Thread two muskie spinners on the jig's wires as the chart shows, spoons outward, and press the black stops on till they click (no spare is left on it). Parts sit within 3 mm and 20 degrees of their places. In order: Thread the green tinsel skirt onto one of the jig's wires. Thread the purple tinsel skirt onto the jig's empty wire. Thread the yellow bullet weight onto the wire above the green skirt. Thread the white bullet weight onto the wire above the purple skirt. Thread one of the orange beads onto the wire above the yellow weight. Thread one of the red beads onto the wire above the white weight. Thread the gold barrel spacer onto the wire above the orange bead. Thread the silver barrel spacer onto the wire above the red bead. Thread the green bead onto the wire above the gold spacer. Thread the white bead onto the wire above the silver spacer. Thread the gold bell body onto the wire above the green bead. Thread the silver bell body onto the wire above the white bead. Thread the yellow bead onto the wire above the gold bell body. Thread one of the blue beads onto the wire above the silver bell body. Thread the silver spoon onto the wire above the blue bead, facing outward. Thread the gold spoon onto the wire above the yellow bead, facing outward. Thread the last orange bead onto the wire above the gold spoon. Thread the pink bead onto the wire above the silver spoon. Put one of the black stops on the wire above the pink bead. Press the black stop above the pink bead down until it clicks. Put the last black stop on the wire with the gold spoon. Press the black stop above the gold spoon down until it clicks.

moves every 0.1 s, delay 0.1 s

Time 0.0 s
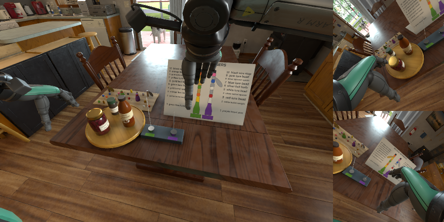C541 R515549327500600500522500597096t515488623i521606624m504606625r487607622l472604602e589516275 L411576336500600501477501403096t515512623i521394624m504394625r487393622l472396602e389581250

hold
Lm500502500
Li498500500m500519499r500511501l500502501
Li496500500m500544485r500542494l502524507
Li495500500m502555462r502563467l506554496
Lm502541456r503551448l507561468
Li498500500m502518469l505539455
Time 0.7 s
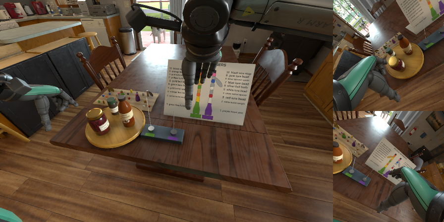C541 R515549327500600500522500597096t515488623i521606624m504606625r487607622l472604602e589516275 L411576336500600501477501403076t515512623i517395624m505447600r488449603l476437606e389581250

Ll501511465
Lm500501494l500499484
Lm500500495r500500495l500499493
R500496499 L500496500
R500488499e499487496 L500488499e501492501
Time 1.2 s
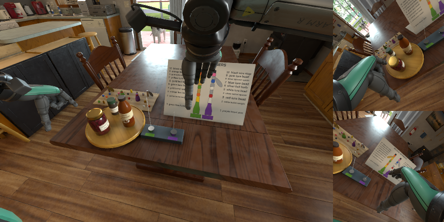C541 R515549327500600500522500597096t515488623i521606624m504606625r487607622l472604602e589516275 L411575336500600501477501403072t515512623i516395624m506456575r490460568l478461560e389581250

R500479499501500500500e498477493 L500479499501500500500e503484501
R500474498e498472492 L500474499e502478500
R500478498e498476494 L500477499e501478500
R500482500e498478495 L500482500e501479499
R500490502499500500500e499484496 L500490501499500500500e502485497
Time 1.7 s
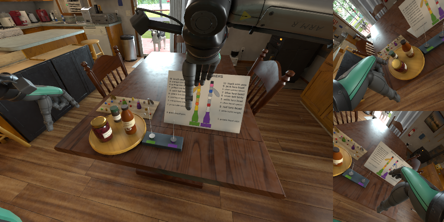C538 R516548331500600501523499597096t515488623i521606624m504606625r487607622l472604602e589516276 L412575340500600502477501403072t515512623i515394624m506456574r490460566l478461559e391583256

R501498502 Le502494498
hold
hold
hold
L500499500
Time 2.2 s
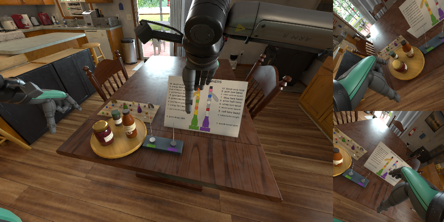C538 R516551332500600500523500597096t515488623i521606624m504606625r487607622l472604602e589516276 L412578342500600500477500403072t515512623i515394624m506456574r490460566l478461559e392583256

B500501499
B500505496
R499500500 B500510492
B500516487
B501523482
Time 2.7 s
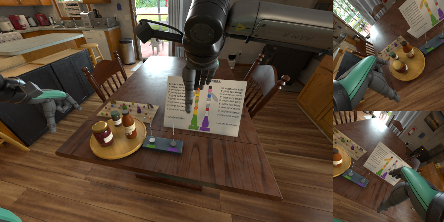C538 R516551333500600500523500597096t515488623i521606624m504606625r487607622l472604602e589516277 L412577342500600501477501403072t515512623i515394624m506456574r490460566l478461559e392583256

B501529477
B501533473
B502538469
R500499500 B502543465
B502547461
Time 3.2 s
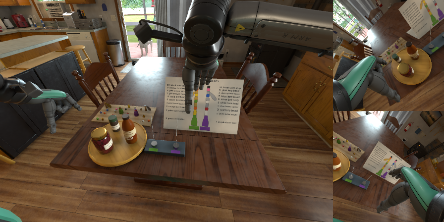C538 R516551333500600500523500597096t515488623i521606624m504606625r487607622l472604602e590516277 L412577342500600501477501403072t515512623i515394624m506456574r490460566l478461559e393583254

B502550459
B503553457
B503556454
B504558452
B504559452
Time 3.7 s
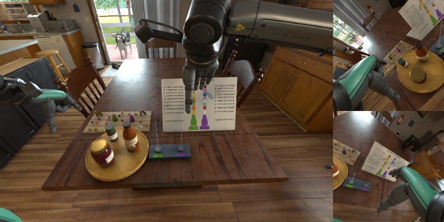C538 R516551333500600500523500597096t515488623i521606624m504606625r487607622l472604602e591516278 L412577342500600501477501403072t515512623i515394624m506456574r490460566l478461559e394583254

B503560452
B503560452
B503559452
B503557453
B503556454
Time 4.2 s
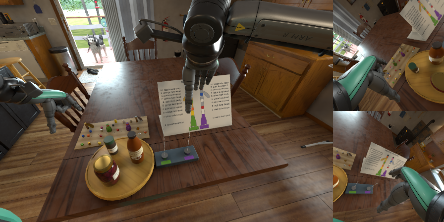C538 R516551333500600500523500597096t515488623i521606624m504606625r487607622l472604602e592516278 L412577342500600501477501403072t515512623i515394624m506456574r490460566l478461559e394583254

B503553456
B503550459
B502546463
B502543466
B502538469
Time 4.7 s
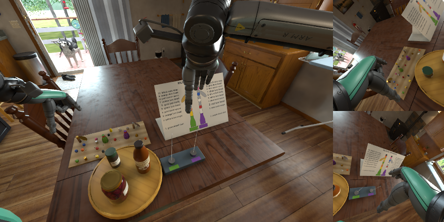C538 R516551332500600500523500597096t515488623i521606624m504606625r487607622l472604602e591516277 L412578342500600500477500403072t515512623i515394624m506456574r490460566l478461559e394583254

B501533473
B501528477
B501522482
B500516487
B500510492
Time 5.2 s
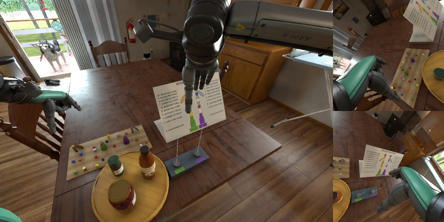C538 R516551332500600500523500597096t515488623i521606624m504606625r487607622l472604602e591516276 L412578342500600500477501403072t515512623i515394624m506456574r490460566l478461559e393583255

hold
hold
hold
hold
hold
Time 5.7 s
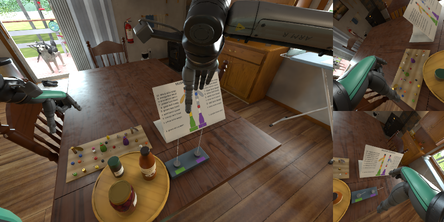C538 R516551333500600500523500597096t515488623i521606624m504606625r487607622l472604602e589516276 L412577342500600501477501403072t515512623i515394624m506456574r490460566l478461559e391583256

hold
R509498497 L494509500500498499500t500495501i500505501
R520496493 L488518500500496499500t500489501i500510501
R530494489 L485523500499491497500t500488501i500511501
R534493487 L484523501499485494500t500487500i500513500
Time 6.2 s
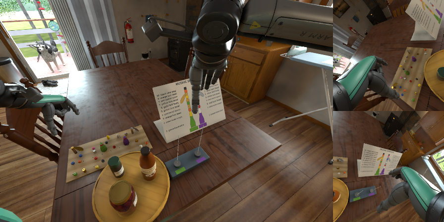C538 R521550331500600500523500597096t515488623i521606624m504606625r487607622l472604602e593516274 L409582342501600500481501402060t515504624i516403625m506456574r490460566l478461559e393585254

R539492486 L483523501499482493500t500488500i500513500
R542491485 L484522500500481493500t500487500i500513500
R546490484 L485521500500481494500t500486500i500513500
R548490483 L486520500501482494500t500488500i500513500
R549490482 L486521499501482494500t500490500
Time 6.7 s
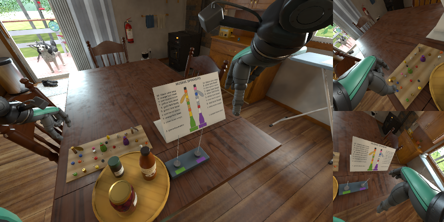C538 R543545323500600501523499597096t515488623i521606624m504606625r487607622l472604602e609518260 L401594342514599502514500401030t515485624i516423625m506456574r490460566l478461559e399592247

R548491482 L485522499502482494500t500493500i500504500
R546491484 L484525500502483494500t500498500i500502500
R544491485 L483528500502484495500t500502500i499500500
R540492486 L486526500501490497500t500494499i500509499m500500499r500499499
R536492487 L491521500t500498500i500501500m501500500
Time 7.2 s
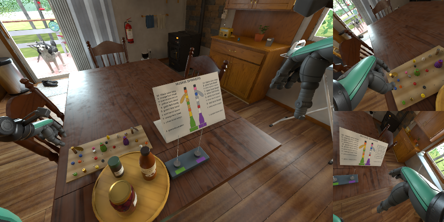C538 R568540314500600501523499597096t515488623i521606624m504606625r487607622l472604602e622523239 L393607343523597511543500410021t515478624i515429625m506456574r490460566l478461559e407598242

R530493489 L496512500t501492499i501507499m500500499
R524495492 L499505500t500502500i500497500m500500501
R514498495 Lr500500501
Li499496501
hold
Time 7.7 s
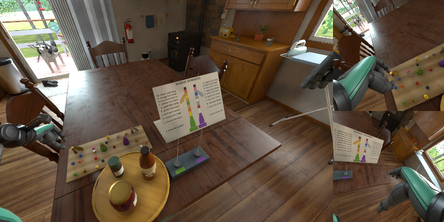C538 R580538310500600501523500597096t515488623i521606624m504606625r487607622l472604602e626526227 L391612343523597511543500410017t515476624i516431625m506456574r490459566l478461559e409600240

hold
hold
R500499500 L500499500
hold
R500498500 L500498500
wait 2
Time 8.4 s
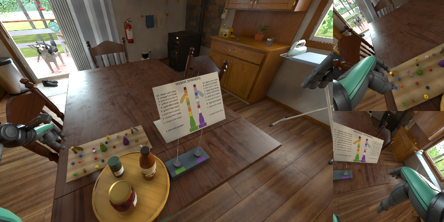C538 R580538310500600500523500597096t515488623i521606624m504606625r487607622l472604602e626526227 L391612343523597511543500410018t515476624i515430626m506456574r490459566l478461559e409599240

R500500500
hold
L505502503500501500500
L513506507500502500500
L521509512500507500500
L528511515500513500500
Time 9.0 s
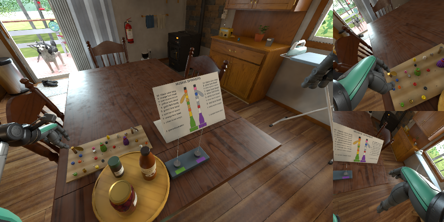C538 R580538310500600500523500597096t515488623i521606624m504606625r487607622l472604602e626526228 L395613345523597510541500409018t515476624i515430626m506456574r490459566l478461559e409600241

L530512516500517500500
L529513516500519499500
L529513516501519499500
L530514516501518500500
L527515515501514500500
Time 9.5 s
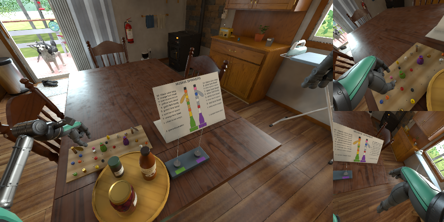C538 R580538310500600500523500597096t515488623i521606624m504606625r487607622l472604602e626526227 L410620353526597502510500401018t515476624i515430626m506456574r490459566l478461559e408599247

L520515511
L512512506
hold
L501501500
hold
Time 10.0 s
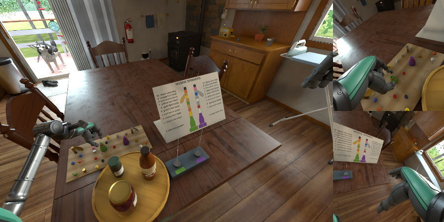C538 R580538310500600500523500597096t515488623i521606624m504606625r487607622l472604602e626526227 L418626357526597501501500400018t515476624i515430626m506456574r490459566l478461559e410599251

hold
hold
L500506501t500498501i500504500
L500512503t500496501i500506500
L500515503t500495500i500506500
L500513503t500494500i500506500
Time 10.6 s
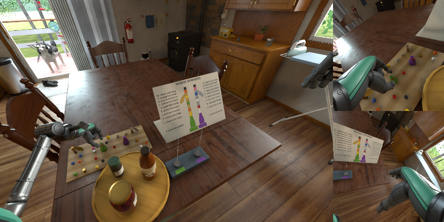C538 R580538310500600500523500597096t515488623i521606624m504606625r487607622l472604602e626526228 L418628357526597501502500400015t515475625i515433626m506456574r490459566l478461559e410600251

L500510501t500494500i500506500
L500506501i501506500
Lt500495500i501507500
Lt500499500
Lt500495498i500505498m500500499r500500499
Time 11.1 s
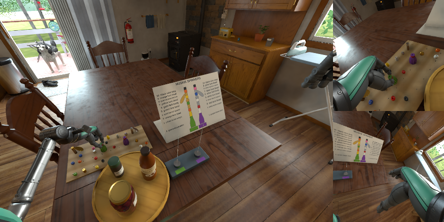C538 R580538310500600500523500597096t515488623i521606624m504606625r487607622l472604602e626526227 L418633358526597501502500400004t515468625i516441626m506456574r490459566l478461559e411600251

Lt500490497i501509496m500500497r500500497l501500497
L500499499t501489497
L500492500t501489497i502509497m500500497r500500497
L501482500m500500497r500500497l501500498
L507469498m500500497l501500498
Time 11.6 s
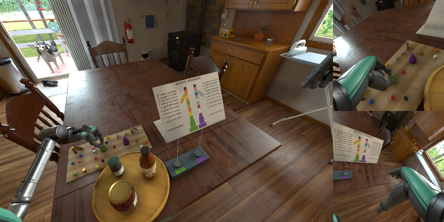C538 R580538310500600500523500597096t515488623i521606624m504606625r487607622l472604602e626526227 L418632358526597501502500400003t515467625i516442625m506456571r490460563l479461557e411600251

L515461495m500500497r500500497l500500498
L527460492m500500497r500500497l500500498
L537463490
L545468489m500500497r500499497l500499498
L548473488499500500500
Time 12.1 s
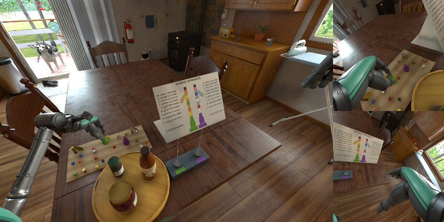C538 R580538310500600500523500597096t515488623i521606624m504606625r487607622l472604602e626526228 L429614355526597501502501400003t515467624i517442626m506456567r491460559l479461554e410599252

L549476487m500500497
L549476487m500499498r499499499l500499499
L549475487
L550475487e518503519
L550476487500499500500t502490497m500500499r500499499l500499499
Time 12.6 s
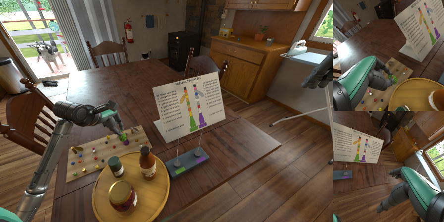C538 R580538310500600500523500597096t515488623i521606624m504606625r487607622l472604602e626526228 L454600348526597501502500400003t515467624i517442626m506455563r490458557l478459552e415601258

L550475487
L549475486
L549476486
L549476487
L549476487
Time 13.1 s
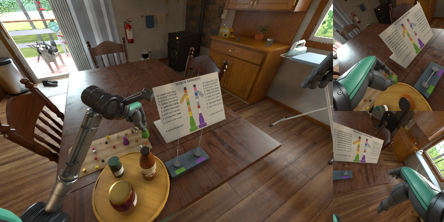C538 R580538310500600500523500597096t515488623i521606624m504606625r487607622l472604602e626526227 L481587341525597501503500400003t516467624i517442626m506455563r490457556l478458551e427600272

L549479487
L547483488e530489524
L537490490e517488520
L525496493e509492512
L512499496
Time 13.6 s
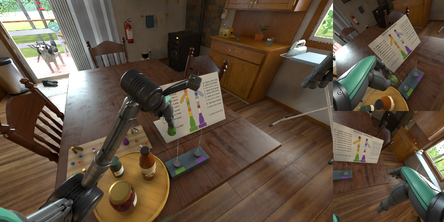C538 R580538310500600500523500597096t515488623i521606624m504606625r487607622l472604602e625526228 L505578334525597501503500400003t516467624i517442626m506455563r490457556l478458551e442595285

L504500499
L500500500500500499500
L500500500
hold
L502500500
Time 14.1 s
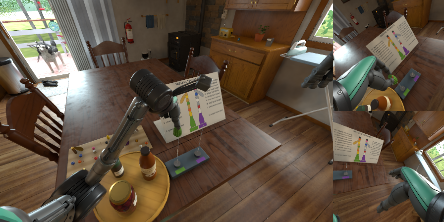C538 R580538310500600500523500597096t515488623i521606624m504606625r487607622l472604602e626526227 L508578334526597501503500400003t516467624i517442626m506455563r490457556l478458551e444594286

L504500500
L504501500
L503503500
L501504500
L500504500
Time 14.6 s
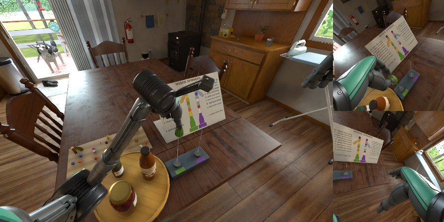C538 R580538310500600500523500597096t515488623i521606624m504606625r487607622l472604602e626526227 L510578334526597501503500400003t516467624i517442626m506455563r490457556l478458551e445594286

L500504500
L500504500
L500504500
L500504499
hold
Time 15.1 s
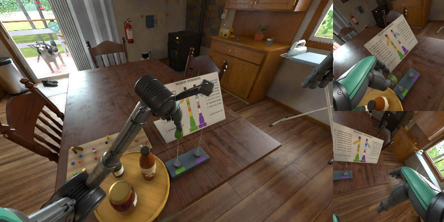C538 R580538310500600500523500597096t515488623i521606624m504606625r487607622l472604602e626526227 L510581334526597501503500400003t516467624i517442626m506455563r490457556l478458551e444595284

L500501500t503491498
hold
hold
hold
Lt500490497
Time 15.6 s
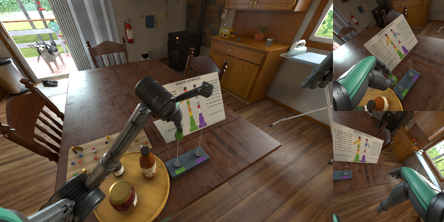C538 R580538310500600500523500597096t515488623i521606624m504606625r487607622l472604602e626526227 L510581334526597501503500400003t517467625i517442626m506455563r490457556l478458551e443596284

hold
L500500499
hold
hold
L500509500
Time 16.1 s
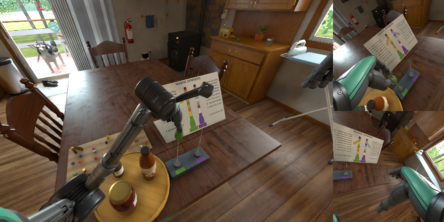C538 R580538310500600500523500597096t515488623i521606624m504606625r487607622l472604602e626526227 L510582333526597501503500400003t517467625i517442626m506455563r490457556l478458551e443596284

L500519501
L499530500
L499538500
L500543500
L500543501
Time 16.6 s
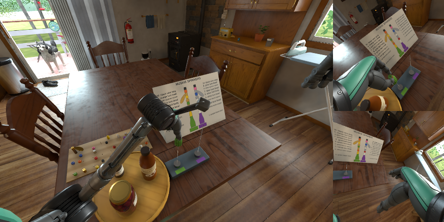C538 R580538310500600500523500597096t515488623i521606624m504606625r487607622l472604602e626526228 L510593333526597501503500400003t516467625i517442626m506455563r490457556l478458551e439600277

L501543500e483506481
L500543500
L500541500
L500537500
L500528500
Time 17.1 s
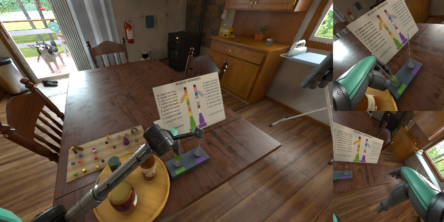C538 R580538310500600500523500597096t515488623i521606624m504606625r487607622l472604602e626526227 L510616333526597500502500400003t516467625i517442626m507455563r490457556l478458551e431603267

L500519501
L500510501
hold
hold
Lt501493498i500507498
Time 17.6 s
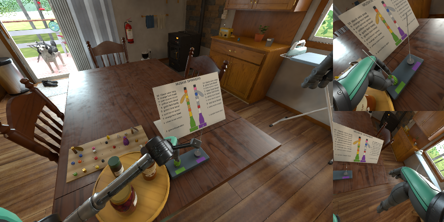C538 R580538310500600500523500597096t515488623i521606624m504606625r487607622l472604602e626526228 L510625334526596501503500400003t516467625i517442626m507455562r490457556l478458551e429604264

Lt500497499i500502499
Lt500501500i500499500
Lt500501500
Lt500502500i500498500
Lt500502500i500497500
Lt500505500i499493500m500500502r500501501l500501501
Lt500508500i499490500r500503503
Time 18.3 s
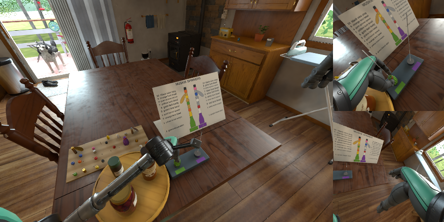C538 R580538310500600500523500597096t515488623i521606624m504606625r487607622l472604602e626526227 L510625334526596501503500400008t515471625i516439626m507455562r490458556l478458551e429604264

Lt500505500m500501507r500502506l501502505
Lm500501504l501501503
Lm500500506l501501506
Lm500500505r500500502
L500498499m500500505r500500502l500501504
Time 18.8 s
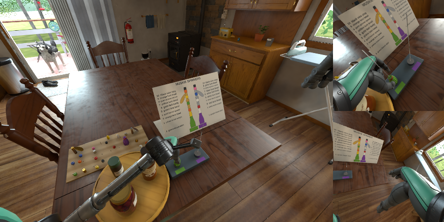C538 R580538310500600500523500597096t515488623i521606624m504606625r487607622l472604602e626526227 L510625334526596501503500400018t515477625i515430626m507456570r490460562l479460557e429604264

L498489499r500500502l500500502
L497477500m500500502r500500502l500500501
L495462500r500500502
L493451500e505494520
L492446499e508492524
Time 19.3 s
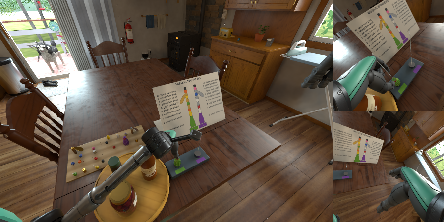C538 R580538310500600500523500597096t515488623i521606624m504606625r487607622l472604602e626526227 L508613333527596501503500400018t515476625i515430626m507457574r490460565l478461559e430603266

L490445501e511490526
L486450507e509488525
L479461514500499500500
L469486520499497500500
L460511523499497501500
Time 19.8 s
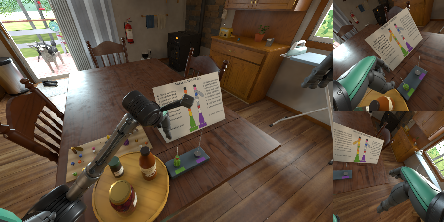C538 R580538310500600500523500597096t515488623i521606624m504606625r487607622l472604602e625526228 L500589337526596502504501400018t515476625i515430626m507457574r490460566l479461559e433598278

L456524524500496500500
L455526523501496500500
L455526521501496500500
L456527521500496500500
L457527521500496500500
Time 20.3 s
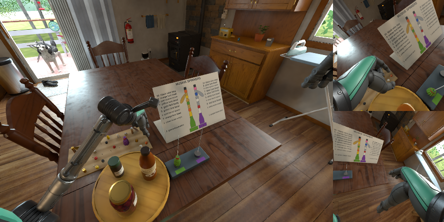C538 R580538310500600500523500597096t515488623i521606624m504606625r487607622l472604602e626526227 L477602350526596503511500401018t515476625i515430626m507457574r490460566l479461559e419598269

L456527521500496500500
L456527521501496501500
L457528521501496500500
L459528520500497500500
L464528517500498500500e490496495
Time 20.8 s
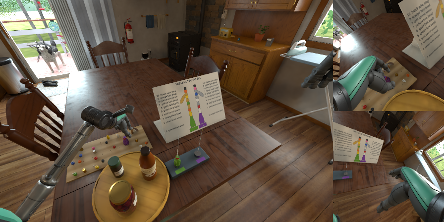C538 R580538310500600500523500597096t515488623i521606624m504606625r487607622l472604602e626526227 L454616361526596504517500402018t515476625i515430626m507457574r490460566l479461559e411597262

L475525512e493497496
L485520507
L494510503
hold
L500500500
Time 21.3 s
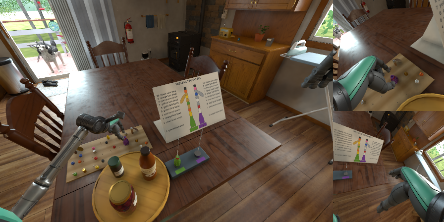C538 R580538310500600500523500597096t515488623i521606624m504606625r487607622l472604602e626526227 L444626366526597505518500402018t515476625i515430626m507457574r490460566l479461559e408596260

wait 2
Le488491502
L501499500e477482505
Le473476507
Le475475508
Le477474508
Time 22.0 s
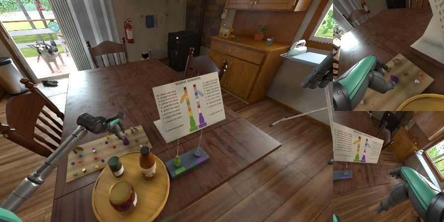C538 R580538310500600500523500597096t515488623i521606624m504606625r487607622l472604602e626526227 L444626366525597505519500402018t515476625i515430626m507457574r490460566l479461559e401590262

Le481477508
hold
L500499500500500500500
hold
hold
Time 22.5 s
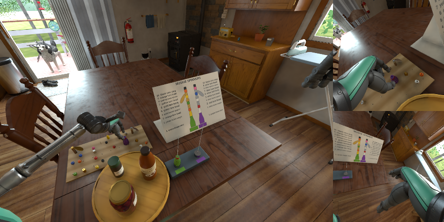C538 R580538310500600500523500597096t515488623i521606624m504606625r487607622l472604602e626526227 L444626366525597505519500402018t515476625i515430626m507457574r490460566l479461559e393581265

hold
L500506502t500495500i500505500
L500512503t500494500i500506500
L500515503t500494500i500506500
L500513502t499495500i500506500
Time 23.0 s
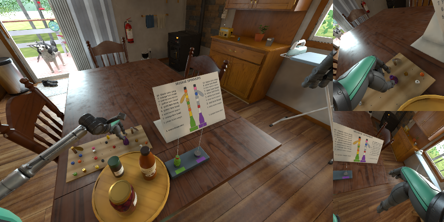C538 R580538310500600500523500597096t515488623i521606624m504606625r487607622l472604602e626526227 L444629366526597504519500402011t515472625i515434626m507457574r490460566l479461559e394582265

L500510501t499495500i500506500
L500506500t500495500i501506500
Lt500494500i501506500
Lt500497499i500504499
Lt501493497i501508497m500500498r500500498l500500499
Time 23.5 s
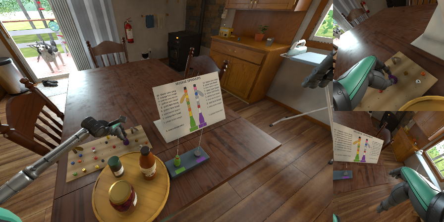C538 R580538310500600500523500597096t515488623i521606624m504606625r487607622l472604602e626526228 L444633367525597505519500402004t515467625i516440627m507456574r490460566l479461559e396584265

Lt501491497i502510496m500500497r500500497l501500497
L500500500t501491497
L501492500i501509497m500500497r500500497l501499497
L502482499m500500497r500500497l501500498
L507468498m500500497l500500498e494490505
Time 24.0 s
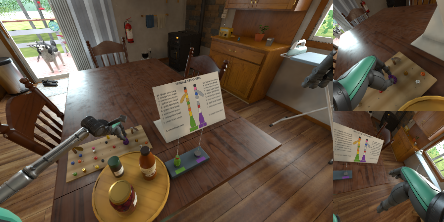C538 R580538310500600500523500597096t515488623i521606624m504606625r487607622l472604602e626526227 L444631367525597505519500402003t515466624i516441625m507456571r490460562l479460556e396583265

L514459497m500500497r500500497l500500498
L525456495
L534459492m500500497r500499497l500499498
L542462490500499500500
L545466489m500500497l500499498
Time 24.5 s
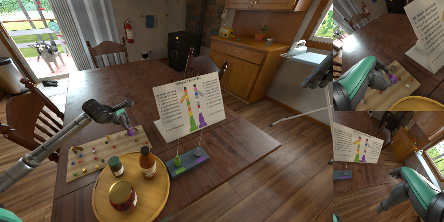C538 R580538310500600500523500597096t515488623i521606624m504606625r487607622l472604602e626526228 L456610364525597505519500402003t514466624i516441625m507456566r490460558l479460553e396581270

L547468489
L547469489m500499498r499499499l500499499
L547468488
L547468488
L547468489m500500499r500498499
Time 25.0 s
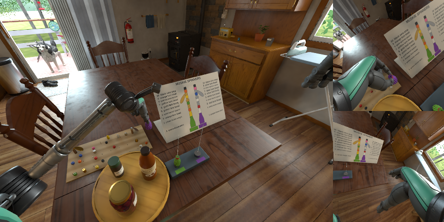C538 R580538310500600500523500597096t515488623i521606624m504606625r487607622l472604602e626526227 L481593358525597505520500402003t514466624i516441625m507455564r490459557l478458551e410584283

L548469489
L549472489
L550475488
L552481487e544488519
L554487487e544488515
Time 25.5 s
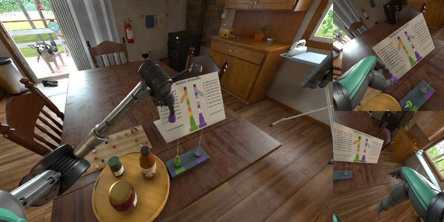C538 R580538310500600500523500597096t515488623i521606624m504606625r487607622l472604602e626526227 L507579352525597505520500402003t514466624i516441625m507455563r490457556l478458551e433582297

L553494487e542489510
L550499488e534485510
L539500490e521482511
L527501493e512484509
L513500497e506491505
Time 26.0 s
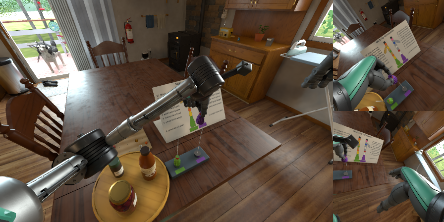C538 R580538310500600500523500597096t515488623i521606624m504606625r487607622l472604602e625526227 L532577346525597505520500402003t514466624i516441625m507455563r490457556l478458551e451574304

Le502497501
hold
hold
L500501500
L500502499500499500500
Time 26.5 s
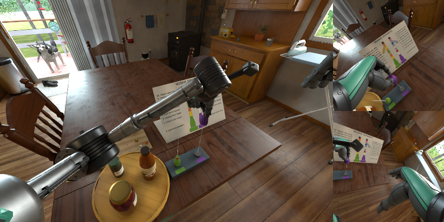C538 R580538310500600500523500597096t515488623i521606624m504606625r487607622l472604602e626526227 L534577346525597505520500402003t514466624i516441625m507455563r490457556l478458551e453572305

L500504499t503491498e497497502
L501505499e494495503
L500505500e494495503
L499504500e495498502
L499504500
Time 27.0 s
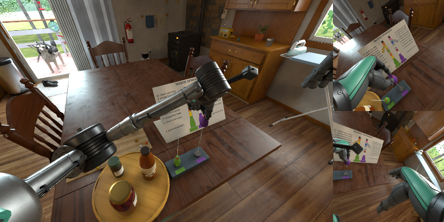C538 R580538310500600500523500597096t515488623i521606624m504606625r487607622l472604602e626526227 L534579346525597505521500402003t515466625i516441625m507455563r490457556l478458551e451571306

L500504500
L500504500
L500503500
L500502499
hold
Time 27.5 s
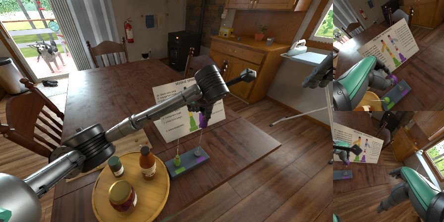C538 R580538310500600500523500597096t515488623i521606624m504606625r487607622l472604602e626526227 L534581346525597505520500402003t515466625i516441625m507455563r490457556l478458551e450571305

L500500500
hold
L500504500
L500512500
L499523500
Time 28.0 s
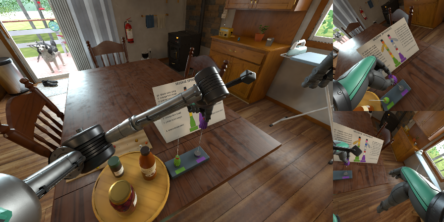C538 R580538310500600500523500597096t515488623i521606624m504606625r487607622l472604602e626526227 L534583345525597505520500402003t515466625i516441625m507455563r490457556l478458551e450571305

L499534500
L499541500
L500543500e491514491
L500543501e491512491
L500543501e493512490
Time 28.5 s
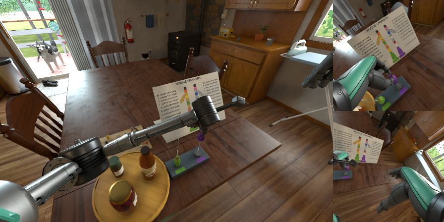C538 R580538310500600500523500597096t515488623i521606624m504606625r487607622l472604602e626526227 L534602345525597505520500402003t515467625i516441625m507455563r490457556l478458551e447578301

L500541500e495513490
L500539500e496512491
L500533501e497509492
L500523501
L500513500
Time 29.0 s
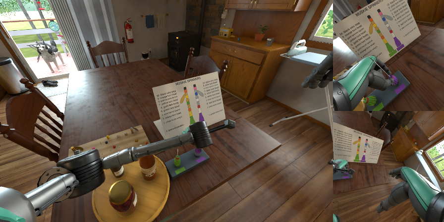C538 R580538310500600500523500597096t515488623i521606624m504606625r487607622l472604602e626526227 L534622346525597505520500402004t515467625i516441625m507455563r490457556l478458551e444585296

L500506500
hold
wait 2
Lt501495499i501504499
Lt500501500i500501500
Li500499500
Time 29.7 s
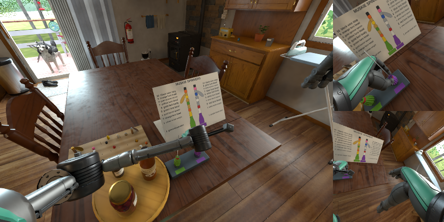C538 R580538310500600500523500597096t515488623i521606624m504606625r487607622l472604602e626526228 L534625346525597505520500402004t515467625i516441625m507455563r490457556l478458551e444586295

Lt500502500i499498500
Lt500502500
Lt501502500i500497500
Lt500507500i499492500m500501504r500502504l501502502
Li500492500l500501503
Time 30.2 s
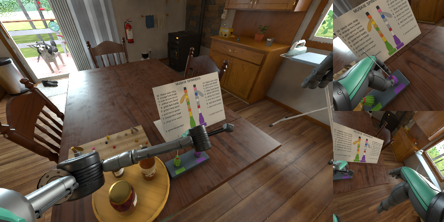C538 R580538310500600500523500597096t515488623i521606624m504606625r487607622l472604602e626526227 L534625346525597505520500402009t515471625i515438626m507455563r490457556l478458551e444586295

Lm499501508r500502507l501502506
Li500497500
Lm500499504r500500504l500500503
Lm500500502r500500502l500500502
Lm500500502r500500502l500500502
Lm500500502
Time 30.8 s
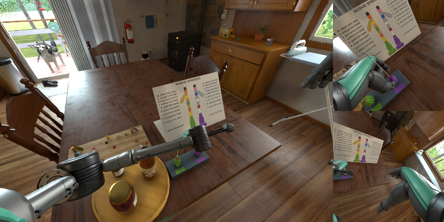C538 R580538310500600500523500597096t515488623i521606624m504606625r487607622l472604602e626526227 L534625346525597505520500402018t515477625i515430626m506456572r490459564l478460558e444586295

L499494500m500500502r500500501
L497484499
L495470499
L494457499
L493449498e497485513
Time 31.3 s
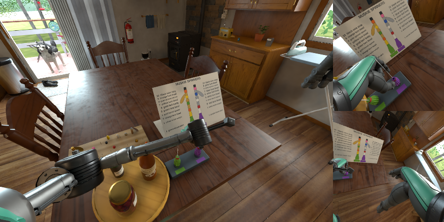C538 R580538310500600500523500597096t515488623i521606624m504606625r487607622l472604602e626526227 L532616345526597505520500402018t515477625i515430626m506457574r490459566l479461559e443584296

L492446497e498482514
L486449500
L477455504
L465468509
L455483514500499500500
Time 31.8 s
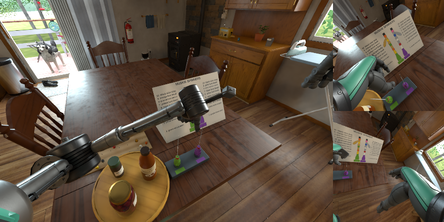C538 R580538310500600500523500597096t515488623i521606624m504606625r487607622l472604602e625526227 L524590346526597506520500402018t515477625i515430626m506457574r490459566l479461559e440576302

L449497517500497500500e459496493
L448505517500495500500e458497489
L449511516500494500500e460498486
L450516514500493500500e463499483
L451520513500492501500e465499481
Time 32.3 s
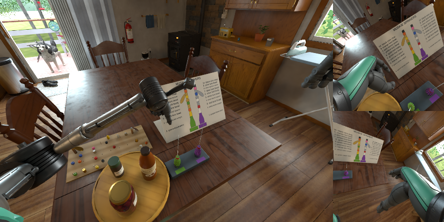C538 R580538310500600500523500597096t515488623i521606624m504606625r487607622l472604602e626526227 L498591355525596507528500404018t515477625i515430626m506457574r490459566l479461559e420574298

L452522512500491501500e468498480
L452523512500490500500e470497479
L452524511500490500500e472495480
L452524511500491500500
L452524512500491500500
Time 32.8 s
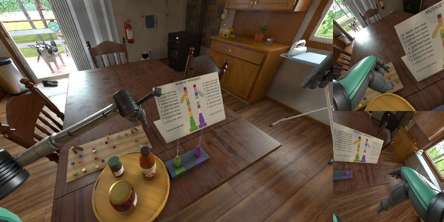C538 R580538310500600500523500597096t515488623i521606624m504606625r487607622l472604602e626526227 L472603361523597511543500410018t515477625i515430626m506457574r490459566l479461559e403573287

L452524512500491500500
L453524512500491500500
L453524511500491501500
L452523511501491501500
L453524512501492500500e488490490
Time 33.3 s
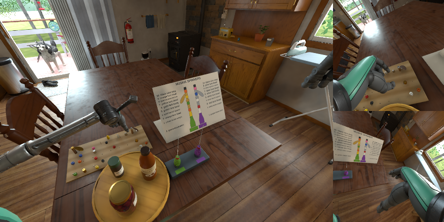C538 R580538310500600500523500597096t515488623i521606624m504606625r487607622l472604602e626526227 L447616368521597515557500418018t515477625i515430626m506457574r490459566l479461559e392570278

L453524512500493500500
L454525511500494500500
L457527510
L466524509
L478521505500499500500
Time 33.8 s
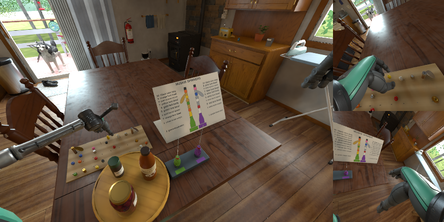C538 R580538310500600500523500597096t515488623i521606624m504606625r487607622l472604602e626526227 L423630374520597517565500424018t515477625i515430626m506457574r490459566l479461559e388567273

L490514502
L497506501
L500501500
hold
hold
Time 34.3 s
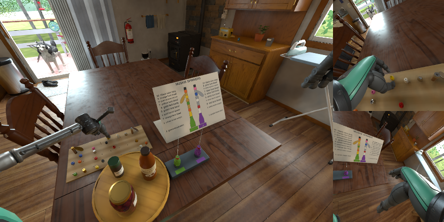C538 R580538310500600500523500597096t515488623i521606624m504606625r487607622l472604602e626526227 L419635375520597517565500424018t515477625i515430626m506457574r490459566l479461559e388568273

L498506501t500493500i500506500
L497512502
L497514502t500493500i500506500
L498513502t500494500i500506500
L499510501t500494500i500506500
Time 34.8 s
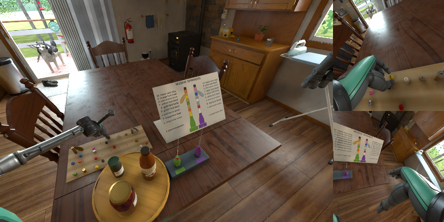C538 R580538310500600500523500597096t515488623i521606624m504606625r487607622l472604602e626526227 L418639375520597517565500424008t515470625i515436626m506457574r490459566l479461559e389570273

L499506500t500494500i501507500
Lt500494499i501507499
L500501500t500496499i501504499
Lt500492497i501508497m500500498r500500498l500500498
Lt501491497m500500497r500500497
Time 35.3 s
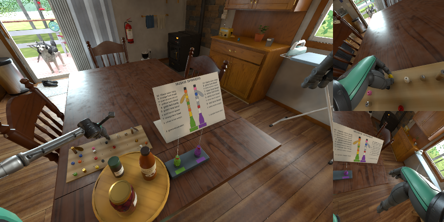C538 R580538310500600500523500597096t515488623i521606624m504606625r487607622l472604602e626526228 L417642376520597517565500424001t515465625i516441626m506457574r490459566l479461559e390571273

Lt501490497i501509497m500500497l501500497
Lm500500497r500500497
L500495500m500500497r500500497l501499498
L501488500m500500497l500500498
L503477498m500500497r500500497l500500498
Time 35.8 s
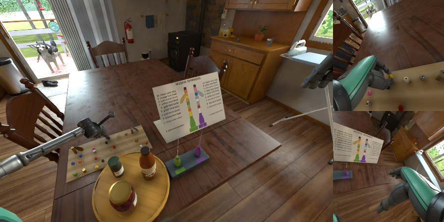C538 R580538310500600500523500597096t515488623i521606624m504606625r487607622l472604602e626526227 L418641376520597517565500424001t515465625i516441626m507456569r490459561l479460555e390571273

L509466496
L518461492500503500500m500500497r500499498l500499498e490482499
L529462487500507500500e491482499
L537467482500509500500e493487499
L542472480500511500500m500499499r499499499l500499499e497493500
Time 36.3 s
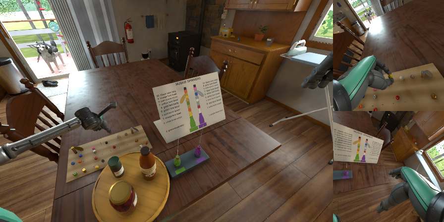C538 R580538310500600500523500597096t515488623i521606624m504606625r487607622l472604602e626526227 L427623371521597516561500420001t515465625i516441626m507456565r490459558l478459553e386564273

L545477479499512500500e500497502
L546477480499512500500
L546478479500513500500
L546478479500513500500
L546478479499513500500
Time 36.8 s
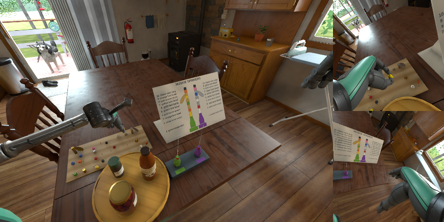C538 R580538310500600500523500597096t515488623i521606624m504606625r487607622l472604602e626526227 L451611360523597512542501409001t515465625i516441626m507455565r489458557l478458552e386563274

L546478480499513499500
L545478480500513499500
L545478480500513500500
L546478479500513500500e519510519
L546478479499512500500e523509521
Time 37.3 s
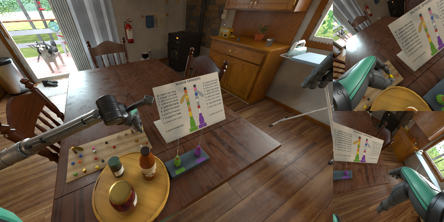C538 R580538310500600500523500597096t515488623i521606624m504606625r487607622l472604602e626526228 L475599349525597506520501402001t515465625i516441626m507455565r489458557l478458552e393568280

L545478480499511500500e527510522
L546478480500510499500e531510522
L545481479500507499500e535510523
L544483479500504500500e539508523
L538489482
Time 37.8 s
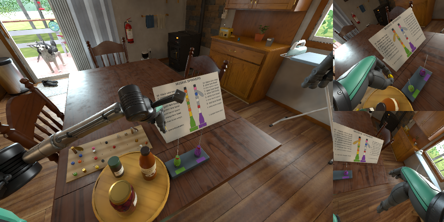C538 R580538310500600500523500597096t515488623i521606624m504606625r487607622l472604602e626526227 L499588338526597501503500400001t515465625i516441626m507455565r489458557l478458552e408573291

L529495487
L517499492
L507499497
hold
hold
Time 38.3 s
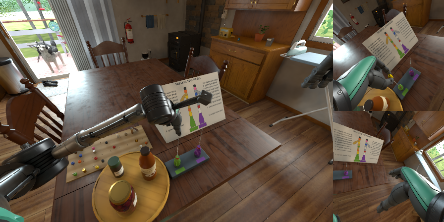C538 R580538310500600500523500597096t515488623i521606624m504606625r487607622l472604602e626526227 L510586333526597501503500400001t515465625i516441626m507455565r489458557l478458552e420575297

hold
L500501499
L499503499
L499505499
L500505500
L500504500
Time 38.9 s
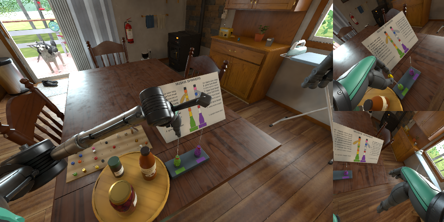C538 R580538310500600500523500597096t515488623i521606624m504606625r487607622l472604602e626526227 L509588333526597501503500400001t515465625i516441626m507455565r489458557l478458552e420576297

L500504500
L500504500
L500505500
hold
hold
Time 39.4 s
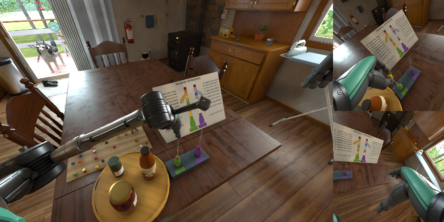C538 R580538310500600500523500597096t515488623i521606624m504606625r487607622l472604602e626526227 L510590333526597501503500400001t515465625i516441626m507455565r489458557l478458552e419577296

L500500500
Lt502490498
hold
L500504500
L500511500
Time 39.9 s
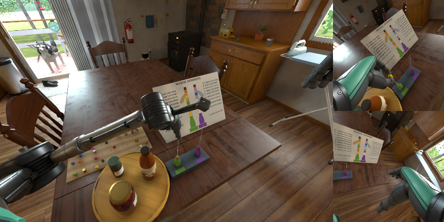C538 R580538310500600500523500597096t515488623i521606624m504606625r487607622l472604602e626526227 L510590333526597501503500400001t515465625i516441626m507455565r489458557l478458552e419577296

L500521500
L500531500
L499538500
L499540500e492508489
L500538500e494507490
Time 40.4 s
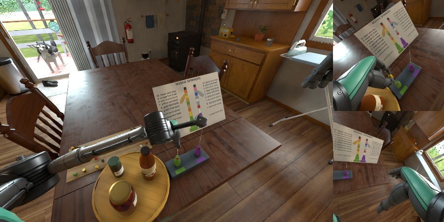C538 R580538310500600500523500597096t515488623i521606624m504606625r487607622l472604602e626526227 L509605333526597501503500400001t515465625i516441626m507455565r489458557l478458552e417581291

L500535500e496507490
L500529500e497506492
L500521500
L500512500
L500505500
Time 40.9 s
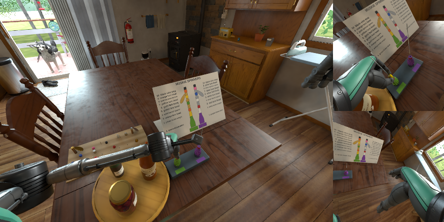C538 R580538310500600500523500597096t515488623i521606624m504606625r487607622l472604602e626526228 L509620333526597501502500400001t515465625i516441626m507455565r489458557l478458552e415584287

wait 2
Lt502493498i501506499
Lt500498499i500502499
Lt500501500i500499500
Lt500501500
Lt500502500i500498500
Lt500502500i500497500
Lt500507500i499494500m500500501r500500501l500501501
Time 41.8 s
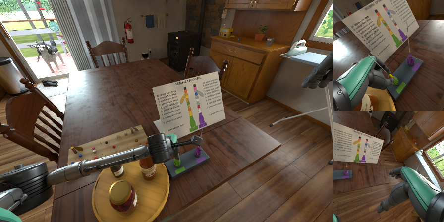C538 R580538310500600500523500597096t515488623i521606624m504606625r487607622l472604602e626526227 L509621333526597501503500400004t515467625i516440626m507455565r489458557l478458552e414584287

Lt500510499i499490499m500502504r500500502l500501504
Li500493500m500501504r500502506
Lt500504499i500496500m500503505l500500503
Lm500501504r500500504
Lr500500502l501500502
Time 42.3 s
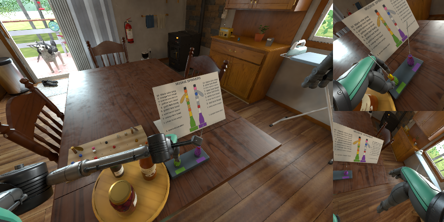C538 R580538310500600500523500597096t515488623i521606624m504606625r487607622l472604602e626526227 L509621333526597501503500400018t515477624i515430626m507457569r490460562l478460556e414584287

L500497500m500500502r500500502
L498488500m500499502
L496476500r500500502l500501501
L493462500
L491451499m499499501
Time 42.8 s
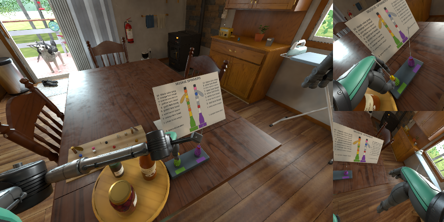C538 R580538310500600500523500597096t515488623i521606624m504606625r487607622l472604602e626526227 L509616333526597501503500400018t515476624i515430626m507457573r490460565l478460558e414583287

L490444500l501500501e498482514
L488446502e498480515
L480462513l501500501e489482507
L470483523e478485496
L461503528500498500500e469487485
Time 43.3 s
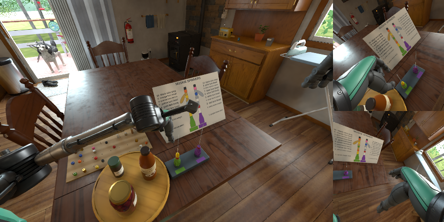C538 R580538310500600500523500597096t515488623i521606624m504606625r487607622l472604602e625526228 L502591335526597501503501400018t515476624i515430626m506457574r490460566l479460559e411575293

L457518527500497500500e466488478
L455526525500497500500
L455527524500497500500
L456527524500496500500
L456527525500496500500
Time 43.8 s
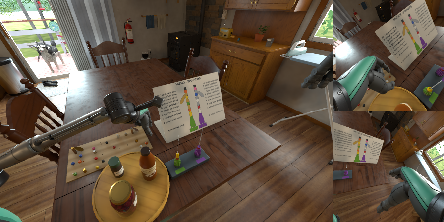C538 R580538310500600500523500597096t515488623i521606624m504606625r487607622l472604602e626526227 L480600349526597502507500400018t515476624i515430626m506457574r490460567l479461559e395568283

L456527524500496500500
L455527524501496500500
L455527524501496500500
L456527524500496500500
L457527524500496500500
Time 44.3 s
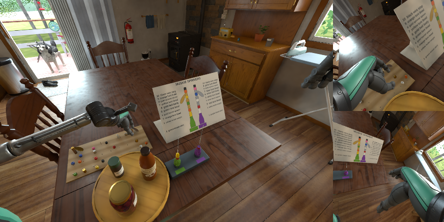C538 R580538310500600500523500597096t515488623i521606624m504606625r487607622l472604602e626526227 L456614362526597504514500401018t515476624i515430626m506457574r490460567l479461560e387563275

L456528523501497500500e498498498
L459529522501497500500e500501500
L463528520
L474525514500499500500
L485520509
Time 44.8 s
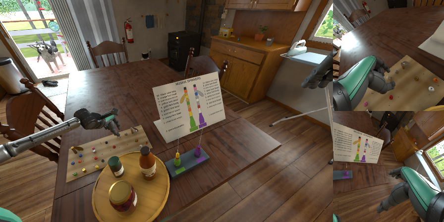C538 R580538310500600500523500597096t515488623i521606624m504606625r487607622l472604602e626526227 L435629374526597505519500402018t515476624i515430626m506457574r490460567l479461560e387564274

L495512503
hold
hold
L500499500
L500501500t500498500i500503500
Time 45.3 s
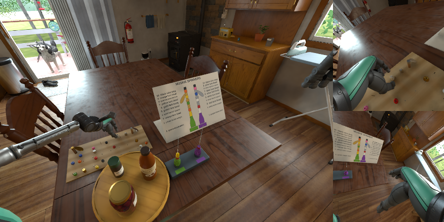C538 R580538310500600500523500597096t515488623i521606624m504606625r487607622l472604602e626526228 L430635376525597505519500402018t515476624i515430626m506457574r490460567l479461560e388566275

L499506502t500495500i500506500
L499511503
L499513503t500496500i500506500
L500513503t499496500i500506500
L500510502i500506500
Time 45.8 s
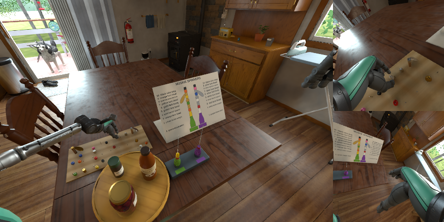C538 R580538310500600500523500597096t515488623i521606624m504606625r487607622l472604602e626526227 L430639377525597505519500402010t515471624i515437626m506456574r490460567l479461560e390568275

L500506501t500496500i501506500
Lt500496500i501506500
Lt500496500i501507500
Lt500499500i500504499
Lt501494498i501507497m500500499r500500498l500500499
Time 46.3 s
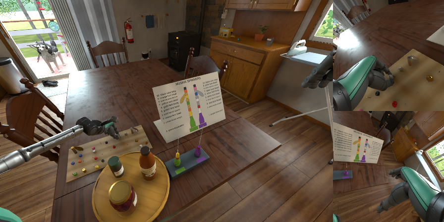C538 R580538310500600500523500597096t515488623i521606624m504606625r487607622l472604602e626526228 L430642378525597505519500402003t515468625i516443627m506456574r490460567l479461560e391570276

L500499499t501492497i501508496m501500497r500500497l500500497
L500492499t501490497i501505497
L500482500t501491498m500500497r500500497l501500497
L501468500t501493498m500500497r500500497
L504458499m500500497l501499498
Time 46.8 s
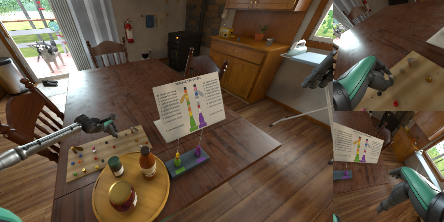C538 R580538310500600500523500597096t515488623i521606624m504606625r487607622l472604602e626526227 L430637377525597505519500402002t515467624i516444626m506456571r490460563l479460556e390568275

L509451497m500500497r500500497l500500498
L516449495
L525452492i501507498m500500497r500499497l500499498
L534458489
L542468487e506500510
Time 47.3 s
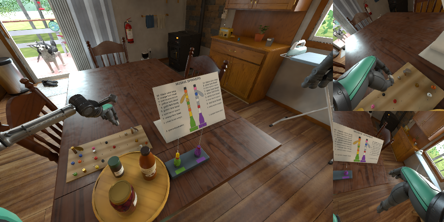C538 R580538310500600500523500597096t515488623i521606624m504606625r487607622l472604602e626526228 L439612375525597506519501402002t515467624i516444626m506456566r490460559l478459553e386560275

L548476486e511506513
L551481485m500499499r500499499e516512516
L551483484500500500500e520515518
L551483484e523515520
L552482484e527514522
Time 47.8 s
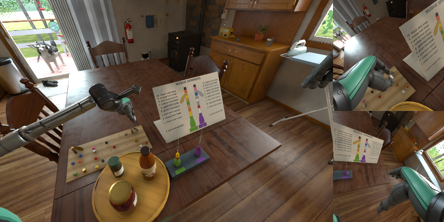C538 R580538310500600500523500597096t515488623i521606624m504606625r487607622l472604602e626526227 L464600367525597506520500402003t515467624i516444626m507455565r490458558l479459553e392564282

L552482484e531513523
L551483484e534512523
L551483485e537509524
L551483484e540507524
L552484484e543505522
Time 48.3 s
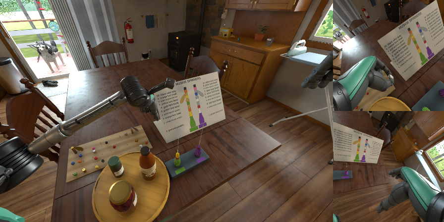C538 R580538310500600500523500597096t515488623i521606624m504606625r487607622l472604602e626526228 L491591359525597505519500402003t515467624i516444626m507455565r490458558l479459553e408570294

L552486484e545502520
L553490484500499500500e547501517
L553494483e547501514
L551498484e546500510
L547500485e542499506
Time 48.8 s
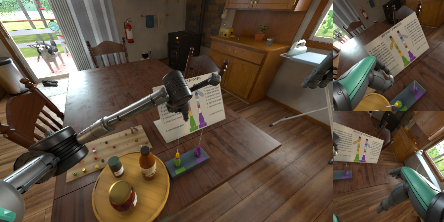C538 R580538310500600500523500597096t515488623i521606624m504606625r487607622l472604602e626526227 L519585350525597506520500402003t515467624i516444626m507455565r490458558l479459553e432571304

L537501488
L525501492
L513500496
hold
hold
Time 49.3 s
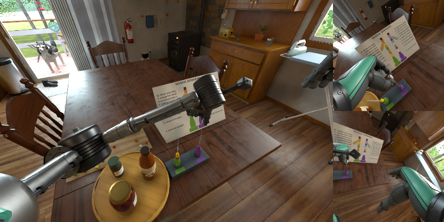C538 R580538310500600500523500597096t515488623i521606624m504606625r487607622l472604602e625526228 L534586346525597506520501402003t515467624i516444626m507455565r490458558l479459553e448571305

hold
hold
L500502500
L501504499
L500505499
L500504500
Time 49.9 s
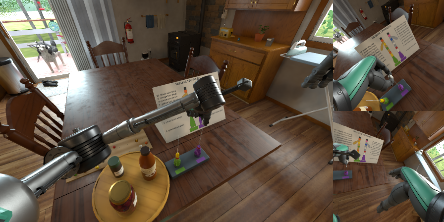C538 R580538310500600500523500597096t515488623i521606624m504606625r487607622l472604602e626526227 L534587346525597506520500402003t515467624i516444626m507455565r490458558l479459553e448572305

L500504500
L500504500
L500504500
L500504500
hold
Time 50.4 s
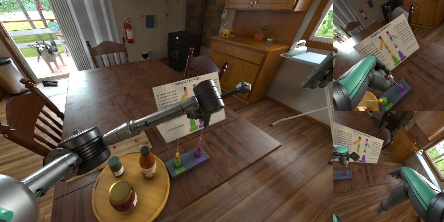C538 R580538310500600500523500597096t515488623i521606624m504606625r487607622l472604602e626526227 L534589346525597506520500402003t515467624i516444626m507455565r490458558l479459553e447573305

hold
hold
L499508500
L499517499
L500527499
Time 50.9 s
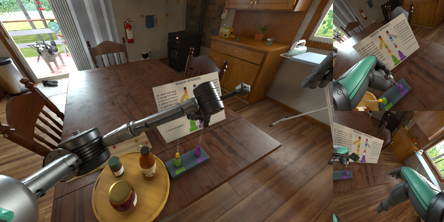C538 R580538310500600500523500597096t515488623i521606624m504606625r487607622l472604602e626526227 L534591346525597506520501402003t515467624i516444626m507455565r490458558l479459553e447573304

L500534500e494510493
L500539500e493511493
L499539500
L499537500
L499533500
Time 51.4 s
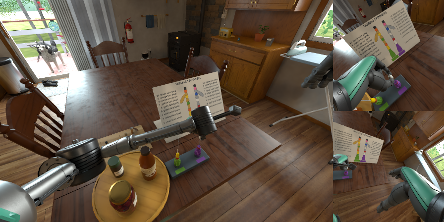C538 R580538310500600500523500597096t515488623i521606624m504606625r487607622l472604602e626526227 L534609346525597506520500402003t515467624i516444626m507455565r490458558l479459553e444579300

L500524500
L500516500
L500508499
hold
hold
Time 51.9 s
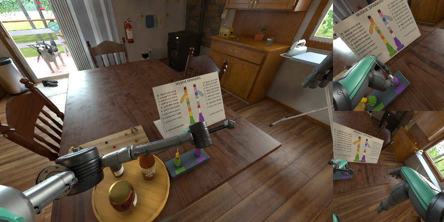C538 R580538310500600500523500597096t515488623i521606624m504606625r487607622l472604602e626526227 L534621345525597505520500402003t515467624i516444626m507455565r490458558l479459553e443583297

hold
Lt500495499i501505498r500499499
Lt499505502i499491502m500501501r500499500
Lt499519503i498471502m500502504r500500502l500500501
Lt499534501i498463501m500499504r500501504l501502502
Lt501538498i499466498m500499505r500503505l501502503
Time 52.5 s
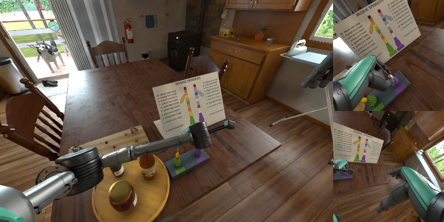C538 R580538310500600500523500597096t515488623i521606624m504606625r487607622l472604602e626526227 L534621345525597506520500402013t514473626i515433628m507456566r490458558l479459553e443583297

Li501476495m500500506r500501506l501502504
Lt501514497l500502503
Lr500500502l500500502
Lr500500502l500500502
hold
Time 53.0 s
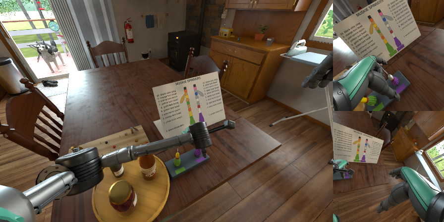C538 R580538310500600500523500597096t515488623i521606624m504606625r487607622l472604602e626526227 L534621345525597506520500402071t515512623i515394623m507456574r490460565l479462558e443583297

hold
Ll500499501
L499494500t500495501i500512502
L497484500t500490501i500517499
L495471499t500488501i500516496e497490507
L494458498t500489499i500512488e497485510
L493449498t500490494i501512485e498483512
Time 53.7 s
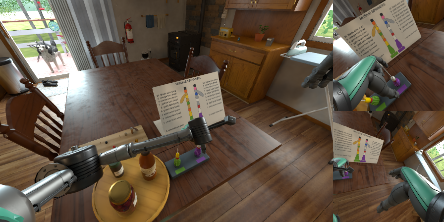C538 R580538310500600500523500597096t515488623i521606624m504606625r487607622l472604602e626526227 L532614345525597506520500402054t515503624i515411623m507456574r490460566l479461560e442581299

L492446498t500488486i501511488
L484451498t500489484i501510494
L472459498t501490488i501508499
L459473499t501488494
L450487500t500498499i500503499r500500499e456495493
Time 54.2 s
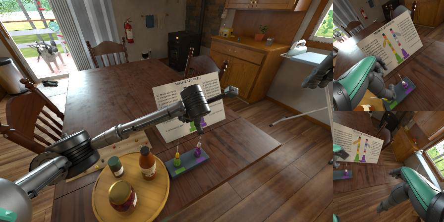C538 R580538310500600500523500597096t515488623i521606624m504606625r487607622l472604602e625526227 L525589344526596506520501402027t516485608i517428608m507456574r490460566l479461560e438574303

L446498499499499501500t501490497i502511496m500500498r500500497l500500498e450496488
L445503499499497501500t500499500i500501500m500500501r499500500l500501500
L446507499499495502500t501498500i500498501r500500501
L446511498499493502500t500501500i499497501m500500501r500500501l500500501
L447514498499491502500t500499500i499498501
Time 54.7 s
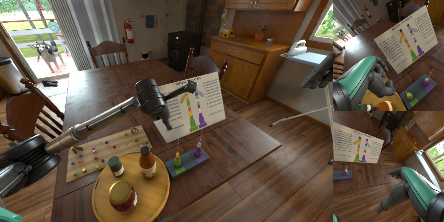C538 R580538310500600500523500597096t515488623i521606624m504606625r487607622l472604602e626526227 L497587344524597506524500403016t517476606i517434607m507456574r490460566l479461559e414572296

L448516498499490503500i500499500
L449517498499490503500e462484474
L449517498499490503500
L448517498499490503500
L449517497499489503500
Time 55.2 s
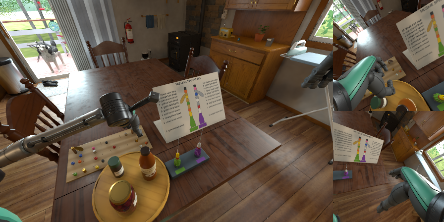C538 R580538310500600500523500597096t515488623i521606624m504606625r487607622l472604602e626526227 L469596343519598509541500409016t517475606i517431607m507456574r490460566l478461560e393566282

L449518497499489503500
L449518498498489503500
L449517498498489502500
L449517498498489502500
L449517498499489503500
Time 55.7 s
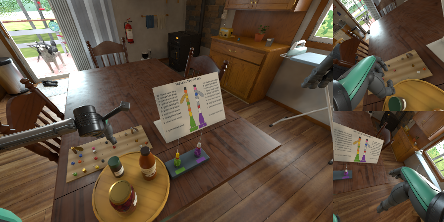C538 R580538310500600500523500597096t515488623i521606624m504606625r487607622l472604602e626526227 L442606342513599509558500418016t517475606i517431607m507456574r490460566l478461560e380550269

L449517498498490503500
L449518498498490502500
L450520498498490502500
L453524498499491502500
L457531498499492501500
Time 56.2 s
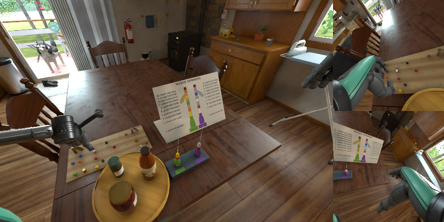C538 R580538310500600500523500597096t515488623i521606624m504606625r487607622l472604602e626526227 L415616341507599508572500431016t517475606i517431607m507456574r490460566l478461560e376533262

L464537499499494501500
L474542499
L484539499
L493530499
L499518499
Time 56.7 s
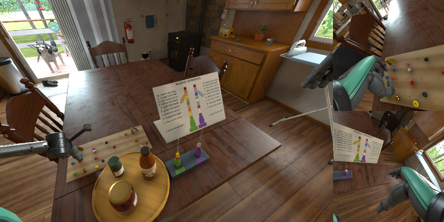C538 R580538310500600500523500597096t515488623i521606624m504606625r487607622l472604602e626526227 L398635340506600507578500437016t517475606i517431607m507456574r490460566l478461560e376538262

L501507500
hold
hold
hold
hold
L498506501t500495500i500505500
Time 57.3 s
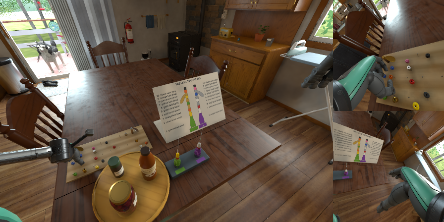C538 R580538310500600500523500597096t515488623i521606624m504606625r487607622l472604602e626526227 L397640340505600507578500437016t517475606i517431607m507456574r490460566l478461560e377541263

L496512501
L495515500t501496500
L496514500t501498500i501505500
L498511500
L499506500t500498500i501505500
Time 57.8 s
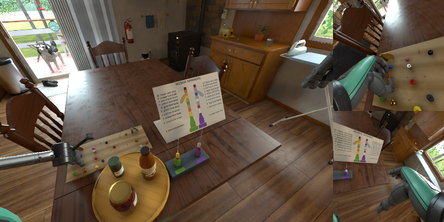C538 R580538310500600500523500597096t515488623i521606624m504606625r487607622l472604602e626526227 L396646340505600507578500437008t518470607i518438608m507456574r490460566l478461560e377545263

Lt500497500i500505500
L500500500t500497500i500505500
L500500500t500496500i500505500
Lt500500499i500501499
Lt500498498i500502498m500500498r500500498l501500498
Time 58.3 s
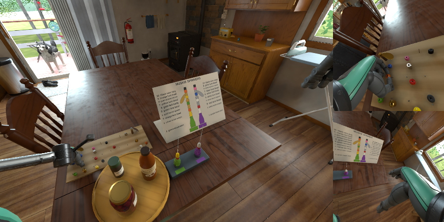C538 R580538310500600500523500597096t515488623i521606624m504606625r487607622l472604602e626526228 L396647341505600507577500437002t518467607i518443609m507456574r490460566l478461560e377547263

Lm500500497r500500497
L500499500t500496499i500504499m500500497r500500497l501500497
L500492500t500498500i501503499m500500497r500500497
L501482500m500500497l500500498
L507470499r500499498l500499498
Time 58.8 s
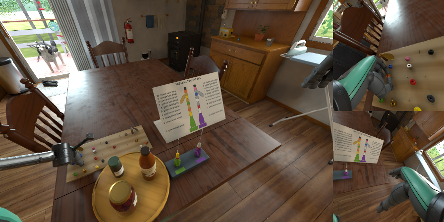C538 R580538310500600500523500597096t515488623i521606624m504606625r487607622l472604602e626526227 L396645340505600507578500437002t518467607i519443608m507456570r490460562l479461556e377546263

L515462499
L527461498500504500500
L537464498500509500500
L544469497499511500500t500498499i500504498
L548473497499512500500m500500499r500499499
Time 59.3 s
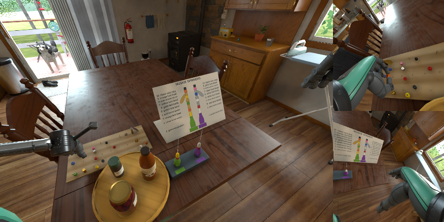C538 R580538310500600500523500597096t515488623i521606624m504606625r487607622l472604602e626526228 L408626340506600507572501431002t518467607i519443608m507456568r490459561l479460555e376535262

L550476497500513500500t500496498i500505497m500500498l500500499
L550476498500514500500r499499498l500499498
L550477497499515500500m500499498
L550476497499515499500r500500498
L550477497500515499500m500499498l500500499e509528513
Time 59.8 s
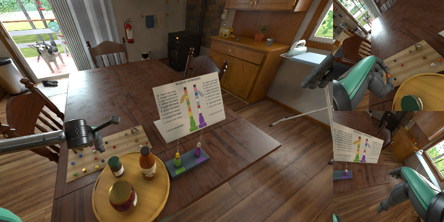C538 R580538310500600500523500597096t515488623i521606624m504606625r487607622l472604602e626526228 L435613338507600505553500415002t517467607i518443608m507456566r490458559l478459553e377543265

L550477497500515500500t501497499i501504498m500500499e513530518
L550477497500515500500t501498499m500501501r500500501l500500501
L550476498500514500500m500501502
L550477497500514499500t500498499m500500502r500500502l501501502
L551477497500514499500m500500502
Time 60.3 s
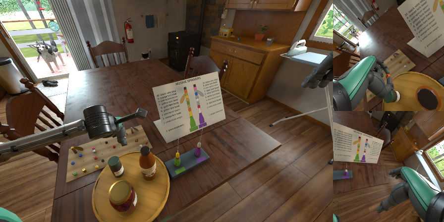C538 R580538310500600500523500597096t515488623i521606624m504606625r487607622l472604602e626526228 L462601337508600503529501404002t518467607i519443608m507456566r490458559l478459553e385559275

L551477497500513500500
L551479497500512500500
L552484497500511500500e542513531
L553490497500510500500
L553496497500506499500
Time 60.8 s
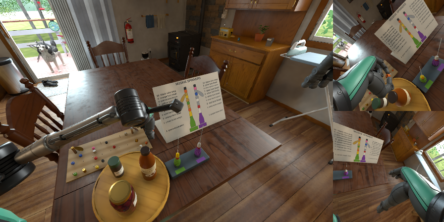C538 R580538310500600500523500597096t515488623i521606624m504606625r487607622l472604602e626526227 L489590335508600501506501400002t518467607i519443608m507456568r490458560l479460554e405571291

L549501497
L538503497
L526504498500500500500
L513503499
hold
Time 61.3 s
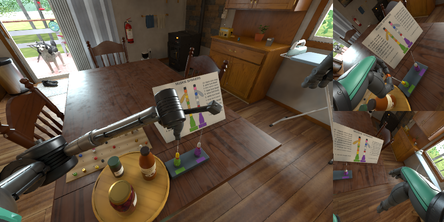C538 R580538310500600500523500597096t515488623i521606624m504606625r487607622l472604602e625526227 L509591334508600500503500400002t518467607i519443608m507456568r490458560l479460554e426575300

L500499499
hold
L500500500
L500502500
L500503500
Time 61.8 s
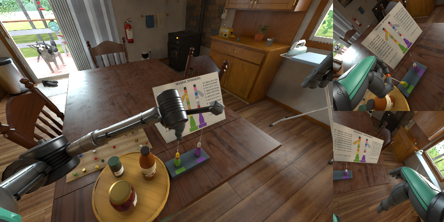C538 R580538310500600500523500597096t515488623i521606624m504606625r487607622l472604602e626526227 L510591334509600501503500400002t518467607i519443608m507456568r490458560l479460554e427576300

L500504499
L499505499
L499505500
L500504500
L500504500
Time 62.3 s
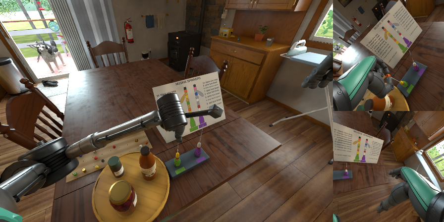C538 R580538310500600500523500597096t515488623i521606624m504606625r487607622l472604602e626526227 L510594333509600500503500400002t518467607i519443608m507456568r490458560l479460554e426576299

L500504500
hold
hold
hold
L499506500500500497500
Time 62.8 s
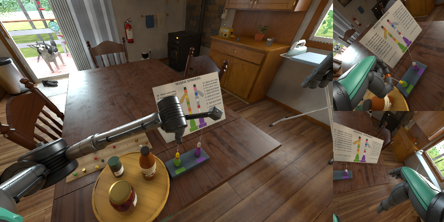C538 R580538310500600500523500597096t515488623i521606624m504606625r487607622l472604602e626526227 L510595333509600500503500400002t518467607i519443608m507456568r490458560l479460554e426577299

L499514500500500494500e486504492
L499521500500500489500
L499524500501500486500
L499529500501500487500i501505498
L499532500501500490500t500497499
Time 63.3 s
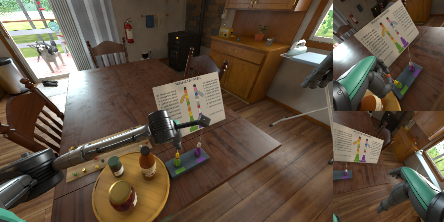C538 R580538310500600500523500597096t515488623i521606624m504606625r487607622l472604602e626526227 L510604333525597501503500400002t518467607i519443608m507456568r490458560l479460554e419580293

L499533500i501505497m500500499r500500499l500499499
L499529499t500496498m500500498
L500522500r499500498l500499498
L500515500m500499498
L499508499
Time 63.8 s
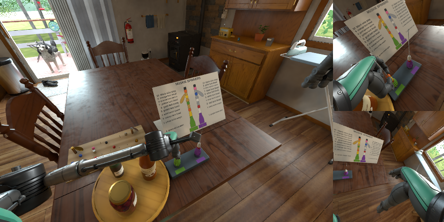C538 R580538310500600500523500597096t515488623i521606624m504606625r487607622l472604602e625526227 L510619333531595501503500400002t518467607i519443608m507456566r490458559l478459553e414584286

Lt499498499
Li500504498m500501501r500500501l500500501
Lm500501502
Li500503498
Lt500499500i501501500m500499500
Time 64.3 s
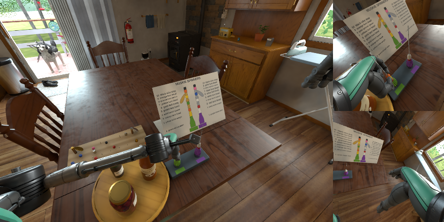C538 R580538310500600500523500597096t515488623i521606624m504606625r487607622l472604602e625526227 L510620333531595501503501400002t518467607i518443608m507456566r490458559l478459553e413585285

Lt500501500i501500500m500499499r500500499l500500499
Lt500502500i500499500m500499498
Lt500503500i500498500m500500499
Lt500503500i500497499
Lt499506501i499492500m500500501r500500501l501500501
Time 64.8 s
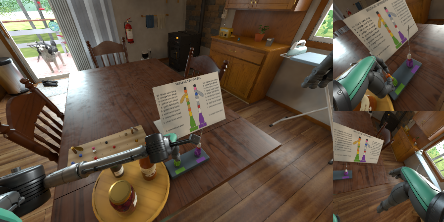C538 R580538310500600500523500597096t515488623i521606624m504606625r487607622l472604602e626526227 L510620333530595501503500400006t518469607i519441608m507455565r490458558l478459552e413585285

Lt499507501i498490500m500501505r500500503l501502503
Lt499504500m500500506r500500504l501501503
Lm499500506r500500504
L500498500m499500504l500500502
L499489500m500501503r500500502e498494504
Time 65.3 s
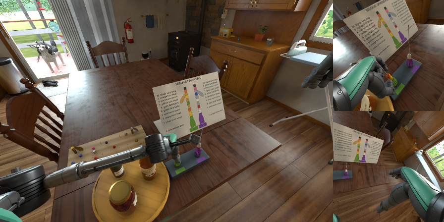C538 R580538310500600500523500597096t515488623i521606624m504606625r487607622l472604602e626526227 L510620333531595501503500400017t517475607i517431608m506456572r490459562l478460556e413585285

L497478500r500500502l500500502e497491507
L494465500
L492455500l500500502
L492448499r500501501
L490448500l501500501
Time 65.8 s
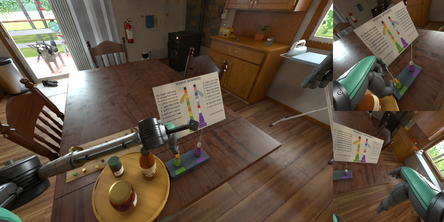C538 R580538310500600500523500597096t515488623i521606624m504606625r487607622l472604602e626526227 L507603333531595502503501400016t517475607i517431608m507457574r490459565l478460558e412581288

L483457506r500501501e491481509
L473469512l501501501
L463491516499499501500
L457511516499498502500
L454521516500498503500
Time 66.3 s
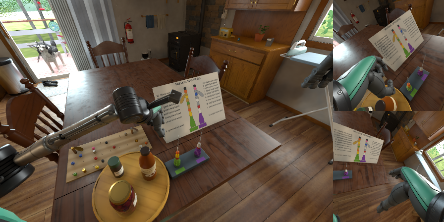C538 R580538310500600500523500597096t515488623i521606624m504606625r487607622l472604602e626526227 L494589338530595501504500400016t517475607i517431608m507457574r490460566l479461560e405572290

L454522515500497504500
L454523515500496505500
L454523515500497505500
L455523515500497505500
L454523515499496505500e482477485
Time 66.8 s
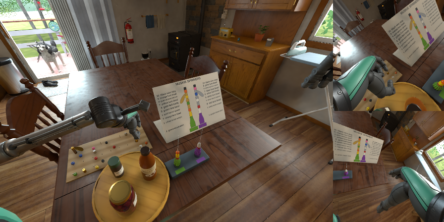C538 R580538310500600500523500597096t515488623i521606624m504606625r487607622l472604602e626526227 L469601346522597502509500400016t517475607i517431608m507457574r490460566l479461560e388563277

L454523515499496505500
L454523515500496505500
L456525514500496505500
L457528514499497504500
L461534512499497504500
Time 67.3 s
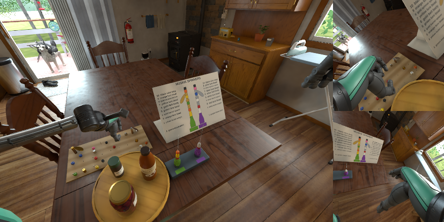C538 R580538310500600500523500597096t515488623i521606624m504606625r487607622l472604602e626526227 L445615354513599502516500401016t517475607i517431608m507457574r490460566l479461560e381554270

L467538511500497504500
L476542508500498503500
L483542505
L491535502500499501500
L497524501
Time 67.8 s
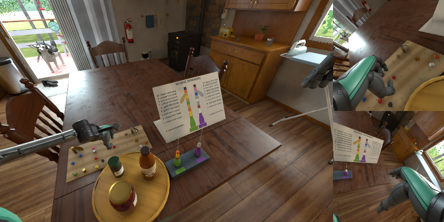C538 R580538310500600500523500597096t515488623i521606624m504606625r487607622l472604602e626526227 L431635359509600501519499402016t517475607i517431608m507457574r490460566l479461560e382558269

L500512500
hold
hold
L500500500
L500501501t500497500i500503500
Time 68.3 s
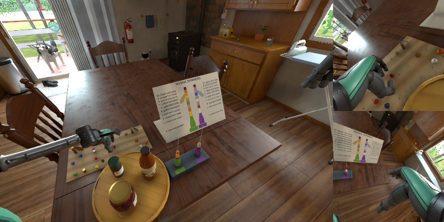C538 R580538310500600500523500597096t515488623i521606624m504606625r487607622l472604602e626526227 L430640359508600502519500402016t517475607i517431608m507457574r490460566l479461560e383562269

L500506502t500495500i500506500
L500511504
L500514504i501506499
L500513503t500498499i501506499
L500509502i501505500
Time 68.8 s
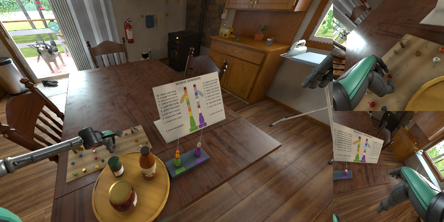C538 R580538310500600500523500597096t515488623i521606624m504606625r487607622l472604602e626526227 L430645360508600501519500402008t517470607i518438608m507457574r490460566l479461560e385565270

L500505501t500498499i500505500
L500502500t500497500i500505500
Lt500496500i500505500
Lt501500500i500501499
Lt501498498i501503497m500500498r500500498l500499498
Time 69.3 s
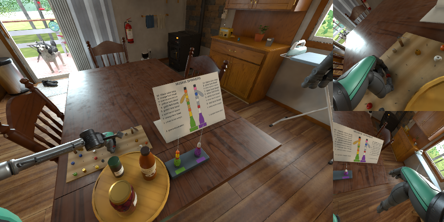C538 R580538310500600500523500597096t515488623i521606624m504606625r487607622l472604602e626526228 L430647361508600502519500402002t517468607i518443609m507457574r490460566l479461560e386567270

L500499500t501497498m500500497r500500497l501500497
L500492500t500496498i501504498m500500497l501500497
L501481500t499497499m500500497r500500497l501500497
L507469499m500500497r500500497
L515461498m500500497l500500498
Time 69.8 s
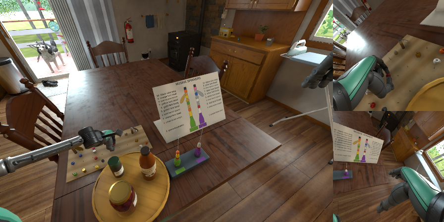C538 R580538310500600500523500597096t515488623i521606624m504606625r487607622l472604602e626526227 L431642360508600502520500402001t518466606i519443608m507457570r490460562l479461556e385565270

L526459496m500500497r500500497l500500498
L537461495e504498510
L545466494m500500497r500499498l500499498e510507514
L548470493
L549472492
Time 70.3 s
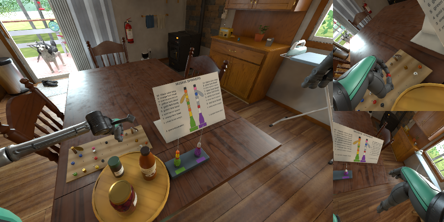C538 R580538310500600500523500597096t515488623i521606624m504606625r487607622l472604602e626526228 L448622358508600502520500402001t518466606i519443608m507456566r490460559l479460553e386562274

L549472493m500499499r500499499l500499499
L549472493
L550473493
L550473493
L549473493500499500500
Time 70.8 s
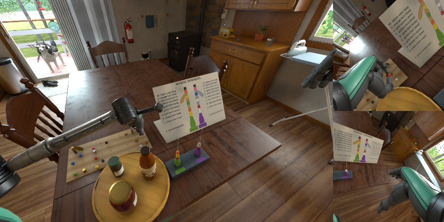C538 R580538310500600500523500597096t515488623i521606624m504606625r487607622l472604602e626526228 L475607354508600502520500402002t518466606i519443608m507456564r490459558l478459552e400572285

L549473493e542505527
L550473493e544500527
L551476493
L552480492
L554486492
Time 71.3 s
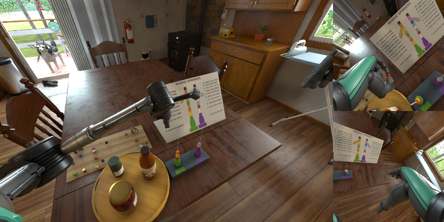C538 R580538310500600500523500597096t515488623i521606624m504606625r487607622l472604602e626526227 L501594351508600502521500402002t518466606i519443608m507456564r490459558l478459552e423575299

L555492492
L554497492
L551500492e544493505
L540501494e531488505
L527500496e518487506
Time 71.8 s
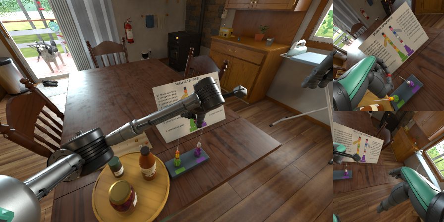C538 R580538310500600500523500597096t515488623i521606624m504606625r487607622l472604602e625526228 L529591347508600502520500402002t518466606i519443608m507456564r490459558l478459552e449573304

L513500498e508492504
hold
hold
hold
hold
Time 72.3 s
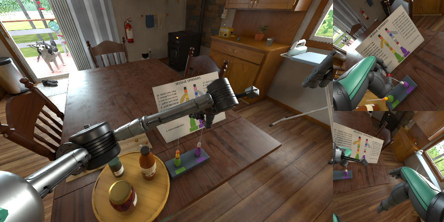C538 R580538310500600500523500597096t515488623i521606624m504606625r487607622l472604602e626526227 L534591346508600502520500402002t518466606i519443608m507456564r490459558l478459552e455569306

L500501499
L500503499e497496502
L500504499e495494503
L499504500e496494503
L500504500e496496502
L500504500e497495502
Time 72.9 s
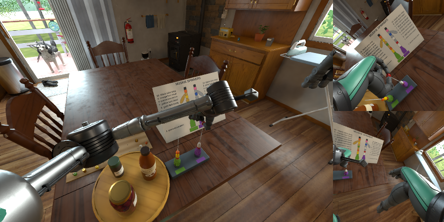C538 R580538310500600500523500597096t515488623i521606624m504606625r487607622l472604602e626526227 L534593346508600502520500402002t518466606i519443608m507456564r490459558l478459552e453568307

L500504500e496495503
L499504500e497495503
hold
hold
L500500499
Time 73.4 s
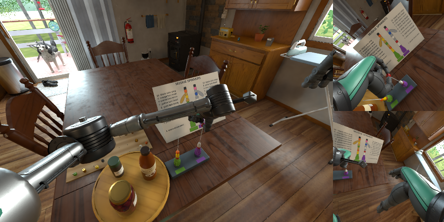C538 R580538310500600500523500597096t515488623i521606624m504606625r487607622l472604602e626526227 L534595346508600502521500402002t518466606i519443608m507456564r490459558l478459552e452565308

hold
L500501500500500499500
L500506500500500497500
L499513499501500494500
L499520499503500490500
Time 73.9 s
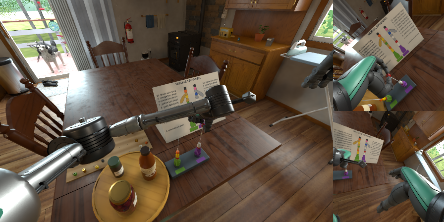C538 R580538310500600500523500597096t515488623i521606624m504606625r487607622l472604602e625526227 L534596346510599502520500402002t518466606i519443608m507456564r490459558l478459552e451566308

L499525500503500487500
L499530500503500488500
L499532499502500491500e483516490
L499532499501500495500e489511492
L499529500
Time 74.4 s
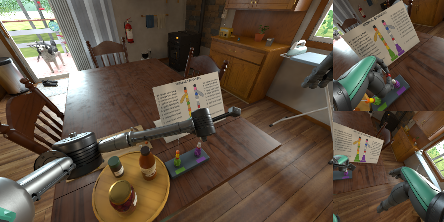C538 R580538310500600500523500597096t515488623i521606624m504606625r487607622l472604602e626526227 L534610345528596506520500402002t518466606i519443608m507456564r490459558l478459552e442575303

L500522500
L500514499
L499506499
hold
L500501500
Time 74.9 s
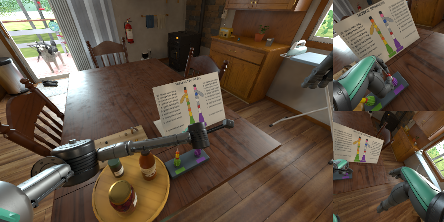C538 R580538310500600500523500597096t515488623i521606624m504606625r487607622l472604602e626526227 L534620345530595506520500402002t518466606i519443608m507456564r490459558l478459552e441579300

hold
hold
Lt500499500r500499500
Li500501499
Lt500501500i500499500r500501500
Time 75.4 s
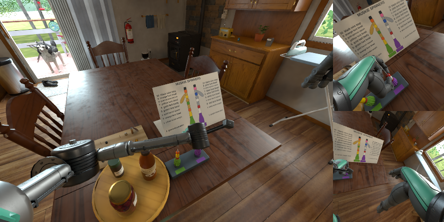C538 R580538310500600500523500597096t515488623i521606624m504606625r487607622l472604602e626526227 L534620345530595506520500402002t518466606i519443608m507456564r490458558l478459552e441579300

Lt500501500r500501500
Lt500502500i500498500
Lt500503501i500497500
Lt500506501i499492500m500500502r500500501l500500501
Lt499507500i499492500m500501505r500501504
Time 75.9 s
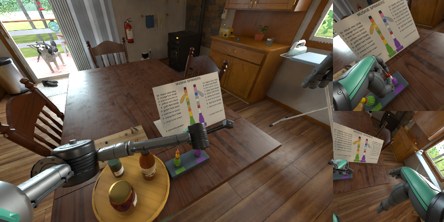C538 R580538310500600500523500597096t515488623i521606624m504606625r487607622l472604602e626526227 L534620345530595506520500402007t518469607i519439608m507456564r490459558l478459552e441579300

Lt500504500m500500506l501502505
Lt499501500m500500506r500502503
L499498499m500500505r500500502l500500503
L498489499r500500502l500500503
L496477499r500500502l500500502
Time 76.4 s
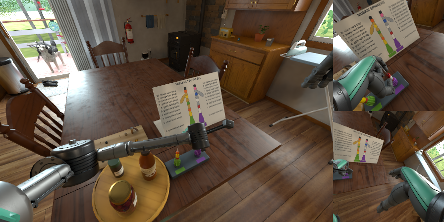C538 R580538310500600500523500597096t515488623i521606624m504606625r487607622l472604602e626526227 L534620345530595506520500402015t517474607i518432608m507456573r491460562l479460557e441579300

L494462499m499500501r500500502
L492451499r500500502l500500501e495483510
L492446498e496480512
L489447498e495481510
L476457496e482486505
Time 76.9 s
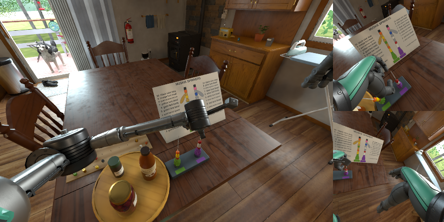C538 R580538310500600500523500597096t515488623i521606624m504606625r487607622l472604602e626526227 L530597345530595507520500402015t517474607i518432608m506456574r491460565l479461559e439572304

L461468495500500500500e467490499
L450484494e455495492
L446494493e449496485
L445502493499501501500e446494479
L445506493499502503500
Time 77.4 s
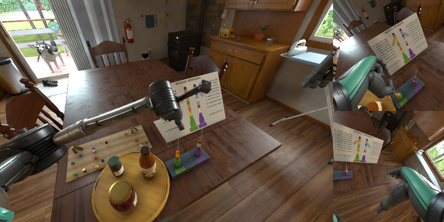C538 R580538310500600500523500597096t515488623i521606624m504606625r487607622l472604602e626526227 L508586342530595507520501402015t517474607i518432608m506456574r491460565l479461559e421568302

L446511493499503503500
L447514493499503503500
L447517493499503504500
L448518493499503504500
L449519493499503504500
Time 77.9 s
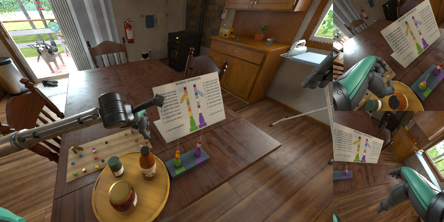C538 R580538310500600500523500597096t515488623i521606624m504606625r487607622l472604602e626526227 L479593338525597504515500401015t517474607i518432608m506456574r491460565l479461559e393560285

L449519493499503504500
L449519493500503504500
L449519493500503504500
L449519493499503504500
L448519493499503504500
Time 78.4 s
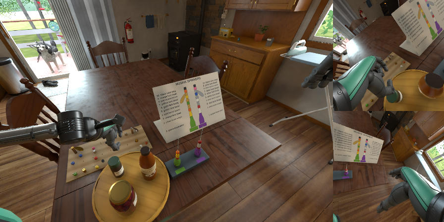C538 R580538310500600500523500597096t515488623i521606624m504606625r487607622l472604602e626526227 L452603334518598502510501400015t517474607i518432608m506456574r491460565l479461559e377538264

L448519493499503504500e498464473
L449519494500503503500
L450520494500502503500
L450524493500502503500
L454530494500502503500
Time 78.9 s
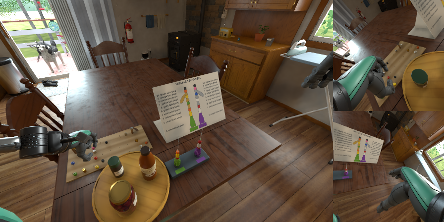C538 R580538310500600500523500597096t515488623i521606624m504606625r487607622l472604602e626526228 L425614330512599501505500400015t517474607i518432608m506456574r491460565l479461559e376519251

L460535495500502503500
L470541497
L479542498
L489535499500500501500
L495525500
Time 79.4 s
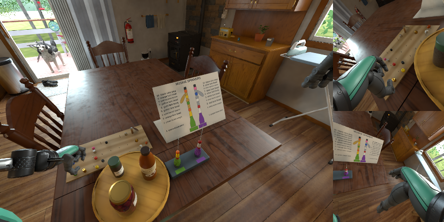C538 R580538310500600500523500597096t515488623i521606624m504606625r487607622l472604602e626526227 L408634328509600500502500400015t517474607i518432608m506456574r491460565l479461559e375524251

L499513500
hold
hold
hold
L500506501t501495500i500505500
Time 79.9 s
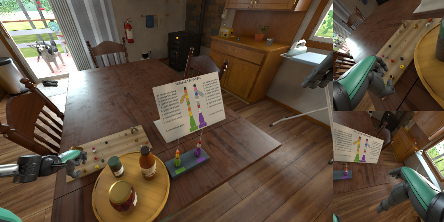C538 R580538310500600500523500597096t515488623i521606624m504606625r487607622l472604602e626526227 L407639328509600500502500400015t517474607i518432608m506456574r491460565l479461559e374529253

L500512501
L500515501i500505500
L500513501i500505500
L500510500i501505500
L501506500t500498500i501506500
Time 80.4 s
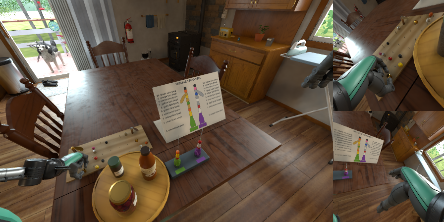C538 R580538310500600500523500597096t515488623i521606624m504606625r487607622l472604602e626526227 L407645328509600500502500400006t518469607i518438608m506456574r491460565l479461559e375533256

Lt500497499i501506499
Lt500496499i501506499
Lt500498500i500503500
Lt500500499i500502499
L500499500t500497498i500504497m501500497r500499498l500500498
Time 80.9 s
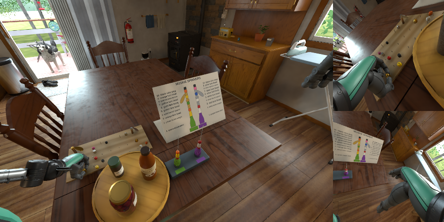C538 R580538310500600500523500597096t515488623i521606624m504606625r487607622l472604602e626526227 L407646328509600500502500400001t517467607i519444609m506456574r491460565l479461559e375534256

L500492500r500500497l501500497
L501482500t501495498i501505498m500500497
L506469499m500500497r500500497l501499498
L515461500m500500497r500500497l501500498
L527458501t500496498i501505497m500500497l500500498
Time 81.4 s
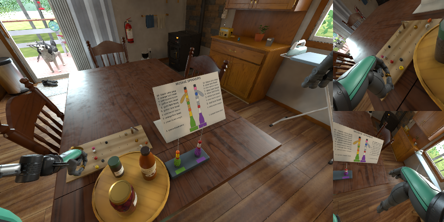C538 R580538310500600500523500597096t515488623i521606624m504606625r487607622l472604602e626526227 L409637328508600500502500400001t518466606i519444608m506456569r491460562l479460556e375530254

L536460501m500500497r499500497l500500498
L543464501
L547468502m500500497r500499497l500499498
L549470502
L549470502
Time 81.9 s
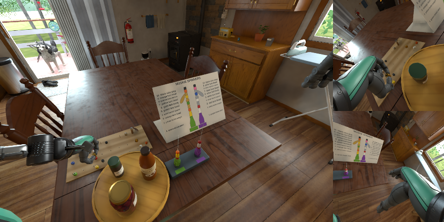C538 R580538310500600500523500597096t515488623i521606624m504606625r487607622l472604602e626526228 L430617330508600501502500400001t518466606i519444608m507456565r490460558l479460553e375524252

L549470502m500499498r499499499l500499499
L549471502
L549471503
L548470503r500498499l500500499
L548470502e521540541
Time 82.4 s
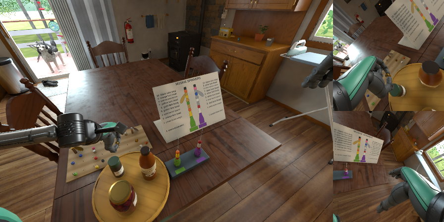C538 R580538310500600500523500597096t515488623i521606624m504606625r487607622l472604602e626526228 L456602331509600501502500400001t518466606i519444608m507455563r490459557l478458552e377538264

L549471502500499500500e530538547
L550473503
L552477503
L554486502
L556494502
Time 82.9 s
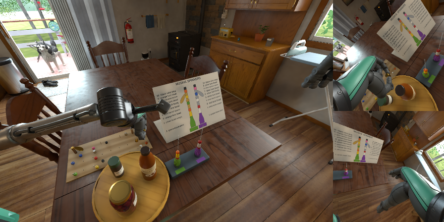C538 R580538310500600500523500597096t515488623i521606624m504606625r487607622l472604602e626526227 L482588332509600501503500400001t518466606i519444608m507455563r490457556l478459551e394557288

L555503502
L550508502e548511523
L539508502
L527506501
L513504500500500499500
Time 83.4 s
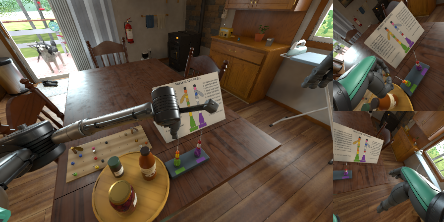C538 R580538310500600500523500597096t515488623i521606624m504606625r487607622l472604602e625526227 L507590334508600500503500400001t518466606i519444608m507455563r490457556l478459551e420565303

hold
hold
hold
L500500500
L501502500
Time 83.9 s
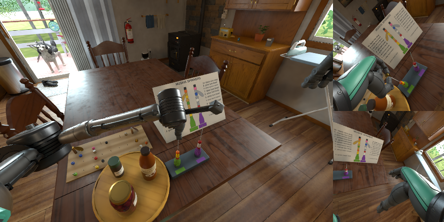C538 R580538310500600500523500597096t515488623i521606624m504606625r487607622l472604602e626526227 L509591334509600500503500400001t518466606i519444608m507455563r490457556l478459551e424566304

L501503500
L500504499
L500504499
L500505500
L500505500
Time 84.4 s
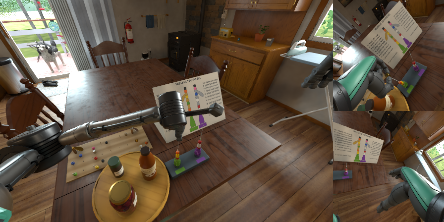C538 R580538310500600500523500597096t515488623i521606624m504606625r487607622l472604602e626526227 L510593333509600501503500400001t518466606i519444608m507455563r490457556l478459551e424567303

L500504500
L500503500
L500502500
hold
L500500500
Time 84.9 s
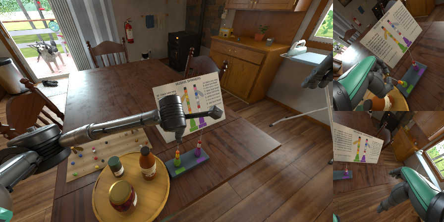C538 R580538310500600500523500597096t515488623i521606624m504606625r487607622l472604602e626526227 L510595333509600500503500400001t518466606i519444608m507455563r490457556l478459551e423568303

hold
L500501500500500499500
L500508500500500496500
L499516500500500492500
L499525500501500487500
L499529500501500485500
L499533500500500488500e479509482
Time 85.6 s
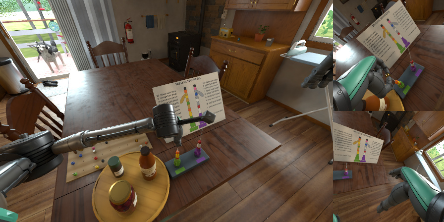C538 R580538310500600500523500597096t515488623i521606624m504606625r487607622l472604602e626526228 L510601333520598501503500400001t518466606i519444608m507455563r490457556l478459551e417571299

L500533500500500493500
L500527500
L500518500
L500509500
hold
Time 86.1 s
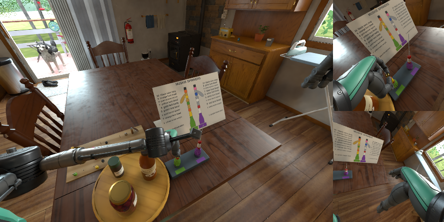C538 R580538310500600500523500597096t515488623i521606624m504606625r487607622l472604602e626526227 L510615333531595501503500400001t518466606i519444608m507455563r490457556l478459551e411576292

hold
hold
Lt501497499
Lt500499500i500502499
Lt500501500i500499500
Lt500501500i500498500
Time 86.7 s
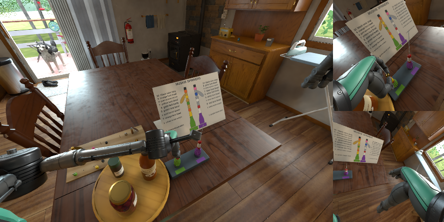C538 R580538310500600500523500597096t515488623i521606624m504606625r487607622l472604602e626526227 L510616333531595501503500400001t518466607i519444608m507455563r490457556l478459551e412576292

Lt500502500i500498500
Lt500503500i500498500
Lt500506500i499493499m500500502r500501501l500501501
Lt500508501i499490500m500501506r500501502
Lt500504500i499492500r500502506l501502505
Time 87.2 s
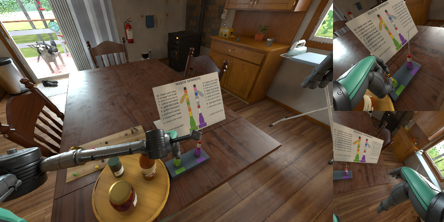C538 R580538310500600500523500597096t515488623i521606624m504606625r487607622l472604602e626526227 L510616333531595501503500400008t518470607i518440608m507455563r490457556l478459551e412576292

Lm500500506r500501504l501501504
L499498500m500500506r500503504
L498490499r500502503l500500502
L496478499r500501503
L493464500m500500501l500500502
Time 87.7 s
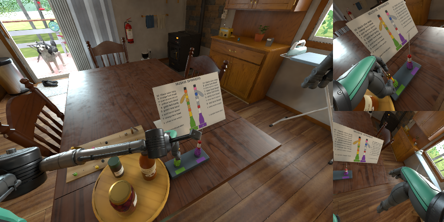C538 R580538310500600500523500597096t515488623i521606624m504606625r487607622l472604602e626526227 L510615333531595501503500400015t518474607i517432608m507456573r490461562l478460556e411576292

L491453500r500500502e494481509
L489448500r500499502l501500502
L486450501
L473467505
L460487510l500500501
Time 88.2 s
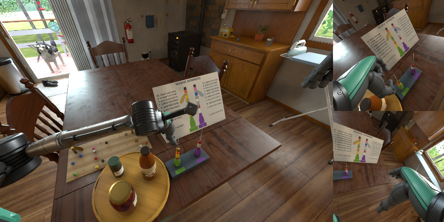C538 R580538310500600500523500597096t515488623i521606624m504606625r487607622l472604602e626526227 L505592333531595501503500400015t518474607i517432608m506456574r490460566l479461559e408567295

L452504511500501501500
L449514511500503502500
L449518510500504503500
L450519510500505503500
L450519509500506503500
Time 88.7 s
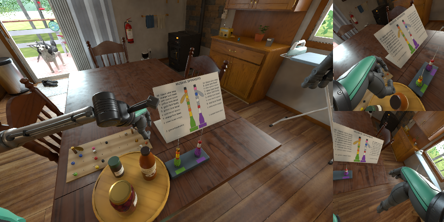C538 R580538310500600500523500597096t515488623i521606624m504606625r487607622l472604602e626526227 L481593339529596500500500400015t518474607i517432608m506456574r490460566l479461559e388556281

L450518509500507504500
L449518510500507504500
L450519510500507504500
L450519510500506505500
L450519509501506505500
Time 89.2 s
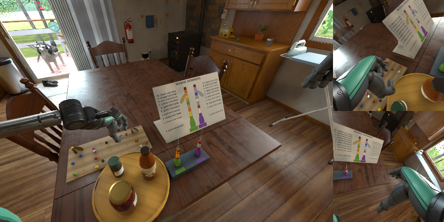C538 R580538310500600500523500597096t515488623i521606624m504606625r487607622l472604602e626526227 L454603344522598497487500401015t518474607i517432608m506456574r490460566l479461559e377539265

L450519509501507504500
L450519509501507504500
L450520509501507504500
L452523509501507504500
L456529508501506504500
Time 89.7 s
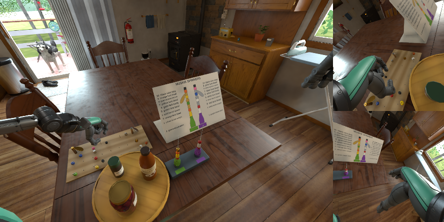C538 R580538310500600500523500597096t515488623i521606624m504606625r487607622l472604602e626526227 L427614349514599497476500403015t518474607i517432608m506456574r490460566l479461559e376532259

L462535507501505503500
L471540506501504502500
L480542504
L489536502
L496525500
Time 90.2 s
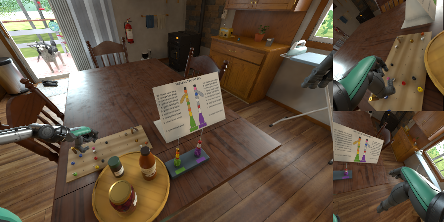C538 R580538310500600500523500597096t515488623i521606624m504606625r487607622l472604602e626526227 L409633352509600497468500405015t518474607i517432608m506456574r490460566l479461559e376539263

L499512500
hold
L500500500
hold
L500501500t500497500i500503500
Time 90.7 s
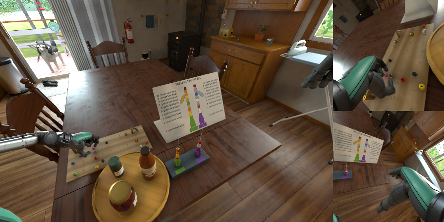C538 R580538310500600500523500597096t515488623i521606624m504606625r487607622l472604602e626526227 L407639352509600498468500405015t518474607i517432608m506456574r490460566l479461559e377544264

L501505501t500495500i501506500
L501511502
L501514503t500497500i501506500
L501513502i500506500
L501510501t500498500i500505500
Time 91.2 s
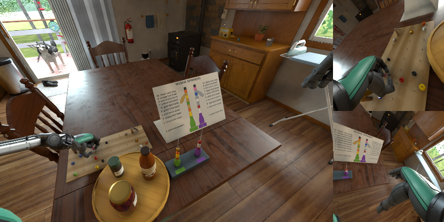C538 R580538310500600500523500597096t515488623i521606624m504606625r487607622l472604602e626526227 L408643353509600497468500405007t518470607i518438608m507456574r490460566l479461559e378547266

L500506500t500497500i501506500
Lt500496500i501506500
L500500500t500500499i500501499
Lt500498498i500502497m500500499r500500499l500500499
Lt501496497i501504496m500500497r500500497l500500497
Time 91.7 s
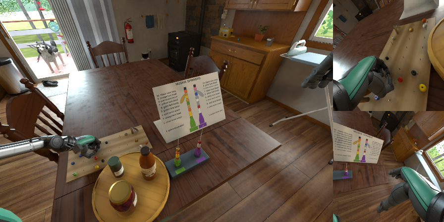C538 R580538310500600500523500597096t515488623i521606624m504606625r487607622l472604602e626526228 L408646354508600498468501405002t518467607i519444609m507456574r490460566l479461559e379549266

Lt500497498i500503498m500500498r500500498l501500498
Lt499500500i500501500m500500501r500500501l500500501
L500500500t500502501i500500501
Lt500503501i500499500
Lt500504500i500498500
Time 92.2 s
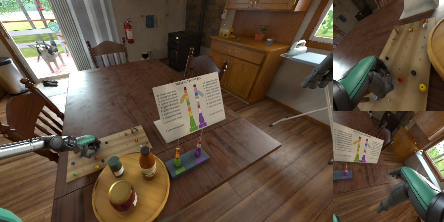C538 R580538310500600500523500597096t515488623i521606624m504606625r487607622l472604602e626526227 L408646354508600498468500405002t518467606i519443608m507456573r490460565l478461559e379549266

Li500497500
Lt499503500i499493500
Lt500501500i499495500
Lt500498500
L499500501m500500501
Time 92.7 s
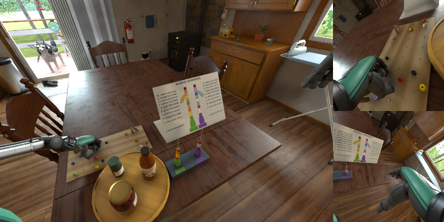C538 R580538310500600500523500597096t515488623i521606624m504606625r487607622l472604602e626526227 L408646354508600498468500405010t517472607i518437608m507456574r490460566l478461559e379549266

L498500501
hold
hold
hold
L500499500t500496500i501506500
hold
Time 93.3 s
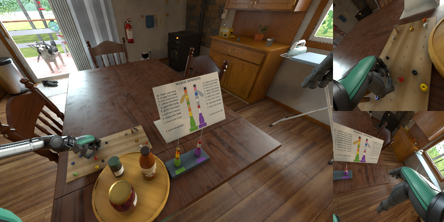C538 R580538310500600500523500597096t515488623i521606624m504606625r487607622l472604602e626526227 L407647354508600498468500405008t518469607i518437608m507456574r490460566l478461559e379549267

Lt500496500i501506500
Li501506500
Lt500501499i500502498m500500499
Lt500498498i500504497m500500497r500499498l501500498
Lt501496497r500500497
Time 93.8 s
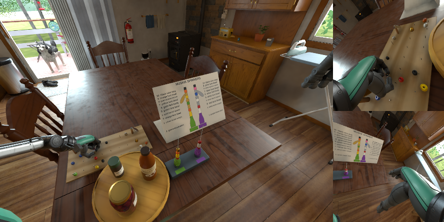C538 R580538310500600500523500597096t515488623i521606624m504606625r487607622l472604602e626526227 L407646354508600498468500405002t517467607i519443609m507456574r490460566l478461559e379549266

Lt501495497i501504498m500500497l501499497
Lt501496498i501505498m500500497r500500497
Lm500500497r500500497l500500498
Lm500500497r500500497l500500498
Lm500500497r500500497l500500498
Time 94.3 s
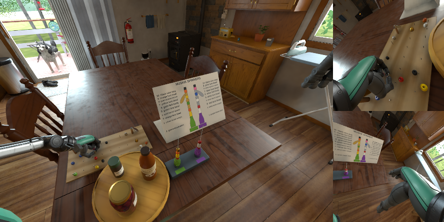C538 R580538310500600500523500597096t515488623i521606624m504606625r487607622l472604602e626526227 L407646354508600498468500405001t518466606i519444608m507456569r490460562l479460556e379549266

hold
Lm500500497r500499497l500499498
hold
L500495500m500500497l500499498
L500488500m500499498r499499499l500499498
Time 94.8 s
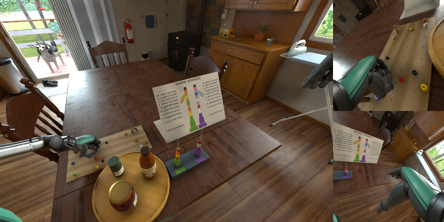C538 R580538310500600500523500597096t515488623i521606624m504606625r487607622l472604602e626526227 L407646354509600498468500405001t518466606i519444608m507456565r490459557l478459552e379549266

L504477500
L510466499
L520461498500499500500r500499499
L532462498500497501500
L542468497499495501500
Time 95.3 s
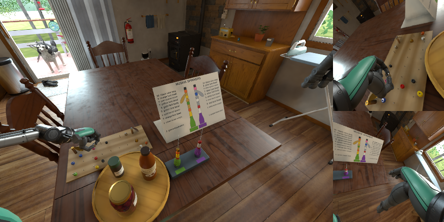C538 R580538310500600500523500597096t515488623i521606624m504606625r487607622l472604602e626526228 L413631353508600498469501405001t518466606i519444608m507455563r490458556l478458551e377541264

L547473497499493500500
L549476497500492500500
L551477498501492500500
L551478497500492500500
L551478497500492499500e510519519
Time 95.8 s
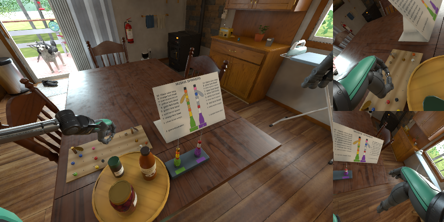C538 R580538310500600500523500597096t515488623i521606624m504606625r487607622l472604602e626526228 L439618352508600499481500402001t518466606i519444608m507455563r490458556l478458551e378542266

L550478497500492499500e514519524
L551477497500492500500e518524527
L551479496500492500500
L551478496500491500500
L551478496500491500500
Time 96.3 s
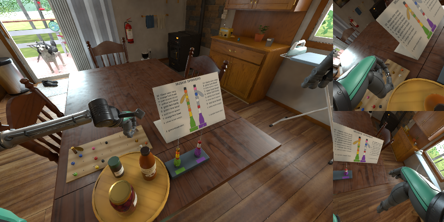C538 R580538310500600500523500597096t515488623i521606624m504606625r487607622l472604602e626526227 L466606350509600500496501400001t518466606i519444608m507455563r490458556l478458551e386555278

L551478497500492501500
L551479497500492501500
L551479496500492500500e550511534
L551481496500493500500e552506531
L552484496500493500500e556503527
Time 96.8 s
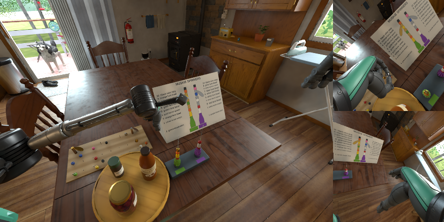C538 R580538310500600500523500597096t515488623i521606624m504606625r487607622l472604602e626526227 L493595348509600502511501401001t518466606i519444608m507455563r490458556l478458551e409566296

L554489496500494500500e558502522
L555493496500495500500e558500517
L554497496500497500500e555499512
L552500496500498500500e551498507
L544501497
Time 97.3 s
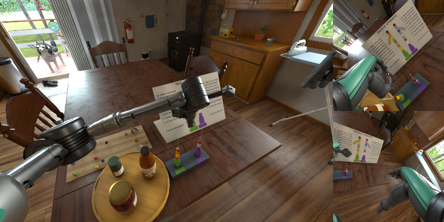C538 R580538310500600500523500597096t515488623i521606624m504606625r487607622l472604602e625526227 L521591347508600502520500402001t518466606i519444608m507455563r490458556l478458551e438566307

L532501498
L518500499
L507500499
hold
hold
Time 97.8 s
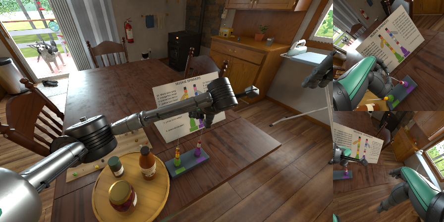C538 R580538310500600500523500597096t515488623i521606624m504606625r487607622l472604602e626526227 L534591346508600502521500402001t518466606i519444608m507455563r490458556l478458551e453565308

hold
L501501500
L501503500
L501504500
L500504500
L500504499
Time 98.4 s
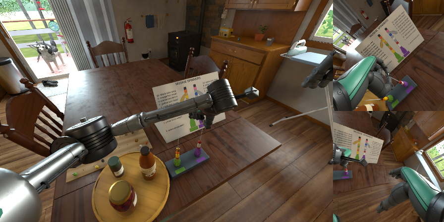C538 R580538310500600500523500597096t515488623i521606624m504606625r487607622l472604602e626526227 L534592346508600502521500402001t518466606i519444608m507455563r490458556l478458551e453566308

L499504500
L499504500
L500505500
L500504500
hold
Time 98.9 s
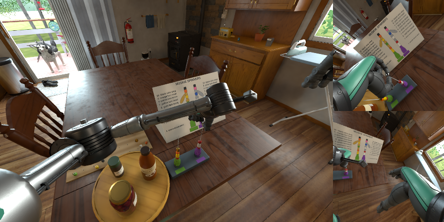C538 R580538310500600500523500597096t515488623i521606624m504606625r487607622l472604602e626526227 L534594346508600502521500402001t518466606i519444608m507455563r490458556l478458551e453567307

hold
hold
L500508500501500496500
L500517499502500492500
L499525499503500487500
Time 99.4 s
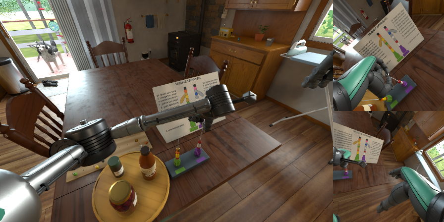C538 R580538310500600500523500597096t515488623i521606624m504606625r487607622l472604602e626526228 L534596346510599503521500402001t518466606i519444608m507455563r490458556l478458551e451568307

L499529500503500485500e473520489
L499533500502500488500e478517489
L499533500501500494500e487514490
L499528500501500498500e494510492
L500519500
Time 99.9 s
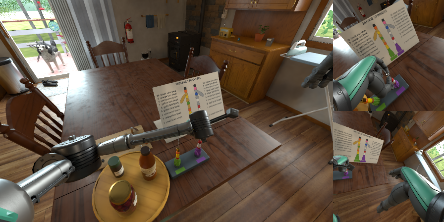C538 R580538310500600500523500597096t515488623i521606624m504606625r487607622l472604602e626526227 L534611346530595506520500402001t518466606i519444608m507455563r490458556l478458551e442577302

L500509500
hold
hold
hold
hold
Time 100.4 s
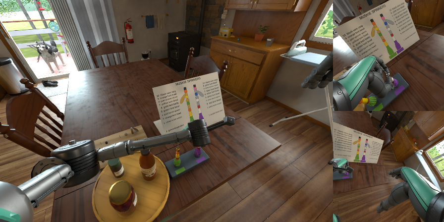C538 R580538310500600500523500597096t515488623i521606624m504606625r487607622l472604602e626526227 L534617346530595507520500402001t518466606i519444608m507455563r490458556l478458551e441579300

Lt500499500i500503499
Lt501500500i500501500
Lt500501500i500499500
Lt500502500i500498500
Lt500503500i500497500
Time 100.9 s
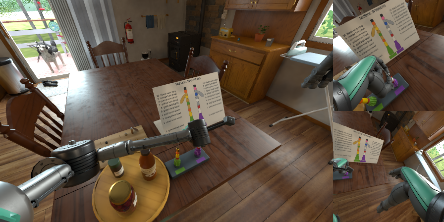C538 R580538310500600500523500597096t515488623i521606624m504606625r487607622l472604602e626526227 L534617346530595507520500402002t518466606i518443609m507455563r490458556l478458551e441579300

Lt500503500i500497500
Lt499508500i499491499m500501504r500500503l500501503
Lt499507501i499491499m500502507r500501504
Lt499504500m500502508r500502507l501502506
Lm499500506l500501503
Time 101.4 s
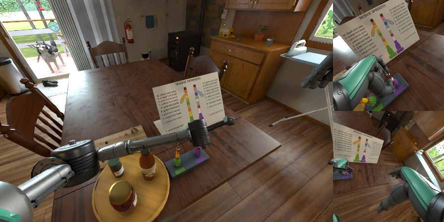C538 R580538310500600500523500597096t515488623i521606624m504606625r487607622l472604602e626526227 L534617346530595507520500402014t517474606i518434608m507456567r490458558l478459553e441579300

L499493499m499499504r500500504l500500503
L497483499r500500502l500500502
L494469499m500500502r500500502
L491455499r500500502e495485509
L488447498r500500502l501500501e493481511
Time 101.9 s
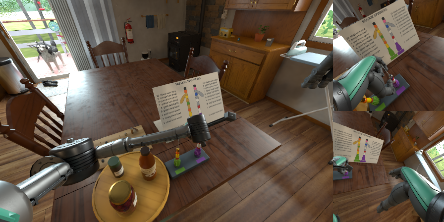C538 R580538310500600500523500597096t515488623i521606624m504606625r487607622l472604602e626526227 L533610345530595507520500402016t517475606i517431608m506456574r490459564l478460558e440578301

L484446497e492482510
L473457495e481487505
L458473493l500501501e464492497
L447488492e451496489
L443497492e445496482
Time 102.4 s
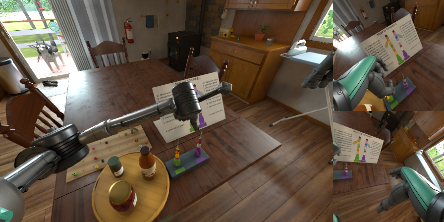C538 R580538310500600500523500597096t515488623i521606624m504606625r487607622l472604602e625526227 L521587343530595507521501402016t517475606i517431608m506457574r490459566l479460559e431570304

L443503492499501501500e443494477
L444507492499503502500
L444512491499504503500
L445514491499505503500
L446516492499505503500
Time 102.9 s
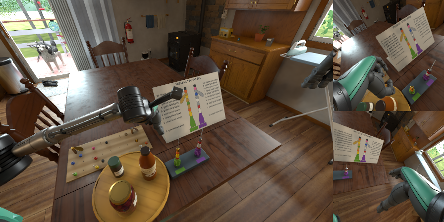C538 R580538310500600500523500597096t515488623i521606624m504606625r487607622l472604602e626526227 L491589339528596506517501402016t517475606i517431608m506457574r490460566l479461559e401566291

L446518492499505504500
L447518492499506504500
L447518492500506504500
L447518492500506504500
L447519492499506504500
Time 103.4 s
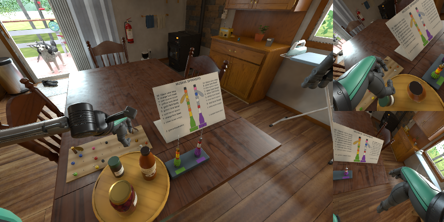C538 R580538310500600500523500597096t515488623i521606624m504606625r487607622l472604602e626526227 L462598335523597502507501400016t517475606i517431608m506457574r490460566l479461559e378543267

L446518492500506504500e496450466
L446518492500506504500
L446518493500506503500
L447519492500506503500
L447519492500505504500
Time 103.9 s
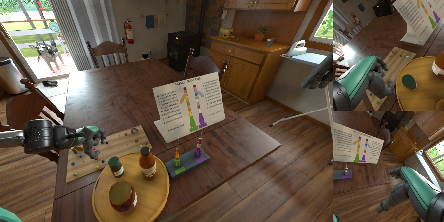C538 R580538310500600500523500597096t515488623i521606624m504606625r487607622l472604602e626526228 L434609330516599500496500400016t517475606i517431608m506457574r490460566l479461559e376518251

L448520492500505504500
L450525493500505503500
L454531494500505503500
L462538495500503502500
L471543496
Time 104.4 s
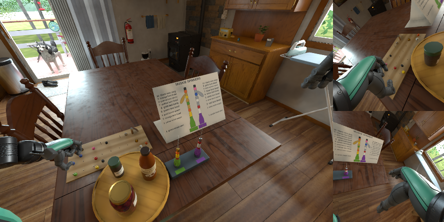C538 R580538310500600500523500597096t515488623i521606624m504606625r487607622l472604602e626526227 L407621326510599499486500401016t517475606i517431608m506457574r490460566l479461559e377513249

L482540498
L492532499501500501500
L498519500
L500507500500500501500
L500501500
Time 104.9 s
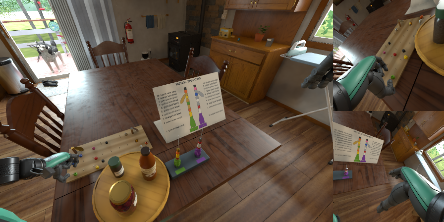C538 R580538310500600500523500597096t515488623i521606624m504606625r487607622l472604602e626526227 L398639325509600499485501401016t517475606i517431608m506457574r490460566l479461559e374528249

hold
hold
hold
L500506500t500497500i500503500
L501512501t500495500i500505500
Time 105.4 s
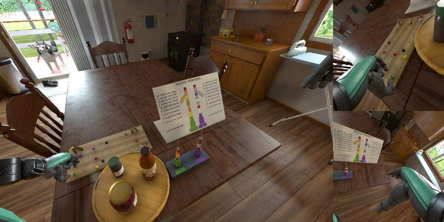C538 R580538310500600500523500597096t515488623i521606624m504606625r487607622l472604602e626526227 L398640325509600499485500401016t517475606i517431608m506457574r490460566l479461559e374528249

L501514501
L500513501i500505500
L501510500i501505500
L500506500t501499500i501505500
Lt501498500i501505500
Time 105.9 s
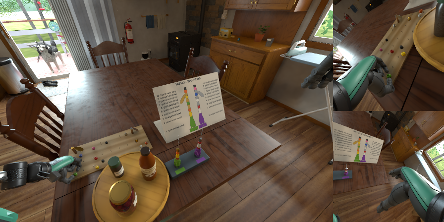C538 R580538310500600500523500597096t515488623i521606624m504606625r487607622l472604602e626526227 L399646325509600499485500401007t517470606i518438608m506457574r490460566l479461559e374534250

Lt500497500i500505500
Lt500496500i500505500
Lt500500499i500501499
L500499500t501498498i501503497m500500498r500500497l500500498
L500492500m500500497l501500497
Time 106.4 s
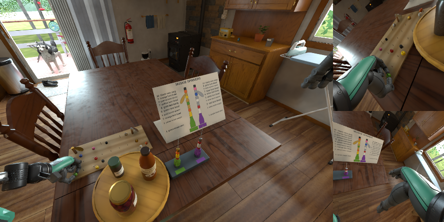C538 R580538310500600500523500597096t515488623i521606624m504606625r487607622l472604602e626526227 L398647325509600499485500401004t518468606i518442608m506457574r490460566l479461559e374534251

L502483500t500496499i500504499m500500497r500500497
L506472500i500504499m500500497r500500497l501499497
L514464501m500500497r500500497
L526462501i501504498m500500497r500500497l500500498
L536464502m500500497r500500497l500500498
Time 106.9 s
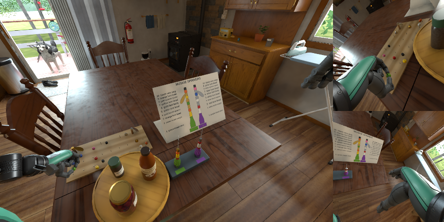C538 R580538310500600500523500597096t515488623i521606624m504606625r487607622l472604602e626526228 L403634326508600499485500401002t518467606i518443608m506457569r490460561l479460555e374526249

L543468503
L547473503m500500497r500499498l500499498
L549476503
L549476504
L549476504m500499499r499499499l500499500
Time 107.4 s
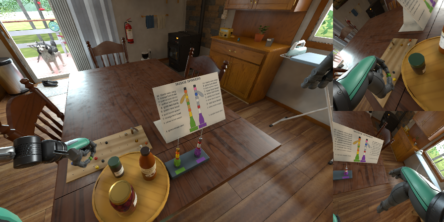C538 R580538310500600500523500597096t515488623i521606624m504606625r487607622l472604602e626526227 L426619327508600499485500401002t518467606i519442608m506457565r490459558l479459552e375522248

L549476504
L549476503
L549476503
L549476504
L549476504
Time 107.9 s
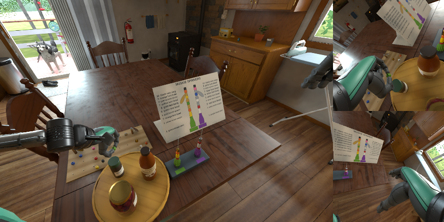C538 R580538310500600500523500597096t515488623i521606624m504606625r487607622l472604602e626526228 L452606329508600499485500401002t518467606i519442608m506456564r490458558l478459552e375532258

L549476504
L549476504
L549477504e533535547
L550479503500499500500
L552484503
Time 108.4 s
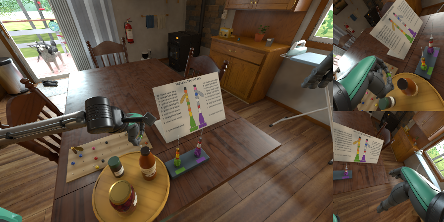C538 R580538310500600500523500597096t515488623i521606624m504606625r487607622l472604602e626526227 L478593331508600499485500401002t518467606i519442608m506456564r490458558l478459552e386552280

L553490504
L552497504
L548501503
L537504502e535507517
L525504502e523501511
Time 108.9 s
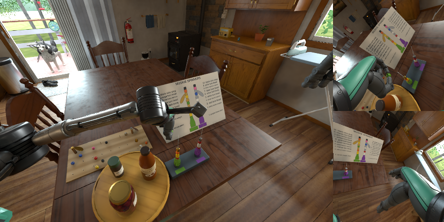C538 R580538310500600500523500597096t515488623i521606624m504606625r487607622l472604602e625526227 L505590333508600498486500401002t518467606i519442608m506456564r490458558l478459552e412564300

L512502501e511501505
hold
hold
hold
hold
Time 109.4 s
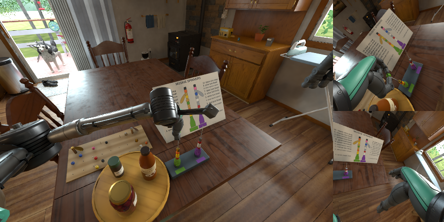C538 R580538310500600500523500597096t515488623i521606624m504606625r487607622l472604602e626526227 L509591334508600499486500401002t518467606i519442608m506456564r490458558l478459552e419564303

L500501499
L500504499
L500505500
L500504500
L500504500
L499505499
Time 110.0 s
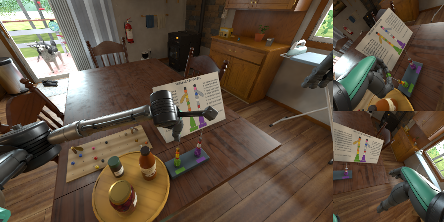C538 R580538310500600500523500597096t515488623i521606624m504606625r487607622l472604602e626526227 L509593333508600499486500401002t518467606i519442608m506456564r490458558l478459552e418565302

L499505500
L500504500
hold
hold
hold
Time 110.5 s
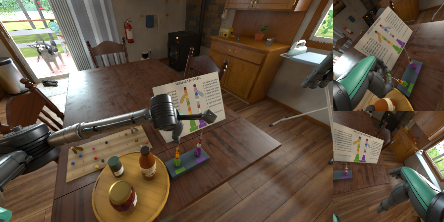C538 R580538310500600500523500597096t515488623i521606624m504606625r487607622l472604602e626526227 L509595333508600499486500401002t518467606i519443608m506456564r490458558l478459552e418566302

L499506500500500497500
L499514500499500493500
L499521500498500489500
L499524500498500486500
L499526500499500488500
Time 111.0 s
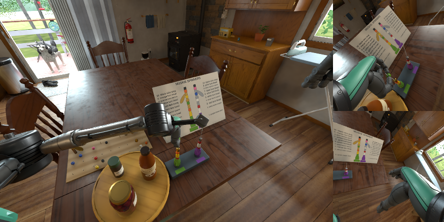C538 R580538310500600500523500597096t515488623i521606624m504606625r487607622l472604602e626526227 L509602333520598497486500401002t518467606i519443608m506456564r490458558l478459552e414568298

L499525500499500491500
L499521500499500495500
L500514500
L500507500
hold
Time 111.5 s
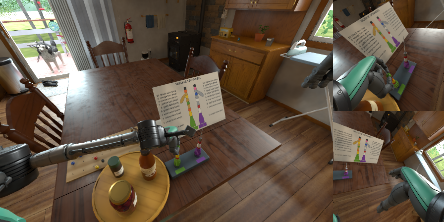C538 R580538310500600500523500597096t515488623i521606624m504606625r487607622l472604602e626526227 L510612333530595495485500401002t518467606i519443608m506456564r490458558l478459552e408573292

hold
hold
L500500500t499499499i500502499
Lt499500500i500501500
Lt500501500i500499500
Lt500502500i500498500
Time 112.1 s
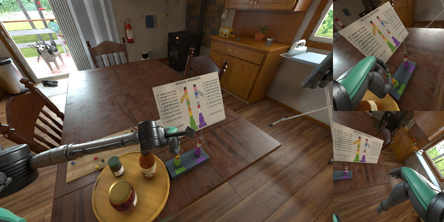C538 R580538310500600500523500597096t515488623i521606624m504606625r487607622l472604602e626526227 L510612333530595496485500401003t518467606i518442608m506456564r490458558l478459552e408573291

Lt500503500i500497500
Lt500503500i500497500
Lt500508501i499491499m500501504r500500502l500500502
Lt499506500m500500506l500500503
Lt499503500m500500506r500501506l501502505
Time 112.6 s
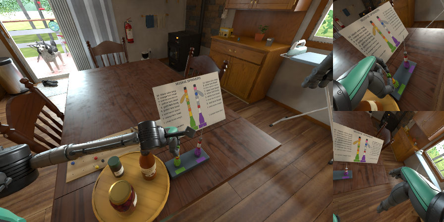C538 R580538310500600500523500597096t515488623i521606624m504606625r487607622l472604602e626526227 L510612333530595495486500401010t518472607i518437608m506456565r490458558l478459553e408573291

Lm500500505l500501503
L498494500m500500504r500501504
L495483500l500500502e495490503
L491469501r500500502e492484504
L487457503e490480504
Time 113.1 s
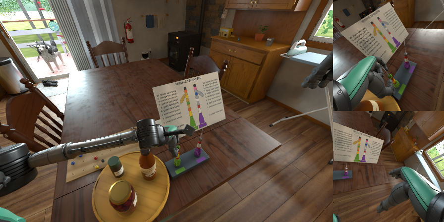C538 R580538310500600500523500597096t515488623i521606624m504606625r487607622l472604602e626526227 L509609333531595496486500401016t517475607i517431607m506456573r490460564l478460557e407571292

L481460509500501500500
L475478518500503500500l501501501
L474497521500508501500
L477510518500514502500
L481517514500518503500
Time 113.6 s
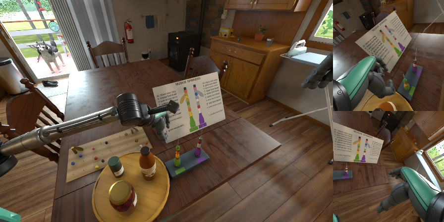C538 R580538310500600500523500597096t515488623i521606624m504606625r487607622l472604602e626526228 L498596340530595494480500402016t517475607i517431607m506456574r490459566l479461560e399562290

L484518511501519503500
L486517509501520502500
L486516509501520502500
L486516509502520502500
L487515509502519502500
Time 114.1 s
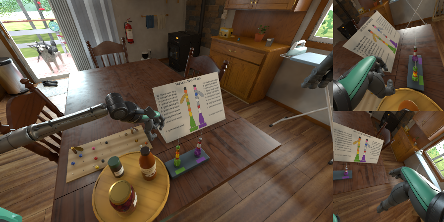C538 R580538310500600500523500597096t515488623i521606624m504606625r487607622l472604602e626526227 L490605345522597487448500414016t517475607i517431607m506456574r490459566l479461560e393559286

L488515508502519502500
L488514507502520502500
L488515507502520502500
L488515508502520501500
L488514508502520501500
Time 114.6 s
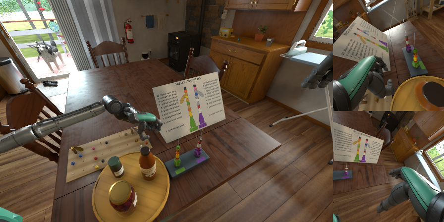C538 R580538310500600500523500597096t515488623i521606624m504606625r487607622l472604602e626526227 L482613350513598484422500438016t517475607i517431607m506456574r490459566l479461560e394560287

L488514508503520501500
L488514508503520501500
L488515508503520501500
L488515508503520501500e512504509
L487516508503520501500
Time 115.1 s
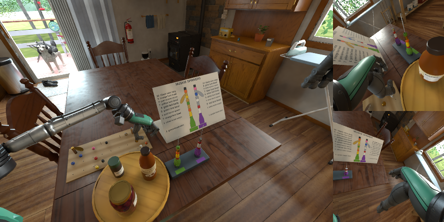C538 R580538310500600500523500597096t515488623i521606624m504606625r487607622l472604602e626526227 L476621354505599485405500469016t517475607i517431607m506456574r490459566l479461560e400564290

L486517508503519500500
L486519508503519500500
L485521509503518500500
L484523510503517500500
L486524510502512500500
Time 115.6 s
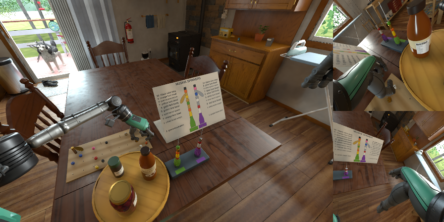C538 R580538310500600500523500597096t515488623i521606624m504606625r487607622l472604602e626526227 L468631359500599490400501504016t517475607i517431607m506456574r490459566l479461560e408567295

L489523507501506500500
L493517504
L497508501
hold
hold
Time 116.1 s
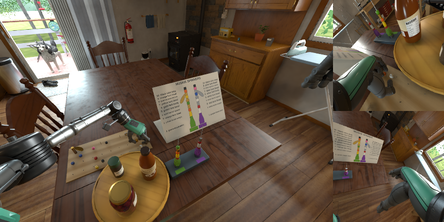C538 R580538310500600500523500597096t515488623i521606624m504606625r487607622l472604602e626526227 L463640362499600491401501515016t517475607i517431607m506456574r490459566l479461560e415570298

hold
L502506500t500495499i500505500
L503512500
L504514499
L503513499i500505500
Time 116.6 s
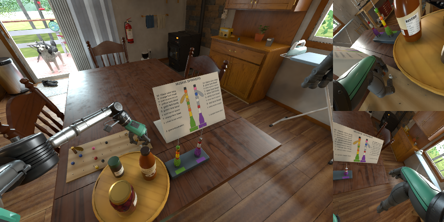C538 R580538310500600500523500597096t515488623i521606624m504606625r487607622l472604602e626526227 L464643362499600491401501515011t517472606i517435608m506456574r490459566l479461560e417571298

L502510500t500499500
L500506500t500498500i500505500
Lt501497500i501505500
L500500500t501496500i501505500
Li500505500
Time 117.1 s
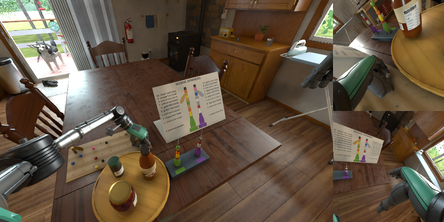C538 R580538310500600500523500597096t515488623i521606624m504606625r487607622l472604602e626526227 L464647362499600491401500515005t517468606i518441608m506456574r490459566l479461560e419573298

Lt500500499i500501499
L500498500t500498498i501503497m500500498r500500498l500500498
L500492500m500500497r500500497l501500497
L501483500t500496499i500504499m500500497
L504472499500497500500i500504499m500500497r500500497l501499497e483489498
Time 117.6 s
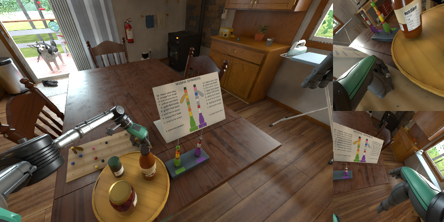C538 R580538310500600500523500597096t515488623i521606624m504606625r487607622l472604602e626526227 L465646362499600491401500515002t518467606i519443607m506456572r490459564l479461558e418572298

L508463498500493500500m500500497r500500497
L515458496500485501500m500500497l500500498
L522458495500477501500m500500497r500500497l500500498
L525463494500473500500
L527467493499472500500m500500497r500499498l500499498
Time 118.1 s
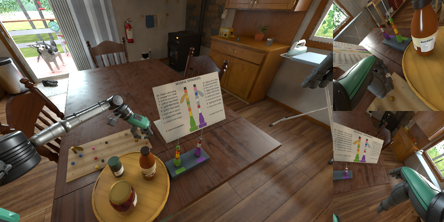C538 R580538310500600500523500597096t515488623i521606624m504606625r487607622l472604602e626526227 L471627361500600492400499495002t518466606i518443608m506456567r490460560l479460554e407566295

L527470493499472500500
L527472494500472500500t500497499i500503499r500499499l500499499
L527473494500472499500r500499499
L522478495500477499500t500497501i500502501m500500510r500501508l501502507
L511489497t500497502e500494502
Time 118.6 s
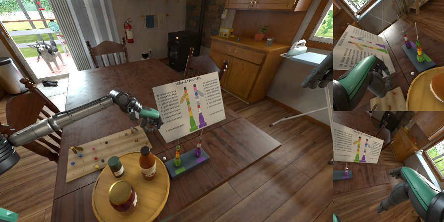C538 R580538310500600500523500597096t515488623i521606624m504606625r487607622l472604602e626526227 L485611357504600493415500447000t518463605i519447606m506456564r490459558l478459552e401561292

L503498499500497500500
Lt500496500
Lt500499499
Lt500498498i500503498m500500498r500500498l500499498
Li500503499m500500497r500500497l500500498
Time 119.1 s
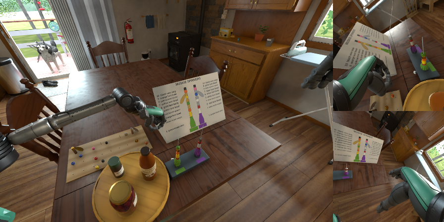C538 R580538310500600500523500597096t515488623i521606624m504606625r487607622l472604602e626526227 L488609357505600493421500439000t518460607i519447608m507456574r490460566l479461559e401560293

Lt500499500i500502500r500500498
Lt500504506i498494508r500500499
Lt500520516i496475517m500500501
Lt497539518i496456516r500500501l500500501
Lt497543511i498458508m500500502r500500502
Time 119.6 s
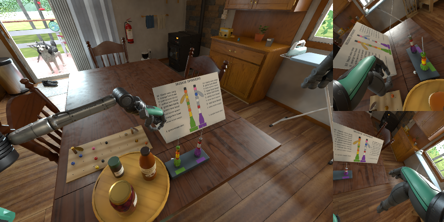C538 R580538310500600500523500597096t515488623i521606624m504606625r487607622l472604602e626526227 L488609357505600493421500439002t517466613i517440617m507456572r490460564l479461558e401560293

Lt499529503m500500502l500500502
Lt500515498i501489498
Lt500507498i500494498
Li500496499
hold
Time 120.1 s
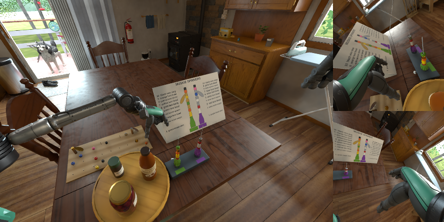C538 R580538310500600500523500597096t515488623i521606624m504606625r487607622l472604602e626526227 L488609357505600493421500439068t515510624i515396624m507456574r490460566l478461559e401560293

hold
L502503498t500492501i500504501
L505508497t500486502i500510502
L507513495498501498500t500485501i500514501
L508515495495503496500t500488500i500514500
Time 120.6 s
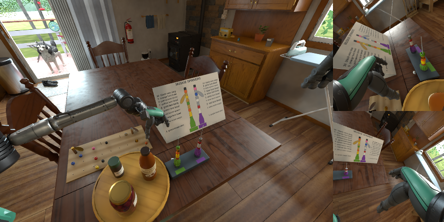C538 R580538310500600500523500597096t515488623i521606624m504606625r487607622l472604602e626526227 L489611356505600493421500439062t515504624i515399625m507456574r490460566l478461560e401561293

L508516495493505495500t500490500i500511500
L508515496492505495500t500488500i500512500
L507514496492505494500t500487500i500513500
L507513496492506494500t500489500i500512500
L507513496492506494500t500491500i500512500
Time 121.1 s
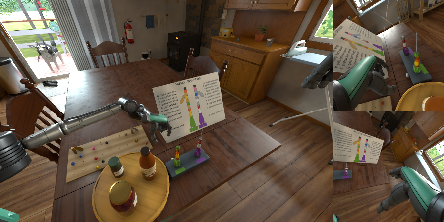C538 R580538310500600500523500597096t515488623i521606624m504606625r487607622l472604602e626526227 L494619353513597481416500445032t515485625i515421625m507456574r490460566l478461560e405565294

L507513496491505495500t500492500i500505500
L507513497491505495500t500498500i500505500
L507513497491506495500i500501500
L507514497491506495500t501494498i501508498m500500499l500499499
L507514497492505496500t500498500i500501500m499500500l501500500
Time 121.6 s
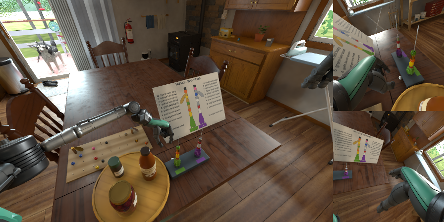C538 R580538310500600500523500597096t515488623i521606624m504606625r487607622l472604602e626526227 L498626351519591464411500454018t515476625i515431625m507456574r490460566l478461560e413571296

L507515496491505496500t500494499i500505499
L508517496492505496500t501489498i501510498m500500497r500500497l500500498
L508518496494503497500t500501500i500498500m500500501r500500501l500500501
L507517496497502499500m500500501r500500501l500500501
L505513496499501500500i499492502
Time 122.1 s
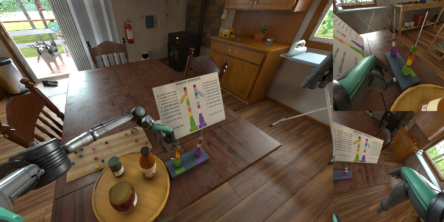C538 R580538310500600500523500597096t515488623i521606624m504606625r487607622l472604602e626526227 L502634348521583449408500462003t516467623i516440624m506456572r490460564l479461558e423576298

L503510498
L501506499
hold
hold
hold
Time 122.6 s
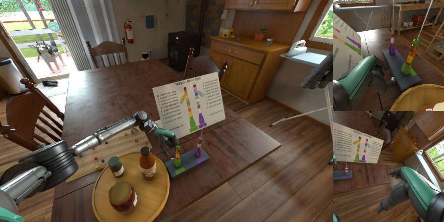C538 R580538310500600500523500597096t515488623i521606624m504606625r487607622l472604602e626526227 L503639347521583448407500463014t515474624i515432626m506456574r490460566l479461560e426578298

L500500500
L500502499
L501504498
L501505498
L501505499
L501504499
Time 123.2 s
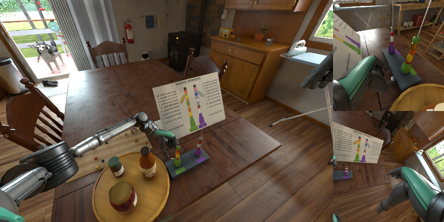C538 R580538310500600500523500597096t515488623i521606624m504606625r487607622l472604602e626526227 L503641347521583448407500463014t515474624i515432626m506456574r490460566l479461560e427579298

L501504498
L500504498
L500505498
L500505499
L501505499
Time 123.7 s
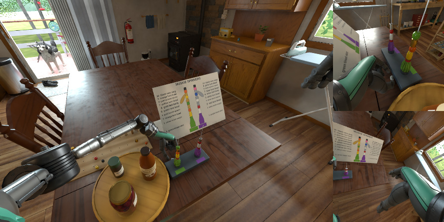C538 R580538310500600500523500597096t515488623i521606624m504606625r487607622l472604602e626526227 L504643346521583448407500463014t515474624i515432626m506456574r490460566l479461560e427580297

L501504498
L501504498
L500504499
L500503499
hold
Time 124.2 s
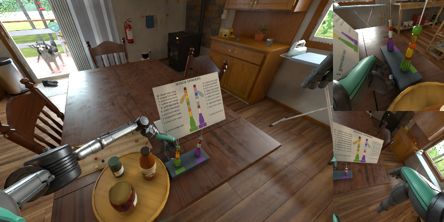C538 R580538310500600500523500597096t515488623i521606624m504606625r487607622l472604602e626526227 L504645345521583448407500463014t515474624i515432626m506456574r490460566l479461560e428580297

L500500500
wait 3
Lt499500501
hold
Lt500496500i500506499
L500500499t500494500i500506500
Lt500494500
L500500499t499495500i500504500
Lt499494500i500506500
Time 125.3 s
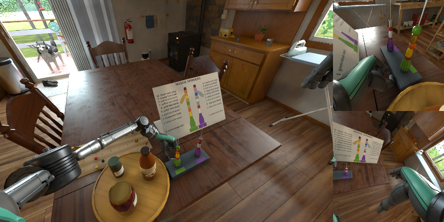C538 R580538310500600500523500597096t515488623i521606624m504606625r487607622l472604602e626526227 L504645345521583448407500463007t516469625i516438626m506456574r490460566l479461560e428580297

Lt499494500
Lt499494499i501506500
Li501504498r500500499l500500499
Lt500491496i502509496m500500497r500500497l500500498
Lt500493497i501506497l501500497
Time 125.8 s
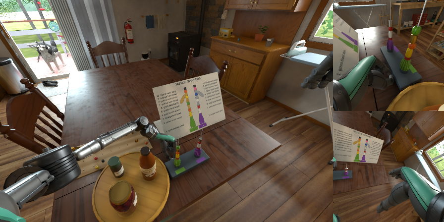C538 R580538310500600500523500597096t515488623i521606624m504606625r487607622l472604602e626526227 L504645345521583448407500463002t516466625i516441626m506456574r490460566l479461560e428580297

Lt499495498i500504499m500500497r500500497
Lm500500497r500500497l501499498
Lm500500497l500499498
L500497501t500495499r500499498
L499490503
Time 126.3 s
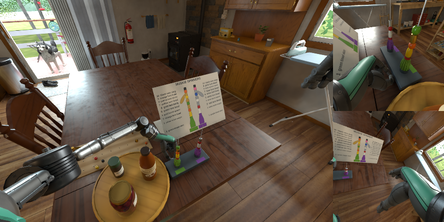C538 R580538310500600500523500597096t515488623i521606624m504606625r487607622l472604602e626526227 L504645345521583448407500463002t516466624i516441626m506456569r490460562l479460556e428581297

L494483507
L486477512
L476476517502500501500
L464478521507499503500
L454483520512498505500
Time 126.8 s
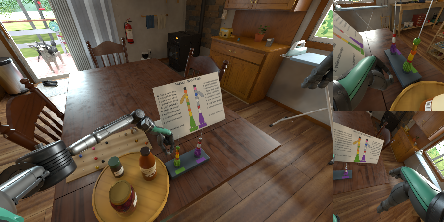C538 R580538310500600500523500597096t515488623i521606624m504606625r487607622l472604602e626526227 L498637350520584449407500462002t515466625i516441626m506456569r490459561l479460555e424577298

L449488517516498506500
L447493512517498507500e459485485
L446496510517498508500e460483483
L446497510514498507500m500500499l500500499
L446498510509499504500
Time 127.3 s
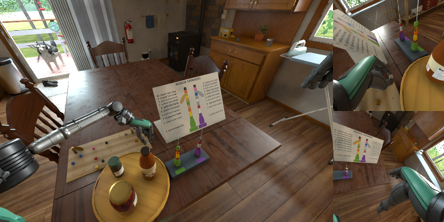C538 R580538310500600500523500597096t515488623i521606624m504606625r487607622l472604602e626526227 L472631359511596475409500459002t515466625i516441626m506456569r490459561l479460555e405569292

L445499511505499502500t501495499
L444500512
L447505511
L452514510
L464521508
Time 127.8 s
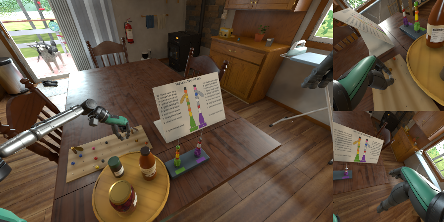C538 R580538310500600500523500597096t515488623i521606624m504606625r487607622l472604602e626526227 L443631366508598485410500457002t516466625i516441626m506456568r490459560l479460554e397566287

L481522504
L494518501i501506498
L500510500i501505498
L500502500
hold
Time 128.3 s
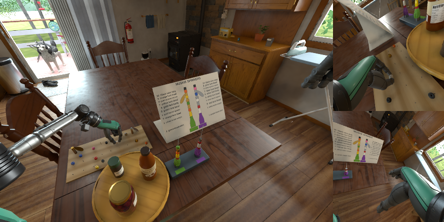C538 R580538310500600500523500597096t515488623i521606624m504606625r487607622l472604602e626526227 L432641368507598484410500457002t516466625i516442625m506456568r490459560l479460554e402569289

Li500504499
L500501500
L500503500
L500504500
L500504500
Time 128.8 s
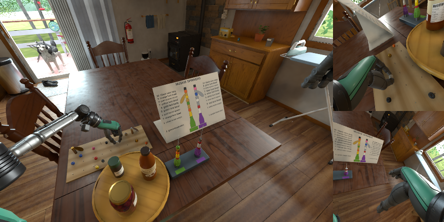C538 R580538310500600500523500597096t515488623i521606624m504606625r487607622l472604602e626526227 L432641368507598484409500457002t516466625i516441625m506456568r490459560l479460554e402569289

L500503500
L500503500
hold
L500499500
L500499500
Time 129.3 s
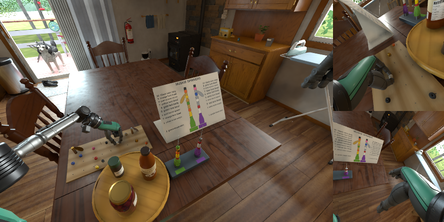C538 R580538310500600500523500597096t515488623i521606624m504606625r487607622l472604602e626526228 L432643368507598484410500457002t516466625i516441625m506456568r490459560l479460554e403570290

hold
hold
hold
hold
hold
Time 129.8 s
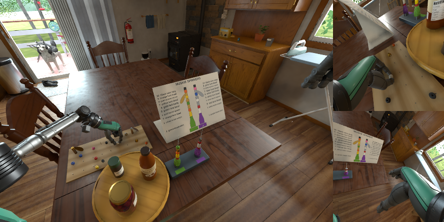C538 R580538310500600500523500597096t515488623i521606624m504606625r487607622l472604602e626526227 L432642368507598484409500457002t516466625i516441625m506456568r490459560l479460554e403570289

Lt500498499i500502499
Lt500501500i500499500
Lt500501500
Lt500502500i500498500
Lt500502500i499497500
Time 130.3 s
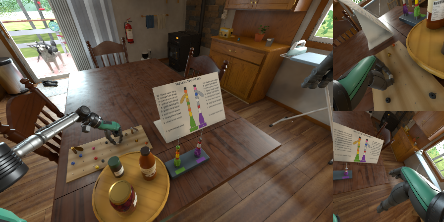C538 R580538310500600500523500597096t515488623i521606624m504606625r487607622l472604602e626526227 L432643368507598484409500457004t516467625i516440625m506456568r490459560l479460554e403570289

Lt500505500i499495500
Lt500509500i500490500m500500502r500500502l500500502
Lt500509500i500491500m500501504r500501504l500501503
Lt499506500m500501505r500501504
Ll501501502
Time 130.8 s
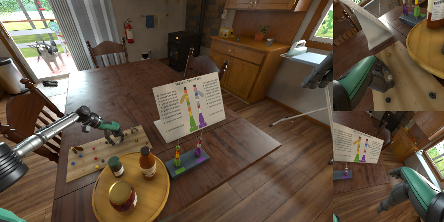C538 R580538310500600500523500597096t515488623i521606624m504606625r487607622l472604602e626526227 L432643368507598484409500457016t516475625i516431625m506456570r490459562l478461556e403570289

Lm500500502r500500502l501500502
hold
Lm500499501
Ll500500501
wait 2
L500494500
L500487500
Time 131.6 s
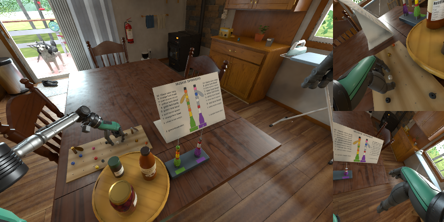C538 R580538310500600500523500597096t515488623i521606624m504606625r487607622l472604602e626526227 L432643368507598484409500457020t515478625i515429625m506456574r490460566l479461559e403570289

L499479499
L498475498
L496476498
L496482498
L498490499
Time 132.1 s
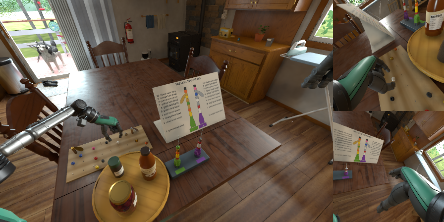C538 R580538310500600500523500597096t515488623i521606624m504606625r487607622l472604602e626526228 L432633367507599484410500457020t515478625i515429625m506456574r490460566l479461559e398566287

hold
hold
hold
Li500499500
Lt500506501i499492502
Lt500517501i499480501
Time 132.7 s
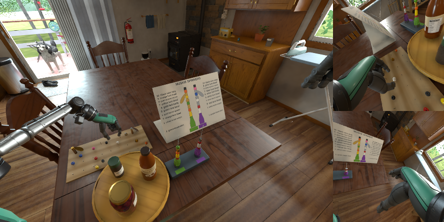C538 R580538310500600500523500597096t515488623i521606624m504606625r487607622l472604602e626526227 L431630367507598484410500457021t515478625i515428626m506456574r490460566l479461559e397565287

Lt500528499i500472499
Lt500528497i501475496
hold
hold
hold
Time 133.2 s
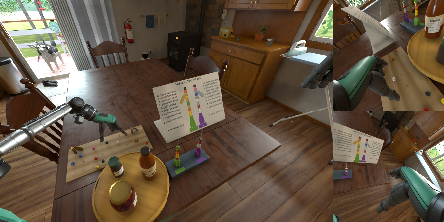C538 R580538310500600500523500597096t515488623i521606624m504606625r487607622l472604602e626526227 L431630367507598484410500457068t515511623i515398625m506456574r490460566l479461559e397565287

hold
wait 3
L501503500503496501500t500493501i499502500
L501505500505491503500t500487501i499507500
L500505499506487504500t500485500i500510500
L500503499507485505500t500487495
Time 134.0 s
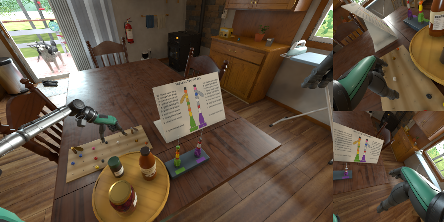C538 R580538310500600500523500597096t515488623i521606624m504606625r487607622l472604602e626526227 L431632367506599489413499450057t515503624i515405626m506456574r490460566l479461559e394565284

L500503499508484506500t500488488i500508491
L501503499508484506500t500489484i500511484
L501502499507484506500t501491487i501511483
L501502500507483507500t501489493i501510490
L500502500507483508500t501490498i501510497
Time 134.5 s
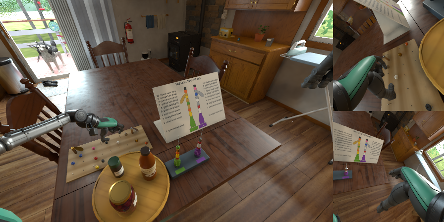C538 R580538310500600500523500597096t515488623i521606624m504606625r487607622l472604602e626526227 L431633368496600503431499427030t516484608i516422609m506456574r490460566l479461559e386560276

L501502500506484508500t501495499i501506499
L500501500506484508500i501505500
L501502500505484508500i500504500
L500501500505483509500i500503500
L500502500504483509500t500497500
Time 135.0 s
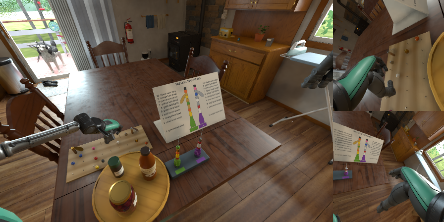C538 R580538310500600500523500597096t515488623i521606624m504606625r487607622l472604602e626526227 L431634367480598509455499411018t517477606i517432608m506456574r490460566l479461559e385559274

L500501500504483509500
L500501500503483510500t500497499i501504498m500500499r500500499l500500499e511512509
L501501500503484510500t500499500i500501500m500501500r499500500l500499500
L501501500502484510500t500498499i500503499
L501503499501484510500t500499501i499498501m500500501r500500501l500500501
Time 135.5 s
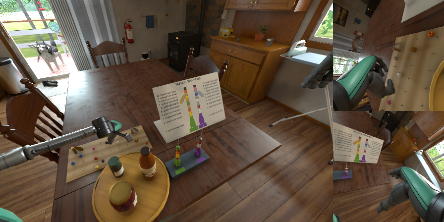C538 R580538310500600500523500597096t515488623i521606624m504606625r487607622l472604602e626526227 L431635367462592507484500401013t517474606i518435607m506457574r490460565l479461559e390565278

L501502500500484510500
L501502500499484510500i500498501
L501502499499483510500
L501502499499484510500
L501502499498484510500
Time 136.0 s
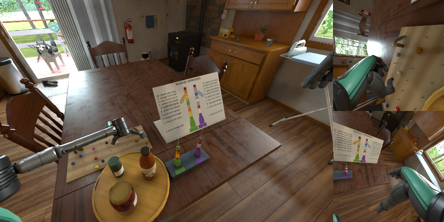C538 R580538310500600500523500597096t515488623i521606624m504606625r487607622l472604602e626526227 L430636367447584493514500401013t517473607i518433608m506456574r490460566l479461560e401574284

L501502500497484510500
L502503500497484510500
L502503500496484509500
L502502500496484509500
L501502500495484509500
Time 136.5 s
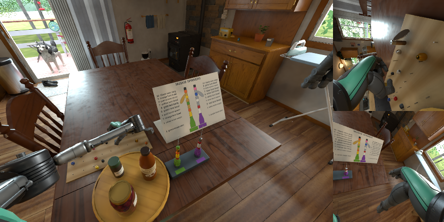C538 R580538310500600500523500597096t515488623i521606624m504606625r487607622l472604602e626526227 L430637366438573471542500409013t517473607i518433608m506456574r490460566l479461560e417579292

L501503499495485508500
L502506499496488506500
L502507500497491505500
L501505500
hold
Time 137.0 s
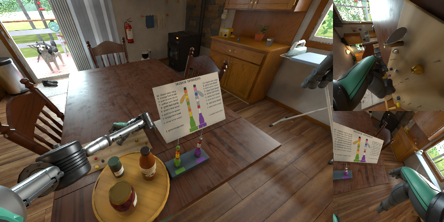C538 R580538310500600500523500597096t515488623i521606624m504606625r487607622l472604602e626526227 L431639365439563452562500421013t517473607i518433608m506456574r490460566l479461560e434580299

L499500500500500500500
hold
hold
L500505502500502500500
L499511504500503500500
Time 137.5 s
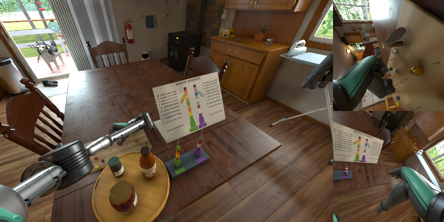C538 R580538310500600500523500597096t515488623i521606624m504606625r487607622l472604602e626526227 L431639365439563452562500421013t517473607i518433608m506456574r490460566l479461560e436579299

L499514503500503500500
L499512502
L499508501
hold
hold
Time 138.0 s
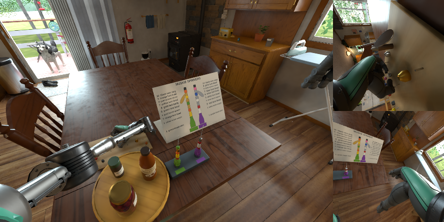C538 R580538310500600500523500597096t515488623i521606624m504606625r487607622l472604602e626526227 L430645367437563454559500419013t517473607i518433608m506456574r490460566l479461560e439580299

hold
hold
L500501500
L500503500
L500503500
L500503500
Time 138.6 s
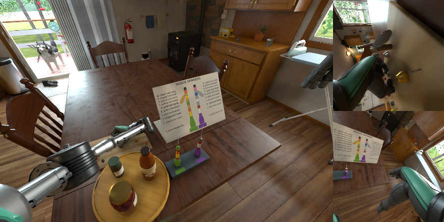C538 R580538310500600500523500597096t515488623i521606624m504606625r487607622l472604602e626526227 L430646367437563454559500419013t517473607i518433608m506456574r490460566l479461560e439580299

L500500500
hold
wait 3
Lt501501500
L499500499t501498500i500502500
Lt500495500i500505500
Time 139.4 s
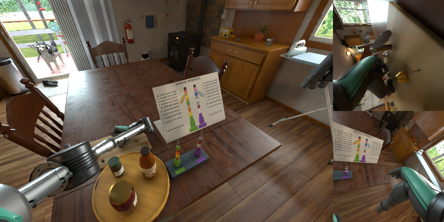C538 R580538310500600500523500597096t515488623i521606624m504606625r487607622l472604602e626526227 L430646367437563454559500419013t517473606i518433608m506456574r490460566l479461560e440580299

Lt500495500
Li500505500
Li501505500
Li501505500
Lt501498500i501505500
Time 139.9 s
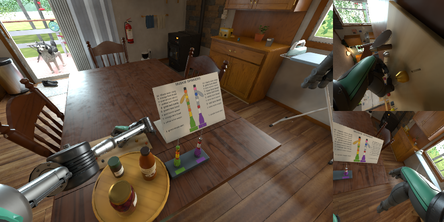C538 R580538310500600500523500597096t515488623i521606624m504606625r487607622l472604602e626526227 L430646367437563454559500419005t517468606i518439608m506456574r490460566l479461560e439580299

Lt500497500i500505500
Lt500500499i500502499
Lt500497498i500503498m500500497r500500497l500500498
Li501503497l501500497
Lt501496499i501504498m500500497r500500497
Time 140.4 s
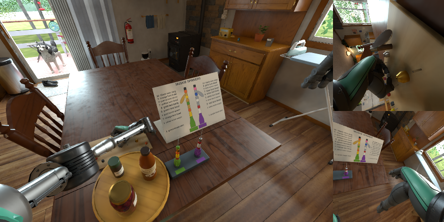C538 R580538310500600500523500597096t515488623i521606624m504606625r487607622l472604602e626526227 L430646367437563454559500419003t517468606i518442608m506456574r490460566l478461560e439580299

Lm500500497r500500497l501499497
Lm500500497r500500497
Lm500500497r500500497l500500498
Lm500500497r500500497l500500498
hold
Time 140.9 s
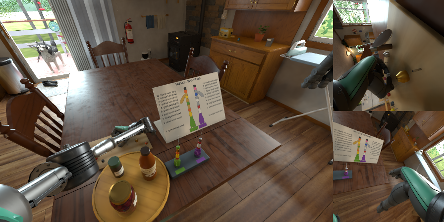C538 R580538310500600500523500597096t515488623i521606624m504606625r487607622l472604602e626526228 L430646367437563454559500419002t518466606i519442608m507456568r490460560l479460555e439581299

Lm500500497r500499498l500499498
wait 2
L500489500m500499499r499499499l500499499
L501479500501500499500
L500479500505501494500
L499486499508501489500
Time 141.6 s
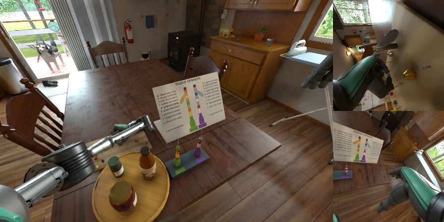C538 R580538310500600500523500597096t515488623i521606624m504606625r487607622l472604602e626526227 L431641367438564455559500419002t518466606i519442608m507455564r490459558l478459552e436580299

L498490499510501486500
L498493499511501485500
L498495497511501484500
L498496496511502484500r500499500
L498497496511502485500t500497498
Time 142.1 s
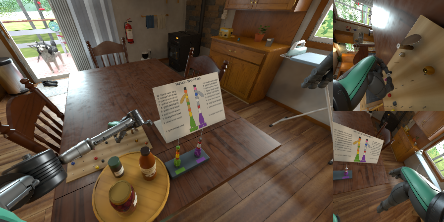C538 R580538310500600500523500597096t515488623i521606624m504606625r487607622l472604602e626526227 L431637367455584469557500418003t518466606i519442608m507455564r490459557l478459552e418581292

L497499495511501484500m500500501
L497499495510501484500t499498499l500500501
L497499495510502484500m500501502r500500501l501501501e471493479
L498500496511502484500t499499500i500503499r500500502l501501502e472491479
L498501495511502484500t500499500m500501502r500501502
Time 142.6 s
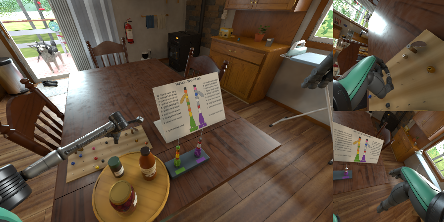C538 R580538310500600500523500597096t515488623i521606624m504606625r487607622l472604602e626526227 L431637365481597488554501416002t517466606i519442608m507455565r490458558l478459553e403580281

L498501495510502483500
L498502496510502483500
L498503497510501484500
L498504497510501484500
L499505498510502483500
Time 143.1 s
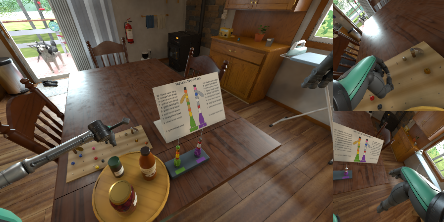C538 R580538310500600500523500597096t515488623i521606624m504606625r487607622l472604602e626526227 L431638363510599507552501414002t517467607i518442608m507457567r490459560l479460554e390574269

L499506498509502483500
L499506498509502483500
L499507499509501484500
L499511499507501489500
L500514499504501494500
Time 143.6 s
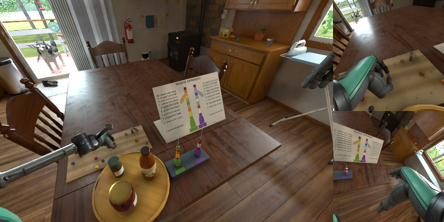C538 R580538310500600500523500597096t515488623i521606624m504606625r487607622l472604602e626526227 L432641363540589522549500413002t517467607i518442608m507457567r490459560l479460554e384570261

L500510499502500497500
hold
L500500500
hold
hold
L500502499
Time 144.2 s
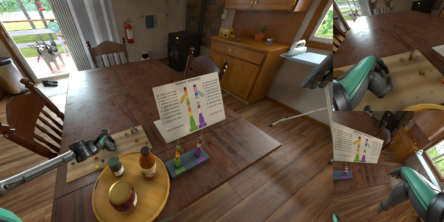C538 R580538310500600500523500597096t515488623i521606624m504606625r487607622l472604602e626526227 L432644362545586525549500413002t517467607i518442608m507457567r490459560l479460554e385573259

L500504499
L500505499
L500504499
L500504500
L500504500
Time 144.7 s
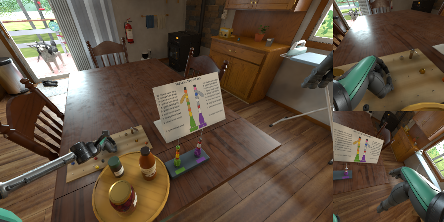C538 R580538310500600500523500597096t515488623i521606624m504606625r487607622l472604602e626526227 L432646362545586525549500413002t517467607i518442608m507457567r490459560l479460554e386574258

hold
L500500500
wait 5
Lt500499499
Lt500499500i500501500
Lt500501500i500499500
Lt500502500i500498500
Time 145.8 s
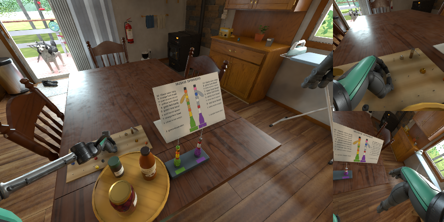C538 R580538310500600500523500597096t515488623i521606624m504606625r487607622l472604602e626526227 L432647362545586525549500413002t517467606i518442608m507457567r490459560l479460554e386574258

Lt500503500i500498500
Li500497500
Lt500506501i499492500m500500501r500500501l500500501
Lt499511501i498487499m500500504r500500502l500501502
Lt499512501i498489499m500500505l500502503
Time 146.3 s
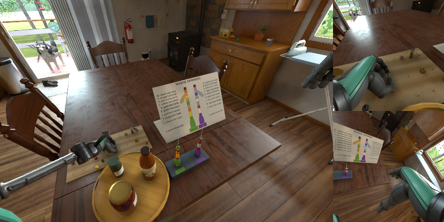C538 R580538310500600500523500597096t515488623i521606624m504606625r487607622l472604602e626526227 L432647362545586525549500413008t517470606i518438608m507457567r490459560l479460554e386574258

Lt499509500i499496499m500500505r500500502l501502503
Lt499505499i500501500r500500502
Lt499502499r500500502l501500502
Lm500500501r500500502
Lt499500500i500501500r500501503l500499502
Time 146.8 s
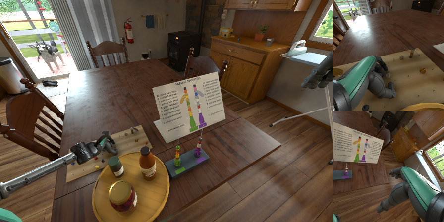C538 R580538310500600500523500597096t515488623i521606624m504606625r487607622l472604602e626526227 L432647362545586525549500413024t517482606i517430608m507457573r490459564l479462558e386574258

L500498500t500496500
L500491500499500502500
L500485500497500505500t500496500
L500485500494500510500t500497500
L501489500492500514500t500493499i501507498m500500499r500500499l500500499
L501490500491500517500t501487496i502513494m500500497r500500497l500500497
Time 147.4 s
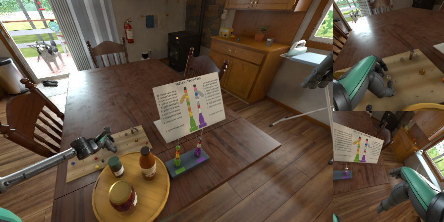C538 R580538310500600500523500597096t515488623i521606624m504606625r487607622l472604602e626526227 L432643362538590521549500413019t516478606i517430607m506457574r490460566l479461560e385571260

L501492499490500517500t501500500i500499500m500500501r500499500l500500499
L502495497490500516500m500500501r500500501l500500501
L503499496491500514500
L502500498495501509500
Li500499501
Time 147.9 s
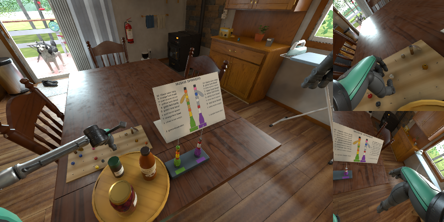C538 R580538310500600500523500597096t515488623i521606624m504606625r487607622l472604602e626526227 L432640361511599506549500413016t517475606i517431607m507457574r490460566l478461560e389574268

hold
hold
L500506502t500497500i500503500
L499512504t500495500i500505500
L499514504i500505500
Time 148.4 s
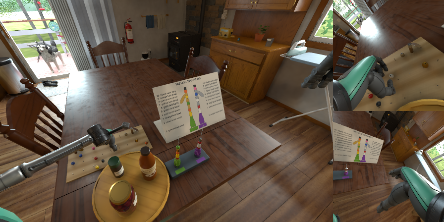C538 R580538310500600500523500597096t515488623i521606624m504606625r487607622l472604602e626526228 L432642361508600504548500412015t517474606i517432608m507457574r490460566l478461560e390575269

L499513503i501505500
L500510502i501505500
L499506501t500499500i501505500
Lt500498500i500505500
Lt500497500i500505500
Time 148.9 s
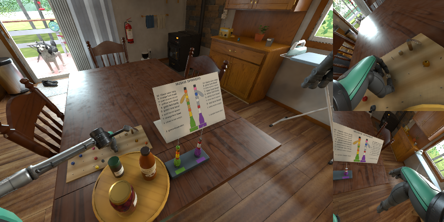C538 R580538310500600500523500597096t515488623i521606624m504606625r487607622l472604602e626526227 L431647362508600504548500412007t517470606i518440608m507457574r490460566l478461560e393578269

Lt500496500i500505500
Lt500496500i501505500
Lt500499499i500502498
Lt501497498i501504497m500500498r500500498l501500498
L500499499m500500497r500500497
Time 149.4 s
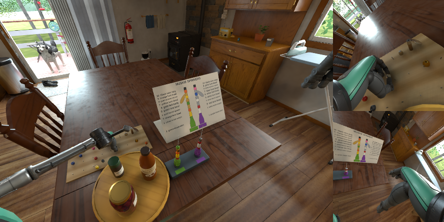C538 R580538310500600500523500597096t515488623i521606624m504606625r487607622l472604602e626526227 L431647362508600505548500412003t517468607i518443608m507457574r490460566l478461560e393578269

L500492500t501496498i501505498m500500497l501500497
L502482500t500497499m500500497r500500497l501500497
L507470499
L515461497499501500500m500500497r500500497l500500498e495488506
L526458496499503500500m500500497r500500497l500500498e499491509
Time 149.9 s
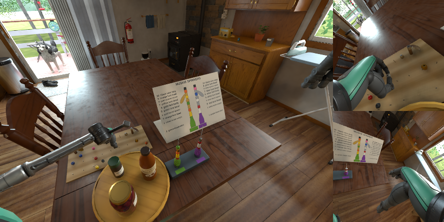C538 R580538310500600500523500597096t515488623i521606624m504606625r487607622l472604602e626526227 L433638362508600505548500412001t518466606i519443609m507457569r490460562l479461556e391576269

L536461494500506500500
L544466493500508500500m500500497r500499498l500499498
L547470493499509500500
L549472493499509500500
L549473493500509500500m500499499r499499499l500499499
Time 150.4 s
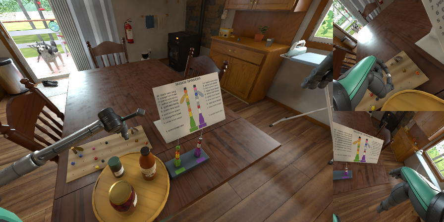C538 R580538310500600500523500597096t515488623i521606624m504606625r487607622l472604602e626526227 L454619359508600503537500407001t518467606i519443609m507457565r490459559l479460553e395576275

L549472492500510500500
L549473492500510500500
L549473492500510500500e528503524
L549473493500510500500
L549472493499510500500
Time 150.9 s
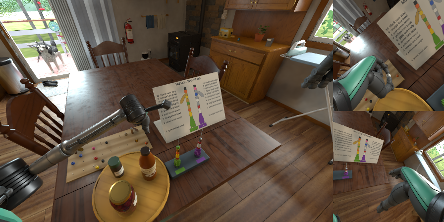C538 R580538310500600500523500597096t515488623i521606624m504606625r487607622l472604602e626526227 L480605355508600502520501402002t518467606i519443609m507456564r490459558l478459552e408580286

L549473493499510499500
L550476492500510499500
L552480491500509499500
L554486491500508500500
L555492492500507500500e542493514
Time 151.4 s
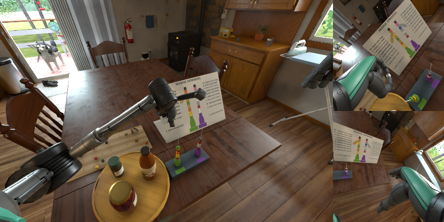C538 R580538310500600500523500597096t515488623i521606624m504606625r487607622l472604602e626526228 L507592350509600500503500400002t518467606i519443609m507456564r490459558l478459552e428580297

L553497492
L549499492500502499500
L539501493
L527501495e520493504
L513500498e508493504
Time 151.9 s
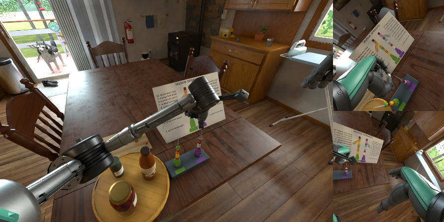C538 R580538310500600500523500597096t515488623i521606624m504606625r487607622l472604602e625526227 L532592347509600499497499400002t518467606i519443609m507456564r490459558l478459552e449577302

hold
hold
hold
L500500499
L500501499
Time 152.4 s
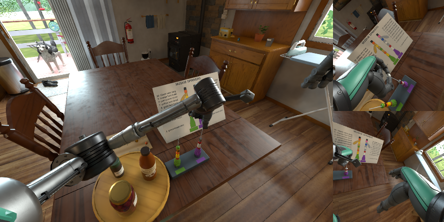C538 R580538310500600500523500597096t515488623i521606624m504606625r487607622l472604602e626526227 L534592346509600499497500400002t518467606i519443609m507456564r490459558l478459552e451575303

L500503499
L500504499
L500504499
L500504500
L500504500
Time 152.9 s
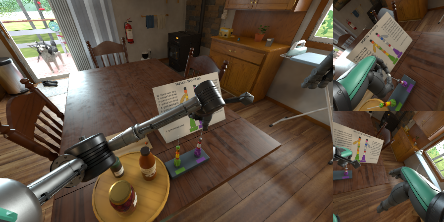C538 R580538310500600500523500597096t515488623i521606624m504606625r487607622l472604602e626526227 L534593346509600499497500400002t518467606i519443609m507456564r490459558l478459552e451576302

L500505500
L500504500
L499502500
hold
hold
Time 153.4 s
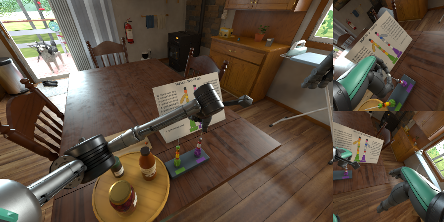C538 R580538310500600500523500597096t515488623i521606624m504606625r487607622l472604602e626526227 L534595346509600499497500400002t518467606i519443609m507456564r490459558l478459552e451577302

L500500500
L500501500
L500506499500500498500t499497498i501505497r500499499
L499513499500500494500
L499520500500500489500
L499525500500500486500
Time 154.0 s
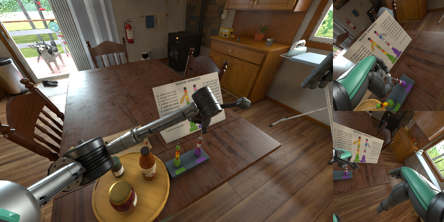C538 R580538310500600500523500597096t515488623i521606624m504606625r487607622l472604602e625526227 L534598346513599499497500400002t518466606i519443609m507456564r490458557l478459552e449579301

L498527499500500488500
L498525499500499491500
L499521500500499495500e489508492
L499515500
L499507500
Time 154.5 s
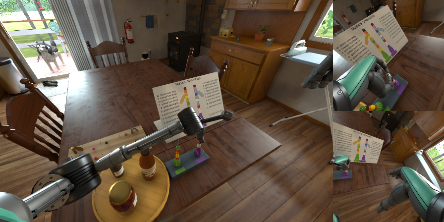C538 R580538310500600500523500597096t515488623i521606624m504606625r487607622l472604602e626526227 L534611345530595499498500400002t518466606i519443609m507456564r490458557l478459552e440587294

hold
hold
L497491500t499499500i500503499
L493479500t500500501i500501500
L488463500t500501500i500499500
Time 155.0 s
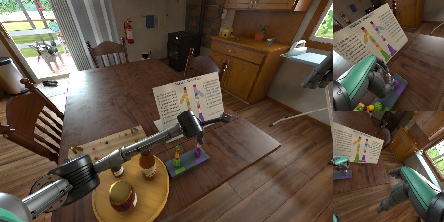C538 R580538310500600500523500597096t515488623i521606624m504606625r487607622l472604602e625526227 L534611345530595499498500400002t518466606i518443609m507456564r490458557l478459552e440587294

L484455501t500502500i500497500
L473461506t500508500i499490500m500501505r500500502l500501502e482486508
L461473512t499510500i498488499m500500506r500502506l501503503e471488504
L453487517500499501500t500507500i499491499m500500506l501501505e465492497
L451500518500498502500m500500505r500500504e465495493
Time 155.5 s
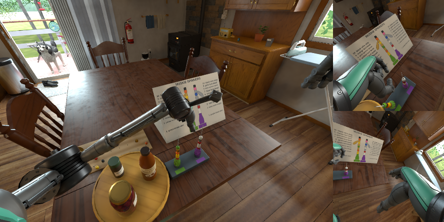C538 R580538310500600500523500597096t515488623i521606624m504606625r487607622l472604602e625526228 L522594348531595500498500400012t517473606i518435608m507456568r490459559l478460554e432582297

L452511517500495503500r500499503l500500503e467497489
L454520516499493504500m499500503r500500502e471499487
L457527515499491505500r500500502l500500502e475500487
L459532513500490506500m500500501r500501501
L460535512500490506500r500501501
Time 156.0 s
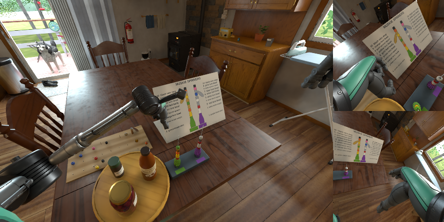C538 R580538310500600500523500597096t515488623i521606624m504606625r487607622l472604602e626526227 L497600357525597502508500400017t518476606i517431608m506456574r490459565l478461558e416580291

L461535512499490506500
L461535512499490506500
L462535512499490506500
L462536512499491505500
L463537512499491504500
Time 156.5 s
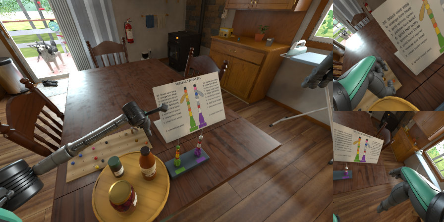C538 R580538310500600500523500597096t515488623i521606624m504606625r487607622l472604602e626526227 L476619364514599504526500403017t518476606i517431608m506456574r490460566l478461559e408581285

L465536511499493504500e494500494
L470534509499496503500e495499495
L479528506
L488521503
L495512501
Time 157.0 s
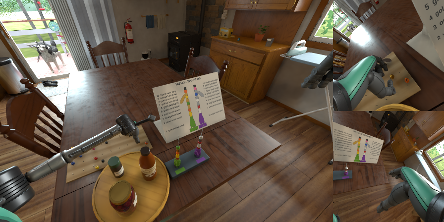C538 R580538310500600500523500597096t515488623i521606624m504606625r487607622l472604602e626526227 L459637369508600503535500406017t518476606i517431608m506456574r490460566l478461559e406582281

hold
hold
hold
L500499500500499500500
L500500500t500497500i500503500
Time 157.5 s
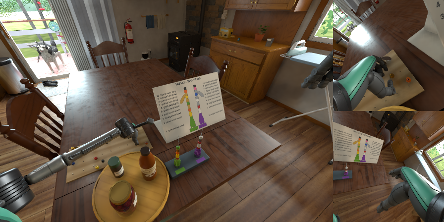C538 R580538310500600500523500597096t515488623i521606624m504606625r487607622l472604602e626526227 L458641369508600503535500407017t518476606i517431608m506456574r490460566l478461559e406583281

L500505502t500495500i500505500
L499511504
L499514504t500497500i501505500
L500513503t500498500i501505500
L500510501i501505500
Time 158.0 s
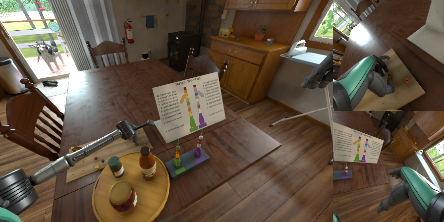C538 R580538310500600500523500597096t515488623i521606624m504606625r487607622l472604602e626526227 L458645371508600503536500407009t518471607i518437608m506456574r490460566l478461559e407584281

L500506501t500498500i500505500
Lt500497500i500505500
L500500500t500496500i500505500
Lt500500499i500501499
Lt501498498i501503498m500500498r500499498l500500498
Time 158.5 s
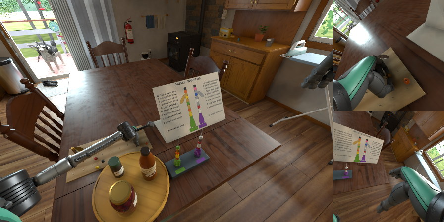C538 R580538310500600500523500597096t515488623i521606624m504606625r487607622l472604602e626526227 L458647371508600503536500407004t517468607i518442609m507456574r490460566l478461559e408585281

Lt501497497i501503497m500500497r500500497
Lt500496498i501504498m500500497r500500497l501500497
L500498500m500500497r500500497
L500491500m500500497r500500497l501499498
L501482499m500500497r500500497l500499498
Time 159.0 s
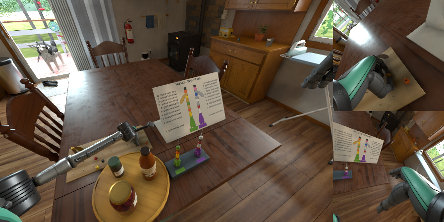C538 R580538310500600500523500597096t515488623i521606624m504606625r487607622l472604602e626526227 L458647371508600503536500407003t518467606i519441608m507456570r490460562l479461556e408585281

L505469496500502500500t500498499m500500497r500500497l500500498
L510460492500504500500m500500497r500499498l500500498
L518456487500507500500e491488504
L527458481500510500500m500499498r500499499l500499498e493489505
L533461477499512500500
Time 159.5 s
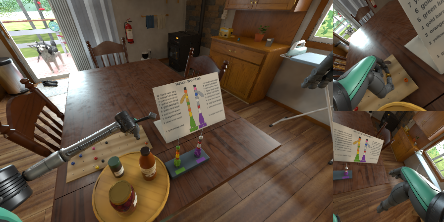C538 R580538310500600500523500597096t515488623i521606624m504606625r487607622l472604602e626526227 L463629367509600503529501404003t518467606i519441608m507456566r490459559l479460553e405581282

L536464474499513500500r500499499
L537466473499514500500
L537467473500514500500
L538467473499514500500
L538467473499513500500
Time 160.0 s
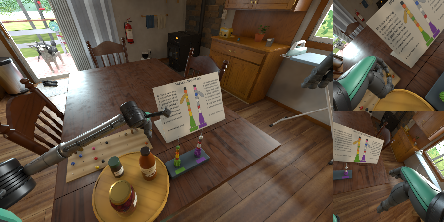C538 R580538310500600500523500597096t515488623i521606624m504606625r487607622l472604602e626526227 L482610353509600501506501400004t518467606i519441608m507455565r490458558l478459552e406579285

L538467473499513500500
L538468473500512500500e521497517
L537472473500508500500
L535477474499505500500
L529486479
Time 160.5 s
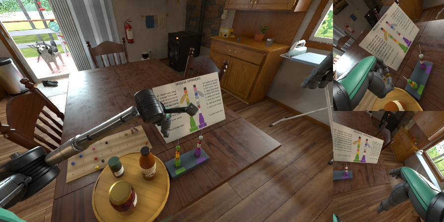C538 R580538310500600500523500597096t515488623i521606624m504606625r487607622l472604602e626526227 L502594339509600499487500401004t518467606i519441608m507455565r490458558l478459552e416578293

L521494485
L511498492500500500500
L504499497
hold
hold
hold
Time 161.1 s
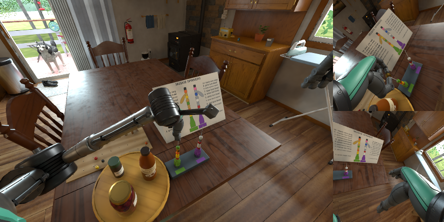C538 R580538310500600500523500597096t515488623i521606624m504606625r487607622l472604602e626526227 L510591334508600499485500401004t518467606i519441608m507455565r490458558l478459552e425579296

L499502500
L499504499t499498499i501506497
L499505499
L500505499
L500504500
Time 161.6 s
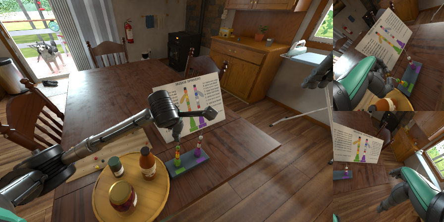C538 R580538310500600500523500597096t515488623i521606624m504606625r487607622l472604602e626526227 L509593333509600499485500401004t518467606i519441608m507455565r490458558l478459552e425580296

L500504500
L500504500
L500504500
hold
hold
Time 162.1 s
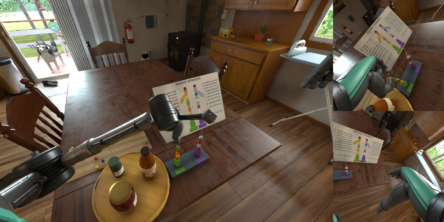C538 R580538310500600500523500597096t515488623i521606624m504606625r487607622l472604602e626526227 L509595333508600499485500401004t518467606i519442608m507455565r490458558l478459552e424581295

L500500500
hold
L500501500
L499507500
L499516500
L499524500
L500528500
L500524500
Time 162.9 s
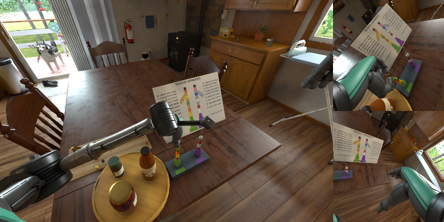C538 R580538310500600500523500597096t515488623i521606624m504606625r487607622l472604602e626526228 L509601333508600499485500401004t518467607i519442608m507455565r490458558l478459552e422582293

L500516500e495502496
L499508500
hold
hold
L500500500
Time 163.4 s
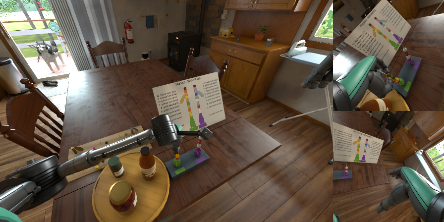C538 R580538310500600500523500597096t515488623i521606624m504606625r487607622l472604602e626526228 L509609333508600499485500401004t518467607i519442608m507455565r490458558l478459552e421584291

Lt500499499i501504498
Li500501499
Lt500501500i500499500
Lt500502500i500499500
Lt500503500i500498500
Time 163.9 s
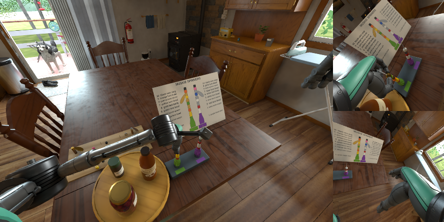C538 R580538310500600500523500597096t515488623i521606624m504606625r487607622l472604602e626526227 L509609333508600499485500401005t518468607i519440608m507455565r490458558l478459552e421584291

Lt500503501i500498500
Lt499505500i499493500m500500501r500500501l500500501
Lt499506501i499491500m500501505r500501504
Lt499504499m500501507l501502505
Li499497499m500501506
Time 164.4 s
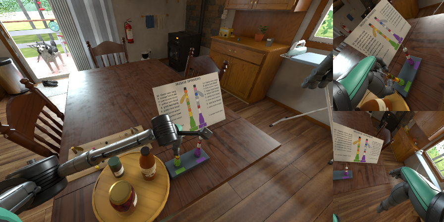C538 R580538310500600500523500597096t515488623i521606624m504606625r487607622l472604602e626526227 L509609333509600499485500401016t517475607i518432608m507456568r490459560l478459553e421584291

L499498500m500500504r500500502l500500503
L497490500r500500502l500500503
L493479501m500500502l500500502
L488467503r500500502
L483461506r500500502l500500501
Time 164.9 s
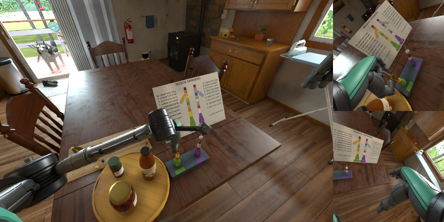C538 R580538310500600500523500597096t515488623i521606624m504606625r487607622l472604602e626526227 L507603334509600499485500401017t517476606i517431607m507456574r490459564l479461558e420583291

L475474517
L468494527r500500502
L464512531e470490489
L463522529500499500500e470491485
L461526527500497500500e472493483
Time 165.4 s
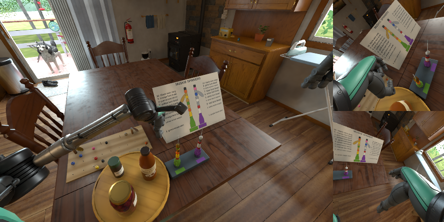C538 R580538310500600500523500597096t515488623i521606624m504606625r487607622l472604602e626526227 L492598345508600498486500401017t517476606i517431607m507457574r490459566l478461559e411577291

L461527526500496500500
L462527526501496500500
L462527526501496500500
L462527526500496500500
L462527526500496500500
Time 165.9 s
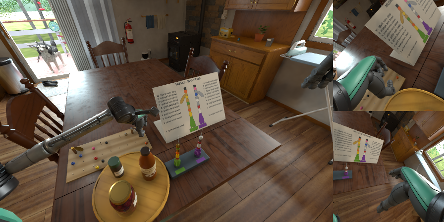C538 R580538310500600500523500597096t515488623i521606624m504606625r487607622l472604602e626526227 L472613359508600499492500400017t517476606i517431607m507457574r490459566l478461559e399574283

L462528526501496500500
L462527526501496500500
L462528526500496500500
L463528525500496500500
L466529524501497500500
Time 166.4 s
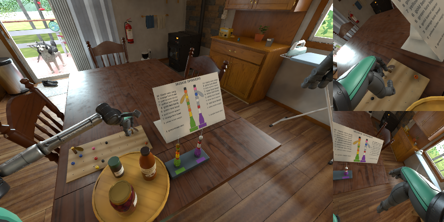C538 R580538310500600500523500597096t515488623i521606624m504606625r487607622l472604602e626526227 L452627373509600499499499400017t517476606i517431607m507457574r490459566l478461559e397574280

L470529521501498500500
L480525514e505503504
L489518508
L495509504
hold
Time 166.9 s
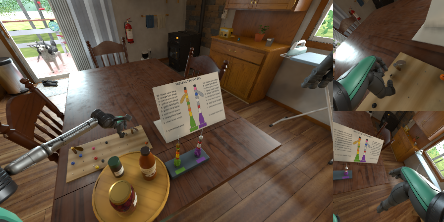C538 R580538310500600500523500597096t515488623i521606624m504606625r487607622l472604602e626526227 L440640381509600500501500400017t517476606i517431607m507457574r490459566l478461559e399575281

hold
L501500499
hold
hold
L501506502t501495500i501505500
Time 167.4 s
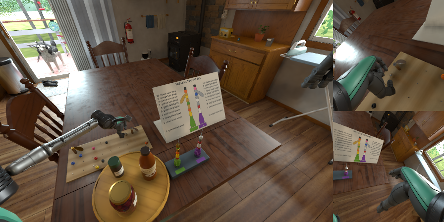C538 R580538310500600500523500597096t515488623i521606624m504606625r487607622l472604602e626526227 L440640381508600500502500400017t517476606i517431607m507457574r490459566l478461559e399576281

L501512504
L500514504
L499513503t500498500i500504500
L500509501i500504500
L500506500t500498500i500504500
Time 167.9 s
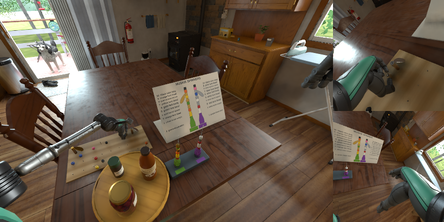C538 R580538310500600500523500597096t515488623i521606624m504606625r487607622l472604602e626526227 L440646383508600500501500400008t518470606i518437607m507457574r490459566l478461559e402578282

Lt500497500i501504500
Lt500496500i501504500
Lt500498500i500500501
Lt500499499i500501499m500500499r500500499
Lt500498498i500503498m500500497r500500497l501500497
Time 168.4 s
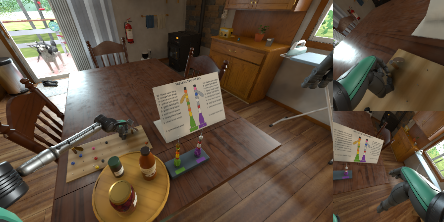C538 R580538310500600500523500597096t515488623i521606624m504606625r487607622l472604602e626526227 L440647383508600500501500400005t517468607i518440608m507457574r490459566l478461559e403578283

hold
L500498500t501497499i501504499m500500497r500500497
L500491500m500500497r500500497l500500498
L501482500i501504498m500500497l500500498
L506471498t500496499i500505498m500500497r499500497l500500498
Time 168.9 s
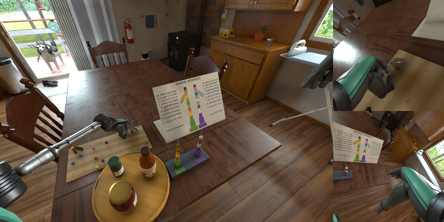C538 R580538310500600500523500597096t515488623i521606624m504606625r487607622l472604602e626526227 L440645383508600500502500400003t518467606i519441608m507456570r491459562l479461556e402578282

L513462495m500500497r499500497l500499498
L524459491
L532461487m500500497r500499498l500499498
L540466484
L544471483
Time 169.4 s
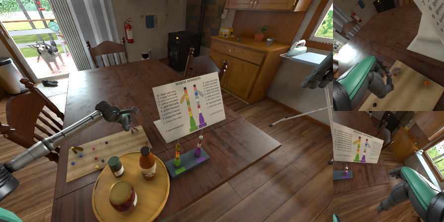C538 R580538310500600500523500597096t515488623i521606624m504606625r487607622l472604602e626526227 L451626378508600501502500400003t517467607i518441608m507456565r490459558l478459553e399574283

L546473482499501500500m500499499r500499499e511501510
L545473482
L545473482500501500500
L545474482500501500500
L545473482
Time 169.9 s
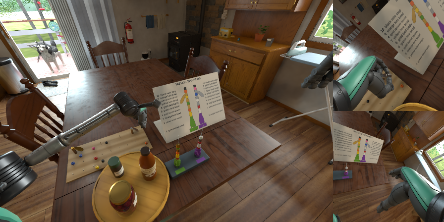C538 R580538310500600500523500597096t515488623i521606624m504606625r487607622l472604602e626526227 L475612369508600501501501400004t517467607i518441608m507455564r490458557l478459552e406576288

L545473482499501500500
L545473482
L546474482500502500500
L546476482e534497518
L547479481e536495517
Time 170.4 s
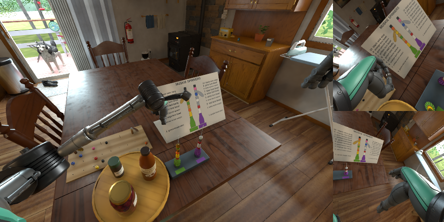C538 R580538310500600500523500597096t515488623i521606624m504606625r487607622l472604602e626526227 L499598359509600500498500400004t517467607i518441608m507455564r490458557l478459552e421577296

L549484481
L550489480499501500500
L549495480
L545498482
L535500486
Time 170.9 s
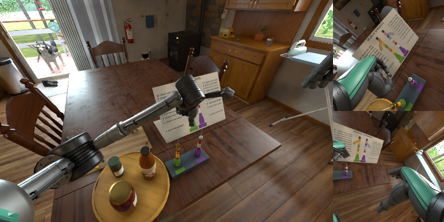C538 R580538310500600500523500597096t515488623i521606624m504606625r487607622l472604602e625526227 L525592349508600499498499400004t517467607i518441608m507455564r490458557l478459552e442576302

L524501490
L512500495
hold
hold
hold
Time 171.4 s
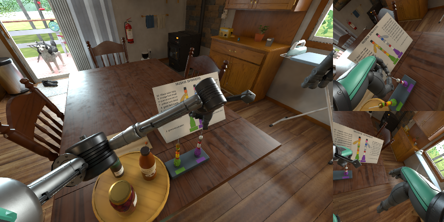C538 R580538310500600500523500597096t515488623i521606624m504606625r487607622l472604602e626526227 L534592346508600499497500400004t517467607i518441608m507455564r490458557l478459552e452576303

L500500500
hold
L500502500
L500503500
L500504500
L500504500
L500505500
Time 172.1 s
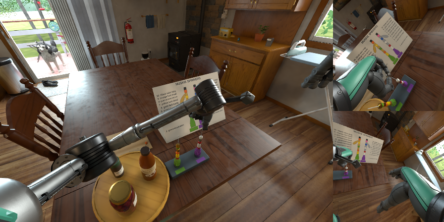C538 R580538310500600500523500597096t515488623i521606624m504606625r487607622l472604602e626526227 L534593346509600499497500400004t517467607i518441608m507455564r490458557l478459552e451576302

L500505500
L500504500
L500504500
hold
hold
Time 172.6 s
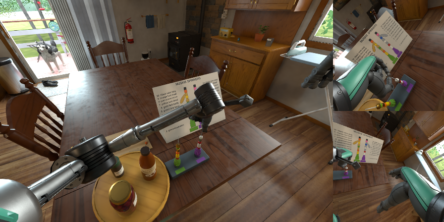C538 R580538310500600500523500597096t515488623i521606624m504606625r487607622l472604602e626526227 L534595346509600499497500400004t517467607i518441608m507455564r490458557l478459552e451577302

hold
L500507500e497500500
L500516500
L500524500
L500528500
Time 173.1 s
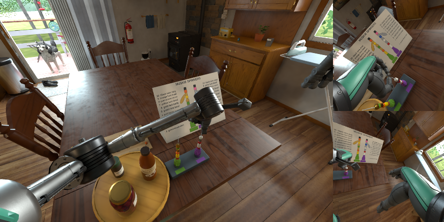C538 R580538310500600500523500597096t515488623i521606624m504606625r487607622l472604602e626526227 L534599346508600499498500400004t517467607i518441608m507455564r490458557l478459552e450578301

L500524500
L500516500
L500508500
L500503500
hold
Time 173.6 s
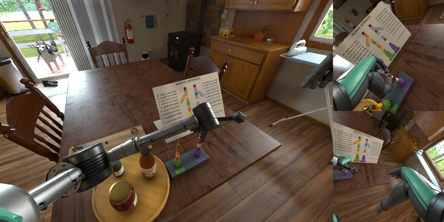C538 R580538310500600500523500597096t515488623i521606624m504606625r487607622l472604602e626526227 L534609346509600499497499400004t517467607i518442608m507455564r490458557l478459552e449582299

hold
Lt501498499i501502499
Lt500501500i500501500
Li500499500
Lt500502500i500498500
Lt500502500i500497500
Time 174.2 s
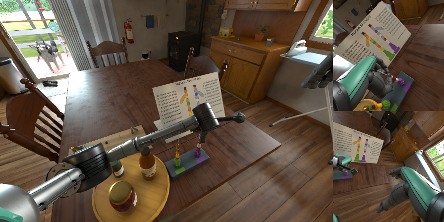C538 R580538310500600500523500597096t515488623i521606624m504606625r487607622l472604602e626526227 L534609346509600499497500400006t517469607i518440608m507455564r490458557l478459552e449582299

Lt500503501i500497500
Lt500508500i499492500m500501504r500501502l500501502
Lt500505499i499493499m500500506r500501504l500501504
Lm500500506l500501503
Lm500500506
L499493500r500500502l501500502
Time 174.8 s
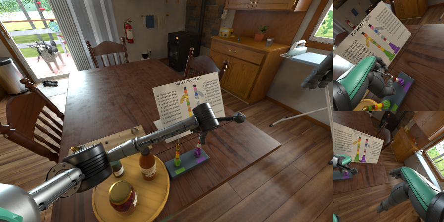C538 R580538310500600500523500597096t515488623i521606624m504606625r487607622l472604602e626526227 L534609346509600499497499400017t517475606i517432608m507456569r490459561l478460555e449582299

L498482500m499501503r500500502
L497468500r500500502
L495455499m500500501r500500502l500500502e502484511
L485453498r500500502e494483511
L469462496r500500502l500500502e479490507
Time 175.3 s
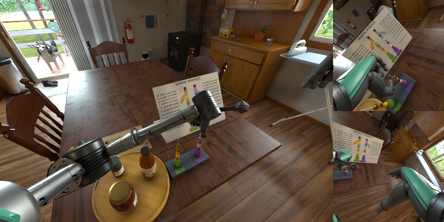C538 R580538310500600500523500597096t515488623i521606624m504606625r487607622l472604602e626526227 L533597346509600500497500400016t517475606i517431607m506457574r490459564l479460557e449578301

L455477494500500500500e465499500
L446490494r500501501e455504493
L442499493e449505487
L442504493499499501500e447504482
L443509492e447502477
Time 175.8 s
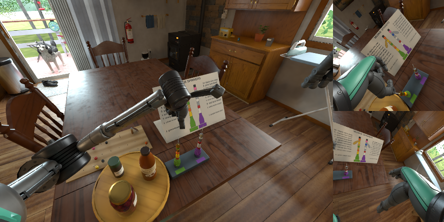C538 R580538310500600500523500597096t515488623i521606624m504606625r487607622l472604602e626526227 L510586343509600500498501400016t517475606i517431607m506456574r490460566l479461559e430576300

L445513493500498501500e446499472
L446518493500498500500e445495468
L446521494500498500500
L447523494499497501500
L448523494499497501500
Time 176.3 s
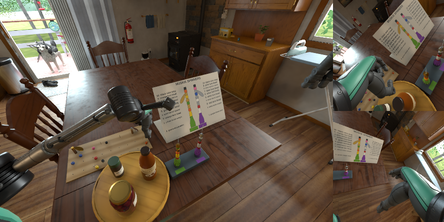C538 R580538310500600500523500597096t515488623i521606624m504606625r487607622l472604602e626526227 L481593340509600501501501400016t517475606i517431607m506456574r490460566l479461559e401575285

L448523493500497500500
L448523493
L449522494500498500500
L451522495500498501500e481402485
L452522495500498501500e497408493
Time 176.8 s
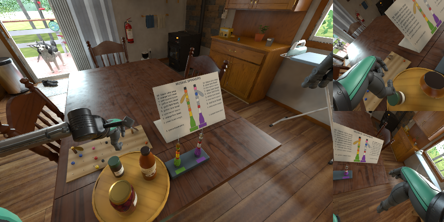C538 R580538310500600500523500597096t515488623i521606624m504606625r487607622l472604602e626526228 L453606336509600501505500400016t517475606i517431607m506456574r490460566l479461559e378548265

L450523495500497500500
L451527495
L454533495500498500500
L462539496500498500500
L472545497
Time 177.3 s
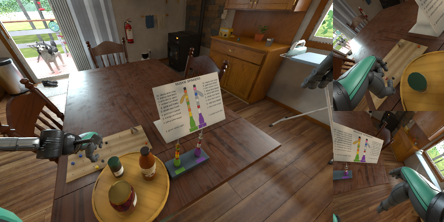C538 R580538310500600500523500597096t515488623i521606624m504606625r487607622l472604602e625526227 L428620333509600501509500400016t517475606i517431607m506456574r490460566l479461559e378519262

L482543498
L491534499
L497521499
L500509500
hold
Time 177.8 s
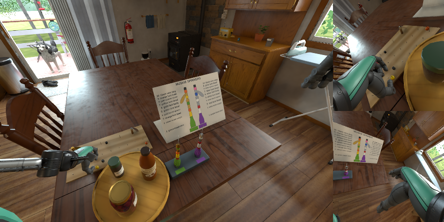C538 R580538310500600500523500597096t515488623i521606624m504606625r487607622l472604602e626526227 L419639332509600500510499401016t517475606i517431607m506456574r490460566l479461559e376532262

hold
L500506501t500498500i500502500
L500512501t500495500i500505500
L500515501
L499514501i500505500
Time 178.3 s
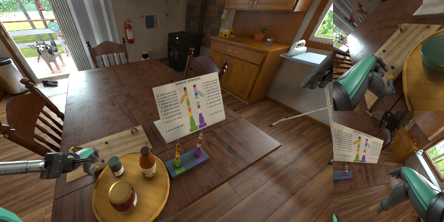C538 R580538310500600500523500597096t515488623i521606624m504606625r487607622l472604602e626526227 L419642333509600501510500401014t517474606i517433607m507456574r490460566l479461559e376535262

L500510500t500498500i500505500
L500506500
Lt500498500i500505500
Lt500497500i500505500
Lt500497500i500505500
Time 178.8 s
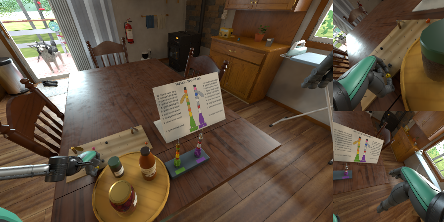C538 R580538310500600500523500597096t515488623i521606624m504606625r487607622l472604602e626526227 L419647333509600501510500401006t517469606i518440608m507456574r490460566l479461559e376540262

Li500503500
Lt500499499i500502499m500500499
Lt501497498i501503497m500500497r500500497l500500497
L500499500l501500497
L500492500t501496498i501505498m500500497r500500497
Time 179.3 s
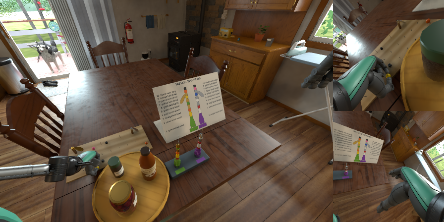C538 R580538310500600500523500597096t515488623i521606624m504606625r487607622l472604602e626526227 L419647333509600501510500401002t518467606i519443608m507456572r490460564l478460558e376540262

L500483500t500497499m500500497r500500497l501499498
L503471500m500500497l500500498
L507462500m500500497r500500497l500500498
L514455500500501500500m500500497r500500497l500500498
L522454500500503500500
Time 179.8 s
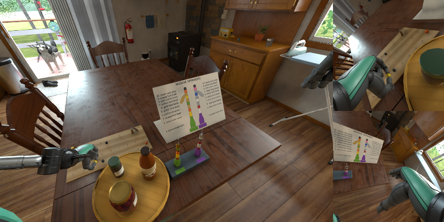C538 R580538310500600500523500597096t515488623i521606624m504606625r487607622l472604602e626526227 L421634333509600501510500401002t518466606i519443608m507456568r490460560l479460555e376530262

L531458500499504500500m500500497r500499498l500499498
L538462500499504500500
L542467499500505500500
L544470500500505500500m500499500r499498499e499515507
L546472500499505500500
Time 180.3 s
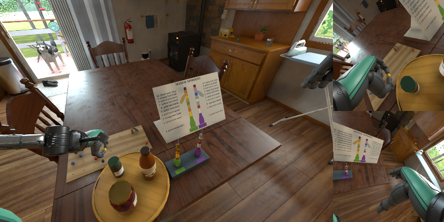C538 R580538310500600500523500597096t515488623i521606624m504606625r487607622l472604602e626526227 L439613333508600501503500400002t518466606i519443608m507456564r490459558l478459552e378522262

L546472500499505500500
L544472500500504499500e507587508
L544472500500504499500e520586517
L546472500500505500500
L548472500500505500500
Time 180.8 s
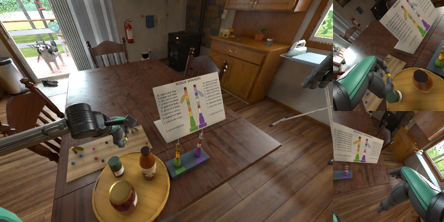C538 R580538310500600500523500597096t515488623i521606624m504606625r487607622l472604602e626526228 L464598333509600499495500400002t518466606i519443608m507455565r490458557l478459552e381555267

L549475500500505500500e545535541
L551480500500504500500e547522542
L552489500500504500500
L553497500500503500500
L551504500500502500500
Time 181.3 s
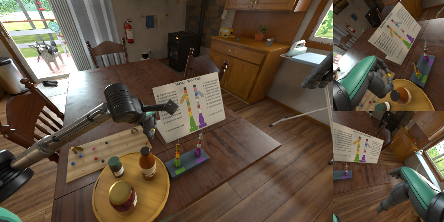C538 R580538310500600500523500597096t515488623i521606624m504606625r487607622l472604602e626526227 L490588333508600499487500401002t518466606i519443608m507455565r490458557l478459552e404574288

L546508500
L535508500
L524506500
L512503500
hold
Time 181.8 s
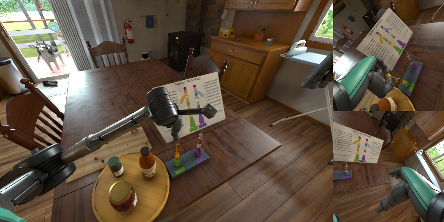C538 R580538310500600500523500597096t515488623i521606624m504606625r487607622l472604602e625526227 L509592333508600498486500401002t518466606i519443608m507455565r490458557l478459552e424579296

hold
hold
L500500500
L500502500
L499504499
L499505499
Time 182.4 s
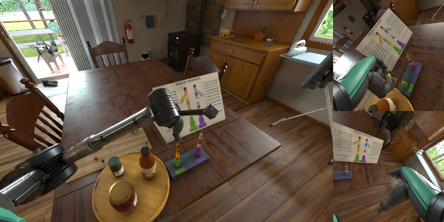C538 R580538310500600500523500597096t515488623i521606624m504606625r487607622l472604602e626526227 L510592333508600499486500401002t518466606i519443608m507455565r490458557l478459552e425580296

L500505500
L500504500
L500504500
L500504500
L500503500
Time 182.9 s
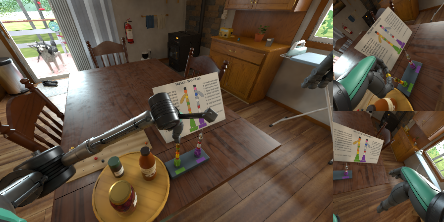C538 R580538310500600500523500597096t515488623i521606624m504606625r487607622l472604602e626526227 L510594333508600499486500401002t518466606i519443608m507455565r490458557l478459552e424581295

hold
hold
hold
L500506500
L499512499
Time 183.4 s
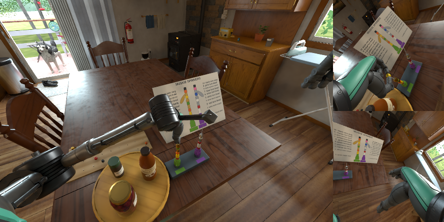C538 R580538310500600500523500597096t515488623i521606624m504606625r487607622l472604602e626526227 L510595333509600499486500401002t518466606i519443608m507455565r490458557l478459552e424581295

L499518499
L500519500
L500517500
L500512500
L500506500
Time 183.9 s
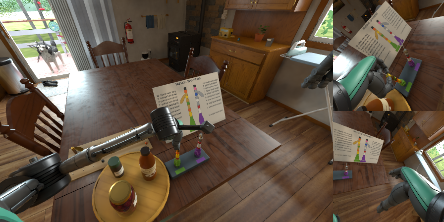C538 R580538310500600500523500597096t515488623i521606624m504606625r487607622l472604602e626526227 L510604333508600499486500401002t518466606i519443608m507455565r490458557l478459552e422583292

hold
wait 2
Lt499499499i500503498
Lt500501500i500501500
Li500499500
Lt500502500i500498500
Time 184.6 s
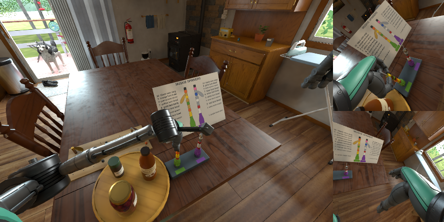C538 R580538310500600500523500597096t515488623i521606624m504606625r487607622l472604602e626526227 L510605333508600499486500401003t518467606i518443608m507455565r490458557l478459552e422584291

Lt500502500i500497500
Lt500503501i500497500
Lt499508500i499491499m500501504r500501502l500501502
Lt499506500i499491499m500500506r500501504l500501504
Lm500500506l500501503
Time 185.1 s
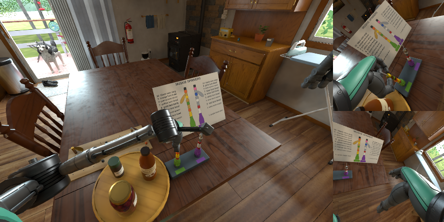C538 R580538310500600500523500597096t515488623i521606624m504606625r487607622l472604602e626526227 L510605333508600499486500401010t518472607i518438608m507456566r490458558l478459553e422584291

Lm500500505
L498494500r500500502l501500502
L495483500m499501502e497492506
L490469501r500500502
L485457502m500500501r500500502l500500502
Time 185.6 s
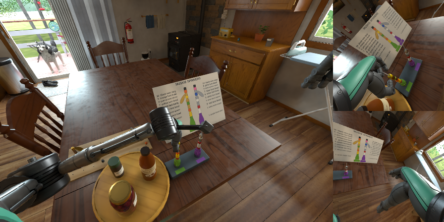C538 R580538310500600500523500597096t515488623i521606624m504606625r487607622l472604602e626526227 L509602333509600499486500401017t517475607i517431608m506456573r490459562l479460557e421582292

L476461503r500500502
L461480505r500500502
L450500506l501500501
L447514506r500501501
L448519506500496500500e450483467
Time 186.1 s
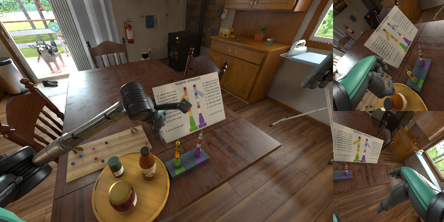C538 R580538310500600500523500597096t515488623i521606624m504606625r487607622l472604602e625526227 L492589335509600499486500401017t517476607i517431608m506456574r490459565l478460559e409576290

L452519506500489500500r500501501e460481471
L457518506500484500500
L461517505500481500500
L463516504500480501500
L465514504500480501500
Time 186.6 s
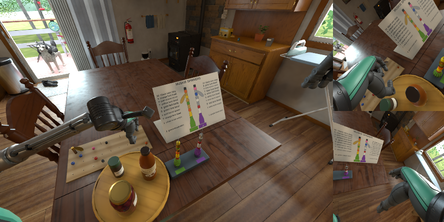C538 R580538310500600500523500597096t515488623i521606624m504606625r487607622l472604602e626526227 L468599339509600500506500400017t517476607i517431608m506456574r490460566l479460559e390568275

L466514504500480500500
L467513503500480500500
L469513503500480501500
L470512503500480501500
L470513503500480501500
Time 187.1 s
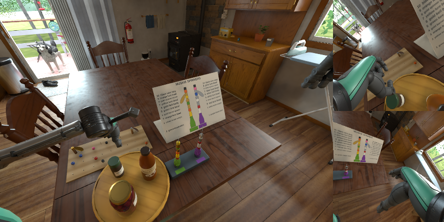C538 R580538310500600500523500597096t515488623i521606624m504606625r487607622l472604602e626526227 L450606341508600504542500409017t517476607i517431608m506456574r490460566l479460559e384563270

L470512503500480500500
L470512504500480500500
L471513503500480501500e499499499
L470513503500480501500e499499499
L470512504500481500500
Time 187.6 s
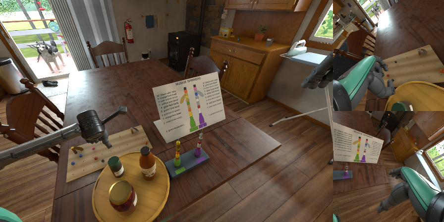C538 R580538310500600500523500597096t515488623i521606624m504606625r487607622l472604602e626526227 L434613343506600506572500430017t517476607i517431608m506456574r490460566l479460559e383562267

L469513503500481500500
L469513503500480500500
L468513504500480501500
L467514504500480501500
L465516504500480500500
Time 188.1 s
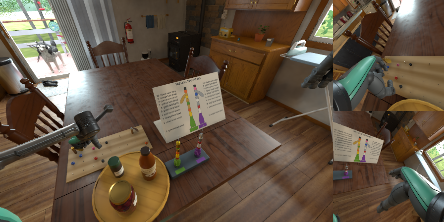C538 R580538310500600500523500597096t515488623i521606624m504606625r487607622l472604602e626526227 L418620345504600508592500460017t517476607i517431608m506456574r490460566l479460559e383564266

L464519504500480500500
L464524504500483501500
L465530505500488501500
L472531504500493500500
L483527502
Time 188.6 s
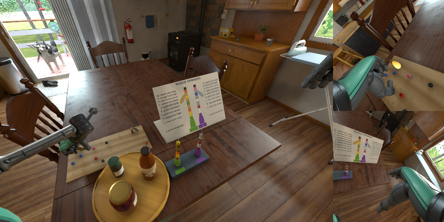C538 R580538310500600500523500597096t515488623i521606624m504606625r487607622l472604602e626526227 L399632347501600508600500491017t517476607i517431608m506456574r490460566l479460559e385569266

L493518500
L498508500
hold
L501499500
hold
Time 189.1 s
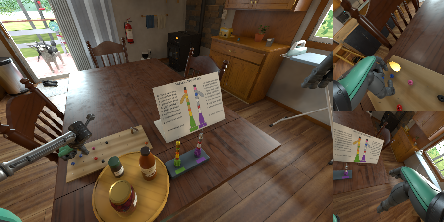C538 R580538310500600500523500597096t515488623i521606624m504606625r487607622l472604602e626526227 L394640348501600509600500493017t517476607i517431608m506456574r490460566l479460559e387571265

L499503500t500495500i500505500
L498508501
L497512502i500505500
L497513502i501505500
L498511501t501499500i501505500
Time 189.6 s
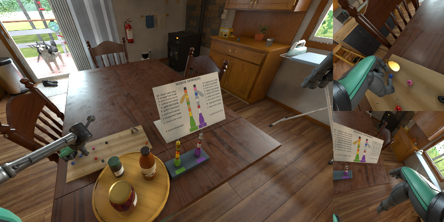C538 R580538310500600500523500597096t515488623i521606624m504606625r487607622l472604602e626526227 L393643348501600509600500493010t517471607i517435608m506456574r490460566l479460559e387573266

L499508500t501498500i501505500
Lt500497500i500505500
L500501500t500496500i500505500
Lt500496499i501505500
Lt500500499i500501499
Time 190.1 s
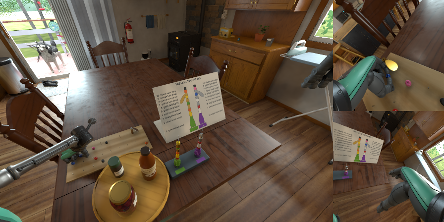C538 R580538310500600500523500597096t515488623i521606624m504606625r487607622l472604602e626526227 L393647349501600509600500493004t517468607i518442608m507456574r490460566l479460559e389574266

Lt500498498i500503498m500500498r500499498l500500498
L500496499m500500497r500500497
L500488499t501496498i501504498m500500497l500500497e495491501
L504477500t500498499m500500497r500500497
L511466500t500499499i501504498m500500497r500500497l500500498
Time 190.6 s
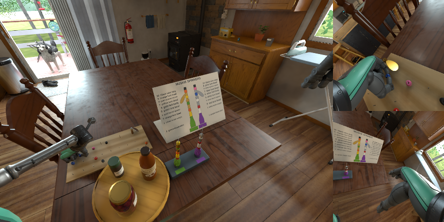C538 R580538310500600500523500597096t515488623i521606624m504606625r487607622l472604602e626526227 L393645348501600509600500493002t518467606i518443608m507456571r490460564l479460557e388573266

L522462499500503500500m500500497r500499498l500499498
L533464499500507500500r500499498
L542469500499511500500t500498499
L548475500499515500500m500500499
L551479499500518500500i501505498r500499499l501500499
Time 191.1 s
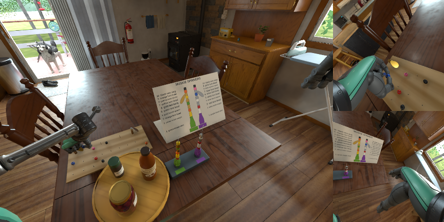C538 R580538310500600500523500597096t515488623i521606624m504606625r487607622l472604602e626526228 L406627348501600509599500484002t518467606i519443608m507456568r490459560l478459555e386569268

L551481499500519500500t500497498i501505497m500500498r500499498e508505510
L549482499500519499500l500500498e509505512
L547482500500519499500m500499498r500499498e510506512
L546483500500519500500t500498499e512508513
L545482500500519500500t500499499i500504498m500500501r499500500e514507513
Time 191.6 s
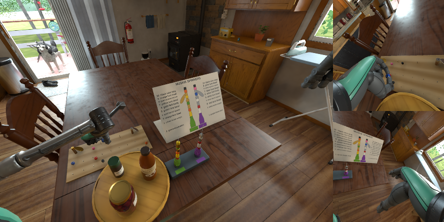C538 R580538310500600500523500597096t515488623i521606624m504606625r487607622l472604602e626526228 L433617348504600508588500452002t518467606i519443608m507456566r490458558l478459553e391572273

L544484499499519500500r500501501l501500501e514507514
L544483499500519499500m500501502r500501502l501500502e515506514
L544484499500519499500e516506515
L544483500500519499500e518504516
L544484500500519500500
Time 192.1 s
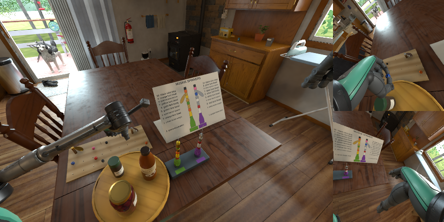C538 R580538310500600500523500597096t515488623i521606624m504606625r487607622l472604602e626526227 L456608347506600506566500425002t518467607i518443608m507456567r490459560l479459554e399576281

L544483500500519500500
L545483499500519499500
L546482499500519499500
L547482500500519499500
L549482500500519499500
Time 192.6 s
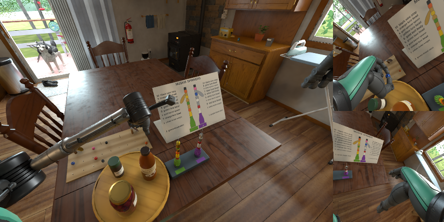C538 R580538310500600500523500597096t515488623i521606624m504606625r487607622l472604602e626526227 L480599347508600503536500407002t518467607i518443608m507456567r490459560l479459554e411578290

L551484500500518500500e532496520
L553487499500517500500e534494519
L554490499500515499500
L555494499500513499500
L554498499500508499500m500500501
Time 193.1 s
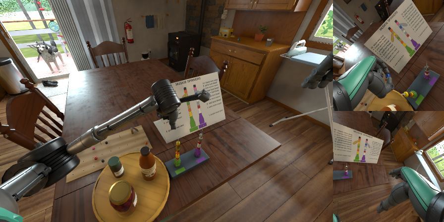C538 R580538310500600500523500597096t515488623i521606624m504606625r487607622l472604602e626526227 L508592347508600500505500400002t518467607i518443608m507456567r490459560l479459554e429576300

L552500499i501505497
L544502499t499498499m500499499r500500499l500500499
L532502499i501506497
L518501499m500499498r500499498l500500498
L507500500i501505497
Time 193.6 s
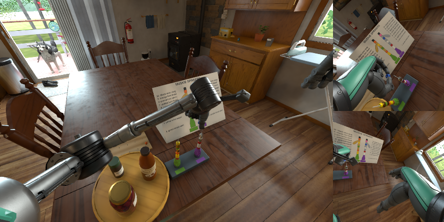C538 R580538310500600500523500597096t515488623i521606624m504606625r487607622l472604602e625526227 L532592346508600499498500400002t518467607i518443608m507456567r490459559l479459554e449575303

Lt500499499i501504497l501500500
Lm500501501r500500501l500500501
Lm500501502r500501502l500500502
L500500500500501500500i501504498
hold
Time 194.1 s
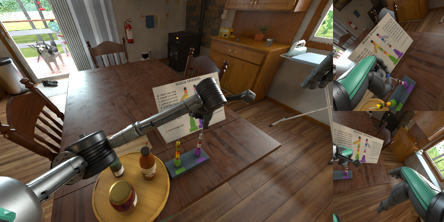C538 R580538310500600500523500597096t515488623i521606624m504606625r487607622l472604602e626526227 L534592346509600500498500400002t518467607i519443608m507456567r490458559l478459554e451575303

L500502499500500500500
L500503498
L501504499
L500504500
L500504500e498499501
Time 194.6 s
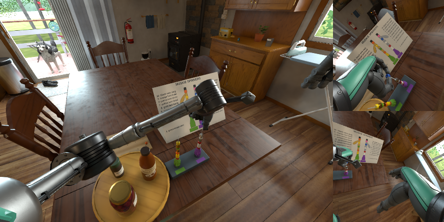C538 R580538310500600500523500597096t515488623i521606624m504606625r487607622l472604602e626526227 L534593346509600500498500400002t518467607i519443608m507456567r490459560l478459554e451575303

L500504500
L500504500
L500504499
L500503499
hold
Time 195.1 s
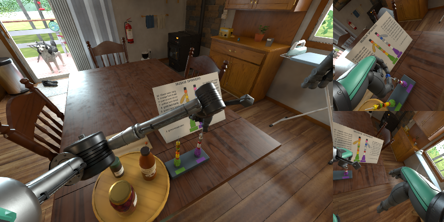C538 R580538310500600500523500597096t515488623i521606624m504606625r487607622l472604602e626526227 L534595346509600500498500400002t518467607i519443608m507456567r490459560l478459554e450575303

hold
hold
L500505500
L500511500
L499517500
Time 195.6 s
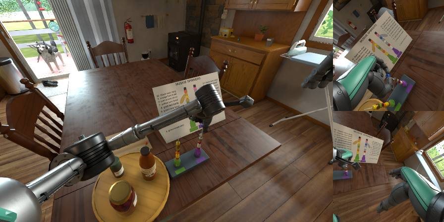C538 R580538310500600500523500597096t515488623i521606624m504606625r487607622l472604602e626526227 L534596346509600500498500400002t518467607i519443608m507456567r490459560l478459554e450576303

L499520500
L500518500
L500512500
hold
L499502500
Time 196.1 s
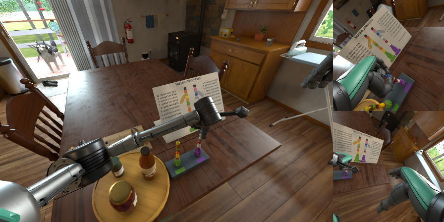C538 R580538310500600500523500597096t515488623i521606624m504606625r487607622l472604602e626526227 L534605346509600500498500400002t518467607i519443608m507456567r490459560l478459554e449579300

L500500500
hold
Li500503499
Lt500499500i500501500
Lt500501500i500499500
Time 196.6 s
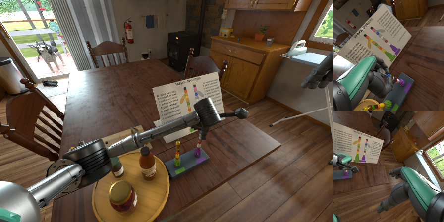C538 R580538310500600500523500597096t515488623i521606624m504606625r487607622l472604602e626526227 L534605346509600500498500400002t518467607i519443608m507456567r490459560l478459554e449579300

Lt500502500
Lt500503500i500498499
Lt500503501i500497500
Lt499505500i499493500m500500501r500500501l500500501
Lt500506501i499491500m500500504r500501503l500501502
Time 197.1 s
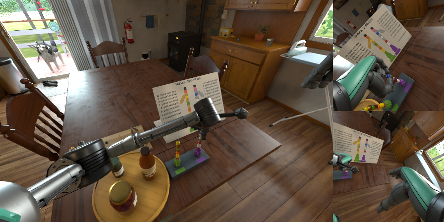C538 R580538310500600500523500597096t515488623i521606624m504606625r487607622l472604602e626526227 L534605346509600500498500400006t518470607i519441608m507456567r490459560l478459554e449579300

Lt500503499m500500505r500501504l501502503
Li499497500m500500505r500501504l501501503
L499498500
L496490500r500500502l500500502
L491480501
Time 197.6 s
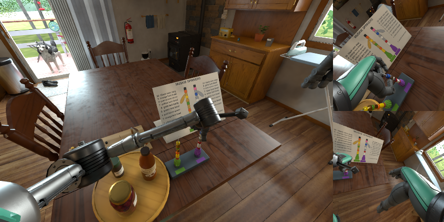C538 R580538310500600500523500597096t515488623i521606624m504606625r487607622l472604602e626526227 L534605346509600500498500400015t518474606i517432608m507457573r490460565l479461558e449579300

L481472504
L470470509e479488508
L460478517
L455490523
L453503525
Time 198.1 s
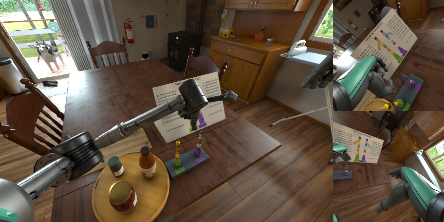C538 R580538310500600500523500597096t515488623i521606624m504606625r487607622l472604602e625526227 L522593350509600500498500400015t518474606i517432608m507456574r490460566l479461559e440575303

L452510524500499500500
L453516522500497500500
L454520521500496500500e467499487
L456524520500495500500e469499487
L456525520500495500500
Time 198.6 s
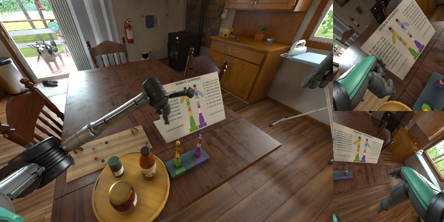C538 R580538310500600500523500597096t515488623i521606624m504606625r487607622l472604602e626526227 L498599362509600500501500400015t518474606i517432608m507456574r490460566l479461559e421575298

L457527519500495499500
L456526519500495499500
L456526519501495500500
L456526519501495500500
L457526519500496500500
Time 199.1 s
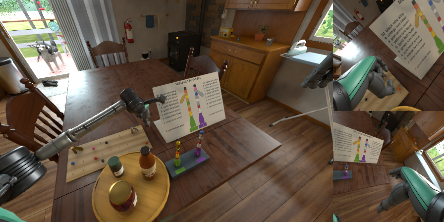C538 R580538310500600500523500597096t515488623i521606624m504606625r487607622l472604602e626526227 L474612373510600501510500400015t518474606i517432608m507456574r490460566l479461559e409575290

L458527519500496500500e488496492
L461528518501497500500
L464528515501498500500
L475524510
L486518506
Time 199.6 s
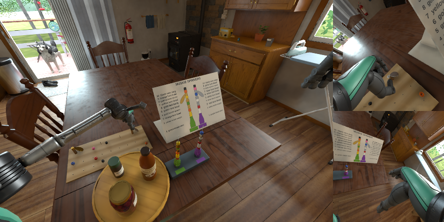C538 R580538310500600500523500597096t515488623i521606624m504606625r487607622l472604602e626526227 L453627382510600501516500401015t518474606i517432608m507456574r490460566l479461559e404575286

L494510502500499500500
hold
L500500500
hold
L501501500500501500500t500497500i501503500
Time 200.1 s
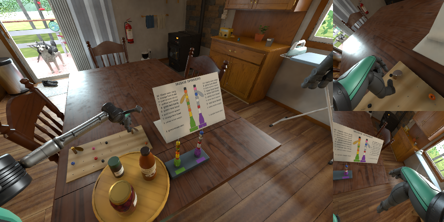C538 R580538310500600500523500597096t515488623i521606624m504606625r487607622l472604602e626526227 L449632384510599501517500401015t518474606i517432608m507456574r490460566l479461559e404576286

L501505502500504500500t500495500i501505500
L501511504500507500500i501505500
L500514505500509500500t500497500i500505500
L500513504500509499500t500498500i500505500
L500509502501506500500i500505500
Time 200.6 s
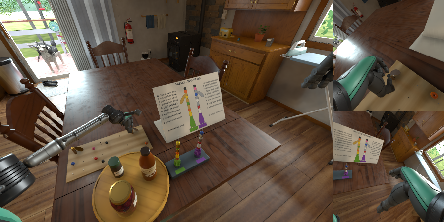C538 R580538310500600500523500597096t515488623i521606624m504606625r487607622l472604602e626526227 L449637386510599500506499400006t518469606i518439608m507456574r490460566l479461559e405576287

L500505500t500498500i501505500
L500503499t500497500i501505500
Lt500496500i501505500
Lt500500499i500502499
Lt500498498i500504497m500500498r500500498l500499499
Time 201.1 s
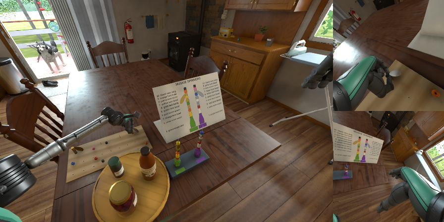C538 R580538310500600500523500597096t515488623i521606624m504606625r487607622l472604602e626526228 L449639386510599501503500400001t517467607i519444609m507456574r490460566l479461559e406577287

Lt501495497i501505496m500500497r500500497l501500497
Lm500500497l501499497
L500499500t500498499i500503498m500500497r500500497
L500496500t500499499i500503498m500500497r500500497l500500498
L500492500m500500497l500500498
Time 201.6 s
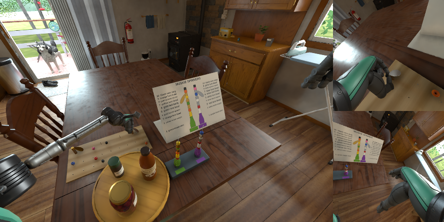C538 R580538310500600500523500597096t515488623i521606624m504606625r487607622l472604602e626526227 L449639386510600500503500400001t518466606i518443608m507456570r490460562l479460556e406577287

L500485500m500500497r500499498l500500498
L500479500l500499498
L501473499
L503468499r499499499
L509463497500499500500
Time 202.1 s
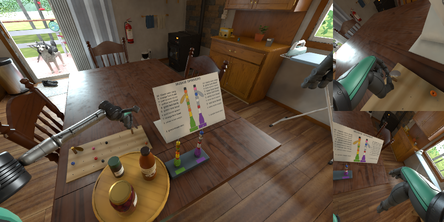C538 R580538310500600500523500597096t515488623i521606624m504606625r487607622l472604602e626526227 L450629386510599501503500400001t518466606i518443608m507456566r490459560l479459553e404575287

L516461493499498500500e496489505
L526461487499497500500i501504498
L534463483500497500500t500498499m500499499r500499499
L541467480500496500500t500497499i501505498m500499498r500499498l500499499
L545471479499496500500t500497498i501506497m500499498l500499498
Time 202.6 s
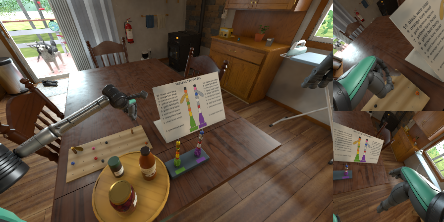C538 R580538310500600500523500597096t515488623i521606624m504606625r487607622l472604602e626526227 L462610380510599501507501400001t518466606i519444608m507456566r490458559l478459553e403570289

L547473478499496500500t500496498m500500498r500499498
L547474478500495500500t500495497i501507496
L547474478500495500500
L547473478500496500500t500494497i502509496r500500499e533498519
L547474478499496500500m500499499e536496519
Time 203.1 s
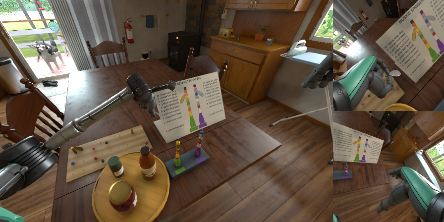C538 R580538310500600500523500597096t515488623i521606624m504606625r487607622l472604602e626526227 L486595368511599502516501401001t518466606i518444608m507455563r490457556l478458551e415573296

L548476478499496500500e540496518
L549481477500496500500e544497515
L551486476500496500500e546497512
L552492476500496500500e547497508
L551497476500497500500
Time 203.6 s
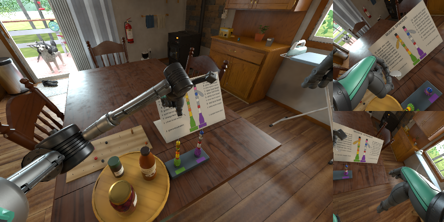C538 R580538310500600500523500597096t515488623i521606624m504606625r487607622l472604602e626526227 L513585356510599503524500403001t518466606i520444609m507454563r490457556l478458551e436571305

L549502476500498500500e541493503
L545508478e532486505
L529514486e516486505
L513518494e503492504
L503512499e498497502
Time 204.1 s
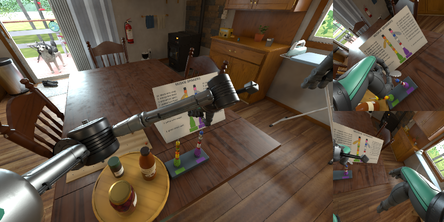C538 R580538310500600500523500597096t515488623i521606624m504606625r487607622l472604602e625526228 L533590346510599503526500404001t518466606i520444609m507454563r490457556l478458551e454566307

Lt500495498i500507496
L499500500t500497499i500505497
Lt500498499m500501501r500500501
Lm500501502l501500501
Lm500501503r500501502l501501502
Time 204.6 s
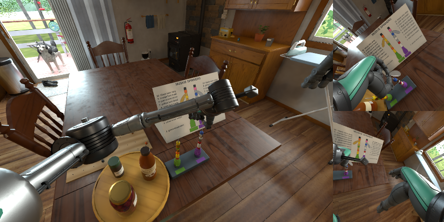C538 R580538310500600500523500597096t515488623i521606624m504606625r487607622l472604602e626526227 L534592346510599503526500403001t518466607i519444609m507455563r490457557l478458551e454566308

L500501500
L501502500e500496502
L501504500e499494503
L500504500e498494503
L500504500e498495502
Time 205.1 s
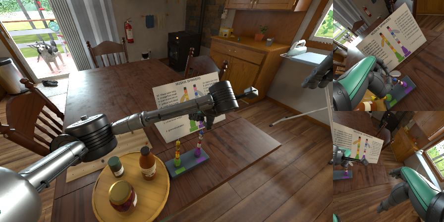C538 R580538310500600500523500597096t515488623i521606624m504606625r487607622l472604602e626526227 L534593346510599503526500403001t518466607i519444609m507456566r490458558l479459553e453564308

L500503500e499499500
L500504499
L500504499
L500503499
hold
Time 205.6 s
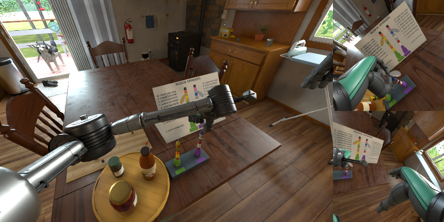C538 R580538310500600500523500597096t515488623i521606624m504606625r487607622l472604602e626526227 L534595346510599503526500403001t518466607i519444609m507456566r490458558l479459553e453564308

hold
L500500499
hold
L500504500t500496498i501506496
L500511500500499500500m500500499r500499499l500499499
L500515500500498500500m500500498r500499498
L500515500t500498499i501505497m500500499r500500499
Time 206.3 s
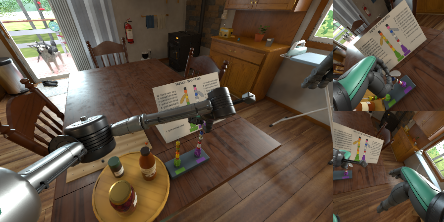C538 R580538310500600500523500597096t515488623i521606624m504606625r487607622l472604602e626526227 L534598346510599503527500404001t518466607i519444608m507456566r490458558l479459553e452565308

L500511500
Lm500500501r500501501l500501501
hold
hold
Lt500499500i501502499
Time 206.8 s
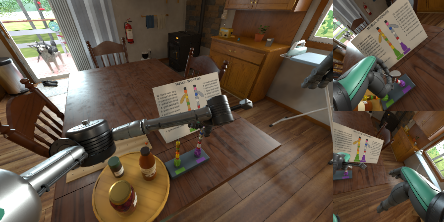C538 R580538310500600500523500597096t515488623i521606624m504606625r487607622l472604602e626526227 L534602346510599503528500404001t518466607i519444608m507456565r490458558l478459553e452567307

L500500500t500501500i500501500r500500499l500499499
Li500499500
Lt500502500i499498500m500500499
Lt500502500i500497500
Lt500503500i499497499
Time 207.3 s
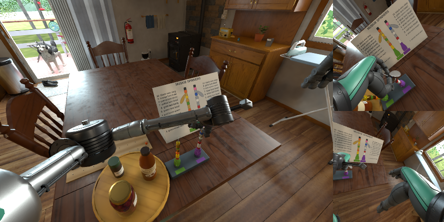C538 R580538310500600500523500597096t515488623i521606624m504606625r487607622l472604602e626526227 L534602346510599503528500404003t518468607i519443609m507456565r490458557l478459552e452567307

Lt499508499i499490499m500501504r500500502l500500501
Lt499506499m500500506l501502505
Lt499503500m499501507r500501506l500501504
Lt500499500m499500506r500501504
Lr500500504l501501503
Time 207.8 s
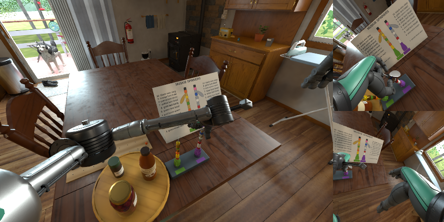C538 R580538310500600500523500597096t515488623i521606624m504606625r487607622l472604602e626526227 L534602346510599503528500404016t517475606i517433608m507456570r490459560l478460555e452567307

Lr500500502
L500499500m500500501r500500502l501501503
L500498500r500500502
Lr500500502
hold
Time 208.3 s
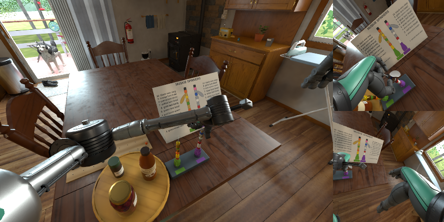C538 R580538310500600500523500597096t515488623i521606624m504606625r487607622l472604602e626526227 L534602346510599503528500404014t517474606i517432608m506457574r490459565l479461559e452567307

hold
L495490499t499506500i499495500
L489480499t498511502i498489501
L474476501t497516509i498484509
L459480503t499515515i499483517e464493503
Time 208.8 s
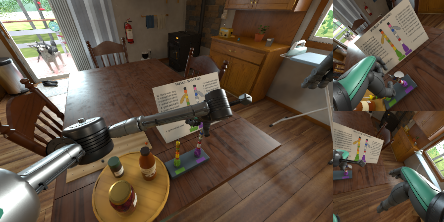C538 R580538310500600500523500597096t515488623i521606624m504606625r487607622l472604602e625526227 L531597346510599503528500404026t516482607i516425609m506457574r490459566l479461559e451566308

L449488506t502514515i500490514e454495500
L446495509t503508509e451497495
L445501509t501502503i500498502e450499489
L445504508t500501501e450497485
L446507508t498501500e451496482
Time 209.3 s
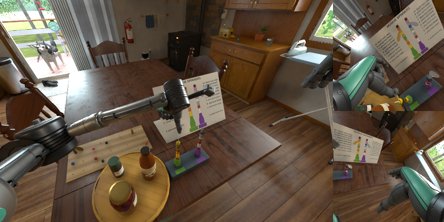C538 R580538310500600500523500597096t515488623i521606624m504606625r487607622l472604602e626526227 L504593350511599503528500404048t517497624i515409625m506457574r490459566l479461559e427564306

L446509508500499501500e453495479
L446512507500496501500e458494478
L447513506500493501500e462493477
L447513506499491501500e467492477
L447512507499490502500e470490477
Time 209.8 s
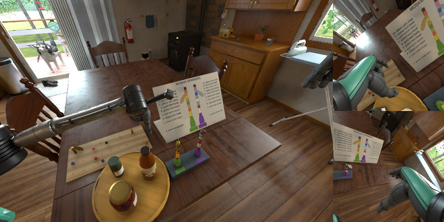C538 R580538310500600500523500597096t515488623i521606624m504606625r487607622l472604602e626526227 L476598353509600503534500406050t515498624i515408626m506457574r490459566l479461559e403561295

L447513506499490502500e473489478
L447514506499489502500e475489478
L447513507499489502500e479488480
L447512507500489502500
L447513506499488501500
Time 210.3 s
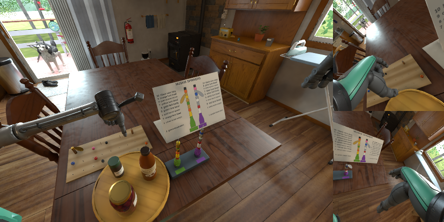C538 R580538310500600500523500597096t515488623i521606624m504606625r487607622l472604602e626526227 L447606357506600503551500414050t515498624i515408626m506457574r490459566l479461559e390556283

L447513506499488501500
L447513506499488502500
L447513506499488502500
L447513507499489502500
L447513507499489501500
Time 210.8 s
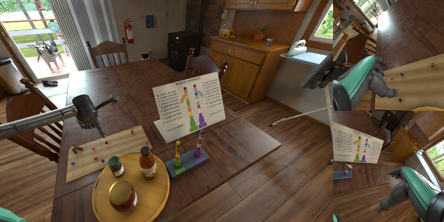C538 R580538310500600500523500597096t515488623i521606624m504606625r487607622l472604602e626526227 L419613360503600502569500427050t515498624i515408626m506457574r490459566l479461559e383550275

L447513506499489501500
L447513506499490501500
L448513506499491501500
L448514506499492501500
L450516506500494501500
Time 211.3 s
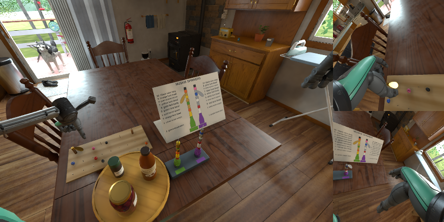C538 R580538310500600500523500597096t515488623i521606624m504606625r487607622l472604602e626526227 L391620364501600500581499441050t515498624i515408626m506457574r490459566l479461559e381548272

L456517506
L468517504
L481516502
L493509501
L499503500500500501500
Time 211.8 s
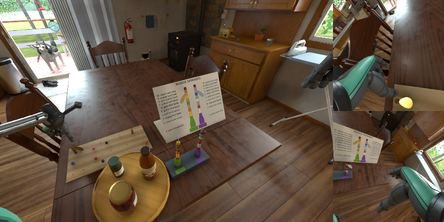C538 R580538310500600500523500597096t515488623i521606624m504606625r487607622l472604602e626526227 L373629366501600500583499444050t515498624i515408626m506457574r490459566l479461559e381550272

hold
hold
L500507500
L500515500
L501520500e504506506
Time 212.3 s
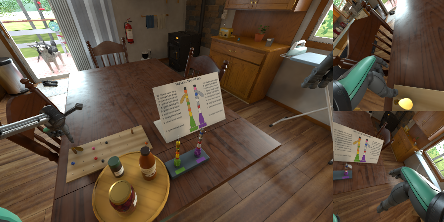C538 R580538310500600500523500597096t515488623i521606624m504606625r487607622l472604602e626526228 L373631366500600500583500444050t515498624i515408626m506457574r490459566l479461559e382551272

L503519501
L507514501
L513509499
L515504495
L516501490
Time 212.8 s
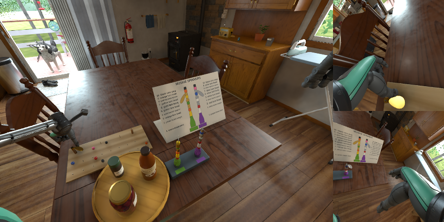C538 R580538310500600500523500597096t515488623i521606624m504606625r487607622l472604602e626526227 L377638366500600500583500444050t515498624i515408626m506457574r490459566l479461559e384554275

L512500487
L508500485
L503500485
L499500487
L498499490
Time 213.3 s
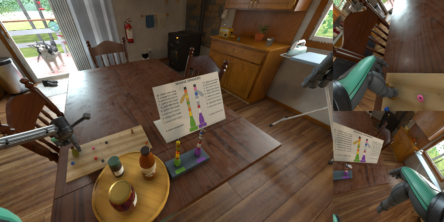C538 R580538310500600500523500597096t515488623i521606624m504606625r487607622l472604602e626526227 L381639359500600500583500444050t515498624i515408626m506457574r490459566l479461559e381552271

L497499492
L497500494
L497500496
hold
hold
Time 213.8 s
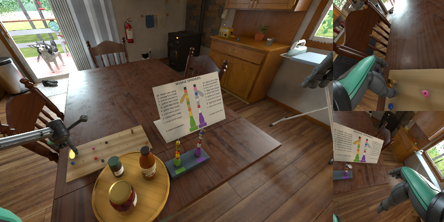C538 R580538310500600500523500597096t515488623i521606624m504606625r487607622l472604602e626526228 L380639355500600500583500444050t515498624i515408626m506457574r490459566l479461559e380549269

hold
L500496500t500496497i500505495
L501491501t500491491i500510487
L501488502t501487483i501512482
L502488502501500500500t500490485i501510487
L503489500502500499500t500490491i501510494
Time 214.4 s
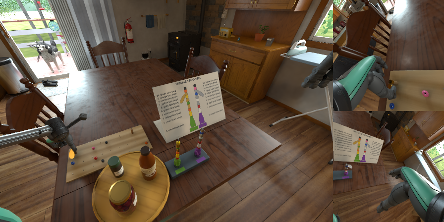C538 R580538310500600500523500597096t515488623i521606624m504606625r487607622l472604602e626526227 L380636356500600500583500444035t516488616i515420613m506457574r490459566l479461559e379548269

L504490498503500498500t500490497i501510499
L505494496503500498500t501495499i501505500
L506497494503500498500i501503500
L506499494503500498500i500501500
L505500495503500498500t500499500
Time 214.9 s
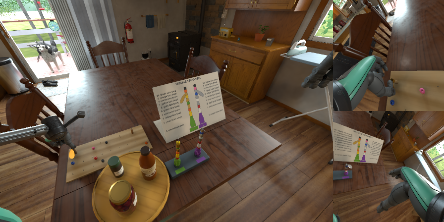C538 R580538310500600500523500597096t515488623i521606624m504606625r487607622l472604602e626526228 L383632355503600505583500444018t517477606i517431608m506457574r490459566l479461559e378544266

L504501495502499498500t500499500
L503501496t500497499i501505498m500500499r500500499l500500499
L503500497501500499500t500498500i500501500m500500501r500501500l500500501
L502500498t500497499i500503499m500499500r500500499l500500499
L501500498t500499501i499498501m500500501r500500501l500500501
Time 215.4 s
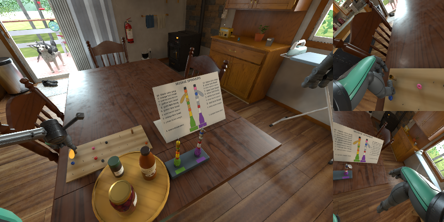C538 R580538310500600500523500597096t515488623i521606624m504606625r487607622l472604602e626526227 L385632353506600508583500445014t517475606i518434607m506457574r490459566l479461559e377542265

hold
hold
Li500499500
L499501501500499500500t500497500i500503500
L498506501500495500500t501495500i501505500
L497511502500490500500
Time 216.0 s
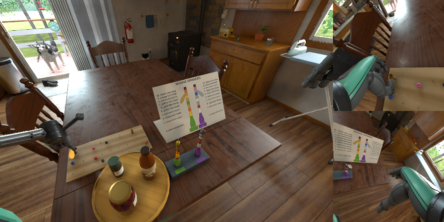C538 R580538310500600500523500597096t515488623i521606624m504606625r487607622l472604602e626526228 L385632352506599508584500445014t517473607i517433608m506457574r490460567l479461560e377542264

L498513502500487500500i501505500
L498512501500488500500t500498500i500505500
L499509500500492500500i500505500
L499506500t500498500i500505500
Lt500497500i501505500
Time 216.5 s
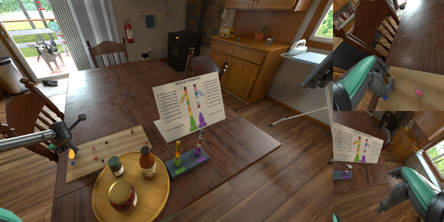C538 R580538310500600500523500597096t515488623i521606624m504606625r487607622l472604602e626526227 L384638353504599509592499461004t518468607i518440608m506457574r490460567l479461560e379548268

Lt500496500i501505500
Lt500500499i500501499r500500499
Lt500498498i500503498m500500498r500500498l500500498
Lt501496496i501505496m500500497r500500497l501500497
Lt501494497i501506497m500500497r500500497
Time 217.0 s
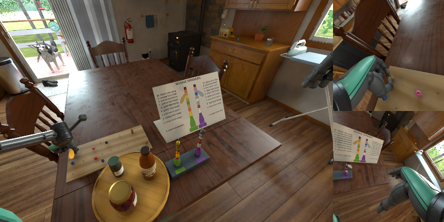C538 R580538310500600500523500597096t515488623i521606624m504606625r487607622l472604602e626526227 L384639353504599509592500462001t517467607i518443608m506457574r490459566l479461560e380549268

Li501506496m500500497r500500497l501499497
L501496500t500494498i501508497m500500497r500500497
L501492500m500500497r500500497l500500498
L500486500m500500497r499500497l500500498
L500480500
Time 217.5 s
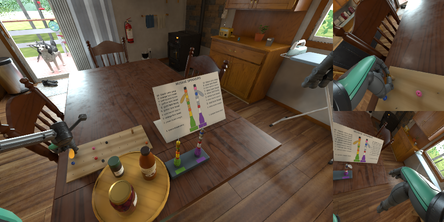C538 R580538310500600500523500597096t515488623i521606624m504606625r487607622l472604602e626526227 L384638353504599509592500462000t518466606i518444609m506457569r491460561l479460555e379548268

L501475499t501493497i502507495m500500497r500499497l500499498
L503471499
L509467498500502500500m500500497r500499498l500499498
L517464498500505500500
L528465496500508500500
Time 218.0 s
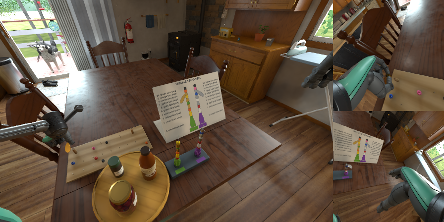C538 R580538310500600500523500597096t515488623i521606624m504606625r487607622l472604602e626526227 L386624353504599510592500461000t518466606i520444608m506457565r490459558l479459553e377542265

L538469494500510500500m500499499r500499499l500499499
L546475492500512500500
L550480492499514500500
L552483492499515500500
L552483493500515500500
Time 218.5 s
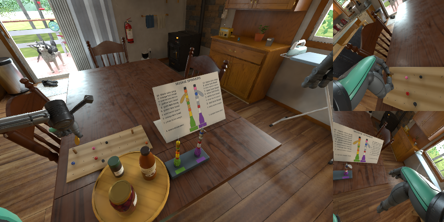C538 R580538310500600500523500597096t515488623i521606624m504606625r487607622l472604602e626526228 L406609349505599509583500444001t518466606i520445608m506456563r490458556l478458551e377538263

L552484492500515499500
L552483492500515499500
L553483492499516500500
L553483493499516500500e510515520
L552484492500516499500e513515521
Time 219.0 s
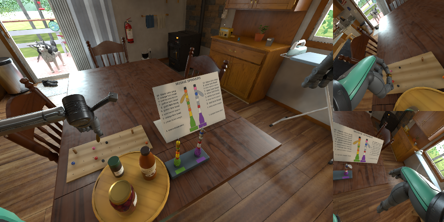C538 R580538310500600500523500597096t515488623i521606624m504606625r487607622l472604602e626526228 L434600345508599507564500423001t518466606i520445608m506456563r490458556l478458551e379544269

L552483492500516499500e516517523
L552484491500516500500e520520526
L552482493500515500500e524519529
L553483492500515500500e529517531
L553484492500514500500
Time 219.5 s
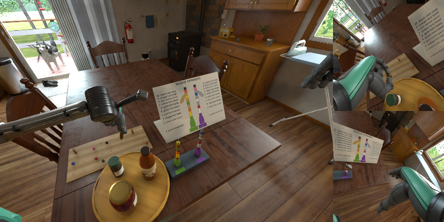C538 R580538310500600500523500597096t515488623i521606624m504606625r487607622l472604602e626526228 L462591341509599504540500408001t518466606i520445608m506456563r490458556l478458551e389554283

L553486492499514500500
L553488492499513499500
L554493492500510499500
L554498491500508500500
L552503492e545506522
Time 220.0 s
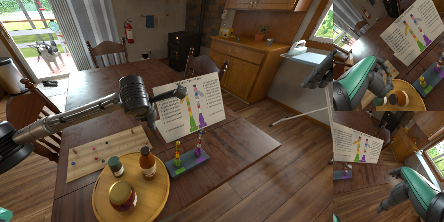C538 R580538310500600500523500597096t515488623i521606624m504606625r487607622l472604602e626526227 L490585337510599501517500401001t518466606i520445608m506456563r490458556l478458551e408561298

L546509493
L529516495
L513518497
L502512499
Lt502493497m500499499r499499499
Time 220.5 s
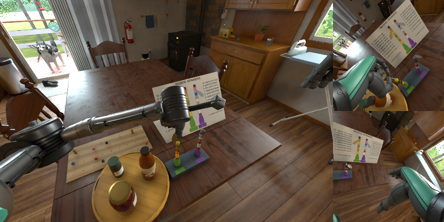C538 R580538310500600500523500597096t515488623i521606624m504606625r487607622l472604602e625526227 L509590333509600501513500401001t518466606i520445608m506456563r490458556l478458551e425565305

hold
L500500500
hold
L500496500499501504500
L500493500498501510500e514486510
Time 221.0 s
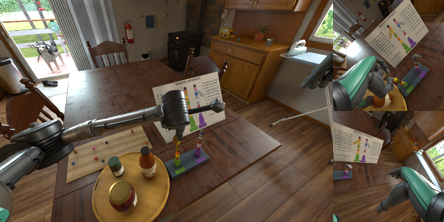C538 R580538310500600500523500597096t515488623i521606624m504606625r487607622l472604602e625526227 L509592333510600501513500401001t518466606i520445608m506455562r490457556l478458551e425566305

L501493500497500515500e520477514
L502496500496500517500e524473515
L502498499495500518500e524467514
L501501499495500518500e524461513
L500502500496500516500
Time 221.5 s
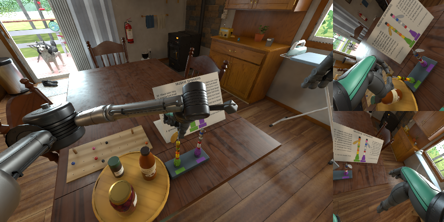C538 R580538310500600500523500597096t515488623i521606624m504606625r487607622l472604602e626526227 L509590333484599495513497401001t519466607i520445608m506455562r490457556l478458551e435554311

L499504501497500513500
L500502500498500508500
L500500500
L500500500500500500500
hold
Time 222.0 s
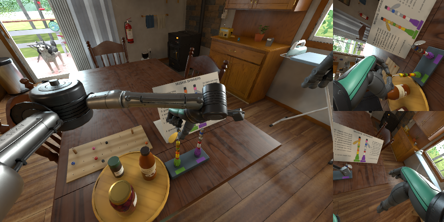C538 R580538310500600500523500597096t515488623i521606624m504606625r487607622l472604602e625526227 L508591333465593490514495401001t519466607i520445608m506455562r490457556l478458551e442543314

hold
L500502500e500495500
L500504500e500494500
L500504500e501493501
L500505499e501494501
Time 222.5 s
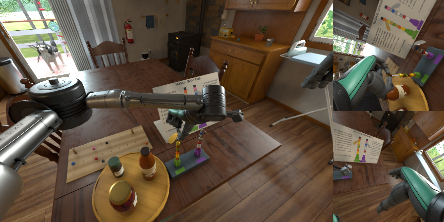C538 R580538310500600500523500597096t515488623i521606624m504606625r487607622l472604602e626526227 L508592333466593491514495401001t519466607i520445608m506455562r490457556l478458551e442542314

L500505499e501494500
L501503500e501493500
L500504499e501494500
L500505499e501496500
Le501496500
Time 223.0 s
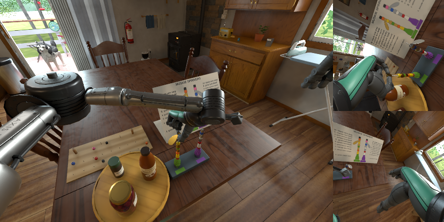C538 R580538310500600500523500597096t515488623i521606624m504606625r487607622l472604602e626526227 L508594333466593490514495401001t519466606i520444608m506455562r490457556l478458551e443539314

hold
hold
R500500500
hold
hold
hold
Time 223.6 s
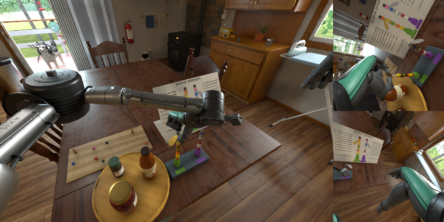C538 R580538310500600500523500597096t515488623i521606624m504606625r487607622l472604602e626526227 L508595333466594491514495401001t518466606i520444608m506455562r490457556l478458551e443538314

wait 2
L500504500501500496500e495497500
L500508500503499491500e489494499
L499509500504498487500e482498498
L499508500504498484500e477504497
L499508500504498483500
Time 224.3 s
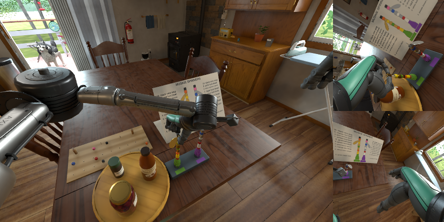C538 R580538310500600501523499597096t515488623i521606624m504606625r487607622l472604602e626526227 L508598333477597493515497401001t518466606i520444608m506455562r490457556l478458551e438537314

L500507500505498482500
L500507500505497483500
L500507500504498485500
L500505500503499491500
hold
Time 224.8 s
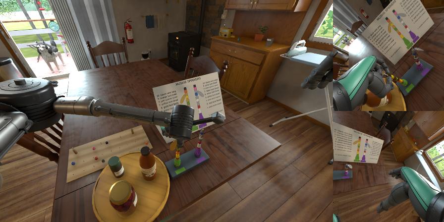C538 R580538310500600500523500597096t515488623i521606624m504606625r487607622l472604602e626526227 L509602333507600501518500402001t518466606i520444608m506455562r490457556l478458551e425542311

L501500500500500499500
hold
L501500500
Lt502495498i500505498
Lt501498499i500502499
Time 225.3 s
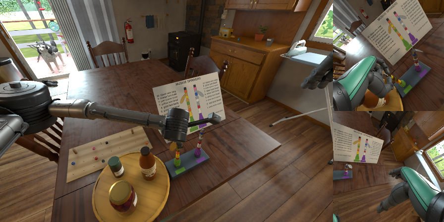C538 R580538310500600500523500597096t515488623i521606624m504606625r487607622l472604602e626526227 L509602333511599502518500402001t518466606i520444608m506455562r490457556l478458551e424542310

Lt500501500i500499500
Lt500502500
Lt500502500i500498500
Lt500503500i500498500
Lt500506501i500493500m500501502r500501501l500501501
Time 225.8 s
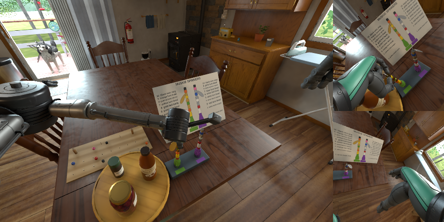C538 R580538310500600500523500597096t515488623i521606624m504606625r487607622l472604602e626526227 L509602333511599502518500402004t518468607i519443608m506455562r489457556l478458551e424542310

Lt499507501i499490500m500501506r500501502l500500503
Lt499504500i498492500r500502506l500501504
Lt499501499m500500506r500501504l501503504
Lm500500506r501503504l501502505
Lr501502503
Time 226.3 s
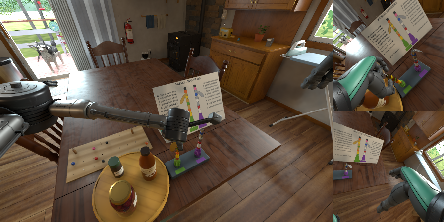C538 R580538310500600500523500597096t515488623i521606624m504606625r487607622l472604602e626526227 L509602333511599502518500402015t517475607i518433608m506456568r490459560l478460555e424542310

Lm500501504r500501503
L500499500l501500502
L500498500m500500501
Lr500499501
Lr500499501
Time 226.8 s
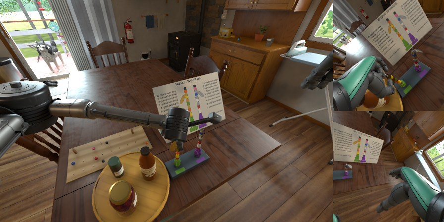C538 R580538310500600500523500597096t515488623i521606624m504606625r487607622l472604602e626526227 L509602333511599502518500402015t517474606i517432608m506457574r490461564l479461559e424542310

Lr500499501
Lr500500501
L499498500t500501500i500499500r500500501
L495490499
L490481501
L481480513e481487493
L473487524
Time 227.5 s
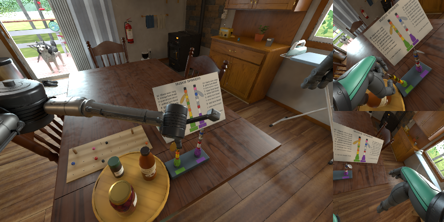C538 R580538310500600500523500597096t515488623i521606624m504606625r487607622l472604602e626526227 L507598333511599502518500402016t517475606i517431608m506456574r490460566l479461560e421541310

L470506528500503500500
L472523526500508500500
L476529522500513501500
L480526518500517501500
L483523515500519500500
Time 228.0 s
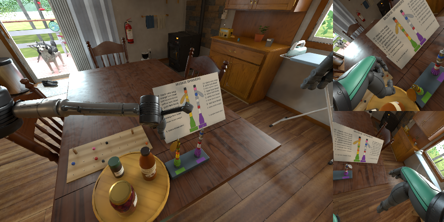C538 R580538310500600500523500597096t515488623i521606624m504606625r487607622l472604602e626526227 L493603346510599501508500400016t517475606i517431608m506456574r490460566l479461560e407541303

L484523513500520500500
L485522513500520500500e484500488
L486521512500520500500e489499491
L486520512501520500500
L486521512500520500500
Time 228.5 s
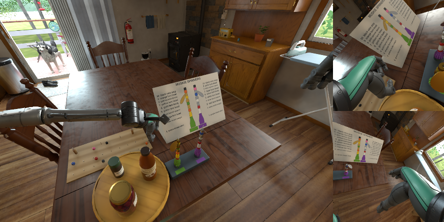C538 R580538310500600500523500597096t515488623i521606624m504606625r487607622l472604602e626526227 L485614353509600497472499404016t517475606i517431608m506456574r490460566l479461560e399542297

L486521512500520500500
L485522512500519500500
L485523512500519500500
L485524512500520499500
L484526513500519499500
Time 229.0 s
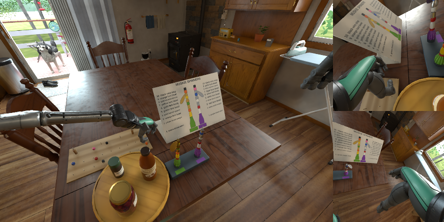C538 R580539310500600500523500597096t515488623i521606624m504606625r487607622l472604602e626526227 L477626360507600494441499419016t517475606i517431608m506456574r490460566l479461560e398544296

L484528514501516499500
L488526511501510500500
L492522506
L497512502
L499504500
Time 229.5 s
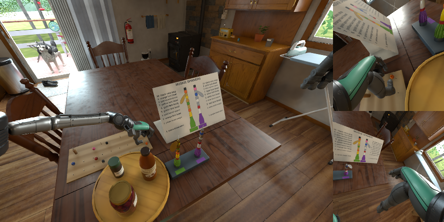C538 R580539310500600500523500597096t515488623i521606624m504606625r487607622l472604602e626526227 L470640366505600493424500435016t517475606i517431608m506456574r490460566l479461560e402551297

hold
hold
L502505502t500497500i500503500
L503511503t500495500i500505500e508504505
L504514503i500505500e509506505
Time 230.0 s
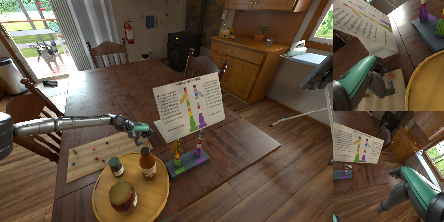C538 R580538310500600500523500597096t515488623i521606624m504606625r487607622l472604602e626526227 L470642367505600494424500435014t517474606i517433608m506456574r490460566l479461560e403552298

L503513503t500497500i500505500e508507504
L501510501t500498500i501505500
L501505500i501506500
L500502500t500498500i501506500
Lt500497500i500506500
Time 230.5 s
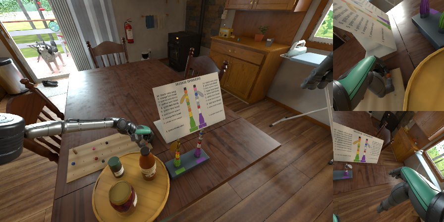C538 R580538310500600500523500597096t515488623i521606624m504606625r487607622l472604602e626526227 L471647367505600494424500435005t517469607i518441608m506456574r490460566l479461560e406555299

Lt500496500i500506500
Lt500499499i500502498
L500499500t501497498i501503497m500500497r500500498l500500498
L500493500t501497497r500500497l500500497
L500484499t501495498i501505498m500500497
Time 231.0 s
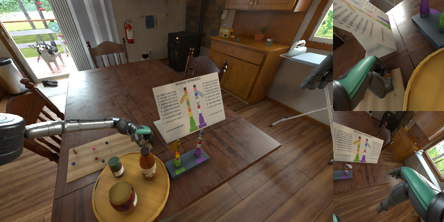C538 R580538310500600500523500597096t515488623i521606624m504606625r487607622l472604602e626526227 L471647367505600494424500435002t518467606i519443608m506456573r490460565l479461559e406555299

L502473497500498500500t500497499m500500497r500500497l501500497
L506464494500495500500
L512459489500490500500m500500497r500500497l501499498
L518457484500486500500t500497498m500500497r500500497l500500498
L522459480499483500500
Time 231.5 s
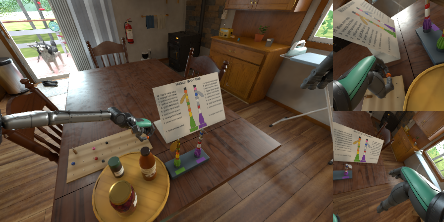C538 R580538310500600500523500597096t515488623i521606624m504606625r487607622l472604602e626526227 L475630364506600495431500427002t518467607i519443609m506456568r490460561l479460555e401546298

L524463478499481500500m500500497r500499498l500499498e496485498
L526465478500481500500
L527466478500482500500
L527466477500482500500m500499499r499499499l500499499
L527466476500482500500
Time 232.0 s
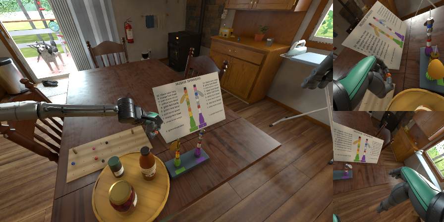C538 R580538310500600500523500597096t515488623i521606624m504606625r487607622l472604602e626526227 L488611352508600497458500409002t518466606i519443609m506456565r490459558l479459553e399538297

L528465475500482500500
L530466474499484501500e524486517
L530470473499488501500e527485517
L529476474499493501500e527487515
L525486479499497500500e523493512
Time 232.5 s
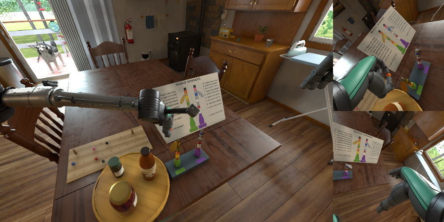C538 R580539310500600500523500597096t515488623i521606624m504606625r487607622l472604602e626526227 L503594339509600499484501401002t518466606i519443609m506455564r490459557l478458552e409533304

L518495485e518498509
L509499492e508499504
hold
hold
hold
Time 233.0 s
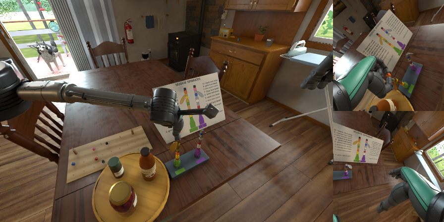C538 R580539310500600500523500597096t515488623i521606624m504606625r487607622l472604602e626526227 L509592334509600499485500401002t518466606i519443609m506455564r490459557l478458552e416531307

hold
L501500500
L500501500
L499503499
L498505498
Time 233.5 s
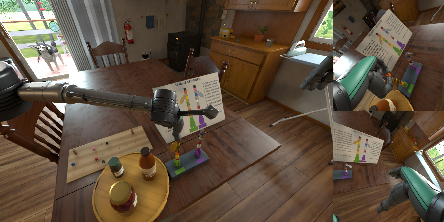C538 R580539310500600500523500597096t515488623i521606624m504606625r487607622l472604602e626526227 L509592334509600498485500401002t518466606i519443609m506455564r490459557l478458552e416531308

L499505499
L500505500
L500505500
L500505500
L500505500
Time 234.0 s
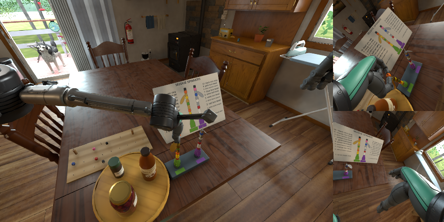C538 R580539310500600500523500597096t515488623i521606624m504606625r487607622l472604602e626526227 L509595333509600498485500401002t518466606i519443609m506455564r490459557l478458552e416532308

L500505500
L500505499t499498499i501506496r500499500
L500505499
L500505500
L500505500
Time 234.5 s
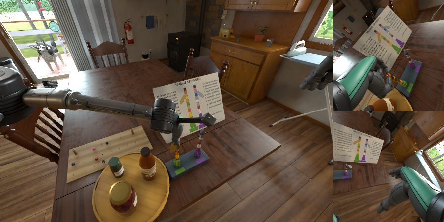C538 R580539310500600500523500597096t515488623i521606624m504606625r487607622l472604602e626526227 L509598333509600498485500401002t517466607i518443608m506455564r490458557l478458552e417534308

L500505500
L500503500
L500501500
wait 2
Lt500499499i501503498
Lt501500500i500501500
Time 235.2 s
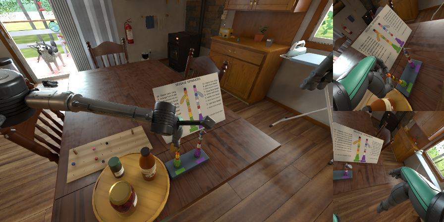C538 R580539310500600500523500597096t515488623i521606624m504606625r487607622l472604602e626526227 L509600333509600498485500401002t517467607i518444608m506455564r490458557l478458552e417535308

Lt500501500i500499500
Lt500502500i500499500
Lt500503500i500498499
Lt500503500i500497499
Lt499508500i498490499m500501504r500501502l500501502
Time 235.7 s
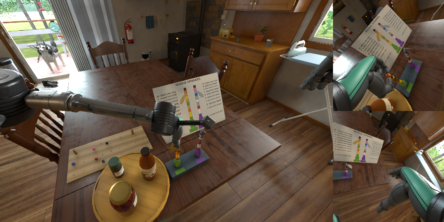C538 R580539310500600500523500597096t515488623i521606624m504606625r487607622l472604602e626526227 L509600333509600498485500401005t517469607i518441608m506455564r490458557l478458552e417535308

Lt499506501m500501507r500501504l501503503
Lt500503500i499493500m500501507l501502504
Lm500500505l501502503
L498494500m500500503r500500502l500500502
L493484501m500500502r500500502l500500502
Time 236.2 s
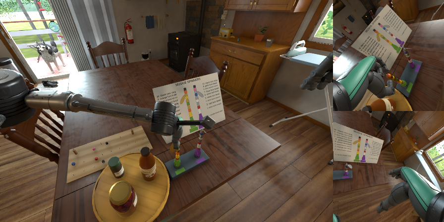C538 R580539310500600500523500597096t515488623i521606624m504606625r487607622l472604602e626526227 L509600333509600498485500401016t517475607i517431608m506456572r490459561l479461556e417535308

L482479504r500500502l500500502
L466481507m500500501r500500502e467491481
L454491510r500500502l500500502e457496473
L448504512r500500502e456502468
L446515512
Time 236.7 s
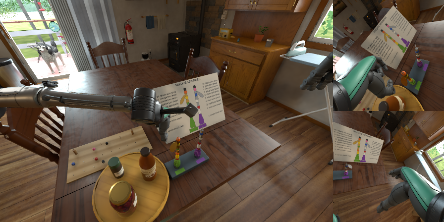C538 R580539310500600500523500597096t515488623i521606624m504606625r487607622l472604602e626526227 L496592337509600499485500401016t517475607i517431608m506456574r490459565l479461559e404532300

L446517513
L447518512500499501500
L447517512500497501500
L447518512500497500500
L446518512500497500500
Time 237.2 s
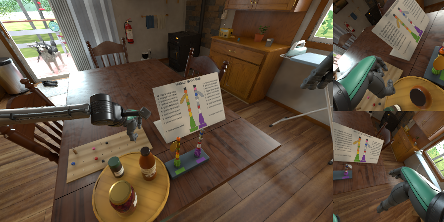C538 R580538310500600500523500597096t515488623i521606624m504606625r487607622l472604602e626526227 L468600343508600499487500401016t517475607i517431608m506456574r490459566l478461560e385536281

L446518512500496500500
L447517512500496500500
L447517512500496500500
L447517512500496500500
L447518512500496500500
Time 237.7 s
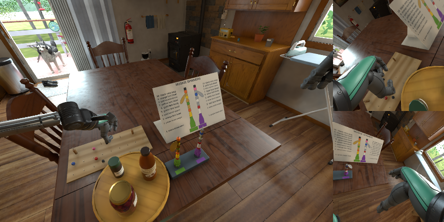C538 R580538310500600500523500597096t515488623i521606624m504606625r487607622l472604602e626526227 L440610349509600499493500400016t517475607i517431608m506456574r490459566l478461560e377539265

L447519512500496500500
L450523512500497500500
L454529511500497500500
L462537509500497500500
L471543507
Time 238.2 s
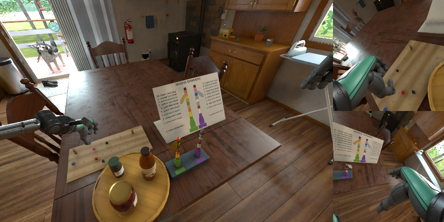C538 R580538310500600500523500597096t515488623i521606624m504606625r487607622l472604602e626526227 L413622356509600499500499400016t517475607i517431608m506456574r490459566l478461560e376539261

L482541505501499501500
L492533502
L498520500
L500508499
hold
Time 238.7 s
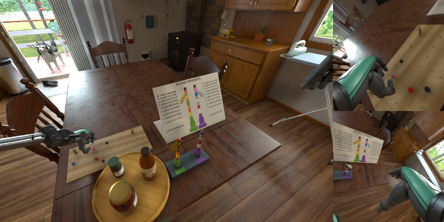C538 R580538310500600500523500597096t515488623i521606624m504606625r487607622l472604602e626526227 L404640358509600500501500400016t517475607i517431608m506456574r490459566l478461560e378542268

hold
L500506503t500495499i500505500
L501512505
L501515504t500496500i500505500
L500513503t500498500i500505500
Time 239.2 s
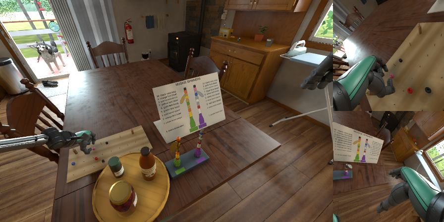C538 R580538310500600500523500597096t515488623i521606624m504606625r487607622l472604602e626526227 L404643359508600500501500400011t517472606i517434608m506456574r490459566l478461560e379543270

L501509501i500505500
L500506500t500498500i500505500
Lt500497500i500505500
Lt500497500i500505500
Lt500496500i500505500
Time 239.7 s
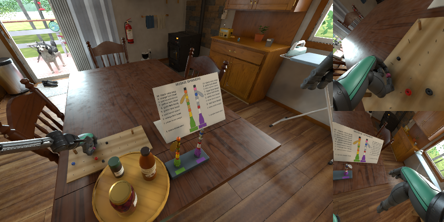C538 R580538310500600500523500597096t515488623i521606624m504606625r487607622l472604602e626526227 L404647359508600500501500400004t517468607i518441608m506456574r490459566l478461560e381545273

Lt500500499i500502499
L500499500t501498498i501503497m500500497r500500497l501499498
L500492500
L502482500t501495498i501504498m500500497r500500497l501500497
L508470499m500500497r500500497l500500497
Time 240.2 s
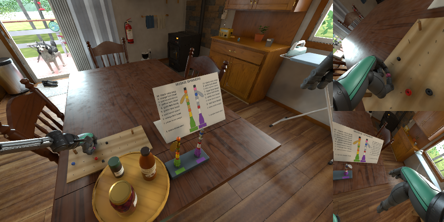C538 R580538310500600500523500597096t515488623i521606624m504606625r487607622l472604602e626526227 L404646359508600500501500400002t518467606i519443608m507456572r490459564l479460558e381545272

L516462498t500497499m500500497
L529461497m500500497r500500497l500500498
L540465495i501505498m500500497r500500497l501499498
L547471495
L550475495m500500497r500499498l500499498
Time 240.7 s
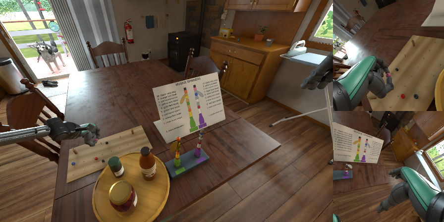C538 R580538310500600500523500597096t515488623i521606624m504606625r487607622l472604602e626526228 L416629358508600500501500400002t518466606i519443608m507456567r490459560l479460554e378541267

L552478495500501500500
L552479495
L552479495
L553478495e513496526
L553478495500501500500e515497527
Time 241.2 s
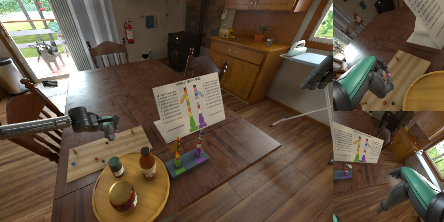C538 R580538310500600500523500597096t515488623i521606624m504606625r487607622l472604602e626526227 L443616355508600500501500400002t518466606i519443608m507456565r490459558l478459553e381541274

L552478495e517497528
L552480493499501500500
L552478495
L552478495500501499500
L552478494
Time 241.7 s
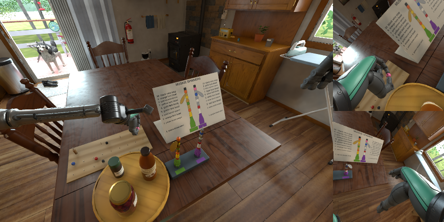C538 R580539310500600500523500597096t515488623i521606624m504606625r487607622l472604602e626526227 L470605353508600500500500400002t518466606i519443608m507456565r490459558l478459553e391540289

L552478494500501500500e536491531
L553479494
L553481495500501500500
L554485495
L555490494e549496522
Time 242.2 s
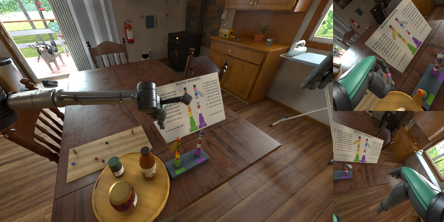C538 R580538310500600500523500597096t515488623i521606624m504606625r487607622l472604602e626526227 L498594350508600500498500400002t518466606i519443608m507456565r490459558l478459553e410537305

L556495494e550497518
L554498494e551500514
L550500494e547501509
L539502495e536502505
L527500497
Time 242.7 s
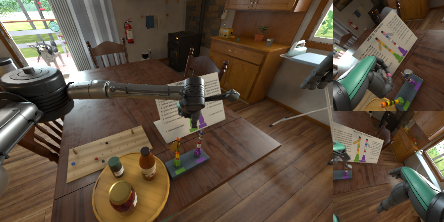C538 R580539310500600500523500597096t515488623i521606624m504606625r487607622l472604602e626526227 L526592347508600499498500400002t518466606i519443608m507456565r490459558l478459553e437536314

L513501498
hold
hold
hold
hold
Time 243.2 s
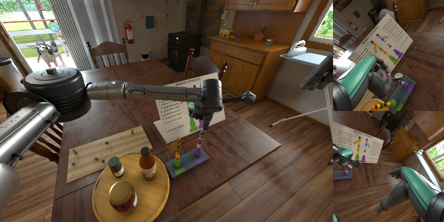C538 R580539310500600500523500597096t515488623i521606624m504606625r487607622l472604602e626526227 L534592346508600500498500400002t518466606i519443608m507456565r490459558l478459553e444537314

L500500500
L499502499
L498504499
L499505499
L500505499
L500505499
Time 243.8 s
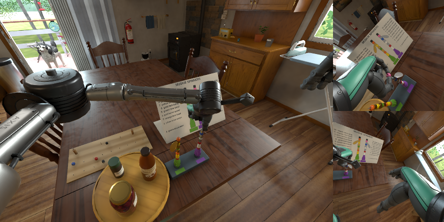C538 R580539310500600500523500597096t515488623i521606624m504606625r487607622l472604602e626526227 L534594346509600500498500400002t518466606i519443608m507456565r490459558l478459553e443537314

L500505500
L500506500
L500506500
L500505500
L500504500
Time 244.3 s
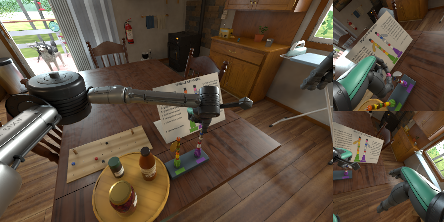C538 R580539310500600500523500597096t515488623i521606624m504606625r487607622l472604602e626526227 L534597346509600500498500400002t518466606i519443608m507456565r490459558l478459553e444539314

L500504500
L500505500
L500505500
L500504499
hold
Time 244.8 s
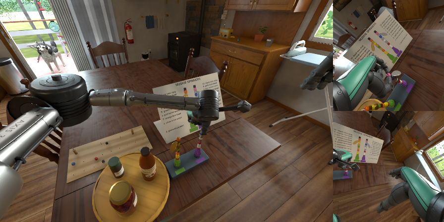C538 R580539310500600500523500597096t515488623i521606624m504606625r487607622l472604602e626526227 L534599346509600500498500400002t518466606i519443608m507456565r490459558l478459553e444540314

hold
hold
Lt500499500i500503499
Lt501500500i500501500
Lt500501500i500499500
Lt500502500i500498500
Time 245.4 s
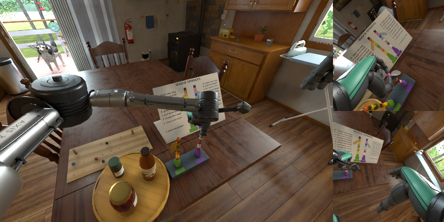C538 R580539310500600500523500597096t515488623i521606624m504606625r487607622l472604602e626526227 L534600346509600500498500400002t518467607i519442609m507456565r490459558l478459553e444541314

Lt500503500i500498499
Lt500503500i500497500
Lt499508501i499491499m500500504r500500502l500500502
Lt500505500m500500506r500501504
Lm500500506l500501505
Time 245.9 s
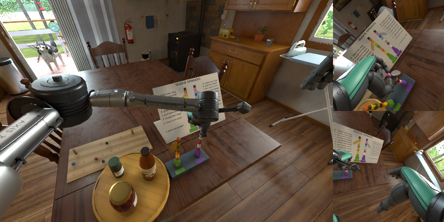C538 R580539310500600500523500597096t515488623i521606624m504606625r487607622l472604602e626526227 L534600346509600500498500400009t518471607i519437609m507456565r490459558l478459553e444541314

Lt500500499m500500505
L496495501i499500500m500500504r500500502l501501504
L491487501r500500502
L479483503r500500502e479489499
L464484506r500500502e464489496
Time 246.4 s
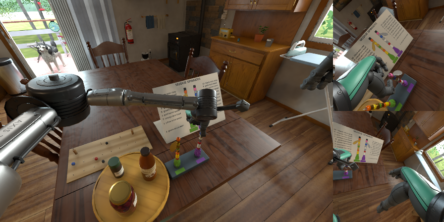C538 R580539310500600500523500597096t515488623i521606624m504606625r487607622l472604602e626526227 L532598346509600500498500400015t517475606i517432608m507457574r490460563l479461559e442540314

L453489508r500500502e454492492
L448494510r500500502e452496488
L447502510e453500485
L448507510e455502482
L449512510e457504479
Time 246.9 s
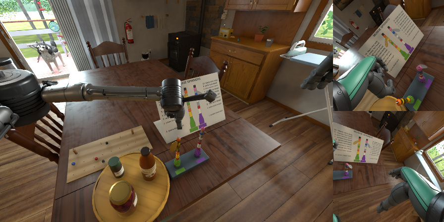C538 R580538310500600500523500597096t515488623i521606624m504606625r487607622l472604602e626526227 L509593350509600500498500400015t517475606i517432608m507457574r490460566l479461559e420536309

L450517510e460505477
L451522509500501500500
L452523508
L452524508
L453524509500501500500
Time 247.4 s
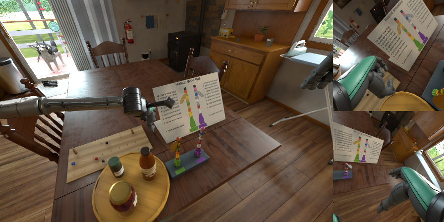C538 R580538310500600500523500597096t515488623i521606624m504606625r487607622l472604602e626526227 L482602355509600500497500400015t517475606i517432608m507457574r490460566l479461559e399539297

L453524509
L453524509500501500500
L453524509e483499479
L452524509500501499500
L453523509500501499500
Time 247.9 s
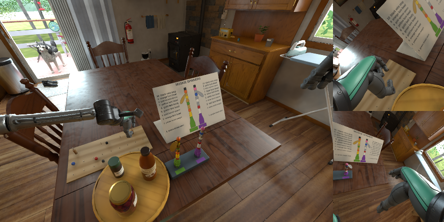C538 R580538310500600500523500597096t515488623i521606624m504606625r487607622l472604602e626526227 L457615360509600500495500400015t517475606i517432608m507457574r490460566l479461559e387542284

L453525508
L453525508
L453525508500501500500
L455525508
L458526508
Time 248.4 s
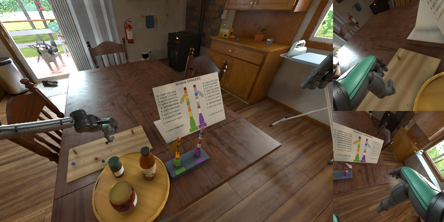C538 R580538310500600500523500597096t515488623i521606624m504606625r487607622l472604602e626526227 L432628364510599499493500400015t517475606i517432608m507457574r490460566l479461559e383543277

L467525506
L480520504
L490514502
L497506500500500500500
L499501500
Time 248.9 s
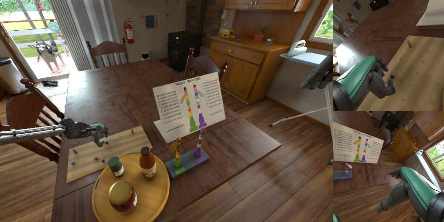C538 R580538310500600500523500597096t515488623i521606624m504606625r487607622l472604602e626526227 L418640367510599499493500400015t517475606i517432608m507457574r490460566l479461559e384545278

hold
hold
L501505502t500495500i501505500
L501511504
L500515504i500505500e507503510
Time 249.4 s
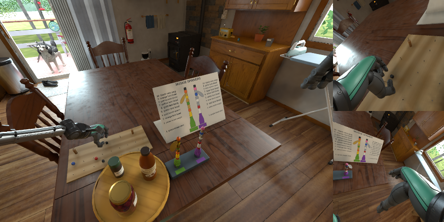C538 R580538310500600500523500597096t515488623i521606624m504606625r487607622l472604602e626526227 L417641367510599499493500400014t517474606i517433608m507457574r490460566l479461559e384546279

L500514502t500498500i500505500
L500509502i500505500
L500506500t500498500i501505500
Lt500497500i501505500
Lt500496500i501505500
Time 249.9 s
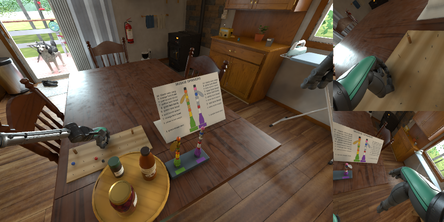C538 R580538310500600500523500597096t515488623i521606624m504606625r487607622l472604602e626526227 L417647368510599499493500400005t517469606i518441608m507457574r490460566l479461559e387547282

Lt500496500i500505500
Lt500499499i500502499
L500499500t501497498i501503497m500500497r500500497l500500498
L500492500
L502482500t501495498i501505498m500500497r500500497l500500497
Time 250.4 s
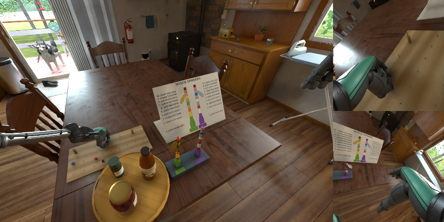C538 R580538310500600500523500597096t515488623i521606624m504606625r487607622l472604602e626526227 L418647368510599499493500400001t517467606i519444608m507457573r490460565l479461559e387547282

L508469499m500500497r500500497
L515461496t500497499m500500497l501499498
L527460494m500500497r500500497l501499498
L538464492
L546469491500499500500m500500497r500499498l500500498
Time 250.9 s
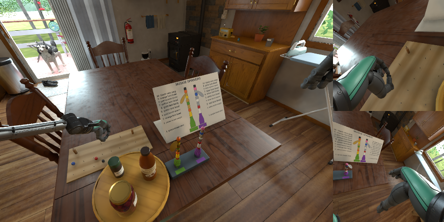C538 R580538310500600500523500597096t515488623i521606624m504606625r487607622l472604602e626526227 L424632367510599500493500400001t518466606i519444609m507456568r490460561l479460555e383543277

L550473491
L551476491e509496515
L551476490i501505497m500499499r499499498l500499499
L551475490500499500500
L551476490
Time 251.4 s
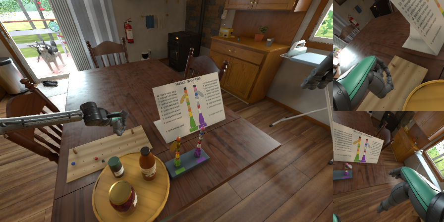C538 R580538310500600500523500597096t515488623i521606624m504606625r487607622l472604602e626526227 L450617362510599500494500400001t518466606i519444609m507456565r490459558l479460553e385541281

L551476490
L551476490e522496525
L551476490499499500500e524493526
L551476490e528491527
L551477489
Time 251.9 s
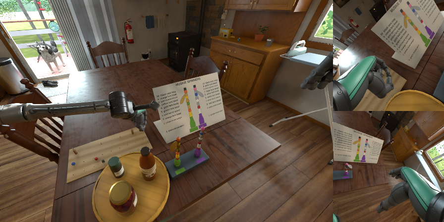C538 R580538310500600500523500597096t515488623i521606624m504606625r487607622l472604602e626526227 L477605357510599500496500400001t518466606i519445608m507455565r490458557l478459552e396540294

L552476490500500500500
L552479490
L553482490500499500500e542493523
L554487489e546493521
L555492489e550496518
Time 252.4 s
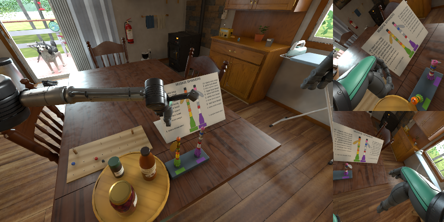C538 R580538310500600500523500597096t515488623i521606624m504606625r487607622l472604602e626526227 L504593352510599499497500400001t518466606i519445608m507455565r490458557l478459552e415536307

L554497489e550500514
L550500490e545501509
L539501492501500499500e535502505
L526500495e524501502
L513501497
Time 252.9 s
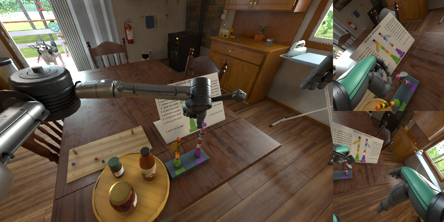C538 R580539310500600500523499597096t515488623i521606624m504606625r487607622l472604602e625526227 L530592347510599500498500400001t518466606i519444608m507455565r490458557l478459552e439536314

L504500499
hold
hold
hold
L499501499
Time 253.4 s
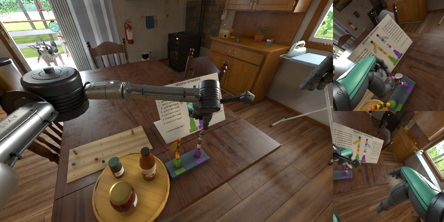C538 R580539310500600500523500597096t515488623i521606624m504606625r487607622l472604602e626526227 L534592346510599500498500400001t518466606i519444608m507455565r490458557l478459552e443536314

L499504499
L499505500
L500504500
L500503500
L500504500
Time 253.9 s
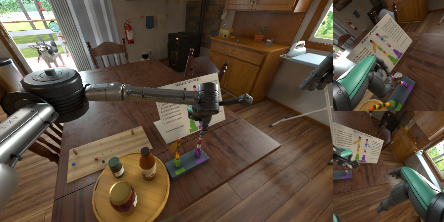C538 R580539310500600500523500597096t515488623i521606624m504606625r487607622l472604602e626526227 L534594346511599500498500400001t518466606i519444608m507455565r490458557l478459552e443537314

L500504500
L500504499
L500502499
hold
hold
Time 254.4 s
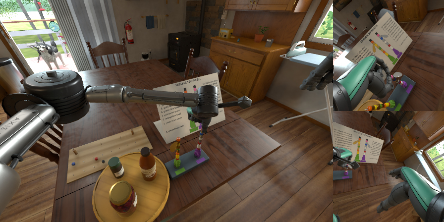C538 R580539310500600500523500597096t515488623i521606624m504606625r487607622l472604602e626526227 L534596346511599500498500400001t518466606i519444609m507455565r490458557l478459552e443538314

L500501499i500504498
Lt500499499i500501499
L500500499t500501500i500499500
L500497500t500502500
L500493500t500503500i500498500
L501491500t500503500
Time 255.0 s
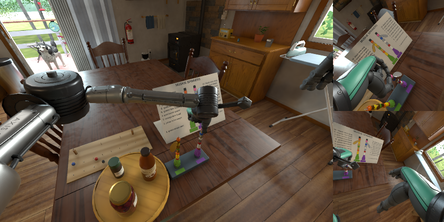C538 R580539310500600500523500597096t515488623i521606624m504606625r487607622l472604602e626526227 L534596346510599500497500400003t518467606i519443609m507455565r490458557l478459552e443538314

L501493500t500504500i500494499m500500502r500500501l500500501
L500497500t500502500i499494499m500501505r500502503l500500503
Lt500499500i499496499m500500506r500501506
Lm500500506r500501505l501502505
Lt500497500i500503500m499500505r500500506l501502505
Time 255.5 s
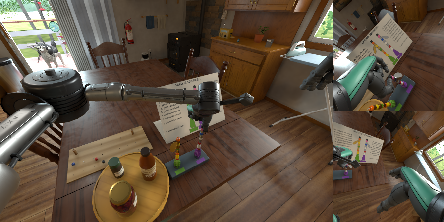C538 R580539310500600500523500597096t515488623i521606624m504606625r487607622l472604602e626527227 L534594346510599500497500400009t518471606i518436608m507456569r490460561l478459555e443537314

Lt499495500i500505500
Lr500500502
Lt500497500i501505500m500500501
Li500505500
Lt500499500i500505500
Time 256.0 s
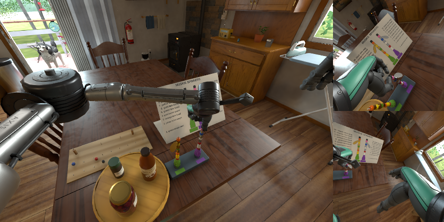C538 R580539310500600500523500597096t515488623i521606624m504606625r487607622l472604602e626527227 L534594346511599500497500400001t517465607i518441608m506456574r490460566l479461560e443537314

Lt500498500i500505500
Lt500497500i501505500
Lt500497500
Lt500497500
Lt500496500
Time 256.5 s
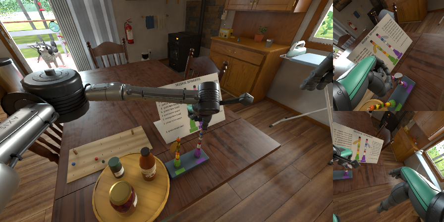C538 R580539310500600500523500597096t515488623i521606624m504606625r487607622l472604602e626526227 L534594346511599500498500400000t518462607i519448608m506456574r490460566l479461560e443537314

Lt500495499
Lt500498498i500503498
Lt500498498m500500497r500500498l500500498
Lr500500497l500500497
Lm500500497r500500497
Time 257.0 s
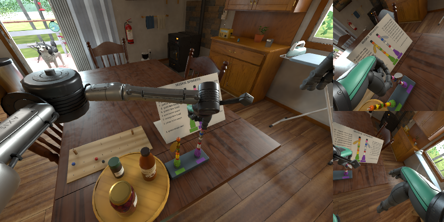C538 R580539310500600500523500597096t515488623i521606624m504606625r487607622l472604602e626526227 L534594346511599500498500400000t517460606i519449608m506456573r490460565l479461559e443537314

Lt501498499m500500497r500500497l501499498
L500501500m500500497r500499498l500499498
L500503500r500499498
L500505500l500500499
L500507500
L500509499t501495497i501505497
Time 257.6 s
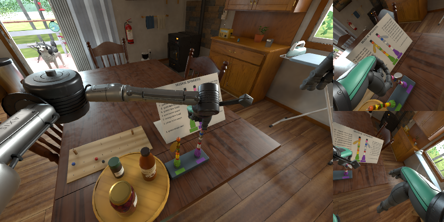C538 R580539310500600500523500597096t515488623i521606624m504606625r487607622l472604602e626526227 L534594346511599500497501400000t518460606i519449608m506456569r490459561l478460555e443538314

L500511499t501488494i502511493m500500499
L500513500t503482490i504516489m500500498r500499498l500499498
L500513500t503482490m500500497r500499497
Lm500500497
L499512501m500500497r500499497l500499498
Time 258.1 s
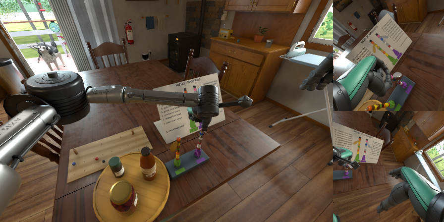C538 R580539310500600501523499597096t515488623i521606624m504606625r487607622l472604602e626527228 L534595347511599501497501400000t517460605i520450606m506456567r490459559l478459554e443539315

L499508501m500499498
L499503500m500499498e502497501
L499497500r499499499
L499491500l500500499
L500491500
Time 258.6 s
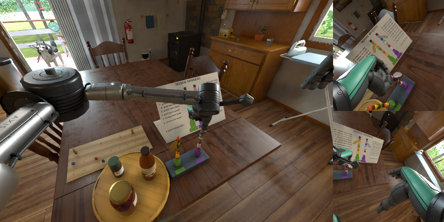C538 R580538310500600500523500597096t515488623i521606624m504606625r487607622l472604602e626526227 L534594346511599500498500400000t517459606i519450607m506455563r490457556l478458552e443537314

Lt503483488
L500499499
hold
L499498501
L498489500t502490493i502508493m500500502r500500502l501500501
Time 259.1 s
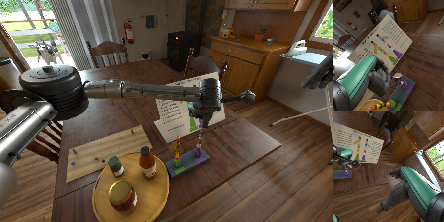C538 R580538310500600500523500597096t515488623i521606624m504606625r487607622l472604602e626526228 L534592346511599500497500400000t517459606i519450607m506455563r489457556l478458551e443536314

L495479499t501503499i500494498m500501507r501503504l501502505
L482474499t500513500i498483501m500501506r500501506l501503506
L466477499500502500500t500514500i498483501m500501508r500501504l501502506e467489495
L454494498499504500500t500513502r500500502e454496491
L449511498499506500500t500506501i499495500m500500504r500500502e446503486
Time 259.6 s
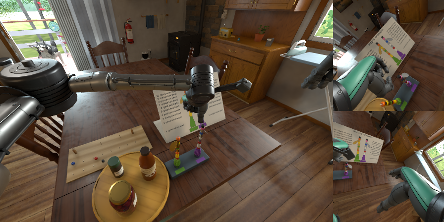C538 R580538310500600500523500597096t515488623i521606624m504606625r487607622l472604602e625526227 L526583346511599500497501400008t517469605i518436607m506456570r490459562l479461557e434532313

L448522498499508500500r500500502l500500502
L448523499500509501500i500500501r500500502
L448523498500509501500t500499500i500501500r500500502
L448522498500509500500i500501500
L448523497499510500500r500501501
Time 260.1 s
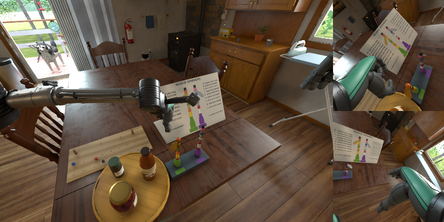C538 R580539310500600500523500597096t515488623i521606624m504606625r487607622l472604602e626526227 L499592345510599499483500402015t517475606i517432608m506456574r490459564l478461560e406537302

L448522498500510500500r500501501e458503460
L448522498500510500500e464501459
L448522498500510500500
L448523497499510500500
L448522498499510500500
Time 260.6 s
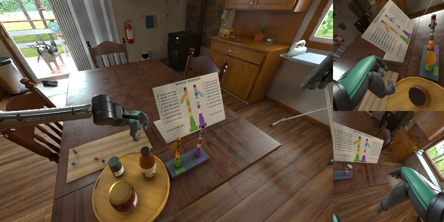C538 R580538310500600500523500597096t515488623i521606624m504606625r487607622l472604602e626526227 L472604343510599497465500406014t517474606i517432608m506456574r490460566l478461560e385539281

L448522498499509500500
L449522498500509500500
L449523498500509500500
L449523498500508500500
L451526498500506500500
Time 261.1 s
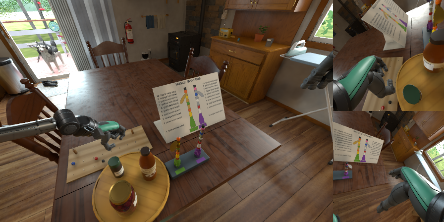C538 R580538310500600500523500597096t515488623i521606624m504606625r487607622l472604602e626526227 L445616342509599495450500413014t517474606i517432608m506456574r490460566l478461560e376539263

L455530497500505500500
L465537498
L475541499
L487536500
L495526500
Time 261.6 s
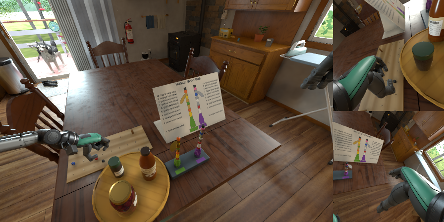C538 R580538310500600500523500597096t515488623i521606624m504606625r487607622l472604602e626526227 L424633341509599494444500417014t517474606i517432608m506456574r490460566l478461560e376540261

L499513499
L500504500
hold
hold
L501506501t500498500i500503500
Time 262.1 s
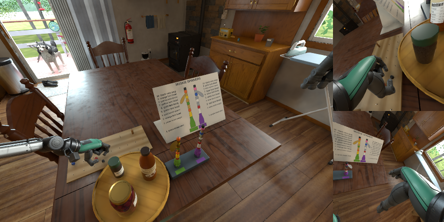C538 R580538310500600500523500597096t515488623i521606624m504606625r487607622l472604602e626526227 L422640341508599494444500417014t517474606i517432608m506456574r490460566l478461560e377541264

L501512502t500496500i500505500
L501515502t500496500i501505500
L501513501t500497500i501505500
L501510500t500498500i501505500
L501506500t500498500i500505500
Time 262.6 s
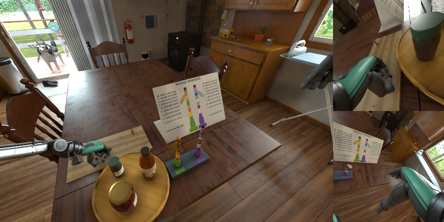C538 R580538310500600500523500597096t515488623i521606624m504606625r487607622l472604602e626526227 L422646342508599494444500417008t517470607i518437608m506456574r490460566l478461560e378543267

Lt500498500i500505500
Lt500497500i500505500
Lt500497500i501505500
Lt500500499i500501499
Lt501498498i501502498m500500499r500500499l500500499
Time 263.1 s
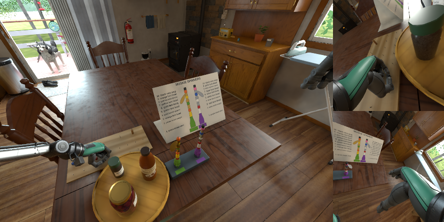C538 R580538310500600500523500597096t515488623i521606624m504606625r487607622l472604602e626526227 L423647342508599494444500417002t517467607i518444609m506456574r490460566l478461560e379544268

Lt501497497i501503497m500500497r500500497l501500497
L500498500t501496498i501504498
L500491500t500497499m500500497r500500497
L500482500m500500497r500500497l501500498
L503469500m500500497l500500498
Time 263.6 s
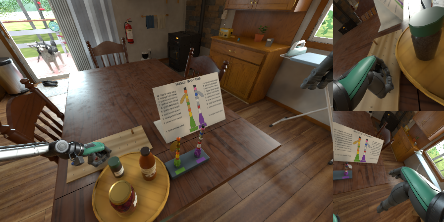C538 R580538310500600500523500597096t515488623i521606624m504606625r487607622l472604602e626526227 L423646342508599494444500417001t518466606i519444608m506456571r490460563l479461557e378543267

L508459499500499500500m500500497r500500497l500500498
L516453498500496500500m500500497l500499498
L525453497500494500500
L535458497500492500500m500499498r500499498l500499498
L543465496499491500500
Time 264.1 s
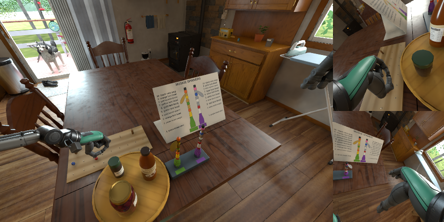C538 R580538310500600500523500597096t515488623i521606624m504606625r487607622l472604602e626526227 L429625341509599495448501414001t518466606i519444608m507456566r490460559l479460554e375539258

L547469496500491500500
L548471496500491500500m500500499r500498499l500499499
L549472496500490500500
L550471496500490500500e510501531
L550471495500491500500e515497537
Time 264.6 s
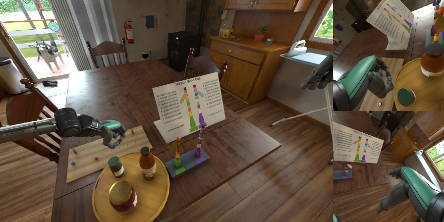C538 R580538310500600500523500597096t515488623i521606624m504606625r487607622l472604602e626526227 L454608339509599496463500407001t518466606i519444608m507455565r490458557l478459552e377539265

L549472495500491500500e520493541
L549473495500491500500
L551474495500491500500
L553479495500492500500
L554486495500493499500
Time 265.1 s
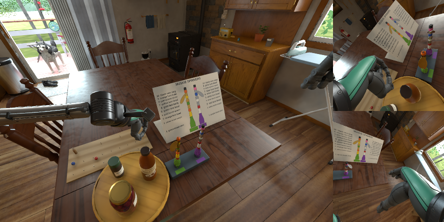C538 R580538310500600500523500597096t515488623i521606624m504606625r487607622l472604602e626526227 L480594336510599498479500402001t518466606i519444608m507456564r490457557l478459552e389536286

L554494495e548495540
L551500495500498500500e548496534
L540503496
L527504496
L513502498
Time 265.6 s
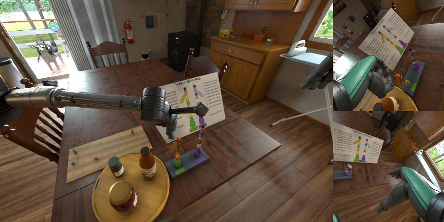C538 R580539310500600500523500597096t515488623i521606624m504606625r487607622l472604602e625526227 L506591334510600498486500401001t518466606i519444608m507456564r490457557l478459552e412534306

hold
hold
hold
hold
L500502498
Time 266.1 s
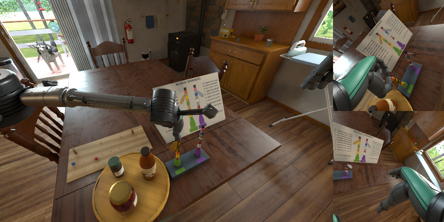C538 R580538310500600500523500597096t515488623i521606624m504606625r487607622l472604602e626526227 L510592334510599499486500401001t518466606i519444608m507456564r490457557l478459552e416535307

L499504498
L499505498
L499504499
L500503500
L500503500
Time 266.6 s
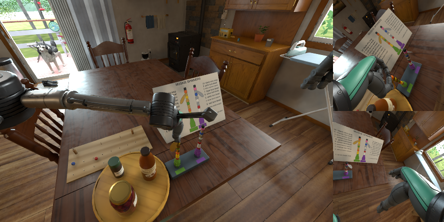C538 R580538310500600500523500597096t515488623i521606624m504606625r487607622l472604602e626526227 L509594333510599498486500401001t518466606i519444608m507456564r490457557l478459552e415536307

L500504500
L500505500
L500499500
hold
hold
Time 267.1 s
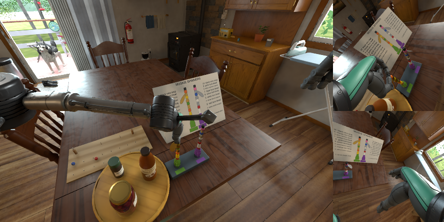C538 R580539310500600500523500597096t515488623i521606624m504606625r487607622l472604602e626526227 L509595333510599498486500401001t518466606i519444608m507456564r490457557l478459552e415536307

hold
hold
hold
L500494499
L499489499
L499490499
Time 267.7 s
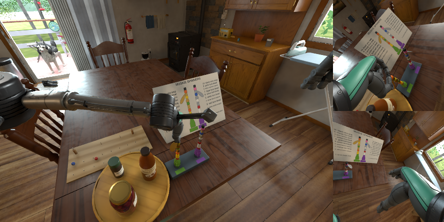C538 R580538310500600500523500597096t515488623i521606624m504606625r487607622l472604602e626526227 L509594333510599498486500401001t518466606i519444608m507456564r490457557l478459552e415536307

L500496500
hold
hold
hold
L499502500
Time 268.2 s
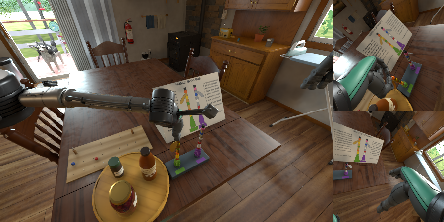C538 R580539310500600500523500597096t515488623i521606624m504606625r487607622l472604602e626526227 L509591333510599499486500401001t518466606i519444608m507456564r490457557l478459552e415535307

L499504500
L499505500
L499505501
L499505501
L500504500
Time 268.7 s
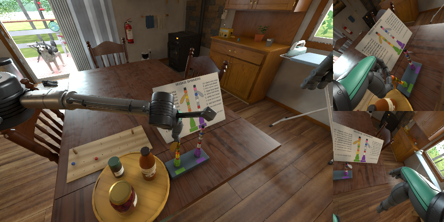C538 R580538310500600500523500597096t515488623i521606624m504606625r487607622l472604602e626526227 L509594333510599498486500401001t518466606i519444608m507456564r490457557l478459552e415536307

L500504499
L500504499
L500504500t501498499i500505497
L500499500
hold
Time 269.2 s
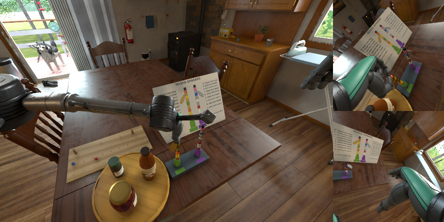C538 R580539310500600500523500597096t515488623i521606624m504606625r487607622l472604602e626526227 L509596333510599498486500401001t518466606i519444608m507456564r490457557l478459552e415537307

hold
hold
hold
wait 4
L499498500
L499493499
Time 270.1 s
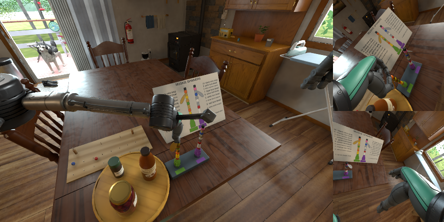C538 R580538310500600500523500597096t515488623i521606624m504606625r487607622l472604602e626526227 L509595333510599498486500401001t519466606i519444608m507456564r490457557l478459552e415537307

L500487499
L500490500
hold
hold
hold
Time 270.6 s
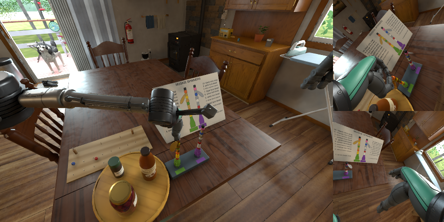C538 R580538310500600500523500597096t515488623i521606624m504606625r487607622l472604602e626526227 L509591333510599499486500401001t519466606i519444608m507456564r490457557l478459552e415536307

L501500500
L502502500
L503505500
L502505499
L501504499
L500504500
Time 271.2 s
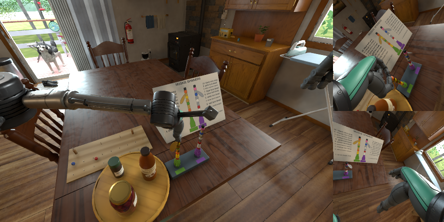C538 R580539310500600500523500597096t515488623i521606624m504606625r487607622l472604602e626526227 L510593333510599498486500401001t519466606i519444608m507456564r490457557l478459552e416536307

L500504500
L500504500
L500504499
L500499500
Lt499498500i501505498
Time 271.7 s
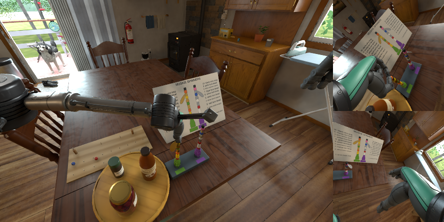C538 R580538310500600500523500597096t515488623i521606624m504606625r487607622l472604602e626526227 L510595333510599499486500401001t519466606i519444607m507456564r490457557l478459552e416537308

hold
hold
hold
hold
L500495499
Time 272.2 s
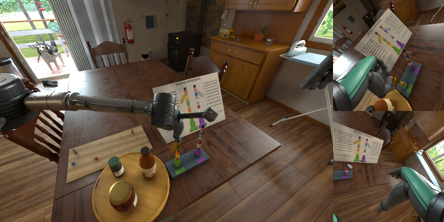C538 R580538310500600500523500597096t515488623i521606624m504606625r487607622l472604602e626526227 L510594333510599499486500401001t518466607i519444608m507456564r490457557l478459552e416537308

L500490499
hold
L499497500
hold
hold
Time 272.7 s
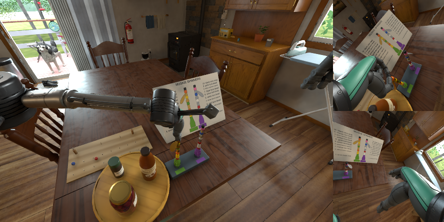C538 R580538310500600500523500597096t515488623i521606624m504606625r487607622l472604602e626526227 L510591333510599499486500401001t518466607i519444608m507456564r490457557l478459552e416536307

hold
L500502501
L500504501
L499505501
L499505501
L500504501
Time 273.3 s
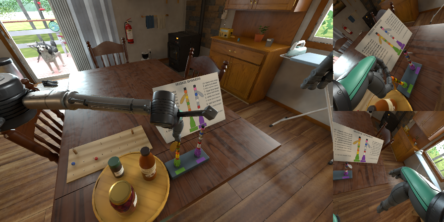C538 R580538310500600500523500597096t515488623i521606624m504606625r487607622l472604602e626526227 L510593334510599498486500401001t518466607i519444608m507456564r490457557l478459552e415537307

L500503500
L500503500
L500504500
L500505500
L500499500
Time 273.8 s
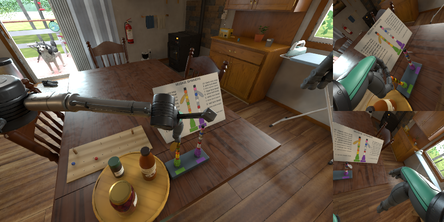C538 R580538310500600500523500597096t515488623i521606624m504606625r487607622l472604602e626526228 L510595334510599499486500401001t518466606i519445607m507456564r490457557l478459552e415538308

hold
hold
hold
hold
hold
L500494500
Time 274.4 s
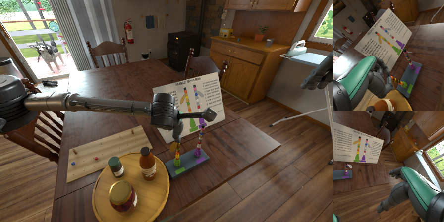C538 R580538310500600500523500597096t515488623i521606624m504606625r487607622l472604602e626526227 L510594334510599499486500401001t518467607i519445608m507456564r490457557l478459552e416538307

L500488500
hold
L500496499
hold
hold
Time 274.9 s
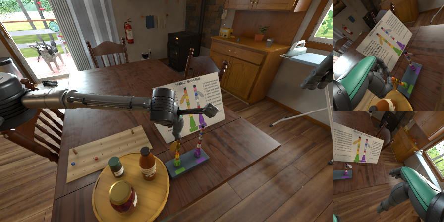C538 R580538310500600500523500597096t515488623i521606624m504606625r487607622l472604602e626526227 L510591334510599499486500401001t518467607i519445608m507456564r490457557l478459552e415537307

L493495501
L484490502
L468491503
L454496504
L446500504500502500500t500496498i501504498e450499463
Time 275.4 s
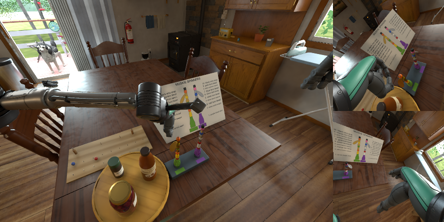C538 R580539310500600500523500597096t515488623i521606624m504606625r487607622l472604602e625526227 L500588335510599499486500401001t518467607i519445608m507456564r490457557l478459552e408536304

L445500504499504500500e452498457
L445500505499506500500
L445499505500508500500
L445500504500509500500
L445500505499509500500
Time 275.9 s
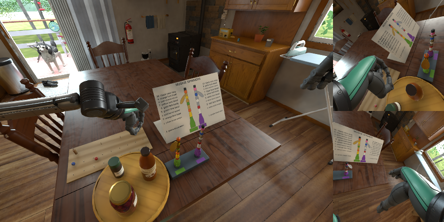C538 R580539310500600500523500597096t515488623i521606624m504606625r487607622l472604602e626526227 L471588337510599498476500403001t518466607i519444608m507456564r490457557l478459552e384536280

L445500505499509500500
L446500505500510500500
L446501505500510501500
L447504505500510500500e493502469
L450514505499510500500e495504477
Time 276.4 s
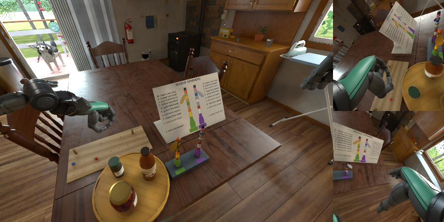C538 R580539310500600500523500597096t515488623i521606624m504606625r487607622l472604602e626526227 L442589340510599496460500408001t517466607i519444608m507456564r490457557l478459552e375537256

L455525504500510500500e498504485
L466537503500509500500e499502494
L477547502500508500500e500501503
L488552502500506501500e501501512
L495554501500503501500e503502516
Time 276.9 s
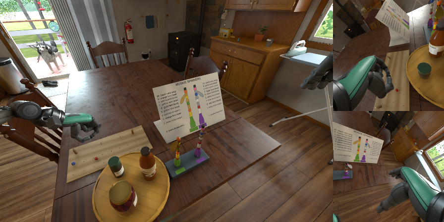C538 R580538310500600500523500597096t515488623i521606624m504606625r487607622l472604602e626526227 L424606342509599494446500416001t517466607i519444608m507456564r490457557l478459552e374538250

L499554500
L500554500501501500500
L501552500
L501548500
L501537500
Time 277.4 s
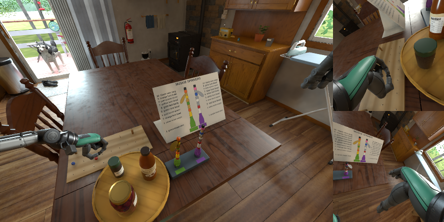C538 R580538310500600500523500597096t515488623i521606624m504606625r487607622l472604602e626526227 L423635342509599494444500417001t517466607i519444608m507456564r490457557l478459552e376540260

L500525500
L500513500
hold
hold
hold
L500501500
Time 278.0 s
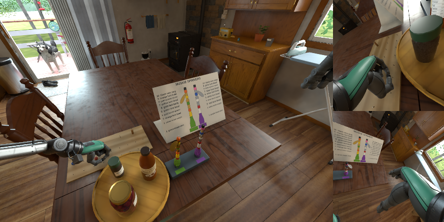C538 R580538310500600500523500597096t515488623i521606624m504606625r487607622l472604602e626526227 L423644342508599494444500417001t517466607i519444608m507456564r490457557l478459552e378542267

L500503499
L500505499
L500505500
L500504500500500499500
L500503500
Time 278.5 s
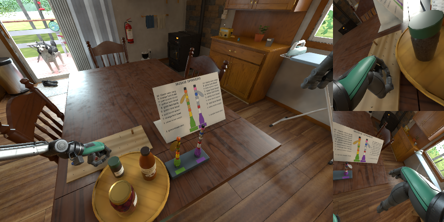C538 R580538310500600500523500597096t515488623i521606624m504606625r487607622l472604602e626526227 L423646342508599494444500417001t517466607i519444608m507456564r490457557l478459552e378543268

L500502500
hold
hold
Lt501497499i500503499
Lt500499500i500501500
Lt500501500i500499500
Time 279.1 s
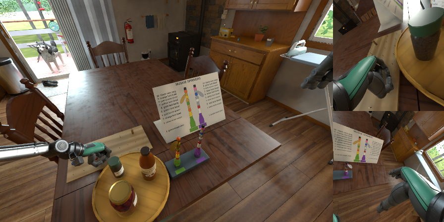C538 R580538310500600500523500597096t515488623i521606624m504606625r487607622l472604602e626526227 L423647342509599494444500417001t518466607i519444608m507456564r490457557l478459552e379543268

Lt500502500
Lt500502500i500498499
Lt500503500i500498499
Lt500505500i500493500m500500502r500501501l500501501
Lt500507499i499490500m500501505r500502503l501502503
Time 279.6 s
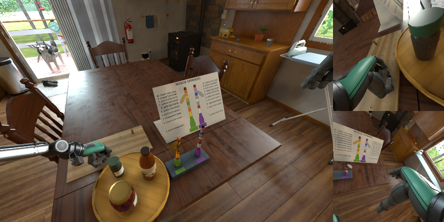C538 R580538310500600500523500597096t515488623i521606624m504606625r487607622l472604602e626526227 L423647342509599494444500417006t518470607i519441608m507456564r490458557l478459552e379543268

Lt499504499i498492500m500500506r500503504l501502503
Lm500500506r500501506l501501505
Lt500499500m500500505
Lr500499503l500500503
Lr500500502l500500502
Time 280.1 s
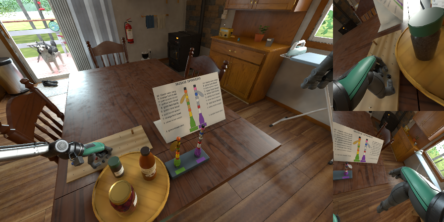C538 R580538310500600500523500597096t515488623i521606624m504606625r487607622l472604602e626526227 L423647342509599494444500417015t517474606i517432608m507456573r490460564l479461558e379543268

Lr500500502
L500499499l500500501
L499493498m500500501
L498486497
L497483497
L498484498500500501500
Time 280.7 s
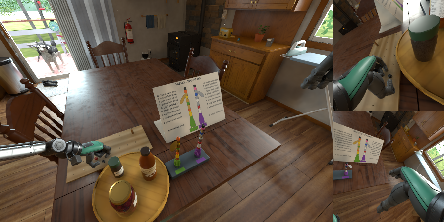C538 R580538310500600500523500597096t515488623i521606624m504606625r487607622l472604602e626526227 L422643341509599494444500417014t517474606i517432608m507456574r490460566l479461559e378542266

L499490498
hold
hold
hold
L502507502t500495500i500505500
L503513503
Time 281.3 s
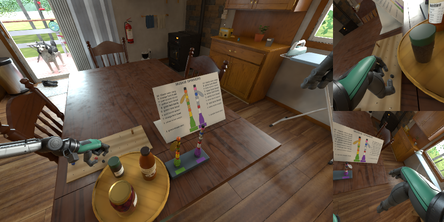C538 R580538310500600500523500597096t515488623i521606624m504606625r487607622l472604602e626526227 L422640340508599494444500417014t517474606i517432608m507456574r490460566l479461559e377541263

L503515503i500505500
L502514502i500505500
L501510501t500499500i500505500
L500506500t500498500i500505500
L500502500t500497500i501505500
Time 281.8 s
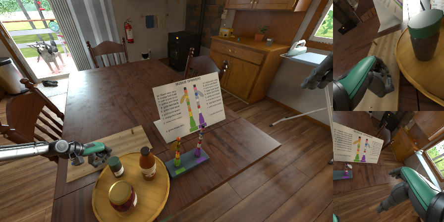C538 R580538310500600500523500597096t515488623i521606624m504606625r487607622l472604602e626526227 L423647341508599494444500417005t517469606i518440608m507456574r490460566l479461559e378543268

Lt500497500i501505500
Li500503500
Lt500499499i500502498m500500499r500500499
L500499500t501497498i501503497m500500497r500500497l500500498
L500492500l501500497
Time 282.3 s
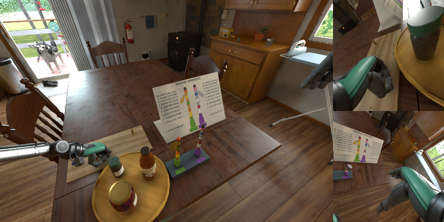C538 R580538310500600500523500597096t515488623i521606624m504606625r487607622l472604602e626526227 L423647341508599494444500417002t517467607i518444609m507456574r490460566l479461559e379543268

L500482500t501496498i501505498m500500497r500500497
L503469499500499500500t500497499m500500497r500500497l501499497
L508459499500498500500m500500497
L517453498500496500500m500500497r500500497l500500498
L525453497500494500500m500500497l500500498
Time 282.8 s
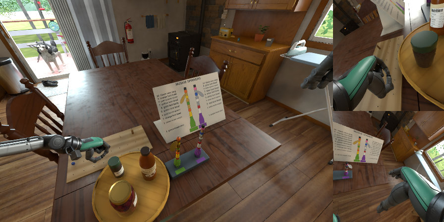C538 R580538310500600500523500597096t515488623i521606624m504606625r487607622l472604602e626526227 L425635341509599495445500416001t518466606i519444608m507456569r491460561l479460555e376540262

L534458497500492500500
L541464497500492500500m500500497r499499498
L546469497500491500500
L548471496500491500500m500499498l500499499
L549471496500490500500
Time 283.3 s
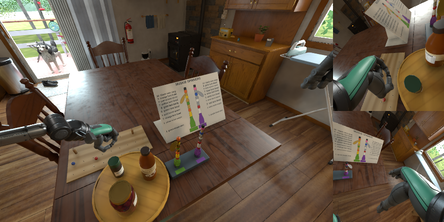C538 R580538310500600500523500597096t515488623i521606624m504606625r487607622l472604602e626526227 L443614340509599496456500410001t518466606i519444608m507456565r490459558l479460553e375538260

L550471495500490500500r500498499l500499499e510499532
L550472495500490500500e516494539
L549472496500491500500
L549473495500491500500
L550474495500492499500
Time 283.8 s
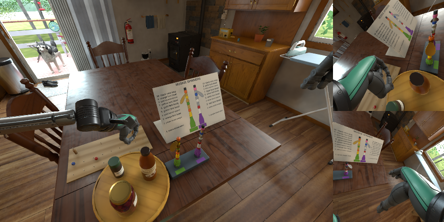C538 R580538310500600500523500597096t515488623i521606624m504606625r487607622l472604602e626526228 L470600337510600498473500404001t518466606i519444608m507455564r490457557l478459552e382537277

L553479495500493499500
L554486495500493500500e545490546
L554494495e551491542
L550500495500498500500
L540504495
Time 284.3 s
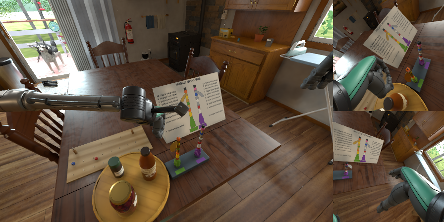C538 R580538310500600500523500597096t515488623i521606624m504606625r487607622l472604602e626526227 L497590335510599499485500401001t518466606i519444608m507455564r490457557l478459552e404532300

L527503497
L513501499
hold
hold
hold
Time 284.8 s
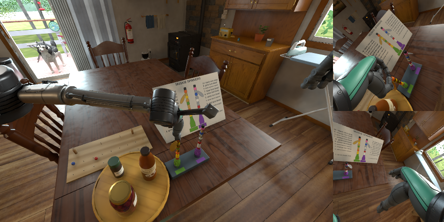C538 R580538310500600500523500597096t515488623i521606624m504606625r487607622l472604602e626526227 L510592334510599499485500401001t518466606i519444608m507455564r490457557l478459552e416533307

L500501499
L500502499
L499504498
L499504499
L499504499
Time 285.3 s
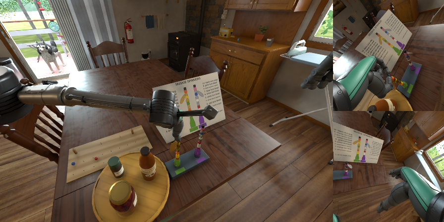C538 R580538310500600500523500597096t515488623i521606624m504606625r487607622l472604602e626526227 L510593333510599499485500401001t518466606i519444608m507455564r490457557l478459552e415533307

L500504500
L500504500
L500504500
L500504499
L500498499
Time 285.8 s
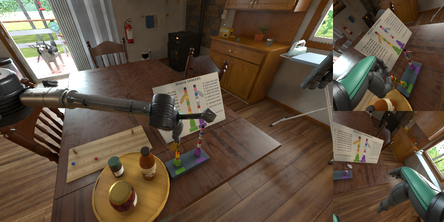C538 R580538310500600500523500597096t515488623i521606624m504606625r487607622l472604602e626526227 L509595333510599499485500401001t518466606i519444608m507455564r490457557l478459552e415534307

hold
hold
hold
hold
hold
L500493499
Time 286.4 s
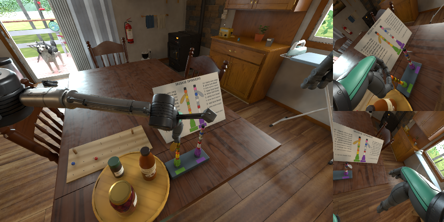C538 R580538310500600500523500597096t515488623i521606624m504606625r487607622l472604602e626526227 L509594333510599499485500401001t518466606i519444609m507455564r490457557l478459552e415534307

L500488499
L500490500
L500496500
hold
hold
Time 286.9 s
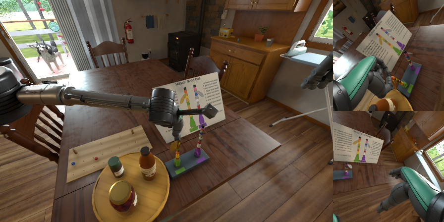C538 R580538310500600500523500597096t515488623i521606624m504606625r487607622l472604602e626526227 L510591333510599499485500401001t518466606i519444608m507455564r490457557l478459552e415533307

hold
L499502500
L498504501
L498506501
L498505501
L499504500
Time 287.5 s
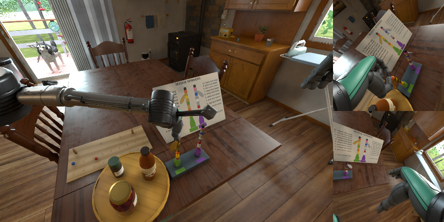C538 R580538310500600500523500597096t515488623i521606624m504606625r487607622l472604602e626526227 L509593333510599499485500401001t518466606i519444608m507455564r490457557l478459552e415534307

L500504500
L500504500
L500500500
L500499500
hold
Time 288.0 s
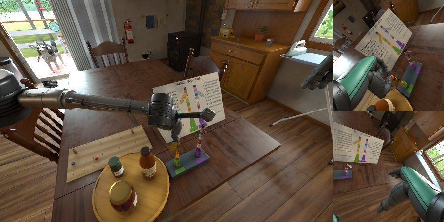C538 R580538310500600500523500597096t515488623i521606624m504606625r487607622l472604602e626526228 L509594334510599499485500401001t517466606i519444608m507455564r490457557l478459552e415535307

hold
hold
hold
L500495500
L500491500
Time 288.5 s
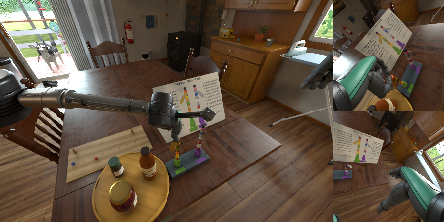C538 R580538310500600500523500597096t515488623i521606624m504606625r487607622l472604602e626526227 L509594333510599499485500401001t517466606i519444608m507455564r490457557l478459552e415534307

L500492499
hold
L500499500
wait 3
L501500500
L502500499
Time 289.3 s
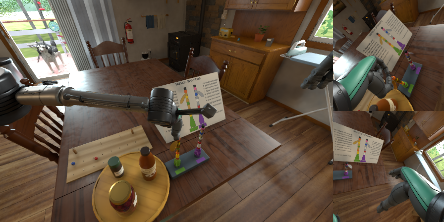C538 R580538310500600500523500597096t515488623i521606624m504606625r487607622l472604602e626526227 L509591333510599499485500401001t517466606i519444608m507455564r490457557l478459552e415534307

L503502499
L502504499
L501505500
L500505500
L500504499
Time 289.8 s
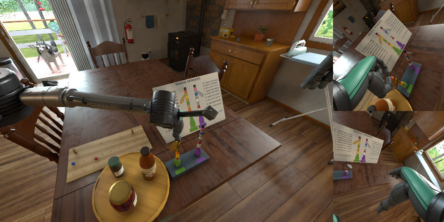C538 R580538310500600500523500597096t515488623i521606624m504606625r487607622l472604602e626526227 L510593333510599499485500401001t517466606i519444608m507455564r490457557l478459552e416534307

L500504499
L500504500
L500505500
L500499500
hold
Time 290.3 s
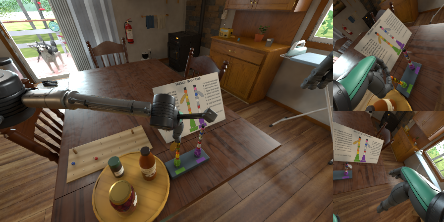C538 R580538310500600500523500597096t515488623i521606624m504606625r487607622l472604602e626526228 L510594333510599499485500401001t518466606i519444608m507455564r490457557l478459552e416535308

hold
hold
hold
hold
L500494499
L500490499
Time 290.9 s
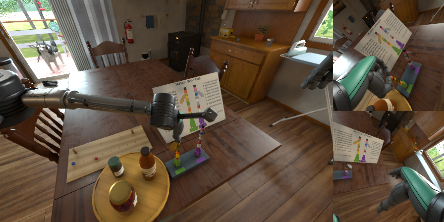C538 R580538310500600500523500597096t515488623i521606624m504606625r487607622l472604602e626526227 L510594333510599499485500401001t518466606i519444608m507455564r490457557l478459552e416535307

L500491500
hold
hold
hold
L500501500
L499503501
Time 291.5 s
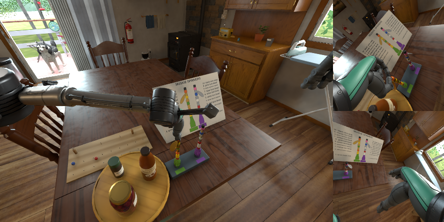C538 R580538310500600500523500597096t515488623i521606624m504606625r487607622l472604602e626526227 L510591333510599499485500401001t518466606i519444608m507455564r490457557l478459552e416534307

L499505502
L499505502
L500504501
L500504500
L500504500
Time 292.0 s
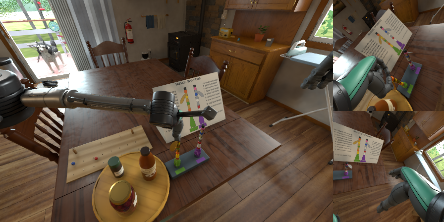C538 R580538310500600500523500597096t515488623i521606624m504606625r487607622l472604602e626526227 L510593334510599499485500401001t518466606i519444608m507455564r490457557l478459552e415535307

L500504500
L500499500
hold
hold
L500500500
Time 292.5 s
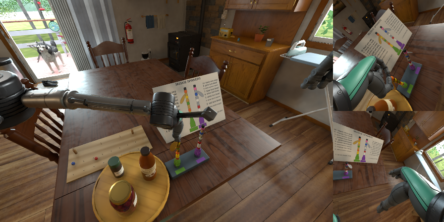C538 R580538310500600500523500597096t515488623i521606624m504606625r487607622l472604602e626526227 L510594334510599499485500401001t518466606i519444608m507455564r490457557l478459552e415536307

hold
hold
L500495500
L500490500
hold
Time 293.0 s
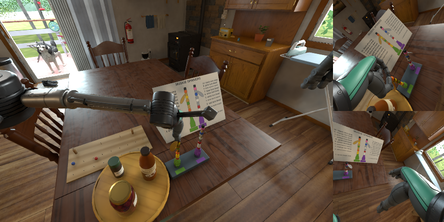C538 R580538310500600500523500597096t515488623i521606624m504606625r487607622l472604602e626526227 L510593334510599499485500401001t518466606i519444608m507455564r490457557l478459552e415535307

L499497500
hold
hold
L494494500
L484489501t501497499i501505496
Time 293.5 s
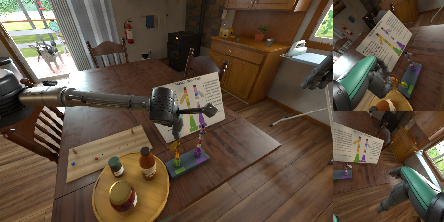C538 R580538310500600500523500597096t515488623i521606624m504606625r487607622l472604602e626526227 L509591334510599499485500401001t518466606i519444608m507455564r490457557l478459552e415535307

L468491502
L454497503
L446500504499502500500e451500463
L444500504499504500500
L445499504500506500500
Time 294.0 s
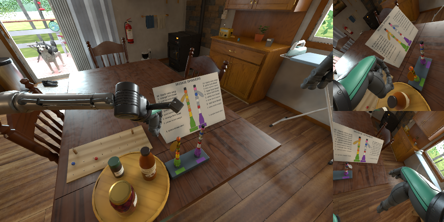C538 R580538310500600500523500597096t515488623i521606624m504606625r487607622l472604602e626526227 L489588336511599498483500401001t518466606i519444608m507455564r490457557l478459552e398534296

L445501503500507501500
L445500504500508501500
L445500504499509500500
L445499504499510500500
L445500504500510500500
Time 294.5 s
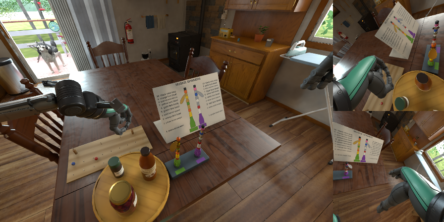C538 R580539310500600500523500597096t515488623i521606624m504606625r487607622l472604602e626526227 L459588338510599497470500405001t518466606i519444607m507455564r490457557l478459552e378537269

L446501504500510500500e490504460
L447504504499510500500e493505467
L450513504499510500500e496505476
L455524504500510500500e497503484
L465537503500509500500e499502494
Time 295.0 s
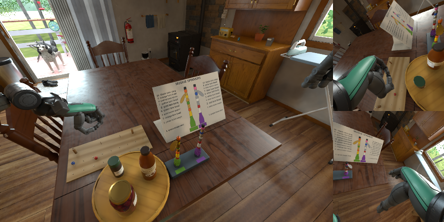C538 R580538310500600500523500597096t515488623i521606624m504606625r487607622l472604602e626526227 L432592340510599495454500411001t518466606i519444607m507455564r490457557l478459552e373538249

L476547502500508500500e499500503
L488553501500506500500e502501510
L495554501
L499554500500502501500
L500553500
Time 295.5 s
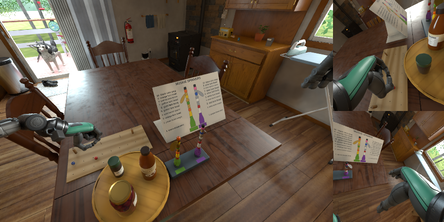C538 R580538310500600500523500597096t515488623i521606624m504606625r487607622l472604602e626526227 L422618340509599493445500417001t518466606i519444607m507455564r490457557l478459552e374539251

L500552500501500500500i501505498
L500549500
L500538500
L501525500
L501512499
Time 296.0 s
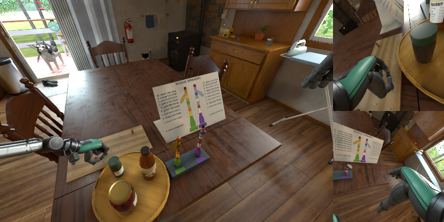C538 R580538310500600500523500597096t515488623i521606624m504606625r487607622l472604602e626526227 L422642340509599494444500417001t518466606i519444608m507455564r490457557l478459552e377541264

hold
L500500500
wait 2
L500500500
L500502500
L500504500
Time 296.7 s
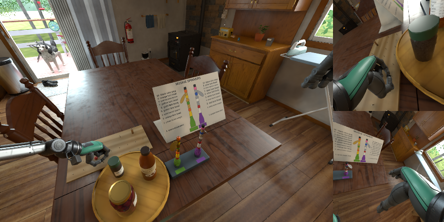C538 R580538310500600500523500597096t515488623i521606624m504606625r487607622l472604602e626526227 L422644340509599494444500417001t518466606i519444608m507455564r490457557l478459552e378542266

L500505500
L500504500
L500499500
hold
hold
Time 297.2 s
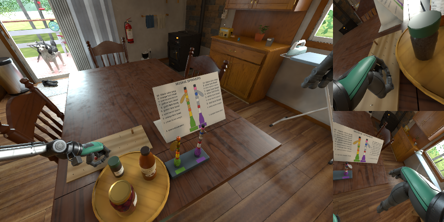C538 R580538310500600500523500597096t515488623i521606624m504606625r487607622l472604602e626526227 L422645341509599494445500417001t518466606i519444608m507455564r490457557l478459552e378542266

hold
hold
hold
L500492499
L501483499
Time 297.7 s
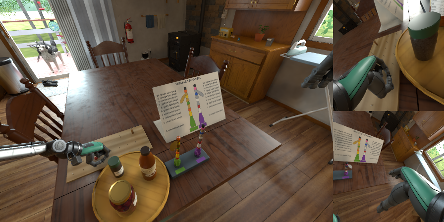C538 R580538310500600500523500597096t515488623i521606624m504606625r487607622l472604602e626526227 L422645341509599494445500417001t518466606i519444608m507455564r490457557l478459552e378542266

L506471499
L513462498500499500500
L523458498500496500500
L532460497500494501500
L540464497500492501500
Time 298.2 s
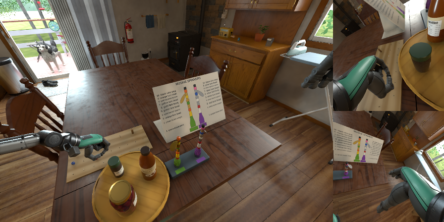C538 R580538310500600500523500597096t515488623i521606624m504606625r487607622l472604602e626526228 L428629340509599495446500416001t518466606i519444608m507455564r490457557l478459552e375540259

L543467497500491500500
L546470497500491500500
L547470497500491500500
L547470497500490500500
L547470496500490499500
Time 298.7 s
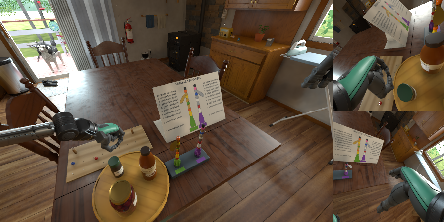C538 R580538310500600500523500597096t515488623i521606624m504606625r487607622l472604602e626526227 L451612338509600496459500409001t518466606i519444608m507455564r490457557l478459552e376539263

L547471496500490499500
L547470496500491500500e520495540
L547471496500491500500e527491544
L548473496500492500500e532490545
L551479495500493500500e538491546
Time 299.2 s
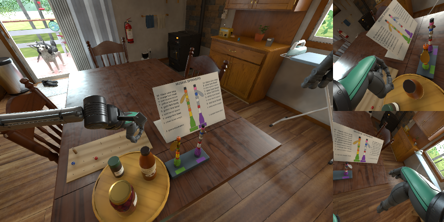C538 R580538310500600500523500597096t515488623i521606624m504606625r487607622l472604602e626526227 L476596336510599498476500403001t518466606i519444608m507455564r490457557l478459552e385537282

L553485495500493500500e546492546
L552494495e548495540
L548500496500498500500e545498532
L538502497e536500522
L526504497e525502514
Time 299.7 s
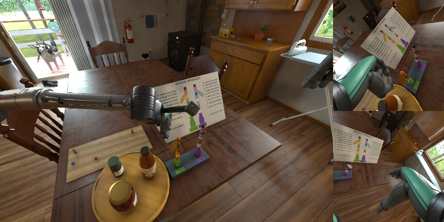C538 R580538310500600500523500597096t515488623i521606624m504606625r487607622l472604602e625526227 L502590334510599498485500401001t518466606i519444608m507455564r490457557l478459552e408534303

L513503499
L503504500
L499503500
L499503499
hold
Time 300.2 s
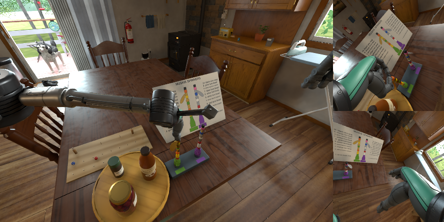C538 R580538310500600500523500597096t515488623i521606624m504606625r487607622l472604602e626526227 L509592333510599499485500401001t518466606i519444608m507455564r490457557l478459552e415535307

L500500500
hold
hold
Lt500496498i500504498
hold
L499501500
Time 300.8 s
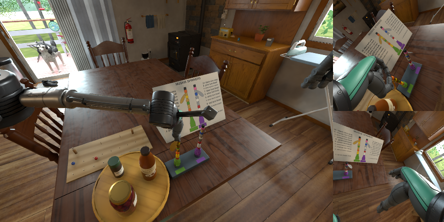C538 R580538310500600500523500597096t515488623i521606624m504606625r487607622l472604602e626526227 L509593333510599499485500401001t518466606i519444608m507455564r490457557l478459552e415535307

L499503500
L500505500
L500505500
L500504500
hold
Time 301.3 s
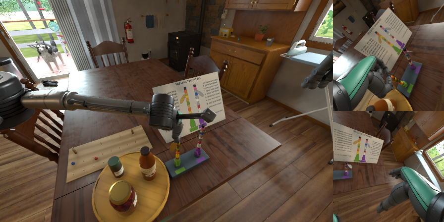C538 R580538310500600500523500597096t515488623i521606624m504606625r487607622l472604602e626526227 L509595333510599499485500401001t518466606i519444608m507455564r490457557l478459552e415536307

hold
hold
hold
L500501500t500498499i500502499
Lt499500500i500501500
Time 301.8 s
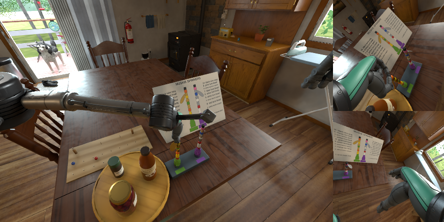C538 R580538310500600500523500597096t515488623i521606624m504606625r487607622l472604602e626526227 L509595333510599499485500401001t518466606i519444608m507455564r490457557l478459552e415536307

L500499500t500501500i500499500
L500497500t500502500i500498500
L500493499t501503500i500498499
L500491499t500504500i499497499
L500493499i499494500m500501504r500500502l500501502
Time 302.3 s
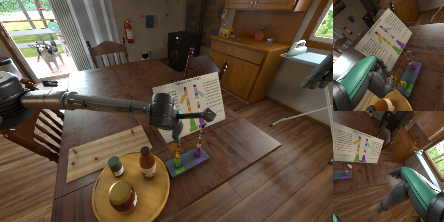C538 R580538310500600500523500597096t515488623i521606624m504606625r487607622l472604602e626526227 L509594333510599499485500401005t518469607i518442608m507455564r490457557l478459552e415536307

Lt499500500m500501507r500503504l500501504
Lm500501507r500503504l500501503
Lm500500505r500500502
Lt500497500i500504500m499500504r500500505l501501504
Lt500495500i501506500r500500505
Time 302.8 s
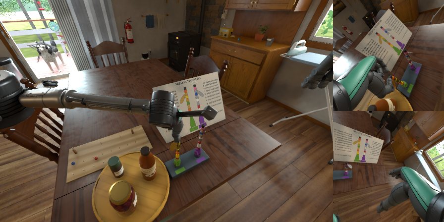C538 R580538310500600500523500597096t515488623i521606624m504606625r487607622l472604602e626526227 L509592333510599499485500401008t517470607i518436608m507457572r490459561l478460555e415535307

L500500500
Li501506500
Li500506500l500500501
Lt500499499i500506499
Lt500498500i500505499
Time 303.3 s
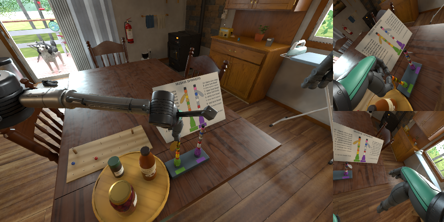C538 R580538310500600500523500597096t515488623i521606624m504606625r487607622l472604602e626526227 L509593333510599499485500401000t517465607i519445609m506457574r490460566l479461560e415535307

Lt500497500
Lt500497500i500502499
Lt500496500
Lt500496500
Lt500495500i500501500
Lt501496498i501505498m500500499r500500499l500500499
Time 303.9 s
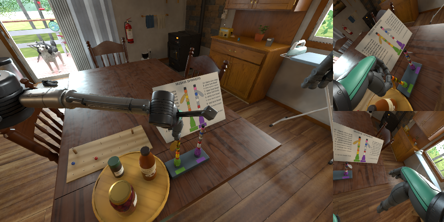C538 R580538310500600500523500597096t515488623i521606624m504606625r487607622l472604602e626526227 L509593333510599499485500401000t517460607i519448608m506457574r490460566l479461560e415535307

Lt501499498i501504498m500500497r500500497l501500497
Lt501499498
L500501500m500500497r500500497l501500497
L500503500m500500497r500499497l500499498
L500505500
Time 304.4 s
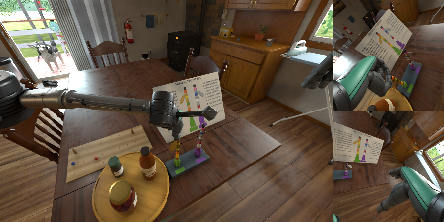C538 R580538310500600500523500597096t515488623i521606624m504606625r487607622l472604602e626526227 L509593333510599499485500401000t518460606i520449608m506457570r490460563l479461556e415535307

L500506500i500502499l500499499
L500508500t501495498i501505498
L500511500t502488494i502511494
L500512500t503482489i504516489m500499498r500499498l500500498
L500513500i503516489m501500497r500500497
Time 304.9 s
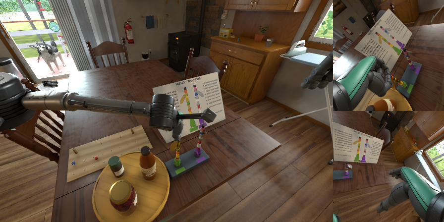C538 R580538310500600501523499597096t515488623i521606624m504606625r487607622l472604602e626526228 L510594334511599500485501401000t517460605i520450606m506457569r490459561l479460555e415537308

Lr500499497l500499498
L499511501t503482490m500500497r500499497l500499498
L500508501
L500503501m500499498r499499498l500499498e502497501
L500496501
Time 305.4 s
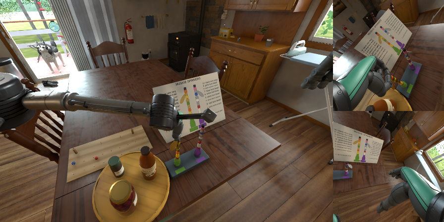C538 R580538310500600501523499597096t515488623i521606624m504606625r487607622l472604602e626526228 L510594334510599499485501401000t517460605i520450606m506456564r490458557l478459552e415537308

L500491500m500499499
L500491500t503482488
hold
hold
hold
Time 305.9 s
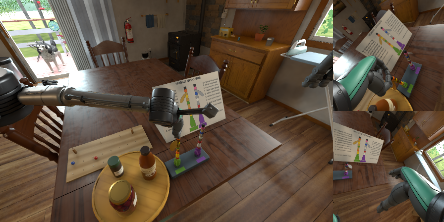C538 R580538310500600500523500597096t515488623i521606624m504606625r487607622l472604602e626526228 L509591333510599499485500401000t517459606i519450607m507455563r490457556l478458551e415534307

L496492502t503482488
L490485503t502490494i502506494m500500502r500501502l500501501
L476484507t500508500i499488499m500503505r500501504l501502505
L463489511t498522501i497477500m500501509r501503507l501503506
L454495514499497499500t497524502i497476501r500502508l501502507e460498473
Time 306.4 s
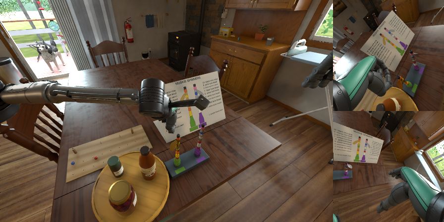C538 R580538310500600500523500597096t515488623i521606624m504606625r487607622l472604602e625526227 L502586335510599499485500401000t517461605i519445606m507457566r490458559l478460554e410533304

L451500515499494498500t499517501i498483501m500499506r500501505
L451502515500490497500t500507499r500500502l500500502
L451503514500488497500r500500501l500500501
L451502514500487496500r500500501
L452503514500486496500
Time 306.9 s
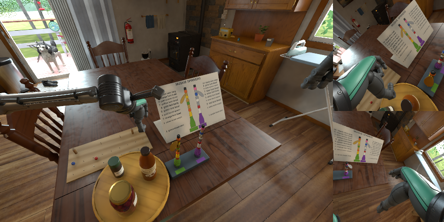C538 R580538310500600500523500597096t515488623i521606624m504606625r487607622l472604602e626526227 L477586343515599500501500400028t516483607i516423607m507456574r490460565l478461559e391535289

L454502514500487497500
L458502513500489498500
L468501510500492498500
L478501507500495499500
L489501503
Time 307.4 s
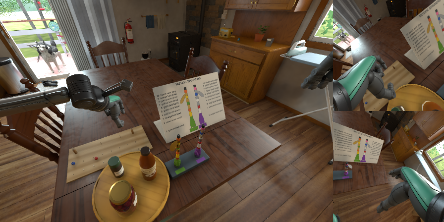C538 R580538310500600500523500597096t515488623i521606624m504606625r487607622l472604602e626526227 L456587350520598504520500402029t516483607i516423607m507456574r490460566l478461560e382537275

hold
L500500500
hold
hold
hold
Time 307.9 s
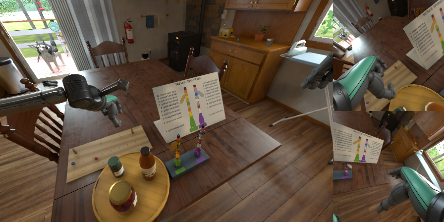C538 R580538310500600500523500597096t515488623i521606624m504606625r487607622l472604602e626526227 L455588351520598504521500402029t516483607i516423607m507456574r490460566l478461560e381537273

hold
hold
hold
hold
hold
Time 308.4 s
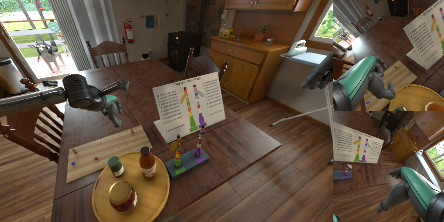C538 R580538310500600500523500597096t515488623i521606624m504606625r487607622l472604602e626526227 L455588351520598504521500402029t516483607i516423607m507456574r490460566l478461560e381537273

done
